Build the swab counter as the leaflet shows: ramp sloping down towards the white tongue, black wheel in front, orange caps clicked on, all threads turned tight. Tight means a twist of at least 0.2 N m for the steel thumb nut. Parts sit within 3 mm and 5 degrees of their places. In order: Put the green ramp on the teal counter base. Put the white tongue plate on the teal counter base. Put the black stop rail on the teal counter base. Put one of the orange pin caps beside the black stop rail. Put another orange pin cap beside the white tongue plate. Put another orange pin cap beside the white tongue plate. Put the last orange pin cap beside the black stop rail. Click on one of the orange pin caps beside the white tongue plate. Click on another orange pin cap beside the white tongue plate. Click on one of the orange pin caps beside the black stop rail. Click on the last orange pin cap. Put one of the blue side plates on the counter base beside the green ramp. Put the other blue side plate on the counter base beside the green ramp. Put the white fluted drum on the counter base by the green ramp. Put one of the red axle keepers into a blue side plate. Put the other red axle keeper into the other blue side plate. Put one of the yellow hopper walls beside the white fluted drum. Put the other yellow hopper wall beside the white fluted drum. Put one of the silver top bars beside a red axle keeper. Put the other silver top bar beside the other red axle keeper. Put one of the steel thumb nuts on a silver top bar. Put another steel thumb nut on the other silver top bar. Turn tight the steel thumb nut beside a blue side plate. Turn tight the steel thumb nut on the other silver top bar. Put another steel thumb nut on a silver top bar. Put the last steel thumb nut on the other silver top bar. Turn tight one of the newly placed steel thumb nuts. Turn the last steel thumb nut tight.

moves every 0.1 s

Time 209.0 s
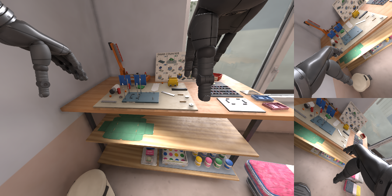C528 R522513296500600500520500598096t515488623i521606624m504606625r487607622l472604602e586494245 L444516314500600500480500402096t515512623i521394624m504394625r487393622l472396602e383518266 E512512

R501499499 L501499499
R501496498 L501496498
R500490496501500500500e499497504 L500489496501500500500e502498507
R500482495e499491505 L500481495e504494509
R500474495e498484503 L500474495e505486508
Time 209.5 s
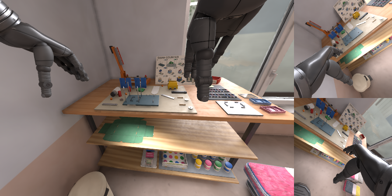C527 R523513298500600501520499598096t515488623i521606624m504606625r487607622l472604602e586498248 L444517317500600501480501402096t515512623i521394624m504394625r487393622l472396602e384522271 E512512

R501471496e496481501 L501471496e507481506
R501470498e495480499 L501470498e507480505
R501474499e496480498 L501473500500500500500e506481504
R501476500501500500500e497479497 L501476500e504481501
R501478499e498479497 L501477499e503481500
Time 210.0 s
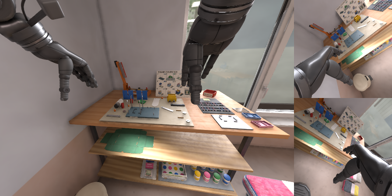C523 R525516307500600501521499598096t515488623i521606624m504606625r487607622l472604602e586503257 L446519326500600501479501402096t515512623i521394624m504394625r487393622l472396602e390528284 E512512

R501475499e497478497 L501475499e504480500
R501476499500500500500e497479497 L501476499e504480500
R501477500e497479497 L502477500e504480500
R501478500e497479497 L501478500e504481500
R501478500e498479497 L501477500e504481500
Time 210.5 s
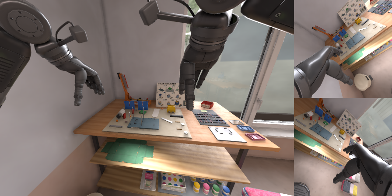C519 R527519316500600501521499598096t515488623i521606624m504606625r487607622l472604602e587508264 L449523336500600501479501402096t515512623i521394624m504394625r487393622l472396602e394533293 E512512

R501477500500500500500e497479497 L501477500e505481501
R502479501e498481498 L502478500e506484503
R502482501499500500500e498482499 L502481501e506486504
R502487501e500486500 L502487501499500500500e504489502
Re500494502 Le501495502
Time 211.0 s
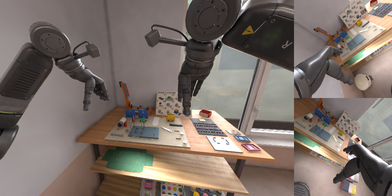C516 R529524323500600500521500598096t515488623i521606624m504606625r487607622l472604602e588511269 L450528343500600500479500402096t515512623i521394624m504394625r487393622l472396602e397538300 E512512

R501499500 L501499500
hold
hold
hold
L501497497
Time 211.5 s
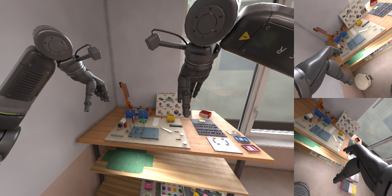C516 R529524323501600500521500598096t515488623i521606624m504606625r487607622l472604602e588512270 L451528343500600500479500402096t515512623i521394624m504394625r487393622l472396602e398539300 E512512

hold
Li501500500r500507501l500501500
Li502500500m501500500r500533498l502518507
Lm502500500r502561474l505549500
Li502500500r502554453l507562474
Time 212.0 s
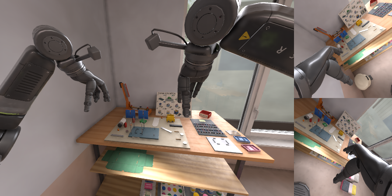C516 R529524324501600500521500598096t515488623i521606624m504606625r487607622l472604602e588512270 L450528343501600500478500402096t515512623i523394624m505394625r487445608l474433608e398539300 E512512

Lr504529453l505542454
hold
Ll501500481
Lr500500494l501499493
Rm500499500
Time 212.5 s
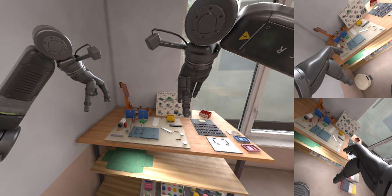C516 R529524324500600500521500598096t515488623i521606624m504606625r487607622l472604602e588512270 L450528343500600500478500402096t515512623i524395624m506394625r490460568l479461560e398539300 E512512

Ri498500500m500488501r500494501l500499500
Ri496500500m500457488r500467498l502482507
Ri495500500m502442464r502439474l505451500
Rm502457455r502446453l507438474
Ri498500500m502481466r504471452l505458454
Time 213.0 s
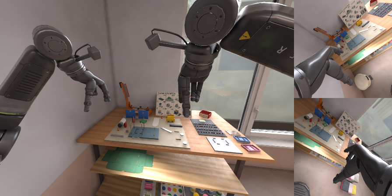C516 R529524323501600500521500598072t515488623i516604624m506546586r490542586l477543590e588512270 L450528343500600500479500402096t515512623i524395624m506394625r490460566l479460560e398539300 E512512

Rr502493474
Rm500498493r500499492l501500481
Rm500500496r500500495l501501493
R501499498500500501500
R500500498500500502500r500501497
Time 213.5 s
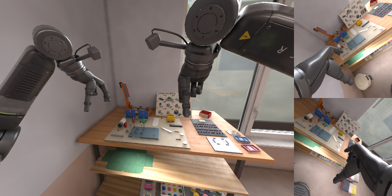C516 R529524323500600500521500598072t515488623i515606624m506543575r490540567l479540560e588512270 L450528343501600500479500402096t515512623i524395624m506394625r490460566l479460560e398539300 E512512

R497501497499500504500e502500499
R493502497499500508500r500500499e504499497
R489503495498500512500e506499496
R486504494497500516500e508501496
R483504492495500519500e509501495
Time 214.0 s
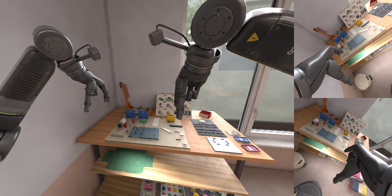C516 R523526322482598496521507598072t515488623i515606624m506543575r490540566l479540560e590512269 L451528343501600500478500402096t515512623i524395624m506394625r490460566l479460560e398539301 E512512

R479503490494501523500e511502494
R476501487492503527500e513502493
R473498484489505531500e514503492
R473494481485506534500e516503490
R473488480482508537500e517504489
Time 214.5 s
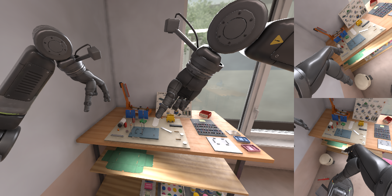C516 R508525315438576483517534592072t515488623i515606624m506543575r490540566l479540560e597513265 L450528343501600500479500402096t515512623i524395624m506394625r490460566l479460560e398539300 E512512

R475481480478510540500e519505488
R478474482474513543500e520506487
R484466485469515546500e521507486
R491460490465517547500e521508485
R501456497460518548500e521509484
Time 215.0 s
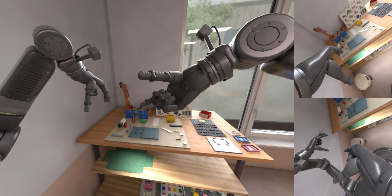C516 R498508309401503485493579561072t515488623i515606624m506543575r490540566l479540560e606516258 L450528343501600500478500402096t515512623i524395624m506394625r490460566l479460560e398539301 E512512

R511454506456519550500e521509483
R523455516452520552500e521510482
R536461525450520552500e521511481
R548471533448520553500e520512481
R558483539446521554500
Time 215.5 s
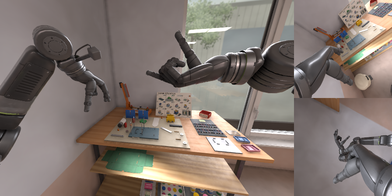C516 R514487322437437546431572504072t515488623i515606624m506543575r490540566l479540560e615520249 L450528343500600500478500402096t515512623i524395624m506394625r490460566l479460560e397539301 E512512

R567498542445521554500
R572515541446521554500
R575531536448521554500
R573546529449522553500
R571560520450523552500
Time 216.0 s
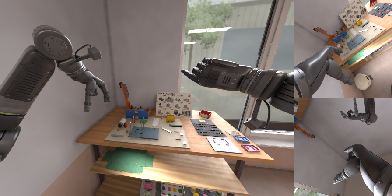C516 R552502342510484598401488508072t515488623i515606624m506543575r490540566l479540560e624527240 L450528343500600500478500402096t515512623i524395624m506394625r490460566l479460560e397539301 E512512

R565569509453524549500
R558576498455525547500
R550578487457526544500e510513482
R540576477460526539500e509510481
R532572470463526535500e507509484
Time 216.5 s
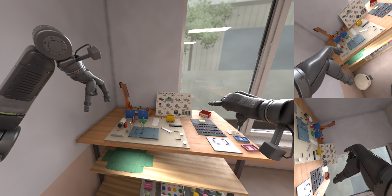C516 R578543337528567569444453568072t515488623i515606624m506543575r490540566l479540560e629534230 L450528343500600500478500402096t515512623i524395624m506394625r490460566l479460560e397539301 E512512

R524565465465525530500e506509487
R518558462468523526500e505509488
R512550462472520522500e504509489
R508542463475518518500e504507489
R505534466478516514500
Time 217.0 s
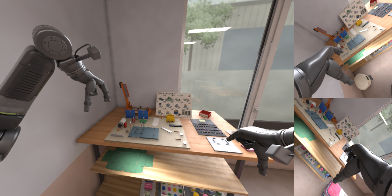C516 R584570317510597520489481598072t515488623i515606624m506543575r490540566l479540560e632539224 L450528343500600500479500402096t515512623i524395624m506394625r490460566l479460560e397539301 E512512

R503525470482513511500
R501520476485510508500
R500513482489507506500
R500507489493505503500
R500502495
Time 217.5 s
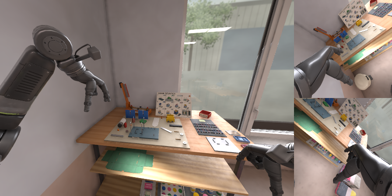C516 R585578307500600500505500600072t515488623i515606624m506543575r490540566l479540560e633541222 L450528343500600500478500402096t515512623i524395624m506394625r490460566l479460560e397539301 E512512

hold
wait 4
R499498499
hold
hold
hold
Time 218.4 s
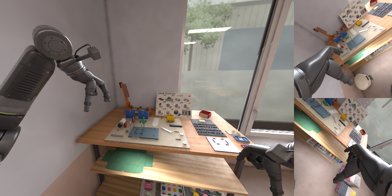C516 R584578307500600500505500600072t515488623i515606624m506543575r490540566l479540560e633541222 L450528343500600500479500402096t515512623i524395624m506394625r490460566l479460560e397539301 E512512

L504509497500505500500t500495501i500508501m500505500e493504496
L508521494500510501500t500490501i500514501m500511500e486507491
L512537491500515501500t500489501i500514500m500512500e477513485
L513546489500517500500t500488500i500504500m500512500e476520485
L514551489500518499500t500495500i500503500m500505500
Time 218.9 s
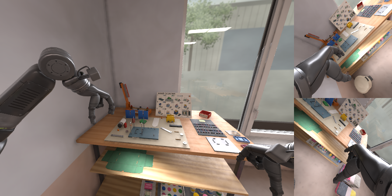C516 R584578307500600500505500600072t515488623i515606624m506543575r490540566l479540560e633541222 L455543340499600500459500409074t515498624i524409625m506409625r490460566l479460560e390543297 E512512

L515554489500519499500t500495500i500502500m500505500
L515553490500519500500t500494501i500506500
L515553490500518500500t500498500i500501500
L514552490500517500500
L513550491500516500500
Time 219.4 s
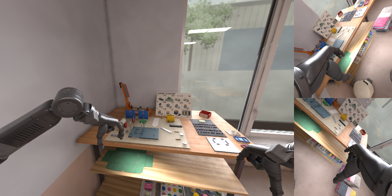C516 R584578307500600500505500600072t515488623i515606624m506543575r490540566l479540560e633541222 L463570335499600500434500425068t515494624i524412625m506412625r490460566l479460560e383557292 E512512

L510541493500512500500
R500499500 L507530495500508499500
L503516497500504499500
hold
hold
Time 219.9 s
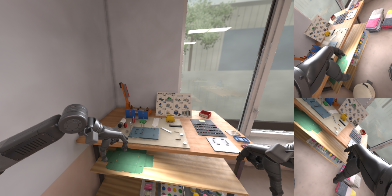C516 R584578307500600500505500600072t515488623i515606624m506543575r490540566l479540560e633541222 L465580334500600500426500432068t515495624i524412625m506412625r490460566l479460560e381562289 E512512

hold
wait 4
B502500501
B507500503
B516500506
B525500510
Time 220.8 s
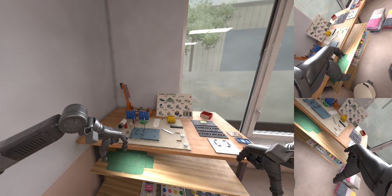C516 R585578308500600500505500600072t515488623i515606624m506543575r490540566l479540560e633541222 L465580334500600501426501432068t515495624i524412625m506412625r490460566l479460560e381562290 E512512

B534500514
B542501517
B548501519
B554501522
L499499500 B559501524
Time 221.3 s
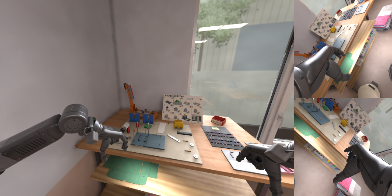C516 R584578308500600500505500600072t515488623i515606624m506543575r490540566l479540560e632541219 L465580334500600501426500432068t515495624i524412625m506412625r490460566l479460560e381562288 E512512

B563502525
B567502527
B569502528
B569502528
B569502528
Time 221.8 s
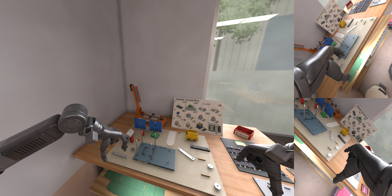C516 R584578307500600500505500600072t515488623i515606624m506543575r490540566l479540560e632541217 L465580334500600500426500432068t515495624i524412625m506412625r490460566l479460560e380562286 E512512

B566502527
B564501526
B559501524
B555501522
B549501520
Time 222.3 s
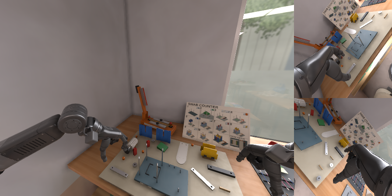C516 R584578307500600500505500600072t515488623i515606624m506543575r490540566l479540560e632541218 L465580333500600500426500432068t515495624i524412625m506412625r490460566l479460560e380562287 E512512

B543501517
B535501515
B527501511
B518500508
B509500503
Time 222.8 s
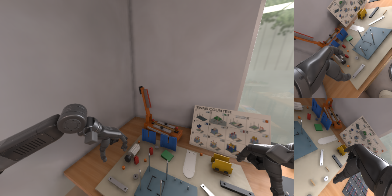C516 R584578307500600499505500600072t515488623i515606624m506543575r490540566l479540560e633541220 L465580333500600500426500432068t515495624i524412625m506412625r490460566l479460560e380562287 E512512

hold
hold
hold
hold
hold
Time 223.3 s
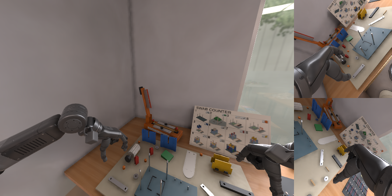C516 R584578308500600500505500600072t515488623i515606624m506543575r490540566l479540560e633541222 L465580334500600500426500432068t515495624i524412625m506412625r490460566l479460560e381562289 E512512

hold
hold
hold
E499503
E491521
E478551
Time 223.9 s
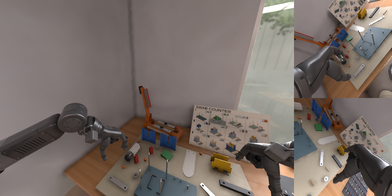C517 R584578308500600500504500600072t515488623i515606624m506543575r490540566l479540560e633540223 L464580333500600500427500432068t515495624i524412625m506412625r490460566l479460560e380561288 E512513

E464586
E453613
E448624
E452614
E463588
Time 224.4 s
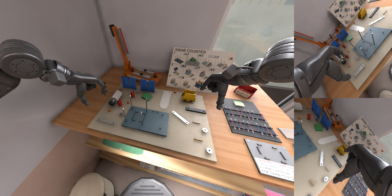C547 R563566330500600500481500598072t515488623i515606624m506543575r490540566l479540560e630529259 L441568328500600500444500417068t515495624i524412625m506412625r490460566l479460560e369550265 E499543

hold
hold
hold
hold
hold
hold
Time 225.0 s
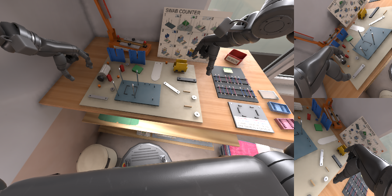C557 R555563338500600500474500596072t515488623i515606624m506543575r490540566l479540560e628526272 L433565326500600500451500413068t515495624i524412625m506412625r490460566l479460560e367547257 E495553

hold
L506495507
L514492516
L525495528501499501500
L532503537501499502500
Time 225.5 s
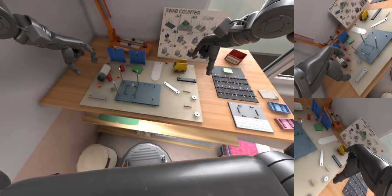C557 R555563338500600500474500596072t515488623i515606624m506543575r490540566l479540560e628526272 L440563334499600501452500413068t515495624i524412625m506412625r490460566l479460560e370546265 E495553

L535509541501499502500
L535512542501499502500
L535514541502498501500
L535515540502498501500
L535517540e534502533
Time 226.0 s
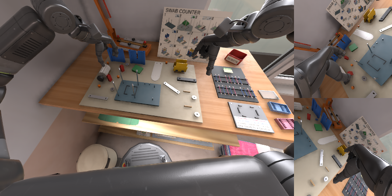C557 R555563338500600500474500596072t515488623i515606624m506543575r490540566l479540560e627526272 L457570354496600502453500411068t515495624i524412625m506412625r490460566l479460560e385548286 E495553

L534518540501499501500
L533520539502499502500
L533521538502499502500
L533522538502499501500
L532523538502499501500
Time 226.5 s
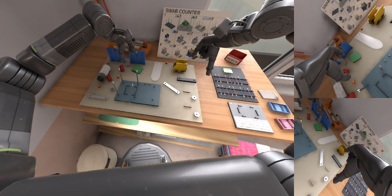C557 R555563338500600500474500596072t515488623i515606624m506543575r490540566l479540560e627526272 L473581373494600503455499411068t515495624i524412625m506412625r490460566l479460560e404550300 E495553

L531527537502499501500
L527531533
L518539523501499500500
L508545511501499500500
L501541503e504518499
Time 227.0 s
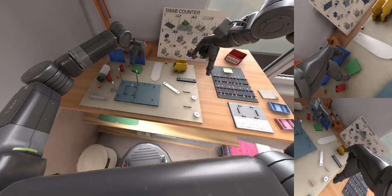C557 R555563338500600500474500596072t515488623i515606624m506543575r490540566l479540560e627526271 L482599385492600503456499410068t515495624i524412625m506412625r490460566l479460560e420557306 E495553

L499531500
L499515499
L499506499
hold
L499499499
hold
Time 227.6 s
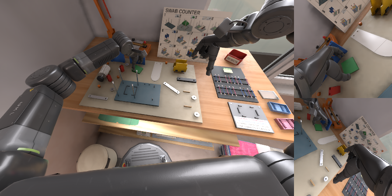C557 R555563338500600500474500596072t515488623i515606624m506543575r490540566l479540560e627526272 L483605386492600504456500410068t515495624i524412625m506412625r490460566l479460560e420561306 E495553

hold
hold
L498499498
hold
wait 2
L499506499
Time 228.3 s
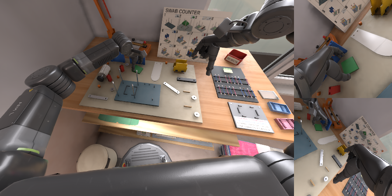C557 R555563338500600500474500596072t515488623i515606624m506543575r490540566l479540560e627526272 L482605385492600504456500410068t515495624i524412625m506412625r490460566l479460560e419561306 E495553

L499513500
L499516500
L499512500
hold
L499502499
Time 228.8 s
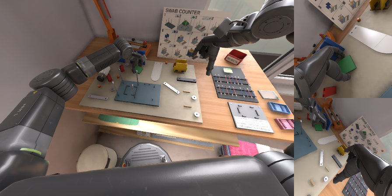C557 R555563338500600500474500596072t515488623i515606624m506543575r490540566l479540560e627526272 L482611386492600504456500410068t515495624i524412625m506412625r490460566l479460560e420564305 E495553

hold
Lt500495500i500505500m500505500
hold
Lt500495500i500505500m500505500
Lt500495500i500505500m500505500
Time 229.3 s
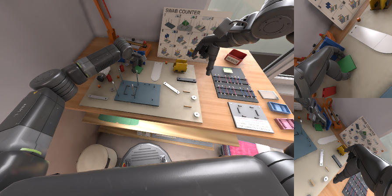C557 R555563338500600500474500596072t515488623i515606624m506543575r490540566l479540560e627526272 L482612386492600504456500410059t515491624i524416625m506417625r490460566l479460560e420564305 E495553

Li500505500m500505500
Lt500496500i500505500m500505500
Lt500499500i500501500m501500500
Lt500492500i500502500m500503499r500499499l500500499
Lt500485498i499505499m500506498r500500497l500500497
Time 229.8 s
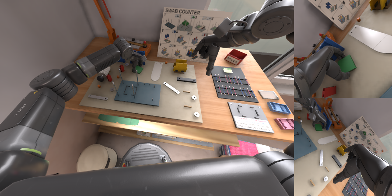C557 R555563338500600500474500596072t515488623i515606624m506543575r490540566l479540560e627526272 L482611386492600504456500410054t515489624i524420625m506420625r490460566l479460559e420564305 E495553

Lt501481498i499508499m500508498
L499494499t501483498m500508498r500500497l501500497
L499488499t501482497i499510499m500510498r500500497
L499481499r500500497l501499498
L499479498r500500497l500500498
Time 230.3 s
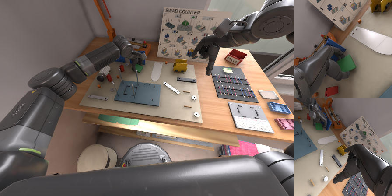C557 R555563338500600500474500596072t515488623i515606624m506543575r490540566l479540560e627526272 L482608386492600504456500410051t515487624i524421625m506421625r490460561l479460555e420563306 E495553

L499483498
L500490499r500499497l500500498
hold
hold
Lr500499498l500499498
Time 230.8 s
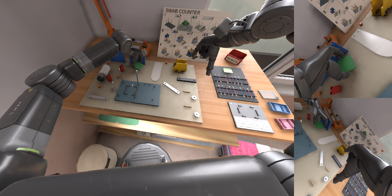C557 R555563338500600500474500596072t515488623i515606624m506543575r490540566l479540560e627526272 L482604386492600504456500410051t515487624i524421625m506421625r490459558l479460552e420561306 E495553

L499497499
L499486499
L499472497r499498499l500499500
L497460487500498500500e491479501
L495456475500495501500e484477498
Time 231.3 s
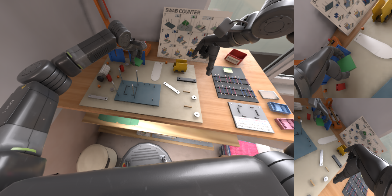C558 R555563338500600500474500596072t515488623i515606624m506543575r490540566l479540560e627525271 L482593383492600504458500409051t515487624i524421625m506421625r490457556l478458551e418556306 E495553

L492458462500493500500e477480494
L491463454500492500500e475484491
L490469447499491500500e474486489
L490473445499490500500e477487490
L490477443499489499500e479489490
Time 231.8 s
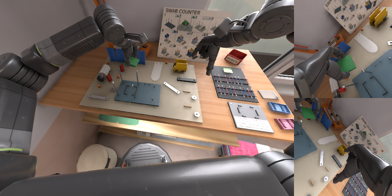C557 R555563338500600500474500596072t515488623i515606624m506543575r490540566l479540560e627525272 L478577360492600503471501404051t515487624i524421625m506421625r490457556l478458551e406548302 E495553

L490483443499489500500e483491491
L490495444499490500500e485496491
L491511450499491500500e487504492
L493533466e489517493
L496549485499497500500e493527494
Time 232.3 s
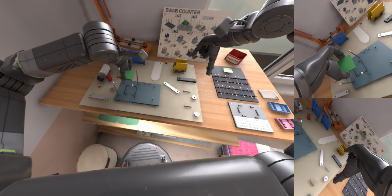C557 R555563338500600500474500596072t515488623i515606624m506543575r490540566l479540560e627525272 L475582338492600502485500401051t515487624i524421625m506421625r490457556l478458551e399548298 E495553

L499558497e497531495
L500557499e497530494
L499548499
L499534499
L499518499
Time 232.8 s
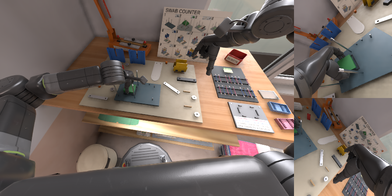C557 R555563338500600500474500596072t515488623i515606624m506543575r490540566l479540560e627526272 L475605338492600501485500401051t515487624i524421625m506421625r490457556l478458551e397562295 E495553

hold
hold
hold
L499500499
L499501500
L499504500
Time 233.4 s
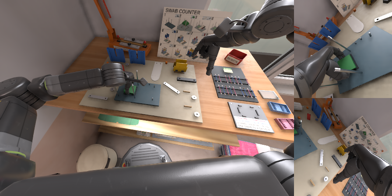C557 R555563338500600500474500596072t515488623i515606624m506543575r490540566l479540560e627526272 L475607339492600501485500401051t515487624i524421625m506421625r490457556l478458551e397563295 E495553

L500505500
L500504499
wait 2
L499499499
hold
R495499503500497500500t500505501i500495501 Lt501491499i500505499m500505499
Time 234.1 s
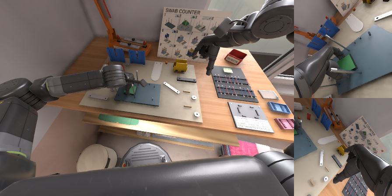C557 R555563338500600500473500596072t515488623i515605624m506543575r490540566l479540560e627526272 L475608339492600501485500401051t515487624i524421625m506421625r490457556l478458551e398564294 E495553

R489500511500492500500t500511502i500490502 Lt500499500i500501500m500501500
R480506521500485500500t500511501i500488501 Lt500501500i500499500m500499500
R474516529500480500500t500511499i500487495 Lt500501500i500498500m500498500
R469525534500476500500t500510494i500489491 Lt500501500i500497500m500498500
R469530535500475500500t500510490i500495494 Lt500502500i500497500m500497500
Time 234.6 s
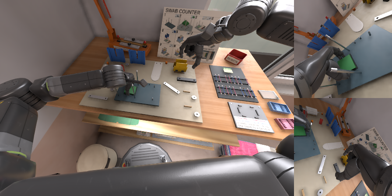C557 R544570350501600499446501584043t515506621i516585619m506543575r490540566l479540560e621524282 L475608339492600501485500401056t515490624i524418625m506418625r490457556l478458551e398564294 E495553

R469532534500475500500t500504493i500497494e475505537 L499491499t500507500i500492500m500492500r500501504l501502502
R469534533500476500500t500502495e472509538 L499479499l500501503
R470534533501477500500t500503499i500496498m500500499e471514537 L499464499t500492500i500508500m500508500r500502509l501503508
R471535532501477500500t498501498i499500499e468520537 L499453498t500487500i500512500m500512500
R471535532501477500500t499500499i499501500 L497444499500498499500t500488500i500512500m500512500r500501505
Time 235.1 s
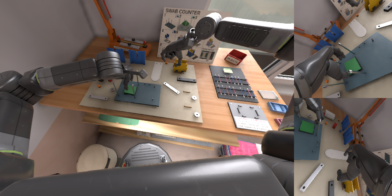C557 R530587367502600499417502556037t514511614i515582615m506543574r490540566l479540560e608529300 L475594338492600501485500401047t515485624i524422625m506422625r490460565l479461559e398558296 E495553

R472538531500477500500t500499499 L491443500500493499500t500489500i500510500m500507500
R472538530500478500500i500501500 L479449503500485499500i500505500m500505500e496471500
R474538529501479500500 L464463506500474499500t500498500i500504500m500505500e492475496
R478535523501483500500 L453481508500466498500i500501500m500501500e486474490
R485529516501488500500 L448499508500462498500t500496499i500504499m500503499r500500499l500499499e484476487
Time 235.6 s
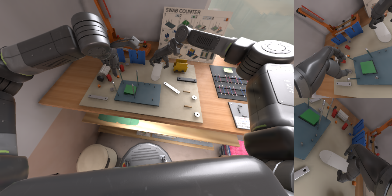C558 R518606380502600499403502526038t515511614i515583615m506543574r490540566l479540560e587545315 L460576341495600499522500403034t515478624i524430625m506429625r490460566l479461559e395545294 E495553

R491519509501493500500 L447512509501461498500t500498500i500501500m500501500r500500501l500499500e482480485
R497509503 L448523508501462498500t500496500i500502500m500502500r501500500e486489487
L451529508502464498500t500492498i499504499m500505499r500500498l500500498e488496489
L454533507502466499500t500501500i500499500m500499500r500499500l501500500e492505493
L459538507501468499500m500498500r500500501e494514496
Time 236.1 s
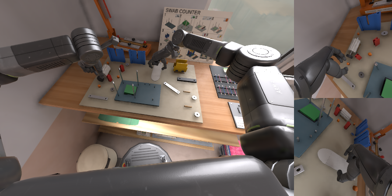C557 R516610382502600500402502522038t515511614i515583615m506543574r490540566l479540560e582549317 L436589345499600499575500434026t515473624i524432625m506432625r490459565l479461559e388540288 E495553

L462542506501471499500l500500501e495520497
L472540505501479500500e498520499
L484534502501488500500e500517500
L494523500501495500500
hold
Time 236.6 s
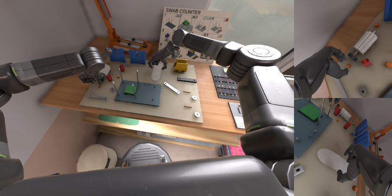C558 R516609382502600500402502522038t515511614i515583615m506543574r490540566l479540560e583549317 L426606347500600500590500455031t515476624i524431625m506430625r490460566l478461559e387548287 E495553

hold
L501499499
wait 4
L502499499
hold
hold
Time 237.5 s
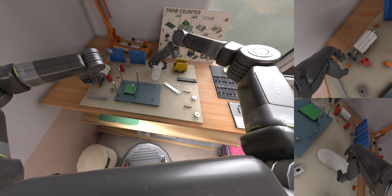C558 R516610382502600500402502522038t515511614i515583615m506543574r490540566l479540560e583549317 L427606347500600500589500455031t515476624i524431625m506430625r490460566l478461559e387549287 E495553

R500499499
hold
R500500499
R500506499
R500512499500500501500
R500513499
R500510499
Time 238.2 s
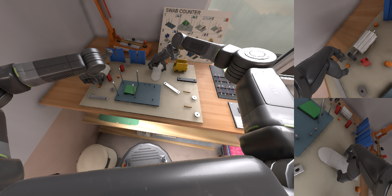C558 R516614382501600499402501522038t515511614i515583615m506543574r490540566l479540560e582551317 L427606347500600500589500455031t515476624i524431625m506430625r490460566l478461559e387549287 E495553

R500505499
R500504499t500501498i500499499 L500498499
R501503498t500504500i500496500r500500499l500500499
R501504499t500507499i501493499m500500497r500500497l500500498
R502505499l500500497
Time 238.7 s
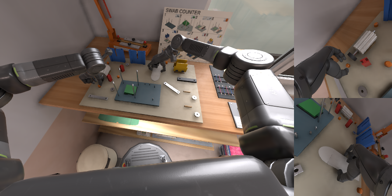C557 R516615383501600500402501522035t515513613i515581614m506543573r490540565l479540559e582553317 L427606347500600500589500455031t515476624i524431625m506430625r490460566l478461559e387549288 E495553

Rt500504499i501496499m500500497r500500497
R501505498m500500498r500501498l500500498
hold
R502505498t500504499i500497499
R502504498
R502501498
R501497498
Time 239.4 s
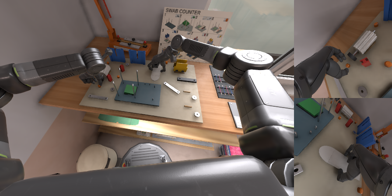C557 R516615382501600500402501522033t515514611i515580612m506544570r490541562l479540556e582553317 L427606347500600500589500455031t515476624i524431625m506430625r490460566l478461559e387549288 E495553

R501493498
R501489499i501496499
R501485499i501496499
R500483499t501504499i501495499m500500499r500500499e500489500
R500481499t501505499m500500498l500500499
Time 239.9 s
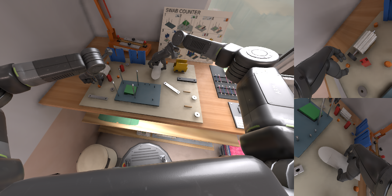C558 R516610382501600500402501522032t515514611i516579612m506544569r490541561l479540556e583550317 L427606347500600500589500455031t515476624i524431625m506430625r490460566l478461559e387549287 E495553

R500481499t501506499i501494499r500501498l500501499
R500487498t500507499m500500498l500501498
Rt500508498i500493498r500501498
Ri500492498m500501498
Rt501509498i501491498r499501498l500500499
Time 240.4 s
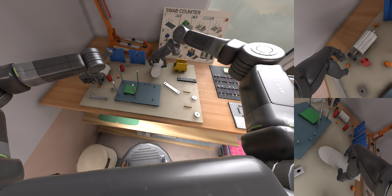C558 R516606382501600500402501522032t516515611i515579612m506544566r490542559l478541553e583547317 L427606347500600500589500455031t515476624i524431625m506430625r490460566l478461559e387549287 E495553

Rt500510498i501490498m500501498
hold
Rt500512498i501489497m500500498r500500499l501501499
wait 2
R499487494i502488497r500501499l500500499
R497476488500499500500
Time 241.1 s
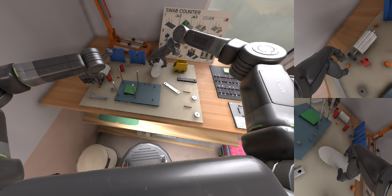C558 R516604381501600499402501522032t516515611i515579612m506545564r490543557l478542552e583547316 L427606347500600500589500455031t515476624i524431625m506430625r490460566l478461559e387549287 E495553

R493467479
R490469470499499500500e514479493
R487472463499498500500e514477492
R486477460499498500500
R485480459499498500500
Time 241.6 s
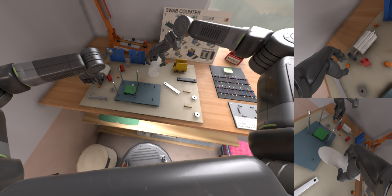C557 R510590366501600499402501519032t516515611i516579612m506545564r490543557l478542551e591537313 L427606347500600500589500455031t515476624i524431625m506430625r490460566l478461559e387549287 E495553

R485484459499498500500
R485486458499498500500
R484488457498498500500e506486494
R485490456498498500500e504486495
R484492455499498501500e503487495
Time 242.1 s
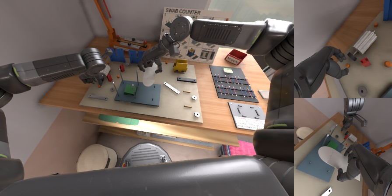C557 R503585345502600497401502516032t516515611i516579612m506545564r490543557l478542551e595530310 L427606347500600500589500455031t515476624i524431625m506430625r490460566l478461559e387549288 E495553

R484496455499498501500e503491496
R485501458499498501500e500493498
R489515468499498500500e497501502
R493530480e495507505
R497541491
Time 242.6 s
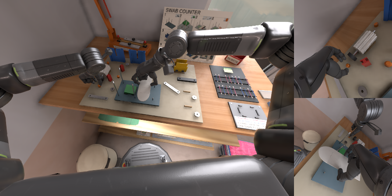C557 R497592330501600496401502513032t516515611i516579612m506545564r490543557l478542551e595528309 L427606347500600500589500455031t515476624i524431625m506430625r490460566l478461559e387549288 E495553

R499543497
R501539499
R501531499
R501517499500500500500
R500506499
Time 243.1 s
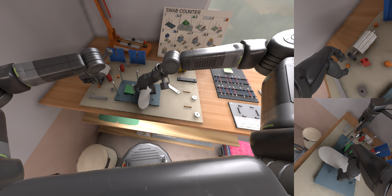C558 R497607329501600496401502513032t516515611i516579612m506545564r490543557l478542551e593536312 L427606347500600500589500455031t515476624i524431625m506430625r490460566l478461559e387549288 E495553

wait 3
R501499500
R501501500500501500500
R500504500e498499501
R500507499
R500508499
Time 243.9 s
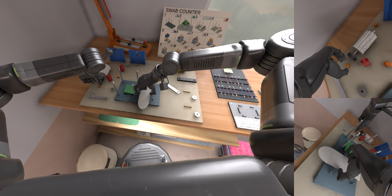C557 R497609330501600496401502514032t516515611i516579612m506545564r490543557l478542551e592536312 L427606347500600500589500455031t515476624i524431625m506430625r490460566l478461559e387549288 E495553

R501508499
R501505499
hold
R500499499
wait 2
Rt501506499i501494499
Rt500499500i500499500
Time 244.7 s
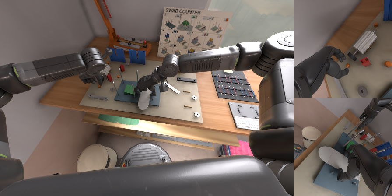C557 R497612330501600495401502514032t516515611i516579612m506545564r490543557l478542551e592538312 L427606347500600500589500455031t515476624i524431625m506430625r490460566l478461559e387549288 E495553

R501497499t500499502i500501502 L500499499
R501496499i500502503
R500495499t500498502m500500501r500500501l500500501
R500495499t500498501i500502501m500499505r500498504
R500488499t500498501m500499507r500499504l501498505
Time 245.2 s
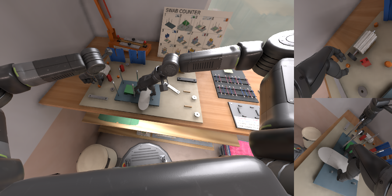C557 R497610330501600495401502514035t516513614i516581615m506544565r490542558l478542552e592537312 L427606347500600500589500455031t515476624i524431625m506430625r490460566l478461559e387549288 E495553

R501477499t499498500i499502500m500499507r500498506l500499503
R500463499m500500505r500500504l501497504e504482495
R500451499m500500504r500500502l501498503e505476493
R507454502500505500500r500500502l501499503
R518470508500512500500
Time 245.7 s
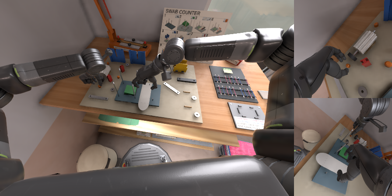C557 R498594330501600496401502516037t515511614i515583615m506543574r490541564l479538558e595530310 L427607347500600500589500455031t515476624i524431625m506430625r490460566l478461559e387549288 E495553

R530495513500519500500
R537516516501524500500r500499501l500501501
R535527515501523500500e520503486
R526528511501518500500
R515519506501510500500
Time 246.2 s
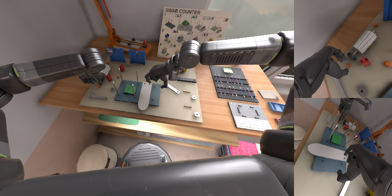C558 R512599337500600496412501548037t515511614i515583615m506543574r490540566l479539559e604528302 L427606347500600500589500455031t515476624i524431625m506430625r490460566l478461559e387549288 E495553

R506508502
R502502499500501500500
hold
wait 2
Rt501498502i501503503m500500504
Rt502491508i503511509m499505522
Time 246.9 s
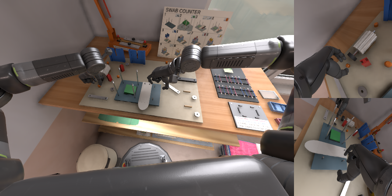C558 R514601338499600497414501551038t515510614i515584616m506543575r490540566l479539559e606529302 L427606347500600500589500455031t515476624i524431625m506430625r490460566l478461559e387549288 E495553

Rt501484510i504518509m499527543
Rt496482506i507516505m500552544
Rt499488502i506507502m501555526
Rt501493500i504504500m501533507
Rt502497500m501516500
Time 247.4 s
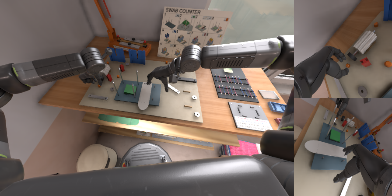C558 R514601338499600497414501551096t515489623i523604625m506600626r490540566l479539559e606529302 L427606347500600500589500455031t515476624i524431625m506430625r490460566l478461559e387549288 E495553

hold
R501498500500501500500t499502501i501495501m500497500
R507492503500505500500t499508501i500489501m500489499
R515486507500510500500t500512501i500486500
R522485509501514500500t500513501i500488500m500489500
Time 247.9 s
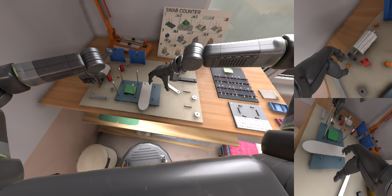C558 R516599339499600497417501556086t515494624i523594625m506595625r490540566l479539559e608529300 L427606347500600500589500455031t515476624i524431625m506430625r490460566l478461559e387549287 E495553

R525489510501517500500i500488500m500488500
R527492511501518499500i500487500m500488500e512497487
R527494512500518499500t500503498i500488500m500488500e511497488
R527495512500518500500t500508499i500495500m500495500e510497488
R527496512500518500500t500510500i500497500m500495500e510501489
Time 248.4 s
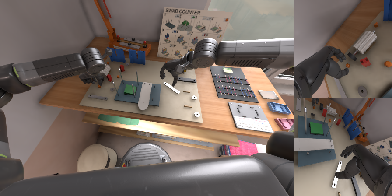C557 R529596345499600498437501578056t515507624i523577625m506579625r490540566l479539559e614528294 L427606347500600500589500455031t515476624i524431625m506430625r490460566l478461559e387549288 E495553

R527497512501518499500t500511500m500497500e508502491
R526497512501518499500t500503500i500496500m500497500
R526498512501518499500i500499500
R526498512501518500500t500500499
R527499512500518499500t500508499i500498499m500497499r500500499l500500499
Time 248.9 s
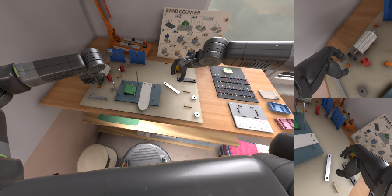C557 R542595352499600499464500593046t515514624i523574625m506575625r490540566l479539559e618529289 L427606347500600500589500455031t515476624i524431625m506430625r490460566l478461559e387549288 E495553

R527500511500518499500t500502500i500501500m501500500r500500501l500500501
R527501512500518499500t500503500i500499500m500499500r500500501l501500500
R526502512501518499500t500499501i500502501m500501501l500500501e501499498
R526503512501518499500
R526504512501518499500i500501500m500501500
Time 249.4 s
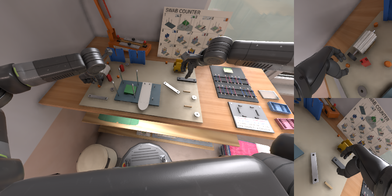C558 R555596358499600500494500600042t515518625i524575626m506575626r490540566l478539560e619530287 L427606347500600500589500455031t515476624i524431625m506430625r490460566l478461559e387549288 E495553

R525509511500517500500
R522515509500515500500
R513521505500510499500
R505522502
R500516499
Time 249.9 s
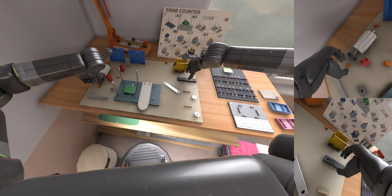C558 R564604362500600500515500599042t515518625i523575625m506575625r490540566l478539560e619533289 L427606347500600500589500455031t515476624i524431625m506430625r490460566l478461559e387549288 E495553

hold
hold
hold
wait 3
R499498500
hold
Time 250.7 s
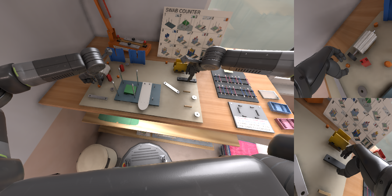C558 R564606362500600500515500599042t515518625i523575625m506575625r490540566l478539560e619534289 L427606347500600500589500455031t515476624i524431625m506430625r490460566l478461559e387549288 E495553

hold
hold
R499505499
R498512498500500501500
R498514498e498503504
R499511498
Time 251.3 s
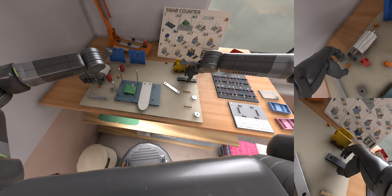C557 R563610362499600500515500599042t515518625i523575625m506575625r490540566l478539560e618535290 L427606347500600500589500455031t515476624i524431625m506430625r490460566l478461559e387549288 E495553

R500505499
hold
R500499499
Rt500504500i500497500m500497500
Rt500506500i500495500m500495500
Rt500506500m500495500
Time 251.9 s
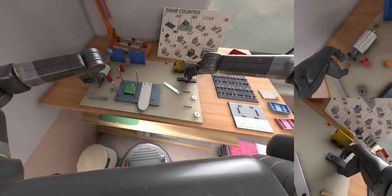C557 R563611362499600500514500599037t515521625i523572625m506573625r490540566l478539560e618535291 L427606347500600500589500455031t515476624i524431625m506430625r490460566l478461559e387549288 E495553

Rt500506500i500495500m500495500
Rt500505500i500495500m500495500
Rt500505500i500495500m500495500
Rt500505500i500495500m500495500
Rt500505500i500495500m500495500
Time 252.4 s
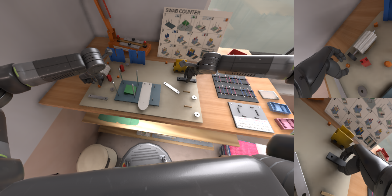C557 R563611362499600500514500599022t515528625i524565625m506565625r490540566l478539560e618535291 L427606347500600500589500455031t515476624i524431625m506430625r490460566l478461559e387549288 E495553

Rt500502499i500499500m500499500
Rt501510497i499496499m500497498r500500498l501500499
Rt501518494i499493498m500493497r500500497l501500497
Rt502522492i499490496m499490495r500500497
R499498499t502521493m499490496r500500497l501500497
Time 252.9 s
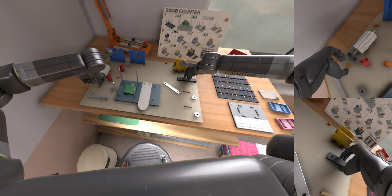C557 R563611362499600500515500599019t515531624i524564626m507565625r490540564l479539558e618535291 L427606347500600500589500455031t515476624i524431625m506430625r490460566l478461559e387549288 E495553

R499492499t502521493i498489496m499489496r500500497
R499484499r500500497l500500498
R500479499r500500497l500500498
R500480499
R500486499i499489497r500501497l500501498
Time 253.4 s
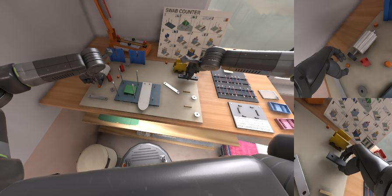C557 R563605362499600500515500599019t515531624i523564625m506564625r490540560l479539554e619534289 L427606347500600500589500455031t515476624i524431625m506430625r490460566l478461559e387549288 E495553

hold
hold
Rr500501498l500501498
hold
R496495497500497500500
R489488494500492500500r499502499l500501499
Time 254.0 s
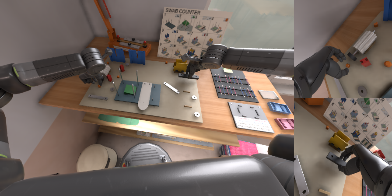C557 R563604362499600500514500599019t515531624i523564625m506564625r490541556l478541551e619533289 L427606347500600500589500455031t515476624i524431625m506430625r490460566l478461559e387549288 E495553

R480483489500484500500
R472484485500477500500e501491496
R467488482501472499500
R464491481501471500500
R463493480500470500500
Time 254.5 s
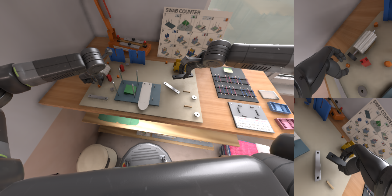C557 R550597355500600501476500597019t515531624i523564625m506564625r490543556l478542551e620530288 L427606347500600500589500455031t515476624i524431625m506430625r490460566l478461559e387549288 E495553

R464494480500470500500
R464495480500470500500
R464497480500470500500e490493510
R464498480500470500500
R464498480500470500500
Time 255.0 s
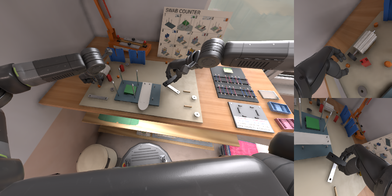C557 R532596346501600500432500573019t515531624i523564625m506564625r490543556l478542551e616528291 L427606347500600500589500455031t515476624i524431625m506430625r490460566l478461559e387549288 E495553

R464500480500470500500
R464501480500470500500
R465503481500470500500
R465506481500471501500
R470510484500475501500e480509519
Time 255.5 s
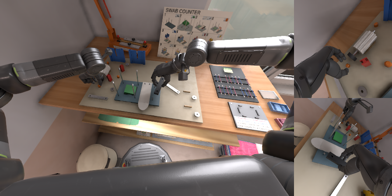C557 R515597336501600500405500531019t515531624i523564625m506564625r490543556l478542551e607529300 L427606347500600500589500455031t515476624i524431625m506430625r490460566l478461559e387549288 E495553

R478513487500481500500
R487511492501489500500
R495506495500495500500
R499501498
Rt501520494
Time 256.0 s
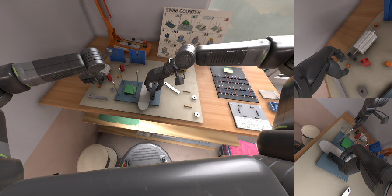C558 R509602333500600500401500513019t515531624i523564625m506564625r490543556l478542551e603532305 L427606347500600500589500455031t515476624i524431625m506430625r490460566l478461559e387549287 E495553

hold
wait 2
R501499499
hold
R501499499
hold
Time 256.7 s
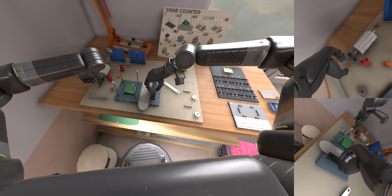C558 R509602333500600500401500513019t515530624i523564625m506564625r490543556l478542551e603532305 L427606347500600500589500455031t515476624i524431625m506430625r490460566l478461559e387549288 E495553

hold
R501501499
R501503499501501501500
R501505499
R501506499
R500508499
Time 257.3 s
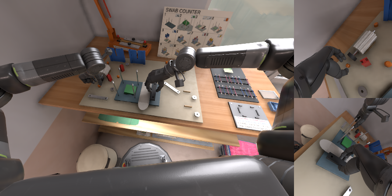C558 R509604333499600501401499514019t515530624i523564625m506564625r490543556l478542551e603533305 L427606347500600500589500455031t515476624i524431625m506430625r490460566l478461559e387549288 E495553

R500509499
R500509499
R500507499
hold
R500501499
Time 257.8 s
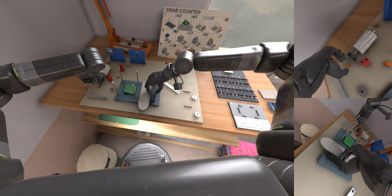C558 R509608333500600501401499514019t515530624i523564625m506564625r490543556l478542551e603535305 L427606347500600500589500455031t515476624i524431625m506430625r490460566l478461559e387549287 E495553

hold
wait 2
Rt501511497i499495499m500495498 L500506500
Rt500501500i500499500m500499500 L500512500499499500500
Rt500499500i500501500m500501500 L500515499
Rt500499500i500502500m500502500 L500511499
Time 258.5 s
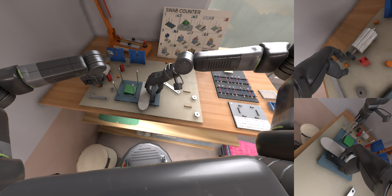C558 R509608333499600501401499514022t515528625i523564625m506565625r490543556l478542551e603535305 L427609347500600499590500456031t515476624i524431625m506430625r490460566l478461559e388551288 E495553

Rt500499500i500503500m500502500 L500507499
Rt500498500i500503500m500503500
Rt500494500i500507500m500506500r500499504l500498503
Rm500504500l500499503 Lt500497500i500502500m500502500
Rr500498507l501498506 Lt500495500i500504500m500504500
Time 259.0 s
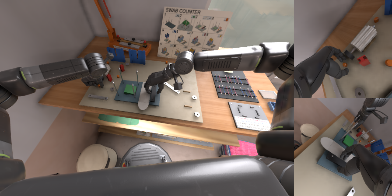C558 R509608333499600501401499514033t515523625i523572625m506571625r490542559l478541553e603535305 L426612347500600499590500456030t515476624i524431625m506431625r490460566l478461559e388552288 E495553

R500498499l501499503 Li500504500m500504500
Rr500501503 Lt500496500i500504500m500504500
Ri500499500r500500502l500500502 Lt500496500i500504500m500504500
Rr500500502 Li500505500m500504500
Rt500501500r500499503 Lt500496500i500505500m500505500
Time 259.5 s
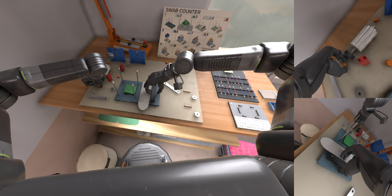C558 R509608333499600501401499514035t515522625i523572625m506571625r490541564l478540558e603535305 L427612347500600499590500456016t515469624i524438625m506437625r490460566l478461559e388552288 E495553

Rr500499501l501500502 Lt500496500i500505500m500505500
Rr500499501 Lt500496500i500505500m500505500
Lt499501500i500505500m500502500
Lt500496499i499502499m500501499
Lt501489496i499503498m500504498r500500498l501500498
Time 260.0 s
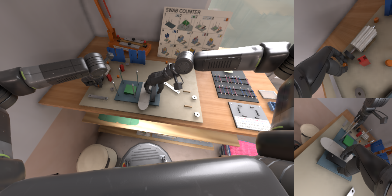C558 R509608333499600501401499514034t515523625i523572625m506571625r490540566l479540559e603535305 L426611347500600499590500456010t515468625i524443626m506442625r490460566l478461559e388552288 E495553

Lt502482494i498505498m499506497r500500497
Lt502483494i498507497m499507497l501500497
R501497500t500502500i501498500m500498500 Li498508497m499508497r500500497
R502489505500502500500t500506499i500498500 Li499509496m500508496r500500497l500500498
R505481513500504500500t500501500i500498500m500499500 Li499509497r500500497l500500498
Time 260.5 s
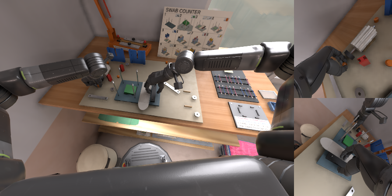C558 R509606333500600501401499515030t515525625i524570625m506569625r490540566l479540559e603535305 L426612347500600499590500456007t516464624i524442625m505442625r491460562l479461556e388552288 E495553

R511479529500509500500e502492497 Lt501485495r500500497l500500498
R517482543500513500500t500498500e499492499
R520487551500516500500 Lt500485495i498508497m500507497r500499497l500499498
R521491554500517500500
R521494555500517500500
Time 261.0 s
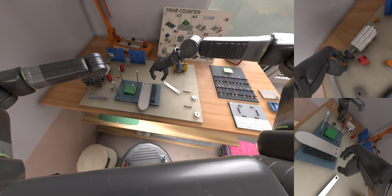C558 R517599354500600501406499535030t515524624i523569625m506569625r490540566l479540559e603533305 L426612347500600499590500456007t516465624i524443625m506442625r491459558l479460553e388552288 E495553

R521496555500517500500e489501508 Lr499499499l500499499
R521499554500516499500
R521500553501516499500
R521502554501517500500 Lr500499499l500499499
R520504554501517500500 L500497499
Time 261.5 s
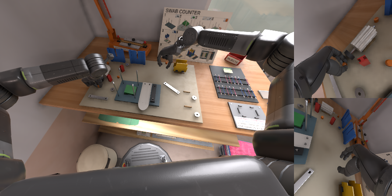C557 R527599381500600500420500560030t515524624i523569625m506569625r490540566l479540559e596536310 L426612347500600499590500456007t515465624i524443625m506442625r490458557l478458551e388552288 E495553

R520507553500516500500e473511516 L500490499
R519510549500515500500e470512516 L500483499
R515513537501512500500 L500478499
R509514525501508500500 L501478499
R505511511501504499500 L501485499
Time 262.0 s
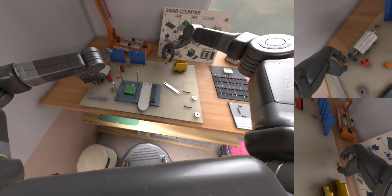C558 R535605402499600499435500576030t515524624i523569625m506569625r490540566l479540559e585542316 L427605347500600499590500456007t515465624i524443625m506442625r490458556l478458551e387549287 E495553

hold
R500499500
hold
hold
L503488499
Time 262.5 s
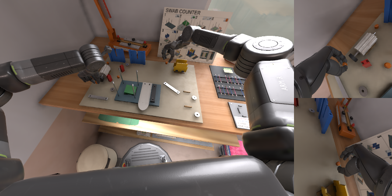C557 R535606403500600500436500577030t515524624i523569625m506569625r490540566l479540559e583543316 L427603347500600499590500456007t515465624i524443625m506442625r490458556l478458551e387548288 E495553

L508475498500501500500e504481504
L520463498501503500500e512464509
L531460497501505500500e519451511
L541461497500506500500e528449514
L547466497500507500500e534450513
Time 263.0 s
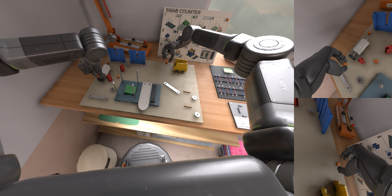C557 R535606403500600500436500577030t515524624i523569625m506569625r490540566l479540559e583543316 L438588347500600500587500451007t515465624i524443625m506442625r490458556l478458551e394531291 E495553

L550473497500507500500e538460514
L552477496500508500500e539471514
L554480496500508500500e543473513
L555485496500508500500e542479512
L556487497500508500500e544487513
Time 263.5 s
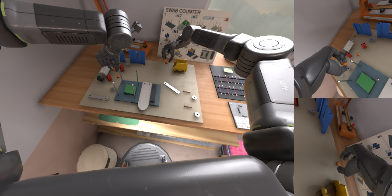C558 R535606403500600500436500577030t515524624i523569625m506569625r490540566l479540559e583543316 L463578345499600500580501440007t515465624i524443625m506442625r490458556l478458551e413515298 E495553

L556492496500508499500e543495513
L556497496500508499500e544499512
L555501496500508500500e545502511
L555508496500508500500e546506510
L554514496500508499500e544513510
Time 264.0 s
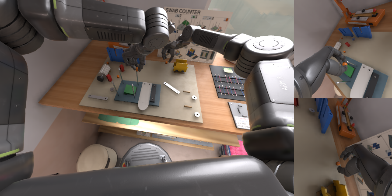C558 R535606403500600500436500577030t515524624i523569625m506569625r490540566l479540559e583543316 L491577344499600500571500430007t515465624i524443625m506442625r490458556l478458551e435515303 E495553

L548524496501508499500e538530513
Re499501500 L542532497501507499500e531546515
L531542497500505500500e524558514
L521545499500503499500e518555510
L510541498e509540505
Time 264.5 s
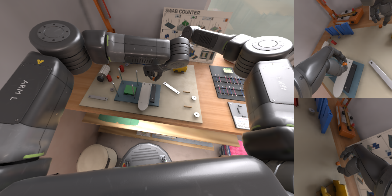C557 R535606403500600500436500577030t515524624i523569625m506569625r490540566l479540559e583543316 L509594344500600499564500423007t515465624i524443625m506442625r490458556l478458551e449535310 E495553

L504531498e505530503
L500515499501500500500
hold
hold
hold
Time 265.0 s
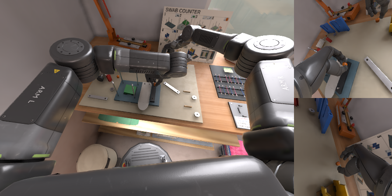C558 R535606403500600500436500577030t515524624i523569625m506569625r490540566l479540559e583542316 L511602343500600500564500423007t515465624i524443625m506442625r490458556l478458551e450543310 E495553

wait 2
L498499499
hold
L498499499
L498499499
hold
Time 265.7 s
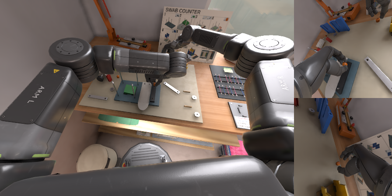C558 R535606403500600500436500577030t515524624i523569625m506569625r490540566l479540559e583542316 L510602343500600500564500423007t515465624i524443625m506442625r490458556l478458551e450542310 E495553

hold
hold
L499500499
L499502500
L499504500
L500504499e500511500
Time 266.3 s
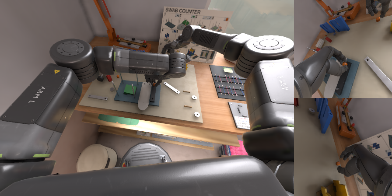C558 R535606403500600500436500577030t515524624i523569625m506569625r490540566l479540559e583542316 L510604344500600500564500423007t515465624i524443625m506442625r490458556l478458551e450543310 E495553

L500504499e499514500
L499504499e499514500
L499503499
hold
hold
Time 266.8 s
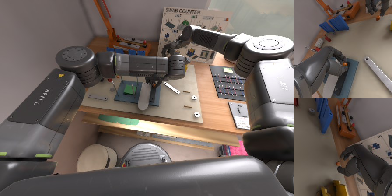C558 R535606403500600500436500577030t515524624i523569625m506569625r490540566l479540559e583543316 L510605344500600500564500423007t515465624i524443625m506442625r490458556l478458551e449548310 E495553

R499505499 Lt500489497i499506498m500506498r500499500
R498511499 Lt500496499i500502499m500502499
R498514498 Lt500501500i500499500m500499500r500501500
R499511499 Li500498500m500499500r500501500
R499506499 Lt500501500i500498500m500498500
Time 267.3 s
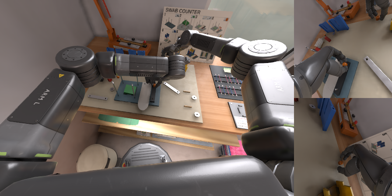C558 R535611403500600500436500577030t515524624i523569625m506569625r490540566l479540559e582545317 L510605344500600500564500423011t515467624i524441625m506441625r490458556l478458551e449548310 E495553

R499501499 Lt500502500i500498500m500498500
Lt500506500i500494500m500494500r500500501l500501501
Rt500503500i500498500m500497500 Lm500494500r500502503
Rt500505500i500495500m500495500 Li499495500r500501506l501502505
Rt500505500m500495500 Ll500501503
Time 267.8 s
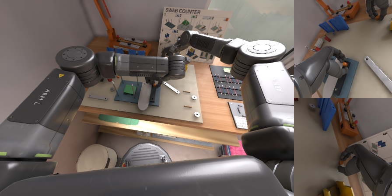C558 R534612403500600500436500577023t515528624i523566625m506566625r490540566l479540559e582546317 L511605344500600500564500423023t515472624i524434625m506434625r490460561l478460554e449548310 E495553

Rt500505500i500495500m500495500 Lr500500503l501501506
Rt500504500i500495500m500495500 L499498499r500500502
Rt500504500i500495500m500495500 Lr500500502l501501504
Rt500504500i500495500m500495500 Lr500500502
Rt500505500i500495500m500495500 Lr500500502
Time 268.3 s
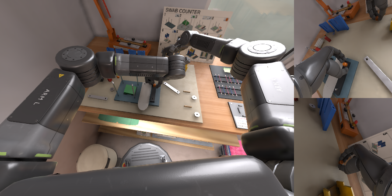C558 R534612403500600500436500577011t515533625i524559626m506559626r490540566l479540559e582546317 L510605344500600500564500423024t515473624i523434625m506434625r490460564l479461559e449548310 E495553

Rt500500499i500495500m500494500 Lr500500502
Rt500505498i500498499m500498498
Rt501512496i499496498m500496497r500501498l500500498
Rt502519494i499494497m500494496r500500497
Ri498493497r500500497l501500497 L499497499t500503500i500497500m500497500
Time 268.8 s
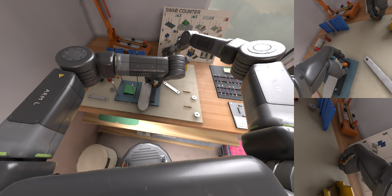C558 R534612403500600500436500577008t515535624i524558625m506557625r490540564l479540558e582546317 L510605344500600500564500423024t515473624i523434625m506433625r490460566l479461560e449548310 E495553

Ri498492497m499492497r500500497 L498486499
Rm499492496r500500497l501500498 L496473501
Rr500500497l500500498 L486463508
Rr500500497l500500498 L474461517e476475499
L462466524e468467497
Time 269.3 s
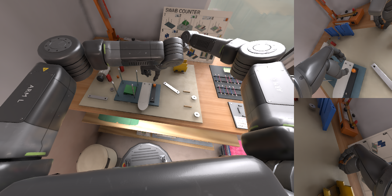C558 R534612403500600500436500577007t515535624i524558625m506557625r490540560l479540554e582546317 L504591348500600500564500423030t515476624i523431625m506431625r490460566l479461560e444541310 E495553

Rm500493497r500501497l500501498 L457472528e467473496
L454480530e466482495
L452484532
Rr500501499l500501498 L451489533
L450491533
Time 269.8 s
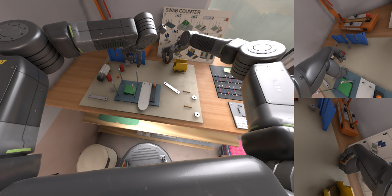C558 R535612403500600500436500577007t515535624i524558625m506557625r490541557l478541552e582546317 L481583364500600500564500423030t515476624i523431625m506431625r490460566l479461560e428532308 E495553

L450494533
R499497498r499501499 L450495533
R499490499 L450497534
R500483499 L450499533
R500477499 L451501532
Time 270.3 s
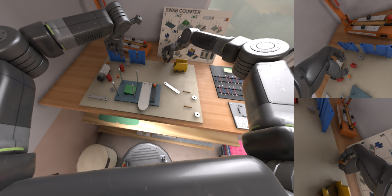C558 R535608403500600500436500577007t515535624i524558625m506557625r490542556l478542551e583544316 L457582380500600500564500423030t515476624i523431625m506431625r490460566l479461560e417534305 E495553

R500477498 L451503533
R499484498 L451506533
L451509533
L452513532
L457520529
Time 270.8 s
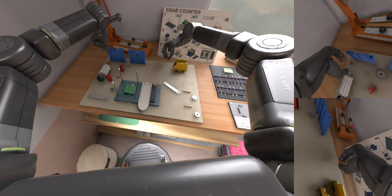C558 R535603403500600500436500577007t515535624i524558625m506557625r490542556l478542551e584542316 L433587397500600499564499423030t515476624i523431625m506431625r490460566l479461560e415539305 E495553

L471533519
L485544510e508522503
L496544502
L499534500
L501518498
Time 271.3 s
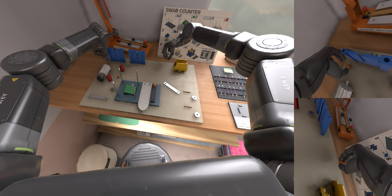C558 R535603403500600500436500577007t515535624i524558625m506557625r490542556l478542551e584542316 L427605401500600500564500423030t515476624i523431625m506431625r490460566l479461560e418548306 E495553

hold
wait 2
L500499499
hold
hold
R499498498
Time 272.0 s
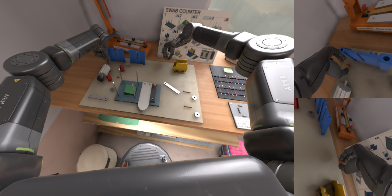C558 R535603403500600500436500577007t515535624i524558625m506557625r490542556l478542551e584542316 L428606401500600500564500423030t515476624i523431625m506431625r490460566l479461560e418550306 E495553

hold
hold
hold
R494491491
R487485482e508482494
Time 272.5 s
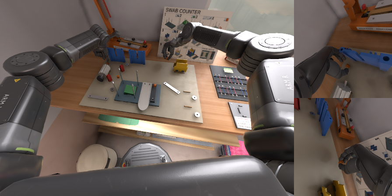C558 R533602401500600500436500577007t515535624i524558625m506557625r490542556l478542551e584541315 L428606401500600500564500423030t515476624i523431625m506431625r490460566l479461560e418549306 E495553

R477482468e512472491
R471486458e511470490
R466491452e508471491
R465494451e503472491
R465499450t501515495i498491497r500501499e498476494
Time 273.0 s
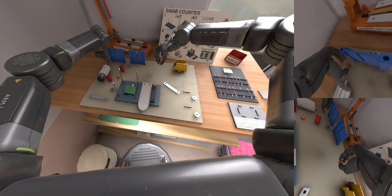C558 R519597381500600501436500577007t515535624i524558625m506557625r490542556l478542551e589526311 L428606401500600500564500423030t515476624i523431625m506431625r490460566l479461560e418549306 E495553

R465500451e497486497
R464500451e493490500
R465504450
R466507452
R468512455
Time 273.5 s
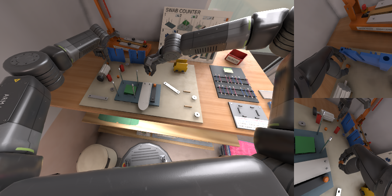C558 R503599357501600501436500577007t515535624i523558625m506557625r490543556l478542551e586520310 L428606401500600500564500423030t515476624i523431625m506431625r490460566l479461560e418549306 E495553

R475514466
R483515477
R492511488
hold
R500499498
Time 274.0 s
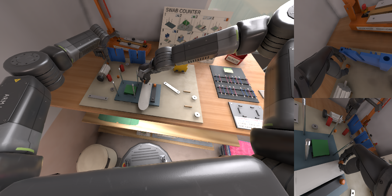C558 R496604349500600500436500577007t515535624i523558625m506557625r490543556l478542551e582522313 L428606401500600500564500423030t515476624i523431625m506431625r490460566l479461560e418550306 E495553

hold
hold
R501501500
R501502500e498501501
R501504500e499501501
R500504499500500501500e498501501
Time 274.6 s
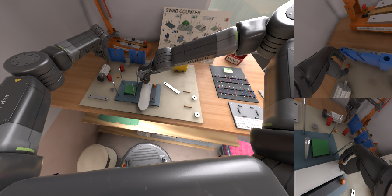C558 R497605350500600500436500577007t515535624i523558625m506557625r490543556l478542551e582523313 L428606401500600500564500423030t515476624i523431625m506431625r490460566l479461560e418550306 E495553

R500505499e498505502
R500504499
hold
hold
hold
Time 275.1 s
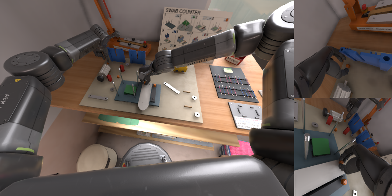C558 R497607350499600500436500577007t515535624i523558625m506557625r490543556l478542551e582524314 L428606401500600500564500423030t515476624i523431625m506431625r490460566l479461560e418550306 E495553

Rt500512497i499494498m500494498 L500506498
Rt500504499i500498499m500498499 L500512498
Rt500499500i500501500m500501500 L500515498
Ri500501500 L501511499
Rt500499500i500502500m500502500 L501507498
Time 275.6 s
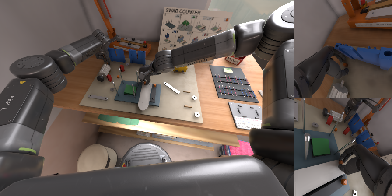C558 R497607350499600500436500577011t514533624i524559625m506559625r490543556l478542551e582524314 L428612401500600500564500423030t515476624i523431625m506431625r490460566l479461560e419552306 E495553

Rt500498500i500502500m500502500
Rt500494500i500506500m500507500r500499501l500499501
Ri500506500m500507500r500499502 Lt500497500i500502500m500503500
Rr500500505l500499504 L500498499t500495500i500504500m500505500
Rt501499500r500499504l501499504 Lt500495500
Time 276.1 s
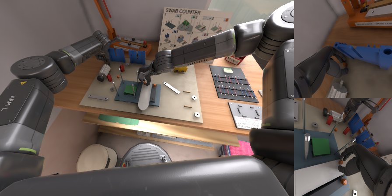C558 R497607350499600500436500577024t514527624i524566625m506566625r490542559l478540553e582524314 L428612401500600500564500423024t515472624i523434625m506434625r490460566l479461560e419553306 E495553

Rr500499507l501499506 Lt500496500i500504500m500505500
Lt500496500i500504500m500505500
Rr500499504l500499504 Lt500496500i500504500m500505500
Rr500500502l500500502 Lt500496500i500504500m500505500
Rr500500501 Lt500496500i500504500m500505500
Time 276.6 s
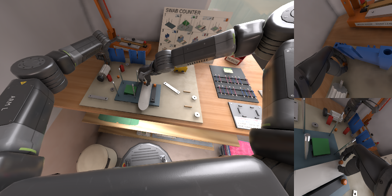C558 R497607350499600500436500577024t515527624i524566625m506567626r490540566l478539559e582524314 L428612401500600500564500423012t515467624i523439625m506441626r490460566l479461560e419553306 E495553

Lt500496500i500504500m500505500
Lt500501500i500505500m500500499
Lt500495498i500501499m500502498
Lt501488496i499503498m500505497r500500498l500500498
R501497499 Lt501485496i499503498m499506498r500500497
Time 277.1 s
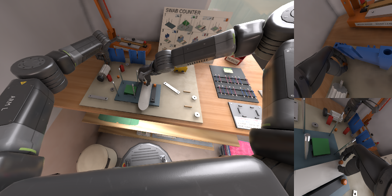C558 R497607350499600500436500577024t515527624i524566625m506567625r490541566l478539560e582524314 L428612401500600500564500423009t515465624i524441625m507443625r490460565l479461559e419553306 E495553

R503487501 Lt501488496i499505498l501500497
R508476503 Lt501489497r500500497
R517465510 Lr500500497l501499497
R526461515
R531459520500499500500e524482481 Lr500500497l500500498
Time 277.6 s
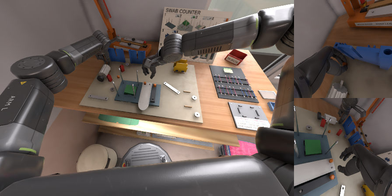C558 R504594354499600500436500577024t515527624i524566625m506567625r490541566l478539560e587518309 L428612401500600500564500423008t516465624i524441625m506443625r491460561l480460555e419553306 E495553

R534460520 Ll500500498
R535460522 Lr500499497l500500498
R536461522500499499500
R537462523 Lr499499498l500499498
R537464522
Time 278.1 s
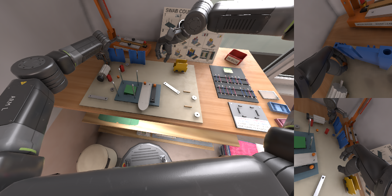C558 R521575366500600500435500576024t515527624i524566625m506567625r490541566l478539560e599515301 L428612401500600500564500423008t516465624i524441625m506443625r490459557l479460552e418553306 E495553

R537466522500499500500e512504493
R536469522e509502494 L499497499t500489497r500499499l500499499
R531479519500499500500 L499490499
R522489514 L500483499
R512498507500499499500 L500478498
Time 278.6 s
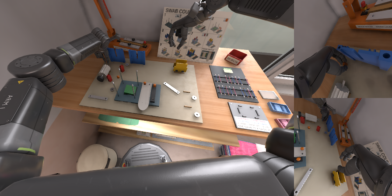C558 R536565375499600499434500575024t515527624i524566625m506567625r490541566l478539560e603517298 L428608401500600500564500423008t515465624i524441625m506443625r490458556l478458551e418551306 E495553

R504499502 L500479498
L499484499
hold
hold
hold
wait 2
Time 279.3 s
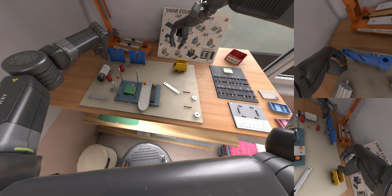C558 R536565376500600500433500575024t515527624i524566625m506567626r490541566l478539560e603517299 L428603401500600500564500423008t515465624i524441625m506443625r490458556l478458551e417549306 E495553

L500499498
hold
L500499498
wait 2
Rt504502500i500504501
Rt527513498i502523501m501512503r500499507l501500501
Rt546532485i503549492m501545502r499507532l500500516
Rt545549469i502559480m499563493r494547553l492521540
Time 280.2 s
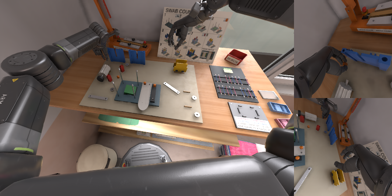C558 R536565376500600500433500575033t543540622i526591626m507584630r489539578l479538564e603517299 L428603401500600500564500423008t515465624i524441625m506443625r490458556l478458551e417549306 E495553

Rt520557458i501551472m498568474r494592532l482564536
Rt496547462i500528480r494590500l478579507
Rt486527478i500511490l488559485
Rt491509495i499499501m499503497l497524485
Rt497494506i493477518m499478515r500495504l501505496
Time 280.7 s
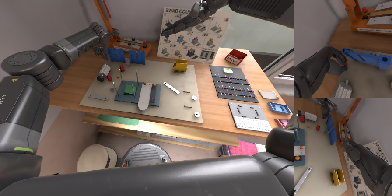C558 R536565376500600500433500575029t558602575i526641600m505651604r483639603l459620588e603517299 L428603401500600500564500423008t515465624i524441625m506443625r490458556l478458551e417549306 E495553

Rt495479512i490445529m499430519r502456517l502484511
Rt483466511i493420521m501402486r505414498l511440513
Rt469459501i498432507m502422457r507416460l517422482
Rt465458496i501461497m502465457r505451447l514442460
Rt467456495i500485497l510479462
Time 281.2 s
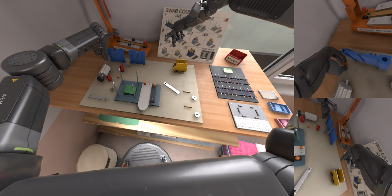C558 R536565376500600500433500575000t553587589i516558627m506545584r490541578l475540577e603517299 L428603401500600500564500423008t515465624i524441625m506443625r490458556l478458551e417549306 E495553

Rt470458491i499491498m501498493
Rt474459491i499492498m500499498l501500495
Rt475460491i499493498m500499498 L500492499
Rt487457484m500500497 L500480498
Rt491469494i498498499 L505467495500502500500e496482498
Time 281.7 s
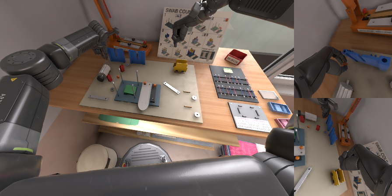C558 R536565376500600500433500575000t531558583i517546624m506543576r490540567l478538560e604517299 L428601401500600500564500423008t515465624i524441625m506443625r490458556l478458551e417548306 E495553

Rt495488498i497503501 L514459488500505500500e491476497
Rt495490500i496509503 L526460480500509500500
Rt495490500i495510503 L536467472500512500500
Rt495489501i495511502 L542476468500514500500t501487496i498507498m501506498r500499500
Rt496489501i494513502 L545484466500515500500t501486494i498508497m501507497
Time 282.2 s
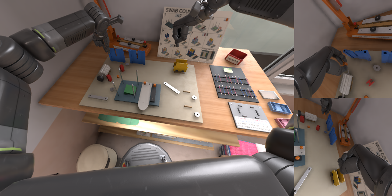C558 R536565375500600500433500575000t531553582i519537620m506543574r490540566l478538560e604517299 L441584391500600501551501414008t515465624i524441625m506443625r490458556l478458551e410538303 E495553

Rt496489501i494513502 L546489466499515499500t501484494i498509497
Rt498495499i496507501 L547494465499515499500e497494498
Rt498498499i497501500 L548496465499515500500e502494500
L548500464500515500500e505496502
Rt498501499 L548502465500515500500e505500502
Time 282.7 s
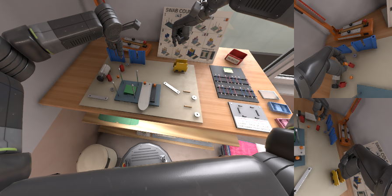C558 R536565376500600500433500575000t526542582i517552623m506543574r490540566l478538560e603517299 L464581375499600501528501404008t515464624i523441625m507443626r490457556l478458551e408535302 E495553

Rt498501499 L547506465499516499500e508502504
Rt497501499 L546508466499515499500e510504505
Rt497501499 L545511467500515500500e513504506
L545515466500515500500e515506507
L544519467500515500500e518510508
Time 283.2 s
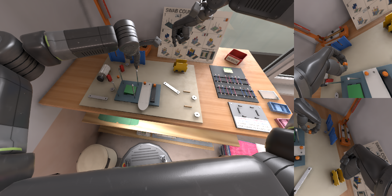C558 R536565376500600500433500575000t522543581i517552623m506543574r490540566l478538560e603517299 L487586359500600501503501400008t515464624i523441625m507443626r490457556l478458551e414536304 E495553

L540525470500513500500e518513508
L535532474500511500500e517516507
L524535481500508499500
L514533488500505499500
L504524495
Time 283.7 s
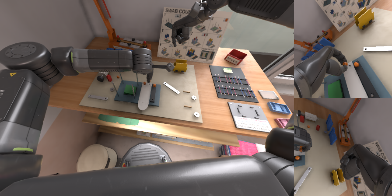C557 R536565376500600500433500575000t522543580i517552623m506543574r490540566l478538560e603517299 L502602348500600500486500401008t515464624i523441625m507443626r490457556l478458551e421545307 E495553

hold
L499501499500500500500
hold
L499499499t502484494i499508497m499508496
hold
hold
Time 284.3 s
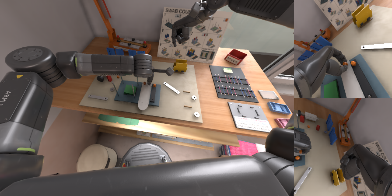C557 R536565376500600500433500575000t522543580i517552623m506543574r490540566l478538560e603517299 L503605348500600500485500401007t515464624i524441625m507443625r490457556l478458551e421546308 E495553

Rt499501500 L498499500
hold
hold
hold
L498500500
L498501500
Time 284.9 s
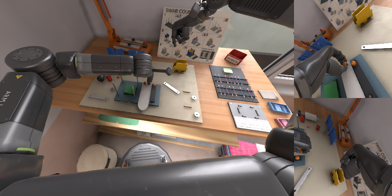C557 R536565376500600500433500575000t521544580i517552623m506543574r490540566l478538560e603517299 L503605349500600500485500401007t515464624i524441625m507443625r490457556l478458551e421547308 E495553

L498503500499500500500
L499504499
L500505499
L500504499
L499502499
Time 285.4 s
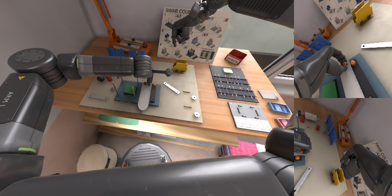C557 R536565376500600500433500575000t521544580i517552623m506543574r490540566l478538560e603517299 L502607349500600499485499401007t515464624i524441625m507443625r490457556l478458551e421548308 E495553

L499500499
hold
hold
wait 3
L500498498
hold
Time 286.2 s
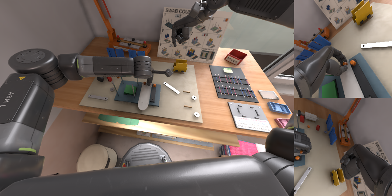C557 R536565376500600500433500575000t521544580i517552623m506543574r490540566l478538560e603517299 L502607349500600499485499401007t516464624i524441625m507443625r490457556l478458551e421548308 E495553

hold
hold
Lt501492498i499504499m500504499
Lt500501500i500501500m500501500
Li500499500m500499500
L499499499t500501500i500498500m500498500
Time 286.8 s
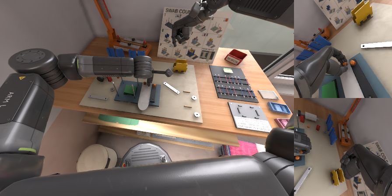C557 R536565376500600500433500575000t521544580i517552623m506543574r490540566l478538560e603517299 L503607349500600499485499401010t516466624i524440625m507442626r490457556l478458551e421548307 E495553

Lt500501500i500498500
Lt500502500i500497500m500497500
Lt500506500i500494500m500492499r500500503l500500502
Li500496500r500501504l500501503
Lm500496500r500503505l501502506
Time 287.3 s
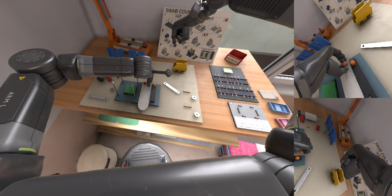C557 R536565376500600500433500575000t521544580i517552623m506543574r490540566l478538560e603517299 L503607349500600499485499401022t515471624i524434625m507434625r490458558l478459552e421548308 E495553

Lr500502505l500501503
Lr500500504
Lr500499503l500500502
Lr500500502
Lr500500502
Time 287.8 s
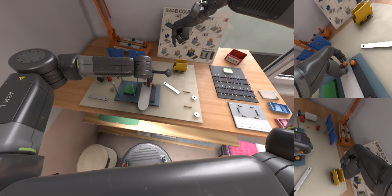C557 R536565376500600500433500575000t521544580i517552623m506543574r490540566l478538560e603517299 L502607349500600499485499401024t515472624i524434625m507434625r490459565l478460558e421548308 E495553

L499491499r500501501l500500502
L499478499
L499463499t500503500i500497500m499497500e497478499
L497451499l501501501e497471498
L489446502500498500500m500498500e491469495
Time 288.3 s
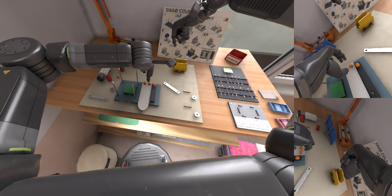C558 R536565376500600500433500575000t521544580i517552623m506543574r490540566l478538560e603517299 L502593349500600500485500401029t515475624i524431625m506431625r490460566l479461560e421541307 E495553

L476448507500494500500
L463458512500491500500
L453469516500489500500
L447481518500488500500
L445491519500487500500e471497486
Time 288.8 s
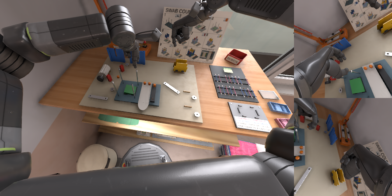C558 R536565376500600500433500575000t521544580i517552623m506543574r490540566l478538560e603517299 L482577356500600500502500400029t515475624i524431625m507431625r490460566l479461560e410532302 E495553

L445502519500487500500e472502486
L446512519501487500500e474508487
L450524517500488500500e476514488
L456534515500489500500
L464542512500492500500
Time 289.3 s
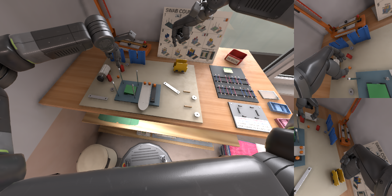C557 R536565376500600500433500575000t521544580i517552623m506543574r490540566l478538560e603517299 L458587365501600500522499403029t515475624i524431625m507431625r490460566l479461560e398537296 E495553

R500499499 L473549509501494501500
L484547505501496501500
L492539502e499517500
L497526500
L499511499
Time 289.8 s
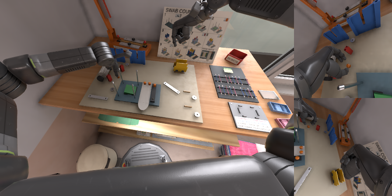C558 R536565376500600500433500575000t521544580i517552623m506543574r490540566l478538560e604517299 L452606367500600500527500404029t515475624i524431625m507431625r490460566l479461560e395546295 E495553

hold
hold
hold
L500506499
L500513499499500499500
L500516499
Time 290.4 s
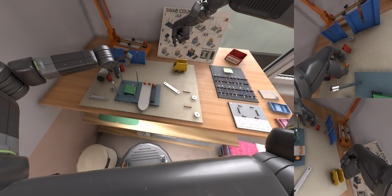C558 R536565376500600500433500575000t521544580i517552623m506543574r490540566l478538560e603517299 L452609367500600499527499404029t515475624i524431625m507431625r490460566l479461560e396548295 E495553

L499511500
L500506499
hold
hold
Lt500497500i499503500m500503500
Lt500495500i499505500m500505500
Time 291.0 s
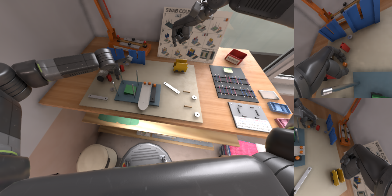C558 R536565376500600500433500575000t521544580i517552623m506543574r490540566l478538560e603517299 L452612367501600499527499404028t515475624i524431625m507432625r490460566l479461560e396550295 E495553

Li500505500m500505500
Lt500496500i500505500m500505500
Lt500497500i500505500m500505500
Lt500497500i500505500m500505500
Lt500497500i500505500m500506500
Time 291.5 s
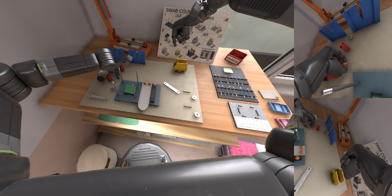C558 R536565376500600500433500575000t521544580i517552623m506543574r490540566l478538560e603517299 L452612367501600499527499404014t515469624i524440625m507440626r490460566l479461560e396550295 E495553

Lt500496500i500505500m500506500
Lt499501500i500505500m500503500
Lt500498500i500501500m500502499
Lt500491497i499503498m499504497r500500499l500500499
Lt501484495i499505498m499506497r500500497l500500497
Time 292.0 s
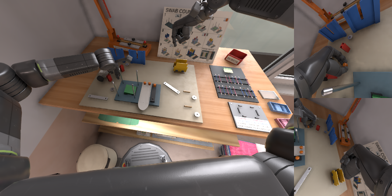C558 R536565376500600500433500575000t521544580i517552623m506543574r490540566l478538560e603517299 L452612367501600499527499404010t515468625i524443626m506444626r490460565l479461560e396550295 E495553

L499498499t502481493i498507497m499508496l501500497
L499491499t502483494i498508497r500500497
L500483499t501484495i498509497m500509496r500500497l501499497
L500477499
L500478499t500490497i499507497m500507497r500500497l500500498
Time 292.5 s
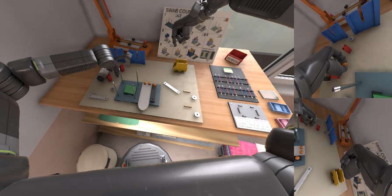C558 R536565376500600500433500575000t521544580i517552623m506543574r490540566l478538560e604517299 L452607367501600500527499404008t516466624i524443626m506444625r491460561l480460555e395548295 E495553

L500485499i499506498r500500497l500500498
L500493499t501489497l500500498
Lm499506497r499499498l500499498
hold
hold
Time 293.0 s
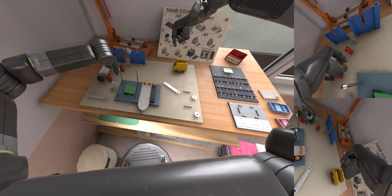C558 R536565376500600500433500575000t521544580i517552623m506543574r490540566l478538560e603517299 L452603367501600499527499404008t515467624i524444625m506444625r490460557l479460552e395546295 E495553

L500487499t501488496m500506498r500499499l500499499e500491500
L500473499e502484501
L503456497e502477500
L507450493r500498499
L517451485
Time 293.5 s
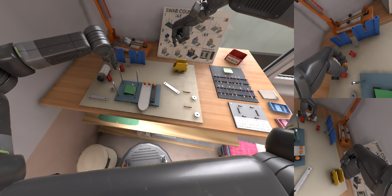C557 R536565376500600500433500575000t521544580i517552623m506543574r490540566l478538560e604517299 L453590366501600500527500404008t516466624i524443626m506444626r490458556l478459551e395539294 E495553

L527459476
L535471469t500488496i498507497
L540480466t501487496m500507496e521483510
L543490463t501485495i498508497m500508496
L543497463
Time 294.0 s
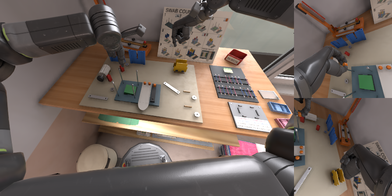C558 R536565376500600500433500575000t521544580i517552623m506543574r490540566l478538560e603517299 L470576352500600500527500404008t515466624i523444625m507444625r490457556l478459551e403531298 E495553

L544504462500500500500t501484495
L544509463
L543514463
L541518464e538502514
L539523466
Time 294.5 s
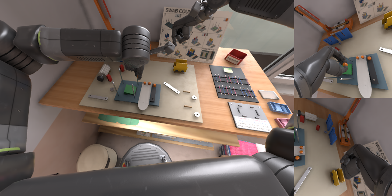C558 R536565376500600500433500575000t521544580i517552623m506543574r490540566l478538560e603517299 L491581335500600500527500404008t515466624i523443625m507444625r490457556l478459551e419531305 E495553

L536528468
L532535471500500500500
L526539476
L517535484
L508528492
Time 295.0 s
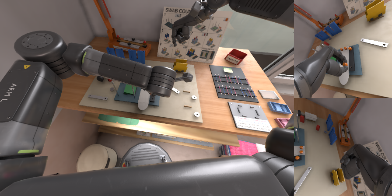C558 R536565376500600500433500575000t521544580i517552623m506543574r490540566l478538560e603517299 L506598322500600500527500404008t515466624i523443625m507444625r490457556l478459551e435539310 E495553

L502516497
hold
hold
hold
L499500499
L499502499
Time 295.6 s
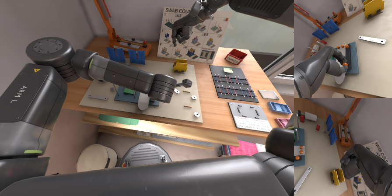C558 R536565376500600500433500575000t521544580i517552623m506543574r490540566l478538560e603517299 L507602322500600500527500404008t515466624i523443625m507444625r490457556l478459551e437542310 E495553

L499504499
L499504499
L499504499
L499504499
L499503499
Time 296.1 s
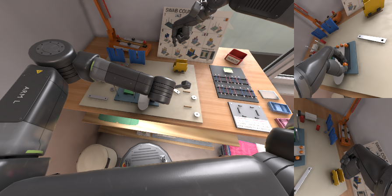C558 R536565376500600500433500575000t521544580i517552623m506543574r490540566l478538560e603517299 L507605322500600500527500404008t515466624i523443625m507444625r490457556l478459551e437544310 E495553

L499501499
hold
hold
Lt500492497i499504498m499504498
Lt500501500i500501500m500501500
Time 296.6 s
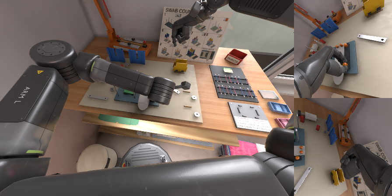C558 R536565376500600500433500575000t521544580i517552623m506543574r490540566l478538560e603517299 L507605322500600500527500404008t515466624i523443625m507444626r490457556l478459551e437544310 E495553

Li500499500m500499500
Lt500501500i500498500m500498500
Lt500501500i500497500m500497500
Lt500502500i500497500m500497500
Lt500506500i500493500m500491500r500500503l500500502
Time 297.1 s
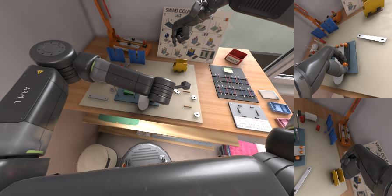C558 R536565376500600500433500575000t521544580i517552623m506543574r490540566l478538560e603517299 L507605322500600500527500404014t515469624i524440625m506440626r490457556l478459551e437544310 E495553

Lt500505500m500493500r500501504l500501503
Lt500502500r500502507l501502506
hold
Lr499499503l500500503
Lr500500502l500500502
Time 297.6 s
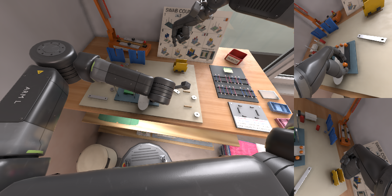C558 R536565376500600500433500575000t521544580i517552623m506543574r490540566l478538560e603517299 L507605322500600500527500404024t515473624i524434625m507434626r490458563l479460558e437544310 E495553

Lr500500502l500500502
L499498499
L499492499t500502500i500498500m500498499r500501501e499492500
L498480500r500501501
L495467505500501500500
L491456511500502501500
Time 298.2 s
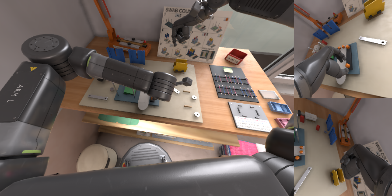C558 R536565376500600500433500575000t521544580i517552623m506543574r490540566l478538560e603517299 L506599323500600500527500404028t515475624i524432625m507432625r490460566l479461559e435539310 E495553

L485454520500503502500
L479458529500504503500e476474492
L473465536500505503500
L471472540500506503500
L469479542500506504500
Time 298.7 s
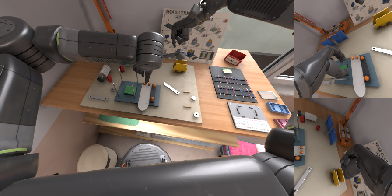C557 R536566376500600500433500575000t521544580i517552623m506543574r490540566l478538560e603518299 L496581338496600500520501402028t515475624i524432625m507432625r490460566l479461559e424530307 E495553

L468483544500506504500
R495498496 L467487545501506504500
R487499491 L467490545501507504500
R476506484 L467493545501507504500e486500495
R468516479 L466495545501506504500e489501496
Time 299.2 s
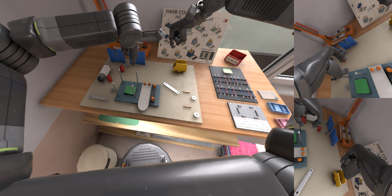C557 R532567373500600500433500575000t521544580i517552623m506543574r490540566l478538560e602517299 L480575360489599501509501400028t515475624i524432625m507432625r490460566l479461559e414529303 E495553

R464525476e489495505 L466497545501506504500e493503498
R462529475 L466499546501506504500e496507500
R463530476 L467502545501507504500e499506501
R463532476 L467504545502507504500
R464534476 L467506545502507504500
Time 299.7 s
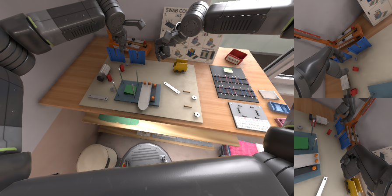C558 R515580362500600500433500575000t521544580i517552623m506543574r490540566l478538560e595513303 L464575382482598503498502400028t515475624i524432625m507432625r490460566l479461559e413531303 E495553

R465534477 L468507545502506504500
R467535478 L470510544502506504500
R469535479 L471514542502506504500
R474533482 L475516536502505503500
R482527487e483511512 L481517526502504502500
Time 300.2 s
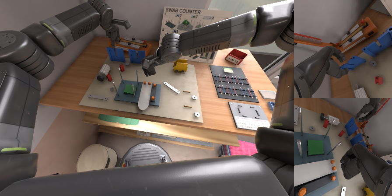C558 R499597351500600500433501574000t521544580i517552623m506543574r490540566l478538560e584516310 L448580403476597507488504401028t515475624i524432625m507432625r490460566l479461559e420538306 E495553

R490518492 L491513515
R496508496 L497507505501501501500
hold
hold
hold
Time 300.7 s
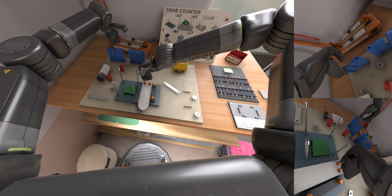C558 R497602350500600500433500575000t521544580i517552623m506543574r490540566l478538560e581519312 L445584408475596508486505401028t515475624i524432625m507432625r490460566l479461559e422540307 E495553

L500499499
hold
hold
R501499500
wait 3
R499502498
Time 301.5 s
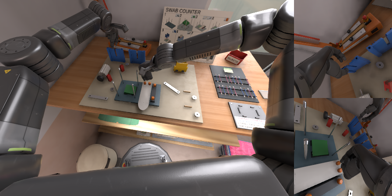C558 R497602350500600500433500575000t521544580i517552623m506543574r490540566l478538560e581519312 L446584408475596508486505401028t515475624i524432625m507432625r490460566l479461559e422540307 E495553

R499506498501500500500
R500507498
R502506498
R503506497
R503508497i497499500
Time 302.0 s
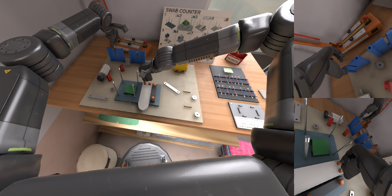C558 R497604350500600501433499575000t521544580i517551623m506543574r490540566l478538560e582521313 L446584408475596508486505401028t515475624i524432625m507432625r490460566l479461559e423540307 E495553

R504511497i497498501
R504513496i497498501
R505514496i497498500
R506516496i498497499
Ri499497499
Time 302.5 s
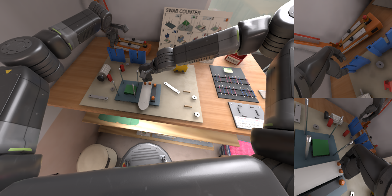C557 R497605351498600502433497574000t521544580i517548624m506543574r490540566l478538560e582522313 L446584408475596508486505401028t515475624i524432625m507432625r490460566l479461559e423541308 E495553

Ri499495499
R505510497i500494498
R504506497i500494497
R503502498e495495500
R502497498i501493496
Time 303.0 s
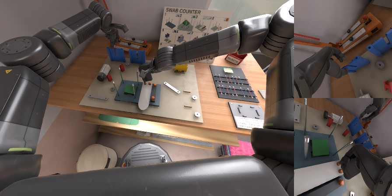C558 R497604350499600501433499575000t521544580i518545623m506543574r490540566l478538560e582521313 L446584408475597508486505401028t515475624i524432625m507432625r490460566l479461559e423541307 E495553

R507489497i501495498
R511482497500500500500i500499500
R517490496i499504503
R518502496i499505502e518507495
R513507497i499504502e513509498
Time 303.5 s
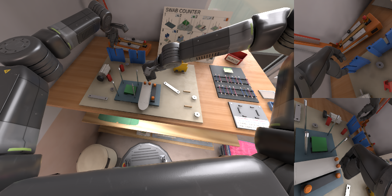C558 R502601349500600500434500575000t521544580i518544623m506543574r490540566l478538560e587519310 L446584408475596508486505401028t515475624i524432625m507432625r490460566l479461559e422540307 E495553

Ri499503501e505506500
hold
Ri500501500
hold
Ri500502501
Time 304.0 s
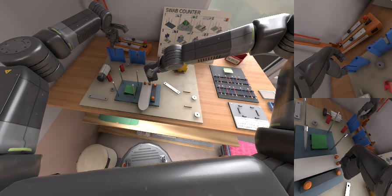C558 R504603349500600500434500575000t521544580i518546624m506543574r490540566l478538560e588520310 L446584408475596508486505401028t515475624i524432625m507432625r490460566l479461559e422540307 E495553

hold
R500502499
R500505499
R501507498
R501507498
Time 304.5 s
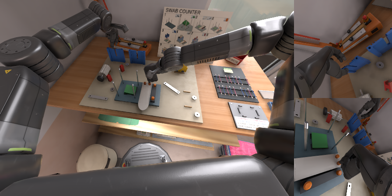C558 R504604349500600500433499575000t521544580i518547624m506543574r490540566l478538560e588521310 L446584408475596508486505401028t515475624i524432625m507432625r490460566l479461559e422541307 E495553

R502507498
R503509497i499501500 L500499499
R504511497
R505512497i499502501
R506513497
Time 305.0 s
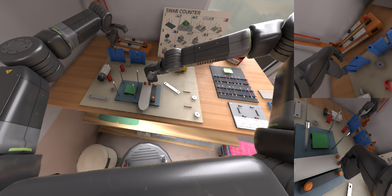C557 R504605349498600501433498574000t521544580i517546624m506543574r490540566l478538560e589523311 L446584408475596508486505401028t515475624i524432625m507432625r490460566l479461559e423541308 E495553

R506514497
Ri499503501
R506514497i499502501
R505510497i499503501
R503505498
R502501499i499503501
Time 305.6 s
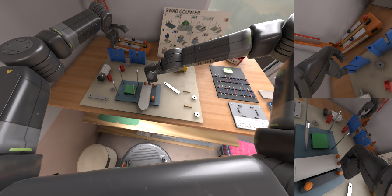C557 R504605349499600501433498575000t521544580i517547624m506543574r490540566l478538560e589523311 L446585408475597508486505401028t515475624i524432625m507432625r490460566l479461559e423541308 E495553

R501497500i499503501
R502491499
R505485497e502487494
R511484491i500499500e510488490
R517488486
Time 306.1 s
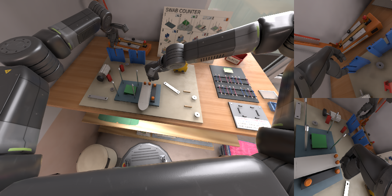C558 R506600348500600500433500575000t521544580i517550625m506543574r490540566l478538560e591518308 L446584408475596508486505401028t515475624i524432625m507432625r490460566l479461559e423540307 E495553

R518496486i500498499
R514502490i500499500e515508494
R507505495e507509499
Re502506501
hold
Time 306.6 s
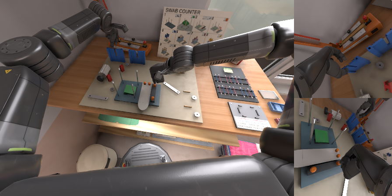C558 R511601344500600500434500575000t521544580i517548625m506543574r490540566l478538560e597521305 L445584408475596508486505401028t515475624i524432625m507432625r490460566l479461559e422540307 E495553

hold
hold
hold
R500502499
R500505499
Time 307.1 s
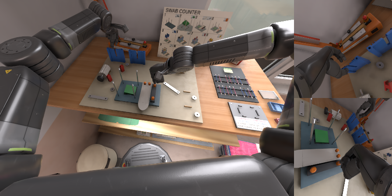C558 R511601344500600500434500575000t521544580i517548625m506543574r490540566l478538560e597521305 L445584408475596508486505401028t515475624i524432625m507432625r490460566l479461559e422541308 E495553

R501507498
R501506498
R502507497
R503509497
R504511497499500499500
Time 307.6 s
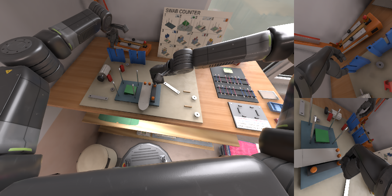C557 R511603345499600501433498575000t521544580i517547624m506543574r490540566l478538560e598523306 L445584408475596508486505401028t515475624i524432625m507432625r490460566l479461559e423541308 E495553

R505513497
R505514497
R506515496
hold
Ri500503501
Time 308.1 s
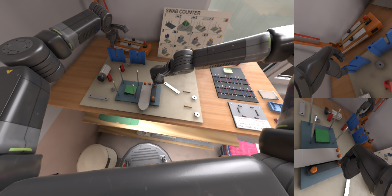C557 R511603345498600502433498574000t521544580i517546624m506543574r490540566l478538560e598523306 L446585408475596508486505401028t515475624i524432625m507432625r490460566l479461559e423541308 E495553

R504510497
R503506498
R501502499
R500497499i499501500
R499489496
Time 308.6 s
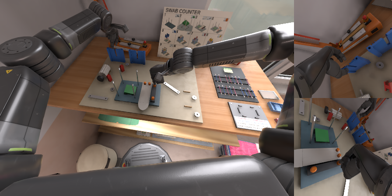C558 R511602344500600500434500575000t521544580i517548624m506543574r490540566l478538560e597522305 L446584408475596508486505401028t515475624i524432625m507432625r490460566l479461559e423541308 E495553

R498481491i499500500e499486495
R496480477i500501500e502486493
R494487462i500499500e502489494
R493497454
R493504456
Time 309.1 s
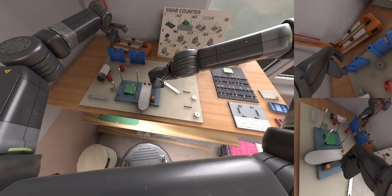C558 R509596330500600500433500575000t521544580i517548625m506543574r490540566l478538560e598518303 L445584408475596508486505401028t515475624i524432625m507432625r490460566l479461559e422540308 E495553

R495510467
R496512477
R497508488
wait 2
R500500499
hold
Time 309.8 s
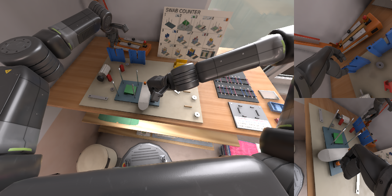C558 R508600322500600500433500575000t521544580i517547624m506543574r490540566l478538560e597521305 L446584408475596508486505401028t515475624i524432625m507432625r490460566l479461559e423540308 E495553

hold
R500503499
R500506498
R500508498
R501506498
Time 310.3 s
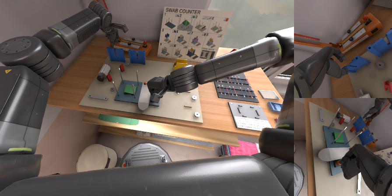C558 R508602322500600500433500575000t521544580i517547624m506543574r490540566l478538560e597523306 L445584408475596508486505401028t515475624i524432625m507432625r490460566l479461559e423540308 E495553

R502508498i500501500
R503510497i500502501
R504512497e501505502
R505513496
R505514496i499503501
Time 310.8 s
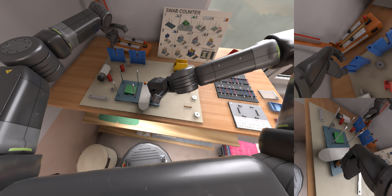C557 R508603322499600501433498574000t521544580i518544623m506543574r490540566l478538560e598523306 L445584408475596508486505401028t515475624i524432625m507432625r490460566l479461559e423541308 E495553

R505515496i499504501
hold
R505514497i499507502
R503510497i498509503
R502505498
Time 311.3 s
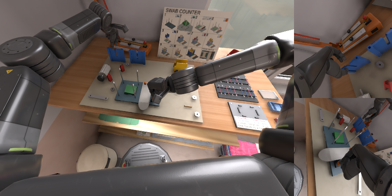C557 R508603322498600501433498574000t521543580i518544623m506543574r490540566l478538560e598524306 L446584408475596508486505401028t515475624i524432625m507432625r490460566l479461559e423541308 E495553

R501502499
R500497500
R499490500
R499483500i499507502
R499485499i500499500
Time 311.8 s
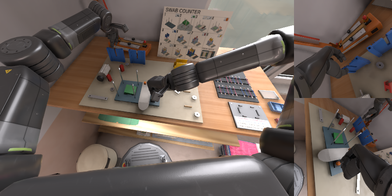C558 R508600322500600500433500575000t521544580i516552626m506543574r490540566l478538560e597520304 L445584408475596508486505401028t515475624i524432625m507432625r490460566l479461559e423540307 E495553

Ri501496499
hold
R500499499
hold
R500503499e499499501
R500512500
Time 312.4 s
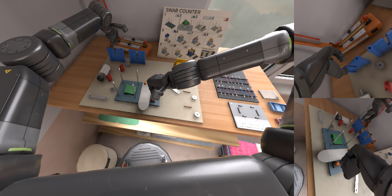C558 R508598322500600500433500575000t521544580i517548625m506543574r490540566l478538560e598519304 L445584408475596508486505401028t515475624i524432625m507432625r490460566l479461559e423540307 E495553

R500515499
R501513499
R502507498
R503507497
R503510497
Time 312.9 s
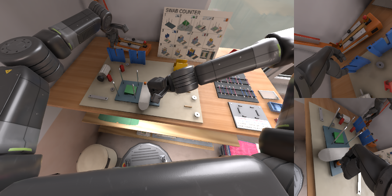C557 R508603322499600501433499575000t521544580i518548625m506543574r490540566l478538560e598523306 L446584408475596508486505401028t515475624i524432625m507432625r490460566l479461559e423541308 E495553

R504513497
R505515496i499501500
R506516495
R506517495
hold
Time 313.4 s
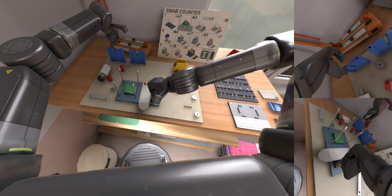C557 R508603323498600502433497574000t521544580i518546624m506543574r490540566l478538560e599524306 L446584408475597508486505401028t515475624i524432625m507432625r490460566l479461559e423541308 E495553

R505514496
R504508497i499503501
R502503498
R501500499i499503501
R500493499i499503501e497491499
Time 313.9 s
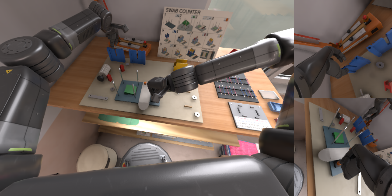C558 R508602322500600500433500575000t521544580i517547624m506543574r490540566l478538560e598523306 L446584408475596508486505401028t515475624i524432625m507432625r490460566l479461559e423541308 E495553

R500485499i499503501e500484495
R500482499i500501500
R500489498
Ri500499500
Ri500499500
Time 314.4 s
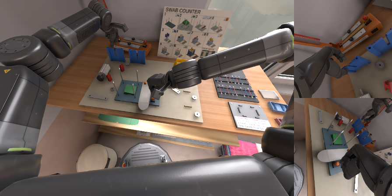C558 R508597322500600500433500575000t521544580i517549625m506543574r490540566l478538560e598518304 L445584408475596508486505401028t515475624i524432625m507432625r490460566l479461559e422540308 E495553

hold
R499501499i500499500
R499508499
R499515499
R501515499
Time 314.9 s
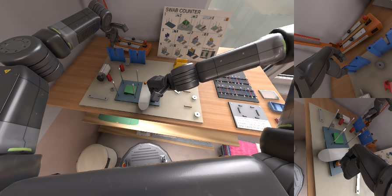C558 R508601322500600500433500575000t521544580i517547624m506543574r490540566l478538560e597520305 L446584408475596508486505401028t515475624i524432625m507432625r490460566l479461559e422540307 E495553

R501510499
R502506498
R503508497i500502501
R504512496
R505516496i499503501
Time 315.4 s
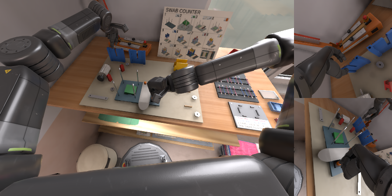C557 R508602323499600502433498575000t521544580i518546624m506543574r490540566l478538560e598523306 L445584408475596508486505401028t515475624i524432625m507432625r490460566l479461559e423540308 E495553

R506518495
R506519495i499504501
Ri499505502
R506518495i499504502
R504512496i499505502
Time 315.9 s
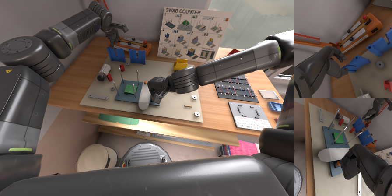C557 R508602323498600502433497574000t521544580i518545624m506543574r490540566l478538560e599524306 L446584408475597508486505401028t515475624i524432625m507432625r490460566l479461559e423541308 E495553

R502506497i499506502e495498503
R501502499i499506502e493494502
R500498499i499506502
R500490499i499506502
R499483499
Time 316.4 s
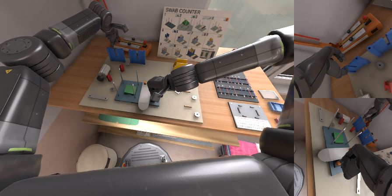C558 R508600322500600500433500575000t521544580i517552626m506543574r490540566l478538560e597521305 L445584408475596508486505401028t515475624i524432625m507432625r490460566l479461559e423541307 E495553

R499484499i500499500
Ri501496499
hold
hold
R500508499
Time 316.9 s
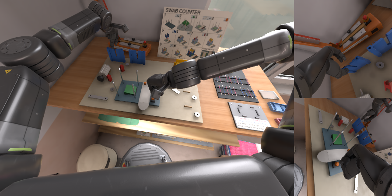C558 R508598322500600500433500575000t521544580i518548625m506543574r490540566l478538560e597518304 L445584408475596508486505401028t515475624i524432625m507432625r490460566l479461559e423540308 E495553

R500516499
R501517498
R502510498
R502506498
R503509497
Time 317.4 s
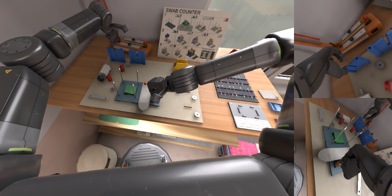C557 R508603322499600501433499575000t521544580i518548624m506543574r490540566l478538560e598523306 L446584408475596508486505401028t515475624i524432625m507432625r490460566l479461559e423541308 E495553

R504513496i499500500
R506518495
R507520495e501509503
R508521495 Le500498499
Ri499502501
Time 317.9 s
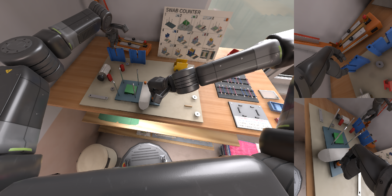C557 R508603323498600503433497574000t521544580i517546624m506543574r490540566l478538560e599523306 L446584408475597508486505401028t515475624i524432625m507432625r490460566l479461559e423541308 E495553

R507520495i499503501
R505514496i499503501
R503507497
R501502499i499503501
R500498500
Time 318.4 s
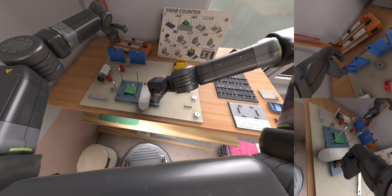C558 R508602322499600500433499575000t521544580i517548624m506543574r490540566l478538560e597522305 L446585408475596508486505401028t515475624i524432625m507432625r490460566l479461559e423540308 E495553

R500490499
R500483499
R500484498i500499500
hold
Ri500498500
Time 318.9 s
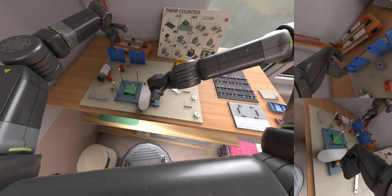C557 R508598322500600500434500575000t521544580i517549625m506543574r490540566l478538560e598519304 L445584408475596508486505401028t515475624i524432625m507432625r490460566l479461559e423540308 E495553

hold
hold
hold
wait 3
R505490501 L500508499
R513481504 L500517499
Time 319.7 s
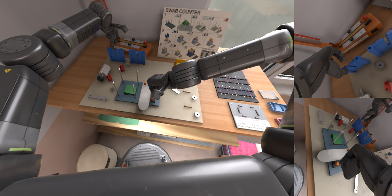C558 R509597322500600500433500575000t521544580i517547624m506543574r490540566l478538560e598518303 L446585408475596508486505401028t515475624i524432625m507432625r490460566l479461559e423540307 E495553

R525472510 L500521498
R535470513 L500516498500501500500t500497500i500503500m500502500
R541468516e539504463 L500510498t500495500i500505500m500504500
R544470517e537512464 Lt500495500i500505500
R544473518 Lt500495500i500505500m500504500
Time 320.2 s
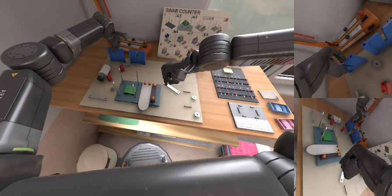C557 R525583329500600500434500575000t521544580i517547624m506543574r490540566l478538560e615517287 L446592408475596508485504401020t515471624i524436625m507435625r490460566l479461559e422544308 E495553

R542478517 Lt500496500i500505500m500504500
R534487514 Lt500496500i500505500m500504500
R525495510 Lt500496500i500506500m500504500
R513500505 Lt500496500i500506500m500504500
L498499499t500496500i500506500m500504501
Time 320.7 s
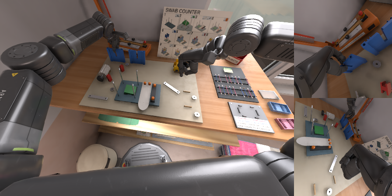C558 R540578336500600500434500575000t521544580i517547624m506543574r490540566l478538560e624524277 L445592408475596508485504401007t515465624i524444626m507441625r490460566l479461559e422544308 E495553

Lt500496500i500505499m500504500
Lt500499500i500501499m500505500
Lt499500500m500506500
Lt500498499i499502499m500503500
Lt501490497i498506498m499502498r500500499l500500499
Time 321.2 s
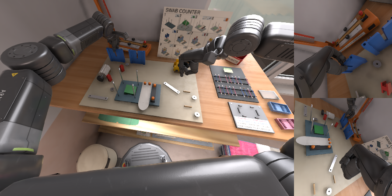C558 R540578336500600500433500575000t521544580i517547624m506543574r490540566l478538560e624524277 L445592408475596508485504401003t515464625i524446625m507447626r490460566l479461559e422544308 E495553

L499498499t502481493i498509497m499505496r500500497l500500497
L499492499t503476491i497511496m499508495l501500497
L500485499t503478492r500500497
L500478498t503480492r500500497l501499498
L500475498i498512495l501500498
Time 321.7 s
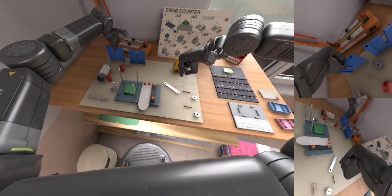C558 R540578336500600500433500575000t521544580i517547624m506543574r490540566l478538560e624524277 L445588408475596508485504401000t515460624i523447626m506447625r490460562l479460556e422542307 E495553

L499475498r500500497l500500498
L499479499l500500498
L499487499r500499497l500500498
hold
Ll500499498
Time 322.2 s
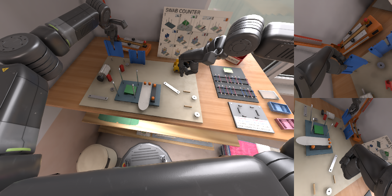C558 R540578336500600500433500575000t521544580i517547624m506543574r490540566l478538560e624524278 L445580408475596508485504401000t515460624i525447625m506447625r490459558l479460553e423539308 E495553

Lr499499499
L499498498
hold
Lr500499499l500499499
hold
L500497498
L501488492
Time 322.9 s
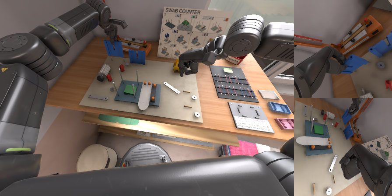C558 R540578336500600500433500575000t521544580i517547624m506543574r490540566l478538560e624524277 L445580408475596508485504401000t515460624i525447625m506447625r490458556l478458551e423539307 E495553

L504477484e487484494
L508470469
L512469457
L514472449
L515474447500499499500
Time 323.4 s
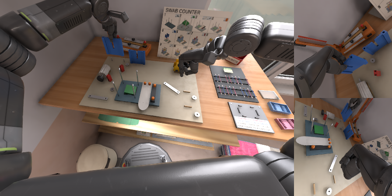C558 R540578336500600500433500575000t521544580i517547624m506543574r490540566l478538560e624524278 L450568393475596509485505401000t515460624i525447625m506447625r490458556l478458551e411530302 E495553

L516477445500499499500e476483483
L517479444e479482483
L517481443500500499500e482483484
L517482443500500499500e486485486
L517484442e489487488
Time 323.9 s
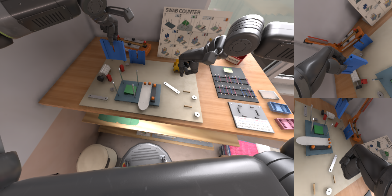C557 R540578336500600500433500575000t521544580i517547624m506543574r490540566l478538560e624524278 L459558367476597510486507401000t515460624i525447625m506447625r490458556l478458551e400522294 E495553

L517486442e493487490
L518488443500500499500e496486491
L518490443e499486493
L517495443e502487495
L516499444e504488497
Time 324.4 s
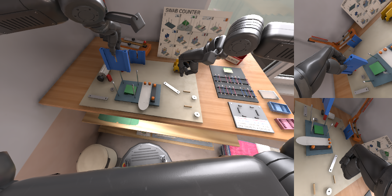C557 R540578336500600500433500575000t521544580i517547624m506543574r490540566l478538560e624524278 L468554339477597511486508401000t515460624i525447625m506447625r490458556l478458551e398516290 E495553

L513508456500499500500
L509511471
L504510486
L501504495
hold
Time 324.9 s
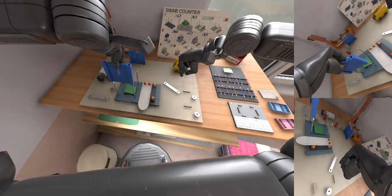C557 R540578336500600500433500575000t521544580i517547624m506543574r490540566l478538560e624524278 L472558327477597511487508401000t515460624i525447625m506447625r490458556l478458551e400514290 E495553

hold
L499500499499500499500
L500502500
L499504500500500499500
L499506499
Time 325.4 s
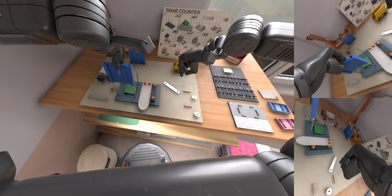C557 R540578336500600500433500575000t521544580i517547624m506543574r490540566l478538560e624524278 L472559327478597511487508401000t515460624i525447625m506447625r490458556l478458551e400515291 E495553

L499506499
L499505499
Lt504481492i496512495m499509495r500499500
L499501499
hold
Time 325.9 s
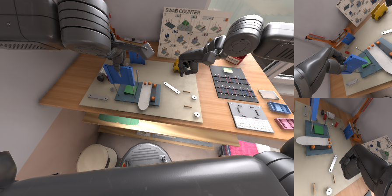C557 R540578336500600500433500575000t521544580i517547624m506543574r490540566l478538560e624524278 L472561327478597511487508401000t515460624i524447626m505447625r490457556l478458551e400516291 E495553

hold
hold
L499502499500502500500
L499506499499503499500
L499512499
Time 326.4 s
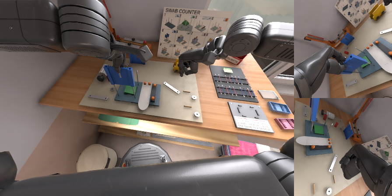C557 R540578336500600500433500575000t521544580i517547624m506543574r490540566l478538560e624524278 L472563327479597510484507402000t515461624i523447626m505447624r490457556l478458551e399518291 E495553

L499517499
L499520499
L499520499
L499519498e502507503
L499519498
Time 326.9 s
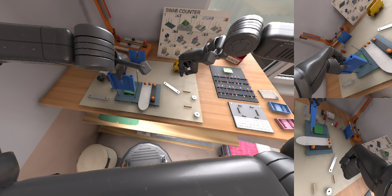C557 R540578336500600500433500575000t521544580i517547624m506543574r490540566l478538560e624523278 L472573327479597510484507402000t515461624i523447626m505447624r490457556l478458551e398522293 E495553

L499519499
L499519499
L499519499
L499520499
L500519499
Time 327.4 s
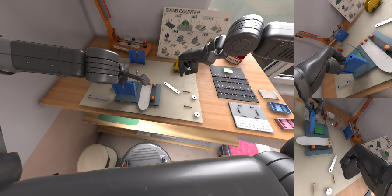C557 R540578336500600500433500575000t521544580i517547624m506543574r490540566l478538560e624523278 L472583327479597510484507402000t515461624i523447626m505447624r490457556l478458551e399528295 E495553

L500519499
L499515499
L499511499
L499505499e501499500
Le502497500
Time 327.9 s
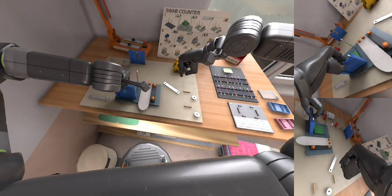C557 R540578336500600500433500575000t521544580i517547624m506543574r490540566l478538560e624524278 L472590327479597510484507402000t515461624i523447626m505447624r490457556l478458551e399533296 E495553

hold
hold
hold
R499490499 L499499499t501490497i499507498m500504498
R499483499 Lt499500500i500501500m500501500
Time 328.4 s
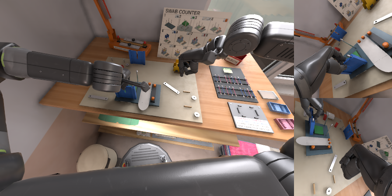C557 R540576336500600500433500575000t521544580i517547624m506543574r490540566l478538560e624523278 L472590327479597510484507402000t515461624i524447626m505447625r490457556l478458551e399532296 E495553

R499485499 Lt500501500i500499500m500499500
Lt500501500i499498500m500498500
L499499499t500501499i500498499m500498499
L499497499t500502500i500497500m500497500
L499489499t501509499i500490499m500492500r500502503l500501503
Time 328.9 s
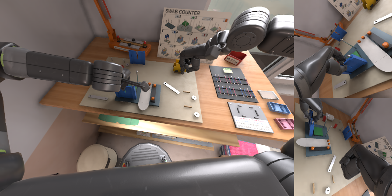C557 R540574336500600500433500575000t521544580i517547624m506543574r490540566l478538560e623523278 L472589327479597510484507402006t514464624i524443626m505443625r490457556l478458551e399532296 E495553

L499480499t501510500i500489500m501490501r500503504
L499470499t500507500i500492500r500502506l501502506
L499465499r500500504l500501503
L499468499r500500503
L499475499r500500502l500500502
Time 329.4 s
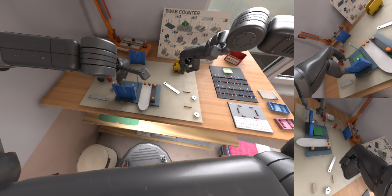C557 R540574336500600500433500575000t521544580i517547624m506543574r490540566l478538560e623523278 L472576327479597510484507402024t515473624i523434626m506434625r490460563l478460556e398525294 E495553

L499486499r500500502
Lr500500502
L499499499r500500502l501500502
R499498499
hold
Ll500501501 B500500505
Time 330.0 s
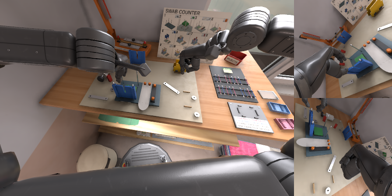C557 R540574336500600500433500575000t521544580i517547624m506543574r490540566l478538560e624523278 L472573327479597510484507402024t514473624i523434626m506434625r490460566l479460559e398524293 E495553

B500500519
B500499538
R499499499 B500499552
B499499555
B499499546
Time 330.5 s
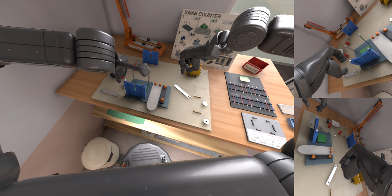C557 R540574336500600500433500575000t521544580i517547624m506543574r490540566l478538560e624523275 L472573327479597510484507402024t514473624i523434626m506434625r490460566l479461560e399523295 E495553

B500499527
hold
hold
hold
hold
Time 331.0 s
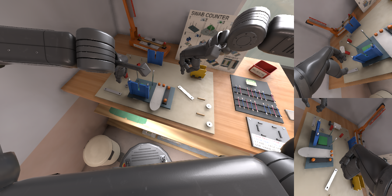C557 R540574336500600500433500575000t521544580i517547624m506543574r490540566l478538560e623523278 L472573327479597510484507402024t514473624i523434626m506434625r490460566l479461560e398524293 E495553

hold
E498499
E488488
E474474
E467468
hold
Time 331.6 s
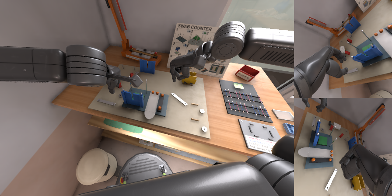C552 R530575338500600500427500568000t521544580i517547624m506543574r490540566l478538560e619524287 L463575322478597508493507400024t514473624i523434626m506434625r490460566l479461560e393525282 E489548

hold
hold
hold
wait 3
Ri500502501
Rt500500509i499513503m500500506
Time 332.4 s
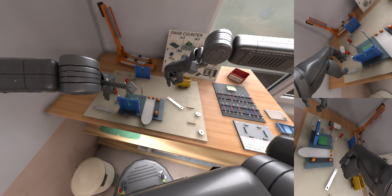C550 R527576338500600500425500566000t521544581i517548625m506543575r490540566l478538560e617525290 L460575321478597508496507400024t514473624i523434626m506434625r490460566l479461560e392526278 E488546

Rt498488533i500532505m499507526
Rt496462542i503547501m499533545
Rt495446530i505539498m500556541l501501500
Rt497460512i503522497m501550522
Rt499478500i503516496m501532505
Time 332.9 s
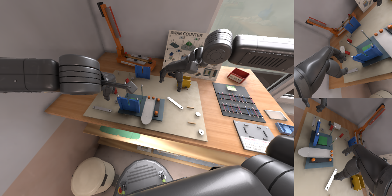C550 R527576338500600500425500566089t515493625i521598627m506597626r490540566l478539560e617525290 L460575321478597508496507400024t514473624i523434626m506434625r490460566l479461560e392526278 E488546

Rt500492498i503510497m501514500
hold
hold
R496493505501503499500t499506501i501494501m500496500 L488495497499500498500t501503500i500497500m500497500
R492488512501507499500t499512501i500488501m500490500 L474491496498500495500
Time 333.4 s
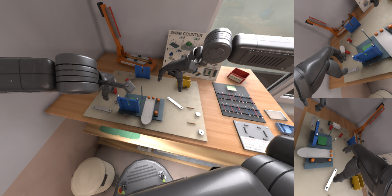C550 R526575340501600500426500568096t515492624i524601625m507604625r490540566l478539560e616524291 L458575320479598507496506400027t515474624i524432626m506432625r490460566l479461560e390526277 E488546

R487487519502510499500t500516501i500486501m500488500 L457493494498501492500
R484491522503511498500t500512500i500488500m500488500 L446500492497501490500t500501500
R484496523503511498500t500512500i500489500m500488500 L441507492496501489500
R485498524503512498500t500513500i500489500m500488500e475483516 L444510492496501489500e462524435
R487499524502512498500t500513500i500489500m500488500 L457514494497500491500
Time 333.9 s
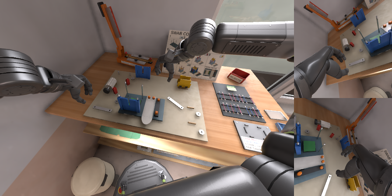C550 R520572351504600504440499580054t515514624i524581626m507584625r490540566l478539560e607517298 L434576317496600502495501400030t515476624i524431626m506431625r490460566l479461560e370536251 E488546

R487499525503512498500t500511500i500488500m500488500 L470514496498500494500
R487501524502512498500t500509500i500489500m500488500 L485510498
R487502524502512498500t500502500i500494500m500495500
R487502524502512497500t500502500i500497500m500494500 L501500499
R486502524502512497500i500498499m500498499
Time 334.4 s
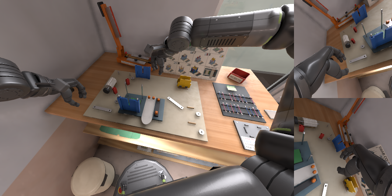C550 R513573363509599505458499591032t515523625i524569626m506570626r490540566l478539560e593511306 L428580316500600500495500400030t515476624i524431626m506431625r490460566l479461560e366540241 E488546

R486502524502512497500t501508499i500495499m500495499r500501498l501500499e467492514
R486503524502512498500t500501500i500499500m500499500r500500499l501500500e466493513
R487503524503512497500t500506499i500498500m500496500r500500499l500500499
R487504524502512497500t499499500i500502500m500501500r500500501l500500501
R487504524502512497500t500499500i500502500m500501500
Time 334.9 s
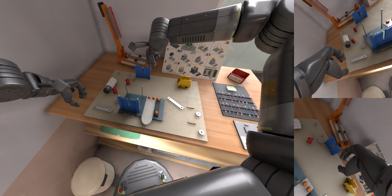C550 R507575376515599505477498597025t515527624i524567625m506567625r490540566l478539559e576509313 L428580316500600500496500400030t515476624i524431626m506431625r490460566l479461560e366540241 E488546

R487504524501512498500
R487505523502511498500
R487506523501511497500
R487506523501511497500
R487506524501512497500
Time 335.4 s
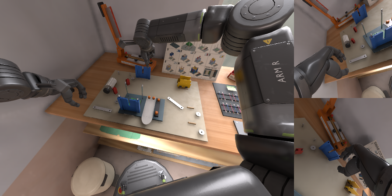C550 R500578387520598503496498600028t515526624i524568625m506568625r490540566l479539560e559514319 L428580316500600500496500400030t515476624i524431626m506431625r490460566l479461560e366540241 E488546

R487507524502512497500
R487508523501511497500e460524508
R488509522501511497500e461530507
R489511522501511498500e461535506
R491515519501509498500
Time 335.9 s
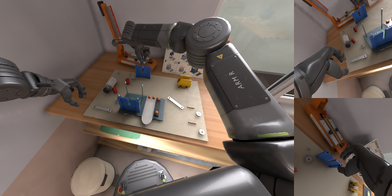C551 R494582398525597500515496599028t515526624i524568625m506568625r490540566l479539560e540525322 L429580316500600500496500400030t515476624i524431626m506431625r490460566l479461560e367539241 E488546

R494515515501507498500
R497509507501504499500
R500503502
hold
hold
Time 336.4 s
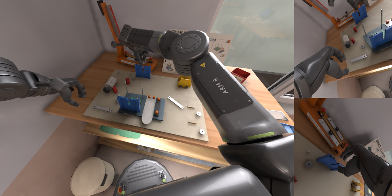C551 R492586401526596499520496598028t515526624i524568625m506568625r490540566l479539560e531532321 L429579316500600500496500400030t515476624i524431626m506431625r490460566l479461560e367540241 E488546

L501499500
hold
hold
R502498499 L502499500
L503499500
hold
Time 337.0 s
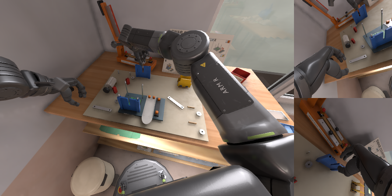C551 R492586401526596499520495598028t515526624i524568625m506568625r490540566l479539560e531532321 L429579316500600500496500400030t515476624i524431626m506431625r490460566l479461560e367540241 E488546

R502499499
hold
hold
R502508499
R502516498
R502521498
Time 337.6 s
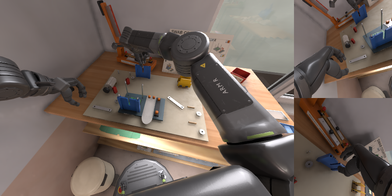C551 R493589401526596499520495598028t515526624i524568625m506568625r490540566l479539560e532533322 L429579316500600500496500400030t515476624i524431626m506431625r490460566l479461560e367540242 E488546

R501517499
R501510499
R501502499
hold
Rt500502500i500498500m500498500
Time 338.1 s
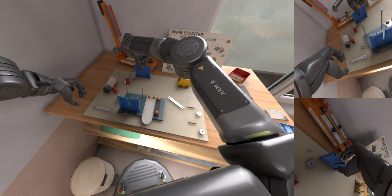C551 R493594401526596499520495598027t515526624i524568625m506568625r490540566l479539560e532536322 L429579316500600500496500400030t515476624i524431626m506431625r490460566l479461560e367540241 E488546

Rt500504500i500496500m500496500
Ri500496500m500495500
Rt500504500i500496500m500495500
Rt500503500i500496500m500495500
Rt500503500i500496500m500495500
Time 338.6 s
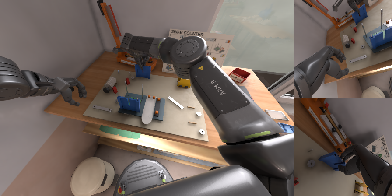C551 R493594401526596499520495598015t515531624i524562625m506561625r490540566l479539560e532536322 L429579316500600500496500400030t515476624i524431626m506431625r490460566l479461560e367540241 E488546

Rt500503500i500496500m500495500
Rt500503500i500496500m500495500
Rt500504500i500495500m500495500
Ri500495500m500495500
Rt499504500i500495500m500495500
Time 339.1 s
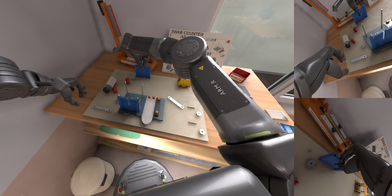C551 R493594401526596499520495598004t515536624i524555625m507554626r490540566l479539560e532536322 L429579316500600500496500400030t515476624i524431626m506431625r490460566l479461560e367540241 E488546

Rt499502500i500495500m500499500
Rt500503499i500499499m500498499l500500499
Rt501511496i499497498m499495497r500500497l500500498
Rt502517494i498494497m499492496l501500497
Rt502518493i498493497m499491495r500500497
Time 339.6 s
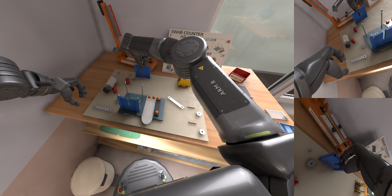C551 R493594401526596499520495598000t515538624i524553625m506553625r490540564l479539557e532536322 L429579316500600500496500400030t515476624i524431626m506431625r490460566l479461560e367539241 E488546

R502498499i498492497m499490495r500500497l501501497
R502492499i498491497r500500497
R501485499t503517494r500500497l500500498
R501478499r500500497l500500498
R501474499
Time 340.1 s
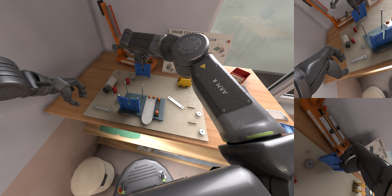C551 R493588401526596499520495598000t515538624i523552625m506552625r490540560l479540554e532534322 L429579316500600500496500400030t515476624i524431626m506431625r490460566l479461560e367539241 E488546

R501475499t503518493r500501497l500501498
R501479499
R501487499t503519492i498491496m499490495l500501498
Rr500501499
Rl500501499
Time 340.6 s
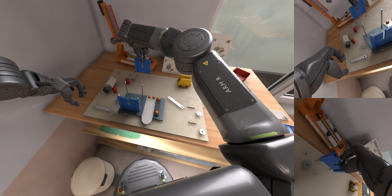C551 R493582401526596499520495598000t515539624i524553625m505552625r490541557l478541551e532531321 L429579316500600500496500400030t515476624i524431626m506431625r490460566l479461560e367540241 E488546

Rr500501499
hold
R501494496500497500500e505493499
R500487493500490500500e516483500
R500481488500482501500e531476501
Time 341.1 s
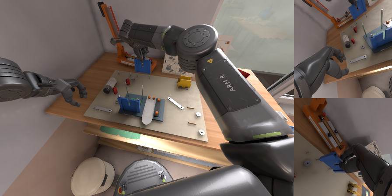C550 R492580401527596501512495599000t515539624i524553625m505552625r490542556l478542551e534529321 L429581317500600500496500400030t515476624i524431626m506431625r490460566l479461560e367540242 E488546

R500482483500475501500e540475501
R499484480499471500500e544480499
R498483480500469500500e542484498
R497485480500468501500e540490498
R498488480499468501500
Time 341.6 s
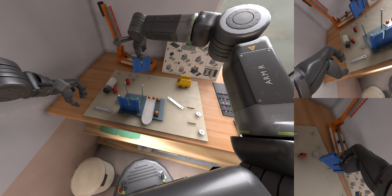C550 R491573392523596514463495593000t515539624i524553625m505552625r490542556l478542551e554519321 L429580316500600500496500400030t515476624i524431626m506431625r490460566l479461560e367540242 E488547

R498486480499468501500
R499488480500468500500
R499489480500469500500
R499490481500469501500
R499490481499468501500t502518493i497490496r500501499e523509498
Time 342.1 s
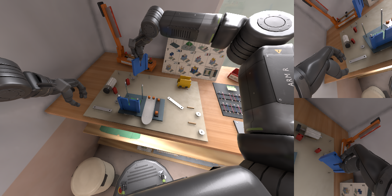C550 R489568383512597523421495561000t515539624i524553625m505552625r490542556l478542551e570521320 L429580316500600500496500400030t515476624i524431626m506431625r490460566l479461560e367540242 E488546

R499490481499468500500
R499490481500468500500
R498491481500468500500
R499491481500468500500
R499491482500469500500
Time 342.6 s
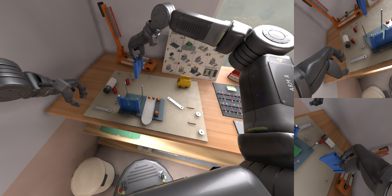C550 R487564374499597526401496512000t515539624i523553625m505551625r490543556l478542551e577528320 L429580317500600500496500400030t515476624i524431626m506431625r490460566l479461560e366540242 E488546

R499492481499468500500
R498492482499468500500e491511505
R498493481500468500500e488506505
R498492482500468500500
R498493481500468500500
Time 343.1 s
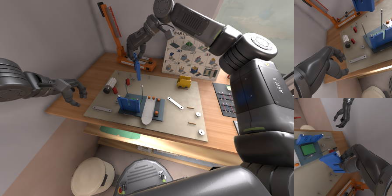C550 R486561365486597521409495459000t515539624i523553625m505551625r490543556l478542551e573533323 L429580317500600500496500400030t515476624i524431626m506431625r490460566l479461560e367540242 E488546

R498494482500468500500
R498494482500468500500t501518492
R498494482499468500500
R498495482499468500500e470496503
R497496482500468500500
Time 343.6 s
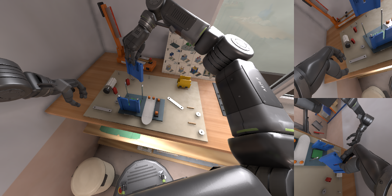C550 R484559357477597510443494418000t514538623i523552625m505551625r490543556l478542551e561534325 L429580316500600500496500400030t515476624i524431626m506431625r490460566l479461560e367540242 E488546

R497497483500469500500
R497499483500469500500
R498502485500473499500
R499506487500478499500
R500506491500486500500
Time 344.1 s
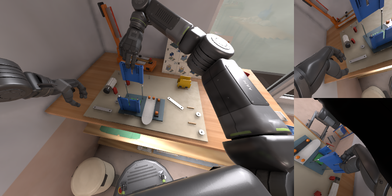C550 R482560349475597498485495401000t514538623i523552625m505551625r490543556l478542551e548534325 L429581317500600500496500400030t515476624i524431626m506431625r490460566l479461560e367540242 E488546

hold
hold
R502499499500500499500
hold
hold
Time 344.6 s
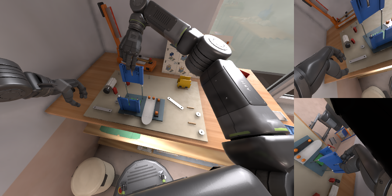C550 R482561349476597498488494401000t514538623i523552625m505551625r490543556l478542551e546535325 L429580317500600500496500400030t515476624i524431626m506431625r490460566l479461560e367540242 E488546

R502499500499500500500
R503500500498499500500
hold
hold
hold
R502499499
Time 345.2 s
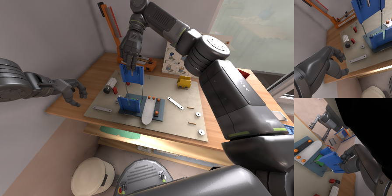C550 R483561349476597496489493401000t514538623i523552625m505551625r490543556l478542551e545535325 L429580317500600500496500400030t515476624i524431626m506431625r490460566l479461560e367540242 E488546

R503501499
R503503499499500500500
R502505499
R501505499t501518493i498490495
R501505499
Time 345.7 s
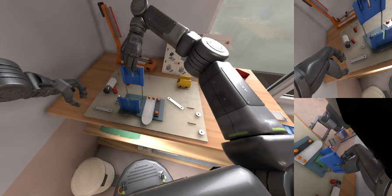C550 R483563349476597495489492401000t514538623i522552625m505551625r490543556l478542551e546537325 L429581317500600500496500400030t515476624i524431626m506431625r490460566l479461560e367540242 E488546

hold
hold
hold
R501503499501501501500
R501508498502501501500e508502501
R501514499e509505500
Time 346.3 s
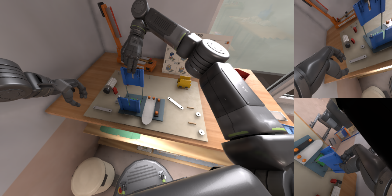C550 R483566349475597496488493401000t514538623i522552625m505551625r490543556l478542551e548538326 L429580317500600500496500400030t515476624i524431626m506431625r490460566l479461560e367540242 E488546

R502517499
R501519499
R501519499
R501519499
R502519499
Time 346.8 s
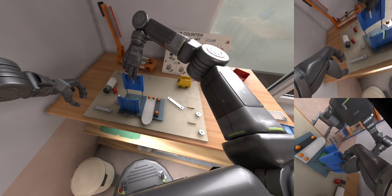C550 R483575349475597496488493401000t514538623i522552625m505551625r490543556l478542551e550542326 L429580316500600500496500400030t515476624i524431626m506431625r490460566l479461560e367540242 E488546

R502519499
R502519499
R501519499
R501519499e502508500
R501519499e501507500
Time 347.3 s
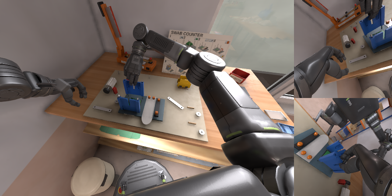C550 R483585349475597496488493401000t514538623i522552625m505551625r490543556l478542551e551548326 L429580316500600500496500400030t515476624i524431626m506431625r490460566l479461560e367540242 E488546

R502518499
R501515499
R501510499
R501505499
hold
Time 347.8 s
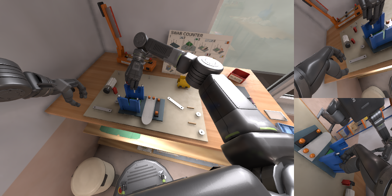C550 R483592349475597496488493401000t514538623i522552625m505551625r490543556l478542551e552551326 L429580316500600500496500400030t515476624i524431626m506431625r490460566l479461560e367540242 E488546

hold
Rt500514495i499493497m500492496
Rt500505499i500498499m500497499
Rt500499500i500501500m500501500
Rt500499500i500501500m500501500
Rt500499500i500502500m500502500
Rt500498500i500502500m500502500
Rt500494500i500506500m500508500r500499502l500499501
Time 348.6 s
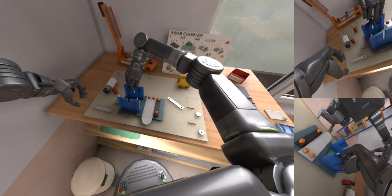C550 R483592349475597496488493401005t514535624i522555625m504555625r490543556l478542551e552551326 L429580317500600500496500400030t515476624i524431626m506431625r490460566l479461560e367540242 E488546

Rt501489500i500510501m501512500l500500503
Rt501492500i501509500r500499505l500499504
Rt501497500i501506500m501506500l501498506
Rm501502500r500499507
Rl500500502
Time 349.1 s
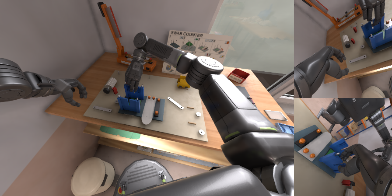C550 R483592349475597496488493401024t515527624i523566625m506566625r490541563l478540558e552551326 L429580316500600500496500400030t515476624i524431626m506431625r490460566l479461560e367540242 E488546

Rr500499503l500500502
Rr500500502
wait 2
R501496499t500496500i500504500m500504500
R501485500500501500500t500491500i500510500m500509500
R498473501500503500500t500486500i500514500m500514500
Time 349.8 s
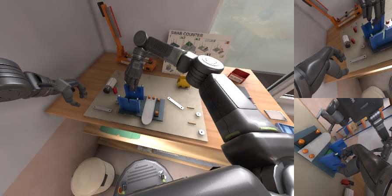C550 R483589349475597497487493401036t515521624i523573625m506573625r490541566l478540559e552550326 L429580316500600500496500400030t515476624i524431626m506431625r490460566l479461560e367540242 E488546

R489466506501513500500t500483500i500516500m500516500
R478467512501525500500i500512500m500512500e495481500
R469477517501534499500e495484499
R465489520501538499500e495490499
R463501520501540498500e494497500
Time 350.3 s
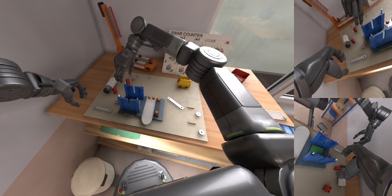C550 R470578357478597509443495418065t515507624i523587625m506587625r490541566l478540559e549543326 L429580317500600500496500400030t515476624i524431626m506431625r490460566l479461560e367540242 E488546

R463506521501541499500e495498500
R462512521501540499500e491498499
R463514522501540499500
R462518521501540498500
R462521522501540498500
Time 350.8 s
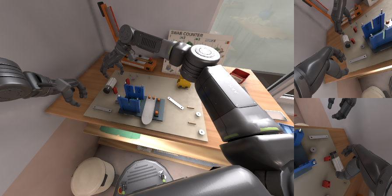C550 R452585368493598520404499471066t515507624i523587625m506587625r490541566l478540559e543542325 L429580316500600500496500400030t515476624i524431626m506431625r490460566l479461560e367540242 E488546

R462527522501540499500
R465530521500538499500
R474530515500528500500
R484526510501518500500e475515493
R494517505501509500500e487513496
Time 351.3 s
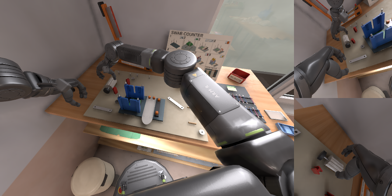C550 R439598376504598520402500519066t515507624i523587625m506587625r490541566l478540559e527544322 L429580316500600500496500400030t515476624i524431626m506431625r490460566l479461560e367540242 E488546

R499506501e494507498
hold
hold
hold
R501507499
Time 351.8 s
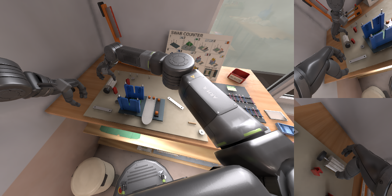C550 R438599376504598520402500520066t515507624i523587625m506587625r490541566l478540559e526546321 L429580316500600500496500400030t515476624i524431626m506431625r490460566l479461560e367540242 E488546

R502515499e499515500
R502521499
R502521499
R502518499501500500500
R501514498
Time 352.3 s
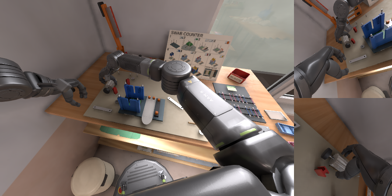C550 R439609376504598520402500520066t515507624i523587625m506587625r490541566l478540559e526553321 L429580316500600500496500400030t515476624i524431626m506431625r490460566l479461560e367540242 E488546

R501507499
hold
hold
Rt500505500i500497500m500497500
Rt500507500i500494500m500495500
Rm500495500
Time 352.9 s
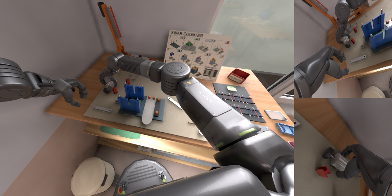C550 R438611376504598521402500520059t515510624i523584625m506584626r490541566l478540559e525554321 L429580316500600500496500400030t515476624i524431626m506431625r490460566l479461560e367540242 E488546

Rt500505500i500495500m500495500
Rt500504500i500495500m500495500
Rt500499500i500495500m500495499
Ri500495500m500495500
Ri500496500m500495500
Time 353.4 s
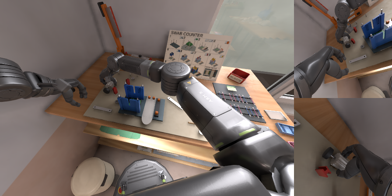C550 R438611376504598521402500520049t515512624i523576625m506576625r490541566l478540559e525554321 L429580316500600500496500400030t515476624i524431626m506431625r490460566l479461560e367540242 E488546

Ri500495500m500495500
Ri500496500m500495500
Ri500496500m501500500
Rt500507500i500498500m500498499
Rt501517499i500494499m500493498r500500497l501500498
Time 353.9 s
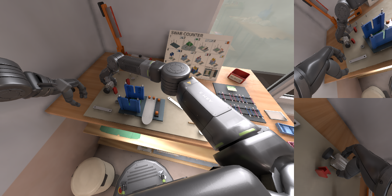C550 R438610376504598521402500520045t515513624i524572626m506573625r490541566l478540559e525554321 L429580316500600500496500400030t515476624i524431626m506431625r490460566l479461560e367540242 E488546

Rt502526496i499489497m499488496
R502497499t502526495i499488497m499487496r500500497l501500497
R501489499t502527494i498485496m499485495r500500497
R501479499m500486496l500500498
R501472499r500500497l500500498
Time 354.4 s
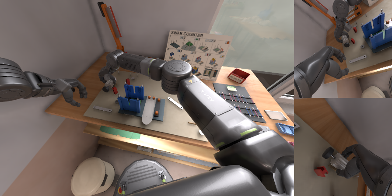C550 R438606376504598521402500520042t515515624i523572625m506572625r491540561l479540555e526552321 L429580316500600500496500400030t515476624i524431626m506431625r490460566l479461560e367540242 E488546

R502473499i499486497l500501498
R501482498t501527494r499500497l500501498
R501491498
Rr500501498l500501498
R501498499
hold
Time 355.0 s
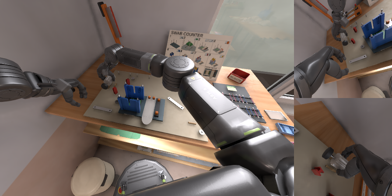C550 R439601376504598521402500520042t515515624i524571625m507572625r490541558l478541552e526549322 L429580316500600500496500400030t515476624i524431626m506431625r490460566l479461560e367540242 E488546

R503492497r500501499l500501499
R506483494
R514472488
R522466480r499501499e534473508
R529465472
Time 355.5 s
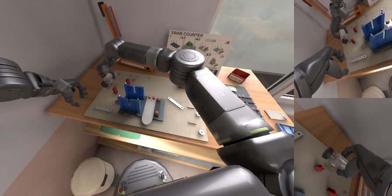C550 R443592371504598521402500520042t515515624i524571625m507572625r490542556l478542551e535543324 L429580316500600500496500400030t515476624i524431626m506431625r490460566l479461560e367540242 E488546

R533467468
R535469466
R536472465
R537476464e542478496
R538479463e543480493
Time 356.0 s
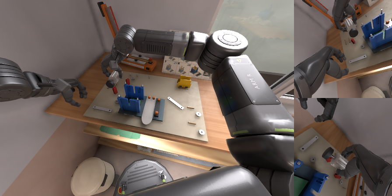C550 R459578356504598521402500520042t515515624i524571625m507572625r490543556l478542551e557531324 L429580316500600500496500400030t515476624i524431626m506431625r490460566l479461560e367540242 E488546

R539484462e541482491
R540491461
R537504465500500499500
R530520471
R521530481
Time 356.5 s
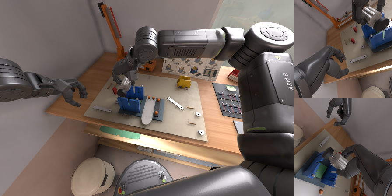C550 R476578339504597522402500520042t515515624i524571625m507572625r490543556l478542551e576527321 L429580317500600500496500400030t515476624i524431626m506431625r490460566l479461560e366540242 E488546

R510531490
R503521497
hold
R501501499
hold
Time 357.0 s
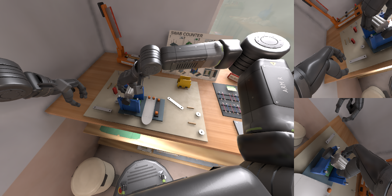C550 R478587337505598522402500520042t515515624i524571625m507572625r490543556l478542551e578531321 L429581317500600500496500400030t515476624i524431626m506431625r490460566l479461560e367540242 E488546

hold
R502500500
R502502500499501501500
R502505500
R502507499
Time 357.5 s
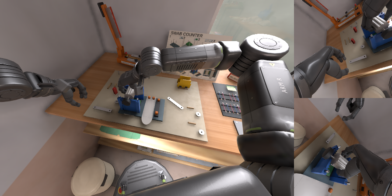C550 R479589337504598520402500521042t515515624i524571625m507572625r490543556l478542551e579532321 L429581317500600500496500400030t515476624i524431626m506431625r490460566l479461560e367540242 E488546

R501510499e499503501
R501513499e499503501
R501516499
R501518499
R501519499
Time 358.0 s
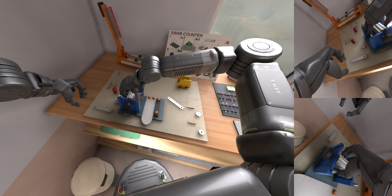C550 R479597337504598521402500521042t515515624i524571625m507572625r490543556l478542551e578535322 L429580317500600500496500400030t515476624i524431626m506431625r490460566l479461560e367540242 E488546

R501519499
R501516499
R501511499
hold
hold
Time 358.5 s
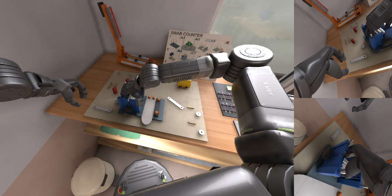C550 R479603337504598521402500521042t515515624i524571625m507572625r490543556l478542551e578540323 L429580317500600500496500400030t515476624i524431626m506431625r490460566l479461560e367540242 E488546

R501499499
hold
Rt503527494
R501500499t501514498i499493498m500493498
Rt499500500i500499500m500499500
Rt500499500i500501500m500501500
Rt500499500i500502500m500502500
Rt500499500i500502500m500502500
Rt500498500i500503500m500503500
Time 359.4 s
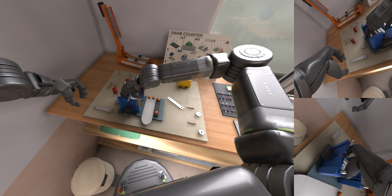C550 R479603337504598521402500521047t514512624i524574625m507575626r490543556l478542551e578540323 L429580317500600500496500400030t515476624i524431626m506431625r490460566l479461560e367540242 E488546

Rt500494500i500510500m500509500r500500503l501498502
Rt501496500i500509500r500499504l500499503
Rt501500500r500498507l500499504
Rl500499502
Rt500502500r500501503l501498504
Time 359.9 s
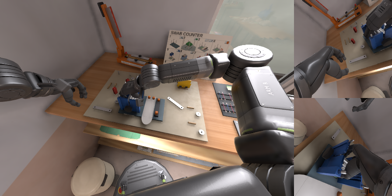C550 R479603337504598521402500521059t515510624i524583625m507583626r490541563l478540555e578540323 L429580317500600500496500400030t515476624i524431626m506431625r490460566l479461560e367540242 E488546

Rr500500502
Rr500500502l501499503 L503497504500496500500
R501498499 L508494514500490500500
R501492499r500499501l500500501 L514497527500482500500
R501481500l500500501 L519504539500474500500
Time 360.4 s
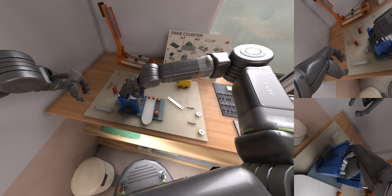C550 R479601337504598521402500521058t515510624i524583625m507583626r490540566l479539559e578540323 L432580324500600500512500401030t515476624i524431626m506431625r490460566l479461560e370538250 E488546

R504467502500501500500t500506500i500494500m499494500 L522512546500469500500
R510457505500504500500t500511500i500489500m499488500e510475493 L523516548501468500500e542496563
R520455510499510501500t500512500i500488500m500488500e516476489 L523519547501468501500
R531460516498516501500t500511500i500488500m500487500e525480486 L523521546501468501500
R540470521497520502500t500510500i500494500m500494500e530488484 L522524545500469501500
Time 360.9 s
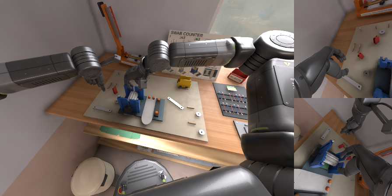C550 R488583342506598518407499536029t515524625i524568626m506568626r490540566l479539559e584530318 L442589347500600500561500421030t515476624i524431626m506431625r490460566l479461560e390537279 E488546

R545478525497523502500t500503500i500494500m500495500 L520526543500470500500
R547487526497524502500t500504500 L517526536501475500500
R548491528498525502500t500503499m500497499 L512524526501482500500
R548495527498525502500t501509498i499495499m500495498r500501498l500501498 L506517514501490500500
R548496527499525502500t500501500i499500500m500500499r500500501l501500500e524502484
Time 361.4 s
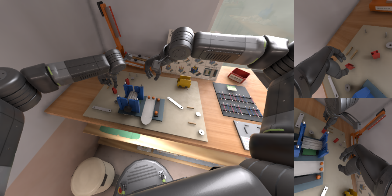C551 R510578355508599511429498570015t516532623i523562625m506562624r490540565l478539558e598529310 L448600361500600500583500445030t515476624i524431626m506431625r490460566l479461560e409544293 E488546

R548499526499525502500i500501500m500501501r500500501l500500501
R548501527499525502500m500502501
R548505527499524503500
R548506527499524503500
R547508527499524503500e512505490
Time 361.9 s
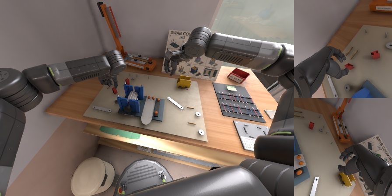C550 R534580369506600505464497593020t515530624i524564625m506564625r490540566l478539560e608533303 L448600361500600500583500445030t515476624i524431626m506431625r490460566l479461560e410545294 E488546

R547509526500525503500
R546511526501525503500
R546512525501524503500
R545516525500523503500
R543519523500522502500
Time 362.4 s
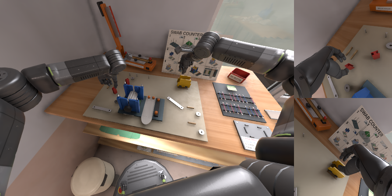C551 R557586382502600503504497600020t515530624i524564625m506564625r490540566l478539560e612536300 L448600361500600500583500445030t515476624i524431626m506431625r490460566l479461560e410545294 E488546

R535521519501518501500e501506500
R524521512501513501500
R512516506501507501500
hold
hold
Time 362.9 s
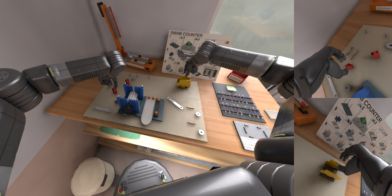C550 R566595387501600504520496598020t515530624i524564625m506564625r490540566l478539560e612540301 L448600361500600500583500445030t515476624i524431626m506431625r490460566l479461560e410545294 E488546

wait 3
L499499499
R498498498 L498499498
hold
hold
R499498499
hold
L499500499
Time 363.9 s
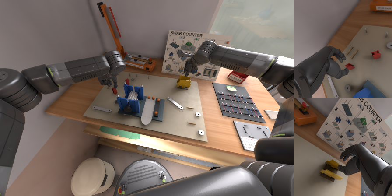C550 R565595387501600504520496598020t515530624i524564625m506564625r490540566l478539560e612540301 L448600361500600500583500445030t515476624i524431626m506431625r490460566l479461560e409545294 E488546

L500506499
L500513500
L500516499
L500514499
hold
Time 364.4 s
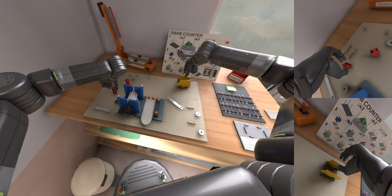C550 R565595387501600504520496598020t515530624i524564625m506564625r490540566l478539560e612540301 L448606361500600500583500445030t515476624i524431626m506431625r490460566l479461560e410548294 E488546

L499502499
hold
Lt500495500i500506500m500505500
hold
Lt500495500i500506500m500505500
Lt500496500i500506500m500506500
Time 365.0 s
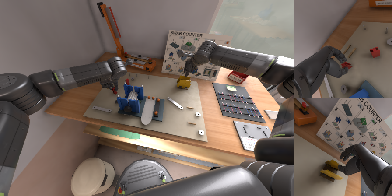C550 R565595387501600504520496598020t515530624i524564625m506564625r490540566l478539560e612540301 L448607361500600500583500445020t515471624i524437626m506436626r490460566l479461560e410549294 E488546

Lt500496500i500506500m500505500
Lt500496500i500506500m500506500
Lt500496500i500506500m500506500
Lt500501500i500502500m500506500
Lt500494498i499504498m500502498l500500499
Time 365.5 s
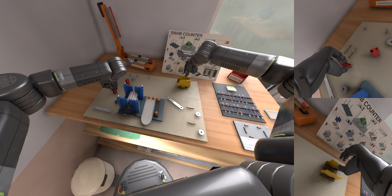C550 R565595387501600504520496598020t515530624i524564625m506564625r490540566l478539560e612540301 L448607361500600500583500445011t515469625i524444626m506443626r490460566l479461560e410548294 E488546

Lt501486495i499506497m500504496r500500497l501500497
Lt502480493i498507497m500505496
Lt502482494m499507497r500500497l501499497
L500495499i498509497r500500497l501499497
L500488499r500500497
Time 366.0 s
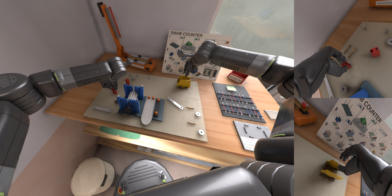C550 R565595387501600504520496598020t515530624i524564625m506564625r490540566l478539560e612540301 L448606361500600500583500445009t515467624i523443626m506443625r490460562l479460556e410548294 E488546

L499482499r500500497l500500498e503488502
L499480499r500500497l500500498
L499483498
Lr500499498l500499498
hold
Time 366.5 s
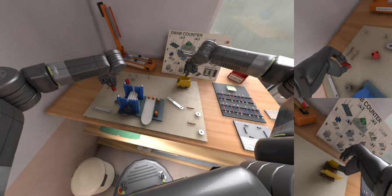C550 R565595387501600504520496598020t515530624i524564625m506564625r490540566l478539560e612540301 L448599361500600500583500445009t515467624i524444626m506443625r491460558l479460553e409544294 E488546

hold
Lr499499499l500499499
hold
L502493496500502500500
L506484491500507500500t501484495r500499499
L512475483501515500500
L518471476501522501500
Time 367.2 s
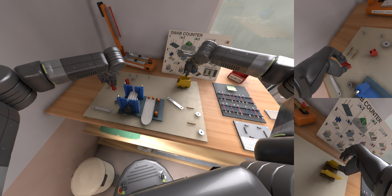C550 R565595387501600504520496598020t515530624i524564625m506564625r490540566l478539560e612540300 L450594358500600500578500437009t515467624i523444626m506443625r490458556l478459551e407541292 E488546

L522471470501527501500
L524472469501529500500e484482488
L524475468501530499500
L524476468501530499500
L524479468501530499500
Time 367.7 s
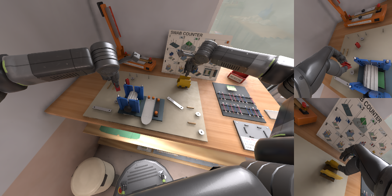C550 R565595387501600504520496598020t515530624i524564625m506564625r490540566l478539560e612540301 L462582344500600503540502408009t515467624i523444626m506443625r490458556l478459551e399534286 E488546

L524481468501530499500
L524484469501529499500
L524487470501529499500
L520495474501525499500e493501494
L515504480500518499500e494502496
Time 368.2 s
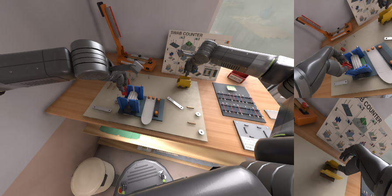C550 R565595387501600504520496598020t515530624i524564625m506564625r490540566l478539560e612540301 L474575330503600504492504400009t515467624i523444626m506443625r490458556l478459551e394533282 E488547

L509507487500511499500e496504498
hold
L500500498
hold
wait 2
L499501499
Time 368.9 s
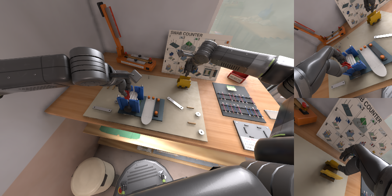C550 R565595387501600504520496598020t515530624i524564625m506564625r490540566l478539560e612540301 L477577327504600504483504402009t515467624i523444626m506443625r490458556l478459551e393534282 E488546

L500502500499499500500
L500506500
L500509499
L499513499
L499517499
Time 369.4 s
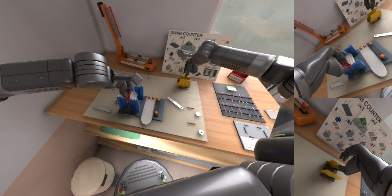C550 R565595387501600504520496598020t515530624i524564625m506564625r490540566l478539560e612540301 L477581327504600503483503401009t515467624i523444626m506443625r490458556l478459551e393536283 E488546

L499520499
L499522498
L499518498
L499513499
L499507499
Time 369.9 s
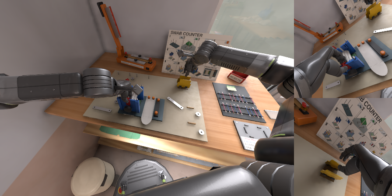C550 R565595387501600504520496598020t515530624i524564625m506564625r490540566l478539560e612540301 L477590327504600503483503401009t515467624i523444626m506443625r490458556l478459551e393542283 E488546

hold
hold
hold
Lt501492498i499505498m500504498
Lt500501500i500501500m500501500
Li500499500m500499500
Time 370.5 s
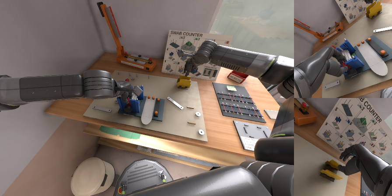C550 R565595387501600504520496598020t515530624i524564625m506564625r490540566l478539560e612540301 L477591327504600503484503401010t515468624i524443626m506443625r490458556l478459551e393542283 E488546

Lt500501500i500498500m500498500
Lt500501500i500497500m500497500
Lt500502500i500497500m500497500
Lt500506500i500492500m500493500r500501502l500500502
Lt500504500r500502506l500501503
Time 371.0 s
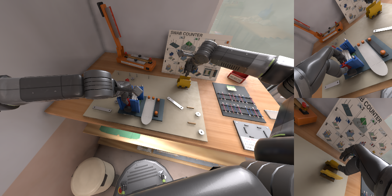C550 R565595387501600504520496598020t515530624i524564625m506564625r490540566l478539560e612540301 L477591327504600503484503401018t515471624i524438626m506438625r490458557l478459551e393542283 E488546

Lt500501500l501502506
hold
Lr500500502l500500503
Lr500500502l500500502
Lr500500502l500500502
Lr500500502
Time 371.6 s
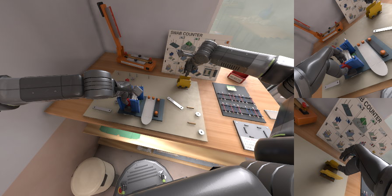C550 R565595387501600504520496598020t515530624i524564625m506564625r490540566l478539560e612540301 L477591327504600503484503401024t515472624i524433626m506434625r490460564l479460559e393542283 E488546

L499492499t500503500i500497500m500497500r500500502
L499481500
L498471508500495500500e504480501
L495468522500488501500
L493473537499482501500
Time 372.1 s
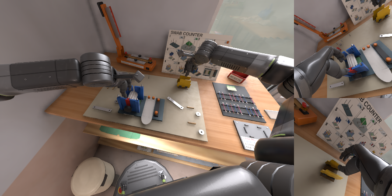C550 R565594387501600504520496598020t515530624i524564625m506564625r490540566l478539560e612540301 L476581333503600503493503400030t514475624i524431626m506431625r490460566l479460559e395536284 E488546

L491484547499478501500
L489495551499475501500
L488502552500474501500e531498518
L488507552500474501500e534499518
L489510552500474500500
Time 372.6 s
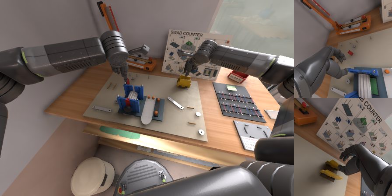C551 R565594387501600504520496598020t515530624i524564625m506564625r490540566l478539560e612540301 L471580358501600501534501406030t514475624i524431626m506431625r490460566l479460559e408534292 E488547

L489515551500474500500
L489521549500475500500
L490527544500478501500
L492532538500481501500
L494534527500487500500
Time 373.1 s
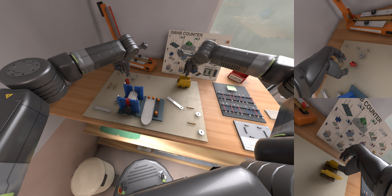C551 R565595387501600504520496598020t515530624i524564625m506564625r490540566l478539560e612540300 L466592380500600499567500426030t514475624i524430626m506431625r490460566l479460559e428541300 E488546

L496531514501493500500
L497522504
L498510500501499500500
L499502499
hold
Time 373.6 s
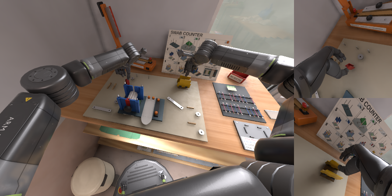C550 R565594387501600504520496598020t515530624i524564625m506564625r490540566l478539560e612540300 L465600382500600500570500428030t514475624i524431626m506431625r490460566l479460559e433547301 E488546

hold
hold
hold
L500507499
L500514499501500501500
L500518498
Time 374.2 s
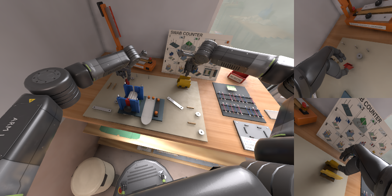C550 R565594387501600504520496598020t515530624i524564625m506564625r490540566l478539560e612540300 L465603382499600500570501428030t515475624i524431626m506431625r490460566l479460559e434549301 E488546

L499513498
L499508498
hold
hold
Lt500497500i500505500m500503500
Lt500495500i500507500m500505500
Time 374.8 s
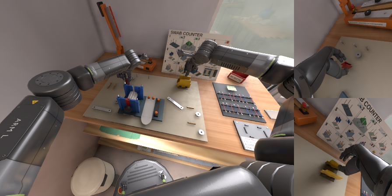C550 R565594387501600504520496598020t515530624i524564625m506564625r490540566l478539560e612540300 L465607382499600501570501428029t515475624i524432626m506431625r490460566l479460559e434551301 E488546

Li500507499m500505500
Lt500496500i500507499m500505500
Lt500496500i500506500m500505500
Lm500505500
Lt500496500i500505500m500505500
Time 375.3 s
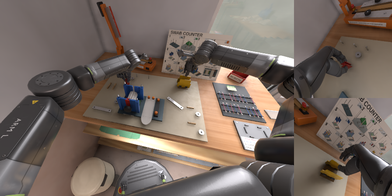C551 R565594387501600504520496598020t515530624i524564625m506564625r490540566l478539560e612540300 L466607382499600501570501428013t515468624i524442626m506440626r490460566l479460559e434551301 E488546

L499499499t500498500i500503500m500505500
Lt500501500i500501500m500503500
Lt501493498i499504498m500503498
Lt502485496i498507498m500505497r500500497l500500498
Lt502480494i498508497m500506496
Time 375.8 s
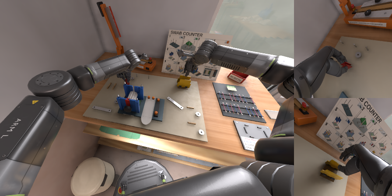C551 R565594387501600504520496598020t515530624i524564625m506564625r490540566l478539560e612540300 L465607382499600501570501428010t515468624i524444626m506443625r490460565l478460559e434551301 E488546

L499498499t502482494i498509497r500500497l501500497
L499492499t502482494i498510496m500508496r500500497
L499485499l501499498
L499479498r500500497l500500498
L499480498
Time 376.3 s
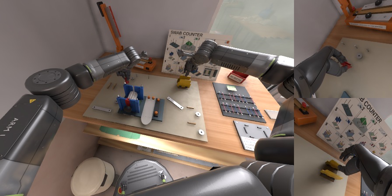C551 R565595387501600504520496598020t515530624i524564625m506564625r490540566l478539560e612540300 L465602382499600501570501428008t515466624i523444626m507442625r490460561l479460555e434549301 E488546

L499486498r500499497l500500498
hold
Lr500499498l500499498
L500499499
Lr500499498l500499498
L501494496500502500500
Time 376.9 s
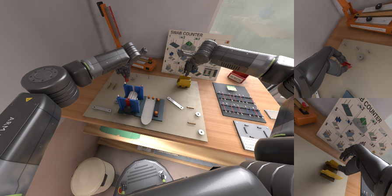C551 R565594387501600504520496598020t515530624i524564625m506564625r490540566l478539560e612540300 L466599382499600501570501428008t515466624i523444626m507442625r490459557l478459552e433547301 E488546

L503485490500506500500
L506475482500513499500
L510469473500520499500
L514467466501525499500
L516469463501527499500
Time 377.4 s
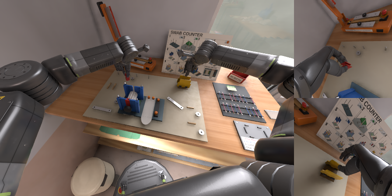C551 R565594387501600504520496598020t515530624i524564625m506564625r490540566l478539560e612540300 L470588373500600501550501414008t515466624i523444626m507442625r490458556l478459551e422542298 E488546

L516471463500528499500
L516474463500528499500
L516477464500528499500
L516482464500527499500e480494490
L513490469499523499500e485496492
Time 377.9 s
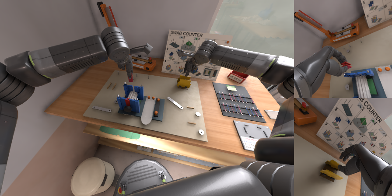C550 R565595387501600504520496598020t515530624i524564625m506564625r490540566l478539560e612540301 L478577356502600502506502400008t515466624i523444626m507442625r490458556l478459551e408538293 E488546

L509499477499517499500
L505505486499510499500
L502504493500505500500
hold
hold
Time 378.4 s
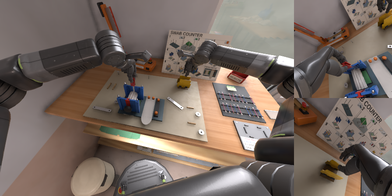C550 R565595387501600504520496598020t515530624i524564625m506564625r490540566l478539560e612540301 L481577350502600501489501401008t515466624i523444626m507442625r490458556l478459551e405539291 E488546

L500500500500500499500
L500502500
L500506500
L499509499
L499513499
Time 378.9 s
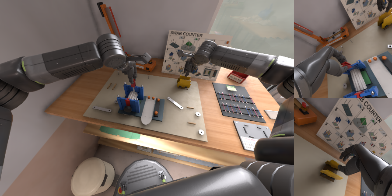C550 R565595387501600504520496598020t515530624i524564625m506564625r490540566l478539560e612540301 L481580350503600501488501401008t515466624i523444626m507442625r490458556l478459551e405540291 E488546

L499517499
L499521499
L499521499
L500518498
L500513498
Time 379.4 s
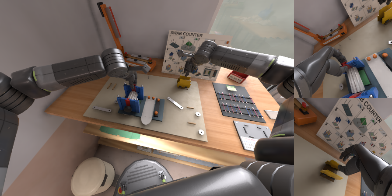C550 R565595387501600504520496598020t515530624i524564625m506564625r490540566l478539560e612540301 L481590350503600501489501401008t515466624i523444626m507442625r490458556l478459551e404546291 E488546

L499507498
L499502499
hold
hold
R499509499 Lt502491498i500505499m499504499
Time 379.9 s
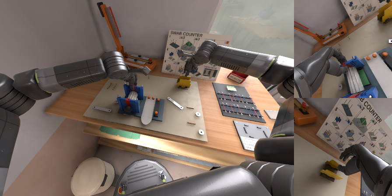C550 R565595387501600504520496598020t515530624i524564625m506564625r490540566l478539560e612540301 L481591350503600501489501401008t515466624i523444626m507442625r490458556l478459551e404547291 E488546

R499518499 Lt500499500i500501500m500501500
R500523498 Lt500501500i500499500m500499500
R500518499 Lt500501499i499498499m500498499
R500511499 Lt500502499i499498499m500498499
Lt500502500i500497500m500497500
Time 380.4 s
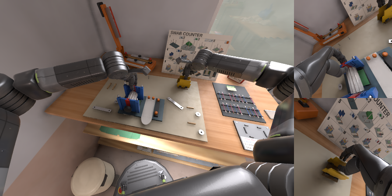C550 R566604387501600504520496598020t515530624i524564625m506564625r490540566l478539560e612543301 L481591350503600501489501401014t515469624i523441625m507440625r490458556l478459551e404547291 E488546

Lt500506500i500492500m500494500r500500503l500500502
Rt500503500i500497500m500497500 Lt500504500r500501503l500501503
R499498498t500505500i500495500m500495500 L499498499t500502500i500495500r500502507l501502506
Rt500505500i500495500m500495500
Rt500505500i500495500m500495500 Ll500500503
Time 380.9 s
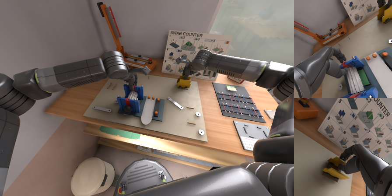C550 R565604387501600504520496598010t515534624i524559626m506559625r490540566l478539560e612543301 L481591350503600501489501401024t514473624i523434626m507434625r491460563l479461557e404547291 E488546

Rt500504500i500495500m500495500 Lr500500502l500500502
Rt500504500i500494500m500495500 Lr500500502l500500502
Rt500505500i500494500m500495500
Rt500505500i500495500m500495500 Lr499500502
Rt500507497i499496498m500497498r500500499l501500499
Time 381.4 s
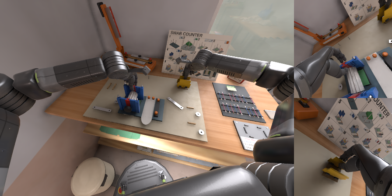C550 R565603387501600504520496598001t515537625i524553626m506553626r490540566l478539560e612543301 L481591350503600501489501401024t514473624i523434626m507434625r490460566l479460559e404547291 E488546

Rt501516493i498493496m499494495r500500497l501500497
Rt502522490i497491495m499491494 L499497499
Rm499491495r500500497l501500497 L499487499
Ri497490496r500500497l501501497 L497475497e499485499
R499498499 L486467493500501500500e490481493
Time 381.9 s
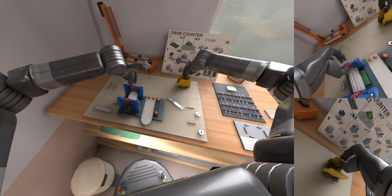C550 R565604387501600504520496598000t515540624i523553625m506553625r490540562l479540555e612543301 L481585349503600501489501401024t514473624i523434626m507434625r490460566l478460559e404544291 E488546

Rt503519492r500500497l500500498 L473469487500502501500e478483485
Rl500500498 L460481482500503501500e465494476
Rr500501497l500500498 L453498478500504501500e461503471
L450512477499504501500e458511466
Rr500501498l500501498 L452519478499503501500e461513464
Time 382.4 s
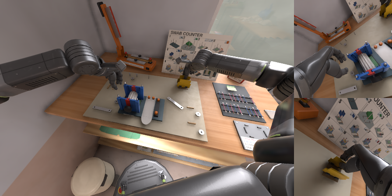C550 R565603387501600504520496598000t515540624i523554625m506553625r490541558l479540553e612543301 L461582341501600501483501401024t514473624i523434626m507434625r490460566l478460559e389542279 E488547

L454524479499503501500e465515463
R500498499 L457528480500503501500e467516461
R500492499r500501499l500501499 L459532481500503501500
R499484499e500492499 L461536482500503500500
R499479499 L466539484500503500500
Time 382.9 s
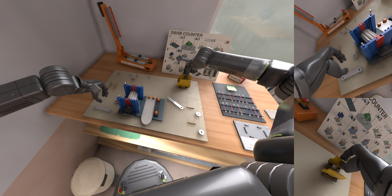C550 R566600387501600504520496598000t515540624i523554625m506553625r490542556l478542551e612542301 L441598332501600501478501402024t514473624i523434626m507434625r490460566l478460559e373550261 E488547

R499480498i498489495r499501499 L472541486
R500487499 L483536491500501501500
L492528496
L498516499
L500506500500500500500
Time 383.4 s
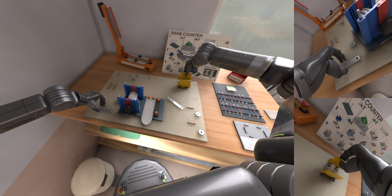C550 R566596387501600504520496598000t515540624i524553625m506553625r490542556l478542551e612540301 L435612329500600500477500403024t514473624i523434626m507434625r490460566l478460559e370557253 E488546

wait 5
R500499499
hold
hold
Lt500501500i500498500m499500500
Lt500509502i499488502m499507496
Lt500523502i497474502m498518478
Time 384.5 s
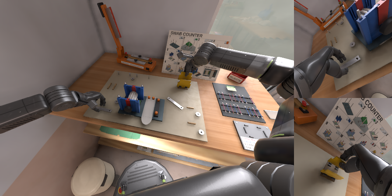C550 R566596387501600504520496598000t515540624i524553625m506553625r490542556l478542551e613540301 L435612329500600500477500403028t514475625i523430626m506436624r490460566l478460559e370557253 E488546

Lt501532500i496468499m499520462
Lt501529497i495474496m502514462
Li494486496m502503474
Lt500508498i496495498m500500488
Lm500500495
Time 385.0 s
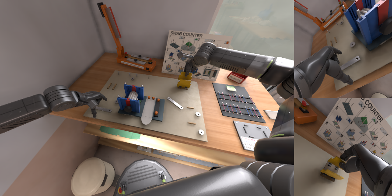C550 R566596387501600504520496598000t515540624i524553625m506553625r490542556l478542551e613540301 L435612329500600500477500403071t515511623i516395624m507456577r490460566l478460559e370557253 E488546

hold
R498493498500499499500 Lt500495501i500505501m500500499
R494483495500497499500 Lt500489501i500511501m500500499
R485472490501492500500 Lt500488501i500512501
R475467483501486500500 Lt500489499i500513495
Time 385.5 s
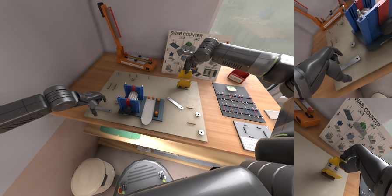C550 R562590385501600505513495599000t515540624i524553625m506553625r490542556l478542551e613539300 L435612329500600500477500403054t515500624i515407625m506456574r490460566l478460559e370557253 E488546

R465467477500481500500 Lt500490494i500513487
R459470474500478500500 Lt500488486i501513483
R457474472500476500500e499489498 L499499499t501489484i501510488
R456477472500475501500 Lt501491488i501510495
R456479471500475501500 Lt501489494i501508499
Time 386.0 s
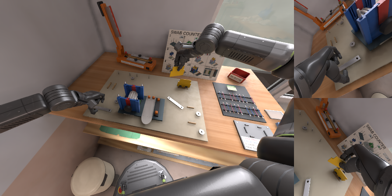C551 R542576372499600505475495597000t515540624i524553625m506553625r490542556l478542551e613534299 L435611329500600500477500403026t517483607i517428608m506456574r490460566l478460559e370557253 E488547

R455480471500475501500 Lt501491498
R455482470501474500500 Lt499500499i500503499
R454484470501474500500e490491508 Lt500499499i501506498m500500498r500499498l501500499
R454486470500474501500 Lt499500500i500501500m500499500r500499500l500501501
R453487470500474501500 Lt501498500i500499501m500500501
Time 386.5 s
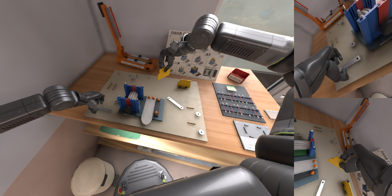C550 R520569358496600505436494577000t515540624i524553625m506553625r490542556l478542551e609531303 L435612329500600500477500403017t516477606i517433607m506456573r490459566l479461559e370557253 E488546

R454490470500474501500 Li500499501m500500501r500500501l500500501
R453491470500473501500 Lt501496499i501504499m500500498r500500499l501499498
R453494470500473501500e476495517 Lt500498500i500499500m500501500r500501500l501500500
R453497470500473501500e473495518 Lm500500501
R455503471500475501500 Lr500500501
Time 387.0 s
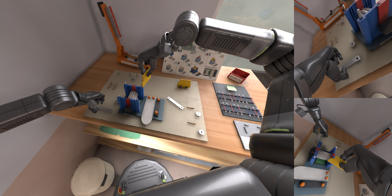C550 R497566344494600503409493541000t515540624i524553625m506553625r490542556l478542551e598529310 L435612329500600500477500403015t517474606i518432607m506457574r490460566l479461560e370557253 E488547

R458510472500476501500
R468519478499482501500
R482522487500489501500
R494519495
R500510498500499500500
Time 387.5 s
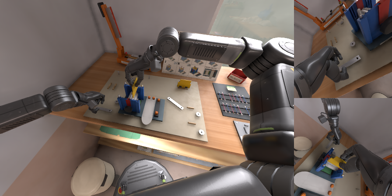C550 R486575336493600501402492520000t515540624i524553625m506553625r490542556l478542551e590533317 L435612329500600500477500403016t517474606i517431608m506456575r490460566l479461560e370557253 E488546

hold
hold
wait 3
R502499500 L502499500
hold
hold
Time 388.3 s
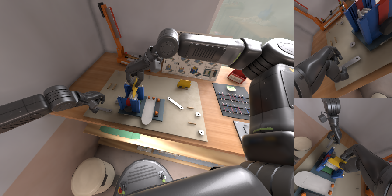C550 R486576337493600501402493520000t515540624i524553625m506553625r490542556l478542551e590534317 L435612329500600500477500403016t517474606i517431608m506456575r490460566l479461560e370557253 E488546

hold
R501501499
R502502499501500500500
hold
hold
R501500497503500500500
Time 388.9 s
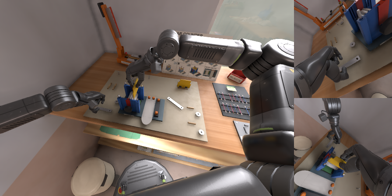C550 R486577337493600502402493520000t515540624i524553625m506553625r490542556l478542551e590534317 L435612329500600500477500403016t517474606i517431608m506456575r490460566l479461560e370557253 E488546

R500501495506500499500
R500501494507500499500
R500501495505500499500e500495500
R500501496e499496499
R500501497501500500500e499498500
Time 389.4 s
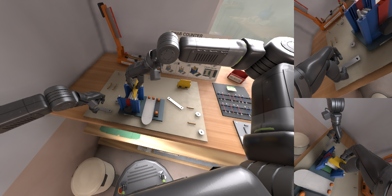C550 R486578335494599510402492520000t515540624i524553625m506553625r490542556l478542551e590532316 L435612329500600500477500403016t517474606i517431608m506456575r490460566l479461560e370557253 E488546

R500501498500499500500
R501501500498500501500
R501502501497500501500
R501503502496500501500
R501506502495500501500
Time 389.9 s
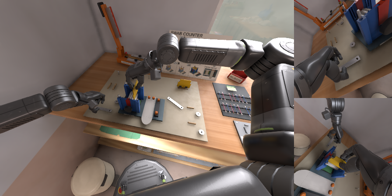C550 R486579335493600506402492519000t515540624i524553625m506553625r490542556l478542551e590533316 L435612329500600500477500403016t517474606i517431608m506456575r490460566l479461560e370557253 E488546

R502510503494500501500
R502514502
R501516501
R501514500
R501511499
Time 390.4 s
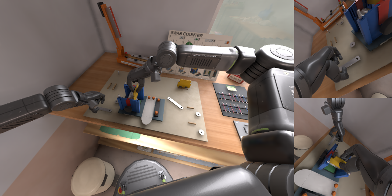C550 R487585336493600501402493520000t515540624i524553625m506553625r490542556l478542551e590538317 L435612329500600500477500403016t517474606i517431608m506456575r490460566l479461560e370557253 E488546

R501506499
R500502499
hold
hold
hold
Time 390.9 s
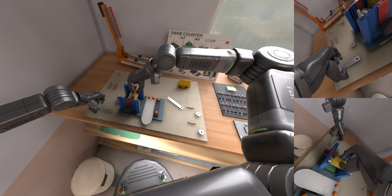C550 R487587336493600501402492520000t515540624i524553625m506553625r490542556l478542551e590539317 L435612329500600500477500403016t517474606i517431608m506456575r490460566l479461560e370557253 E488546

Rt501514495i498492497m500493497 L500504499
Rt500505498i499497499m500498499 L500508499
Rt500499500i500501500m500501500 L501508499
Rt500499500i500501500 L501503499
Rt500499500i500502500m500502500
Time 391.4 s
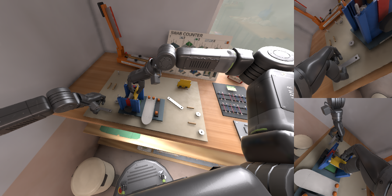C550 R487587336493600501402493520002t515538624i524555625m506555625r490542556l478542551e590539317 L435614329500600500477500403016t517474606i517431608m506456575r490460566l479461560e371558253 E488546

R501497499t500498500i500502500m500502500
R501486499t500494500i500506500m500506500r500499501l500499501e500493499
R503474500500501500500t500497500i500503500m500503500r500498503e501485497
R513467506500507500500t500494500i500507500m500506500r500498506l501498505
R526471512500515500500m500505500l501499504
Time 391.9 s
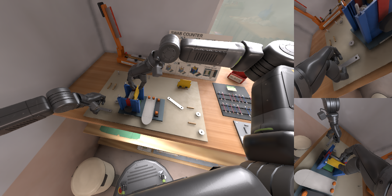C550 R490578338493600501404493525015t515532624i523562625m506561625r490540560l478540554e592534316 L435614329500600500477500403016t517474606i517431608m506456575r490460566l479461560e371558253 E488546

R539481519500523500500l501499506
R547493523500527500500r500500502
R551501525500529499500r500500502l500500503
R551505526500529499500r500500502l500500502e528501478
R551507526500530499500r500500502e524500479
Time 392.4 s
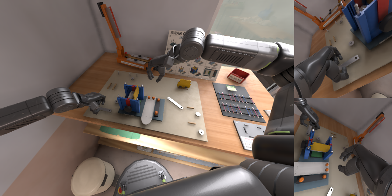C550 R512576350494600504425493566020t515530624i523564625m506564625r490540564l478539559e606533306 L435614329500600500477500403016t517474606i517431608m506456575r490460566l479461560e370558253 E488546

R551508525499529499500r500500502
R551508525499530499500
R551510526500529499500
R550512525500529499500
R550513525500529499500
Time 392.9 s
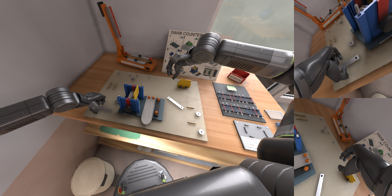C550 R537582363497600505466495594020t515530624i523564625m506564625r490540566l478539560e615536298 L435614329500600500477500403016t517474606i517431608m506456575r490460566l479461560e370558253 E488546

R549514525500529499500e507505493
R549515525500529499500e504504496
R546517524500527499500e503504498
R543520522499526500500e500505501
R534520517500520500500
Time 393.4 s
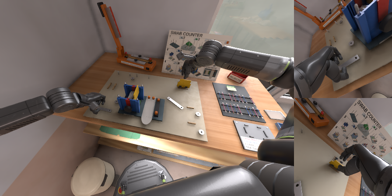C550 R560591375500600504512496599020t515530624i523564625m506564625r490540566l478539560e617539296 L435614329500600500477500403016t517474606i517431608m506456575r490460566l479461560e370558253 E488546

R522517511500513499500
R511511504500506499500
hold
R500499499
hold
hold
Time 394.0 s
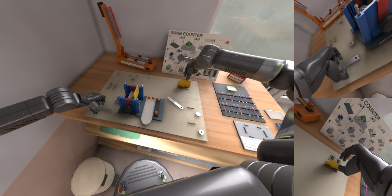C550 R564595378501600504519496598020t515530624i523564625m506564625r490540566l478539560e616540297 L435614329500600500477500403016t517474606i517431608m506456575r490460566l479461560e370558253 E488546

hold
hold
R498498498
hold
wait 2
R500509499501501500500
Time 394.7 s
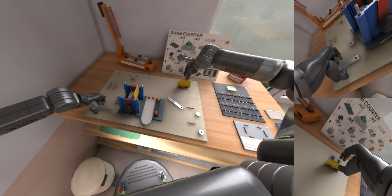C550 R564595378501600504519496598020t515530624i523564625m506564625r490540566l478539560e616540297 L435614329500600500477500403016t517474606i517431608m506456575r490460566l479461560e370558253 E488546

R500518498
R500523498
R500518499
R500511499
hold
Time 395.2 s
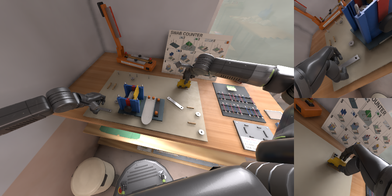C550 R564603377501600505520495598020t515530624i523564625m506564625r490540566l478539560e616543297 L435614329500600500477500403016t517474606i517431608m506456575r490460566l479461560e370558253 E488546

hold
Rt500502500i500497500m500498500
R500499499t500504500i500495500m500496500
Ri500495500m500496500
Rt500503500i500495500m500496500
Rt500503500i500495500m500496500
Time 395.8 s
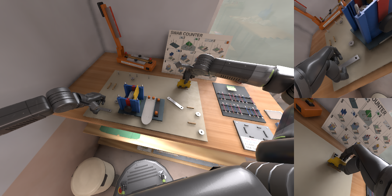C550 R564604377501600505520495598011t515533624i524559625m506560625r490540566l478539560e616543297 L435614329500600500477500403016t517474606i517431608m506456575r490460566l479461560e370558253 E488546

Rt500503500i500495500m500496500
Rt500503500i500495500m500496500
Rt500503500i500495500m500496500
Rt500504500m500495500
Rt500499500i500499499m500495500
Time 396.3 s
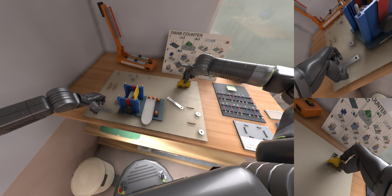C550 R564603377501600505520495598002t515536624i524553626m506554625r490540566l478539560e616543297 L435614329500600500477500403016t517474606i517431608m506456575r490460566l479461560e370558253 E488546

Rt501507498i499495498m500498499l501500499
Rt502516494i498492496m500496496r500500497l501500497
R500498499t503522491i497490496m499494495
R500491499t502520492i497490496m499493496r500500497l501500497
R500484499i497489496m499492496r500500497l501500498
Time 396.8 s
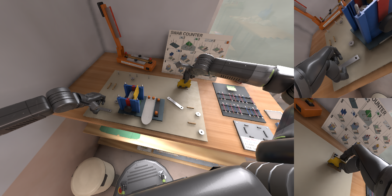C550 R564603377501600505520495598000t515539624i524552626m506553624r490540563l479539557e616543297 L435614329500600500477500403016t517474606i517431608m506456575r490460566l479461560e370558253 E488546

R499479499l501500498
R499480498r500500497l500500498
R500486499
Rr500501497l500500498
R500498499
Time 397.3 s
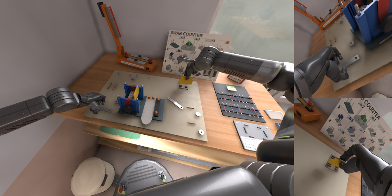C550 R564596377501600505520495598000t515538624i524551626m506553624r490540559l479539554e617541297 L435614329500600500477500403016t517474606i517431608m506456575r490460566l479461560e370558253 E488546

hold
Rr500501498l500501499
R496494497500498500500
R489485494500495500500e500492500
R478477490500490500500r500502499l500501499
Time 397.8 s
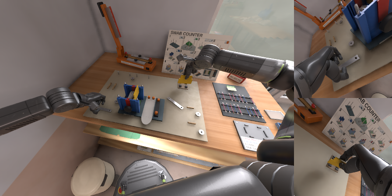C550 R561593376501600505516495599000t515538624i524551626m506553624r490541556l478540552e616540296 L435614329500600500477500403016t517474606i517431608m506456575r490460566l479461560e370558253 E488546

R466473486501485500500
R457473482501480501500
R453473480501478501500
R452475479500477501500e490489508
R452477479500477501500e489488509
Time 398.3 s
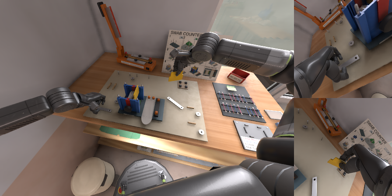C550 R540580368498600505482494598000t515538624i524551626m506553624r490543556l478541551e614536299 L435614329500600500477500403016t517474606i517431608m506456575r490460566l479461560e370558253 E488546

R451479479500477501500e487489511
R450480479500477501500e486489512
R450482479500476501500
R450483479500476501500
R450484479500476502500
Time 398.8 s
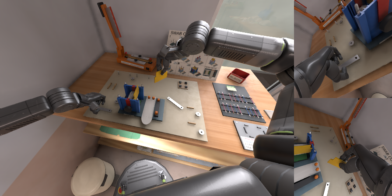C550 R516572358495600504445494583000t515538624i524551626m506553624r490543556l478541551e606531305 L435614329500600500477500403016t517474606i517431608m506456575r490460566l479461560e370558253 E488546

R449485478500476502500
R449487478500476501500e473490517
R449489478500476501500
R449491478499476501500
R448495478499475502500
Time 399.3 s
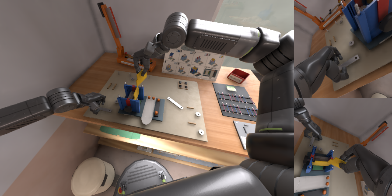C550 R490567347493600501416493554000t515538624i524551626m506553624r490543556l478541551e592528314 L435615329500600500477500403016t517474606i517431608m506456575r490460566l479461560e371558253 E488546

R450501479499476502500
R453509480500477501500e465508517
R463517484500482501500e469511514
R477521490500489501500e481511509
R490518495500495501500
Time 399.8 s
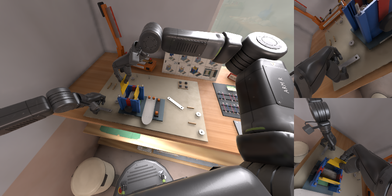C550 R472574340492600498404493527000t515538624i524551626m506553624r490543556l478541551e577532321 L435614329500600500477500403016t517474606i517431608m506456575r490460566l479461560e371558253 E488546

R498509497
Rt503520492i497489495m500493497l500501500
hold
hold
R501499500
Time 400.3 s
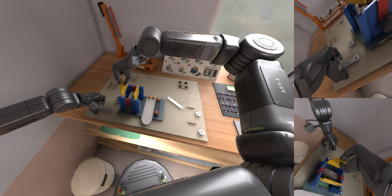C550 R472575339491600498404492526000t514539624i524551625m506553625r490543556l478542551e577533322 L435614329500600500477500403016t517474606i517431608m506456575r490460566l479461560e371558253 E488546

hold
hold
R503499499501502501500
R504499498502503501500
R504499498503504502500
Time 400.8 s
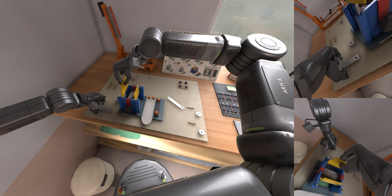C550 R472575339490600499405491529000t514539624i524551625m506553625r490543556l478542551e578533321 L435614329500600500477500403016t517474606i517431608m506456575r490460566l479461560e371558253 E488546

R503499498
hold
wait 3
R501499499
R502499499501501500500
hold
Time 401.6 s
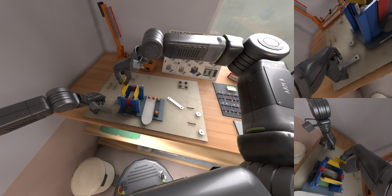C550 R473576339489599501405489530000t514539624i524551625m506553625r490543556l478542551e579532321 L435614329500600500477500403016t517474606i517431608m506456575r490460566l479461560e371558253 E488546

R502499500
hold
Rt504519492m499491495
hold
hold
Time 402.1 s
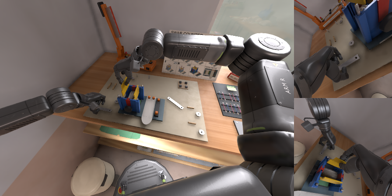C550 R473576339489599502406489531000t515539624i524551625m506553625r490543556l478542551e579532321 L435614329500600500477500403016t517474606i517431608m506456575r490460566l479461560e371558253 E488546

R500500498501500500500
hold
hold
R501499498502500499500
R500500496505500499500
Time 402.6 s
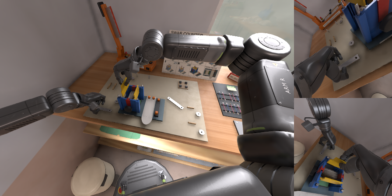C550 R473576339490599503405489531000t515539624i524551625m506553625r490543556l478542551e579532321 L435614329500600500477500403016t517474606i517431608m506456575r490460566l479461560e371558253 E488546

R500501495506500499500
R500502495505500499500
R500501496504500499500
R500501496
R501501497
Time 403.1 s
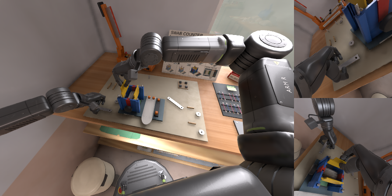C550 R472577338491599511405488530000t515539624i524551625m506553625r490543556l478542551e578530321 L435614329500600500477500403016t517474606i517431608m506456575r490460566l479461560e371558253 E488546

R501501499499500500500
R501502501497500501500
R501503502496500501500
R502505502495500501500
R502507503494500502500
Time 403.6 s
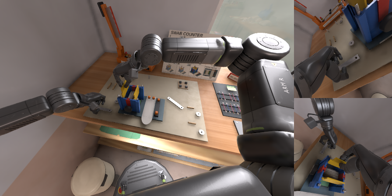C550 R473579338491599506405489530000t515538624i523551625m506553625r490543556l478542551e579532321 L435614329500600500477500403016t517474606i517431608m506456575r490460566l479461560e371558253 E488546

R502511503495500502500
R502515502
R501516499
R501514499e498504501
R501509499
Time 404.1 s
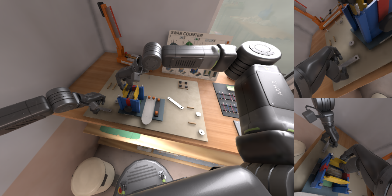C550 R473586339489599501406489531000t515538624i523551625m506553625r490543556l478542551e579537322 L435614329500600500477500403016t517474606i517431608m506456575r490460566l479461560e371558253 E488546

hold
hold
R501499499
hold
Rt503515495i498492497m500494497 L501500499
Rt501505498i499497499m500498499 L501506500
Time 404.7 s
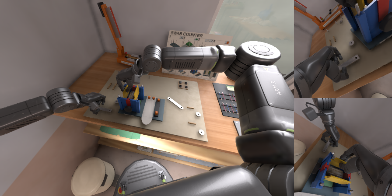C550 R473587339489599502406489531000t515538624i524551625m506553625r490543556l478542551e579537322 L435615329500600500477500403016t517474606i517431608m506456575r490460566l479461560e371558253 E488546

Rt500499500i500501500m500501500 L501512500
Rt500499500i500501500 L501513500
Rt500499500i500502500m500502500 L501509499t500498500i500503500
Rt500498500i500502500m500502500 L501504499t500495500i500505500
Rt500494500i500507500m500506500r500499501l500499501
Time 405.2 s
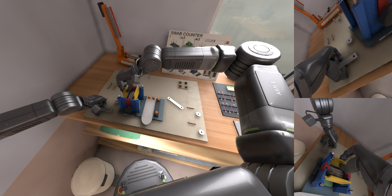C550 R473587339489599502406489531004t514536624i524554626m506556625r490543556l478542551e579537322 L435619329500600500477500403013t517473606i517434607m506456575r490460566l479461560e371561253 E488546

Ri500508500m500506500r500499502l500500503 Li500505500
Rt501497500r500498506l500499504 Li500505500
Rr500499504l501498506 Lt500499500
Rr500497504 Lt500498500i500505500
Ri500501500r500498503l500500502 Lt500501500i500501500
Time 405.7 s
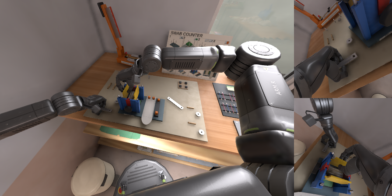C550 R473587339489599502406489531016t515531624i524562626m506562625r490540561l478540557e579537322 L435619329500600500477500403007t517469606i518439608m506456575r490460566l479461560e371561253 E488546

Rt500500501r500499503l500500502 Lt501499499i501502499m500500499r500500499l500500499
Lt501496498i501504498m500500497r500500497l500500497
R501496499r500501503l501499502 Lt501494498i501505498l501500497
R501485499r500501501 Lt500496498m500500497r500500497
R503473500500499500500r500501501 Lt500495498i501507497m500500497r500500497l501499497
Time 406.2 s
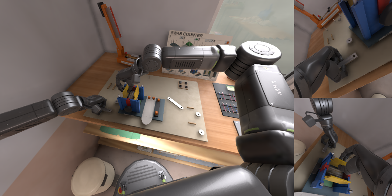C550 R473586339489599502406489531016t515531625i524562626m506562625r490540566l479539560e579536322 L435620329500600500477500403006t518468606i518439607m506456571r490460563l479461557e371561253 E488546

R517467500500493499500 Lm500500497
R533471500500486498500 Lm500500497r500500497l500500498
R549483502500479498500 Lm500500497r500500497l500500498
R556499502500476498500 L501500500
R560512502500475497500e534520485 Lm500500497r500499497l500499498
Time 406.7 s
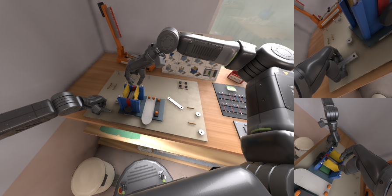C550 R489575340491600500401491507016t515531625i524562626m506562625r490540566l479539560e591538317 L435620329500600500477500403005t518468606i518439608m506456567r490460559l479460553e371561253 E488546

R558517501500475497500 L501499500
R557521502500475497500 L500496499m500500497l500499499
R555524501500476497500 L500493500e500493502
R554527501501477497500 L500489500m500499498r500499499l500499499
R553528500501477497500 L501487499500501500500
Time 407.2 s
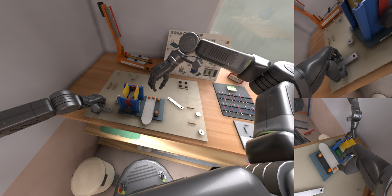C550 R516586341496600499406496467016t515531625i524562626m506562625r490540566l479539560e603547310 L435617329500600500477500403006t518468606i518439608m506456563r490459557l478459552e371559253 E488546

R551531500501478497500e514511489 L501485498
R548534501501479498500e511509491 L500485499r499498499
R544539501501481498500 L500489499
R539541500501483498500
R526536500501488498500
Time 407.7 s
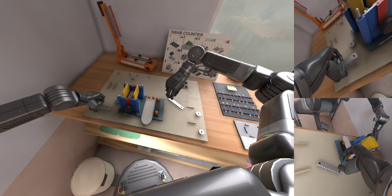C551 R539603341499600500422499438016t515531625i524562626m506562625r490540566l479539560e609553305 L435612329500600500476500403006t518468606i518439608m506455562r490457556l478458551e370556253 E488546

R515530500501493499500
R505517499
hold
R500499499
hold
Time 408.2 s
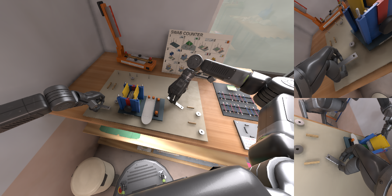C551 R543611342500600500426500433016t515531625i524562626m506562625r490540566l479539560e609556304 L435612329500600500476500403006t518468606i518439608m506455562r490457556l478458551e370556253 E488546

hold
hold
R499499499
R498499499
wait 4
Rt500495501i500506502m500497498
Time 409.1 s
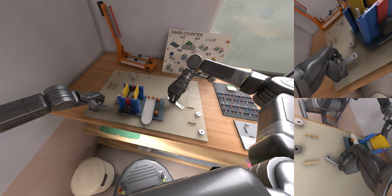C551 R543611342500600500426500433016t515531625i524563626m506562625r490540566l479539560e609556305 L435612329500600500476500403006t518468606i518439608m506455562r490457556l478458551e370556253 E488546

Rt499483502i498521503m499486486
Rt500468501i495533501m499480467
Rt500465498i495534497m500488460
Rt501473496i494522495m501498469
Rm501501483
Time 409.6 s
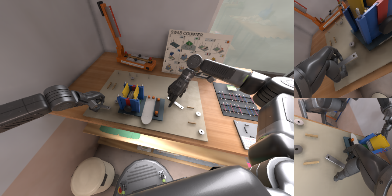C551 R543611342500600500426500433068t515491624i517603625m506544579r490540566l479539560e609556305 L435612329500600500476500403006t518468606i518439608m506455562r490457556l478458551e370556253 E488546

Ri497504498m500500493
Rm500499497
Rt500502501i499498501 L500497499
Rt500508502i500493502 L500487499
Rt500512501i500487501 L500475500
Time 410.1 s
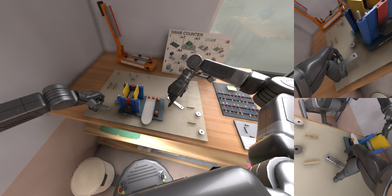C551 R543611342500600500426500433065t515492624i515600625m506543575r490540566l479539560e609556304 L435609329500600500476500403006t518468606i518439608m506455562r490457556l478458551e370556253 E488546

Rt500513501i500485497 L504462502
Ri500489493 L509454503
Ri500489486 L518452507e509478519
Rt500501497i501489486 L526454511500499499500
Rt500505493i501490490 L534462514
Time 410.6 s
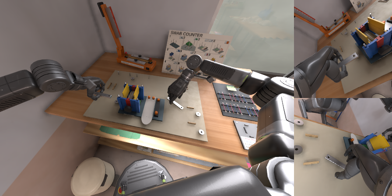C550 R543611342500600500426500433041t516504624i516577610m506543575r490540566l479539560e609556305 L443589333501600500477500403006t518468606i518439608m506455562r490457556l478458551e373548260 E488546

R500499499t500510485i501490496 L540468516499500499500
Rt500511484i501494499 L544475518499500499500
Rt501510488i501495500 L546480519e532487538
Rt501510495 L548487519500499498500e536489537
Rt501506499i500499500 L549492520e538492535
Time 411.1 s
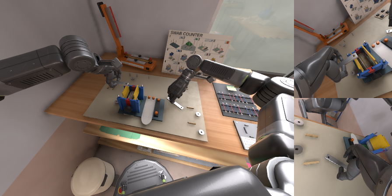C550 R543611342500600500426500433020t517521607i517569608m506543575r490540566l479539560e609556305 L465579342503600499477499403006t518468606i518439608m506455562r490457556l478458551e388541278 E488546

Rt500500499i500497499m500500499r500500499l500500499 L546501519e537499531
Rt500498500i499500500r499500500 L543507518501500499500e536502527
Rt500503500 L530513513
Rt500502500i500499500 L518516507
Ri500501500m500500501r500500501 L506512502
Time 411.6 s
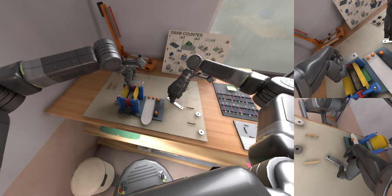C550 R542611342500600500426500433017t517523607i517568608m506543574r490540566l479539559e609556304 L481585349503600499477500403006t518468606i518439608m506455562r490457556l478458551e402542290 E488546

Rt500501499i500499499
Rt501502500i500501500
L499499498500500499500
Rt500501500
hold
hold
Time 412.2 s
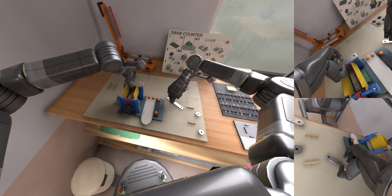C550 R542611342500600500426500433016t517525606i517569608m506543575r490540566l479539559e609556304 L481585350504600499477500403006t518468606i518439608m506455562r490457556l478458551e402543290 E488546

L499499499500499501500
L499499499500498502500
L499499499501498502500
hold
hold
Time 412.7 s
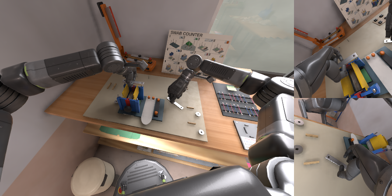C550 R542611342500600500426500433016t517525606i517569608m506543575r490540566l479539559e609556304 L481585350502600500479500402006t518468606i518439608m506455562r490457556l478458551e403543290 E488546

L498501499500500501500
L499504499
L499507499
L499509499
L499510498
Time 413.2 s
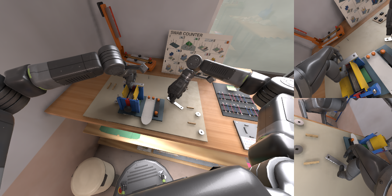C550 R542611342500600500426500433016t517525606i517569608m506543575r490540566l479539559e609556304 L481589350501600500479500402006t518468606i518439608m506455562r490457556l478458551e403544290 E488546

L499509498
L499506499
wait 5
L499499498
hold
hold
hold
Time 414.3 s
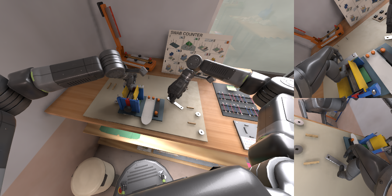C550 R542611342500600500426500433016t517525606i517569608m506543575r490540566l479539559e609556304 L481591350501600500479500402006t518468606i518439608m506455562r490457556l478458551e403546290 E488546

R499509499 Lt500498499i501504498
R499519498 Lt500499500i500501500
R499522498l500500501 Lt500501500i500499500
R499516499500500500500 Lt500502500i500498500
R499508499 Lt500503501i500498500
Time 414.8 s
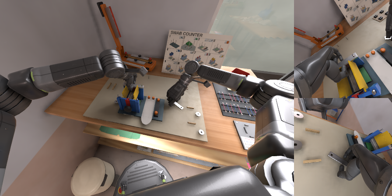C550 R542619342500600500426500433016t517525606i517569607m506543575r490540566l478539560e608559305 L481591350501600500479500402008t518469606i518437608m506455562r490457556l478458551e403546290 E488546

Lt500504501i500497500
L499498498t500504500i499495500m500501504r500502504l500501503
Rt500505500i500496501 Lm500501506r500501503
Lm500500507r500502507l501502506
Ri501496500 Lm500500506
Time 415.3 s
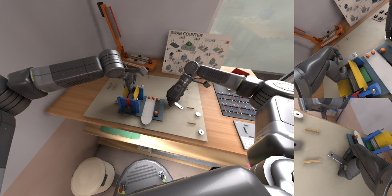C550 R542619341500600500426500433011t517529606i517566608m506543575r490540566l478539560e608559305 L481591349501600500479500402015t518474607i517432608m506456569r490459561l478460556e403546291 E488546

Ri501495500 Lm500500505r500500504l500500503
Rt501502500i501495500 Lt499500500m500500504r500500502l500500502
Ri500495500 Lr500500502
Rt500502500i500495500 Lm500500501
Rt500498500i500498500 Ll501500501
Rt500501499i500499499m500500499r500500499l501500499 Lr500500501
Rt501503498i501497498m500500497r500500497l501500497
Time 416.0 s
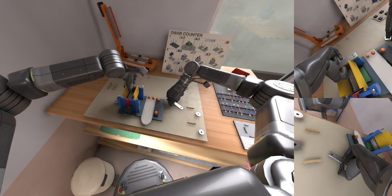C550 R542619342500600500426500433007t517531606i518562607m506543574r490540566l479539559e608559305 L481591349501600500479500402015t517474607i517432608m506456574r490459566l479461559e403546291 E488546

Rt501506498i501495498
Rm500500497r500500497l501500497
Ri501494498m500500497r500500497l501500497 L498492499
Rt500505498m500500497r500500497 L496481498
Ri501493498m500500497r500500497l500500498 L485473496500502500500
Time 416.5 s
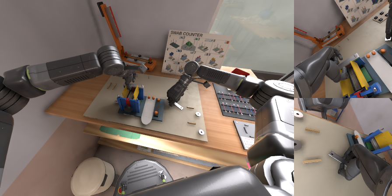C550 R542619341500600500426500433005t518532606i518561607m506543569r490540561l479539555e608559305 L480587349501600500479500402015t517474607i517432608m506456574r490459566l479461559e403544290 E488546

Rm500500497r500501497l500500498 L468473491500505500500e473487481
Rm500500497l500501498 L452478487500507500500e461491471
L444482485501507500500e456496464
Rm500500497r500501498l500501498 L444489485500508501500e460501463
L445493486500508501500
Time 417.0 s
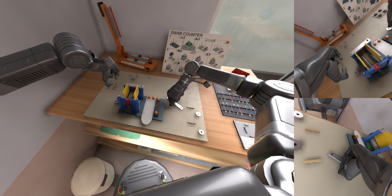C550 R543619342500600500426500433005t518532606i518561608m506543564r490541558l479540552e608559305 L457578343501600500468500405015t517474607i517432608m506456574r490459566l479461559e386541277 E488547

R500498499 L453498488500507501500
R499495499m500501499r500501499l500501499 L463505490500505500500
R499491500 L477507493500503500500
R500488500
R500486499
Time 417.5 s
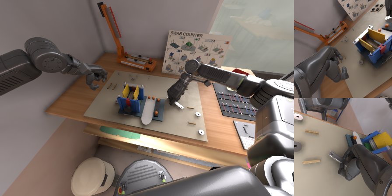C550 R543617342500600500426500433006t518532606i518561608m506544563r490542556l478541551e608558305 L444580340500600500462501408015t517474607i517432608m506456574r490459566l479461559e376545265 E488546

R500485499
R500487499m500501500r499501499 L500499499
R500492499
hold
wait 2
Lt501503504i499496506
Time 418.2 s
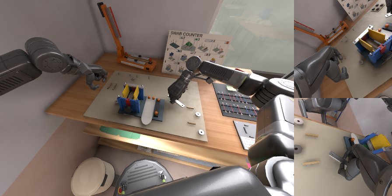C550 R542613342500600500426500433006t518532606i518561608m506545563r490543556l478541551e609557305 L444580340500600500462500407015t517474607i517432608m506456574r490459566l479461559e376545265 E488546

Lt501512513i498485514
Lt500525517i498472515
Lt498531512i499469508
Lt499524504
Lt498512499
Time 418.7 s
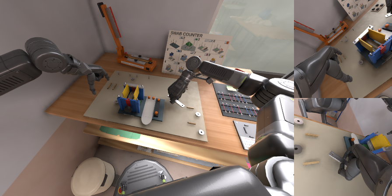C550 R542613342500600500426500433006t518532606i518561608m506545563r490543556l478541551e609557305 L444580340500600500462500407066t516507625i515396624m506456574r490459566l479461559e376545265 E488546

Lt499505499
Lt499503499
R499496499 Lt499495501i500502501
R495486498500499500500 Lt500488501i500508502
R489474497500497500500e495489506 Lt500489501i500511502
R476463494500493500500e487485513 Lt500489500i500512501
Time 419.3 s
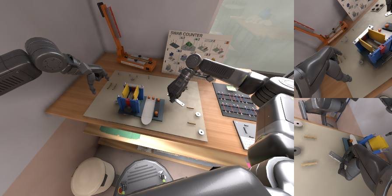C550 R541608341500600500427500432006t518532606i518561608m506545563r490543556l478541551e608555305 L444580340500600500462500407057t515501625i515403626m506456574r490459566l479461559e376544265 E488546

R465459491500490500500 Lt500489500i500511500
R456460489500488500500 Lt500489500i500509500
R452463488500487499500 Lt500488500i500509500
R449467488500486499500e457486527 Lt500490500i500510500
R446469488500485500500e452485526 Lt500497500i500509500
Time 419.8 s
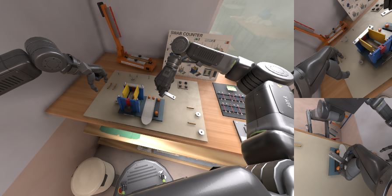C550 R520590337501600500442500419006t518532606i518561608m506545563r490543556l478541551e594549316 L444580340500600500462500407032t515484625i515419626m506456574r490459566l479461559e376544265 E488546

R446474487500485500500e449486523 Lt500498500i500504500
R445477487500485500500e445488520 Lt500498500i500504500
R443480486500484500500e441489517 Lt500501499i500503499
R443484486500484500500e438491513 Lt500496499i500507499m500500499r500500499l500500499
R443492486500484500500e438494508 Lt500498500i500501500m500500501r500501500l500501500
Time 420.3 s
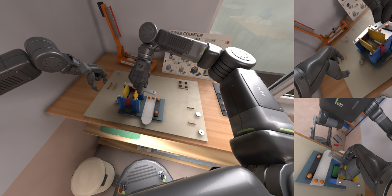C550 R493580330501600500465500406006t518532606i518561608m506545563r490543556l478541551e567542325 L444580340500600500462500407026t515482624i515427625m506456574r490459566l479461559e377544265 E488547

R446500487500485501500e439498504 Li500499500m500500501
R461512490500489501500e456505501 Lr500500501l500500501
R478518494500493501500 Li500499500
R493515498
hold
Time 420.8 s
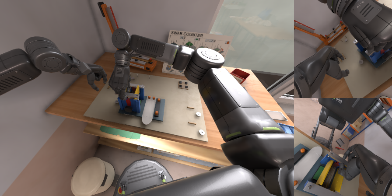C550 R476585327501600500482500402006t518532606i518561608m506545563r490543556l478541551e548544326 L444580340500600500462500407025t515480624i515426625m506456575r490460566l478461560e377544265 E488546

hold
hold
hold
hold
hold
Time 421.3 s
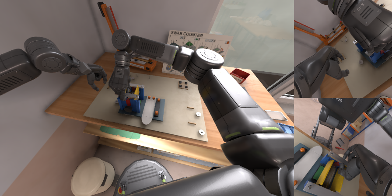C550 R476585327501600500482500402006t518532606i518561608m506545563r490543556l478541551e548545326 L444580340500600500462500407025t515480624i515426625m506456575r490460566l478461560e377544265 E488546

R503499499 L502499500
Rt499504498i501493496 L503499500
hold
hold
hold
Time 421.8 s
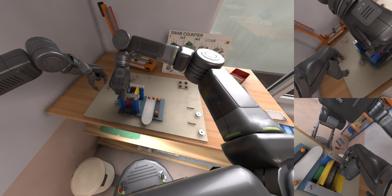C550 R477585327500600500482500402006t517532606i518561608m506545563r490543556l478541551e548545326 L444580340500600500462500407025t515480624i515426625m506456575r490460566l478461560e377544265 E488546

R502500499500501499500
R503501498
R503501498500501499500
hold
R501502500
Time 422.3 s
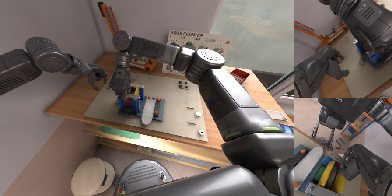C550 R477586326502600500480500402006t517532606i518561608m506545563r490543556l478541551e549545326 L444580340500600500462500407025t515480624i515426625m506456575r490460566l478461560e377544265 E488546

R501505500
R501509499
R501510499
R501510499
R501508499
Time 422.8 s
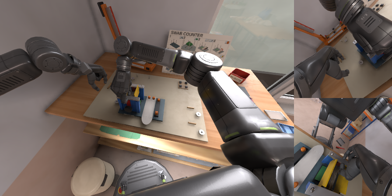C550 R477590326502600500480500402006t517532606i518561608m506545563r490543556l478541551e549547326 L444580340500600500462500407025t515480624i515426625m506456575r490460566l478461560e377544265 E488546

hold
hold
hold
Rt500503499i501495497
Rt500501500i500498499
Rt500499500i500501500
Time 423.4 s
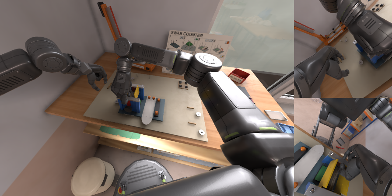C550 R477591326502600500480500402006t517532607i518561608m506545563r490543556l478541551e549548326 L444580340500600500462500407025t515480624i515426625m506456575r490460566l478461560e377544265 E488546

hold
Rt500498500i500502500
Rt500497501i500502500
Rt500494501i499506500m500499502r500499501l500499501
Rt500496500m500499505r500499502
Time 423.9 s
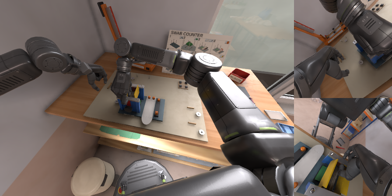C550 R477591326502600500480500402012t517528607i518565608m506545563r490543556l478541551e549548326 L444580340500600500462500407025t515480624i515426625m506456575r490460566l478461560e377544265 E488546

Rt500498499m500498507r500498506l500499504
Rm500499507r500499504l501499504
Rm500500506r501498504l501499506
Rr501498503
Rr500499503l501500504
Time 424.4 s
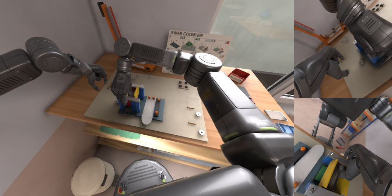C550 R477591326502600500480500402016t517526606i517569608m506544573r491539562l479539557e549548326 L444580340500600500462500407025t515480624i515426625m506456575r490460566l478461560e377544265 E488546

Rm500500501l500500502
R502497499r500500502
R504487499r500501501
R508477497r500501501e506486500 L502498501
R521473492r500501501 L506495508500499500500
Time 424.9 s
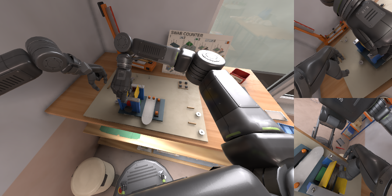C550 R479586326502600500480500402016t517526606i517569608m506543574r490540565l478539559e550546326 L444580341500600500462500407025t515480624i515426625m506456575r490460566l478461560e377544265 E488546

R537475487 L511493517500497500500
R549484484 L518498529500494501500
R554493483e554499494 L523506538500492501500e529496533
R554502482 L525514543500491500500
R553506481 L524517544501491500500
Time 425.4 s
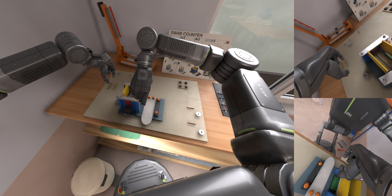C550 R502581318501600500480500402016t517526606i517569608m506543574r490540566l478539559e572543324 L453583357500600499473500404025t515480624i515426625m506456575r490460566l478461560e387543278 E488546

R553509480500500500500 L524519544501490500500
R552510481e551508480 L523520542501491500500
R551512482e551507476 L523521542501491500500
R551514481e548507473 L523523542501491500500
R550515482e546508470 L523525541501491500500
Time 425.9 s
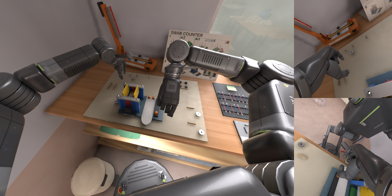C550 R527587309501600501480501402016t517526606i517569608m506543574r490540566l478539559e597547314 L464593378500600500488500401025t515480624i515426625m506456575r490460566l478461560e407547293 E488546

R550516482e545507466 L521526540501491500500
R549518482499500500500 L520528538501492500500
R549519482 L518528535501492500500
R548520482500500500500 L513526526501494500500
R546521482 L507521516501496500500
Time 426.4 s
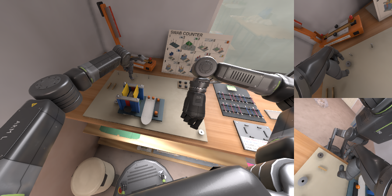C551 R551597301500600500480500402016t517526606i517569608m506543574r490540566l478539559e617551295 L473606395500600499500499400025t515480624i515426625m506456575r490460566l478461560e432554301 E488546

R544523483 L502513507
R540524484
R531522488
R520519492
R510512496500500500500
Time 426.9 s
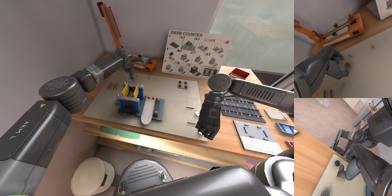C550 R567608296500600500480500402016t517526606i517569608m506543574r490540566l478539559e628551277 L473609396500600500501500400025t515480624i515426625m506456575r490460566l478461560e437556301 E488546

hold
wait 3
L499498499
R497499499 L498498499
L498498499
hold
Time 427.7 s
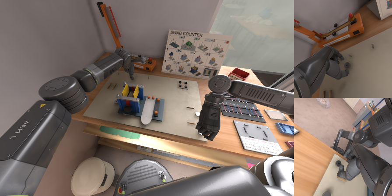C550 R567609296500600500480500402016t517526606i517569608m506543574r490540566l478539559e628552277 L473609396500600500501500400025t515480624i515426625m506456575r490460566l478461560e436556301 E488546

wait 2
Ri500500501
Rt501496507i499506508
Rt501484516i497519516
Rt500472517i498530514
Rt499469509i500525507
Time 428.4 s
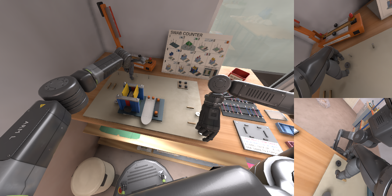C550 R567609296500600500480500402051t518504625i514595625m506544574r490540566l478539559e628552277 L473609396500600500501500400025t515480624i515426625m506456575r490460566l478461560e436556301 E488546

Rt498478501
Rt498490498i501507499
Rt498496499
hold
hold
L499505499
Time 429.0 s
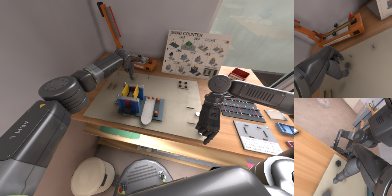C550 R567609296500600500480500402072t515487623i515604624m506544574r490540566l478539559e628552277 L473609396500600500501500400025t515480624i515426625m506456575r490460566l478461560e436556301 E488546

L499511499
L499514499500500501500
L499511499
L499506499
hold
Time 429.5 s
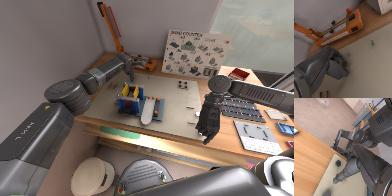C550 R567609296500600500480500402071t515487623i515604624m506544574r490540566l478539559e628552277 L473614396499600500501500400024t515480624i515426625m506456575r490460566l478461560e438559301 E488546

hold
Lt500497500i500503500
Lt500495500i500505500
Lt500495500i500505500
Lt500495500i500505500
Lt500496500i500506500
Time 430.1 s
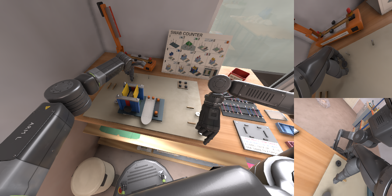C550 R567609296500600500480500402071t515487623i515604624m506544574r490540566l478539559e628552277 L472614397499600500501500400016t515474624i515431626m506456575r490460566l478461560e438559301 E488546

Lt500496500i500506500
Lt499496500i500506500
Lt499495500i500506500
Lt500497499i500506499
Lt502490497i502513496m500500497r500500498l501500498
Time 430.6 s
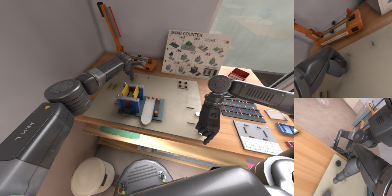C550 R567609296500600500480500402071t515487623i515604624m506544574r490540566l478539559e628552277 L472614397499600500501500400011t515472625i515436626m506456574r490460566l478461560e438559301 E488546

Lt502482494i503519493r500500497
Lt502479493i503519492m500500497r500500497l501499497
L500497498t502478493i503520493m500500497r500500497
L500491498m500500497r500500497l501500497
L499482499t503479493m500500497r500500497l500500498
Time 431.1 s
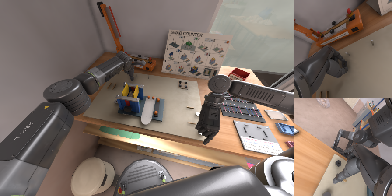C550 R567609296500600500480500402071t515487623i515604624m506544574r490540566l478539559e628552277 L473613396499600500501500400009t514471624i515437626m507456569r490460562l479460556e438558301 E488546

L499477499m500500497r500500497l500500498
L499477498m500500497r500499497l500500498
L500485498
L499493499m500500497r500499497l500499498
L500498499
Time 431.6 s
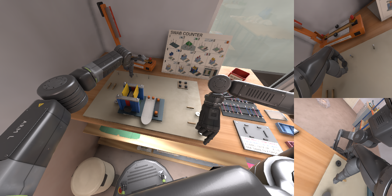C550 R567609296500600500480500402071t515487623i515604624m506544574r490540566l478539559e628552277 L472606396499600500501500400009t515470624i515437626m507456565r490459557l478460553e436555301 E488546

hold
Lm500499498r500499499l500499499
L499493495e494493499
L498483488500501500500
L497472478500503500500
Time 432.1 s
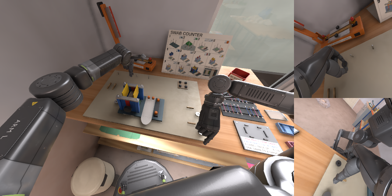C550 R567609296500600500480500402071t515487623i515604624m506544574r490540566l478539559e628552277 L472602394499600500500500400010t515470624i515437626m507455563r490458556l478458551e433552301 E488546

L496466466500504499500
L496463458500506499500
L495464453500506500500
L495466451500507500500e461481485
L496467449499507500500e462481482
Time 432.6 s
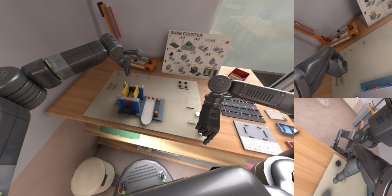C550 R567609296500600500480500402071t515487623i515604624m506544574r490540566l478539559e629552277 L471586373500600501490501401009t515470624i515437626m507455563r490458556l478458551e412545295 E488546

L496471449499507500500e468484483
R499499499 L496476448499507500500e468488481
L496484454499506500500
L496499465499505499500
L498505480
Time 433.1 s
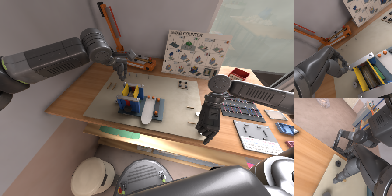C550 R567609296500600500480500402071t515487623i515604624m506544574r490540566l478539559e629552277 L470579353500600501481501402009t515470624i515437626m507455563r490458556l478458551e398539287 E488546

L498505491
hold
hold
hold
L499501499499500501500
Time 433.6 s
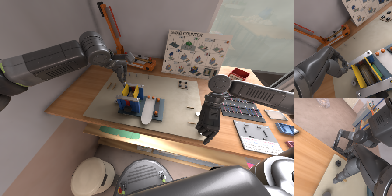C550 R567609296500600500480500402071t515487623i515604624m506544574r490540566l478539559e629552277 L470580352500600500480500402009t515470624i515437626m507455563r490458556l478458551e397540286 E488546

L500503500
L500505500
L500505500
L499506499
L499506498
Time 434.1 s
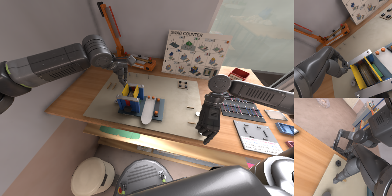C550 R567609296500600500480500402071t515487623i515604624m506544574r490540566l478539559e629552277 L470583352499600499480499402009t515470624i515437626m507455563r490458556l478458551e397541287 E488546

hold
Lt504480494r500499499
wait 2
Rt500507501i499495501 L499500499500519500500
R498499499t500513501i499489501 L499500499500537500500
Rt500515501i500488500 L499500499500548499500
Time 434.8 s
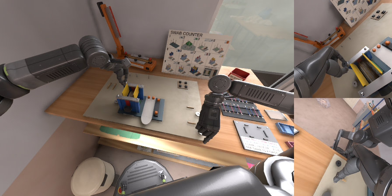C550 R567609296500600500480500402063t515493624i515598626m506544574r490540566l478539559e628552277 L469583352499600500459499409009t517470624i515437626m507455563r490457556l478458551e395544285 E488546

L500500498500548499500
Ri500492500 L500500498500549499500
Rt500503498i500488500 L500500498500549500500e515511511
Rt500508500i500487500 L499500498499550500500
Rt500512500i500490500 L499500498499549500500t500485496i503516495
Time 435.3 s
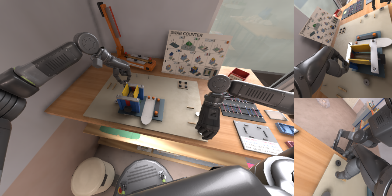C550 R567609296500600500480500402040t515507624i515579625m506544574r490540566l478539559e629552277 L470584352499600500406499467009t517470624i515436626m507455563r490457556l478458551e399550288 E488546

Rt500512500 L499500498500549499500t500495499i501506499
Rt500501500 L499500497500546500500t500501500i500499500
Rt501504500i501492499m500500498r500500498l501500499 L499500497500531500500t501501500
Rt500502500i500499500m500500501r499500500l501500500 Lt501502500i500499500
Ri500498500m500500501 Lt500502500i500499500
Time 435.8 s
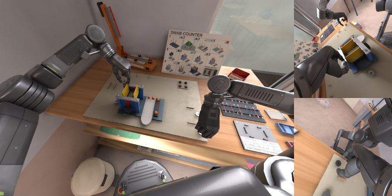C550 R566609296500600500480500402025t515517624i516571625m506543573r490540565l479539559e628552277 L470584352500600500404500527013t517472625i515433626m507455563r490457556l478458551e413551295 E488546

Rt500502500i500503500r500500501 L498499499500500500500t500505499i500495499m500500502r500501501l500501501
Ri500502500 Lt499504500r500501502l500501504
Rt500501500 Lt498502500i500497499m500502507r500502506l500501503
Li500501500m500502508r500501504l501501505
Lm499501507r500503504l501501504
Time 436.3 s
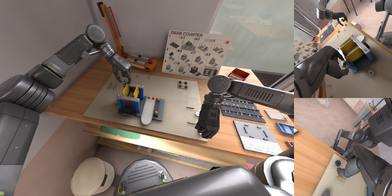C550 R567609296500600500480500402025t515519624i515574625m506543574r490540566l479539559e628552277 L470584352500600500404500527018t515476624i515429625m507457569r490459561l478460555e413551296 E488546

Lm499500502r500502503l501501504
Lm500500502r500501503
Lm500500502
Lr500500502l500500501
Lr500499502
Lm500499501
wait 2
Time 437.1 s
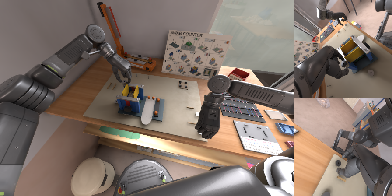C550 R567609296500600500480500402025t515519624i515574625m506543574r490540566l479539559e628552277 L470584352500600500404500527018t515476624i515430625m506457574r490460566l479461560e413551296 E488546

R500505499
R501511498
R501514498
R500511499
R499506499
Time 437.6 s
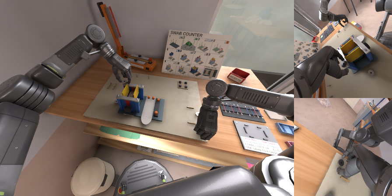C550 R567614296500600500480500402025t515519624i515574625m506543574r490540566l479539559e628553277 L470584352500600500404500527018t515476624i515430625m506456574r490460566l479461560e413551296 E488546

hold
R499499499500500500500
Rt500503500i500497500
Rt500505500i500495500
Rt500505500
Rt500505500i500495500
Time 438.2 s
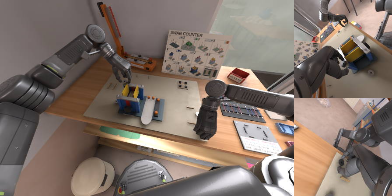C550 R567614296500600500480500402019t515523624i516570625m506543574r490540566l479539559e628553278 L470584352500600500404500527018t515476624i515430625m506456574r490460566l479461560e413551296 E488546

Rt500504500i500495500
Rt500504500i500495500
Rt500504500i500495500
Rt500505500i500495500
Rt500503499i500497499
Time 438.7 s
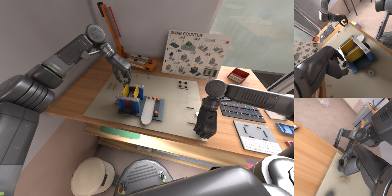C550 R567614296500600500480500402011t515528625i516564626m506543574r490540566l479539559e628553278 L470584352500600500404500527018t515476624i515430625m506456574r490460566l479461560e413551296 E488546

Rt500510497i501490497m500500498r500500498l500500499
Rt501518494i502483494m500500497r500500497l500500497
Rt502520494i503481493m500500497
R499498499t502520494i503480493m500500497r500500497l501500497
R499491499m500500497r500500497
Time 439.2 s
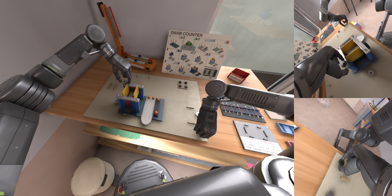C550 R567614296500600500480500402009t515529624i515563625m506544571r490540562l479539556e628553278 L470584352500600500404500527018t515476624i515430625m506456574r490460566l479461560e413551296 E488546

R499483499m500500497l501501498
R499478498m500500497r500500497l500500498
R500478498
R500485499m500500497r500501497l500500498
hold
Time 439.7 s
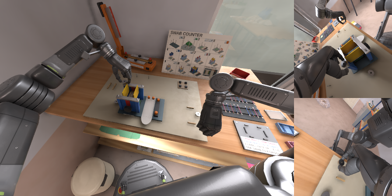C550 R567606296500600500480500402009t515529624i515563625m506544567r490540558l479540553e629551276 L470584352500600500404500527018t515476624i515430625m506456574r490460566l479461560e413551296 E488546

R499498499m500500497l500501498
Rm500500497r499501499
hold
R495494501
R488485503m500501499r500501499l500501499
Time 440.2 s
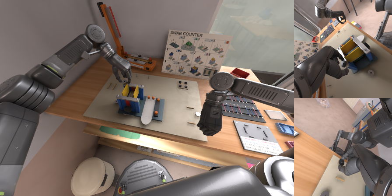C550 R567605296500600500480500402009t515529624i515563625m507544563r490542557l478541551e628551277 L470584352500600500404500527018t515476624i515430625m506456574r490460566l479461560e413551296 E488546

R476476508e489497524
R463471512
R454471516
R450472516
R448474517
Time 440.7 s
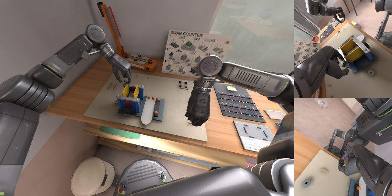C550 R549593302500600500480500402010t515529624i515563625m507545562r490542556l478542551e618550295 L470584352500600500404500527018t515476624i515430625m506456574r490460566l479461560e413551296 E488546

R447476517e458491545 L500498498
R447478517
R448479517
R446480518
R446482518e451490529
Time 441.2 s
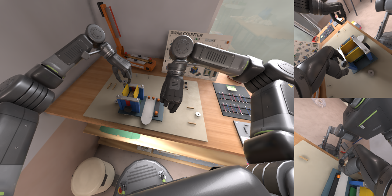C550 R524583311501600500480500402010t515529624i515563625m507545562r490542556l478542551e596546314 L470584352500600500404500527018t515476624i515430625m506456574r490460566l479461560e413551295 E488546

R445483518e447489526
R446485518e448489521
R446488518e445493518
R447493518e447493513
R453501516
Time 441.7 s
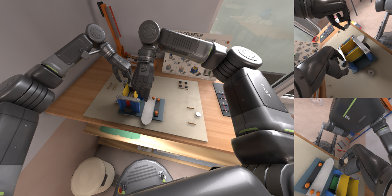C550 R498576320501600499480499402010t515529624i515563625m507545562r490542556l478542551e570542324 L470584352500600500404500527018t515476624i515430625m506456574r490460566l479461560e413551295 E488547

R467510511
R482513506
hold
hold
hold
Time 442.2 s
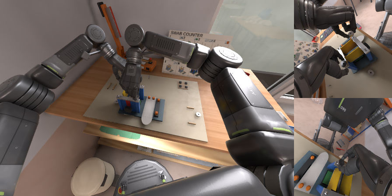C550 R488580324500600500480500402010t515529624i515563625m507545562r490542556l478542551e561543326 L470584352500600500404500527018t515476624i515430625m506456574r490460566l479461560e413551295 E488546

hold
hold
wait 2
R501500499
hold
Rt503520493r500501500
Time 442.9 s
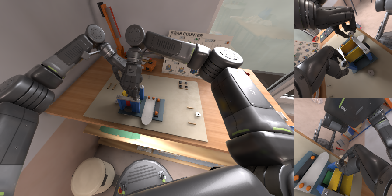C550 R488580324500600500480500402010t515529624i515563625m507545562r490542556l478542551e561543326 L470584352500600500404500527018t515476624i515430625m506456574r490460566l479461560e413551295 E488546

hold
hold
R500500498
R501501498
R501503498
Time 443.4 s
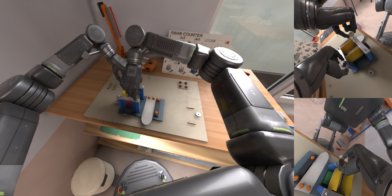C550 R489581324500600500480500402009t515530624i515563625m507545562r490543556l478542551e561543326 L470584352500600500404500527018t515476624i515430625m506456574r490460566l479461560e413551295 E488546

R501505499
R500506499
R500506499
hold
hold
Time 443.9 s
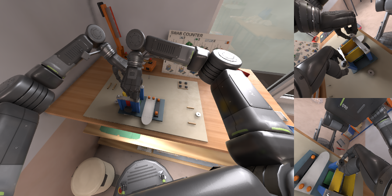C550 R489584324500600500480500402009t515529624i515563625m507545562r490543556l478542551e562545326 L470584352500600500404500527018t515476624i515430625m506456574r490460566l479461560e413551295 E488546

hold
hold
R500499498500503500500 L501500499500497500500
R500500498500520500500e518498498 L501500499500480501500e482500492
R500500499501538500500 L500500499500461501500
R501499499501550500500 L499499498501449500500
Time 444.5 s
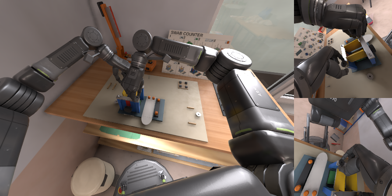C551 R489584323501600500450501413010t514529624i515562625m507545562r490543556l478542551e568544325 L470584352499600499400499494018t515476624i515430625m506456574r490460566l479461560e407551292 E488546

R501499499500553501500e546495488 L500498498501446500500
R501499499500552501500 L501499499501448500500
R501499499500550501500 L501498499500449499500e482481487
R500499499500548500500 L501499498500451499500
R500499499500549500500t505519494i503483494e523472486 L500498499500451499500i500501500e499492499
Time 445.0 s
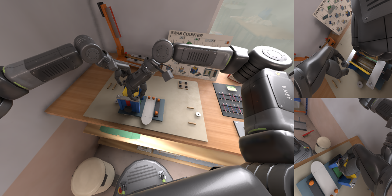C550 R489584324501600500402501480010t513529624i515562625m507545562r490543556l478542551e587539319 L470584352499600499439499420018t515476624i515430625m506456574r490460566l479461560e394545284 E488546

R500499498500548501500t502509498i501491498 L501499499501452500500t500495500i500505500
R500499498501546501500t500499500i499500500 L500499500501453500500
R500499498500535501500i500501500e501478494 L500498500501463500500t500495500i500505500
R500499498500505500500t501498500i500501500 L500498499500493500500t500497499i501504499
R500499500501476500500t501498500i500501500e500515504 L500499499499522500500t501490497i502510497m500500498r500500498l500500498
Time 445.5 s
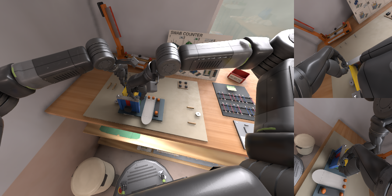C550 R489583324500600500403500525013t513527624i515565626m507545562r490543556l478542551e590528315 L470584352499600500482500402011t515472624i515435626m506456574r490460566l479461560e398543288 E488546

R499500500501458500500t500497500i500502500e497538510 L499500500499540500500t502484495i503517494m500500497r500500497l501500497
R499499500500451500500i500503499e487552515 L500499500500547500500t501483495i503518494m500500497
R500499499500448500500t500498500m500500501r500500501l500500501 L500499499500549499500t501483495i503518494m500500497r500500497l501499497
R500499499500446500500i500502500 L499499499500550499500t501482494m500500497r500500497
R500499499501446500500t501500500m500499505r500498503l500499504 L499499499500551499500i502518494m500500497l500500498
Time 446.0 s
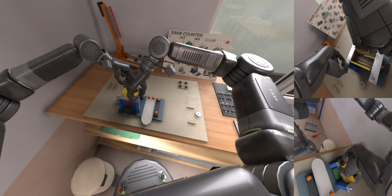C550 R489584324500600500416500445017t513524624i515569625m507545563r490543557l478542552e583546321 L470584352500600499418499443009t515470624i517436625m506456569r491460561l479460555e395549285 E488546

R500499498501445500500m500500506r500499503 L500498498500553500500m500500497r499500497l500500498
R500499499501441500500t502501500i500499500m500499510r500498509l501498507e447500513 L500499498500557500500t501485496i501516495r500500498
R500500499500439500500t501504501i500495500 L500499499500558500500t500494498i501507498m499500500r500500499l500499500
R499499499500441499500r500499505l501499504e446488506 L500498499501556499500t500501500i501500500m500500502r500500502l500500501
R500499498500475499500t500504500i500496500e477484502 L500498499501524500500t500501500i502499500
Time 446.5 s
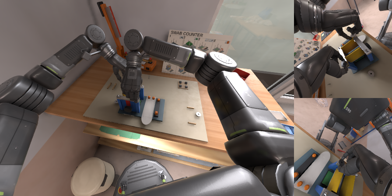C551 R489584323499600499496499400012t515527625i515565626m507543574r490540566l479539559e559547326 L471584352500600500404500530011t516471624i516434625m506456568r490460560l479460554e413552295 E488546

R500498499501519499500t501504499i501496499 L499499498501482501500t500502500i501499500r500500501
R502499499501552500500t500509497i501492497m500500498r500500498l500500498 L498499498500451501500t499502500i500498500e455503478
R501499498501560500500t502513496i502488496m500500497r500500497l501500497 L500499498500443500500i500499500
R501499499501559500500t503515496i502487496m500500497r500500497 L501498499501444500500
R500498499500557500500t504518495i502485495m500500497r500500497l501501497 L501499499501446500500
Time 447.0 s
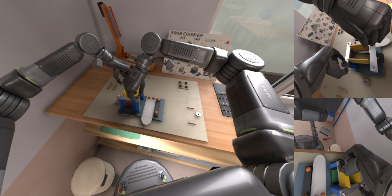C550 R489584324501600501425501434009t513529624i516562625m507544571r490540563l479539557e576544323 L470584352499600499411498455015t515474624i517432626m507456569r491460561l479460555e399551288 E488546

R500498499500555501500t504519494i502484494m500500497r500500497 L500498499501449500500
R501498499500552501500t505519494i503483494m500500497r500500497l500500498e533481485 L500499498501451499500t500501500m500500502r500500502l500500502e493492495
R501498498501550501500t504514496i502488496l500500499 L501499498501453499500t500498501i499502500m500500505r499500505l500501505e504506503
R500498498501549501500t501504499i500495499m500500501r500500501 L500499499501454500500t500496501i499504500
R500498498500547501500t500499500i499500500m500500502l500500501 L500498500500456500500t500498500i499500500
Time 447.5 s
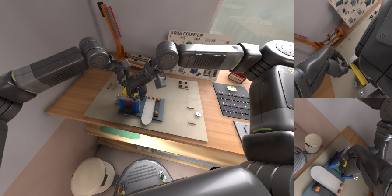C550 R489584324500600500401500513010t513529624i515564625m507544569r491540561l479540554e590535316 L470584352499600500471499404012t515472625i516434626m507456574r490460565l478461559e396549286 E488546

R500498498500533501500t500498500i500501500 L500498500500468500500t500495498i500505498l501500500
R500498498500502500500t501498500i500501499 L501499499500498500500t501488496i501511496m500500497r500499498l501499497
R500499499501474500500t501497500i500501499 L500499499500525500500t501483494i502517494r500500497
R499499500501458500500e496531508 L499499500500541500500t502484495m500500497
R499499500501452500500e485542513 L500499499500546500500t502483495i503517495m500500497r500500497l501500498
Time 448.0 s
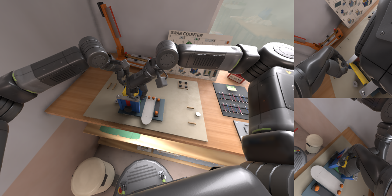C550 R489584324500600500400500494015t513525624i515566624m507544570r490540562l479540555e590536317 L470584352499600499454499411009t516470624i515436624m507456571r490460563l479460557e396550286 E488546

R500500499500448500500r500500501l501500501 L500499499500549499500m500500497l501500498
R500499499500445500500i500502501m500500502r500500502l500500502 L500499499500552499500t501483495m500500497r500500497l500500498
R500499499500444500500 L500499499500553499500m500500497r500499497l500500498
R499499499500442500500t501499501r500500502l500500502 L500499499500555500500
R500499499500439500500t502502500i500499500m499500503r500500503l500499503e448498512 L500499499500557500500t501487496i502513496m500500498r500500498l500500499
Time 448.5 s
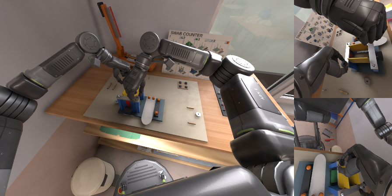C550 R489584324500600500445500416017t514524624i515568625m507544572r491540564l479539558e574549324 L470584352499600499402499479009t516469624i516436625m507456566r490459559l479460554e401555289 E488546

R500499498501438500500t502505500i500496500 L500499499500559500500t500496499i501505499m500500501r500501501
R500498499501446500500t501505500i500496500l500500501e453484505 L500498498500552500500t500501500i500499500l500500501
R500499499501483499500t500500501i499500500e484484501 L500499498501516500500t500502500
R500499499501525499500t500504499i500497499m500500499r499500499 L499499498501477500500t500502500i500499500
R501500498501551500500t501512497i502489497m500500497r500500497l501500498 L498499498501452501500t499501500i500498500
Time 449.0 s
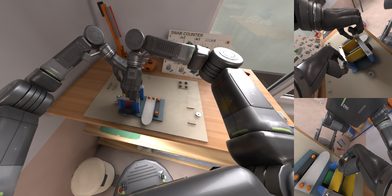C550 R489584323500600500473501404011t515528624i515565625m506543573r490540566l479539559e561544325 L470584351499600500400499508013t516472624i516433625m507456567r490460560l478460554e411554294 E488546

R501499498500557500500t502521493i503480493r500500497l501500497 L500499499500446500500e459502478
R501499499500557500500i503483494m500500497r500500497 L501499500501446500500t500501500
R501499499500558501500m500500497r500500497l501500497 L500499499501446500500
R500499499500557501500m500500497r500500497e541485484 L501498498501448500500t500502500m500500502r500500502l501500501
R500498498500556501500t504516496i501487496l500500498 L501498498500448499500t499499500i499500500m499501507r500500506l501501505
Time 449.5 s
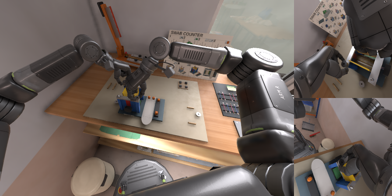C550 R489584324501600500406501466009t513529624i517563625m506544568r490540561l479539555e584541320 L470584352499600500431499427015t516474624i516432625m507456569r490460561l478460555e396552285 E488546

R500498498500551501500t502506499i500495499m500500501r500500501l500500501e523469485 L501498499501451499500t499496500i499503500
R500498498501547501500t501499500i499500500m500500502 L500499499501455499500r500499504
R500498498501539501500t500499500i500501500 L500499499501463500500t500501500i500504500
R500499498500523501500t501498500i501501500 L500499500500478500500t501497499
R500499499500509501500t501498500i501501500 L500499500t502490497i502510497m500499498r500500498l500499498
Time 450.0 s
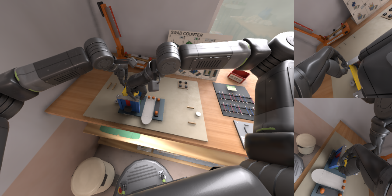C550 R489583324500600500404500526013t513527624i516566625m506544570r491540562l479539556e590529315 L470584352500600500483500401011t515472624i515435625m506457574r490460566l479461559e398547288 E488546

Lt502482495i503516494m500500497r500500497l501500497
Ri500500499 Lt502481494i502516494m500500497r500500497l501500497
Li502516495m500500497r500500497l501500498
Lt502481494m500500497r500500497l500500498
Lm500500497r500500497l500500498
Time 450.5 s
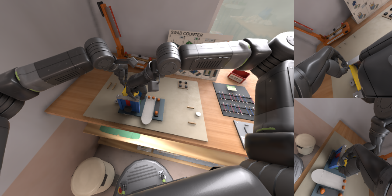C550 R489583324499600500404499527014t513526624i517566624m506544570r491540562l479539556e591529315 L470584352499600500484500401009t515470624i516437625m506457569r490460561l479461555e399547288 E488546

L501499499m500500497r500500497l500500498
hold
Lt502482495i502515495m500500497r500499497l500499498
Ri499500501m500500501r500500501l500500501
Rt501499500i499502501m500500502r500500502l500500502 Lt502483495m500500497l500499498
Rm500500502 Lt502484496i502513496m500499498r499499499l500499499
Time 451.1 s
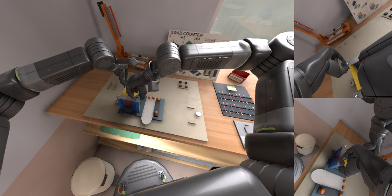C550 R489583324499600500404499527015t514525624i516567625m506543571r491540564l479539557e591529315 L470584352499600500484500401009t514470624i515437625m506456564r490459557l479459552e399547288 E488546

R500500499t501499500i499502500m500500502r500500502l500500502 Lt502485496l500499499
R500501499500499500500m500500502l500500502 L500499499500501500500i502512496m500499499r499499499
R500501499500487499500m500500502r500500502 L500499499500513500500t503486496r500499499
R500500499500471499500e497525507 L500499499500528500500i502511497r500498499
R500499499500458500500 L500499499500539500500t502487496
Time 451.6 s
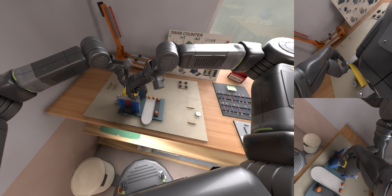C550 R489584324501600500400501503017t514525624i515569625m506543574r491540566l479539560e590533316 L470584352499600500461499408009t515470624i515436625m506455562r490457556l478459551e397549287 E488546

R500500499500452500500 L500499499500545499500t501486496i502512496
R500499499500448500500 L501499499500549499500
R500499499500445500500 L500499499500552500500
R500499499500443501500 L500499499500554500500
R500499499500442501500 L500499499500555500500t501485495i502514496
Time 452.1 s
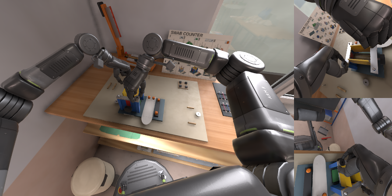C550 R489584324500600500435500424017t514525624i515569625m506543574r491540566l479539560e577545323 L470584352499600499405499468009t516470624i515436625m506455562r490457556l478459551e399554288 E488546

R500499499501443500500t501503500i500497500e449501511 L501499499500554499500t501489497i502510497
R500499499501443500500t501505500i500496500 L501499498500554500500t500497499i500503499
R500499499501452499500i500496500 L501499498500546500500t500501500i500499500
R500499498500491499500t500501500i500499500 L501499498500509500500t499502500i500499500e508495504
R500499498501532499500t500505499i500494499m500500499r499501499l500500499e527499497 L500499499501470501500t499502500i500498500
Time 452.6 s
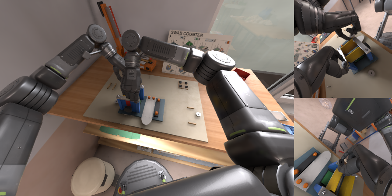C551 R489584323500600499488499401012t515527624i515566625m506543574r491540566l479539560e558546326 L471584351500600499402500521013t516472624i515434625m506455562r490457556l478459551e415553295 E488546

R501499499501557500500t501513496i502487496m500500497r500500497l500500497 L498499498501446501500t499501500i500498500
R501499499501561500500t503519494i503482494r500500497l501500497e555495489 L500498498501443500500
R501499499500559500500i502485494m500500497r500500497 L501499498501445500500t500501500
R502498498500556500500t505520494i502484495m500500497r500500497l501501498 L501498499501448500500
R501498498500553501500t506520494m500500497r500500497l501500498e538485485 L501498499501450500500t500502500m500501504r500502503l500500502
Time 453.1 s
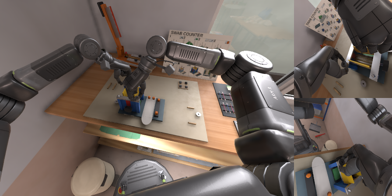C550 R489584324501600500412501453009t512529624i515563625m506543569r490540562l479540556e581544321 L470584352499600500423499436015t515473624i515432625m506455563r490457556l478459551e397551286 E488546

R501498497500551501500m500500497r500500497l500500498e531474484 L501499498500452499500t500502500i500499500m500501506r500501503l500501503e497498498
R501498497500550501500t504512497i502490497m500500499r500500499l500500499 L501499498500453499500t500496500i500503500m500501511r500503510l501502508
R500498497500548501500t500502499i500498499m500500501r500500501l500500501 L500499499500455499500t500496500l501502507
R500499497501545501500t500499500i500500499m500500502 L499498500501457500500t500496500
R499498497501527501500t501498500i500501500e500482496 L500498499501475500500t500499500i500499500
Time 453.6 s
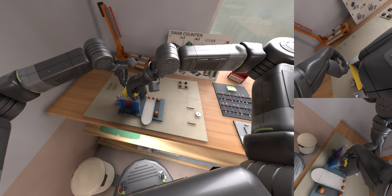C550 R489584324500600500404500530011t511528624i515565625m507543569r491540561l479539555e590533316 L470584352500600500487500401011t515472624i515434625m506457574r490460566l479461560e398549287 E488546

R499498498501495501500t501498500i500501500 L500499499500505500500t501492498i501506498m500500499r500499499l500500499
R499499499500469500500t501498500i500501500e500518504 L500499500499530500500t502485496i502514496m500500497r500500497l501500497
R499500500500455500500e493544511 L499500500499542500500t502482494i502518494
R499499499500451500500e483551514 L500499500500547500500m500500497r500500497l501499497e491505494
R501500499500447500500 L499499499500550500500t500481494m500500497r500500497
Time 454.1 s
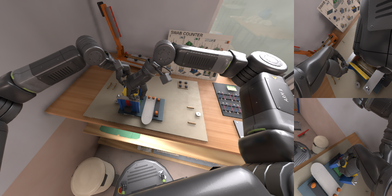C550 R489584324500600500404500474014t512526624i515566625m507543569r491540561l479539556e588543319 L471584352499600499437499422009t516470624i515436624m506457570r490460563l479460556e396551285 E488547

R500498499500445500500t501499500m500500501r500500501l500500501 L499498499500552500500t500482494i503516495m500500497r500500497l500500498
R500499499501443500500t502499500i500502500m500500502r500500502l500500502 L499499499500553499500m500500497r500500497l500500498
R499499499501442500500r500501503e450504514 L500499500500555499500m500500497l500500498
R500499499501439500500t502503501i500498501m500500504r499501504l500500503e448496511 L500499500500558499500t499488497i501511497m500500499
R500500499500438500500 L500499499500559500500t500498499i500503499m500500501r500500501l500500501
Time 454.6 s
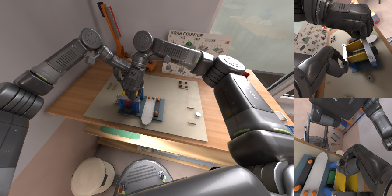C550 R489584324499600500468500405014t514526624i515567626m507543573r490540565l479539559e567550325 L470584352500600500400500502008t517469624i516435625m506457567r490460559l479460553e405554291 E488547

R500499499500452500500t501504500i500496500e459485504 L501499499500546500500t500501500i499500500m500500502
R500500499500493499500e493485501 L501499499499507500500t499502500i500499500
R501499499501534499500t500509498i501493498m500500498r500500498l500500498 L500498498499468501500t498502500i500499500
R501499499501557499500t501513496i502488496m500500497r500500497l501500497 L499498497500446501500e454504477
R501498498501561500500t503518494i502484494m500500497 L500498497501443500500t500501500
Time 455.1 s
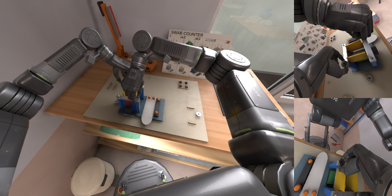C551 R489584324501600500449501414010t514529624i516563625m507543572r490540564l479539557e568545325 L471584352499600500402499482013t516472624i515433625m506457568r490460561l478460555e405554291 E488547

R501498498500560500500t504518494i502484494m500500497r500500497l501501498 L501499498501445500500
R501498499500556501500t504519494i502483494m500500497r500500497l501500498 L501499498500448500500
R500498499500553501500t506520495i503484495m500500497l500500498 L501499499500451499500
R501498498501552501500m500500497r500500497l500500498 L500499499500451499500t499502500i500499500m500500502r500500502l500500502e498495499
R500498498501551501500t503510498i501491498m500500499r500500499l500500499 L500499499500452500500t499497501i500503501m500500506r500500505l501501505
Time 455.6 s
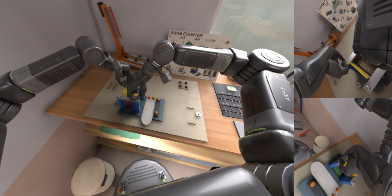C550 R489584324501600500401501488009t513530624i516563625m507544567r490540560l479540554e587541319 L470584352500600499449499414014t516473624i515433625m507457570r490460562l478460556e395550285 E488546

R500498498500549501500t499499500i499499500m500500502r500500501l500500501 L501498499501454500500i500503501
R499498498500545501500t500498499i500500499m500500502e504476495 L500498499501458500500i500504500
R499498498500519501500t500498499i500501499 L500499499500482500500t500495498i500505498
R500499499501486501500t501498499i500501499 L500499500500513500500t501489496i501510496m500500497r500500498l500500498
R500498500500462500500e499525505 L499499500499537500500t501491497i501509497r500500497
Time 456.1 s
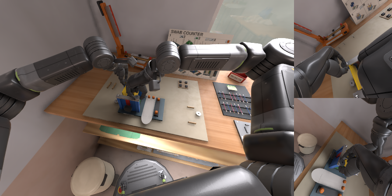C551 R489583324500600500401500516013t513527623i515566624m507544569r490540562l478540555e590534316 L471584352499600500474500403010t516471624i515436625m507456573r490460565l479461558e398549288 E488547

R499499499500452500500t500499500e490539510 L499499499500546500500t501488497i502511497m500500497r500500497l501500497
R499499498500449500500 L499498499500548500500t501483494i503515495m500500497r500500497l501499497
R500500499500447500500 L500498499500550499500t500482494i503516494m500500497r500500497
R500499499501445500500 L500498499500551499500t500481494i502518494m500500497r500500497l500500498
R500499499500444501500 L500498499500553499500t500482494i502518494m500500497r500500497l500500498
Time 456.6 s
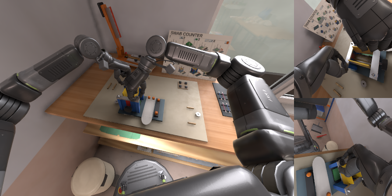C550 R489584324500600500424500435014t512526623i515566624m507544569r490540562l478540555e580548322 L470585352499600499412499453008t516470624i515436625m507456568r490460560l479461554e397554286 E488546

R500499498500443501500t503500501i500501501m499500505r500500505l501499504 L500498499500553500500t500486496i502513496
R500499499500443500500t503503501i500499501e447500511 L500498499500554500500t500495499i501505499m500500501r500500501l500499500
R500499499501446499500t502503501 L500498499500551500500t500501500i501500500l500500501
R500499499501464499500t501504500i500496500r500500501l500500501 L500498499500535500500t500501500i501499500
Rt500506499i500495499r500500499 L501498498500516500500t499502500i500499500
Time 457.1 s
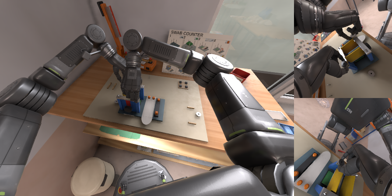C551 R489584323500600499493499400011t516528625i515565625m506543574r490540566l479539559e558549326 L471584352500600499403500526012t517471624i516434625m507456568r491460560l479460554e414554295 E488546

R500499499501497500500t501513496i502488496m500500497r500500497l500500498 Lt499502500i500499500l501500501
Rt501518494i503484494l501500497
R500499499t501517495m500500497r500500497
Rt501519494i502483494m500500497r500500497l501501497 Li500501500
Rm500500497r500500497 Lt499502500i499500500m500500502r500500502l500500502
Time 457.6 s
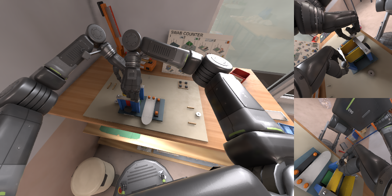C551 R489584323500600500494500400009t516529624i516563624m506544569r490540562l479540555e558549326 L471584351500600499404500527013t516473624i516434625m507456568r491460561l479460555e415554296 E488546

Rm500500497r500500497l500500498 L499499500i499499500
R500499499500504500500m500500497r500500497l500500498 L498499500501497500500m500500502r500500502
R500499499500522500500 L498499500501480500500i500498500m500500502r500500502l500500502
R500499499500541500500m500500497r500501497l500501498e537500496 L499499499500461501500m499500502e465504482
R500499499500553500500 L499499498500449500500m499500502r500500502
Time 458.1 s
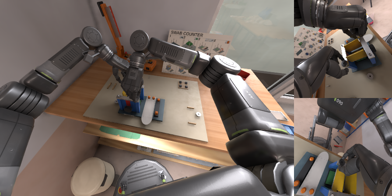C551 R489584324500600500460500408009t515529624i515563624m506544565r490540558l479540552e564550325 L470584352499600499400499494016t516475624i515431625m506457572r491460564l479460558e408555292 E488546

R500498499500557500500 L500498498501447500500m500500502l500500501
R500499499500557500500i502484495m500501498r500501499l500501499e548494487 L500499498501447499500m500500502
R500499499500555501500 L501499499500448499500r499499501l500501501
R500498499500553501500t503517495i502485495m500501499r499501499l500501499 L501499499500450499500
R500498498500551501500t503516496i502486496 L501499499500451500500
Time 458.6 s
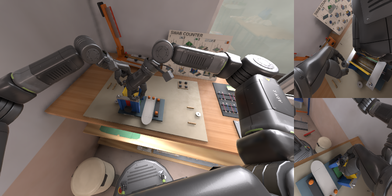C550 R489584324500600500403500477009t514530624i515563625m506545563r490542556l478542551e586546320 L470584352499600500440499420017t516475624i515431625m506457574r490460566l479461560e395552285 E488546

R500499498500549500500t501508498i501493498 L500498499500453500500t500496500i500504500e506485505
R500499498500548500500t501500500i500500499r501500500 L500499500500454500500
R499499499500537501500t500499500i500501500 L500498500501465500500t500496500i500504500
R499498499500504501500t501498500i500501500 L500499499501496500500t500499500i500501500
R500499500500473500500t501498500i500501500 L500499499500526500500t500493498i500506498m500500499r500500499l500500499
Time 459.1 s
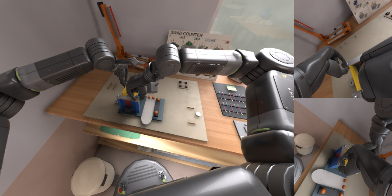C550 R489584324499600500403499523013t514527624i515566625m506545563r491542556l478542551e590540317 L470584352499600500480500402012t515473624i515434625m506457574r490460566l478461560e399547288 E488546

R500499500500454499500t501498500i500502500 L499500500499543500500t501487496i502512496m500500497r500500497l501500497
R499500499500450499500 L499499500499547499500t501481494i503517494
R499499499500448500500 L499498499500549499500m500500497r500500497l501499497
R499499499500447500500t500499500i500501500m500499505r499499504l500500503 L499498499500551499500i502516495m500500497r500500497l501499497
R500499499500444500500m500499506 L500498499500553499500i502517495m500500497
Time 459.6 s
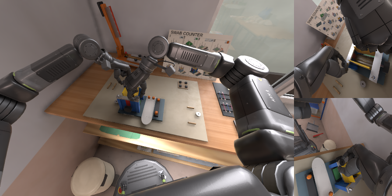C550 R489584324500600500419500442015t514526624i515568625m506544566r490541558l478542552e582548321 L470584352499600500415499447009t516470624i516436625m506457569r490460561l479460555e396553286 E488546

R500499498500441500500t501499500i500501500m500500506l500499503e451505514 L500498499500556499500m500500497r500500497l500500498e528505517
R499499499500440500500t501503500i500498500m500500508r500499507l501497507 L499498499500557499500t500488497i501512497
R499499499501439500500t501505500i500497500m500500506e444495509 L499498499500559500500t500497499i500504499m500500501r500500501l500500501
R500500499501449500500i500497500e456487505 L500499499499549500500t500501500i501500499m500500502
R500499499501489499500t500499500i500496500l500500501 L500498499499511500500t499502500i501500499
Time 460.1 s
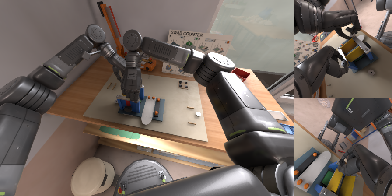C551 R489584323499600500497500400012t516528624i515566625m506544574r490540566l479539560e558548326 L470584352500600500405500530011t517471624i516433625m506457569r490460561l479460555e414553295 E488547

R500498499501531499500t500504499i500497499r500501500 L500498498500471500500t499503500i501499500
R501499498500556499500t500511497i501490497m500500497r500500498l500500498 L499499497500448501500e454506477
R501499498500560500500t502519495i503484495r500500497l501500497 L500498497500443500500i500501500
R501499499500559501500t503519494m500500497r500500497 L500499498500444500500
R500499499500556501500t504520494i502484495m500500497r500500497l501501497e544491486 L501499499501447499500
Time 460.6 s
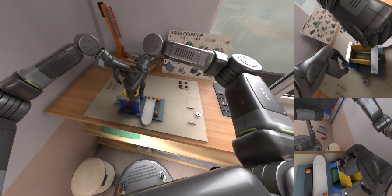C550 R489584324500600500421500439009t513530624i517563625m506544571r490540563l479539557e577547323 L470584352499600499414498449014t516473624i516432625m506457569r490460561l479460555e399553287 E488546

R500499499500553501500m500500497r500500497 L501499498501450499500
R500498498500551501500t505519494m500500497r500500497l501500498 L501498498501451500500t500501500m500500501e497494498
R500498498501550501500t503511497i502491497m500500499r500500499l500500499 L500498499500453500500t499497501i499503501m500500505r500500505l500501504
R500499498501548500500t500501500i501499500m500500502r500500501l500500501 L500499500500454500500i499500501m500500505
R499499498500545500500t500499500i501500500m500500502r500500502 L499499500500457500500t499499500i499500500
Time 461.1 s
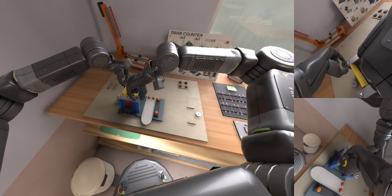C550 R489584324500600500402500518010t513529624i516565625m507544569r490540561l479539555e590539317 L470584352499600499476499403012t515473625i515434626m506457573r490460566l478461559e397549286 E488546

R499498498500522501500t500498500i500501500e499488498 L500499499501479500500t501493498i501507498m500499500r500499500
R499499499501489501500t501498500i500501500 L501499499500511500500t502487496i502514496m500500497r500500497l501499498
R500499500501464500500t501499500i500501500e497519504 L499500500500535500500t502482494i502517494r500500497
R499499500501453500500i500501500e489537509 L499499500499545500500i502516494m500500497r500500497l501499497
R499499499500449500500t501498500m500500502r500500501l500500501 L500499499500548499500t501481494i503518494m500500497r500500497
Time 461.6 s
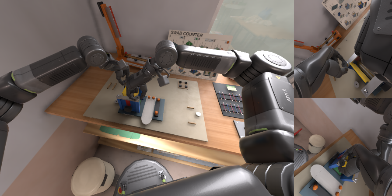C550 R489584324500600500401500486014t513526624i516567625m507544570r490540562l479539556e589543318 L470584352499600499447499415009t516470624i515437625m507456570r490460562l479460556e396551286 E488546

R500500499500446500500r500500502l500500502 L500499499500550499500m500500497r500500497l500500498
R500499499500444500500i500501500 L499499499500552499500m500500497r500500497l500500498
R500499499501443500500i499501500m500500502r500500502 L499498499500554500500m500500497r500500497l500500498
R499499499501441500500i499501500l500500501e449501513 L500499499500556500500t500483495m500500497l500499498
R499499499501440500500t501505500i499496500m500500502r500500502l500500502 L500499499500558500500t500492498i501509498m500500499r500500499l500500499
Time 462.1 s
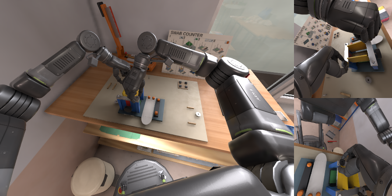C550 R489584324499600500455500411016t514525624i515568625m507544573r490540565l479539558e571551324 L470584352499600500401499489009t516470624i515436625m507456565r490460559l479460553e402555290 E488546

R499499498501438499500e445487507 L499499499500559500500t500501500i500501500m500500502r500500501l500500501
R500499498500463499500i500496500e468483503 L499499498500536500500i500499500m500500502
R500499499500504499500t501504499i501497499 L500499498500496500500t500502500
R501499499501540500500t501511497i502490497m500500497r500500497l500500498 L499499498500462501500t499502500i500499500r500500501
R501499499501555500500t502518494i503483494l501500497 L499498498501448501500t499503500i500499500e456505478
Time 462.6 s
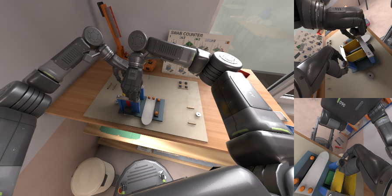C550 R489584323500600500465500406010t514529624i516563625m507544572r490540565l479539559e563547325 L470584352499600499400499500013t516472624i515433626m507456567r490460560l478460554e410555293 E488546

R501498499501558500500m500500497r500500497 L500498499501445500500t500502500
R501498499500558500500t503519494i502483494m500500497r500500497l501501497 L500499499501445500500t500501500i500500499
R500498499500557500500m500500497r500500497e545489485 L500499499501447499500
R500498498500557501500t504519494m500500497r500500497l500500498 L501498499501447500500
R500498498501554501500t503510497i502490497m500500499r500500499e531476485 L501498499501449500500t500496500i500503500m499500507r500500506l501501505
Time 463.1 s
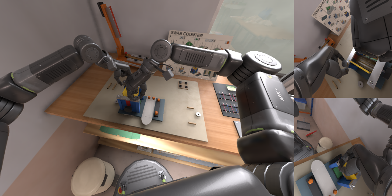C550 R489585324501600500403501475009t513529624i515563625m507544568r491540560l479540555e585544320 L470584352499600499438499421014t516474624i515432625m507456568r490460561l478460555e396552285 E488546

R500498498501551501500t500501500i500499500m500500502r500500501l500500501e522471487 L501498499501452500500
R500498498500546501500t500499500i500501500r500500502 L500499499501457499500l500501504
R500498498500531501500t500498500i500501500 L501499499501471499500t500499500i500501500e510491507
Rt501498500i500501500 Lt501491498i501507498m500500499r500500498l500500499
Ri500501500 Lt502484496i502514496m500500497r500500497l501500497
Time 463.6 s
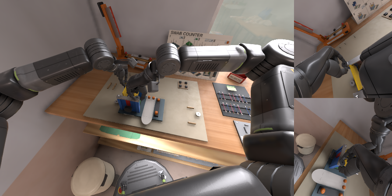C550 R489584324500600500404500527014t513526624i515566625m507544570r491540562l479540556e591534316 L470584352500600500483500401010t514471624i516436625m506457573r490460565l479461559e398547287 E488546

L500499500t502487496i502511497
Lt502485496i501511497m500500497r500500497l501499497
R500499499501492500500 L500499499500507500500t502482494i502514495m500500497r500500497
R500499499500477500500 L500499499499522500500t502481494m500500497l500500498
R500499499500462500500e493532508 L500499499499536500500t502480494i502516495m500500497r500500497l500500498
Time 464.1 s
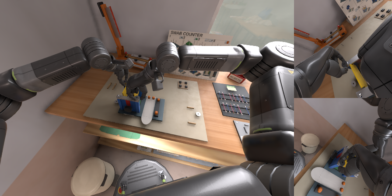C550 R489584324500600500400500508014t513526624i515566625m507544570r491540562l479540556e590535317 L470584352499600499466499406009t515470624i516437624m506456568r491460561l479460555e397548287 E488546

R499499500500453500500t500499500l500500501e485542512 L500499499500545500500m500500497l500500498
R500500499500448500500t501499500i500501500m500500502r500500502l500500502 L500499499500549499500m500500497r499500497l500499498
R500499499500445500500i500502500 L500499499500552499500
R500499499500443500500m499500502r500500502l500500502 L500499499500553500500t502483495m500499497r500499498l500499498
R499499499500442500500t501499500i500502500m499500502r499500502e452504514 L500499499500555500500t501484495i503515495
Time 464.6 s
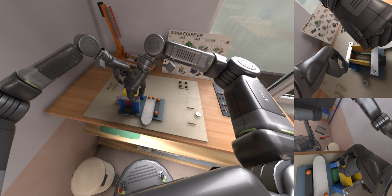C550 R489584324500600500431500428016t514525624i515568625m506544572r491540564l479540558e578550323 L470584352499600499407499462009t515470624i515436625m506456564r490460557l479459552e398553287 E488546

R499499499501443500500t501501500i500499500m500500502l500499502e451495511 L500499499500555500500t501487496i502513496
R500499499501443500500t501504500i500496500m500500502 L500499499500555500500t500494499i501506499m500500501l500500501
R500499498501446500500r500501501e452489505 L500499498501552500500t500501500i499500500r499501501
R500499498500478500500t500504500i499496500e480485502 L500499498500521500500i500499500m500501501
R500499499501521499500i500497499l500500499 L499499499500480500500t500502500i500499500
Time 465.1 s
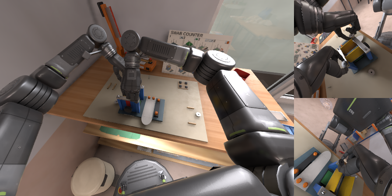C551 R489584323500600500491500400012t515528624i515565625m506544574r490540566l479539560e557546326 L470584352500600499403500525012t515471624i515434625m506456564r490460558l478459552e416552296 E488546

R501499499501552499500t501511497i502490497m500500497r500500497l500500497 L498499499500451501500t499502500i500498500
R501499499500560500500t503517495i503482494l501500497 L499498498501443501500t500502500e454501475
R501499499500560501500t503518494m500500497r500500497 L500499498501443500500
R501499499500557501500t504519494i502483494m500500497r500500497l501501497 L501499499501446499500i500500499
R501499498500554501500m500500497 L501499499501450499500
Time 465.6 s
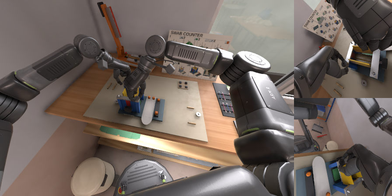C550 R489584324501600500414501449009t514529624i516563625m506544570r490540562l479540556e580545322 L470585352499600499420499440014t515473624i515432625m506456564r490460558l478459552e397552286 E488546

R500498498500552501500m500500497r500500497e533482485 L501498499501451500500t500502500m500500503r500500502l500500501e494493496
R500498498500550501500t503514496i502487496l500500499 L501499499501453500500t500498500i500501501m500500510r500500508l501502507
R500498498500548501500t501505499i501496499m500500501r500500501l500499500 L501498499501454500500t500496500i500502501
R500498498500547501500t500499500i500501500l500500501 L500498499500456500500i500503500
R500498498501534501500t500498500i500501500 L500498499500468500500t500499500i500501500r500499502
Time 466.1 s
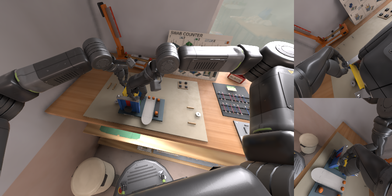C550 R489584324500600500404500526012t513528624i516565625m506544569r490540561l479540555e590535317 L470584352500600499484499401012t515472624i515433625m506457574r490460566l479461559e398549287 E488546

R499499498501503501500t501498500i500501500 L500499500500498500500t501494499i501506499m500500499r500499500
R499499499501473500500t501498500i500501500 L500500500500526500500t502487497i502512497m500500497r500500497l500500498
R499499500500456500500e492530508 L499500500500542500500t502481494i503518494m500500497r500500497l501500497
R499499500500450500500e484539512 L499499499500548500500m500500497r500500497
R500500499500447500500t501499500i500501500m500500502r500500502l500500502 L499499499500550499500t501481493i502517494m500500497r500500497l501499497
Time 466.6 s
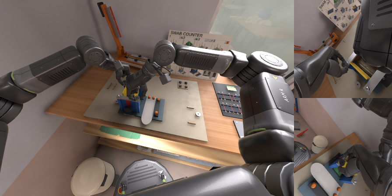C550 R489584324500600500403500475015t513526624i516567625m506544570r490540562l479540555e588543319 L470584352499600500438499421009t516470624i516436625m506456570r490460562l479461556e396551285 E488546

R500499499500445500500i499502500m500499503 L500499499500551499500t500481494m500500497
R500499498500443500500m500499503r500500502 L500499499499553499500m500500497r500500497l500500498
R499499498500441500500m500500502r500500502l500500502e451506514 L499499499499556500500m500500497r500499497l500500498
R499499499501440500500t501502500i500497500m500500502r500500502l501499502e447496512 L499499499499558500500t500487496i502512496r500500498
R500499499501438500500t501504500i500496500r500500502 L500499499500559499500t500497499i501504499m500500501r500500501l500500501
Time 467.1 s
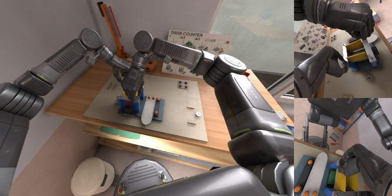C550 R489584324500600500466500406014t515526624i515567625m507543574r490540565l479539559e568549325 L470584352499600500400499500008t516469624i515435625m506456566r490460559l479460553e405554291 E488546

R500499499500449500500i500496500e454486505 L500498499500549499500t500502500i500501500m500500502
R500499499500488499500t500499500i500499500e491485500 L500499498500512500500t499503500i500500499
R500499499501531499500t500506499i501494499m500501499r500500499 L499499498500471501500t499503500i500499500r500500501
R501499499501556500500t501513497i502487496m500500497r500500497l500500498 L499499497500447501500t499502500i500499500
R500499499501561500500t502518495i503482494m500500497 L500498498500442500500t500502500e457501476
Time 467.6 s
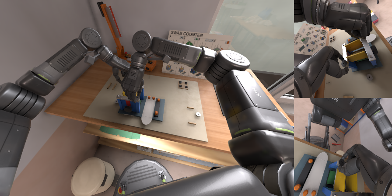C550 R489584324500600500450500413010t514528624i516563625m507543572r490540564l479539558e567545325 L470584352499600500401499484014t516473624i515432625m507456568r490460561l479461555e406555291 E488546

R501499499500560500500t503518494m500500497r500500497l501500497 L501499499500443499500
R501499499500558501500t503520494i502483494m500500497r500500497 L500498499501446499500
R500498499500555501500m500500497r500500497l501501498e539485484 L501499498501449499500t500501500m500500501e488495492
R500498498500552501500m500500497r500500497l500500498 L501498498501452500500t499502500m500500502r500500502l500500502e501508500
R500498498500550501500t502510497i502490497m500500499r500500499l500500499 L501499499500453500500t499496500i500503500m500500506r500500505l500500505
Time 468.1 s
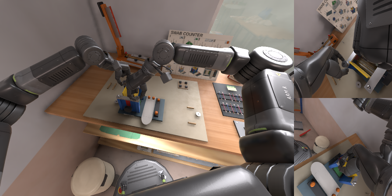C550 R489584324501600500401501487009t514529624i515563625m507544568r490540560l479539555e587540319 L470584352499600500448499414015t516474624i515432625m507457569r490460562l478461556e396553285 E488546

R500498498501548501500t500501500i500499500m500500502r500500501l500499501 L500499500500455500500t499496500
R500498498501545501500t500499500i500501500m500500502 L500498499500457500500i500504500
R500498498501522501500t501498500i500501500 L500499499500479500500t500498500i500501500
R499499499500489501500t501498500i500501500 L501499499500510500500t501492498i501507498m500500499r500499498l501500498
R499499500500464500500e497519505 L500499500500535500500t502485495i502514495m500500497r500500497
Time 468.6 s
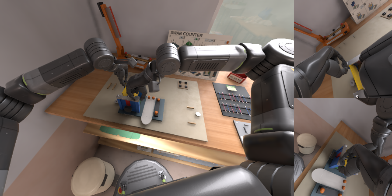C550 R489584324500600500401500517014t514526624i515566625m507543569r491540561l479539556e590534316 L470584352499600500475499403010t515471624i515436625m507457573r490460565l479461559e399554288 E488546

R499499500500453500500e491537510 L499499500500545500500t502482494i503517494r500500497l501500497
R499499499501449500500t501499500i500501500m500500502r500500502l500500501 L499499499500548499500t502482494i503517494m500500497r500500497
R500500499500445500500t501499500i500502500l500500502 L499499499500551499500m500500497r500500497l500500498
R500499499501443500500t501499500m499500502r500500502 L500498499500554499500t501482495m500500497r500500497l500500498
R500499498500441500500m499500502r500500502l500500502 L500499499500556500500m500500497r500500497l500500498
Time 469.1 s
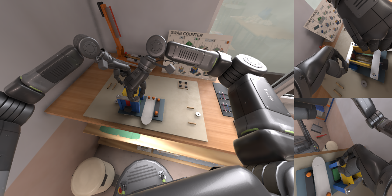C550 R489584324500600500424500434016t515525624i515568625m506543572r491540564l479539558e580547322 L470584352500600499411499454009t516470624i516436624m507456568r490460560l479460555e398557287 E488546

R500499498500440500500m500500503r499501503l500500502e449503513 L499499499500557500500t500483495
R500499499500439500500t500504500i500495500 L499499499500558500500t500492498i501508498r500500499
R500498499501438500500i500495500e445490507 L500498499500559500500t500501500i500501500m500500502r500500501l500500501
R499499499501466500500e470484503 L500498498500533500500t500502500i500500499m500500502
R499499499501509499500i500496499 L500499498501492500500t500503500i501500500
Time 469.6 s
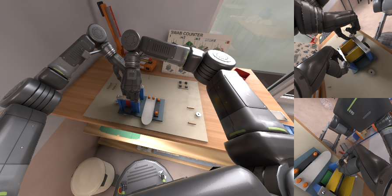C551 R489584323499600500495500400012t515528624i515565626m507543574r490541566l478539559e558546326 L470584352500600499404500528012t516472624i515434625m507456568r490460560l479460555e417554296 E488546

R501499499501543499500t501510498i502490497m500500497r500500497l501501498 L498499498501459501500i500499500
R501499498501556500500t502517495i503483494 L499499498501447500500
R501499499500558500500t503518494i503483494m500500497r500500497l501500497 L500499499501446500500e463502479
R501499499500558500500t504520494i502483494m500500497r500500497l501500498 L500499500501446500500
R501499499500557500500m500500497l500500498e544485484 L500498499501447500500
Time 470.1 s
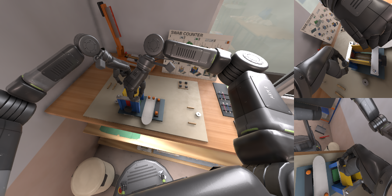C550 R489584324501600500418501443009t513529624i516563625m507544570r490540562l479539556e578544322 L470584352498600500416498446013t516473624i515433625m507456569r490460560l479460555e399557287 E488546

R500499499501556501500i502482494m500500497r500500497l500500498 L501499498501447499500
R500498498500553501500t502510498i501491498m500500499r500500499l500500499e529472484 L501499498500450499500t499497501i500503501m499500506r500500506l500501505
R500498498500549501500t499500500i501500500m500500502r500500501l500500501 L501499499500454499500t499501500i500499500
R500498498500543501500t500499500i501501500 L500498500500459500500t500495499i501505499m500500503r500500504l500500503
R500499498501529501500t501498500e502484495 L500499499501472500500t501488496i501511496m500500498r500499498l501499498
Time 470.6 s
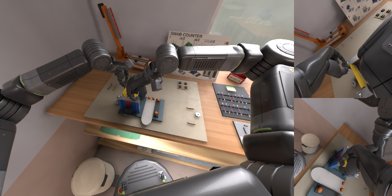C550 R489585324500600499402500521012t512527624i517565625m507543570r490540562l478539556e590534317 L470585352500600499478499402011t515472624i516435625m506457573r490460566l478461559e398554287 E488546

R500499499501514501500t502498500i500501500 Lt502481494i502517494m500500497r500500497
L500499500500497500500i502515495m500500497r500500497l501499497
Ri500501499 L500498500t503482495i503515495m500500497r500500497l500500498
Lm500500497l500500498
R500499499500492500500 L500498499500507500500m500500497r500500497l500500498
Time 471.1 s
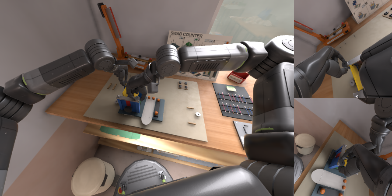C550 R489585324500600500404499527014t513526624i517566625m507544570r490540562l478540556e591531316 L470585352499600500483500401009t514471624i517437624m506457568r491460561l479460555e399553288 E488546

R500499499500477499500 L501499499500522500500m500500497l500499498
R500499499500463499500m500500501r500500501l501500501e494532509 L501499499500535500500i501515495m500500497r499500497l500499498
R500499499500453500500t500499500i499501501m500500502r500500502e486542513 L501499499500545499500
R500500499500447500500t501499500i499502501m500500503r500500502l500500502 L500499499499550499500m500499497r500499498l500499498
R500499499500443500500r500500502 L500498499500553500500
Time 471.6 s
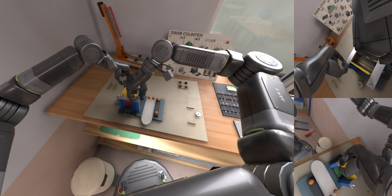C550 R489584324500600500409501459016t514525624i516568625m507543573r490540564l479539558e586544320 L470584352499600499427499432009t515470624i515436624m506456564r490459557l478459552e396555286 E488546

R499499499500442500500t501499500i499501500r500500502l500500502 L500499499500555500500
R500499498500443501500m499500501e453508514 L500499499500554499500m500499499r499499499l500500499
R500499498500442501500t500501500i499499500e449498512 L500499499500555499500t501485496i502514496
R500499499501442500500t501504500i500495500 L500499498500555500500t500494499i501506499r500499500
R500499499501446499500e449493506 L500498498501552500500t500501500i500501500m500501501r501501501l500500501
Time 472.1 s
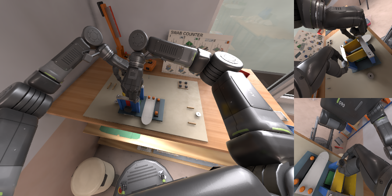C551 R489584323499600500482500402014t515526624i515566626m506543574r490540566l478539559e564547325 L470584352499600499401500516010t516470624i515435625m506455562r490458556l478459551e410556293 E488546

R500499499501479499500t500504500i500496500 L500499498500520500500t500502500i500500499
R500499499501521499500t500503499i500496499 L499499498501480500500t500502500i500499500
R501499499501552500500t501510498i502489497m500500498r500500498l501500498e547500494 L498499498501451501500t500501500i500498500e456509479
R501499498500560500500t503517495i503482494m500500497r500500497 L499498498501443501500
R501499499500560500500t504519494i503483494m500500497l501500497 L500499499500443500500
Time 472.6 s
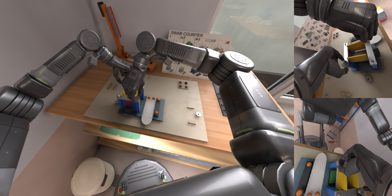C550 R489584324500600500439501421010t512528624i516562625m506543572r490540564l479539557e571546324 L470584352498600499404498471014t516472624i515431625m506456563r491459557l478459552e404557290 E488546

R501499499500559501500t505520494i502483494m500500497r500500497e549490485 L501500499501444499500
R501498498500555501500m500500497r500500497l500500498 L501499499501448499500i501502499
R501498498500553501500t507519495m500500497r500500497l500500498e534476484 L501498499501451500500t499502500i500501500m500500502r500500502l500500501e496500497
R501498498500550501500t505513497i502489497 L500498499501453500500t499497500i500501501m500501511r499500509l501502508
R500498497500547501500t502504499i501497499m500500501r500500501l500500501e516470488 L501498499501455500500t500498500i500499501
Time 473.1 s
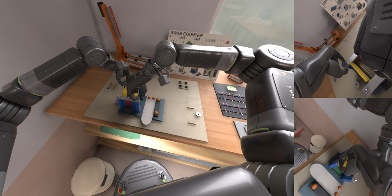C550 R489584324500600500400500498010t513529624i516563625m506543568r490540560l479539554e589538317 L470584352499600500458499409013t515472624i515433625m507457570r490460563l478460557e397556286 E488546

R500499497500545501500t499499500i501500500m500500502 L500499499501457500500t501491498i501506498m500500506r499500504l501501504
R500498497501532501500t500498500i500501500 L501498499500470500500t502484496i502513496m500499498r500499498l500500498
R499498498501502500500t500498500i500501500 L501499499500499500500t502480494i502517495m500500497r500500497l501500497
R500499500500474500500t500497500i499502500e498516504 L501499500499525500500t503482494m500500497r500500497
R499499500500457500500t500498500e496537509 L500499500499541499500t504481494i502516495m500500497r500500497l501499498
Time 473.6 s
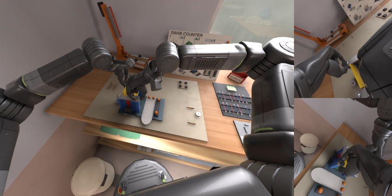C550 R489584324500600500401500510014t512526624i516566625m506544570r490540562l478540556e590533316 L470584352499600499468499405008t514470624i515436624m507457570r490460562l479460556e399555288 E488546

R500500500500451500500t501499500i500502500m500500501r500500501l501500501e484551514 L500499500500547499500m500500497l500500498
R500499499500447500500t502499500i500502500m500500502r500500502l500500502 L500499500500550499500m500500497r500500497l500500498
R501500499500444500500m500500502 L500499499500552500500t502481494m500500497l500500498
R500498499501442501500t502499500i499501500m500500502r500500502l500500502 L500498499500555500500m500500497r500499497l500499498
R500499499501441500500i499501500m500500502r500500502 L500499499500556500500
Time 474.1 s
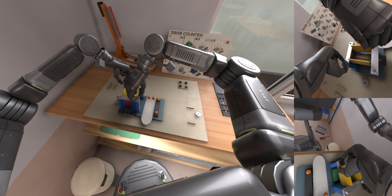C550 R489584324500600500431500427017t514524624i516568625m506543572r490540564l478539558e578549323 L470584352499600499407499463008t515469624i515436625m507456565r490459558l478459553e400558287 E488546

R500499498501440500500t501503501i499497500m500500502r500500502l501500502e447497512 L500499498500557499500t501487496i502512496r500500499l500500499
R500500498500438499500t501504501i500495500m500500502 L500499498500559499500t500496499i501504499m500500501r500501501l500501500
R500499499500449500500t500505500i500495500e455484505 L500498498500549499500t500501500i501500500l500501501
R499499499501489499500t500504499i500496499e489484501 L500498498501511500500t500502500i500499500
R500498499501531499500t500509498i501492498m500500498r500500498l500500498 L499499498501470501500t500502500i500499500
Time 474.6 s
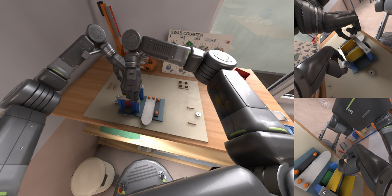C551 R489584323500600500487500401011t515528624i515565625m506543574r490540566l479539560e558546325 L470584351500600500402500521011t515471624i515433625m507457566r490460559l478460553e416555295 E488546

R501499498501556500500t501514496i502486496m500500497r500500497 L499499498501447501500t500502500i500499500e454509477
R501499499500561500500t502515496i502485496m500500497l500500497 L500499499500442500500
R501499499500561500500t504515496i502488496m500500497r500500497 L500499499501442500500
R500499499500559501500t504512497i501490497m500500497r500500497l501501498 L500500499501444500500
R500498499501556501500t504510497i501492497m500500497r500500497l501501498 L501498499501448500500e490502493
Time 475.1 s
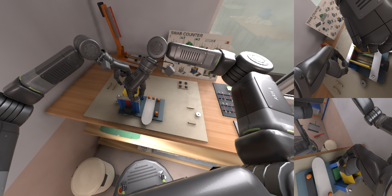C550 R489585324501600500410501456009t513529624i515563625m506543569r490540561l479540556e582545321 L470585352499600500425499433014t515473624i515432625m507456566r490460559l478460553e398557286 E488546

R501498498500554501500t504508498i501493498l500500498 L501498499501450499500i500499500m500500503r500500502l501500502
R500498498500550501500t502504499i501497499l500500499 L501499499500452499500t500497500i500503500m499500509r500500507l501501506
R500498498500548501500t499500500i500499500m500500502r500500501l500500501e511476491 L500499499500454500500r500500507
R499498498501543501500t500499500i500499500m500500502l500500502 L500498499501460500500t500501500l500500504
R500498498501516501500t500498500i500501500 L500498499501486500500t501499500i500499500
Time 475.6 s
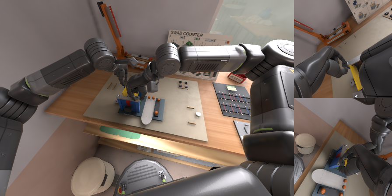C550 R489584324500600500405500532012t512527624i515565626m507543570r491540561l479540556e590534316 L470584352500600500489500401012t515473624i516434625m506457574r490460566l479461560e400556288 E488546

R500499499501483500500t501497500i500501500 L500499500500516500500t501492498i500505499m500500499r500500499l500500499
R500499500500460500500t500497500i500502500e498524505 L499500500499537500500t502484496i502513497m500500497r500500497l501500497
R499499500500452500500i500502499e486539511 L499500500499545500500t502480493i503518494
R499499500500448500500 L499499500500549500500m500500497r500500497l501499497
R500500499500445500500t501499500i500502500m500500502r500500502l500500501 L500499500500553499500t501481494i502517494m500500497r500500497
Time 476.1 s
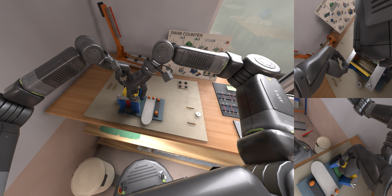C550 R489584324500600500406500465016t513524624i516568625m506543570r491540561l479540556e586546320 L470584352499600500431499427008t516470624i517436625m506457571r490460562l479460556e397558286 E488546

R500499499500443500500t502500500l500499502 L500499499500555499500t500481494m500500497r500500497l500500498
R499499498500440500500m500500502r500500502l500499503 L500499499500557499500m500500497r500500497l500500498
R499499499501438500500t501502500m500500503r500500503e447499513 L499499499500558500500t500484495i502514495
R499499499501438500500t501505500i500496500 L499499499499559500500t500493498i501506498m501500500r500499500l500499500
R500499499501442500500e449487506 L500499499499556500500t500501500i500501500m500500502r500500502l500500501
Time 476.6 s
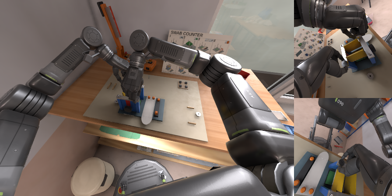C550 R489584324499600500480500402013t515527624i516567625m507543574r491540565l478539559e564549326 L470584352499600500401499514008t517469624i516434625m507457568r491460560l479460554e410558293 E488546

R500499499500474500500t500504500i499495500e477484502 L500498499500525499500t500503500i500501500
R500499499501517499500t500502499i500498499 L500498498500484500500t499503500i501500500
R501499499501548499500t500509498i501492498m500500498r499501498l501500498 L498499498500455501500t499502500i500499500
R501499498500557500500t502515495i502486495m500500497r500500497 L500499498500447500500e458509478
R501499499500558500500t503519494i502484494m500500497r500500497l501501497 L500499499501445500500
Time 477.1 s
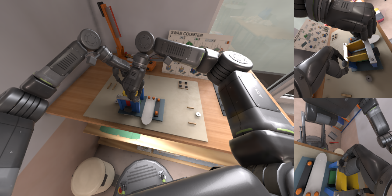C550 R489584324500600500442500418009t513529624i515563624m507543572r490540563l479539558e570546325 L470584352499600499403499476013t516473624i516432625m506457569r491460561l479460555e406559291 E488546

R501499499500558500500t504520494i502484495m500500497r500500497 L501499498501445500500t500501500
R500499499501557500500m500500497r500500497l501500498e544486484 L501498498501446500500i500501499
R500498498501556501500t504517495i502485495l500500498 L501498498501447499500t499501500i499500500m500500505r500500504l500501505
R500498498501553501500t502507498i501493498m499500500r500500499l500500499e527472485 L501498499501450499500t499497501i499503501r499500505
R500499498500549501500t500499500i500500499m500500502r500500502l500500501 L500499499501454499500i499502501
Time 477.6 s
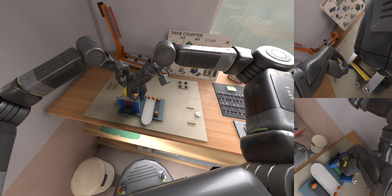C550 R489584324501600500400501496010t513529624i515564625m506543569r490540560l479540555e588539318 L470584352499600500456499410013t515473624i515433626m506457574r490460565l478461559e397556286 E488546

R500498498500542501500t500499500i500501500r500500502 L500499499500461500500t499499500i500502500
R499498498500527501500t500498500i500501500 L500498499500475500500t501496498i501504498m500499500r500499500l501500499
Ri500501500e501493499 Lt501492497i501508497m500500497r500500497l501500497
Rt501499500 L500499500500498500500t501489497i501511497
R500499500501500500500 Lt502483495i502515495m500500497r500500497l501500497
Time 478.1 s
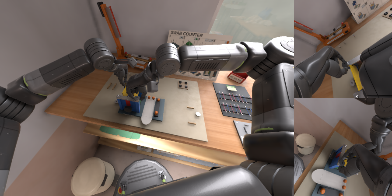C550 R489584324500600500404500527014t513526624i515566625m507543571r491540562l479540556e590532316 L470584352500600500483500401010t515471624i515437624m506457571r490460563l479461557e400555288 E488546

R500499499t501500500 Lt502482495m500500497r500500497l501499497
Lt502480494i503515495m500500497
Lm500500497r500500497l500500498
R500499499500490500500 L500499499500510500500t502481494i502516495m500500497r500499497l500500498
R500499499500474500500 L501499499500525500500i502516495m500500497l500500498
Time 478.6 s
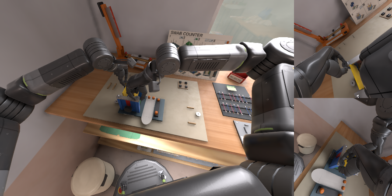C550 R489584324500600500402500519014t513526624i515566625m507543571r491540562l479540556e590533316 L470584352499600500476500403009t515470624i515437625m506456567r490460559l479461553e399555288 E488546

R500499500500460500500e493535509 L500499499500537500500
R500500500500451500500t501500500i500501500m500500501r500500501l500500501 L500499499500546500500m500500497r500499498l500499499
R500500499500446500500t501499500i500502500m500500502r500500502l500500502 L500499499499551499500t502483495i502516495l500499499
R500499498501443500500 L500499499499553499500
R499499498500442500500i500502501m499500502r500500502l500500502 L500499499500554499500t501485495i502515495m500499499r500499499l500499499
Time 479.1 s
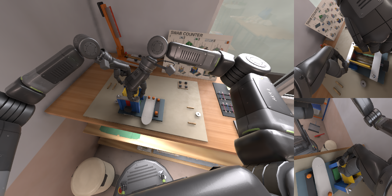C550 R489584324500600500421500439016t514525624i515568625m507543573r491540564l479540558e581546321 L470584352499600499414499449009t515470624i515436625m507456563r490459557l478459552e398558287 E488546

R499499499500443500500 L500499499501554500500t501486496i502514495
R500499499500443500500t501502500i500499500r500500502e449498511 L500499498501555500500t501490497i502510497
R500499499501443500500t501504501i500495500m500500501 L500499498500555500500t500497499i501504499
R500499499501450500500e457485504 L500499498500548500500t500501500i500501500m500501501r500501500l500501501
R500500498501486499500t500504500i500496500e488486501 L499499498500513500500t500502500i500499500
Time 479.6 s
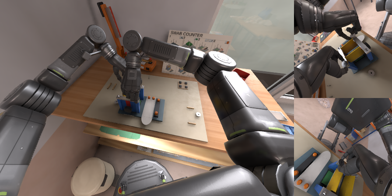C550 R489584323499600500498500400012t515528625i515566626m506543574r491540566l479540559e559547326 L471585352500600499405500531011t516471624i515435625m507456563r490458557l478459551e416556296 E488546

R501499499501528499500t500505499i500496499r499500499 L499499498501473501500t500502500i500499500
R501499499501555500500t501511496i501490496m500500497r500500497l500500498 L498499498501447501500t500502500i500498500e453510478
R500498499500562500500t503515495i502486495r500500497 L500498499501441500500i500499500
R500498499500561500500t503514496i502488496m500500497r500500497l501500497 L500498499501442499500t500502500
R500498499500560501500t503518494i502485495m500500497r500500497 L500499499501444499500
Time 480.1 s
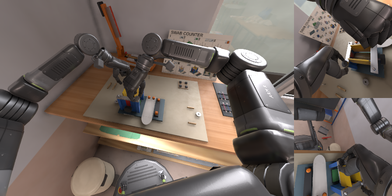C551 R489584324501600500421501438009t514529624i516563625m506543571r490540563l479540556e577543323 L470584352499600499414499449015t515474624i515432625m507456564r490459557l478460552e400558288 E488546

R500498498500556501500m500500497r500500497l501501498e540485483 L501499499501448500500m500500504r500501502l501500502e489501492
R500498498500553502500t504519494i503483494m500500497r500500497l500501498 L501498499501451500500t500501501i500499500m500500506r500501506l501500503
R500498498500550501500t502511497i501490497m500500499r500500499l500500499 L501499499501453500500t499497501i500505500m500500510r500501509l501501507
R500498498501547501500t500501500i500499500m500500502r500500501l500499501 L500499499501455500500
R499498498501545501500t501499500i500501500r500500502e504474493 L500498499500457499500t500499500i500501500
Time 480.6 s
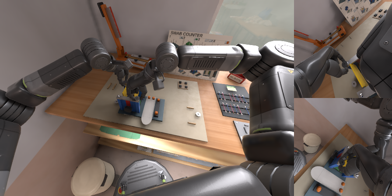C550 R489585324501600500402501518010t513529624i515565625m506543569r490540561l479540555e590535317 L470585352499600500476500403012t514473625i515435626m507457574r490460566l479461559e399557287 E488546

R499497498501524501500t501498500i501501500 L500498499500478499500t501493498i501505498m499500500r500499500
R499498498500492501500t501498500i500501500 L500499499500508500500t502488497i502510497m500500497r500500497l500500498
R499499499500467500500 L499500500500532500500t502482495i503516495
R499499500500455500500e493536510 L499499500500543500500t502480494i503518494m500500497r500500497l501500497
R500499500500450500500t501498500m500500501r500500501l500500501 L500499499500548500500i502518494m500500497r500500497
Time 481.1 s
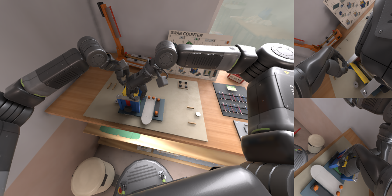C550 R489584324500600500401500489014t514526624i516566625m506543570r490540562l479539556e589537317 L470584352499600500450499414009t516470624i516437625m506456571r490460562l479461556e398557287 E488546

R500500499500446500500i500501500m500500502r500500502l500500502 L500499499500551500500t501481494m500500497r500500497l501499498
R500499499500443500500 L499499499500553499500i502517494m500500497r500500497l500500498
R499499498500441500500i500501500 L499499499500556499500t500483495i503515495m500500497r500500497l500500498
R499499499500440500500m500500501r500500501l500500501e451506513 L499499499500557500500t500485496m500500497l500500498
R499499498501439500500t500504500i499497500m500500502r500501502l500500502 L500499499500559500500t499492498i501509498m500500499r500500499l500500499
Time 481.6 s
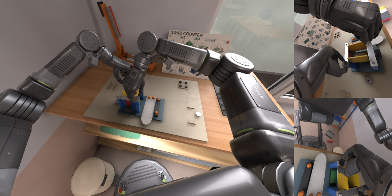C550 R489584324500600500453500412016t515525624i516568625m506543572r491540564l478539558e572547324 L470584352499600499401499487008t516469624i516436625m507456566r491460558l479460553e404560290 E488547

R500499499501438500500 L500499499500559500500t500499500i500502500m500500502r500500501l500500501
R500499499500459500500i500496500e465489503 L500499498500539500500t500502500i499500500m500500502
R500499499500502499500t500501500i500499500 L500499499501498500500t500502500i500500499
R501499499501541499500t501508498i501493498m500500498r500500499l501500499 L499499499501461501500t499502500i500499500
R501499498501559499500t502515496i503485495m500500497r500500497l501500497 L498499498501444501500t499503500i500498500e453511477
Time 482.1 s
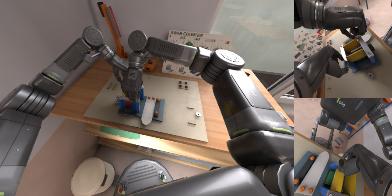C550 R489584324500600500464500407010t514528624i515564625m507543573r491540565l479539559e564545325 L470584352499600500400499499013t516472624i515432625m507456568r491460560l479460554e411558294 E488546

R501499499501562500500t503518494i503483494m500500497 L500498498501441500500
R501499499500561500500t503519494i502483494m500500497r499500497l500500497e552490485 L500499499501442499500i500500499
R501498499500559501500m500500497r499500497l500500498 L501499499501445499500e481500487
R500498498500555501500m500500497l500500498 L501499499501449499500t500501500m500500502r500500502l500500502e494504495
R500498498501552501500t503516496i502486496r500500498 L501499499500451500500t499498500i500499501m500500506r499500506l500501505
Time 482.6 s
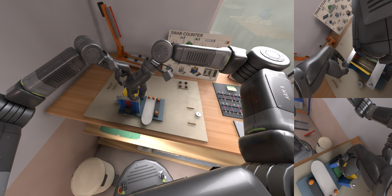C550 R489584324501600500403501477009t513529624i515563624m507543568r490540561l479540555e586540319 L470584352499600500441499420015t516474624i515432625m507456569r491460561l479460555e398559286 E488546

R500498498501548501500t502507499i501494499m499500500r500501500 L500498499500454500500t499495500i500502501
R500498498501546501500t501500500i500500499m500500502r500500501l500500501 L500498499501457500500
R500498498500539501500t500498500i500500499 L501498499501463500500t500500499i500505500
R499499498500512501500t501498500i500501500r500500501 L501499499500489500500t501495499i500504499
R500499499500481500500t501498500i500501500 L501499500500518500500t502489497i502509497m500500498r500499498l501499498
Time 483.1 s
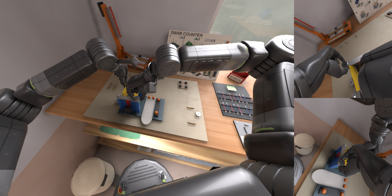C550 R489584324500600500404500527013t513527624i515566625m507543570r490540561l478540556e590531316 L470584352499600500484500401011t515472624i515435625m507456574r490460565l478461559e402558289 E488546

R499499500501461500500e498524506 L499500500499538500500t502482495i502515495m500500497r500500497
R499499500501453500500e489536511 L499499500500545500500t502480494i503516495m500500497l501499497
R499500499500448500500m500500501r500500501l501500501 L499499499500549499500t501480494i503516495m500500497r500500497
R500500499500445500500t501499500i500502500m500500502r500500502l500500502 L499499499500552499500t500481494m500500497r500500497l500500498
R500498499500443500500 L500499499499554499500m500500497l500500498
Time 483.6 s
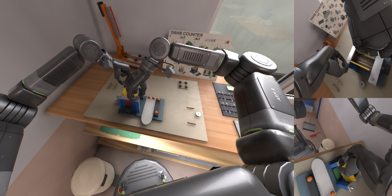C550 R489584324500600500415500448015t514525624i515567625m507543571r490540563l478540557e583545321 L470584352499600500419499441008t517469624i517436625m507456569r490460561l479460555e398560286 E488546

R500499499500440500500m500500502r500500502l500500502e452509515 L500499499499557499500t499483495i501516495m500500497r500499497l500500498
R500499499500439500500t501501501i500501501m499500503r500500503l501499502 L500499499500557499500t499486496i501513496r500500498
R500499499501439500500t501504501i500498501e444499510 L500499499501558500500t500494499i501506499m499500500r500500499
R499499498501441500500t501505500e447493506 L500499499501556500500t499501500i501500500m500500502r500500502l500500501
R500499499501475500500i500495500e478485502 L500499498500525500500t498502500i501500500r500500502
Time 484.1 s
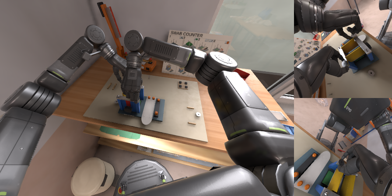C550 R489584323499600500497499400012t515528625i515567626m506543574r490540566l479539559e560547326 L470584352500600500404500529011t519470624i515433626m507456568r490460560l478460554e415557295 E488546

R500499499501516499500t500505499i500496499 L500499498500485500500t497502500i501500500
R501499499501548499500t500511497i501491497m500500498r500500498l500501498 L499499498500455501500t498502500i501499500
R500499498500556500500t502516495i502486495m500500497r500500497l501500497 L499499498501447501500
R500499499500557500500t503518494i502486495r500500497l501500497 L500499499501446500500i501500499
R500498499500557500500t504519494i502485495m500500497r500500497l501500497e547491486 L500499499501446499500e471499483
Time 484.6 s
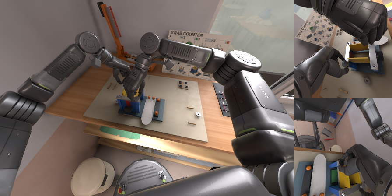C550 R489584324501600500428501431009t514530624i516564624m506543571r490540563l479539556e575545323 L470584352499600499409498459014t516473624i517432625m507456568r490460561l478460555e403561289 E488546

R500498498500557500500t504519494m500500497r500500497 L500499499501446499500
R500498498501556501500t504517495i502486496l500500498 L500498498501448500500t499499500i498498500m499500506r500500504l501501505
R500498498501552501500t502508498i501494498m501500500r500501500l501500500e525472485 L501498498501452500500t499497500i498502501r500500505
R500498498501548501500t500499500i500501500m500500502r500500502l500500501 L501498499500455499500
R499498498500542501500 L500499499500460499500i499504500
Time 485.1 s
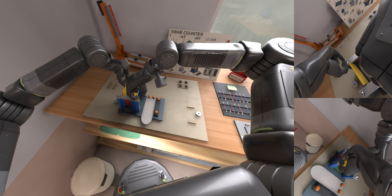C551 R489583324501600500401501511011t513529624i516566625m506543570r490540562l479539555e590533316 L470583351500600500468499405012t515472625i515433626m506456574r490460566l479461560e398557286 E488547

R499498498500526501500t500498500i500501500l500500501e502483495 L500497500501475500500t500497499i500503499
R499498499501511501500t501499500i500501500 L500499500500489500500t501491498i501508498m500500498r500500499l500500498
Lt502485496i502512496m500500497r500500497
Rt501500500 Lt503482495i502514496m500500497l501500497
Ri500499500 Li502512496m500500497r500500497l501499497
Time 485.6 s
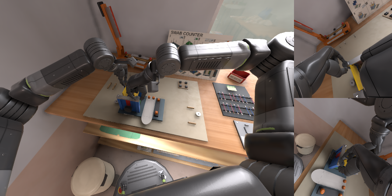C550 R489584324500600500404500527014t513526624i516567625m506543571r490540563l479539556e590530315 L470584352500600500484500401009t514471624i516437625m506456571r490460563l479461557e400557288 E488546

R500499499500490500500 L501498499500510500500t503482495i502513496m500500497r500500497
R500500499500474500500e498524506 L501499499500525500500i502512496m500500497r500500497l501500498
R500500499500461500500t501501499e494537510 L501499499500538500500t503484495m500500497r500500497l500500498
R501500499500453500500t501501499 L501499499500545500500t501485496i502511497m500500497l500500498
R501499499500448500500 L502499499500550500500t498487496i502511497m500500497r500499497l500500498
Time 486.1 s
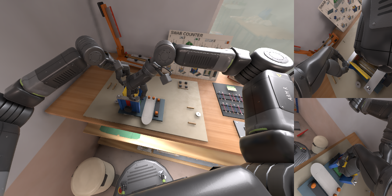C550 R489584324500600500403500474013t515527624i516566625m506543571r490540563l479539556e588540318 L470584352499600500438499422009t518470624i515436625m506456566r490460559l479460554e397558286 E488546

R500499499500444500500 L500499499500552499500m500500497l500499498
R499499499500443500500t500500501e457512516 L500499499500554499500t495488496
R499499499501442500500t499500501 L500499499500554499500m500499498r499499499l500499499
R500499499501443500500t500498501i499500501m500500504r500500503l500500504 L500499499500555500500t494491497i502509497
R500499499501443500500t500502500i499500500e446500509 L500498499500555500500t497497499i501504499m500500501r500499500
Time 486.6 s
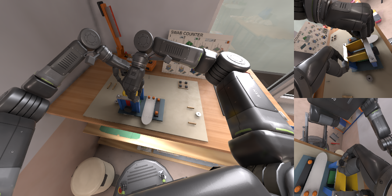C551 R489584323499600500465500406014t515526625i516566626m506543573r490540564l479539558e569547325 L470584352500600500400500499009t521468624i515434625m506455563r490459557l478459552e407559291 E488546

R500499499500447500500t501509498i500493498m500500501r500500501l500500502 L500498498500551500500t499501500i500501500m500501501r501501500
R500499499501482499500t502517496i502485496m500500497r500500498l500500498 L500498498500517500500t499502500i500501500l500501500
R501499499501525499500t502520494i503481494r500500497l501500497e521499498 L500499499501477501500t499502500i500499500
R501499499501554499500m500500497r500500497 L499500499501450501500t499502500i500498500
R501499498500561500500t502519494m500500497r500500497l501501497e555496490 L500499498501443500500e456507477
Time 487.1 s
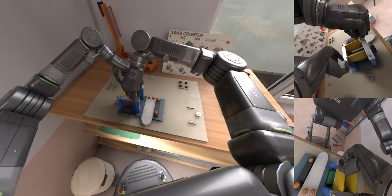C551 R489584324500600500454500411009t514529624i516563625m506543570r491540562l479539556e566546325 L470584352499600500401499488013t520472624i515432625m506456564r491460557l478460552e409559292 E488546

R501499499500561500500m500500497r500500497 L500499499500442500500
R501499499500559501500t503518495i502485495m500500497r500500497l500500498 L500498499501444500500t498503500m500500503r500501502l501500502
R500499498500557501500t504517495m500500497r499500497l500500498e541484484 L500499498501447500500t497503500m500500506r499499504l501501503e488504491
R500499498500554501500t504516495i502486495m500500497l500500498e532474484 L501499498501450499500t496502500m500500503r499500504
R500499498500549501500t503510498i501492498m500500499r500500499l500500499 L501499499500453499500t496496500i500505500m500500507r499500507l500501506
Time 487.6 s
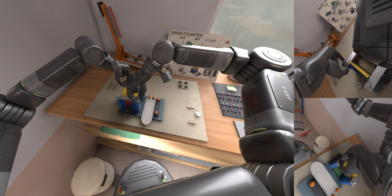C550 R489584324501600500401501485009t513529624i516563625m506543565r490540558l479540553e587540319 L470584352499600500447499415016t517475624i515431625m506457568r490460561l479461555e398560286 E488546

R500499498500547501500t501502500i500498500m500500501r501500501l500500501 L500498500500455500500m500500506r500500506l500500505
R500499498501546501500t501499500i500501500m500500502e504473492 L500498500500457500500t499496500i500505500
R500499498501528501500t502499500i500501500 L500499499501475500500t501496499i501504499r500500501
R499499498500495500500t502498500i500501500 L500499499500505500500t502489497i502511497m500500498r500500498l500499498
R499498499500469500500t501498500i500502500 L499499499500530500500t503483495i503516495m500500497r500500497l501500497
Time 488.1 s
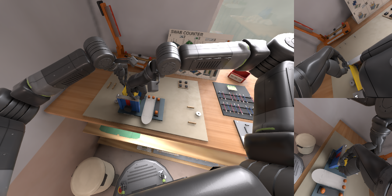C551 R489583323500600500402500521013t513527624i516566625m506543567r491540559l479540554e590530315 L470583352499600500478499402010t515471624i516436625m506457573r490460565l478460558e401558289 E488547

R499499500500456500500t500498500e492535510 L500499500499542500500m500500497r500500497l501499497
R500499499501451500500 L500499499500547500500t500487497i501513496m500500497r500500497l501499498
R501500499500446500500i500499500 L501499499500551499500t498492498i501509497m500500497r500500497l500500498
R500500499500443500500t501499500i500500499m500500502r499500502l500500502 L500499499500553499500t495491497i502510497m500500497r500500497l500500498
R499499499500441500500i499501500m500500504l501499502 L500499499500556499500t493490497i502511497m500500497r500500497l500500498
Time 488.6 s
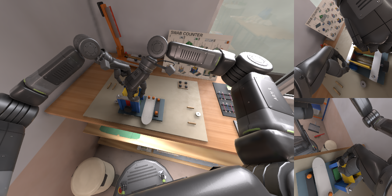C550 R489584324500600500420500439015t513525624i516567625m506543568r491540560l479540555e581545321 L470584352499600499414499449009t521470624i515436625m507456568r490460560l479460554e399561287 E488546

R499499499501440500500m500500502l501499503e450507514 L499499499500557500500t491489497i502514496m500500497r500499497l500499498
R499499499501439500500t501505500i499498501m500500505r500501505l500500504 L498499501500559500500t494494498i501508498m500500499r500500499l500500499
R500499500500439500500i500496500e445497508 L499499500500559500500t501499500i500501500m500500501r500500501l500500501
R500499499500455500500t501502500i500497500e460488504 L500499498500546500500t502501500i501500500m500500502
R500499498501496499500t501505499i501495499e496486500 L500499496500511500500t503502500i500500499
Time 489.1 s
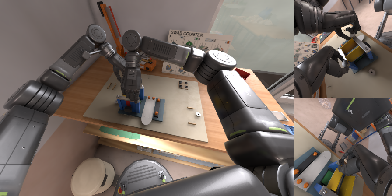C551 R488584323499600499497499400012t515528624i515567626m506543574r490541565l479539559e558546325 L471584352500600499405500532011t520471624i515433626m507456568r490460560l478460554e417556296 E488546

R501498497501534499500t501511497i502488497m500500498r500500498l500500498 L499498496501479501500t502503500i501499499r500500501
R501499498501554499500t501515496i502486496m500500497r500500497l501500497 L498499497501463501500t501503500i500498500
R501499499500557500500t504517495i502487496m500500497 L499498499500460500500i500499500
R501499499500559500500t506518495i502487496m500500497r500500497l501501498 L500499499500459500500
R500498499500558501500t508519495i501486496m500500497r500500497l500500498e547488484 L500499499500460500500
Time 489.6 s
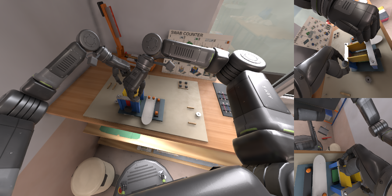C551 R489584323501600500422501438008t510530624i517562625m507543570r490541562l479540556e577544323 L470584352499600499404499472015t521474624i515431625m507456568r490460560l478460554e405561290 E488546

R500498499501558501500t509517496i501487496m500500497l500500498 L500499499501461500500t498501500m500500502r500500502l500501502
R500498499501555501500t506511497i500491497m500500499l500500499e530474484 L500499499501463499500t496501500m500501503r500500503l501502503
R500499499500550501500t502502499i501498499m500500501r500500501l500500501 L500499499500466499500t495501500m500501504r500499503e488495493
R500498499500546501500t500499500i501500500m500500502 L500499499500468500500r500500503l501501502
R500498500500535501500t501498500i500501500 L500498500500476500500t498501500m500500502l500500502
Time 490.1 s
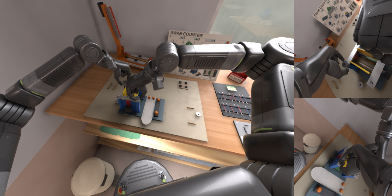C550 R489584324500600500402500518011t508528624i517565625m507543569r491540561l479540556e590533316 L470584352500600500436500424016t516475624i515431625m507458572r491460564l479462558e398559286 E488546

Rt502498500i500501500e500489497 L500500499500488500500m500499502r500500502
R500499499500506501500t502498500i500501500 L500499499
Rt501498500i500502500 Lt499500500l500499501
hold
Rt501499500m500500501r500500501l501500501
R500499499500496499500t503499501i499502500m500500503r500500502l500500502 Lt500501500i500499500
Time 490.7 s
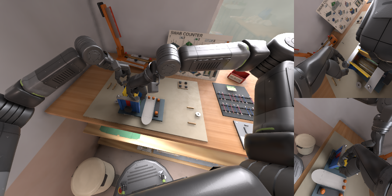C550 R489584324499600500404499527015t510525624i517567625m507543570r491540562l479540556e591530315 L470584352500600500440500420017t515476624i515431625m507457574r491460566l479461560e397559286 E488546

R500499499500482499500t504499501i499502500m500500503
R499499499500467499500i499502500m500500503r500500502l500500502e496527508 L500499498
R500499500500457500500r499500502e490542512
R500500499500451500500t501500500
R500500499500447500500r500500502l500499501
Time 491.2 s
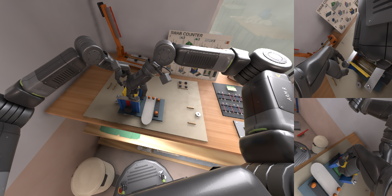C550 R489584324501600500403501475017t514524625i516570625m507543574r490540565l479540559e587542319 L470584352500600500440499420018t515476624i515430625m507457574r491460566l479461560e397559286 E488546

R499499499500446501500
R499499499500454501500r500500501
R500499498501467500500
R501499498501481499500
hold
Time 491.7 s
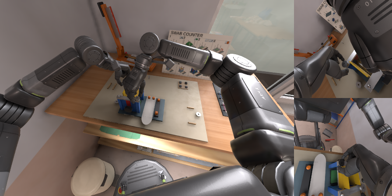C550 R489584324500600500439500421017t515524625i516570625m507543574r490540566l478539559e573548324 L470584352500600500440500420018t515476624i515430625m507457574r491460566l479461560e397559286 E488546

hold
Rt500501500
Rt500506500i499495500 Lt500496500i500504500
hold
Rt500505500i500495500 Lt500496500i500504500
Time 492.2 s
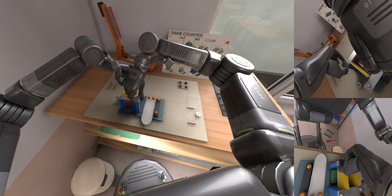C550 R489584324500600500441500420012t515527625i515566626m507543574r490540566l478539559e573548324 L470584352500600500440500420013t515473624i515433625m507457574r491460566l479461560e397559286 E488546

Rt501500500i501494500 Lt500497500i500505500
Rt500502499i500498499 Lt500497500i500505500
Rt501512497i501489497m500501499r500500499l501500499 Lt500499500i500502500
Rt502522493i503482493m500500497r500500497l501500497 Lt501490497i502511496m499500499r500500499l500500499
Rt502517495i502487496 Lt501481494i503520493m500500497r500500497l500500497
Rt502513497i502490497m500500497r500500497l501500497 Lt502476491i504524490l501500497
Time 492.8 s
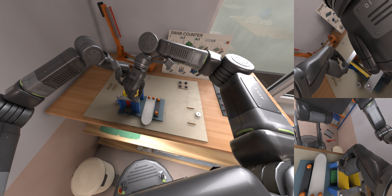C550 R489584324500600500441500420009t514529624i515563625m507543571r490540564l479539557e573548324 L470584352500600500440499420010t516471624i515436625m506456573r491460565l479461558e397559286 E488546

Rm500500497r500500497l501501497 Lt502477492m500500497r500500497
R500499499500505500500m500500497e504496499 L500499499501504500500t502476492i505524491m500500497r499500497l501499498
R500499499500512500500m500500497r500500497l500500498 L500498499501512500500i504524491m500500497l500500498
R500499498500518500500m500500497l500500498 L500498498500518500500m500500497r500500497l500500498
R500499498501520501500t503514496i501488496m500500497r500501497l500500498 L501499498500521500500m500500497l500500498
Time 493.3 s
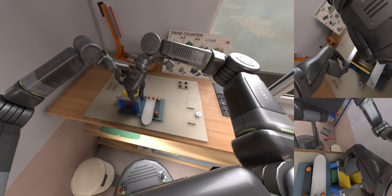C550 R489584324501600500431500428010t513528625i516563625m507544567r490540560l479539553e576547323 L470584352500600500431500428009t517470624i515436625m507456568r490460560l479460555e397559286 E488546

R501499498501521501500t504517495i501486496m500500497l500501498 L500499499500522500500t500477492i505525490m500500497r500499497l500499498
R500499498500521500500t506520494i502484495r500501498 L501499498500522499500
R500498499500521500500t507522493i502481494m500501498r500501498l500501499 L501499497499522499500t500479492m500500497r500499498l500499498
R500498498500521500500t508524492i503478492l500501499e515492494 L502499495499521500500
R501499497500521501500t508527491i503477491r499501499 L501499497500521500500
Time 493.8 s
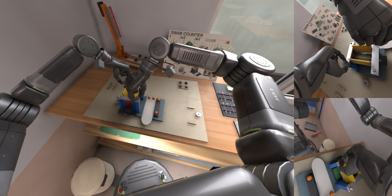C551 R489584323500600500410500456009t512529624i515563625m507544563r490541556l478541551e584545320 L470584352500600500410500456007t516468624i521436626m507456563r490459557l478459552e400561287 E488546

R501499498500520500500r499502499l500501500 L500499498500521500500m500499499r499499499l500499499
R500499498500521500500i504477491 L500499498500522500500
R500498498501521500500t510525491 L499499498500522501500
R500498499501521500500 L499499498500522501500
R500499499500521500500e508488495 L499499498499522500500
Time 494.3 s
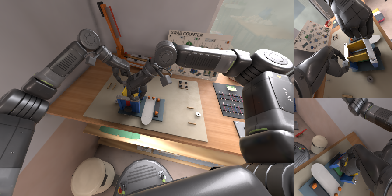C551 R489584323500600500401500489008t509531624i515563625m507544563r490543556l478542551e589541318 L470584352500600500401500490009t520469624i521435626m507455562r490458556l478458551e406560291 E488546

R500499499500516500500t513525491 L499499498500517500500
R500499500500509500500t514524492i504479492 L499499501t499480493r500499500
R500499500t508512497i502489497 Lt499490497i498512496
Rt501500500i499500500 Lt499500500i500499500r500501500
Rt500499500i499501500 Lt499501500r500501500
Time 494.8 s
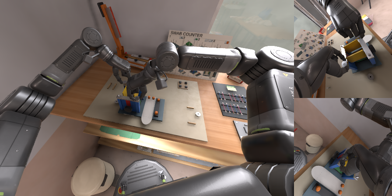C550 R489584323500600500400500503009t508530624i516563625m507544563r490543556l478542551e590539317 L470584352501600500400501505009t520469624i521436626m507455562r490458556l478458551e410559293 E488546

Rt501498500i499502500 Lt499501500i501499500
Rt501498500i499502500 Lt499502500i501499500
Rt501497500i499503500 Lt499502500i501498500
Rt503495500i499505499m500499505r500499502l500500502 Lt499502500
Rt505496500i500505499m500498507r500498506l501498505
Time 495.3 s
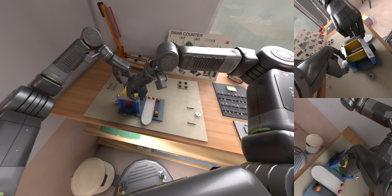C550 R489584323500600500400500504016t509526624i515568625m507544564r490543556l478542551e590538317 L470584352500600500400500504013t519472624i523433626m507455562r490458556l478458551e410559293 E488546

Rt505498501i500502500m499499508r500499504l500499503
Rt504500501m499500506r501497504l501498505 Lt498503500i496500500m500501505r500500503l500502503
Rr500498504 Lt497503500i494499500m500501506r500501503l500501503
Rl501499504 Lm500499507r500501507l501502505
Ri500499500m500501502r500500502 Li497499499m500500506l501500503
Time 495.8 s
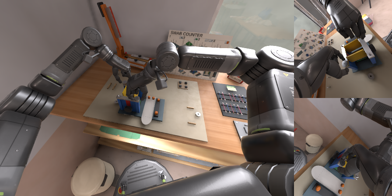C550 R489584323500600500400500504018t514524625i515571625m506543573r490539564l479539558e590538317 L470584352500600500400500504017t517475624i518431626m507456568r490459560l478460554e410559293 E488546

Rr500501502 Li498499500l500500502
Lr500500502l500500502
Ll501501502
Lt499501501m500500501r500500502l501501502
R500499499500489500500 L499499499500489500500t499501500
R500499499500471500500 L499499499500471500500t499500500m499500501l500500501e477502488
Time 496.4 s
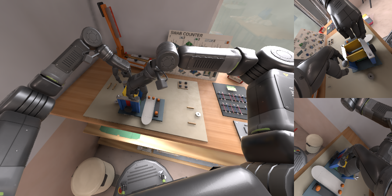C550 R489584323500600500400500500018t514524625i515571625m506544574r490540566l479539559e590539317 L470584352500600500400500500018t516476624i516430626m507456573r490460566l479461558e409560293 E488546

R499499499500457499500 L499499499500456500500i499500500l500500501
R499499499500452500500 L499499498500451500500m500500501
R498499499500458500500 L500498498500458499500
R499499501500470501500 L501498497500470499500
R499498501500483501500 L501498498500483499500
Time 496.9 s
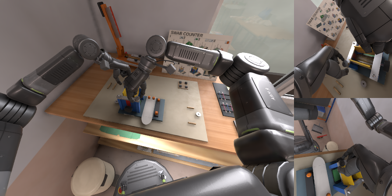C550 R489584323500600500422500438018t515524625i515571625m506544574r490540566l479539559e580546322 L470584352500600500422500438018t515476624i515430626m506457574r490459566l478461559e398559286 E488546

R500499501500492500500 L501499498500492500500
hold
Rt500502500 Li500503499
Rt500507500i500495500 Lt500496500i500507499
Li500506500
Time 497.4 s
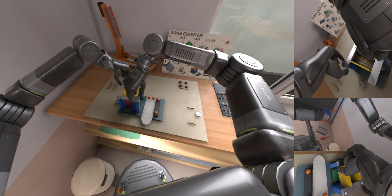C550 R489584324500600500426500432016t515526625i515570625m506544574r490540566l479539559e577547323 L470584352500600500426500432016t515475624i515433625m507457574r490459566l478461559e397559286 E488546

Rt500501500i500495500 Lt500496500i500502500
Ri500495500 Lt500496500i500498500
Rt501503499i500499500 Lt500496500
Rt501514496i501490497m500500499r500500499l500500499 Lt500497499i501507499
Rt503524493i503482494m500500497r500500497l500500497 Lt501491497i502514497m500500497r500500497l500500498
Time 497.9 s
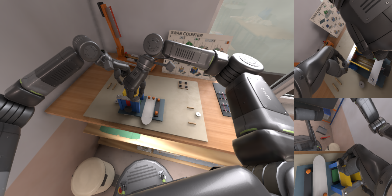C550 R489584324500600500426500433011t515528625i515564625m506544574r490540565l479539559e578547323 L470584352500600500426500432011t515471624i515434626m507456574r490459566l478461559e397559286 E488546

Rt503529490i504476491 Lt501490497l501500497
R500499498500505500500m500500497r500500497e503496499 L500499498500505500500m500500497r500500497
R500499497500512500500m500500497r500500497l501501498e509495497 L500498498500512500500m500500497r500500497l501499498
R501499497500518500500t503525491i504479492m500500497l501501498 L500499498500518500500t500489497i501512497m500500497l501499498
R501499497500521500500t504528490i504477491m500500497r500500497l501501498 L500499498500521500500t500487496i502515495m500500497r500500497l500500498
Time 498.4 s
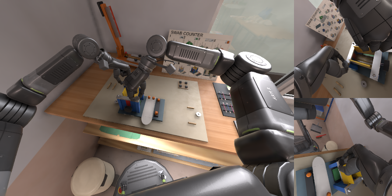C551 R489584323500600500416500446009t513530624i516564625m506544569r490540561l479540555e581545321 L470584352500600500416500445009t517470624i515435626m507456569r490459561l479460555e398559286 E488546

R500499497500521500500m500500497l500500498 L500499498500521500500t500486496i503516495m500500497l500500498
R500498497500521500500t506527490m500500497r500501497l500500498 L499499499500521500500t499485495i503518494m500500497r500499497l500500498
R500498498500521500500m500500497l500500498e512490494 L499498499500521500500t498488496i502515495m500500497l500499498
R499499498500521500500 L499498499500521500500t497486495i503518494m500500497r500499498l500499498
R499498499500521501500t510526490m500501497r500501499l500501499 L499498499500521500500t497483495i504521493r500499498
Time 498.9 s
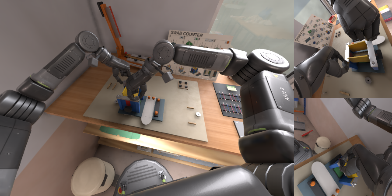C550 R489584323500600500402500478008t509530624i515563625m506544565r490541557l479540552e587542319 L470584352500600500403500478008t519468623i515435625m507456564r490459557l478459552e403560289 E488546

R500498498500521501500 L499499499500521500500t496481494i504523492m500499498l500499499
R500498499500521500500t513526490r499501499l500501499 L499499499500521500500t496479492i505526490r500499499l500499499
R500499498501521499500 L499499499500521500500t494479492r499499499
R499498499501521500500 L499499499500521500500t493480492
R500498498500521500500t515526491r500501499e502487497 L499499498500521500500t492480492e518490509
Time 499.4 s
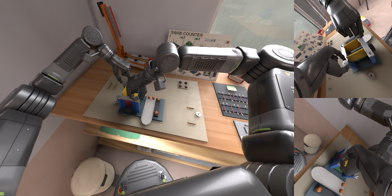C550 R489584323500600500401500512008t508531623i516563625m506545563r490542556l478542551e590538316 L470584352501600499401501512008t521468624i523435626m507455563r490457556l478458551e411559294 E488546

R500498499500517500500 L498499498500517500500
Rt514525491i503479492 Lt496480493
Rt508512497i501490497 Lt498491497i497513495
R500499499t501500500i499500500r500499500 Lt500501500i501500500
Rt500499500i499501500 Lt499501500i501499500
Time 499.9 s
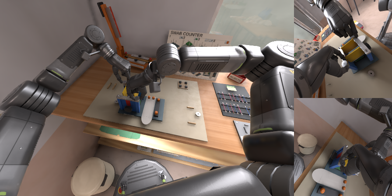C550 R489584323500600500403500523010t506530623i516564625m506545563r490542556l478542551e591535316 L470584353501600499403501523009t521468624i523434626m507455563r489457556l478458551e415556296 E488546

Rt501498500i500501500 Lt499502500i501499500
Rt501498500i500501500 Lt499502500i501500500
Rt501497500i500502500 Lt499505500i500499500m500500501r500500501l500500501
Rt504494501i499505500m500499505r500499504l500499501 Li499499499m500500502r500501501l500501501
Rt505496501i499506500m500498507l501498505 Lt499503500
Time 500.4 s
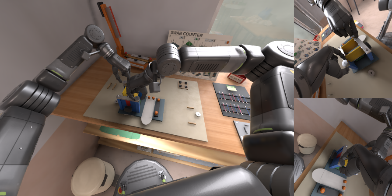C550 R489584323500600500403500523017t509525624i515569626m506544565r490541558l478541552e591535316 L470584353501600500403501523015t519474624i523431626m507455564r490458557l478459552e415556296 E488546

Rt506498501i500504500m500498508r500499507l500499504 Li499499500r500500501
Ri500499500m500500506l500499503
Rt503500500i500498500m500501504r500499503l500500502
Rm500500502r500500502
Rm500500502r500500502l501500502 Li500501500
hold
Rr500500502l500500502
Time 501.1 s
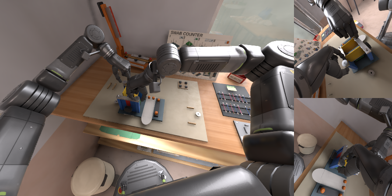C550 R489584323500600500403500523018t515524624i515570626m506543574r490540565l479540558e591535316 L470584353501600500403501523016t519474624i523431626m507455565r490458558l478459552e415556296 E488546

Rr500500501
hold
Li500501500
Rl501499501 L499499499
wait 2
R499499499500498500500 L499499499500497501500
R499499499500483500500 L499499499500483501500i500502499
R499499499500467500500e495522506 L499499499500468500500
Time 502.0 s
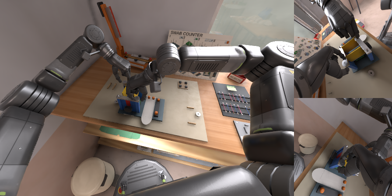C550 R489584323500600500401500517018t515524624i515570626m506543574r490540566l479539560e591536316 L469584353499600499401500516016t519474624i523431626m507455565r490458558l478459552e413557295 E488546

R499499499500455500500 L499499499501456500500
R499499499500451500500 L499499499501451500500
R499499499500449500500 L499499498500449500500
R500499499500449500500 L500499498500449499500
R499499500500457500500 L501498497500457499500e486492492
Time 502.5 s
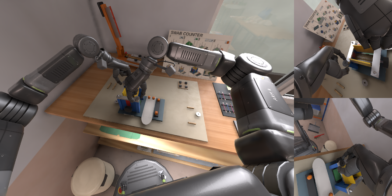C550 R489584323500600499420500441018t515524624i515570626m506543574r490540566l479539560e580547322 L469584353499600500420499440016t519474624i523432626m507455565r490458558l478459552e398559286 E488546

R499499501501469500500 L502498496501470500500
R499499501501483500500 L502498497500483500500t498501500i497499500m500501503r500500502l501501502
Li496498500m500501505l501501504
R501500500 L501499499t497502501m499500506r501503504l501501503
Rt500501500i499498500 Li495498500m499500507r500502507l501501506
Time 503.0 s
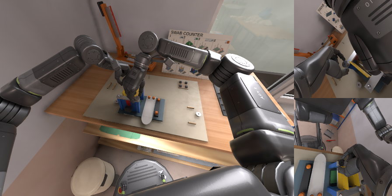C551 R489584323500600500441500420018t515524624i515570626m506543574r490540566l479539560e572548324 L470584352500600500441500420017t517475624i519431625m507456569r490459560l478460555e397557285 E488546

Rt500505500i500495500 Lt498497501i496502500
R500499499500500500500i500494500 Lt499495500i497503500
Rt500505500i500494500 Lt500494500i499505500
Rt500500499i500494500 Lt500494500i500505500
Rt500502499i500497499 Lt500500499i500505500
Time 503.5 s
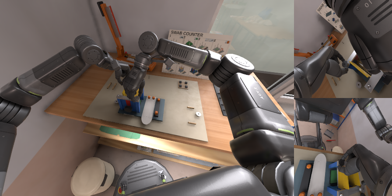C551 R489584324500600500440500420011t515527625i515564626m507543574r490540566l479539560e573548324 L470584352500600500440500420011t515471625i515434626m506456574r490460566l479461560e397557285 E488546

Rt501512497i502489496m500500498r500501498l500501499 Lt500498499i500503499
Rt502522494i503481493m500500497r500500497l500500497 L500499499t501488496i502512496m500500498r500500498l500500498
Rt503527491i504476490m500500497r500500497 Lt502478493i503521492m500500497r500500497
Rm500500497r500500497l501500497 Lt503474491i504524491l501500497
Rm500500497r500500497 Li504524491m500500497r500500497
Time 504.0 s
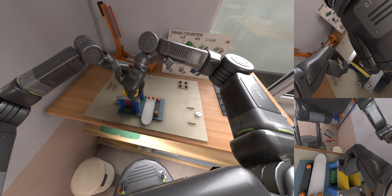C551 R489584324500600500440500420009t515529624i515562625m507544570r490540562l479539556e572548324 L470584352500600500440499420008t515469624i516436625m506456571r490460563l479461557e397557285 E488546

R500498499500506500500m500500497r500500497l501501498 L500498499500506500500m500500497r500500497l501499497
R500498498500513500500m500500497r500500497l500500498 L500499499500513500500m500500497r500500497
R501498498500519500500e517496495 L500499499500519500500m500500497r500500497l500500498
R500499498500520500500m500500497r500501497l500500498 L500499499500520500500t501475491m500500497r500499497l500500498
R500498499500521500500 L500499499500521500500
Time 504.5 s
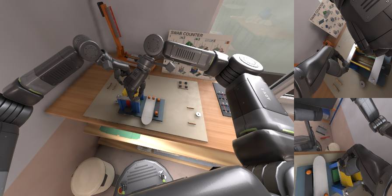C550 R489584323501600500423500436009t510529624i515562625m507544566r491540558l479540553e578547323 L470584352499600500423499437008t519469624i515436625m506456567r490460559l479460554e397558286 E488546

R500498499501521500500t508525491m500500497l500501498 L500499498500521500500t498476491m500500497r500499498l500499498
R500498499501521500500 L501499498500521500500
R500498499501521501500t512525491m500501498r499501499l500501499e515493494 L501499498500521500500
R500498500500521501500 L501499498500521500500t494477491i505525490m500499498r500499499l500499499
R501498499500522500500t515526491r499501499l500501499 L501499497500522500500
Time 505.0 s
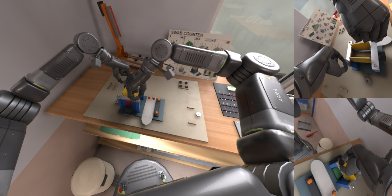C551 R489584323500600500406500467008t509531623i516562625m507545563r490542557l478541551e586545319 L469584353500600501406500466005t516466623i518436626m506455563r490459557l478459552e401559287 E488547

R502498496500521500500 L502498496499522500500
R502498494500521500500 L502498493499522500500t501482493r500499499
R502498495500521500500e508490495 L501498492499522500500t506488495
R502498496501521499500t514522492r500501500e508487495 L498498494500522501500t504494498i499518492r499499499
R501498494500515499500i504476491 L498497496500516501500t504493498
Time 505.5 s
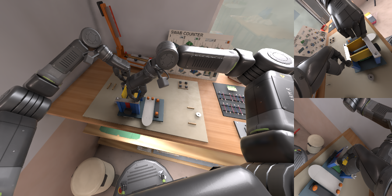C551 R489584323500600501400500501002t512535623i516560625m507545563r490542556l478542551e590540316 L470584352500600500400500501000t511451618i518447623m506455563r490457556l478458551e408558291 E488546

R500498494t505520493 Li500516493
Rt505516495i502481493m500500501r500500501l500500501 Lt506496499i502511495m500500502r500500501l500500501
Rt504502499i497494497m500499505r500499502l501499503 L499499499500500500500t505509503i500498500r500500503l501501504
Rt505487502i497506500m499501507r500499505l501498507 Lt505521505i499486502m500501506r501502508l501502506
Rt506485503i498511501m499499509r500498508l500498505 Lt504522505i498484503m500501509r500501505l501503505
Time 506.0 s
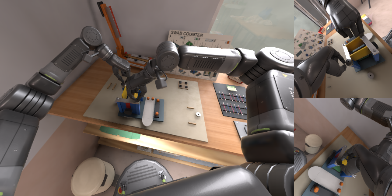C551 R489584323500600500400500505006t510533623i517562625m506545569r490541560l479540556e591539317 L470584352500600500400500505003t514466623i516439624m506456567r490459561l478460556e410558293 E488546

Rt507485503i497511501l500499503 Li498487502l500501504
Rt505491501i498507500m500499504r500499504l500500502 Lm500500505r500500502l500500502
Rt501498500i499501500r500500502
Rt499501500l501500502 Lr500500502l501500501
Rt499502500i500499500 Lr500500502
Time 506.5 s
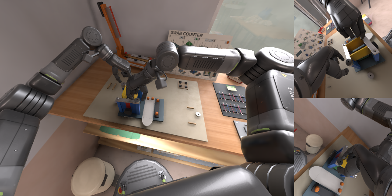C550 R489584323500600500400500504019t516523625i515570626m506543574r490540566l479539559e590539317 L470584353500600500400500505018t515476624i515430625m506456574r490459565l479461559e410558293 E488546

hold
L500498498r500501501
hold
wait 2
R500492499 L499491498500493500500t500502500i500498500
R500484499500501500500t500499500i500501500 L499483497500486500500
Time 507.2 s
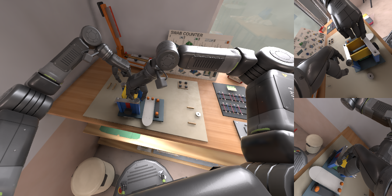C550 R489583323500600500400500504019t516523625i515570626m506543574r490540566l479539559e590539317 L469583352499600499400499499019t515477624i515429625m506456574r490460566l479461559e409558293 E488546

R499478497501506500500 L499479496500475500500i500499500e480491490
R499481494500510500500 L499483495500468500500e475493486
R499491493500512500500 L498488494500463500500e474493485
R500502495500510500500 L498492494501462499500
R500505497500506500500 L499494495501462499500
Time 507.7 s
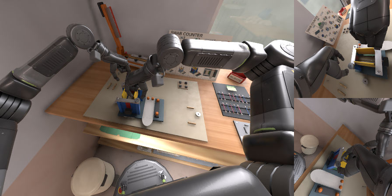C550 R489578321500600500402500519020t515522625i515571626m506543574r490540566l479539559e591535316 L469576351500600500416500446021t515478624i515429625m506456574r490460566l479461559e398554287 E488546

L500496495500462500500
L500497495500461500500
L499498495500461500500
L499501494500462499500
L499503495500464499500
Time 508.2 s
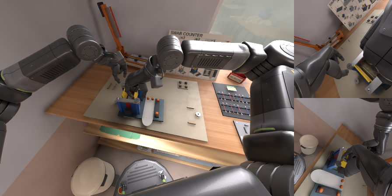C550 R489579321500600500402500520020t515522625i515571626m506543574r490540566l479539559e591535316 L469576348500600500464500407021t515478624i515429625m506456574r490460566l479461559e395550285 E488546

L500506496500470500500e508493506
L500507497500478500500
L500506497500488500500
L499502498500495500500
hold
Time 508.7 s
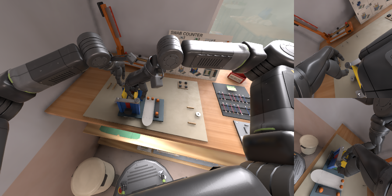C550 R489579321500600500402500520020t515522625i515571626m506543574r490540566l479539559e591535316 L468579348500600500490500400021t515478624i515429625m506456574r490460566l479461559e397549287 E488546

hold
hold
R500504499t500503499i500497499 L501503499t500497500i500502500
R500510498t500508499i501493499m500500498r500500498l500500499 L502509500t501492499i501507499m500500499r500500499l500500499
R501514498t500502500i500498500m500501500r500500499l500500501 L502513499t500497500i500502500m500500501r500500501l500500501
R500513499501500500500t500505499i500495499m500500499r500500499l500500499 L500513499t500501500m500500501
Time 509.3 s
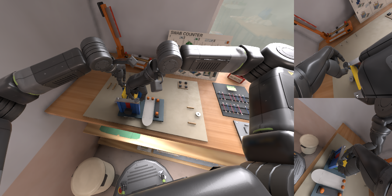C550 R489583321500600500402500520013t516527624i516567625m506544573r490540565l478539559e591536316 L469582348500600500490500400014t515473624i516432625m506456574r490460566l479461560e398550287 E488546

R500508499t499497501i499503501m500500501r500500501l500500501 L500508498r500500501l500500501
hold
Rt499497501m500500501 L500499499
Rt500499500i500501500 Lt500497500i499503500
Lt501495500i500505500
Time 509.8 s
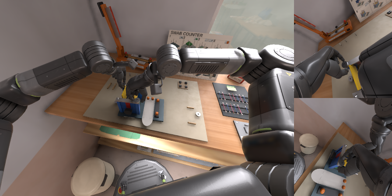C550 R489584321500600500402500520017t515524625i515569626m506543574r490540566l478539560e591538317 L469584348500600500490500400015t515474624i515432625m506456574r490460567l478461560e397552287 E488546

Lt500495500i500505500
Lt500498500i500502500r500500499
Lt500492498i501509498m500500498r500500498l500500498
Lt501485496i502516495m500500497r500500497l501500497
Lt502483495i503517494m500500497r500500497
Lt502482495i503517494m500500497r500500497l501499497
Lt501483495i503516495m500500497r500500497
Lm500500497r500500497l501500498
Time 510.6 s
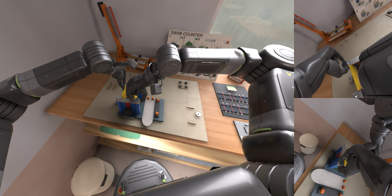C550 R489584321500600500402500520017t515524625i515569626m506543574r490540566l478539560e591537317 L469584348500600500490500400010t516471624i516436625m507456569r490460561l479460556e397552287 E488546

Lt500484495i502515495m500500497r500500497l500500498
Lt500485496m500500497l500500498
R500499499500492500500 Lt500492498i501508498m500500499r500500499l500500499
R500499499500476499500 Lt501500500i501500500m500500502r500500501l500500501
R500499500500462499500 Lt500501500i500499500m500500502
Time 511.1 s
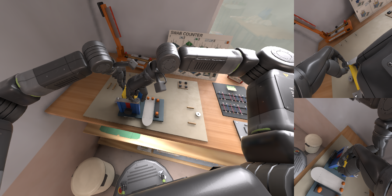C550 R489584321501600501400501500017t515524625i515569626m506543574r490540566l478539560e591539317 L469584348500600500490500400012t516472624i515435626m507456568r490460560l479460554e397552287 E488546

R500499500500457500500 Lt500502500i500499500
R500499499500456500500e481513510 L500499499500509500500t500502500i500499500r500500501
R499499498500456500500 L500499499500523500500t500503500i500498500
R499499499500461500500 L499499499500534500500i500497500
R499500499499470500500 L498499499500539500500m500500501r500500501l501500501
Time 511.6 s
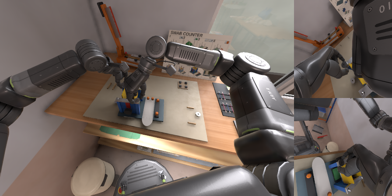C550 R489584321500600500423500436017t515524625i515570626m506543574r490540566l478539560e581546322 L469584348500600500460500408017t516476624i515432626m507456569r490460561l479460555e395553284 E488546

R501500499500481500500 L499498499500536500500m500501503r500500502l501501502
R501499499 L500499499500529500500m500501504r500499503l500501504
L500499499500518500500r500499503l500500503
Lm500500502r500500502l500500502
Lm499499502r500500502l500500501
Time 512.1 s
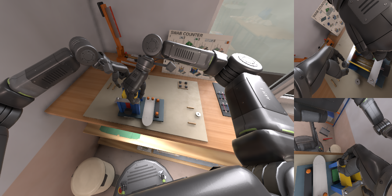C550 R489584321500600500431500428017t515524625i515570626m506543574r490540566l478539560e577547323 L469584348500600500431500428018t516476624i515430626m506457573r491460565l479461559e393555283 E488546

hold
Rt500506500i500494500 L500499499500500500500t500495500i500506500
hold
Rt500506500i500494500 Lt499495500i500506500
Rt500502499i500497499 Lt500496500i500501499
Rt501511497i501488496m500500499r500500499l501500499 L500499499t500496499i501506498
Rt502520493i503479492m500500497r500500497l501500497 Lt501487496i502516495m500500498r499500498l500499498
Rt503526491i504474490 Lt502478492i504524491m500500497r499500497l501500497
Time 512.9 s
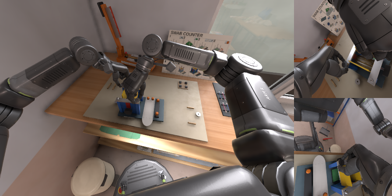C550 R489584321500600500431500428010t514529624i515564625m506544573r490540565l479539559e577547323 L469584348500600500431500428010t516471624i515435625m506456574r490460565l479461559e393555283 E488546

Rm500500497r500500497l501500497 Lt502476491i504526490m500500497l501499497
R500499499500504500500m500500497r500500497l501500497 L500498499500504500500m500500497r500500497l501499498
R500499499500512500500t504525491m500500497 L500498499500512500500m500500497r500500497l501500498
R501499499500518500500i504476491m500500497r500500497l500500498e515494495 L500499499500518500500m500500497l500500498e503500502
R501499499500521500500t505526491m500500497l500500498 L500499499500521500500m500500497r500500497l500500498
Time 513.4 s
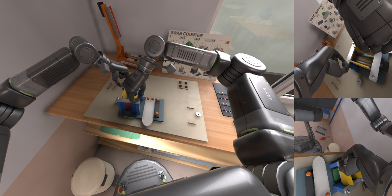C550 R489584321500600500422500437009t512530624i515564625m506544568r490540560l479539554e580546322 L469584348500600500422499437009t518470624i515436625m506456569r490460561l479460555e394556283 E488546

R501499498500521500500t506525491m500500497r500501497l500501498 L501498499500521500500
R501499497500520500500 L501499498500521500500t496478492m500500497r500499497l500499498
R501498497500520500500t508525491m500500497r500501498l500501498 L501499498500521500500
R501498497500521500500 L501499498500521500500t494478492m500500497r500499498l500499498
R501499497500521500500t511525491i504477491m500501498r500501499l500501499 L501498496500521500500
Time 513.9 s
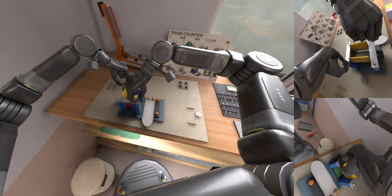C551 R489584321501600500406500467008t510530624i515563625m507544564r490541557l479541552e587543319 L468584348500600500405500467007t517468624i515437625m506456565r490459557l478459552e398557286 E488546

R501499497501521500500e511488494 L501498496500522500500
R501498497501521500500 L501499495499522500500m500499499r500499499
R501498497501521500500t511525491r499501499 L501499496499522500500
R501499498500521500500 L500499498500521500500
R501499499500521500500 L500499499500521501500
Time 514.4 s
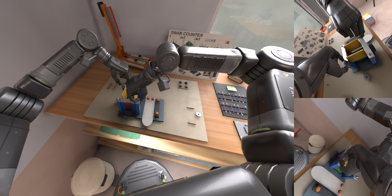C550 R489584320500600500400500501008t509531624i515563625m507545563r490542556l478541551e591538317 L469584348500600500400500502009t518469624i515436625m506455563r490458556l478459551e404557290 E488546

R501499499500518500500t514525491r500501500 L500499498500517501500
L500499498499510501500
Rt509513497i502488496 Lt496489497i502514496
Rt501500500i500499500r500499500 Lt499500500i500500501
Rt501499500i500501500 L499499497t499501500i500499500
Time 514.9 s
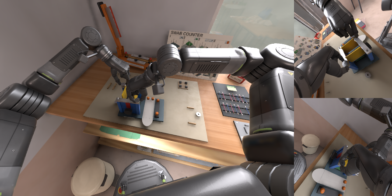C550 R489584320500600500401500516009t507530623i516564625m507545563r490543556l478541551e592537316 L469584349500600500401500517010t520470624i515435626m506455563r490458556l478459551e408556293 E488546

Rt501498500i499501500 Lt499501500i500499500
Rt501498500i499501500 L499499499500500500500t499502500i500499499
R500499500t501497500i500502500 Li500498499
Rt503495500i500504499m500498503r500500503l500500502 Lt499504499i500497499
Rt505496501i500505499m500498507r500499504l500499503 Lt500503500
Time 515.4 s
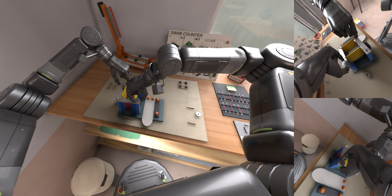C550 R489584321500600500401500517015t508526623i515568626m507544564r490542557l478541552e591537316 L469584348500600500402500517015t519473624i515431625m506455563r490458556l478459551e408557293 E488546

Rt505498501m500499509r500499507l501498506 Lt499502500m500501503r500501502l500501501
Rt504499501i500501501 Lt497502500m500501506r500503503l501503503
Ri500499500m500501504r500500504l500500503 Lt497501500m500500506r500501506l501502505
Rt502500500i500498500r500500502l500500502 Lm500500503r500500504l500501503
Rm500500502r500500502l500500502 Lt498501500i500501500m500500502r500501503l500500502
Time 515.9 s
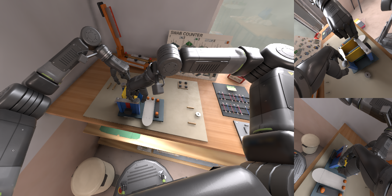C550 R489584320500600500401500517019t514523625i515570625m507543573r490541565l478540558e591537316 L469584348500600500401500517018t516476624i515429625m506456569r490460561l479461555e408557293 E488546

Lm500500502r500500502l500500502
Lm500500502r500500502
R500499499500498500500 L500499499500498500500m500500502r500500502l501500502
R500499499500485500500 L500499499500484500500m500500502r500500502l501500502e486499493
R500500499500470500500 L499500499501469501500m500500502r500500502
R499500499500460500500 L498499499501459500500m500500502
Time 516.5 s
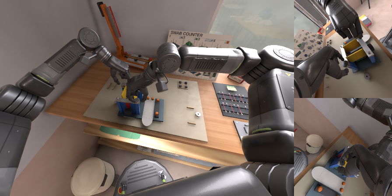C550 R489584320500600500400500498018t515524624i515570625m507543574r490541566l478539559e590539317 L468584349499600500400499498018t515476624i515430625m506456572r490460565l479461559e403556290 E488546

R499499499500457500500 L499499498501458500500m500500502l500500501
R499498499500457500500e475513512 L500499498500457499500
R500499499500458500500 L501498498500459499500
R499499500500466500500 L501499498500467499500m500500501
R499500501500476500500 L501499497501476500500
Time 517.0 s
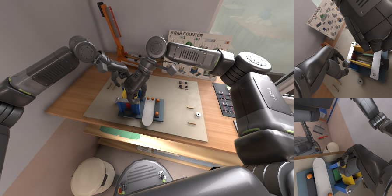C550 R489584321500600499424500436018t515524624i515570625m507543574r490541566l478539559e580546322 L469584348500600500423500436018t515476624i515430625m506456574r490460566l479461560e394555283 E488546

R499499501501488500500 L500499498500487500500
hold
L500499499
R501499499500500500500t500503500i500498500 Lt500499500i500502500
Rt500505500i500496500 Lt500497500i500504500
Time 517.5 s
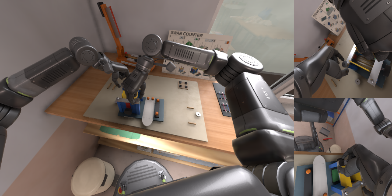C550 R489584321500600500431500428016t515525624i515569625m507543574r490541566l478539559e577546323 L469584348500600500431500428017t515476624i515431625m506457574r490460566l479461560e393554283 E488546

Rt500505500i500496500
Rt500505500i500496500 Lt500497500i500504500
Rt500499500i500496500 Lt500497500i500504500
Ri500496500 Li501504500
Rt500506499i500496499 Lt500497500i500499500
Rt501517496i502487496m500500498r500500498l501500498 Lt500493499i501508498m500500499r500500499l500500499
Rt502521494i503483494m500500497r500500497 Lt501484495i502518494m500500497r500500497l500500498
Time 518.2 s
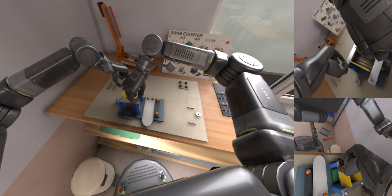C550 R489584321500600500431500428011t515528625i515564625m507543574r490541565l479539559e577546323 L469584348500600500431500428011t515471624i515435625m506456574r490460566l479461559e393554283 E488546

Rm500500497l501500497 Lt502477492i504525490l501500497
R500499499500501500500t503520494i503482494m500500497r500500497 L500499499501501500500m500500497r500500497
R500499499500508500500m500500497r500500497l500500498 L500499499501508500500t502477492i504524491m500500497r500500497l501499497
R500499499500515500500i502481493m500500497l500500498e512495496 L500499499500515500500m500500497r500500497
R500499498500520500500t503521493m500500497r500500497l500500498 L500499499500520500500m500500497r500500497l500500498
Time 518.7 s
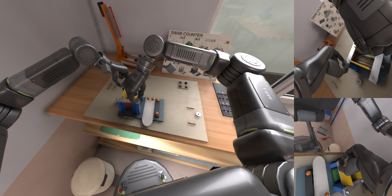C550 R489584321500600500425500434009t513529624i517563625m507543569r490540561l479540555e579546322 L469584348500600500425500434009t517470624i515437625m507456569r491460561l479460555e393555283 E488546

R500499498500521500500t505524492i502479492m500500497l500501498 L500499499500521500500t500477492m500500497r500500497l500500498
R500499499501521501500t507527491i503477491m500500497r500501497l500501498 L500499498500521500500e506500505
R500499499501521501500i504477491m500500497l500501498 L501499497499521500500m500500497r499499498l500499498
R501499498500521500500t508527491r500501498l500501498 L501499497499521500500
R501499497500521500500m500501498e511490494 L501499497500522500500
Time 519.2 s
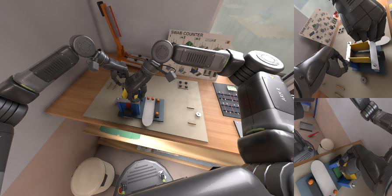C551 R489584320500600500407500464009t512530624i515563625m507543564r490541557l478541552e587543319 L468584348500600500407500463006t517468623i515437625m507456565r490460558l479460552e396556285 E488546

R500499498500521500500 L501499496500522500500t499480493m500499498r500499499l500499499
R500499498500520500500t509526491r499501499 L501499495499522500500
R500499498500520500500 L502499495499522500500
R501499498500521500500 L502499495499522500500t496482493i505525490r500499499l500499499
R501499497500522500500t513525491m500501499r500501499 L502499494499522501500
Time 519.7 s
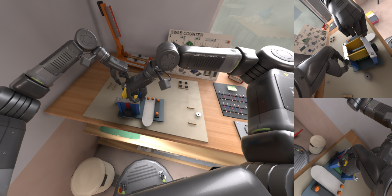C551 R489584320500600500400500498008t509531624i515563625m507544563r490542556l478541551e591538316 L468584349501600501400501497003t516464623i515437625m507455563r490459557l478459551e403556289 E488546

R501499497501520500500e501489497 L501499492499521501500t502483493r500498499
R501498498501514500500 L499499491499515501500t504488495e511496506
Lt504492497i500518492
R499498496
Lt504491497
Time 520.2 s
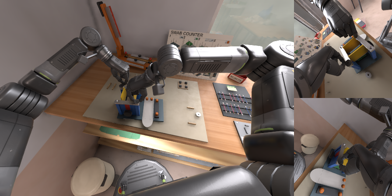C551 R489584320499600501401499517006t512533623i515563625m507545562r490543556l478541551e592535315 L469584348500600500401500517000t512454619i517447623m507455563r490457556l478458551e407555292 E488546

Lt505490496i504518492
Lt503507505i500497502m499501511r500503510l501503509
Rt506511497i502489497 Lt503518505i498487502
Rt500501500i500501500 Lt503521504i499483502r500502508
Rt500499500
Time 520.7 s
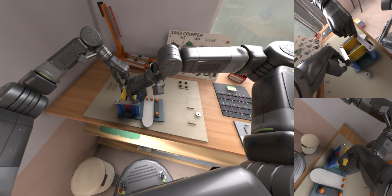C550 R489584320499600500401499517007t511532624i516563625m507545562r490543556l478541551e592535315 L468584348500600500401500517008t515469624i516437625m506456573r490460565l479461559e407555292 E488546

Rt501499500i500501500 Lm500500501
Rt502498500i500501500 Lt500502500i499498500
Rt501498500i500502500
Rt502493500i499506500m500499504r500499504l500500502
Rt503493500i500507500m500499506l500499503
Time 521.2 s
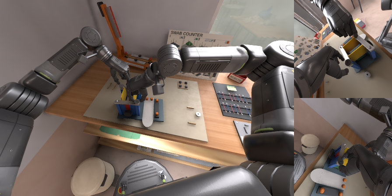C550 R489584320500600500401500517013t512528624i515567625m507545563r490542556l478541551e592535316 L468584348500600500401500517018t515476624i515430626m506456574r490460566l479461560e407555292 E488546

Rt503495500i500507500m499499506r500498507l501498506
Rt502499500i500505500m499500506
Rm500500506r500500503l500500503
Rr500500502l500500502
Ri500498500r500500502l500500502
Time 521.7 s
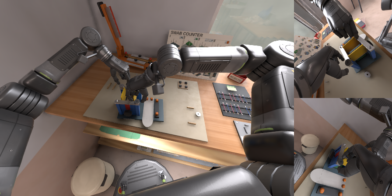C550 R489584320500600500401500517020t515524624i515574625m507544573r490541564l478540558e592535316 L468584348500600500401500517018t515476624i515430626m506456574r490460566l479461560e407555292 E488546

Ri500496500
Ri500496500r500500502
hold
hold
R499499498500500499500i500498500m499499501 L498498495
R499499497 L497498491
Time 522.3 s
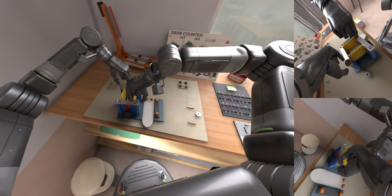C550 R489584320500600500401500517018t515524624i515571625m506544574r490541566l478539559e591535316 L468584348500600500401500517018t515476624i515430626m506456574r490460566l479461560e407555292 E488546

R498499496 L496498489
R499499495 L496499489
R499499496i499500500
R500499498500499500500 L499499496500497500500
R500499499500496500500 L500499499500483500500
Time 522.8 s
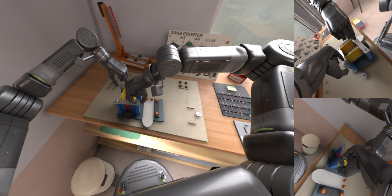C550 R489584319500600500401500517017t515524624i515570625m506543574r490541566l478539559e591534316 L467584345500600500401500516018t515476624i515430626m506456574r490460566l479461560e403556290 E488546

R500499499500494500500 L499499499500467500500
R499499499500495500500 L499499499500457500500
L499499498500455499500
L500499498500455499500e479491484
L501499499500457499500
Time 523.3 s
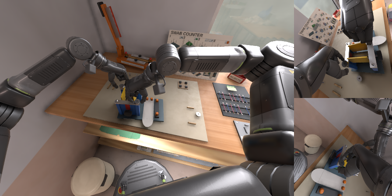C550 R489584319500600500401500511017t515524624i515570625m506543574r490541566l478539559e591535316 L467584345500600500412500453018t515476624i515430626m506456574r490460566l479461560e392556282 E488547

L501498499501465500500
L501499499500475500500
L500498500500486500500
hold
L500499499
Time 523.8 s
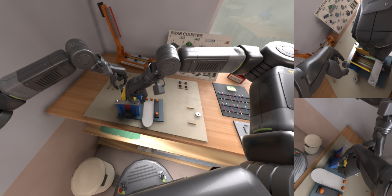C550 R489584319500600500401500511017t515524624i515570625m506543574r490541566l478539559e591535317 L467584345500600500436500423018t515476624i515430626m506456574r490460566l479461560e390553281 E488546

Rt500501500i500497500 Lt500497500i500504500
Rt500504500i500495500 Lt500495500i500506500
Ri500495500 Lt500495500i500506500
Ri500494500 Lt500495500i501506500
Rt500498500i500494500 Lt500499500i500502500
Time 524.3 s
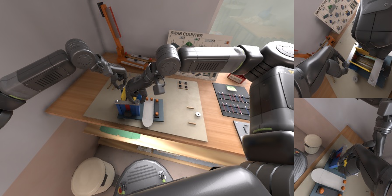C550 R489584319500600500401500511013t515526624i515565626m506543574r490541566l478539559e591535317 L467584345500600500436500423012t515472625i515435626m506456574r490460566l479461560e390553281 E488546

Rt500501500i500498499 Lt501491498i502511497m500500499r500500499l500500499
Rt501510498i502490497m500501498r500500498l501500499 Lt502481494i503520493m500500497r500500497l500500497
Rt502520495i504481493m500500497r500500497l501500497 Lt502475491i504526489l501500497
Rt502525492i504475490 L500499498500502500500m500500497r500500497
Rm500500497r500500497l501500497 L500499498500508500500t502475491i505526490m500500497r500500497l501499498
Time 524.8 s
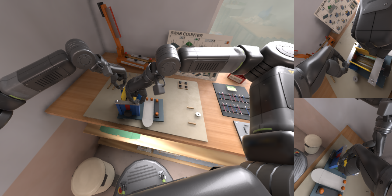C550 R489584319500600500401500511010t516528624i515563625m506543572r490541563l479540557e591535316 L467584345500600500435500424009t516470624i515437625m506456571r490460562l479461556e390553281 E488546

Rt501521494i504478492m500500497r500500497 L500499499500515500500m500500497l500500498
Rt501523492i504476490m500500497l500500498 L500499499500520500500t501475491m500500497r500500497l500500498
Rt501524492i504475490m500500497r500500497l500500498 L501499499500521499500i505526489m500500497l500500498
Rm500500497l500500498 L501499498500521499500m500500497r500499497l500499498
Rm500500497r500501497l500501498 L501499497500521500500
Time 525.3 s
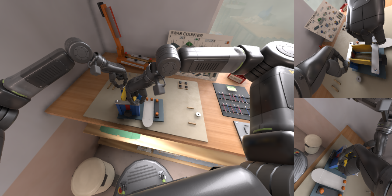C550 R489585319501600499401501511004t515529624i529552623m506544567r490540559l479540553e591535316 L467584345501600501414501449007t516469624i515437625m506456566r491460558l479460553e391556281 E488546

Rt502524491i491484492m500500497l500501498 L501499496500521500500t501477491m500500497l500499498
Rt503525491i491487494m500500497r500501498 L502499496499521500500r499499499
Ri494484493m500501498l500501499 L502499496499522500500
Ri500482491r499501499 L502499496499523500500t498479492i505527489m500499499r499499499l500499499e512498510
L503499495499523500500
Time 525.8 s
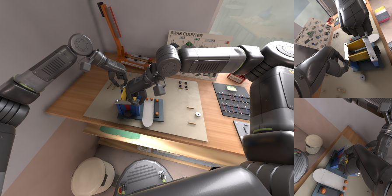C550 R489585317501600498400501510001t516532623i522553624m506544563r490542557l478541551e591535316 L466584346501600501402501480007t519467623i515436626m506455563r490458557l478459551e396557285 E488546

L502499494499523500500
Rm500501499r500501499 L502499494499523500500t495480493r500498499
L500499498500520501500
L500500499499514501500
Lt497477492
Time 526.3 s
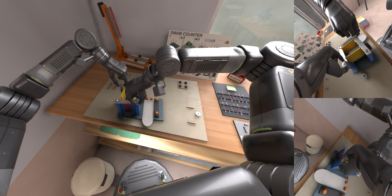C550 R489585317501600499400501510002t513533623i518553623m506545562r490543556l478541551e590535317 L467584346501600500400501509009t518470624i515436626m506455563r490457556l478458551e402556290 E488546

hold
hold
hold
hold
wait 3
Lt495476491i505528489
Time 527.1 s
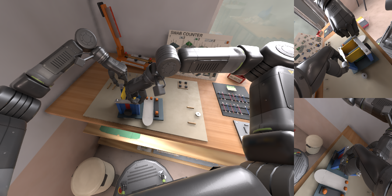C550 R489585318501600499400501510002t513533623i518553623m506545562r490543556l478541551e590535317 L467584346500600500400500510010t518470624i515436626m506455563r490457556l478458551e402556290 E488546

hold
hold
hold
hold
Lt500476491
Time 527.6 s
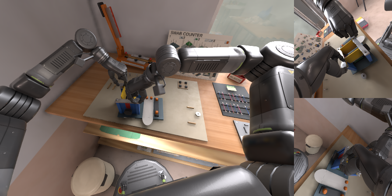C550 R489585318501600499401501510001t513533623i518553623m506545562r490543556l478541551e590535317 L467584345500600500401500510008t513470624i517438626m506455563r490457556l478458551e402556290 E488546

hold
hold
Rt505523492i503482492 L500499499t502476491
hold
Rt504521493i503483493m500499501 Lt501485495i502516494
Rt498502499i501498498m500500502r500499502l500500501 Lt500498499i500503499
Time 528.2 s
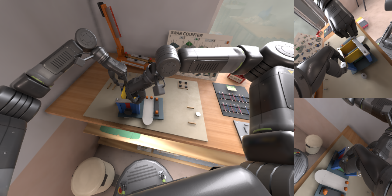C550 R489585318501600499401501510000t519543621i517549622m506545562r490543556l478541551e591535317 L467584345500600500401500510008t513470624i516438626m506455563r490457556l478458551e403556290 E488546

Rt497488502i499513502m500500505r500498506l500499503 Lt500501500i500499500
Rt496481504i497520503m500499510l501498505 Lt500501500i500499500
Rt496480503i497521503l500499504 Lt500501500i500499500
Rt496485502i497517502r500500502 Lt500502500i501498500
Rt498495500i499505500m500500502r500500502l500500502 Lt501505500i501493500m500501503r500502502l500501502
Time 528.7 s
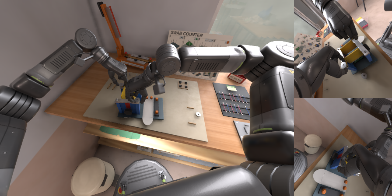C550 R489584319500600500401500511020t515523624i515572625m506544573r490541562l478540556e591535316 L467584345500600500401500510013t513473624i516435626m506455563r490457556l478458551e402556289 E488546

Rt500501500i500499500r500500502 Lt502505500i500493500m500500506r500501504l500501503
Rm500500501r500500502l501500502 Lt502502500i499493500m500500506r500502507l501503504
Ri500497500r500500502 Li498495500m500500506l501501505
Lm500501505r500500504
Rl500499501 Lm500501504r500500502l500500503
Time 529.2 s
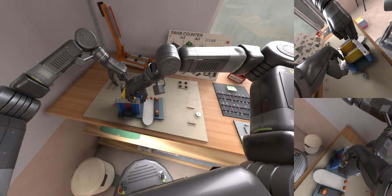C550 R489584319500600500401500511019t515523624i515570625m506544574r490541565l479540559e591535316 L467584345500600500401500511020t515476624i515427625m506456572r490459563l479461557e402556289 E488546

Li500502500r500500502
Li500503500l500500502
hold
R500498499t500498500i500502500 Lt500503500i500499500r500501501
R501490498t500496500i500504500 L499489499500499500500t500504500i500497500
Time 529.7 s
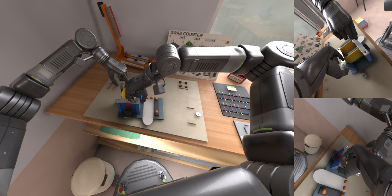C550 R489584319500600500401500511019t515523624i515570625m506544574r490541566l478539559e591535316 L467584345500600500401500511019t515477624i515429626m506457574r490459565l478461559e402556289 E488546

R503479499 L499478499500497500500t500504500i500497500
R518477499 L496472498501486500500
R536484500 L492477496501474500500
R550497499 L489485495500465500500e470491479
R554505499 L489490495500462500500e471490478
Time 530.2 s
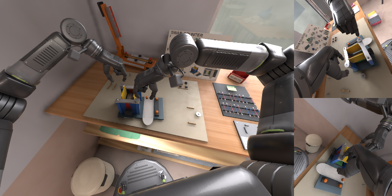C550 R501577319500600500401500511024t515520624i515574625m506544574r490541566l478539559e602535309 L464575344500600500402500481024t515481624i515426626m506456574r490460566l478461559e396552285 E488546

R554511500 L490496495500462500500e474491479
R554513501 L489501496500462500500
R552515500 L489506496500462499500
R552516500 L488509496500462499500
R552518500 L488516495500461500500
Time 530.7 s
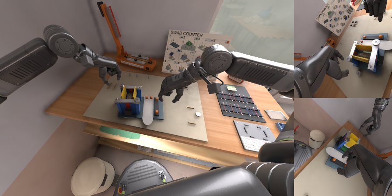C550 R527584320500600500401500511024t515520624i515574625m506544574r490541566l478539559e622544290 L459576343500600500433500426025t515481624i515426626m506456574r490460566l478461559e385548276 E488546

R551519500 L489523495500462500500
R551520500 L490535496500466500500
R550521500 L492546497500472500500
R549522500500499500500 L494552498500482500500e500521498
R548523501 L497552499e500522497
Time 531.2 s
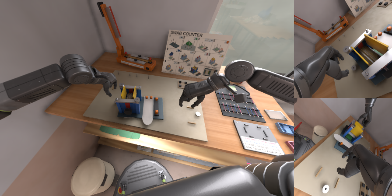C550 R552595321500600500401500510024t515520624i515574625m506544574r490541566l478539559e632548269 L455594341500600500478500402025t515481624i515426626m506456574r490460566l478461559e383554274 E488547

R547525501 L498545499
R544527500 L500535499
R534525500 L500520499
R523522500
R511514500
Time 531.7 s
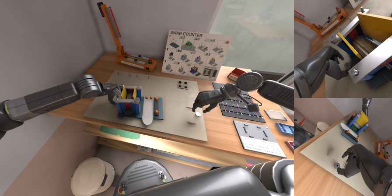C550 R571607321499600500400499510024t515520624i515574625m506544574r490541566l478539559e634549257 L454609341500600500479500402025t515481624i515426626m506456574r490460566l478461559e383562273 E488546

hold
hold
hold
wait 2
R498498500
hold
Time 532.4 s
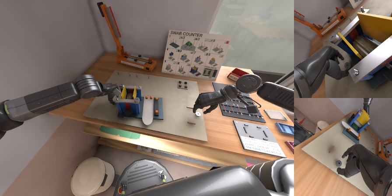C550 R572609321500600500400500510024t515520624i515574625m506544574r490541566l478539559e634549257 L454609341500600500479500402025t515481624i515426626m506456574r490460566l478461559e383562273 E488546

hold
hold
L499500500500498500500
L499500500500497500500
L499500500500496500500
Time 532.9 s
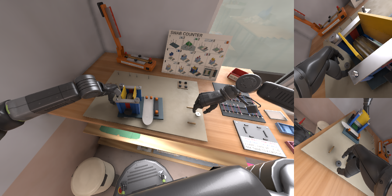C550 R572609322500600500400500510024t515520624i515574625m506544574r490541566l478539559e634549257 L454609342500600500482500402025t515481624i515426626m506456574r490460566l478461559e383562273 E488546

L499500499500496499500
L499500499500496499500
L499500499500496500500
L499500500500496500500
L499500500500496500500
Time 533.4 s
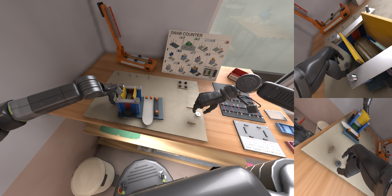C550 R572609322500600500400500510024t515520624i515574625m506544574r490541566l478539559e634549257 L454610342500600500489500401025t515481624i515426626m506456574r490460566l478461559e384562274 E488546

L499500500500496500500
L499500499500496500500
L499503499499496500500
L500505499
L500510500500498500500
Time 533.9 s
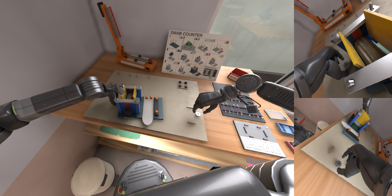C550 R572609322500600500400500510024t515520624i515574625m506544574r490541566l478539559e634549257 L454611341500600499494499400025t515481624i515426626m506456574r490460566l478461559e385563275 E488546

L499513500
L499510500
hold
L499500499
Lt500497500i500503500
Lt500494500i500506500
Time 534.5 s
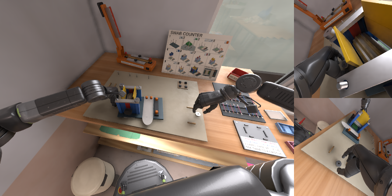C550 R572609322500600500400500510024t515520624i515574625m506544574r490541566l478539559e634549257 L454614342500600500495500400023t515479624i515427626m506456574r490460566l478461559e385566274 E488546

hold
Lt500496500i500506500
Lt500496500i500507499
Li500507499
Lt500496500i501507500
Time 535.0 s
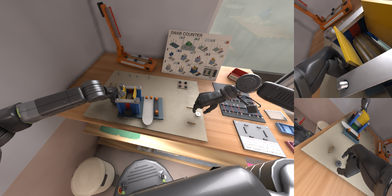C550 R572609322500600500400500510024t515520624i515574625m506544574r490541566l478539559e634549257 L454614342500600500495500400012t515473624i515434625m506456574r490460566l478461559e385566274 E488546

Lt500496500
Lt500501500i500501500
Lt501493498i501508497m500500499r500500499l501500499
Lt501486496i502515495m500500497r500500497l501500497
Lt502480494i503519493
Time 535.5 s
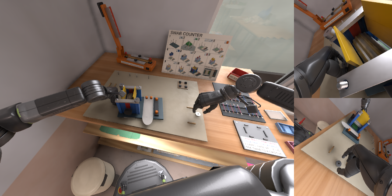C550 R572609322500600500400500510024t515520624i515574625m506544574r490541566l478539559e634549257 L454615342500600500495500400009t515471624i515437625m507456572r490460564l479461557e385566274 E488546

L499498500m500500497r500500497l501500497
L499491499i503519493m500500497r500500497
L499483500m500500497l500500498e499489502
L500477500m500500497r500500497l500500498e498486502
L500478499
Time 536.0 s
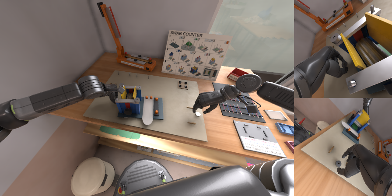C550 R572609322500600500400500510024t515520624i515574625m506544574r490541566l478539559e634549257 L454609342500600500495500400009t515471624i515437625m507456568r490460560l479460554e385562275 E488546

L499485499t502481494m500500497r500499497l500499498
hold
Lm500500497l500499498
hold
Lm500499498r500499499l500499499
hold
L500497499
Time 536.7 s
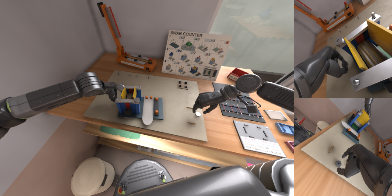C550 R572609322500600500400500510024t515520624i515574625m506544574r490541566l478539559e634549257 L454606342500600500495500400009t515470624i515437625m507455563r490459557l478458551e385561275 E488546

L500488499r499499499
L500475499500501500500
L500461499500503500500
L500453497500506500500
R499499499 L502459494500514500500
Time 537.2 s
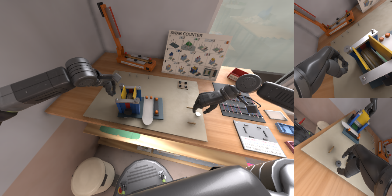C550 R572609322500600500400500510024t515520624i515574625m506544574r490541566l478539559e634549257 L455591341500600500490500401009t515470624i515437625m507455563r490458556l478458551e384555276 E488546

Re500504500 L504469491500523500500e491484492
L505480489500528500500
L505484488500529500500
L506486488500529499500
L505487489500529499500
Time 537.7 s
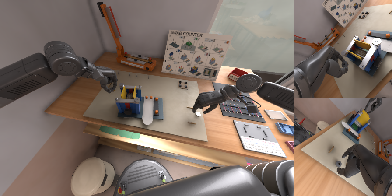C550 R571609321500600500400500510024t515520624i515574625m506544574r490541566l478539559e634549257 L458581336500600500446500416009t515470624i515437625m507455563r490458556l478458551e381550272 E488546

L505490489500529500500
L505491488500529500500
L506492488500529500500
L506492488500530500500
L506494488500530500500
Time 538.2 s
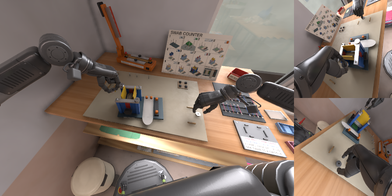C550 R572609321500600500400500510024t515520624i515574625m506544574r490541566l478539559e634549257 L461577330500600500412500452009t515470624i515437625m507455563r490458556l478458551e382551273 E488546

L505495488500529500500e506501507
L505496489500529500500
L505497489500529500500
L505499489500529499500
L504503489500527500500
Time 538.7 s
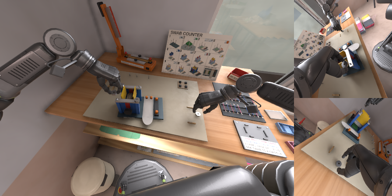C550 R572609321500600500400500510024t515520624i515574625m506544574r490541566l478539559e634549257 L464576325500600500400500498009t515470624i515437625m507455563r490458556l478458551e386553277 E488546

L503508491500521500500
L502511493500514500500
L501509496500507500500
hold
hold
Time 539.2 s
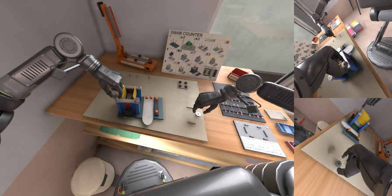C550 R571609321500600500400500510024t515520624i515574625m506544574r490541566l478539559e634549257 L465580323500600500401500516009t515470624i515437625m507455563r490458556l478458551e389556280 E488546

L499499499500500500500
hold
L500499500
L501501501
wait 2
L499501500
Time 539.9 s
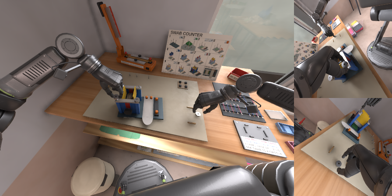C550 R571609321500600500400500510024t515520624i515574625m506544574r490541566l478539559e634549257 L466581323500600500401500516009t515470624i515437625m507455563r490458556l478458551e389556280 E488546

L499503499
L499505499
L499506499
L499505500
L499503499
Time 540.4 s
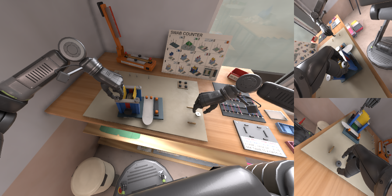C550 R571609321500600500400500510024t515520624i515574625m506544574r490541566l478539559e634549257 L466583323500600500401500516009t515470624i515437625m507455563r490458556l478458551e389558280 E488546

hold
hold
R499499500500499500500
R499499500500497500500
R499500499500496500500
R499500499500496499500
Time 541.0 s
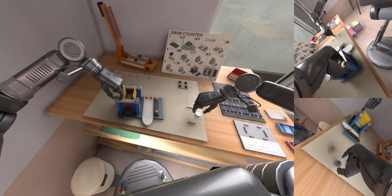C550 R571609321500600500400500506024t515520624i515574625m506544574r490541566l478539559e634549258 L465583323500600500401500516009t515470624i515437625m507455563r490458556l478458551e389558280 E488546

R499500499500496499500
R499499499500496500500
R499500499500496500500
R500500499500496500500
R500500499501496500500
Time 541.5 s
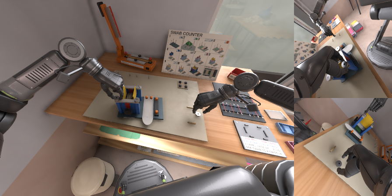C550 R572609321500600500400500499024t515520624i515574625m506544574r490541566l478539559e634549260 L465583323500600500401500516009t515470624i515437625m507455563r490458556l478458551e389558280 E488546

R499500499501497500500
R499502499500497500500
R499506499500497500500
R499510500
R499512500
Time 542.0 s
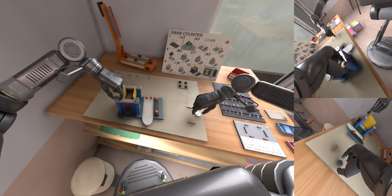C550 R571612321500600500400500495024t515520624i515574625m506544574r490541566l478539559e634549261 L465583323500600500401500516009t515470624i515437625m507455563r490458556l478458551e389558280 E488546

R499509499
hold
hold
Rt500504500i500497500
Rt500506500i500495500
Rt500506500i500495500
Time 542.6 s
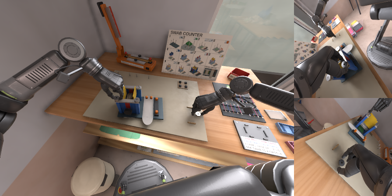C550 R571614321500600501400500495020t515523624i515572625m506544574r490541566l478539559e634549261 L465583323500600500401500516009t515470624i515437625m507455563r490458556l478458551e389558280 E488546

Rt500505500i500495500
R500499500t500504500i500495500
Rt500504500i500494500
Rt500504500i500494500
Rt500504500i500493500
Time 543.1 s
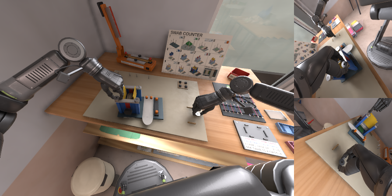C550 R571614322500600501400500495011t515529625i515567626m506544574r490541566l478539559e634549261 L466584323500600500401500516009t515470624i515437625m507455563r490458556l478458551e389558280 E488546

Rt500501500i500496499
Rt501508498i502489497m500500499r500500499l501500499
Rt502516495i503483494m500500497r500500497l501500497
R499499499t502521493i503480493
R499498499m500500497r500500497l501500497
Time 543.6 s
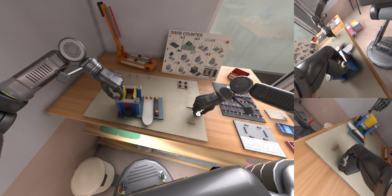C550 R572614322500600501400500495009t515530624i515564626m506544572r490541563l479539557e634549261 L466583323500600500401500516009t515470624i515437625m507455563r490458556l478458551e389558280 E488546

R499491499t502521493i503480493m500500497r500500497l501501497
R499483499m500500497
R499477499m500500497r500500497l500500498
R499478499m500500497l500500498
R499484500m500500497r500501497
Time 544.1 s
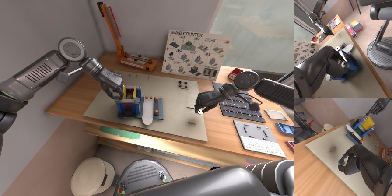C550 R572607321500600501400500495009t515530624i515564625m506544567r490540559l479540553e634549260 L465583323500600500401500516009t515470624i515437625m507455563r490458556l478458551e389558280 E488546

hold
Rm500500497r500501498l500501499
R499499499
hold
Rm500501499r499501499l500501499
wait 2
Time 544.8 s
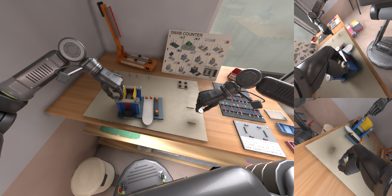C550 R571606321500600501400500495009t515530624i515564625m507545563r490542556l478542551e634549260 L465583323500600500401500516009t515470624i515437625m507455563r490458556l478458551e389558280 E488546

hold
R492490501
R482480504500501500500
R467471509500502500500
R457470512500503499500
R449471514500504500500
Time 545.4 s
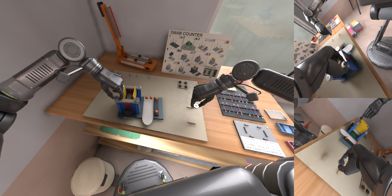C550 R561597325500600500400500498009t515530624i515564625m507545563r490542556l478542551e632549268 L465583323500600500401500516009t515470624i515437625m507455563r490458556l478458551e389558280 E488546

R446473515500504500500e484492545
R446475515500504500500e480490545
R446477515500504500500e477487545
R446479515500504501500e474487543
R445479515501504501500
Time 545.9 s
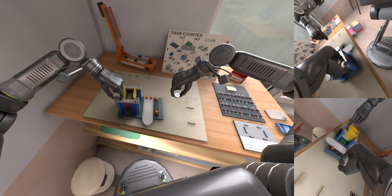C550 R535586332500600500400500504009t515530624i515564625m507545563r490542556l478542551e621544290 L466584323500600500401500516009t515470624i515437625m507455563r490458556l478458551e389558280 E488546

R445481515501504500500
R444482515500505500500
R444484515500505500500e460485537
R444486515501504501500e457482533
R444490515501504500500
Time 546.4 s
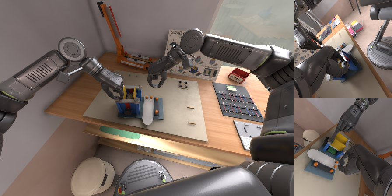C550 R508578340501600500401501511009t515530624i515564625m507545563r490542556l478542551e602536309 L466583323500600500401500516009t515470624i515437625m507455563r490458556l478458551e389558280 E488547

R446495515501504500500
R458505511500503500500
R473512507500502501500
R489510503
hold
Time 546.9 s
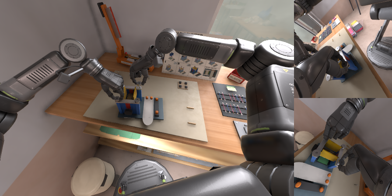C550 R490580345500600499401501516009t515530624i515564625m507545563r490542556l478542551e587535318 L466584323500600500401500516009t515470624i515437625m507455563r490458556l478458551e390558280 E488546

hold
R500499499
hold
R500500499501500500500
R501501499
R501503498
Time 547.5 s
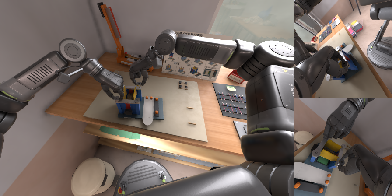C550 R490581345500600500401500516009t515530624i515564625m507545563r490542556l478542551e588535318 L466584323500600500401500516009t515470624i515437625m507455563r490458556l478458551e389558280 E488546

R501505499
R500506499
R500506499
R500505499
hold
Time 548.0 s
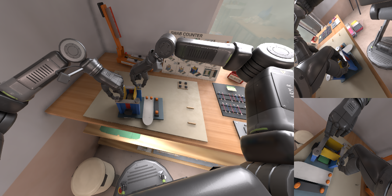C550 R490584345500600500401500516009t515530624i515564625m507545563r490542556l478542551e588537318 L466584323500600500401500516009t515470624i515437625m507455563r490458556l478458551e389558280 E488546

hold
L500500499500518500500
L500500499500536500500
L500500500500547500500e533496527
R500500499 L500499499500548500500
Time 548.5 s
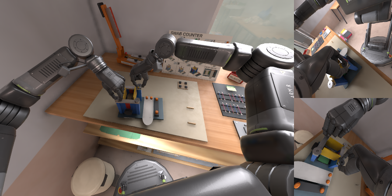C550 R490584345500600500401500516009t515530624i515564625m507545563r490542556l478542551e588537318 L466584323500600500414500551009t516470624i515437625m507455563r490458556l478458551e397558286 E488546

L500499499500548500500e532479523
L499499499500548500500e530466519
L499499499500547501500t500481494i503519494r500499500e529457515
L499500499500548500500t500486496i503515496e531457513
L499500500500548500500t500495499i501505499e531461510
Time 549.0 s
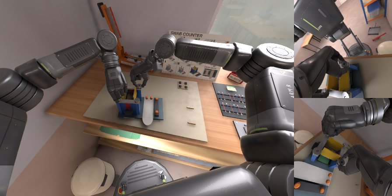C550 R490584345500600500401500516009t515530624i515564625m507545563r490542556l478542551e588537318 L466584323500600500477500597009t515470624i515436625m507455563r490457556l478458551e411543295 E488546

Re500498500 L499499500500544500500t501501500i500500499r500501500e529463506
L499499500501529500500t501502500i500499499
Lt500503500i500499500
Lt500503500i500499500
L499499499500500500500t500503500i500499500e501498500
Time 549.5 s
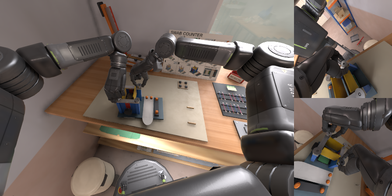C550 R490584345500600500401500516009t515531624i515564625m507545563r490542556l478542551e588536318 L466584323500600500519500598014t516472624i515432625m507455563r490458556l478458551e419533296 E488546

Le502496500
hold
hold
hold
L500501498
R500500499500503500500 L500502497500497500500e499494498
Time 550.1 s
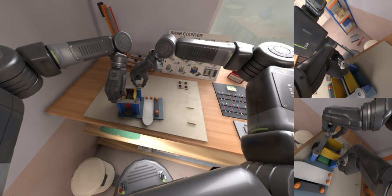C550 R490584345500600500401500516009t515531624i515564625m507545563r490542556l478542551e588536318 L466584323500600500519500598016t516474624i515432625m507455563r490458556l478458551e419532296 E488546

R500500499500517500500 L500501498500481500500t500501500m500501503r500501502l500501501e493492496
R500500499500532500500 L499499499500463500500i500499500m500501506r500501504l501503503
R499500499501541500500 L498499499500451500500t499501500l501502505
R499500499500544500500 L498499499500448500500r500501506l500501503
R499500499500546500500 L499499499500447499500m500500502l500500502e460499479
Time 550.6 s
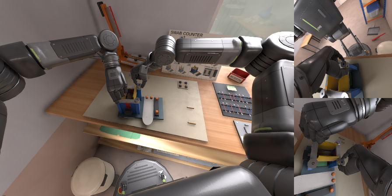C550 R490583345500600500420500560009t514531624i515564625m507545563r490542556l478542551e588529317 L466584323499600500462500593017t515475624i515431625m507456568r490460561l478461555e409531292 E488546

R499500499500548500500 L500499499501445499500m499500502r500500504l500500502
R499500499501549500500 L499498499501444500500r500500502e458492469
R500500499501550500500t503519494i503481494r500501500 L499499498500443500500m500500505r500500502l501500503e461489467
R500500500501550500500t502509498i501491498 L499499499500443499500t500496500i500505500
R500500500500549500500t501500500i500501500r500499500e453489507 L500499499500444499500m500500503e474477465
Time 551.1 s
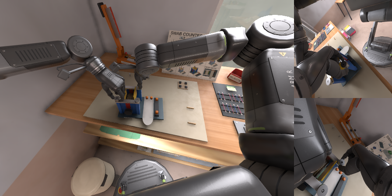C550 R491584345500600501488499599009t514530624i515564626m507545563r490543556l478542551e572522320 L466585323499600500403500524016t515475624i515431625m507457573r490460566l479461559e391527278 E488546

R500500499500525500500t501499500r500499500 L501499499500471499500i500505500
R500500499500486499500t501499500i500502500 L501499499501513500500t500501500i500501500
R502499500500455499500t501498500i500501500e540509494 L501500500501547500500t500496499i501507498m500500499r500500499e521521529
R503499500500444500500t500497500i500502500 L502500500500560500500t501488497i502515496m500500497r500500497l500500498
R502498499500444500500t500496500i500504500m500500503r500498502l501498502 L502499499500560500500t501482495i503520493l501500497e539512535
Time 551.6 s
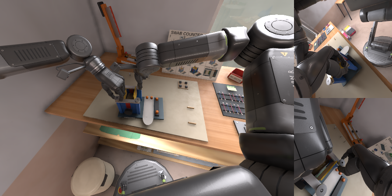C550 R491584345501600500466500594015t515526625i515567626m507545563r490542556l478542551e577523319 L466584323500600500410500543010t516470624i515435625m506457573r490460565l479461559e394529281 E488546

R501498498500448500500t500497500i500503500m500499507r500499506l501498505e535510490 L501499498500554500500m500500497r500500497
R499497498501452501500t500498500m500498507l501498505 L500498498500550500500t501482495i503519494m500500497r500500497l501499497
R499498499500455501500m500498505r500500503 L499499498500548501500t501482494m500500497r500500497e538503522
R499498500500456501500t500501500m500499504r500500502l500500502 L499498499500547501500t501485495i502515495m500500497r500500497l500500498
R499498500500456500500t500506500i500493500m500501504r500500504l500500504e500532507 L499499499500546501500t501492498i502508498m500500499r500500499
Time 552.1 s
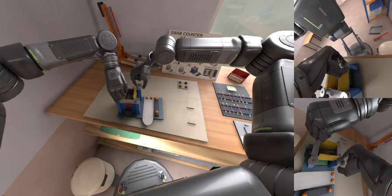C550 R490584345501600500409501541018t515524625i515570626m507543571r490540562l479539556e588530316 L466585323500600500474500597009t515470624i515436625m507456568r490460560l479460554e411532293 E488546

R499499499500453500500r500500504l500500503e492547512 L499499499500549500500t500499500i500501500m500500501r500500501l500500501e530498511
R499499498500459500500t500503499i500496499 L499499499500543500500t500501500i500500499m500500502e526486506
R500500498500489501500t501507498i501493498m500500499r500500499l500500499 L499499499500510500500t500502500i500499499r500500502
R500498498501523500500t500499500i500497499m499500500r500499500l501500500 L499498498500474500500t500502500i500499500r500500501e489494495
R500499498501543500500t500504500i501493499e513483492 L498499498500454500500t500503500i500499500
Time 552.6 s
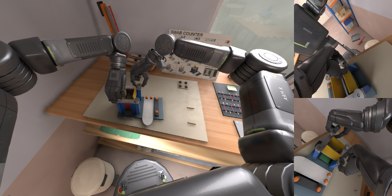C551 R490584345500600500400500508010t515529624i515565626m506544573r490540565l479539559e587541318 L466584323500600500509500600012t515472624i515433625m507456569r490460562l479460555e418528294 E488547

R499498498501547500500t501509498i502486497m500500498r500500498l500501498 L499499498500450500500
R499500499500548500500t502516495i503481494m500500497r500500497l500500497e497495501 L499500499500450500500t500502500i500499500m500500502r500500502l500500502
R500499499500550500500t502513496i502485495m500500497r500500497l501500497e487508507 L500498500500447500500
R500499499500554500500t502508498i502489497m500500497r500500497l501501498 L500499499500444500500t500501500i500499500m500500502
R500499499501557501500t502506499i501492498m500500497r500500497l501501498 L500499498500441500500m500500502r500500502l500500502
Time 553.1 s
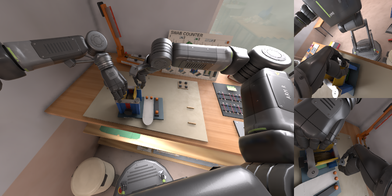C550 R491584345500600500439500579009t515530624i515564626m506544570r490540562l479539556e585539319 L466585323499600500429500570016t515475624i515432625m507457571r490460564l479460557e401528286 E488546

R499499499501558500500t501504499i501495499m500500498r500500498l500500499 L499499498501440499500t500498500i500503500m500500503r500499502l500501502e459488464
R499499499501559500500t500502500i500498500m500500501r500500501l500499501 L499498499501438499500t500496500i500504500
R500499499500549500500t500501500i500501500m500500502r500500502e454487508 L500498499501449499500i500504500e477477467
R500499499500511500500t500500499i499501500 L501499499500489499500t500497500i500503500
R501499500500471499500t501499499i500502499e526498494 L501499499501531500500t500499500i500503499e513514519
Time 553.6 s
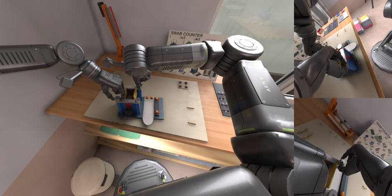C550 R491584345500600501510499600012t514528624i515566626m506544570r490540562l479539556e568534324 L466584323500600500400500498011t515471624i515433626m507457574r490460566l478461559e389521273 E488546

R502500500500447499500t501498500 L502500500500556500500t501492498i502511497m500500498r500500498l501499498
R503500500500443500500t500496500i500503499 L503499500500561500500t501485495i503519494m500500497r500500497e536518537
R501499498499444500500 L501499499500559500500t501483495i503519494m500500497l501499497
R500497498500445501500 L500499498500556500500t501482495i503519494m500500497r500500497e542506529
R500498498500447501500m500500502r500500502l500500502 L500499498500554500500i503518494m500500497r500500497l500500498
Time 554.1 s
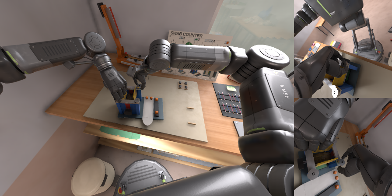C550 R490584345501600500428501569017t515524624i515569625m506544570r490540562l479539556e586539319 L466585323501600500441501581009t516470624i515436625m507457571r491460563l479460556e404530288 E488546

R500498500500450501500 L500499499500553501500m500500497l500500498e541499520
R499498500500451500500t500504501i499497501m500499503r500501503l500500503 L500499499500552501500t500491497i501509497m500500499r500500499l500500499
R498498499500450501500e487523507 L499499499501552500500t500500499i499500500m500500502r500500502l500500501e532497512
R499499498500460501500t500504500i500496500m500500502 L499499499500541500500t500501500i500499500r500500502
R500500499500495501500t501504499i501495499 L499499499500505500500t500502500i500499500
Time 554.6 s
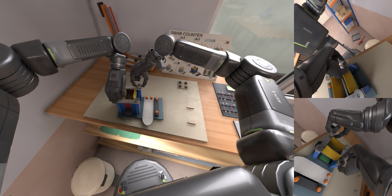C550 R490584345500600500400500496012t515528625i515567626m506543574r490540566l479539559e585548320 L466585323501600500521500598011t516471624i515434625m507457570r491460562l479460556e419530295 E488546

R500499499500529500500t500502500i500497500 L499499498500470501500t500502500i501499500e485502495
R499499499500547500500t501506499i501493499m500500499r500500499 L498499498501450500500t500502500
R499499498501549500500t501512497i502485496m500500497r500500497l500500498e504491498 L499498498501447500500i500499500e467498485
R499499499501551500500t502516495i503482494l501500497e494500503 L499499499500446500500t499502500m500500501r500500501l500500501
R499499499500553500500t502512497i502487496m500500497r500500497 L499499500500444500500m500500502
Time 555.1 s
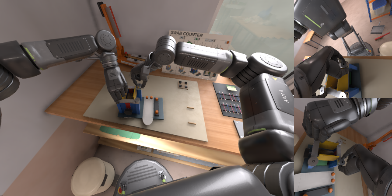C550 R491584345501600501418500557009t515530624i516564626m506544572r490540564l479539558e588544319 L466584323500600500454500589014t516474624i515432625m507456571r491460563l479460556e408529290 E488547

R499498499500555501500t501509498i501489497m500500497r500500497l501501497 L499499499500443500500i500499500r500500502l500500501e458493471
R499498499500554501500t501507498i500492498l500500498 L499499498500443499500t500499501i500502500m499500503r499500503l500501503
R499498499500554500500t500503499i500497499m500500501r500500501l500500501 L500499498500443499500t500497501i500505500e463486465
R500499499500552500500t500501500i501500500 L500499499501445499500t500496500
R500498499501536499500t501500500i501501500m500500502 L500499499501462499500t500498499i500502499e483481475
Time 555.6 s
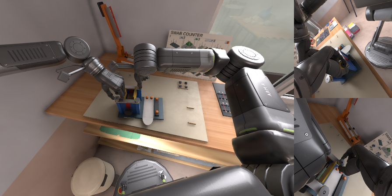C550 R491584345499600500494500600011t513528624i515565626m507544571r490540562l479539557e572541324 L466584323499600499401500514012t516472625i515435626m506457574r490460566l478461559e390524275 E488546

R500499499501517499500t501499500i500502500 L500499499t500492498i501508498m500500498r500500498l501500499
Rt501498500i500502500 L501499500500496500500t501486496i502515495m500500497r500500497l501500497
Rt501497500i500503500 Lt501483495i502518494m500500497
R501499499 Lm500500497r500500497l501500497
Lt502481494i503518494m500500497r500500497
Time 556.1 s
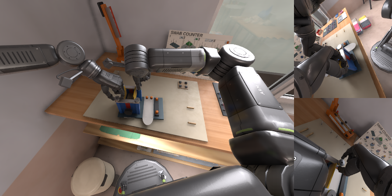C550 R490584345500600501509499600016t514525625i516569626m507544571r490540563l479539557e567541325 L466585323500600499400500498009t515470624i515437625m506456571r490460563l479461556e388521272 E488546

Rm500500501r500500501l500500501 Lm500500497l501499498
Ri499500500m500500502r500500502l500500502 Li503517494m500500497r500500497l500500498
R501499499 Lt501483494m500500497l500500498
R502499499m500500502r500500502
Rl500500501 Lt501484495i502516495m500500497r500499498l500499498
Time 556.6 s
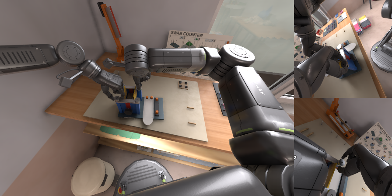C550 R491584345500600501509499600017t515525625i515569626m507544573r490540565l479539559e567541325 L466584323500600500400500498008t516470624i516436625m506456566r490460559l479461553e388521272 E488546

hold
hold
R499500499 Lm500499498r500499499l500499499
R499501498500497500500 L500499499500504500500t501485496i502515495r500499499
R499501498499480500500e518501497 L500499499500521500500t501486496r500499499l500499499
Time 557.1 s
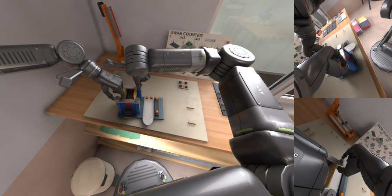C550 R490584345501600501506499600017t515525625i515569626m507544574r490540566l479539560e567541325 L466584323500600500400500502009t516469624i516436625m506455563r490459557l478459551e388521273 E488546

R500500499499461500500 L500499499500541500500r500499499
R502499500500449500500e545506488 L501499500500554500500t500488496i502515495e530519534
R502498499500446501500 L501499500500558500500r499499499
R501498499500445501500 L501498499501558500500i502515496e542507532
R500499499500446500500 L501499499501557500500i502515495
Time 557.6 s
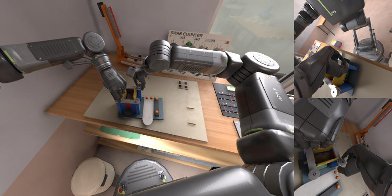C550 R490585345501600500429501571017t515525625i515569626m507544574r490540566l479539560e584544320 L465585323501600500439500579009t516470624i515436625m506455562r490458556l478458551e401530287 E488546

R500498500500447501500 L501498499500556501500t500486496i503516495r500499500e544502524
R500498499500447501500t500503500i500496500 L500499499500555501500t500488497i502513496
R500498499500448501500i501496499 L500499499500554501500t500496499i501505499e537498515
R498498496500450501500t501509498i502488497m500500499r500500499l500500499 L500499499501552500500t500501500i499500500r500501500
R497498493500478500500t501516496i503480495m500500497r500500497l500500497 L500498498501522501500t499502500i500499500
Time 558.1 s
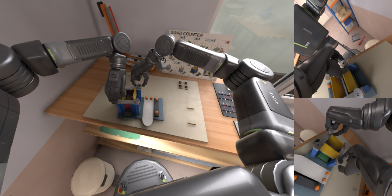C551 R491585346500600501400500496010t515531624i514569626m507544574r490540565l478539559e585550319 L466585322501600499523501597011t517469624i514431626m506455562r490458556l478458551e418530294 E488546

R497498490499514500500t502519494i504475493l501500497 L499498498501484501500t499504500e493500497
R499498494500541500500m500500497r500500497 L498499498501455501500t500504500i501501499
R499499495500549500500t506516495m500500497r500500497l501501498 L498499499501447500500t500503500e469498487
R498498495500551500500t509514496i503484495m500500497l500500498 L499499499500446500500
R498498495500552501500t509513497i502486496m500500497r500500497l500500498e487492505 L499499499500446500500e462496479
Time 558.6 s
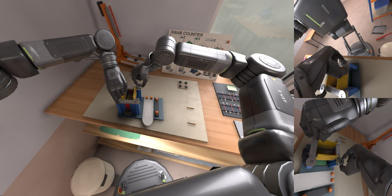C551 R491584345501600501419500559005t510533623i516563625m507544569r491540561l479540555e588545318 L466584323499600500452500588015t516473624i515431625m506455562r490458556l478458551e408529290 E488546

R497498496500553501500t509511497i502488496m500500497l500500498e478492509 L499499498500445500500i500501500
R497498496500556501500t509509498i501491497m500500497r500500497l500501498 L499499498501442499500m500500501r500500501l500500501
R496498496501558500500t507506499i501494499 L498499498501440499500t499499501m500501512r500502510l501503509e460488465
R495498497501559500500t502502500i500498500m500500501r500500501l500500501 L498499498501439499500t499497501i500504501
R495498498501551500500t499500500i500501500m500500502e451483509 L498499498500447499500i500504500e478475467
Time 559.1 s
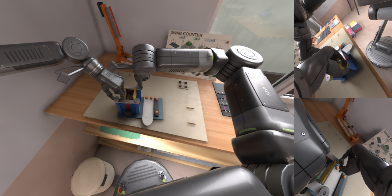C550 R491584345500600499499501600008t509531624i515564625m507544566r491540559l479540554e572541324 L466584323499600500400499508013t515473625i515433626m506457573r490460565l479461559e390525276 E488546

R496498499501515500500t500499500e484485502 L500499498500485499500t500499500i500502500
R498498500501475500500i500500499e521497495 L500499499501528500500t500495499i500503499m500500499r500499500l500499500
R501499501501450500500t502499500i500500499 L502500500501555500500t500491497i501509497m500500497r500500497l501499498
R502499501501443500500t502498500i501501500 L502499500500561500500t501487496i502514496r500500497l501500497e535520538
R502499500501443500500t501499499 L501499499500560500500t500487496i502515495m500500497r500500497l501500497
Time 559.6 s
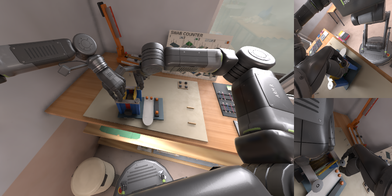C550 R490585345501600500451500587014t510527624i515567625m507544567r491540560l479540554e579541322 L466585323500600500419500559009t516469624i515435625m506456572r490460563l479461557e395529282 E488547

R501498499500445500500i500501500 L500498499500558500500t501484495i503517495m500500497r500500497l500500497e544506531
R501499499500447500500t500500499 L500499499500556500500t501483494i503518494m500500497r500500497
R500498499500449501500 L499499499500554501500t501482494i503519494m500500497r500500497l500500498e541501521
R500498499500450501500t505502501i500497500m499500507r499500506l500499505 L499499499500553501500t500491498i501510498m500500499r500500499
R499498499500450500500t504502501 L499498499501553501500t500501500i500501500m500500502r500500502l500500501e534497513
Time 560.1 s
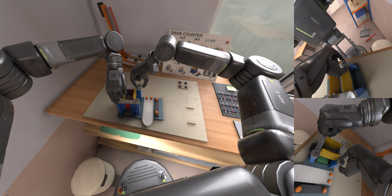C550 R490584345500600500402500518013t513527624i515567625m506543571r490540563l478539557e588547319 L466585323500600500499500600009t516468624i515434626m507456568r490460560l479461554e414531294 E488546

R498499499500461500500t503502501 L499499499500541500500t500502500i500499500m500500502r500500502
R498500499500494500500t501499500i500499500 L498499499500506500500t500502500e504498501
R499500499501528500500t501506499i501494499m500500499r500500499l501500500 L498499499500470500500t500503500i500499499
R500499498501546500500t501510497i501490497m500500497r500500497l501500497 L498499499501451500500e473499490
R499498497501548500500t501508498i501492498 L500499498500448500500
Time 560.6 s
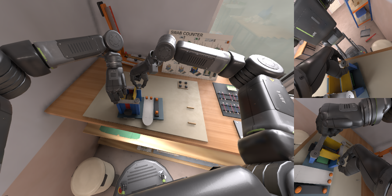C551 R490584345501600501406500535010t514529624i516564625m506544572r490540564l479539558e588546319 L466584323500600500480500598014t516472624i515431625m507456570r490460562l478461556e414530294 E488546

R499498498500549501500t502509498i501491497m500500497r500500497e496491501 L500499498500448500500e464497483
R499498499500551501500t503511498i502489497m500500497r500500497l501501498 L500499499500446500500i500501500
R499498499500553501500t503514496i502486495m500500497l501501498 L499498499500444500500t500502500m500500502r500500502l501500501
R499498499500556500500t504516495i502485495m500500497r500501497l500501498 L499499498500441499500l500500502e459490468
R498498499500558500500t502510497i501491497m500500499r500500499l500500499 L498499498501440499500t499497501i500503501m500500504r500500504l500500504
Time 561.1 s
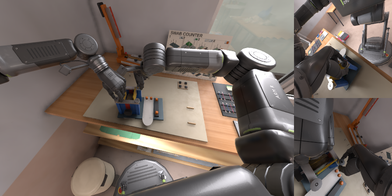C550 R491585345499600500467500595009t514529624i516563624m506544568r490541560l479540554e581542322 L466585323499600499409500542015t515474624i515431625m507456571r490460563l479461557e396529282 E488546

R498498499501558499500t500502500i500499500m500500501r500500501l500500501e447486513 L499499499501439499500t499497501e468475461
R499498499501543499500t501499500i500501500m500500502e458480507 L500499499501455499500t499496500i500505500
R499498499501505499500t502499500i500502500 L500499499500496499500t501497499i501503499
R501498500500469499500t502498500i500502500 L501499499500535500500t501493498i501508498m500500498r500500498l500500498e515516522
R503500500499449499500i500502500 L502500500500554500500t502492498i502511497m500500497r500500497l501500497
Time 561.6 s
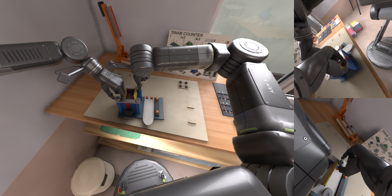C550 R490584345500600501485499599013t514526624i516566625m506544569r490540561l479540555e572536324 L466584323500600500403500525009t515469624i515434626m507456573r490460565l478461559e390524276 E488546

R503499500499446500500 L502499500500558500500t501488496i502515495m500500497r500500497e535517536
R501498498500446500500i501500500 L501499499500557500500t500486496i502516495m500500497r500500497l501499497
R500498498500446500500i500499500 L500499498500556500500t500484495i503518495m500500497r500500497e542508530
R500499499500447500500t500499500i499500500m500500501r500500501l500499501 L500499498500555500500t499483494i503519494m500500497r500500497l500500498
R500499500500450501500t501503500m500500505r500500505l500499504 L499499499500553501500t500488496i502513496l500500499e540500520
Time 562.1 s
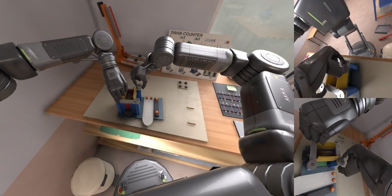C550 R490584345501600501413501550015t514525624i516566625m506544570r490540562l478539556e587542319 L466584323501600500464500593008t515469624i515435625m507456568r490460560l479460555e407531290 E488546

R499499499500451501500t501504500i499498500 L499499499500553501500t501497499i501504499m500500501r500500501l500500501
R499499499500453501500t501504500 L499499499501549501500t501501500i500499500m500500502e531498512
R498499498500467500500t501499500i500501500 L499499499500534500500t501502500
R499499499500485500500t501506499i501494499m500500499r500500499 L498499499500515500500t500503500i500499499
Rt501513496i502487496m500500497r500500497l501500497 L498499499t500503500i500499499
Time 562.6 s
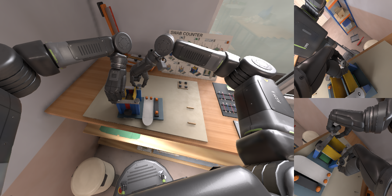C550 R490584345500600500400500499010t515529624i516565625m506544573r490540565l478539559e585547320 L466584323500600500520500598013t516471624i515431625m507456570r490460562l479460556e419531295 E488546

Rt502519494i503482494
Rm500500497r500500497
R499498499500508500500i502483495m500500497r500500497l501501498 L500499499500491500500
R499499498500525500500m500500497l501501498 L500499499500473500500e487499495
R499499498501541500500m500500497r500500497l500500498 L499499499500457500500
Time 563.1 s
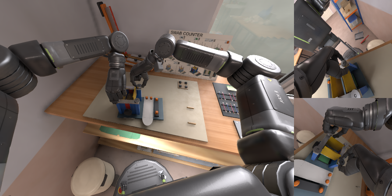C551 R490584344500600500402500519008t515531624i516564625m507544568r490540561l479540555e587546319 L466584323500600500498500600014t516473624i515431625m507456570r490460562l479460556e417530295 E488546

R499499498501548500500m500500497l500500498 L498499498500449500500e468497486
R499498499500549500500m500500497r500501497l500500498e496490501 L499499498500448500500
R499499499500551500500 L499499499501446500500
R499499499500553501500m500500497r500501498l500501498 L499499499501445499500t500501500m500500502r500500502l500500501
R499499499500555501500 L499499499501443499500t499502501i500500501l500500502e458492468
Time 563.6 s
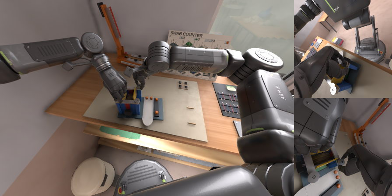C550 R490585345500600500449500586009t515530624i515564625m507544564r490541557l479540552e584541320 L466585323499600500420500560015t516473624i515431625m507456571r490460563l479460556e400529286 E488546

R499499500500555500500t501513496i502488496r500501499 L499498499500443499500t499499501i500501501m499500504r500500504l500501504
R499498500500555500500t501505499i501496499m500500501r500500501l500500501 L499499499500442500500t499497500i500504500l500501503e469479464
R499498500500548499500t501500500i500501500m500500502l500499501e454489509 L500499499500450499500t499496500i500506500
R499499499500513499500t502500500i500502500e486490502 L500499499501487499500t500495499i501506499
R500499499500474499500t502499500i500503500 L501499499501529500500t501488497i502512497m500500498r500500498l501500498e511514517
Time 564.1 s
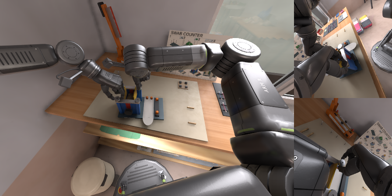C550 R490584345500600501505499600012t515528624i516566625m507544565r490541558l478540553e568536325 L466584323500600500400500503010t515470624i515434626m506456574r490460566l478461560e388522273 E488546

R502500500500449499500t501499500i500502500 L502500500500555500500t502482494i503518493m500500497r500500497
R503499501500443500500i500502500e548509487 L503499500500561500500t501485495m500500497l501500497e535518538
R502499499500443500500t500499499i500501500 L501499499500560500500i503518494m500500497r500500497l501500497
R501498498500444500500 L500498498500558500500t500483495i503519494m500500497r500500497e544506531
R500498498500447500500i500499500 L499499498500555501500m500500497r500500497l500500498
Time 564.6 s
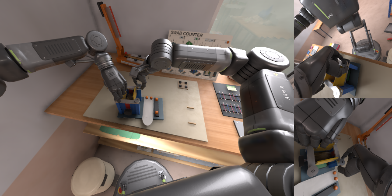C550 R490584345501600501423500564015t516526623i516568625m507544565r490541558l478540553e586540319 L466584323501600500447500585008t515469624i515435625m506456569r491460561l480461555e403530288 E488547

R499498500499449501500t500499500i499500500m500500504r500500502l501499503 L499499499500553501500m500500497r500500497l500500498e541500521
R499499500499451501500t499502501i499498500m500500509r500499508l501499507 L499499499500551500500t501490497i502511497m500500499r500500499l500500499
R499499500500451500500i500497500e488525506 L499499499500552500500t500499500i500501500m500500501r500500501l500500501e532498514
R498498499500458500500i500499501 L499499499500544500500t500501500i500499500m500500502
R499499498500490500500t500499500 L498499499500510501500t500502500i500499500e507495501
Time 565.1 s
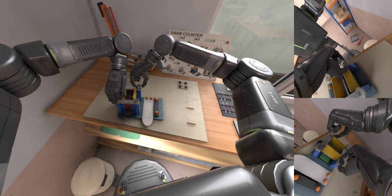C550 R490584345500600500400500494013t515528624i515567626m507544574r490540566l479539559e585549320 L466585323501600500524500597010t515469624i515432626m506456569r491460561l479461555e419531295 E488546

R499499498500525500500t501506499i501494499m499500500 L498499499500473501500t501503500i501499500r500500501
R500499498501546500500t501514497i502486496m500500497r500500497l500500498 L498499499501451500500
R499499498501550501500t502520494i503480493l501500497e506490497 L500499498500446500500t500502500i500500499e468501485
R499499499501551501500m500500497r500500497 L500499499500446499500
R499499499500552501500m500500497r500500497l501501497 L500498499500446499500e461494478
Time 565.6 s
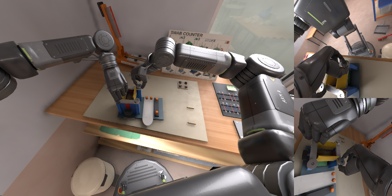C550 R490585345500600501423500563009t514530624i516564625m506544571r491540563l479539557e588545319 L466584323500600500447500585014t515472624i515431625m506456569r491461562l479461556e408530291 E488546

R499498499500554500500t503517495m500500497 L499499499500444499500t500502500m500500502r500500501l500500501
R499498499500555500500i502483495m500500497r500500497l500500498 L499499499500442500500t500503500r500500502l500500502e459489467
R499499500500557500500t501510497i501490497m500500499r500500499l500500499 L499499499500440500500t500497501i500502501m500500505r499499504l500500504
R499498499500558500500t500502500i500498500m500500501r500500501l500500501e448490513 L499499499501439500500e467476461
R499498499501543500500t500500499i500501500m500500502e460483507 L500498498501456499500t500496500i500503500
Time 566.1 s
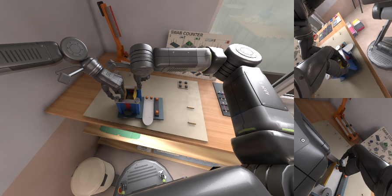C550 R491584345500600500504500600011t513528624i515565625m507544568r491540561l479540555e571541324 L466584323499600500400499503012t515471625i515433626m506456574r490460566l479461559e390524275 E488547

R499498499501503500500t501500500i500502500 L500499498501499499500
R501500500500466499500t502499500i501502500 L501500499500537500500t500492498i500508498m500500499r500500499l500500499e515518523
R502500501499445499500t502498500i501502500 L502500501500558500500t501487496i501513496m500500497r500500497l501500497
R503499500500442500500 L503499500500561500500t501482494i503520494e539514537
R502499499500444500500 L501499499500559500500m500500497r500500497l501499497
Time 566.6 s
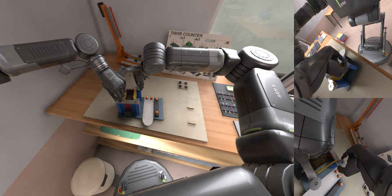C550 R490585345501600501446500584015t515525624i516568625m507544570r491540561l479540556e581540321 L466585323500600500423500564008t516468624i515435625m506456571r490460563l479461557e396529283 E488546

R501498498500446500500 L501498499500557500500t500482494i503519494m500500497r500500497e543507529
R499498499500447500500i499500500m500500501r500500501l500500501 L500499499500555500500m500500497l500500498
R499499499499449501500t500501500i499499500m500500505r499500505l500499504 L500499499500554501500t500486496i503515496r500500498l500500498e540500519
R499499500499450501500t500504500i499496500 L499499499500553501500t500494499i501506499m500500501r500499500l500500499
R499498499500450501500 L499499499500553501500t500501500i500499500r500500501l500500501e532496511
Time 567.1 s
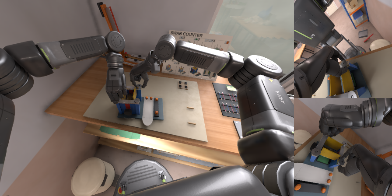C550 R490584345500600500401500514012t515528624i515567626m507544574r490540566l479539559e587546319 L466585323501600500504500600009t516468624i515433626m507456569r490459560l479460554e415531294 E488546

Rt500499500i500499499 L499499499500532501500
R499499498500505500500t500505499i501492498m500500499r500500499l500501499 L499499499500494501500t500502500i500499500
R500499498500536500500t501513496i502485495m500500497r500500497l501500497 L498499498501462500500t500503500i500499500e479502493
R500499498501548500500t502518495i503481494l501500497 L498499498500449500500
R500498498501549500500m500500497r500500497l501500497e503491498 L499498498500448500500i500499499e466498486
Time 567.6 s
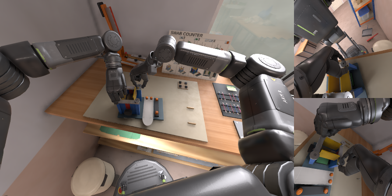C550 R490585345500600501408500539009t515530624i515564625m507544572r490540563l479539557e588545318 L466585323499600500475500597013t516472624i515431625m507456570r490460561l478460556e413531293 E488546

R499498499500550500500t502517495i503481494m500500497r500500497l501500497 L500499499500447499500t500503500m500500501r500500501l501500501
R499499499500552501500m500500497 L500499499501446499500i500501500m500500502r500500502l500500502
R499498499501554500500m500500497r500500497l500500498 L500499499500444499500t499503500i500501500l501501502
R499498499501556500500t503516495i503484495 L499498499500441500500t499500500i500499500m500500504r500500504l500501503e461485466
R499498499501558500500t501508498i501492498r500500499e452488514 L499499499500439500500t499495500i500504500r500500503e465476463
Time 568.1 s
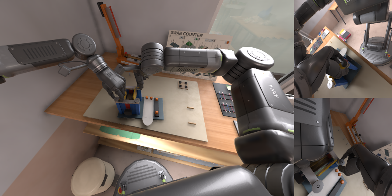C551 R491584345500600500473500596009t514529624i516563625m507544567r490540559l479539554e579541322 L466584323499600500407499537016t515474624i515430625m507456573r490460565l479461559e395528281 E488546

R499499499501558500500t500501500i500501500m500500502r500500502l501500501e446486511 L499499499501439500500t500495500i500503500
R499498499501533499500t501499500m500500502r500500502e467479504 L500498499501466499500i500503500
R499499499500492499500t501499500i500502500 L500499498501509499500t501500500i500502500
R501499500500460499500t502498500i500502500 L502500499500542499500t501493498i501507498m500500499r500500499l501500499e518522527
R503500501500448500500 L503500500500555500500t501486496i502515496m500500497r500500497l501500497
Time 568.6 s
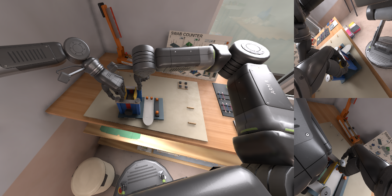C550 R490584345500600500479500598014t515527624i515567625m507544569r490540561l479539555e573537323 L466585323500600500405500531009t516469624i515434625m507456574r490460565l479461559e391525277 E488546

R503499500500446500500 L502499500500557500500t501482494i503519494e535515534
R501498499500445500500 L501498499500558500500m500500497r500500497l501500497
R500497498500446500500 L500498499500557500500t500482494m500500497r500500497l501499497e544504529
R500499499500449500500t499500500m500500501r500500501l500500501 L500499499500554500500m500500497r500500497
R500498499500450501500t500505500i500496500m499499505r500501505l500500505 L500499499501553501500t500490497i501510497m500500499r500500499l500500499
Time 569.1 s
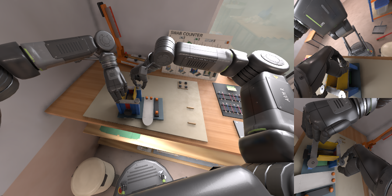C550 R490584345501600500411501546015t515526624i515567625m507544570r490539562l479539556e588542319 L466585323501600500469501595008t516468624i515435625m507456569r490460560l479460554e408530291 E488546

R500499499500450501500t500505499i500496499r500501504l500500504 L499499499501552501500t500499500i500501500m500500502r500500502l500501501e536500516
R499498499500456501500t500502500i500498500l500500503 L499498499500546501500t500501500i500499500r500500502
R498499499501472500500t500503499i501495499 L499498499500528501500t500502500i500499500l500500502
R498499498501489500500t501510498i502487497m500501498r500500498l500501498 L499499498500511500500t500503500l500500501
Rt501515496i502483495m500500497r500500497l501500497
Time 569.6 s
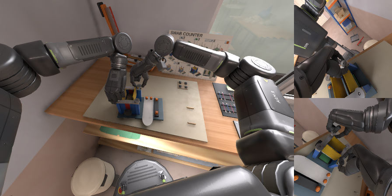C550 R490584345500600501400500499010t515530624i515565625m506543573r490540564l479539558e585548320 L466585323500600500520500598012t516471624i515431625m507456571r491460562l479461556e419531295 E488546

Rt501509498i501491498m500500497l501500497
Rt501507498i501494498m500500497r500500497l501500498 L500499499500499500500
R500499499500513500500m500500497r500500497l500500498 L500499499500486500500e496499499
R500499499500531500500m500500497l500500498 L499499499500467500500i501501499
R500499498500544500500m500500497r500500497l500500498 L498499499500453500500e472500489
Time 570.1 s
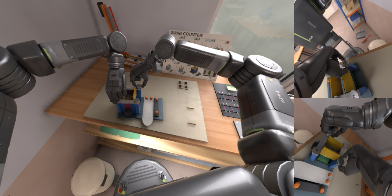C550 R490584345500600501403500524009t514530624i515565625m506543568r491540560l479539554e587546319 L466584323500600500492500600013t516472624i515432625m507456571r491460562l479461556e416530294 E488546

R499499498500548500500t502508498i501491498m500500497l500501498e502492499 L499499499500449500500
R499499498500550500500t503511498i502487497m500500497r500501497l500501498e491499504 L499499499500448500500
R499498498500552501500t503513497i502486496m500500497 L499499499500446500500
R499499499500554501500t503515495i502484495m500501498l500501499 L499499499501443500500e457493470
R498499499500554500500t504516495i502484495r499501499l500501499 L499499498501443499500t500502500i499500501m500500501r500500501l500500501
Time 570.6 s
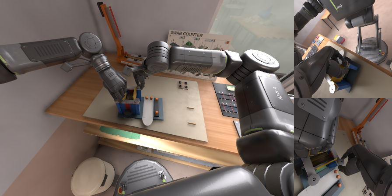C550 R491585345499600500454500589009t514530624i515564625m506544564r491541557l479541552e583543321 L466585323499600500417499555013t516472624i516432624m507456571r491460562l479461556e399529285 E488546

R498499498500554499500t502510497i501490497e454482513 L499498498501443499500t499498500m499500503r500500504l500500503e464483465
R498499499501555499500t501502500i501499500m500499501r500500501l500499500 L499499499500443499500i499502501
R498498499501540499500t501500500i501502500r501499501e462484507 L499498499500459499500t500501500i500504500
R499499499500501500500t501499500i500503500e498491499 L500499498500500500500i500505500e499500499
R500499500500464500500t502499500i500502500e532498492 L501500499501539500500t501495499i501504499r500500499e517515523
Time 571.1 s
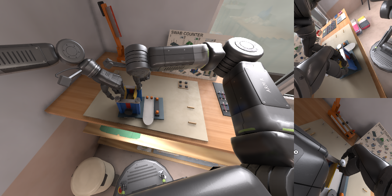C550 R491584345500600501500499600013t513527624i516566625m506543564r491541558l478540552e569536325 L466584323500600500400500508014t515473624i515433626m506456574r491460566l479461559e389523273 E488547

R503499500500446499500t502498500i500503500 L503500500501558500500t501488498i502511497m500500497r500500497l500499498
R503500500500442499500i500501500 L503500499500561500500t501481495i503518494l501500497e538518538
R501499499500443500500 L501499498500559500500t502482494i503519494m500500497r500500497l501499497
R500498498500445500500 L499499498500557500500t502482494m500500497r500500497l501499498e544505530
R500497498500448500500t500499500m500500501l500500501 L499499498500554501500m500500497l500500498
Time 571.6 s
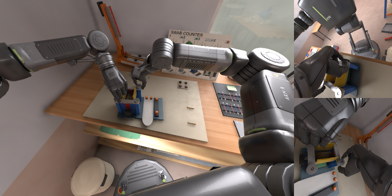C551 R490584344501600501420500560015t514525624i516568625m506543564r491541558l478540552e587541319 L466584323501600500451500587008t515468623i515435625m506456570r491460562l479460556e404530288 E488546

R499498499500450500500t501501500i500501500m500500510r499499508l501499505 L498499498500552501500t501484495i502517495r500500498l500500498
R499498500499450501500t501505500i500497500l501499508 L498499498500552501500t500493498i501508498m500501500r500500499l500500499e536501516
R498499500499450500500m500501507e485524507 L497499499500553500500t500501500i501500500m500500502r500500501l500500501
R498499499500467501500i499497500r500501502 L497499499500535501500i501499500
R498500498501502500500t500502499i500497499 L498499499500498500500t501502500e499499499
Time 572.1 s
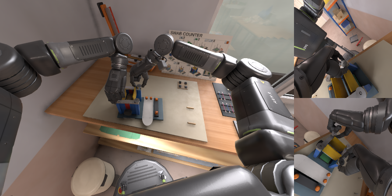C550 R490585345500600500400500495011t515529624i515567625m506543574r490540566l479539560e584550320 L466585323500600499523501597011t514470624i515431626m506456570r491460562l479460555e419530296 E488546

R499499498501533500500t501510497i501490497m500500497r500501498l500500498 L498499499501464500500t501502500i500500499e483500495
R500499498500548500500t501516495i502485495r500500497 L498499499501448500500t501502500
R499499498500550501500t503517494i502485495m500500497r500500497l501500497e504491498 L499499498500446500500e466500485
R499498498500551500500t504517494i502485495m500500497r500500497l501501497 L500498499500446500500
R498498498501553500500t505517495m500500497r500500497 L500498499500445500500e460494476
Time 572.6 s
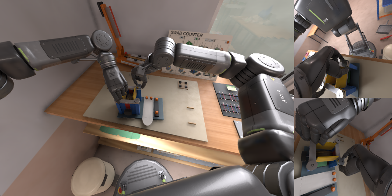C550 R491585345501600500426501567008t513531623i515564624m507544570r490540562l479540556e587545319 L466584323499600500443499582013t515472624i515432625m506456570r491460562l479460556e406530290 E488546

R498498498501555500500m500500497r500500497l500500498 L499499499500443499500
R497498498501557500500t504516495i502486496l500500498 L498499498501440499500t500502501i500498501m500500504r499500504l500501504e458487465
R497498499501558500500t502508498i501493498l500500499 L498500498501439499500t500498501i500502501
R497498499501558500500t500501500i500501500m500500502r500500501l500500501e446487512 L499499499501439499500i500503500m500500503l500500503e470474461
R498498500501531500500t501499500m500500502e471485505 L500499499500468499500i500505500r500499501
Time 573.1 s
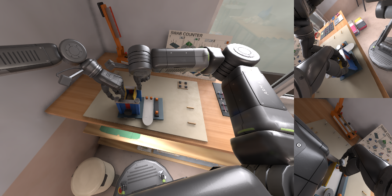C550 R490585345500600500509500600011t511529624i515566624m507544569r490540560l479540555e570540325 L466585323500600500400500498012t515472625i515433625m506456574r490460566l478461559e389523274 E488546

R499498500501490499500t502499500i500502500 L500499499500511499500t500496499i500503499
R501499501500457499500r500500501 L501500500500546500500t501491497i501508498m500500498r500499498l501500498e520522529
R503499501500444500500 L502499500500559500500t501486496i502514496m500500497r500500497
R503498500500442500500i500499500 L503499499500561500500t501485495i503518494m500500497r500500497l501500497e540512536
R502498499501444500500t500502499 L501499498500559500500t501484495i503519494m500500497r500500497
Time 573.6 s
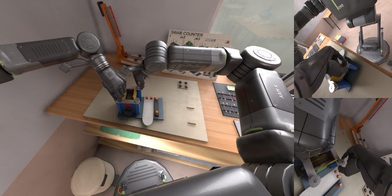C551 R490584344501600500441501581013t514527624i515566624m507544569r490540561l479540555e582540321 L466584323500600500427500568009t516469624i516435625m506456571r490460563l479461557e398529284 E488546

R500498499501447501500t500503499 L500498498500556500500t501482494i503519494m500500497r500500497l501500497e544503528
R500499499500448501500i500499500 L500499499500555500500m500500497r500500497
R499498499500448501500t501502500m499500505r500500504l500499504 L500499499500554500500t500488497i501512497l500500499e539500518
R499499499500450500500t502508499i501492499m500500502r500500502l500500502 L499499499501553500500t500497499i500504499m500500501r500500501l500500501
R499499499500451500500t502515496i502485496m500500498r499501499l500501499 L499498499501551501500t500501500i500500499m500500502e529495509
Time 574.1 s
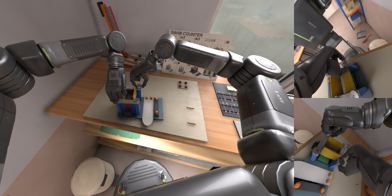C550 R490584345501600500400500508010t515530623i515565625m506543572r490540564l479539558e587547319 L466584323501600500509500600010t515469624i515433625m506456569r490460561l479461555e416530294 E488547

R499499499500479500500m500500497r500500497l501501497 L499499499500521501500t500502500i500499500
R499499499501516500500t500510498i502490498m500500497r500500497 L499499499500482501500t501502500i501499500l500500501
R499499499501542500500t500506499i501494499m500500497r500500497l500501498 L498500499500455500500t500502500e475502491
R499499498501549500500m500500497l500500498 L498498499500449500500
R499499499500549501500m500500497r500501497l500500498e500493500 L499499499500448500500t500501500e466498483
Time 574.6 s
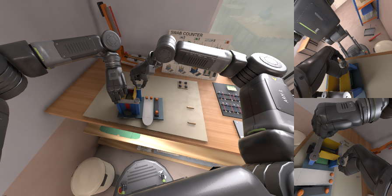C550 R490584345501600501410500544009t514530624i516565625m507544566r490541559l479540554e588544319 L466584323500600500470500595013t516472624i516432625m506456570r490460562l479461556e413530293 E488547

R499499499500551501500t502508498i501493498m500500497l500501498 L500498499500446500500
R499499499500553501500t502511497i501490497r500501498l500501498 L499499499500445500500
R499499499500555500500t502514496i501488496m500501498 L499499499500443499500t500503500i499500500m500500501r500500502l500500501e458490468
R499499499500557500500t502512497i501490497 L499499499501441499500t500499500i499501500m500500504r500500504l500500503
R499499500501558500500t501505499i501497499m500500501e450489513 L499499499501439500500t500497500i499504500e464479461
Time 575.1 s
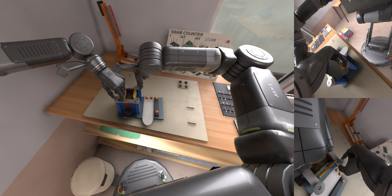C551 R491584344500600500479500598010t513530624i516564625m507544563r490542557l478541551e578540322 L466584323499600500405500531014t516473624i516432625m507456572r490460565l478461558e394526280 E488547

R499499500501554500500t501500500i501501500m500499501r500500501l500500501e451483509 L500499498501444499500e474475464
R500499500500521499500t501499500i500502500e479483502 L501499498501478499500t500501500i499500500
R500499499500481499500t502499500i500503500 L501499498500521499500t500494498i501506498r500500499
R502499500499454499500t501498500 L502500500500549500500t501487496i502514496m500500497r500500497l501500497e521524531
R503500500500447500500 L502499501500557500500t501482495i503519494
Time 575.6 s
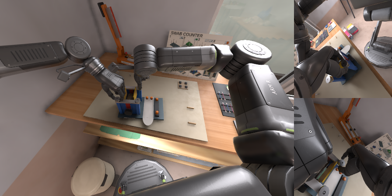C550 R490585345501600500474500597014t514526624i516567625m507543564r490541558l478541552e574537323 L466585323500600500407500536009t516469623i515435625m507456572r490460564l479461558e391527278 E488547

R502499499500446500500 L502499499500558500500t501484495m500500497r500500497e538512534
R501499498500445500500 L501499499500557500500t500483495i503518494m500500497r500500497l501499498
R500498499500447500500t500499500m500500502r500499501l500499501 L500499499500555500500m500500497l501499498e543503527
R500498499500449501500t501501500i499502501m500500510r500499508l501498506 L500499499500554501500t500485495i503516495r500500498l500500498
R499498499500451501500t501505500i499498501l501498507 L500499499501553501500t500493498i501508498m499500500r500500499l500501500
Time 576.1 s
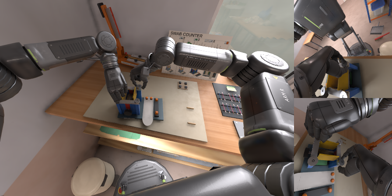C550 R490585345501600501409500541015t514526624i516568625m507543570r491540562l479539556e588543319 L466585323501600500474500596008t516468624i516435625m507456568r490460560l479460554e409531292 E488546

R499499499499451500500 L499499499501552501500t500501500i499500500m500500502r500500501l500501501e533501514
R498499499500460500500i500495500 L499499499500541500500t500501500i499499500
R499499499500477501500t501504499i501495498 L499499499500523501500t500502500i500499500l500500501
Rt501511496i502489496m500500497r500500497l500500498 Lt500502500
Rt501517495i502485495 Lt500502500
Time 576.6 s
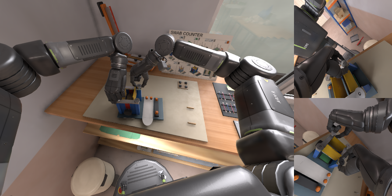C550 R490584345500600500400500498009t516531624i516565625m507544573r490541564l479539558e586548320 L466584323500600500520500598012t516471624i515431625m507456570r491460561l479461556e419531295 E488546

Rt501517495i502484495m500500497l501500497
Rt501517495i502483495m500500497r500500497l501501497 L499499499i500501499
Rt501518494i503482494m500500497
R498498499m500500497r500500497l500500498
Rt501517494m500500497r500500497l500500498
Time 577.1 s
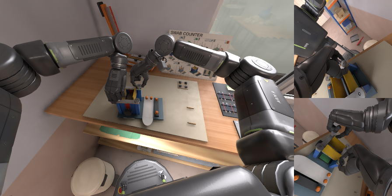C550 R490584345500600500400500498008t515531624i516564625m507544568r491540560l479540555e586548320 L466584323500600500520500598013t516472624i515431625m507456570r491460561l479461556e419530295 E488546

Ri502483495m500500497l500500498
Ri502484495m500500497r499501497l500501498
Li501502500
Rt501516495i503485495m500501498l500501498
Rt500515496i502486496r500501499
Ri502487496m500501498l500501499 L498499498
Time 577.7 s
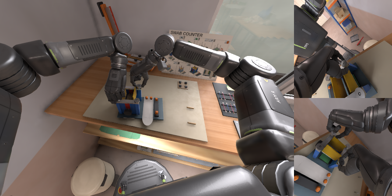C550 R490584345500600500400500498009t515530624i515564625m507545564r490542556l478541551e585548320 L466584323500600500520500598013t516472624i516431625m507456570r491460561l479461556e419531296 E488546

R499498498500503499500r500502499 L497498497500497500500
R499498499500519499500t501514496 L498498498500480500500e490498496
R499498499500536500500t501513496i502489497 L499498499500462499500
R499498499501546500500t501512496i501489497 L498499499500451500500i499500500e470499487
R499499498501548500500e500494500 L498499498500449500500
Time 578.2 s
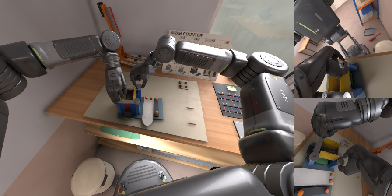C550 R490584345501600501410500543010t514530624i516564625m507545562r490543556l478542551e588543318 L465584323500600500470500596013t516472624i515432625m507456570r491460561l479461556e412530293 E488546

R498498499500550501500t502513496 L499499499500447500500
R499498499500553501500 L499499499500445499500
R499498500500554501500 L499499499500444499500
R498498499500555500500i502490497 L499499498501443500500t499502501i500499501m499501504r500500504l500500503e462485466
R499498499500555500500t501506499i501495499e453486512 L499499498501442500500t499498501i500503501r500500505l500500504
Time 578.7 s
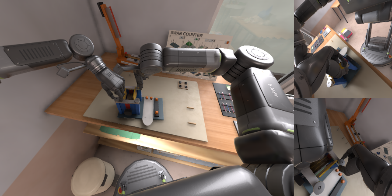C550 R490585345499600500476500597010t513530624i515564625m507545562r490543556l478542551e578541322 L465585323499600500405499533014t516473624i515431626m506457572r491460564l479461557e393529280 E488547

R499498499501554499500t501500500i500501500e449484510 L500498498501444500500i500505500e475472464
R499498500501528499500t501499500e471486504 L500499499500471499500t499497499
R499498500500489499500t501499500i499502500 L500499499500513499500t500491498i501510497m500499499r499499498l500500499
R502500500499456499500t501498500i500502500 L501500500500547500500i501511497m500500497r500500497l501500497e520522529
R504501500499444499500t501498500i500503500e548510489 L502500500500560500500t501490497i502515496r500500497e531521538
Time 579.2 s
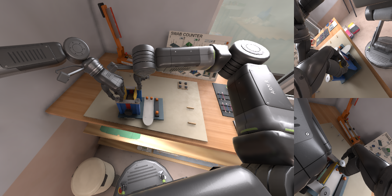C550 R490584345500600500476500597015t514526624i515567625m507545562r490543556l478542551e573537323 L465584323500600500406500533008t515468624i515434626m506457572r490460564l479461558e391526277 E488546

R503500499500442500500i500502500e544512487 L502499499500561500500t501489497i503516496m500500497r500500497l501499497
R501497499500445500500 L500499499500559500500i502514496m500500497r500500497
R500499498500447500500t500500499 L500499498500556500500t499490497i502513496m500500497r500500497l500500498e542507528
R499499499500448500500t500499500m500499504r500499502l500499501 L499499498500554500500t499491497i501511496m500500497r500500497l500500498
R499499499500450501500t501503500i500498500m499499512r500497510l501497509 L499499499500552501500t500493498i501508498e537499517
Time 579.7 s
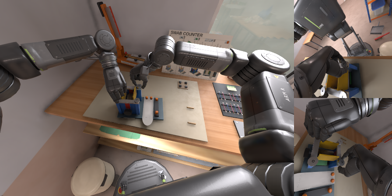C550 R490584345501600501409501541016t514525624i515568625m507544565r490542557l478541552e588542319 L465584322501600500473500596009t515469624i515435625m506457567r490460559l479460554e408531291 E488546

R499498499499451501500i500496500 L499499499500552501500t501497500i501502500m500500501r500500501l500499500
R499498499499452500500t500504500i500496500r500499507e483524508 L499499499500551501500t501500500i500499500l500500501e531495509
R499499499500476500500t500501500i500498500 L499499498500524500500t501501500i500499500
R499500498500512500500t501508498i502491497m500500499r500500499l500501499 L499499498500487500500t500502500i500499500
R500499498501540500500t501515496i502485495m500500497r500500497l501500497 L499499498500457500500t500502500i500498500l501500501e479501493
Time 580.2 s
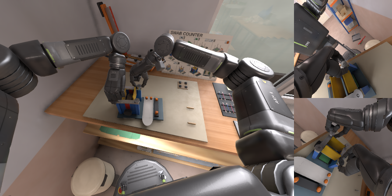C550 R490584345501600500401501511010t514529624i516564625m506544573r490540565l479539559e585549320 L465584322500600500507500600012t516471624i515432626m506457569r490460561l479460555e418530295 E488546

R500499498501550500500t502518494i503482494l501500497 L499499498500447500500t500503500i500497500
R499499498501551501500m500500497r500500497l501500497e501491499 L499498499500446500500i500498500e463498484
R499498499500552501500t504518494m500500497r500500497 L499499499500445499500t500502500m500500502r500500502l500500501e460498479
R498498499500553500500t504517495i502482494m500500497l500500498 L499499499500444499500t499502500l500500502
R498498499501555500500m500500497r500500497l500500498 L499499499500442500500i500501500m500500502r500500502e458491468
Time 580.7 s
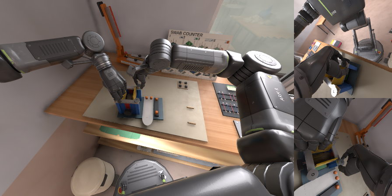C551 R490584345500600499443501582009t514530624i516563625m506544568r490540561l479539555e585544320 L465584322500600500425500566016t516474624i515430626m506457570r491460563l479460557e401529286 E488546

R498498498501557500500t503514496i501486496 L499498499501440500500t499498500i500504499m500500504r499500504l500501503
R499498499501559500500t501506499i500495499m500500501r500501500l501500500 L500499498501439500500t500496500i500506499e465479461
R498499499501553500500t500500499i500501500r500500502l500500501e450482509 L500499498501444499500t500496500i500505500r500500502
R499498499501520499500t501499500i501501500e479482502 L500498499500480499500t499500500i500501500
R499498499501478499500t502499500i501502500l500500501 L500498499500524499500t500495499i501505499m500499499r500500499l500500499
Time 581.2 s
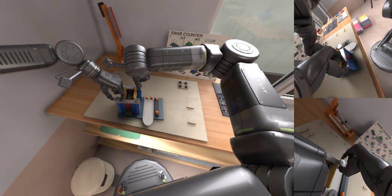C550 R490584345500600501506499600012t513528624i516566625m506544569r490540561l479539555e567537325 L465584323500600500400500502012t515471624i515432626m506457574r490460566l479461559e388521272 E488546

R502500500500450499500t502499500i501501500 L502500500500553499500t501488497i502514496m500500497r500500497l501500498e524525534
R503500501500443499500i500501500 L502500500500560499500t502483494i503520493l501500497
R502498499500444500500 L501499499500559500500m500500497r500500497e539512534
R501498499500445500500t499500500 L500499498501558500500t501483494i503519494m500500497r500500497l501500497
R500498499500447500500t499501500 L500498499501555500500m500500497r500500497e542503526
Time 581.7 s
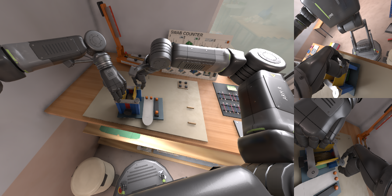C551 R490584344501600500425501566014t514526624i517567625m506544569r490540561l479539555e585542319 L465584322501600500445500584008t516469623i516435625m506457569r490460561l479461555e402530287 E488547

R500498499500447500500t500499500m500500502r500500501l500500501 L499498499500555500500m500500497r500500497l500500498
R499498499500448501500t501503501i498497500m500500506r500500505l500500504 L499499499500554501500t500490497i501510497m500500499r500500499e538499517
R499499499500450501500m500500505 L499499498500553501500t500499500i500501500m500500502r500500501l500500501
R498499499500458501500t501504500i499501500 L499498498500544501500t500501500i500499500m500500502e524495507
R499499498500491500500t501504499i501495499 L499499498500509500500t500502500i500499500
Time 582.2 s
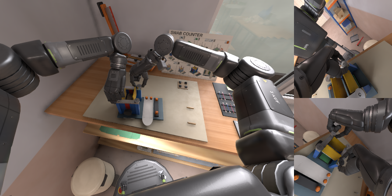C550 R490584345500600500400500494012t515528625i515566625m506544574r490540566l479539559e585548320 L465584322500600500524500597011t516470624i515433625m506457569r491461561l479461555e418530295 E488546

R499499498501525500500t501511497i502488497m500500497r500500497l500500498 L498499499500472500500r500500501e488499496
R499499498501546500500t501514495i502485495l501500497 L498499498500451500500
R499499498500549500500t502514496i502484495m500500497r500500497e506490497 L499498498500447500500e468499486
R499498499500550500500t503515495m500500497r500500497l501501497e496497502 L500499499500446500500
R499498499500552500500t504517495i503484495m500500497 L500499499500445500500
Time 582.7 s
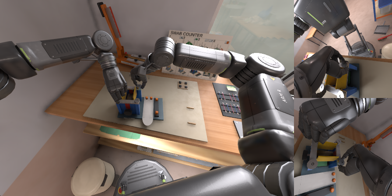C550 R490585345501600500422501563009t514530624i515564625m506544570r491540562l479540555e588545319 L465584323499600500447500585012t515472624i515432625m506457569r491461562l479461555e407530290 E488546

R499498499501554501500t504519494i503482494m500500497r500500497l500500498 L499499499500443499500t501499500e458494471
R499498499501555500500t503516495i502485495m500500498l500500498 L499499498501443499500t500501501m500500505r499499504l500500504
R498498499501555500500t501507498i500494498m499500500r500500499l500500499 L499499499501442499500i500501500e463486465
R498498499501553499500t500499500i500501500m500500502r500500502l500500501 L499498499501445499500t500493498i501509498m500500502r500499502l500500502
R499498499501538500500i500502500r500500502 L500498499500460499500t501485496i502516496m500500497r500500497l500499498
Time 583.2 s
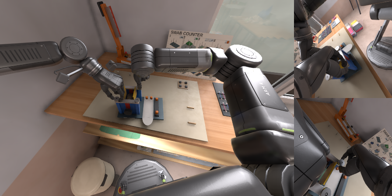C550 R490584345500600501500499600012t512528624i516565625m506544569r491540561l479540554e572541324 L465584322500600500400500507009t515470624i516434625m507457573r490460565l479461559e389524275 E488546

R499498499501519499500t502499500i500502500 L500499498500481499500t502481494i503519494r500500497l501500497
R500499500500505499500t502499500i500502500 Lt503484495m500500497r500500497l501499497
R501499500t501499500 Lt503484495i502519494m500500497r500500497l501499498
Lm500500497l500500498
Li502518494m500500497r500500497l500500498
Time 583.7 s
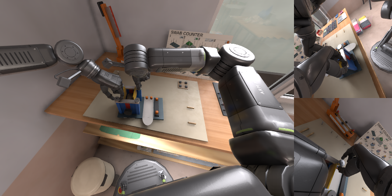C550 R490584345500600501509499600015t514525624i516567625m507544569r491540561l479540555e567540325 L465584322500600500400500499008t514469624i515435625m507457567r490460560l479460554e387523272 E488546

Lm500500497l500500498
R501499499 L500499500
Li503517494m500499497r500499498l500499498
hold
R501500499
Lt503484495m500499499r500499499l500499499
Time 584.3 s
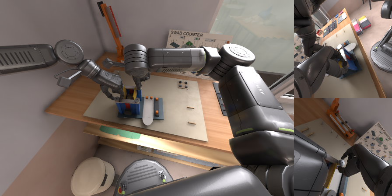C550 R490584345500600501509499600015t514525624i516567625m507544569r491540561l479540555e567541325 L465584322500600500400500499008t515469624i516435625m507456563r490459557l478459552e387523272 E488546

hold
hold
R500499498 Lt502483495i502518494r499498499
R500499497500493500500 L500499499500508500500e504501505
R500499497500474500500 L500499499500527500500
R501499499500457500500i500501500m500500502r500500502l500500502 L500499499501545501500e523516529
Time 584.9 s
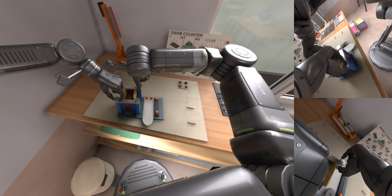C550 R490584344501600501496499600015t514526624i516567625m507544569r491540561l479540555e570541325 L465584323500600500401500512008t516468624i515435625m507455563r490457556l478458551e389524275 E488546

R502500500499448500500e545507488 L501499499500555500500t502486496i503517495e531517535
R501499499499446500500t501499500m500500502 L501499499500557500500t502487496i503516495
R500498498500445501500i499501500m500500502r499500502l500500502 L500499499500558500500t501487496e542509532
R500498499500445501500 L499499498500557500500t500488496i502515495
R500498500500446501500m500500502r500500502l500500502 L499499498500557501500e543501523
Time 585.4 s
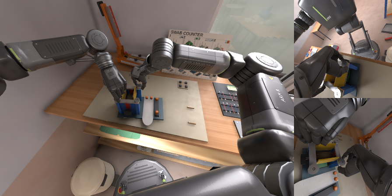C551 R490584344501600500420501560017t515525624i515569625m507544573r490540564l478540558e587545319 L465584322501600500451500587009t516469624i515435625m507455563r490457556l478458551e406530289 E488546

R499498500500448501500t500503500i500497500l500499502 L499499498500555501500t500492498i501510498
R498498498500448501500t500504500i501500500 L499499499500555500500t501498500i501502500e535496513
R498499498501457500500 L498499499500545500500t501500500i501499500
R499498499501489500500t500499500i500499500 L499499499500511500500t501501500i501498500
R499500499500525500500t500504499i500493499r500501500l501501499 L499500498500473501500t500502500i500498500e487503496
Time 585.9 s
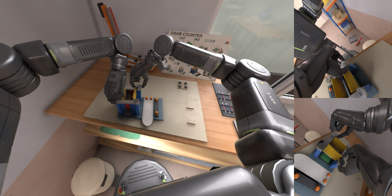C550 R490585344500600501400500496014t515528624i515569625m507544574r490540566l478539560e584550320 L465585323500600500522500598012t517470624i516433625m507455563r490457556l478458551e418530295 E488546

R500499499500546500500t501511497i501486497m500500497r500501498l501500497 L498499498500451500500t500502500i500498500
R499499498500550501500t502518494i503481494r500500497l501500497 L499499498500447500500e468498486
R500498498501551501500m500500497l501500497e497491501 L499498499500446499500i500500499
R499498498500553500500t503517495i502483494m500500497r499500497l501500497 L500499499500445500500i500501500
R499498499500554500500m500500497r500500497 L499499499500443500500t500502500m500501503r500502502l500501502e458494471
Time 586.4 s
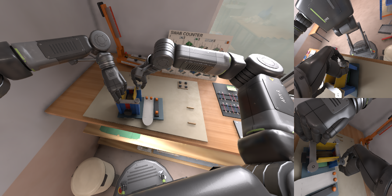C550 R490585344500600500428500570008t513531623i516565625m507544570r490540562l479539556e586545319 L465584322499600500440500580014t517472624i516431625m507455563r490457556l478458551e403529288 E488546

R499498499500556500500t504516495m500500497r500500497l500500498 L500498499500442500500t499503500i500500501m500502507r500501504l500501503
R500498499501558500500t503510497i502490497m500500499r500500499 L500498498501439499500t498497500i499503500m499501511r500502510l501503508e461485463
R500498499501559500500t500502500i501499500m500500501r500500501l500500501e448487512 L500498498501438499500t499499500i500502500l501502507e467478461
R500498499501543500500t499500500i500501500m500500502e460480506 L500498498501455499500t500493499i501508498m500500504r500501504l501501504
R500499499500502500500t500499500i500502500 L500499499501498499500t501487497i502515496m500500498r500500498l501499499
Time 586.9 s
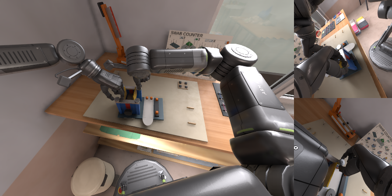C550 R490585344500600501510499599010t513530624i516566625m507544569r491540561l479539555e567539325 L465584322500600499400500498011t515471624i515433626m506457574r490459565l478461559e388522272 E488546

R501499500499465499500i500501500r500500501 L501500500501538500500t502481494i503520493m500500497l501500497e516518524
R503500500499445499500 L502500501500558500500t501485495i503521493m500500497r500500497l501500497
R502499499500442500500 L502499500500562500500t501485495i503521493m500500497r500500497l501500498e538517538
R501499499500444501500 L501499499500559500500t500484495m500500497l500500498
R500498498500446501500i500499500 L500499498500558500500m500500497r500500497l500500498e544505530
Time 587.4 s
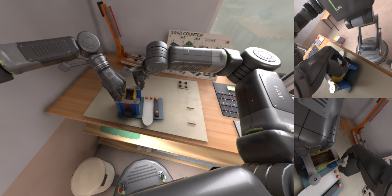C550 R490584344501600500439500579013t514528624i516567625m507544569r491540562l479539555e584542320 L465584322500600500429500570008t517468624i515435625m506457569r490460561l479461555e400529285 E488546

R500498499500447500500t500498500i499500500m500500502r500500502l500500502 L500499499500556500500i503519494m500500497l500500498
R499498499500448500500t501500501m499500505r499501504l500500504 L500499499500555500500t500486495i503516495e541501521
R499499499499449501500i500499500 L500499499500554500500t500494498i501507498m500500501r500499500
R499499499500449501500t502509498i501491498m500500501r500501500l500500501 L499499498500554501500t501500500i500499500r500500501l500500501e532498512
Rt502517495i502484495m500500497r500500497l500500497 L499499498500531501500t501501500
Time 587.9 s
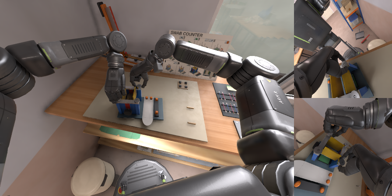C550 R490584344500600500400500505011t515529624i515566625m506544574r490541565l479539559e586548319 L465584322501600500513500599009t517469624i515434625m506457567r490459559l479461553e417530295 E488546

R499499498500505500500t502519494i502481494l501500497 L499499498500494501500t500502500i500499500r500500501
R499498498500536500500t501517495i503483495m500500497r500500497 L499499499500462500500t499502500i500498500e481501493
R499498498500548500500m500500497r500500497l501501498 L499499498500449500500
R499498498501550500500m500500497l501501498e502491499 L499499499500446500500i500499500e467498483
R499499499500552500500m500500497r500500497l500500498 L499499499500445499500i500501500
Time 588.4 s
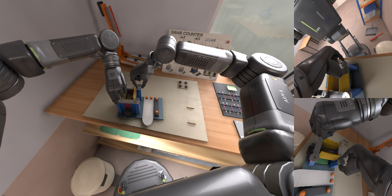C551 R491584344501600500412501547008t513532624i516565625m506544568r490540561l479540555e588544318 L465584322499600500466500594013t517472624i515431625m506457568r490460560l478461554e409530291 E488547

R499499499500553501500t504516495m500500497l500500498 L499499499500445499500
R499499499500555501500m500500497r500501497l500500498 L500499498500443499500t499502500i500501500m500500502r500500502l500500502e458492469
R499499499501557500500t503515495i501485495r500500498 L500499499501440500500t498501500m500500507r500500506l500500505
R499498499501558500500t501507498i500493498m500501500r500500499e451488513 L499498499501439500500t498497500i500504500m500500506e464480461
R499498499500557500500t499500500i501500500m500500502r500500502l500500501e447482510 L500498499501440499500l501500503
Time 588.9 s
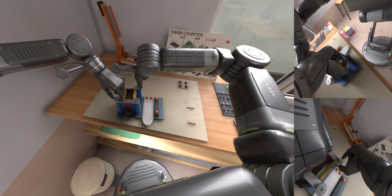C551 R490584344500600501484499599009t514531624i516565625m506544565r490540557l479540552e574540323 L465584322499600500403499525013t515472624i515432625m506457573r490460565l478461558e391525277 E488547

R500498499500529500500t500499500i501501500e473480503 L500498499500470499500t500499500i500502500
R501499499500488499500t501499500i501502500r500500501 L501499499500513499500t501496499i501507498m500500499r500500499l501500499
R502499500500457499500t501498500i500502500 L501500500500545500500t501489497i502514496m500500497r500500497l500500497e519521528
R503500500499447500500i500501500 L502500500500556500500t502484494i503520493
R502499499500446500500 L501499499500558500500t501485495m500500497r500500497l501500497e537511534
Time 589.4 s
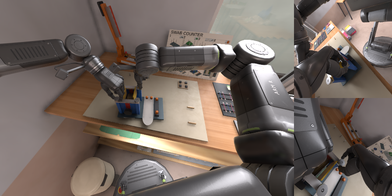C551 R490584344500600500469500595013t514528624i517568625m506544567r490540559l479540553e578537322 L465584322500600500409500541008t516468623i515434625m507457571r490460564l479461557e393527280 E488546

R500498499500445500500i500498500 L500499498500558500500t501484495i503519494m500500497r500500497
R499498499500447500500t500498500i499499500m500500501r500500502l500500502 L500498498500556500500m500500497r500500497l501499498e542506528
R499500499500448500500t501497500i499500500m500500504r500500504 L499499498500554500500m500500497r500500497l500500498e540506524
R499499499500451501500t502503500i499498500m500500507r500500507l500499506 L499499499500552500500t500491498i501509498m500500499r500500499l500500499e536500517
R500499499499451501500i499497500m500500506 L499499498500552500500t500499500i500499500m500500502r500500502l500501501
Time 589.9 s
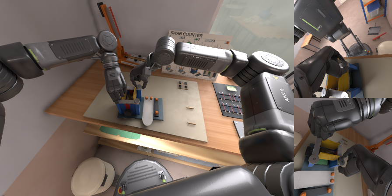C550 R490585344501600501407501537014t514526624i516568625m506543571r491540563l478539556e588544318 L465584323501600500478500598008t516469624i515435625m507457567r490460560l479460554e411531292 E488546

R499498498500457501500i499501500 L499498498500545500500t500501500r500500502
R498498498500474501500i500496499r499500500 L499499499500526500500t499501500i500499500
Rt501509497i502489497m500500498r500500497l501501498 L499499499500510500500t498501499i500499499
Rt501516495i503483495m500500497r500500497 L499499498
Rt501517494i502484495m500500497r500500497l501501497 Le502496500
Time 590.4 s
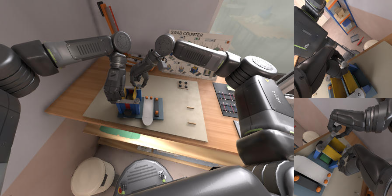C551 R490584344499600500400499498009t516530624i516564625m507544572r490540564l479539558e586547319 L465584322500600499520500598012t516471623i515432625m507457570r491460562l479461555e418531295 E488546

Rt501518494i502484495m500500497r500500497l501500497 Lt499500500
Rm500500497r500500497 Li500501500
Ri503484495m500500497r500500497l500500498
Rm500500497r500500497l500500498
hold
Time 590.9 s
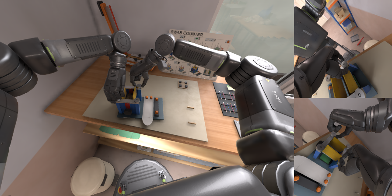C551 R490584344499600500400499499008t515530624i516564625m507544567r490540559l479540554e586547319 L465583322500600499519500598013t516472623i515432624m507457570r491460562l479461555e419529295 E488546

Rm500500497r500501497l500501498
hold
hold
R499499499500518499500t502518495m500501498r499501499l500501499 L499499499501481500500
R499499499500537499500 L499499499501461500500e479502493
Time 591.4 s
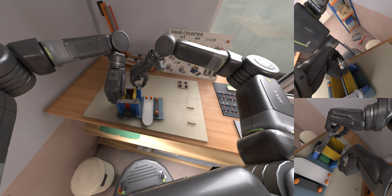C551 R490584344500600500401500513009t515531624i516564625m507544564r490541557l478541552e586547319 L465584322500600500505500600013t516472623i515432625m507457570r491460562l479461555e417529294 E488546

R499499499501548500500 L498499499500449500500
R499499499501549500500r500502499e499491500 L499499498500448500500e468499483
R499499499500550501500 L499500499500448500500t500501500m500500501r500500501l500500501
R499499499500552501500 L499499499500445500500t500502500r500500502e459494475
R499499499500553500500t503516495 L499499499500444499500m500500501l500500501
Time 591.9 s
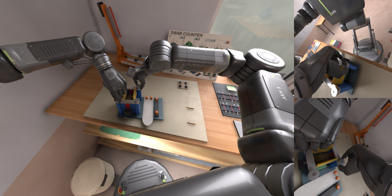C550 R490585344500600501443500582009t515531624i516564625m507545563r490543556l478542551e585542320 L465585323499600500425500566014t515473623i515432625m507457570r491460563l479461556e401530287 E488547

R499499499500555500500t503515495i502485495 L499498499500443499500t499502501i500498501m499500504r499500503l500500503e461486465
R499499499500555500500t501507498i500493498 L499499499501443499500t500498501i500502501l500500503
R499499499500554500500t499500500i500501500e451491510 L500499499501444500500t500497501e475475464
R500498499500528500500t500499500e473480502 L501498499501471500500t500496500i500505500r500500501
R500499499500488500500t501499500i501502500 L501498498500513500500i500503499
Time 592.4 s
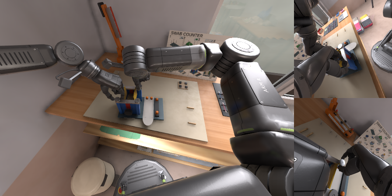C550 R490585345500600501510499599012t514529624i516566625m507545563r490543556l478542551e567537325 L465585323500600500400500498011t515471624i515432626m506457574r490460566l478461559e388522272 E488547

R502500499500456499500t501498500i500501500 L501500499500547500500t501491497i502511497m500500498r500499498l501500499
R503501500499443499500i500501500 L502501500499560500500t501484495i503519494m500500497r500500497l501500497e531525537
R502499500500442500500i500501500 L501499500500560500500t501484495i503519495m500500497r500500497
R500498499500443501500 L501498499500559500500t500483495i503519494m500500497r500500497l501499497e543509533
R500497498500447501500i500499500 L500498498500556500500t497483494i503519494m500500497r500500497
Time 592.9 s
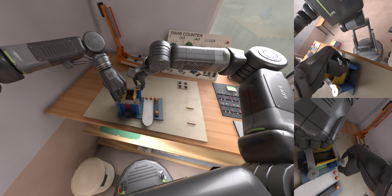C550 R490585344501600501428500570015t515527624i516568625m507545563r490543556l478542551e585540320 L465584323500600500440500580007t520468624i515435625m506457570r490460562l479460555e401530287 E488546

R499497498500449500500t500498500i500499500m500499503r500498502l500499502 L499499498500554500500t496484495m500500497r500500497l500499498e540501522
R499498499500450500500t500502500i499500500m500499511r500497510l501498508 L499499498500553500500t496489496i502514496
R499499500500450501500t500504500i499497500l501498508 L499499498500553501500t499496499i501505499m500500501r500500501l500501500e535497514
R499498499499451501500e483526508 L499499499500552501500t499500500i500499500m500500502l500500501
R499499499500476501500t500499500i500497500 L500499499500524500500t498502500i500498500
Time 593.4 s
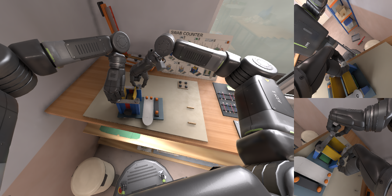C550 R490584344500600500400500495012t515528625i515565625m507544574r490540566l479539560e586547320 L465584323500600500523500597008t522468624i515434625m506457569r490460561l478460555e418530295 E488547

R499499499500512501500t500505499i500497499 L501499499500486500500t498503500i500497500l501500501
R500499499501540500500t500513496i501490497m500500498r500500498l500500498 L500499498501457500500t498503500i500498500e478502493
R499498498500550500500t502520494i503484494m500500497r500500497 L499499498501448500500t499502500i500498500e470499488
R499498498500551500500i503483494m500500497r500500497l501500497e499492500 L498499498500446500500
R499498498500553500500i503482494m500500497r500500497 L498499499500444500500t498503500i499500500m500500501r500500501l500500501
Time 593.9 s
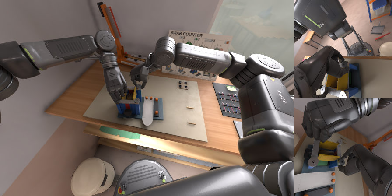C550 R490585344500600500418500558008t514531624i516564625m507544571r490540563l479539557e588545319 L465584323500600500454500589013t520472624i515430625m506457570r490460562l479460556e409530291 E488546

R498499498501555500500m500500497r500500497l501501497 L499499499500442500500t497503501i500501500m500500502r500500502l500500502
R498498498501557500500m500500497r500500497 L499499498500441499500t496503501m500500502e457491467
R499498499501558500500t503514496i501487496l500500499e456488514 L499499498501439499500t496499500i500503500m500500504r500500503l500500503
R499498499500558500500t501505499i500496499m500500501r500500501l500499501 L499499499501438499500t498495500i500505500
R499498499500552500500t501500500i500501500m500500502e452481508 L500498499501446499500i500505500e475477465
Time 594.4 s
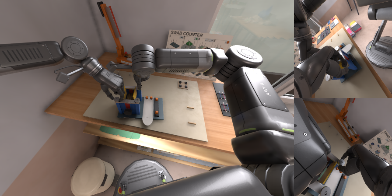C550 R490584344499600500499500600010t513530624i516565625m507544568r490540561l479539555e572541324 L465584323499600500400499508011t515471624i515433626m506457574r490460566l479461559e390524276 E488546

R499499499500516500500t500499500i500501500 L500498499500485499500t500496499i501504499m500499500
R500498499500475499500t501498500i500501500 L500498499500528500500t501491497i502511497m500500497r500499498l500500498e511513517
R502500500500449499500i501501500 L502500500500554500500t501486495i502517494r500500497l501500497e525524534
R503500500500443499500 L502500500500560500500t501486495i502519494m500500497r500500497e535518537
R502499498500442500500 L501499499500560500500t498488496i502516495m500500497r500500497l501499498
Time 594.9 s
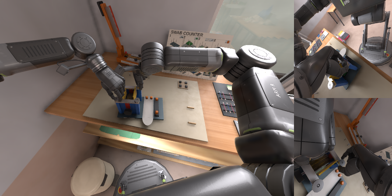C551 R490584344501600500451500587014t514527624i517567625m507544570r490540561l479539556e579540322 L465584322500600500419500559007t521467623i515434625m506457571r490460563l479461557e395528281 E488547

R501497498500445500500i500499500 L500499498500558500500t495485495i503518494m500500497r500500497l500500498e543507531
R500498499500447500500 L499499498500555500500m500500497r500500497l500500498
R499498499500448500500t500498500i499500500m500500502r500500502l500500502 L499499499500555500500t492486495m500500497r500500497l500500498e541500521
R500500500500449501500t501503500i498497500m499500505r500500505l500500504 L501499500500554500500t496494498i502509498m500500499r500500499l500500499
R500499500500450501500 L502499500500554500500t500502500i500499500m500500502r500500502l500500501e535498514
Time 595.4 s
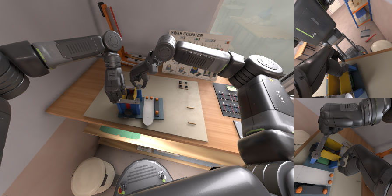C550 R490584344501600501402501518013t515527624i515566625m506544573r490540565l479539559e588546319 L465584322500600500498500600003t523464622i516437624m507457567r490460559l479460554e414530294 E488546

R501499500500460501500t500501500i499499500 L504498500500542500500t499504501i499496501m500500502r500500502
R500499499500495500500t500508498i501495498m500500499r500500499l500500499 L504498500501505501500t497505501i499495501
R500499498500528500500t501515496i502488496m500500497r500500497l501500497 L501499499501470501500t498503500e486500495
R499498498500547500500t502519494i503483494 L498499498501450500500t499502500
R499498498500549500500t502517495m500500497r500500497l501501497e504491498 L498499498500448500500i500500499e467498485
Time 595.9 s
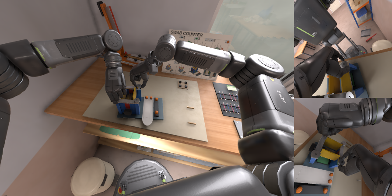C551 R490584344500600500407500536009t514530624i516564625m506544571r490540563l479539557e588546319 L465584322500600500479500598011t522470623i515432625m507457569r490460561l478460555e413530293 E488547

R499498498500550500500t503517495i503482494m500500497r500500497e492498503 L499499498500446500500t499502500m500500501r500500501l501500501
R499498498501552500500m500500497r500500497l500500498 L499499499500445500500i500501500
R499498499501555500500m500500497r500500497l500500498 L499499499500443499500t499501500e458494471
R499498499501555500500t504514496i501486496 L499499498501443499500t498501501i500500501m500500501r500500501l500500501
R499498499501555500500t502505499i500495499m500500501r500501500l500501500 L499499498501443500500e464485465
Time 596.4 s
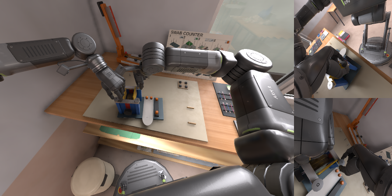C551 R490584344500600500468500595009t511530624i517564625m506544567r491540559l479540554e580543322 L465584322499600500409500541013t520472624i515431626m507457570r491460563l479460556e395527281 E488546

R499498499501552500500t502500500i500501500r500500502l500500501 L500498498501445500500t497502501m500500502r500500502l500500502
R500498499501537499500t503499500i500501500 L500498499501462499500t497502500m500500502
Rt504499500i500502500 Lt497502500m500500502r500500502
R502499499500504499500t501498500 Lm500500502l500501501
L502499500500500500500i500500499
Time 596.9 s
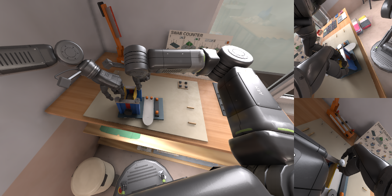C550 R490584344500600501509499600013t513528624i517567625m506544569r491540561l479540555e567542325 L465584323500600500400500499016t517474624i515431626m507457573r491460565l479461559e387523272 E488546

R501499499l501500501
Rt501498500i499500500m500500503r500500502l500500502 Lt499501500
Rt501497500i498501500m500500504l500499503 Lm499500501r500500501l500500501
R500499499500498500500i498502500m500499503r500500502 Lt499501500
R500499499500481500500i499502500m500500502r500500502l500500502e518500497 L501500499t499501500
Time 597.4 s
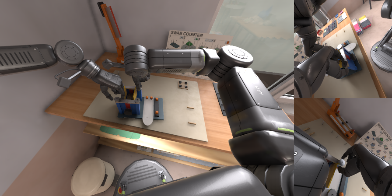C550 R490584344500600501506499600016t514525624i515569625m506543573r491540564l479539558e567542325 L465584323500600500400500499017t516475624i515431625m506457574r491460566l478461560e387523272 E488546

R501499499500460500500t501499500m500500502l500500502 L501500499500500501500e502495500
R502499499500446500500r499500502 Le502495500
R502498499500442500500
R502500499500443500500
R501499500500445500500
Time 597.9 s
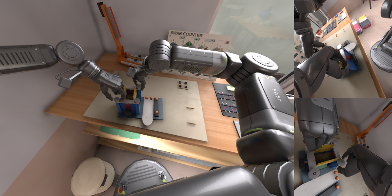C550 R490585344501600500427501568017t515524624i515570625m506543574r490540566l478539560e584545321 L465584323500600500400500499017t515476624i515430625m506457574r491460566l478461560e387522272 E488546

R500499500500447501500
R499498500500449501500
R500498500500455501500
R500499499499467501500
R501499498499479500500
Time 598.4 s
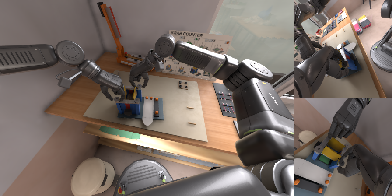C550 R490584344500600500400500503017t515524624i515570625m506543574r490540566l478539560e586551320 L465584323500600500400500499017t515476624i515430625m506457574r491460566l478461560e388522272 E488546

R500499498
R500499499500497500500
hold
Rt500504500i500496500 Lt500496500i500503500
hold
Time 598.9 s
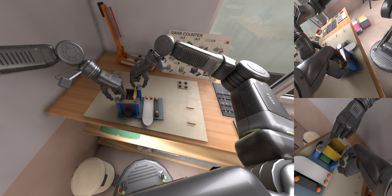C550 R490584344500600499400500498015t515526624i515568625m506543574r490540566l478539560e585551320 L465584322500600500400500499015t515474624i515432625m506457574r491460566l478461560e388522272 E488546

Ri500496500 Lt500496500i500504500
Rt500503500i500496500 Lt500497500i500504500
Rt500498500i500496500 Lt500497500i500499500
Ri500495500 Li500503499
Rt501507499i501493498m500500499l501500499 Lt501488497i502513497m500499498r499500498l501499498
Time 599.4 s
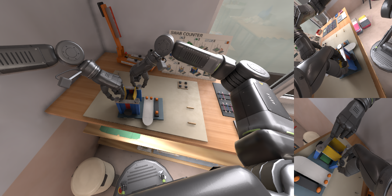C550 R490584344500600499400500498013t515526624i515564626m506543574r490540566l478539560e585551320 L465584323500600500400500499011t515471624i515433625m506457574r491460566l478461560e388522272 E488546

Rt501517496i502485495m500500497r500500497l501500497 Lt502480493i503522493m501500497r500500497
Rt502518495i503484494 Lt502477491i503524491m501500497r500500497l501500497
Rt501518495i503483494m500500497r500500497l501500497 Lt502476492i503525491m500500497r500500497l500500497
R501498499500504500500m500500497r500500497l501501497e503495499 L501499498500504500500t502479493i504522493m500500497r500500497
R501498498500511500500m500500497 L501499498500511500500t502487496i503514496m500500497r500500497l500500498
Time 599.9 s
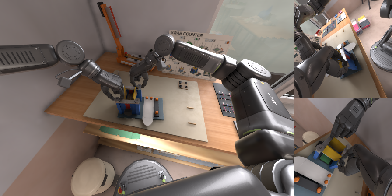C550 R490584344500600499400500502009t515529624i516563625m506544570r490540561l479540555e585551320 L465584323500600500400500502009t515469624i515435625m507457569r490460561l479460555e388522272 E488546

R501498498501517500500m500500497r500500497l500500498 L500499498500517500500t502485495i502515495m500500497r500500497l501499498
R500499498501520500500t502518494i503482493m500500497r500501497l500500498 L500499498500520500500t502483494i503518494m500500497l501499498
R500499499500521500500t503520493i503479492m500500497l500500498 L500499498500521500500t501489497i502512497m500500497r500499497l500499498
R500498499500521500500t505522493i503478491m500500497r500501498l500501498 L501499499500521500500t500491498i502511497m500500497l500500498e512507514
R501498499500521500500t507523492i504478491m500500497r500501498 L501499499500521500500t499491498m500499498l500499498
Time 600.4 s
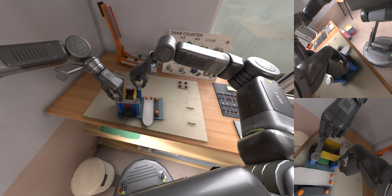C550 R490584344500600500406500534009t510529624i515562625m507544565r490541558l478540552e588548319 L466584322500600500406500535009t518469624i515435625m507456564r491459557l479459552e391527278 E488546

R501498499500521500500t509524492i504477491m500501498l500501499 L501499500500521500500t498489497i502512497r499499499
R501498499500521500500r500501499l500501499 L500499500500521500500t497486496i502514496m500499499l500499499e515505514
R500498499500520500500t511524492m500501499r500502499l500501499 L500499499500520500500t497484495i503517495r499498499
R501498499501521500500e494492502 L501499499500520500500t496483494i503520493
R501498499500521500500 L501499499500521501500t496481493i504523492
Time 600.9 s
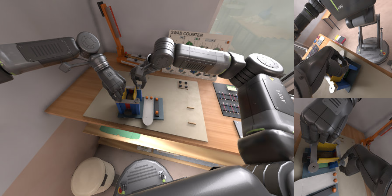C550 R490584344500600500423500564009t510530623i515562625m507545563r490543556l478542551e588545319 L466584322500600500423500564008t520468624i515435625m507455563r490457556l478458551e398529284 E488546

R501498498500522499500 L501499499500521501500t495479491i505525490
R501499498500521499500t513524491i504478491 L500499499500521501500t493479492e517501511
R501499498500518499500 L500499499500518500500
R501498498500511500500 Lt492480492
Rt515524492
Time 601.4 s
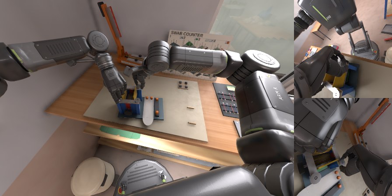C550 R490584344500600500442500582008t509530623i517562625m507545563r490543556l478542551e584543321 L465584322500600499443500582005t520466623i520437625m507455563r490457556l478458551e404530289 E488546

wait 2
Rt509514497i501487496 Lt496489497i499513496
Rt501501500i500499500 Lt500499500i500501500
Rt500499500i500501500 Lt500501500i501499500
Rt501499500i500501500 Lt499501500i501499500
Rt501498500i500501500 Lt498502500i500499500
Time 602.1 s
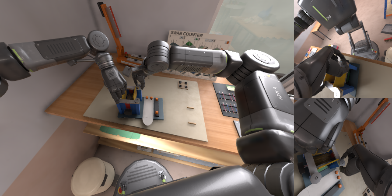C550 R490584344500600500443500582012t508528624i517565626m507545563r490543556l478542551e584543321 L465584323500600500443500582009t522469624i521434625m507455563r490457556l478458551e405530289 E488546

Rt501497500i500502500 Lt498502500i500499500
Rt502495500i499504499m500499504r500498502l500499501 Li500499500
Rt504496500i498505499m500498507r500498506l501498505 Lt498501499
Rt505498501m500498507r500500505l500499504
Ri499501501m500500506r500499503l500499503
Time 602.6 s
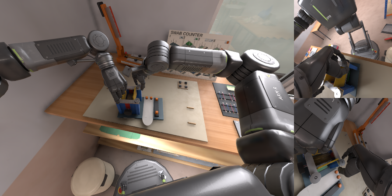C550 R490584344500600500443500582018t513524624i515571625m507543570r490541561l478540555e583543321 L466584323500600500443500582012t520471623i521433626m507455563r490457556l478458551e404530289 E488546

Rm500501505r500500502l500500502 Lt499499500
Rt501500500i500499500m500500502
Rt501500500m500500502r500500502l501500502
Rr500500502
Rl500500502
Rr500500502l500500502 Lt500498500
hold
R500500499 Lt501498500
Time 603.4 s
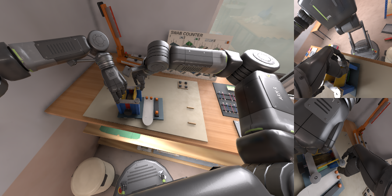C550 R490584344500600500443500582018t515524624i515570625m507543574r490541565l478540559e583543321 L466584323500600500443500582012t519471624i521433626m507455563r490457556l478458551e404530289 E488546

Rr500499501
hold
hold
R501499498500482499500l500499500 L500499498500482500500
R501499498500463499500 L500499498500464500500
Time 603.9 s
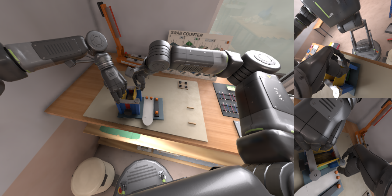C550 R490585343501600499432501573018t515524624i515570625m507543574r490540566l478539559e584543320 L466584323500600500432500573012t520471624i521433626m507455563r490457556l478458551e403530288 E488546

R500499499500452500500 L499499498500452500500t500498499e466491473
R499498499500452501500 L499499498501453500500
R500498499500462501500 L499498498501463499500e477485475
R500498499501474501500i501498500 L499498497500475499500t501498499
R501498501501487500500i500499500 L500498498500487499500i500502499
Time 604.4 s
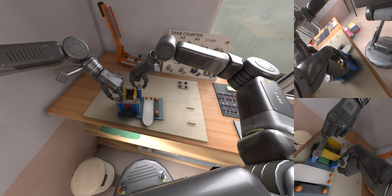C550 R490584344500600500402500520018t515524624i515570625m507543574r490540566l478539559e588548319 L465584322500600500402500520011t520470623i521433626m507455563r490457556l478458551e390525276 E488546

hold
R501499500500499500500 Li500502500
Rt500503500i500498500 Lt495501501i495499500m499501511r500502510l501503509
R500499499t500505500i500495500 Lt495495500i495504499m500501509r500502508l501502507
Rt500505500 Lt496492499i497507498m500500503r500500502l500501502
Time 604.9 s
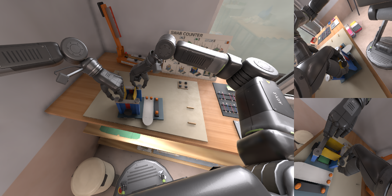C550 R490584344500600500402500518013t515527625i515567625m507543574r490540566l478539559e588548319 L465584322500600500402500518011t517471624i516434625m506457571r490459564l479461558e389524275 E488546

Rt500505500i500495500 Lt500491498m500500497r500500497l500500498
Rt500500499i500497500 Lt500487497i501511497r500500497l501500498
Rt501507498i501493498m499500499r500500499 Lt500485496i501514496m500500497r500499497l501499498
Rt501514496i502487496m500500497r500500497l501501498 Lt500483495i502516495m500500497r500499497l501499498
Rt502519494i503482494l501501497 Lt501481493i503518494m500500497l500500498
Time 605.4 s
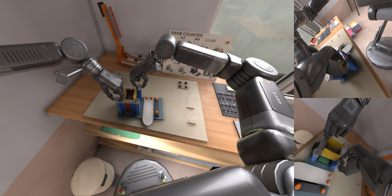C550 R490584344500600500402500518010t515529624i515564625m506543572r491540564l479539558e587549319 L465584322500600500402500518009t517469624i516435625m506456566r490458558l479460553e390525275 E488546

R501499499500501500500t502519494m500500497r500500497 L501499500500501500500t501478492i503520493m500500497r500499498l500500498
R501499499500508500500m500500497r500500497l501500498e502494499 L501499500500507500500t501477491i503521492m500499498r500499498
R500499499500515500500t500511497i501490497m500500497l500500498 L501499500500515500500t500478492l500499499
R500499499500520500500m500500497r500500497l500500498 L501499500500520500500m500499499r500499499l500499499
R501499499500521500500t502511497m500500497l500500498 L501499500500521500500
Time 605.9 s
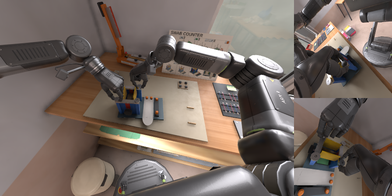C550 R490584344500600500407500537009t513529624i516564625m507543568r491540560l479540554e588546319 L465584323500600500407500537008t519468624i517435625m506455563r490457556l478459551e392527278 E488546

R501499499500521500500m500500497r499500497l500501498 L501499499500521501500
R500499499500520500500 L501499499500521501500e515503513
R500499498500520500500t505512497i501488496m500500497r500501498l500501498 L501498499500521500500t496479492
R500498498501521500500t506514496i502486496m500501498 L500499499500521500500
R500499498501521500500t507517495i502484495r500501499 L500499499500521500500
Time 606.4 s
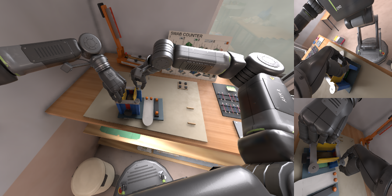C550 R490585344500600500425500566009t511530623i516564625m507544564r490541557l478541552e587544319 L466585323500600500425500566007t522467623i517435625m506455563r490457556l478459551e398530285 E488546

R500498499500521500500t508519494i503482494m500501499r499501499l500501499 L500499499500521500500t493480492i502522492e517501512
R500499499500521500500t509521493i502480492e490492504 L500499499500521500500
R500499499500521500500t511524492i503477491r500502499 L500498499501521501500t490480492
R501498498500521499500 L501498500501521500500i505523491
R501499498500520500500t514524492i503478492 L503499501500520500500
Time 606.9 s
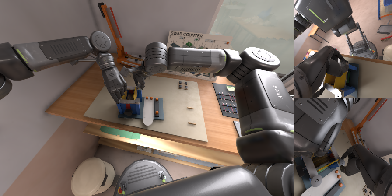C550 R490585344500600500452500588007t507532623i518563625m507545563r490543556l478542551e583541321 L465585323500600500452500588004t522465623i518436625m506455563r490457556l478459551e406530290 E488546

R501499498500513500500t516524491i502478491 L504498501500513500500
R501498498500506500500 L504498501t490483493i500521492
Rt519524491 Li499517493
hold
Lt499484494
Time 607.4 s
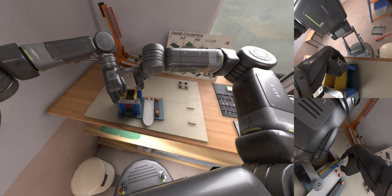C550 R491585344501600501459500591007t507532623i518563625m507545563r490543556l478542551e581541322 L465585322499600499460500592002t519463622i518438624m506455563r490457556l478459551e409531291 E488546

Rt511512497i500488496 Lt499492497i500509497
Rt499500500i499500500 Lt499500500i499500500
Rt500499500i500501500 Lt498501500i499499500
R501499499t501498500i500501500 Lt498502500
Rt502498500i501501500 Lt498502500i500499500
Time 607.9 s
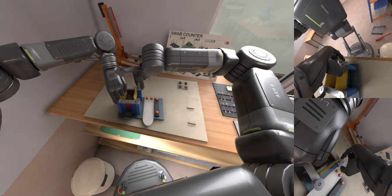C550 R490585344500600501459500591011t506530623i518566625m507545563r490543556l478542551e580541322 L465585323500600500460500592007t522466623i518434625m506455563r490457556l478459551e409531291 E488546

Rt501497500i500502500 Lt497502500
Rt500497500i500503500
Ri500503500 Lt495500499i500501499
Lt495499499
Rt504497501i499500500m500499505r500498503l500500502 Lt496498499
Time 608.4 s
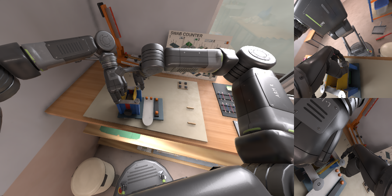C550 R490585344500600500459500591016t506526623i519569626m507545563r490543556l478542551e580540322 L466585323500600500460500592011t518470623i519433624m506455563r490457556l478459551e409531291 E488546

Rt506497501i497500500m500499506r500498506l500499504 Lt497497499i499502499
Rt506498501m500500506r500498506 Li499503499
Rt505499501m500500506r500500503l501498505 Lt499496499
Rm500500505r500500502 Lt500496499
Ri499500500r500500502l500500502
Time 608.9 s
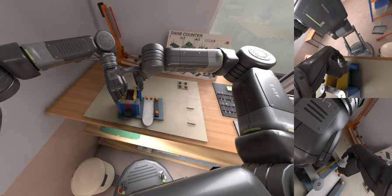C550 R490585344500600500459500591018t514524625i516569626m507544573r490540563l479540557e580540322 L466585323500600500460500592010t517469622i517433624m506455563r490457556l478459551e409531291 E488546

R500499499500497500500l500500502 L500499499500497500500t501495499i501503500
R500499499500482500500m499500501r500500502 L500499499500482500500i501504500
R501499499500464500500r500500502 L500499499500464500500t501495499e474495485
R501499499500453500500 L500499499500453500500t502494499
R501499498500450500500 L500499499500449500500e465490473
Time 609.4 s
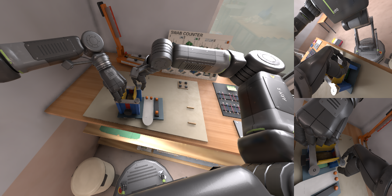C550 R490584343501600500422501563018t515524625i515569626m506544574r490540565l478540559e586543319 L466584323499600500422500563011t515470623i519433625m506455563r490457556l478459551e400529286 E488547

R500498499500450500500 L500499498501449500500t505493499
R500498500500452500500 L499499497500452500500t505492498i499504499e470485469
R500499500500462501500 L499499497500462499500t505492498
R500499500499474501500 L500499498500474499500
R501499500500486500500 L501499498501487499500t506491497i500504499
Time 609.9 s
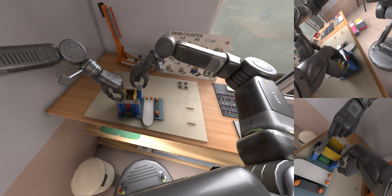C550 R490584344500600500400500505018t515524625i515569626m506544574r490540566l478540559e587548320 L466585323500600500400500504010t516470623i518433625m506455563r490457556l478459551e389524274 E488546

R501499499500494500500 L501499498501495500500t507491497
Li501505498
Rt501504500i500497500 Lt502496500i498502500m500501511r500503510l501502508
Rt500506500i500495500 Lt500490498i499509498m500501509r500503508l501502507
Rt500506500i500494500 Lt501481494i501518495m500500504r500501503l500501503
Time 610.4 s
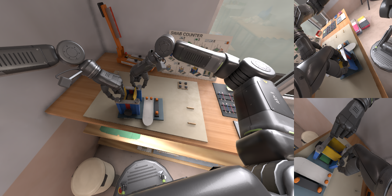C550 R490584344500600500400500502013t515527625i515566626m506544574r490540566l478540559e586549320 L465584323500600500400500501009t514469624i516435624m506456571r490460564l479461558e388523273 E488546

Rt500503500i500494500 Lt503477492i503520493m500500497r500500497l500500498
Rt500500499i500496500 Lt504476492i503521493
Rt501511497i501490497m500500499 Lm500500497r500500497l501499498
Rt502521493i503482493m500500497r500500497l500500498 Lm500500497r500500497l501499498
Rt503528490i504476489l501500497 Lm500500497l501499498
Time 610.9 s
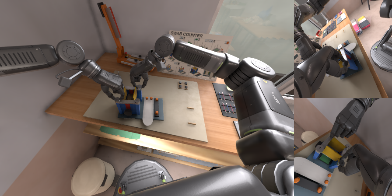C550 R490585344500600500400500502010t514529624i515563625m506544572r490540564l478540558e586549320 L466584323500600501400500501007t514468624i516436625m507456566r490460559l479460554e388523272 E488546

R501499499500502500500i504477490m500500497r500500497 L501500497500502500500m500500497r500499498l500499498
R500499499500508500500i504477491m500500497r500500497l501501498 L501500497500509500500
R500499499500515500500m500500497l500500498 L501500497499516501500e508507511
R500498499500520500500m500500497r500500497l500500498e505492498 L501500498499521501500t505477491m500499499r499499499l500499499
R501498499500521500500 L501500498500522501500
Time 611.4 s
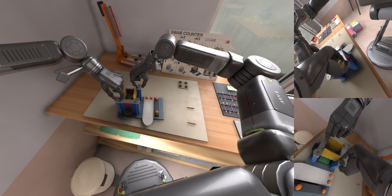C551 R490584343500600499402500522009t512529624i515563625m506544568r491540560l479540554e588547319 L466584323500600500402500520008t517468624i516435625m507456563r490458557l478458552e390525275 E488547

R501498500501521500500t507526491m500500497r500501497l500501498 L501500497500523500500
R501499500501521500500 L500500496500523500500t500477491i503521492r500499499
R501499501501522500500m500500497l500501498 L500500496499523501500e515504514
R502498502501522500500t506525491m500500497r499501498l500501498 L500500497499523501500e516503514
R502498502500522500500 L501500498500523501500t498478492i504522492
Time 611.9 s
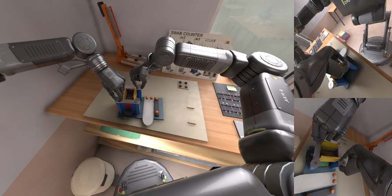C550 R490584343500600500415500553007t511531624i515562625m506544563r490541557l478542551e588544319 L466584323500600500415500553008t519467624i515435625m507455563r490457556l478458551e396528282 E488547

R502499502500522499500 L501500499500522500500
R503499503501522499500t509525491m500501500r500502499 L501500499500522500500
R503498503501522499500e492491503 L501500500500522500500t495478491i504523491e518502512
R504498503501522499500t512525491m500501500 L501500500500522501500
R504499503500521499500 L501499500500520501500
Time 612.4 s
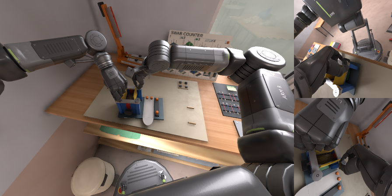C550 R489584343500600500438500578000t520539622i516559624m506545563r490543555l478542551e585540320 L466584324501600500439500579007t522466623i515434625m507455563r490457556l478458551e404529288 E488546

R506499504501515499500t502518493 L501499499500514501500t491480492
R507499503500508499500t497511495i504480491
hold
Rt497512495i501481491 Lt490481492
R505499502i496487494
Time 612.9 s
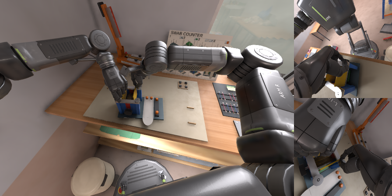C550 R489584343499600499445500584000t521545620i520552622m506545563r490543555l478542551e583540321 L466584323500600500445500584007t521466623i515433625m507455563r490457556l478458551e406530290 E488546

Lt489480492i505525491
R509500504501501499500t499511496i502485493 Lt495486495i504519494
R510500505t500504499i502492497m500500502r500499502l500499501 Lt497495499i501507499
Rt498490503i499507501m500499504r500498507l500499503 Lt502501500i499500500
Rt497480504i498517502m500497508l501498507 Lt502501500i498499500
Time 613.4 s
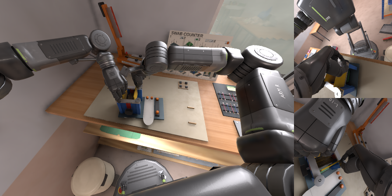C550 R489584343499600500445500584000t518542621i518554623m506544566r490541560l478541553e583540321 L466584323500600500446500584009t521468624i515432626m507455563r490457556l478458551e407530290 E488546

Rt497478504i497519503m500499508r500498507l501499504 Lt501502500i499498500
Rt496480503i496519503m500500506r500499505 Lt500502500i499498500
Rt498492501i497512501m500501503r500499503l500500502 Lt500502500
Rt500499500i500501500m500500502 L500499499
Rt501503500i501496500 Li500501500
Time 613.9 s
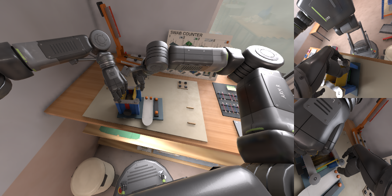C550 R490584344500600500446500584022t515522625i515574626m506543574r490540566l479540558e583540320 L466584323500600500446500584013t521470624i514430626m507455563r490457556l478458551e405530289 E488546

Rl500500501 Lt499501500m500500501r500500501
Rt500501500 Lt497504501m500501505r500502503l500500503
Lt495505501m500500506r500502506l501502505
Li501500500r500500504l500501503
Rl501499501 Lm500499503r500500503
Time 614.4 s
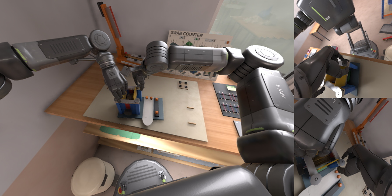C550 R490584344500600500446500584018t515524625i515570626m506543574r490540566l479539559e583540320 L466584323500600500446500584017t517475625i515430626m507455569r490459561l478459555e406530289 E488546

Lm500500502r500500502l500500502
Ll500500501
Lm500501501l500500501e502494500
Lm500501501r500500501l500501501e506483498
Lm500501501e508475496
Le511473496
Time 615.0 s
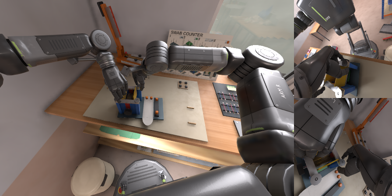C550 R490584344500600500446500584018t515524625i515570626m506543574r490540566l479539560e583540320 L466584323500600500446500584017t517475625i515430626m507457571r490459564l478460557e407525289 E488547

Ll501500500e513473496
Le515474496
Lm500500501r500500501l501500501e515478497
Lt499501500m500500502
hold
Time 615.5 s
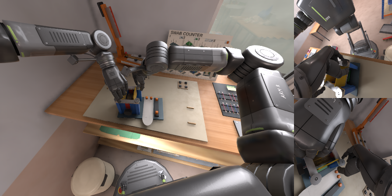C550 R490584344500600500446500584018t515524625i515570626m506543574r490540566l479539560e583540321 L466584323500600500446500584017t516476625i515430626m507457572r490459565l479460558e413514287 E488546

hold
R499488498t500498500i500501500 L497488498500498500500t499502500i499498500r500501501l500501501
R502477498t500493500i500507500 L492477496500494500500t499507500i499493500m500499501e485497491
R514468496 L479470492500483500500i500494500e464500480
R528467494 L465471488500472500500e445506468
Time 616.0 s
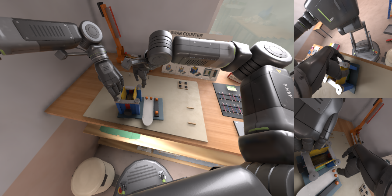C550 R493576343500600500446500584027t515518625i515576626m506543574r490540566l479539560e584536319 L461576322500600500434500575027t515482625i515424626m507456574r490460566l479461559e407513283 E488546

R540471492 L456474485500465499500e436512458
R545475491 L454476485500463499500i500499500e439517453
R549479491 L454480485500462500500e445520450
R550481491 L454482486500462500500
R550483491 L455484486500463500500
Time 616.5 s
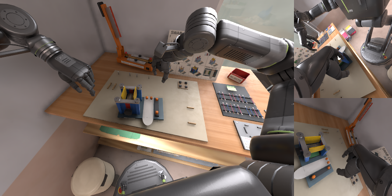C550 R516565340500600500446500584028t515517625i515577626m506543574r490540566l479539560e604534308 L439566315500600501402500522028t515483625i515423626m507456574r490460566l479461559e380520260 E488546

R550487490 L455486485499463500500
R550490491 L456489485499463500500
R547494492 L459493487500465500500e481509449
R537500494 L466499490500472500500
R525506495 L476504493500481500500
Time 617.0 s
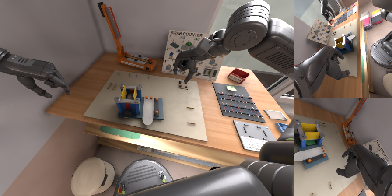C550 R537562336500600500446500584029t515517625i515577626m506543574r490540566l479539560e620539292 L419563310501600501406501467028t515483625i515423626m507456574r490460566l479461559e368524235 E488546

R512507498 L488505496500490501500
hold
hold
hold
L500499500
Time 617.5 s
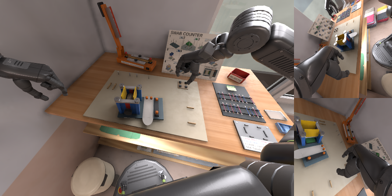C550 R539564336500600500446500584029t515517625i515577626m506543574r490540566l479539560e623540289 L417564309500600501408500462028t515483625i515423626m507456574r490460566l479461559e367526231 E488546

hold
hold
R500499500
hold
hold
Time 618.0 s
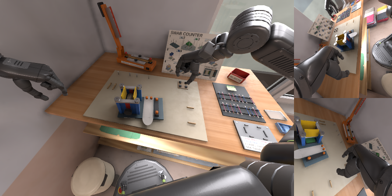C550 R539564336500600500446500584029t515517625i515577626m506543574r490540566l479539560e623540289 L417564309500600501408500462028t515483625i515423626m507456574r490460566l479461559e367526231 E488546

R500499500
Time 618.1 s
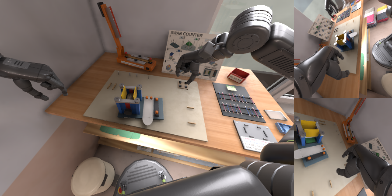C550 R539564336500600500446500584029t515517625i515577626m506543574r490540566l479539560e622540289 L417564309500600501408500462028t515483625i515423626m507456574r490460566l479461559e367526231 E488546

done
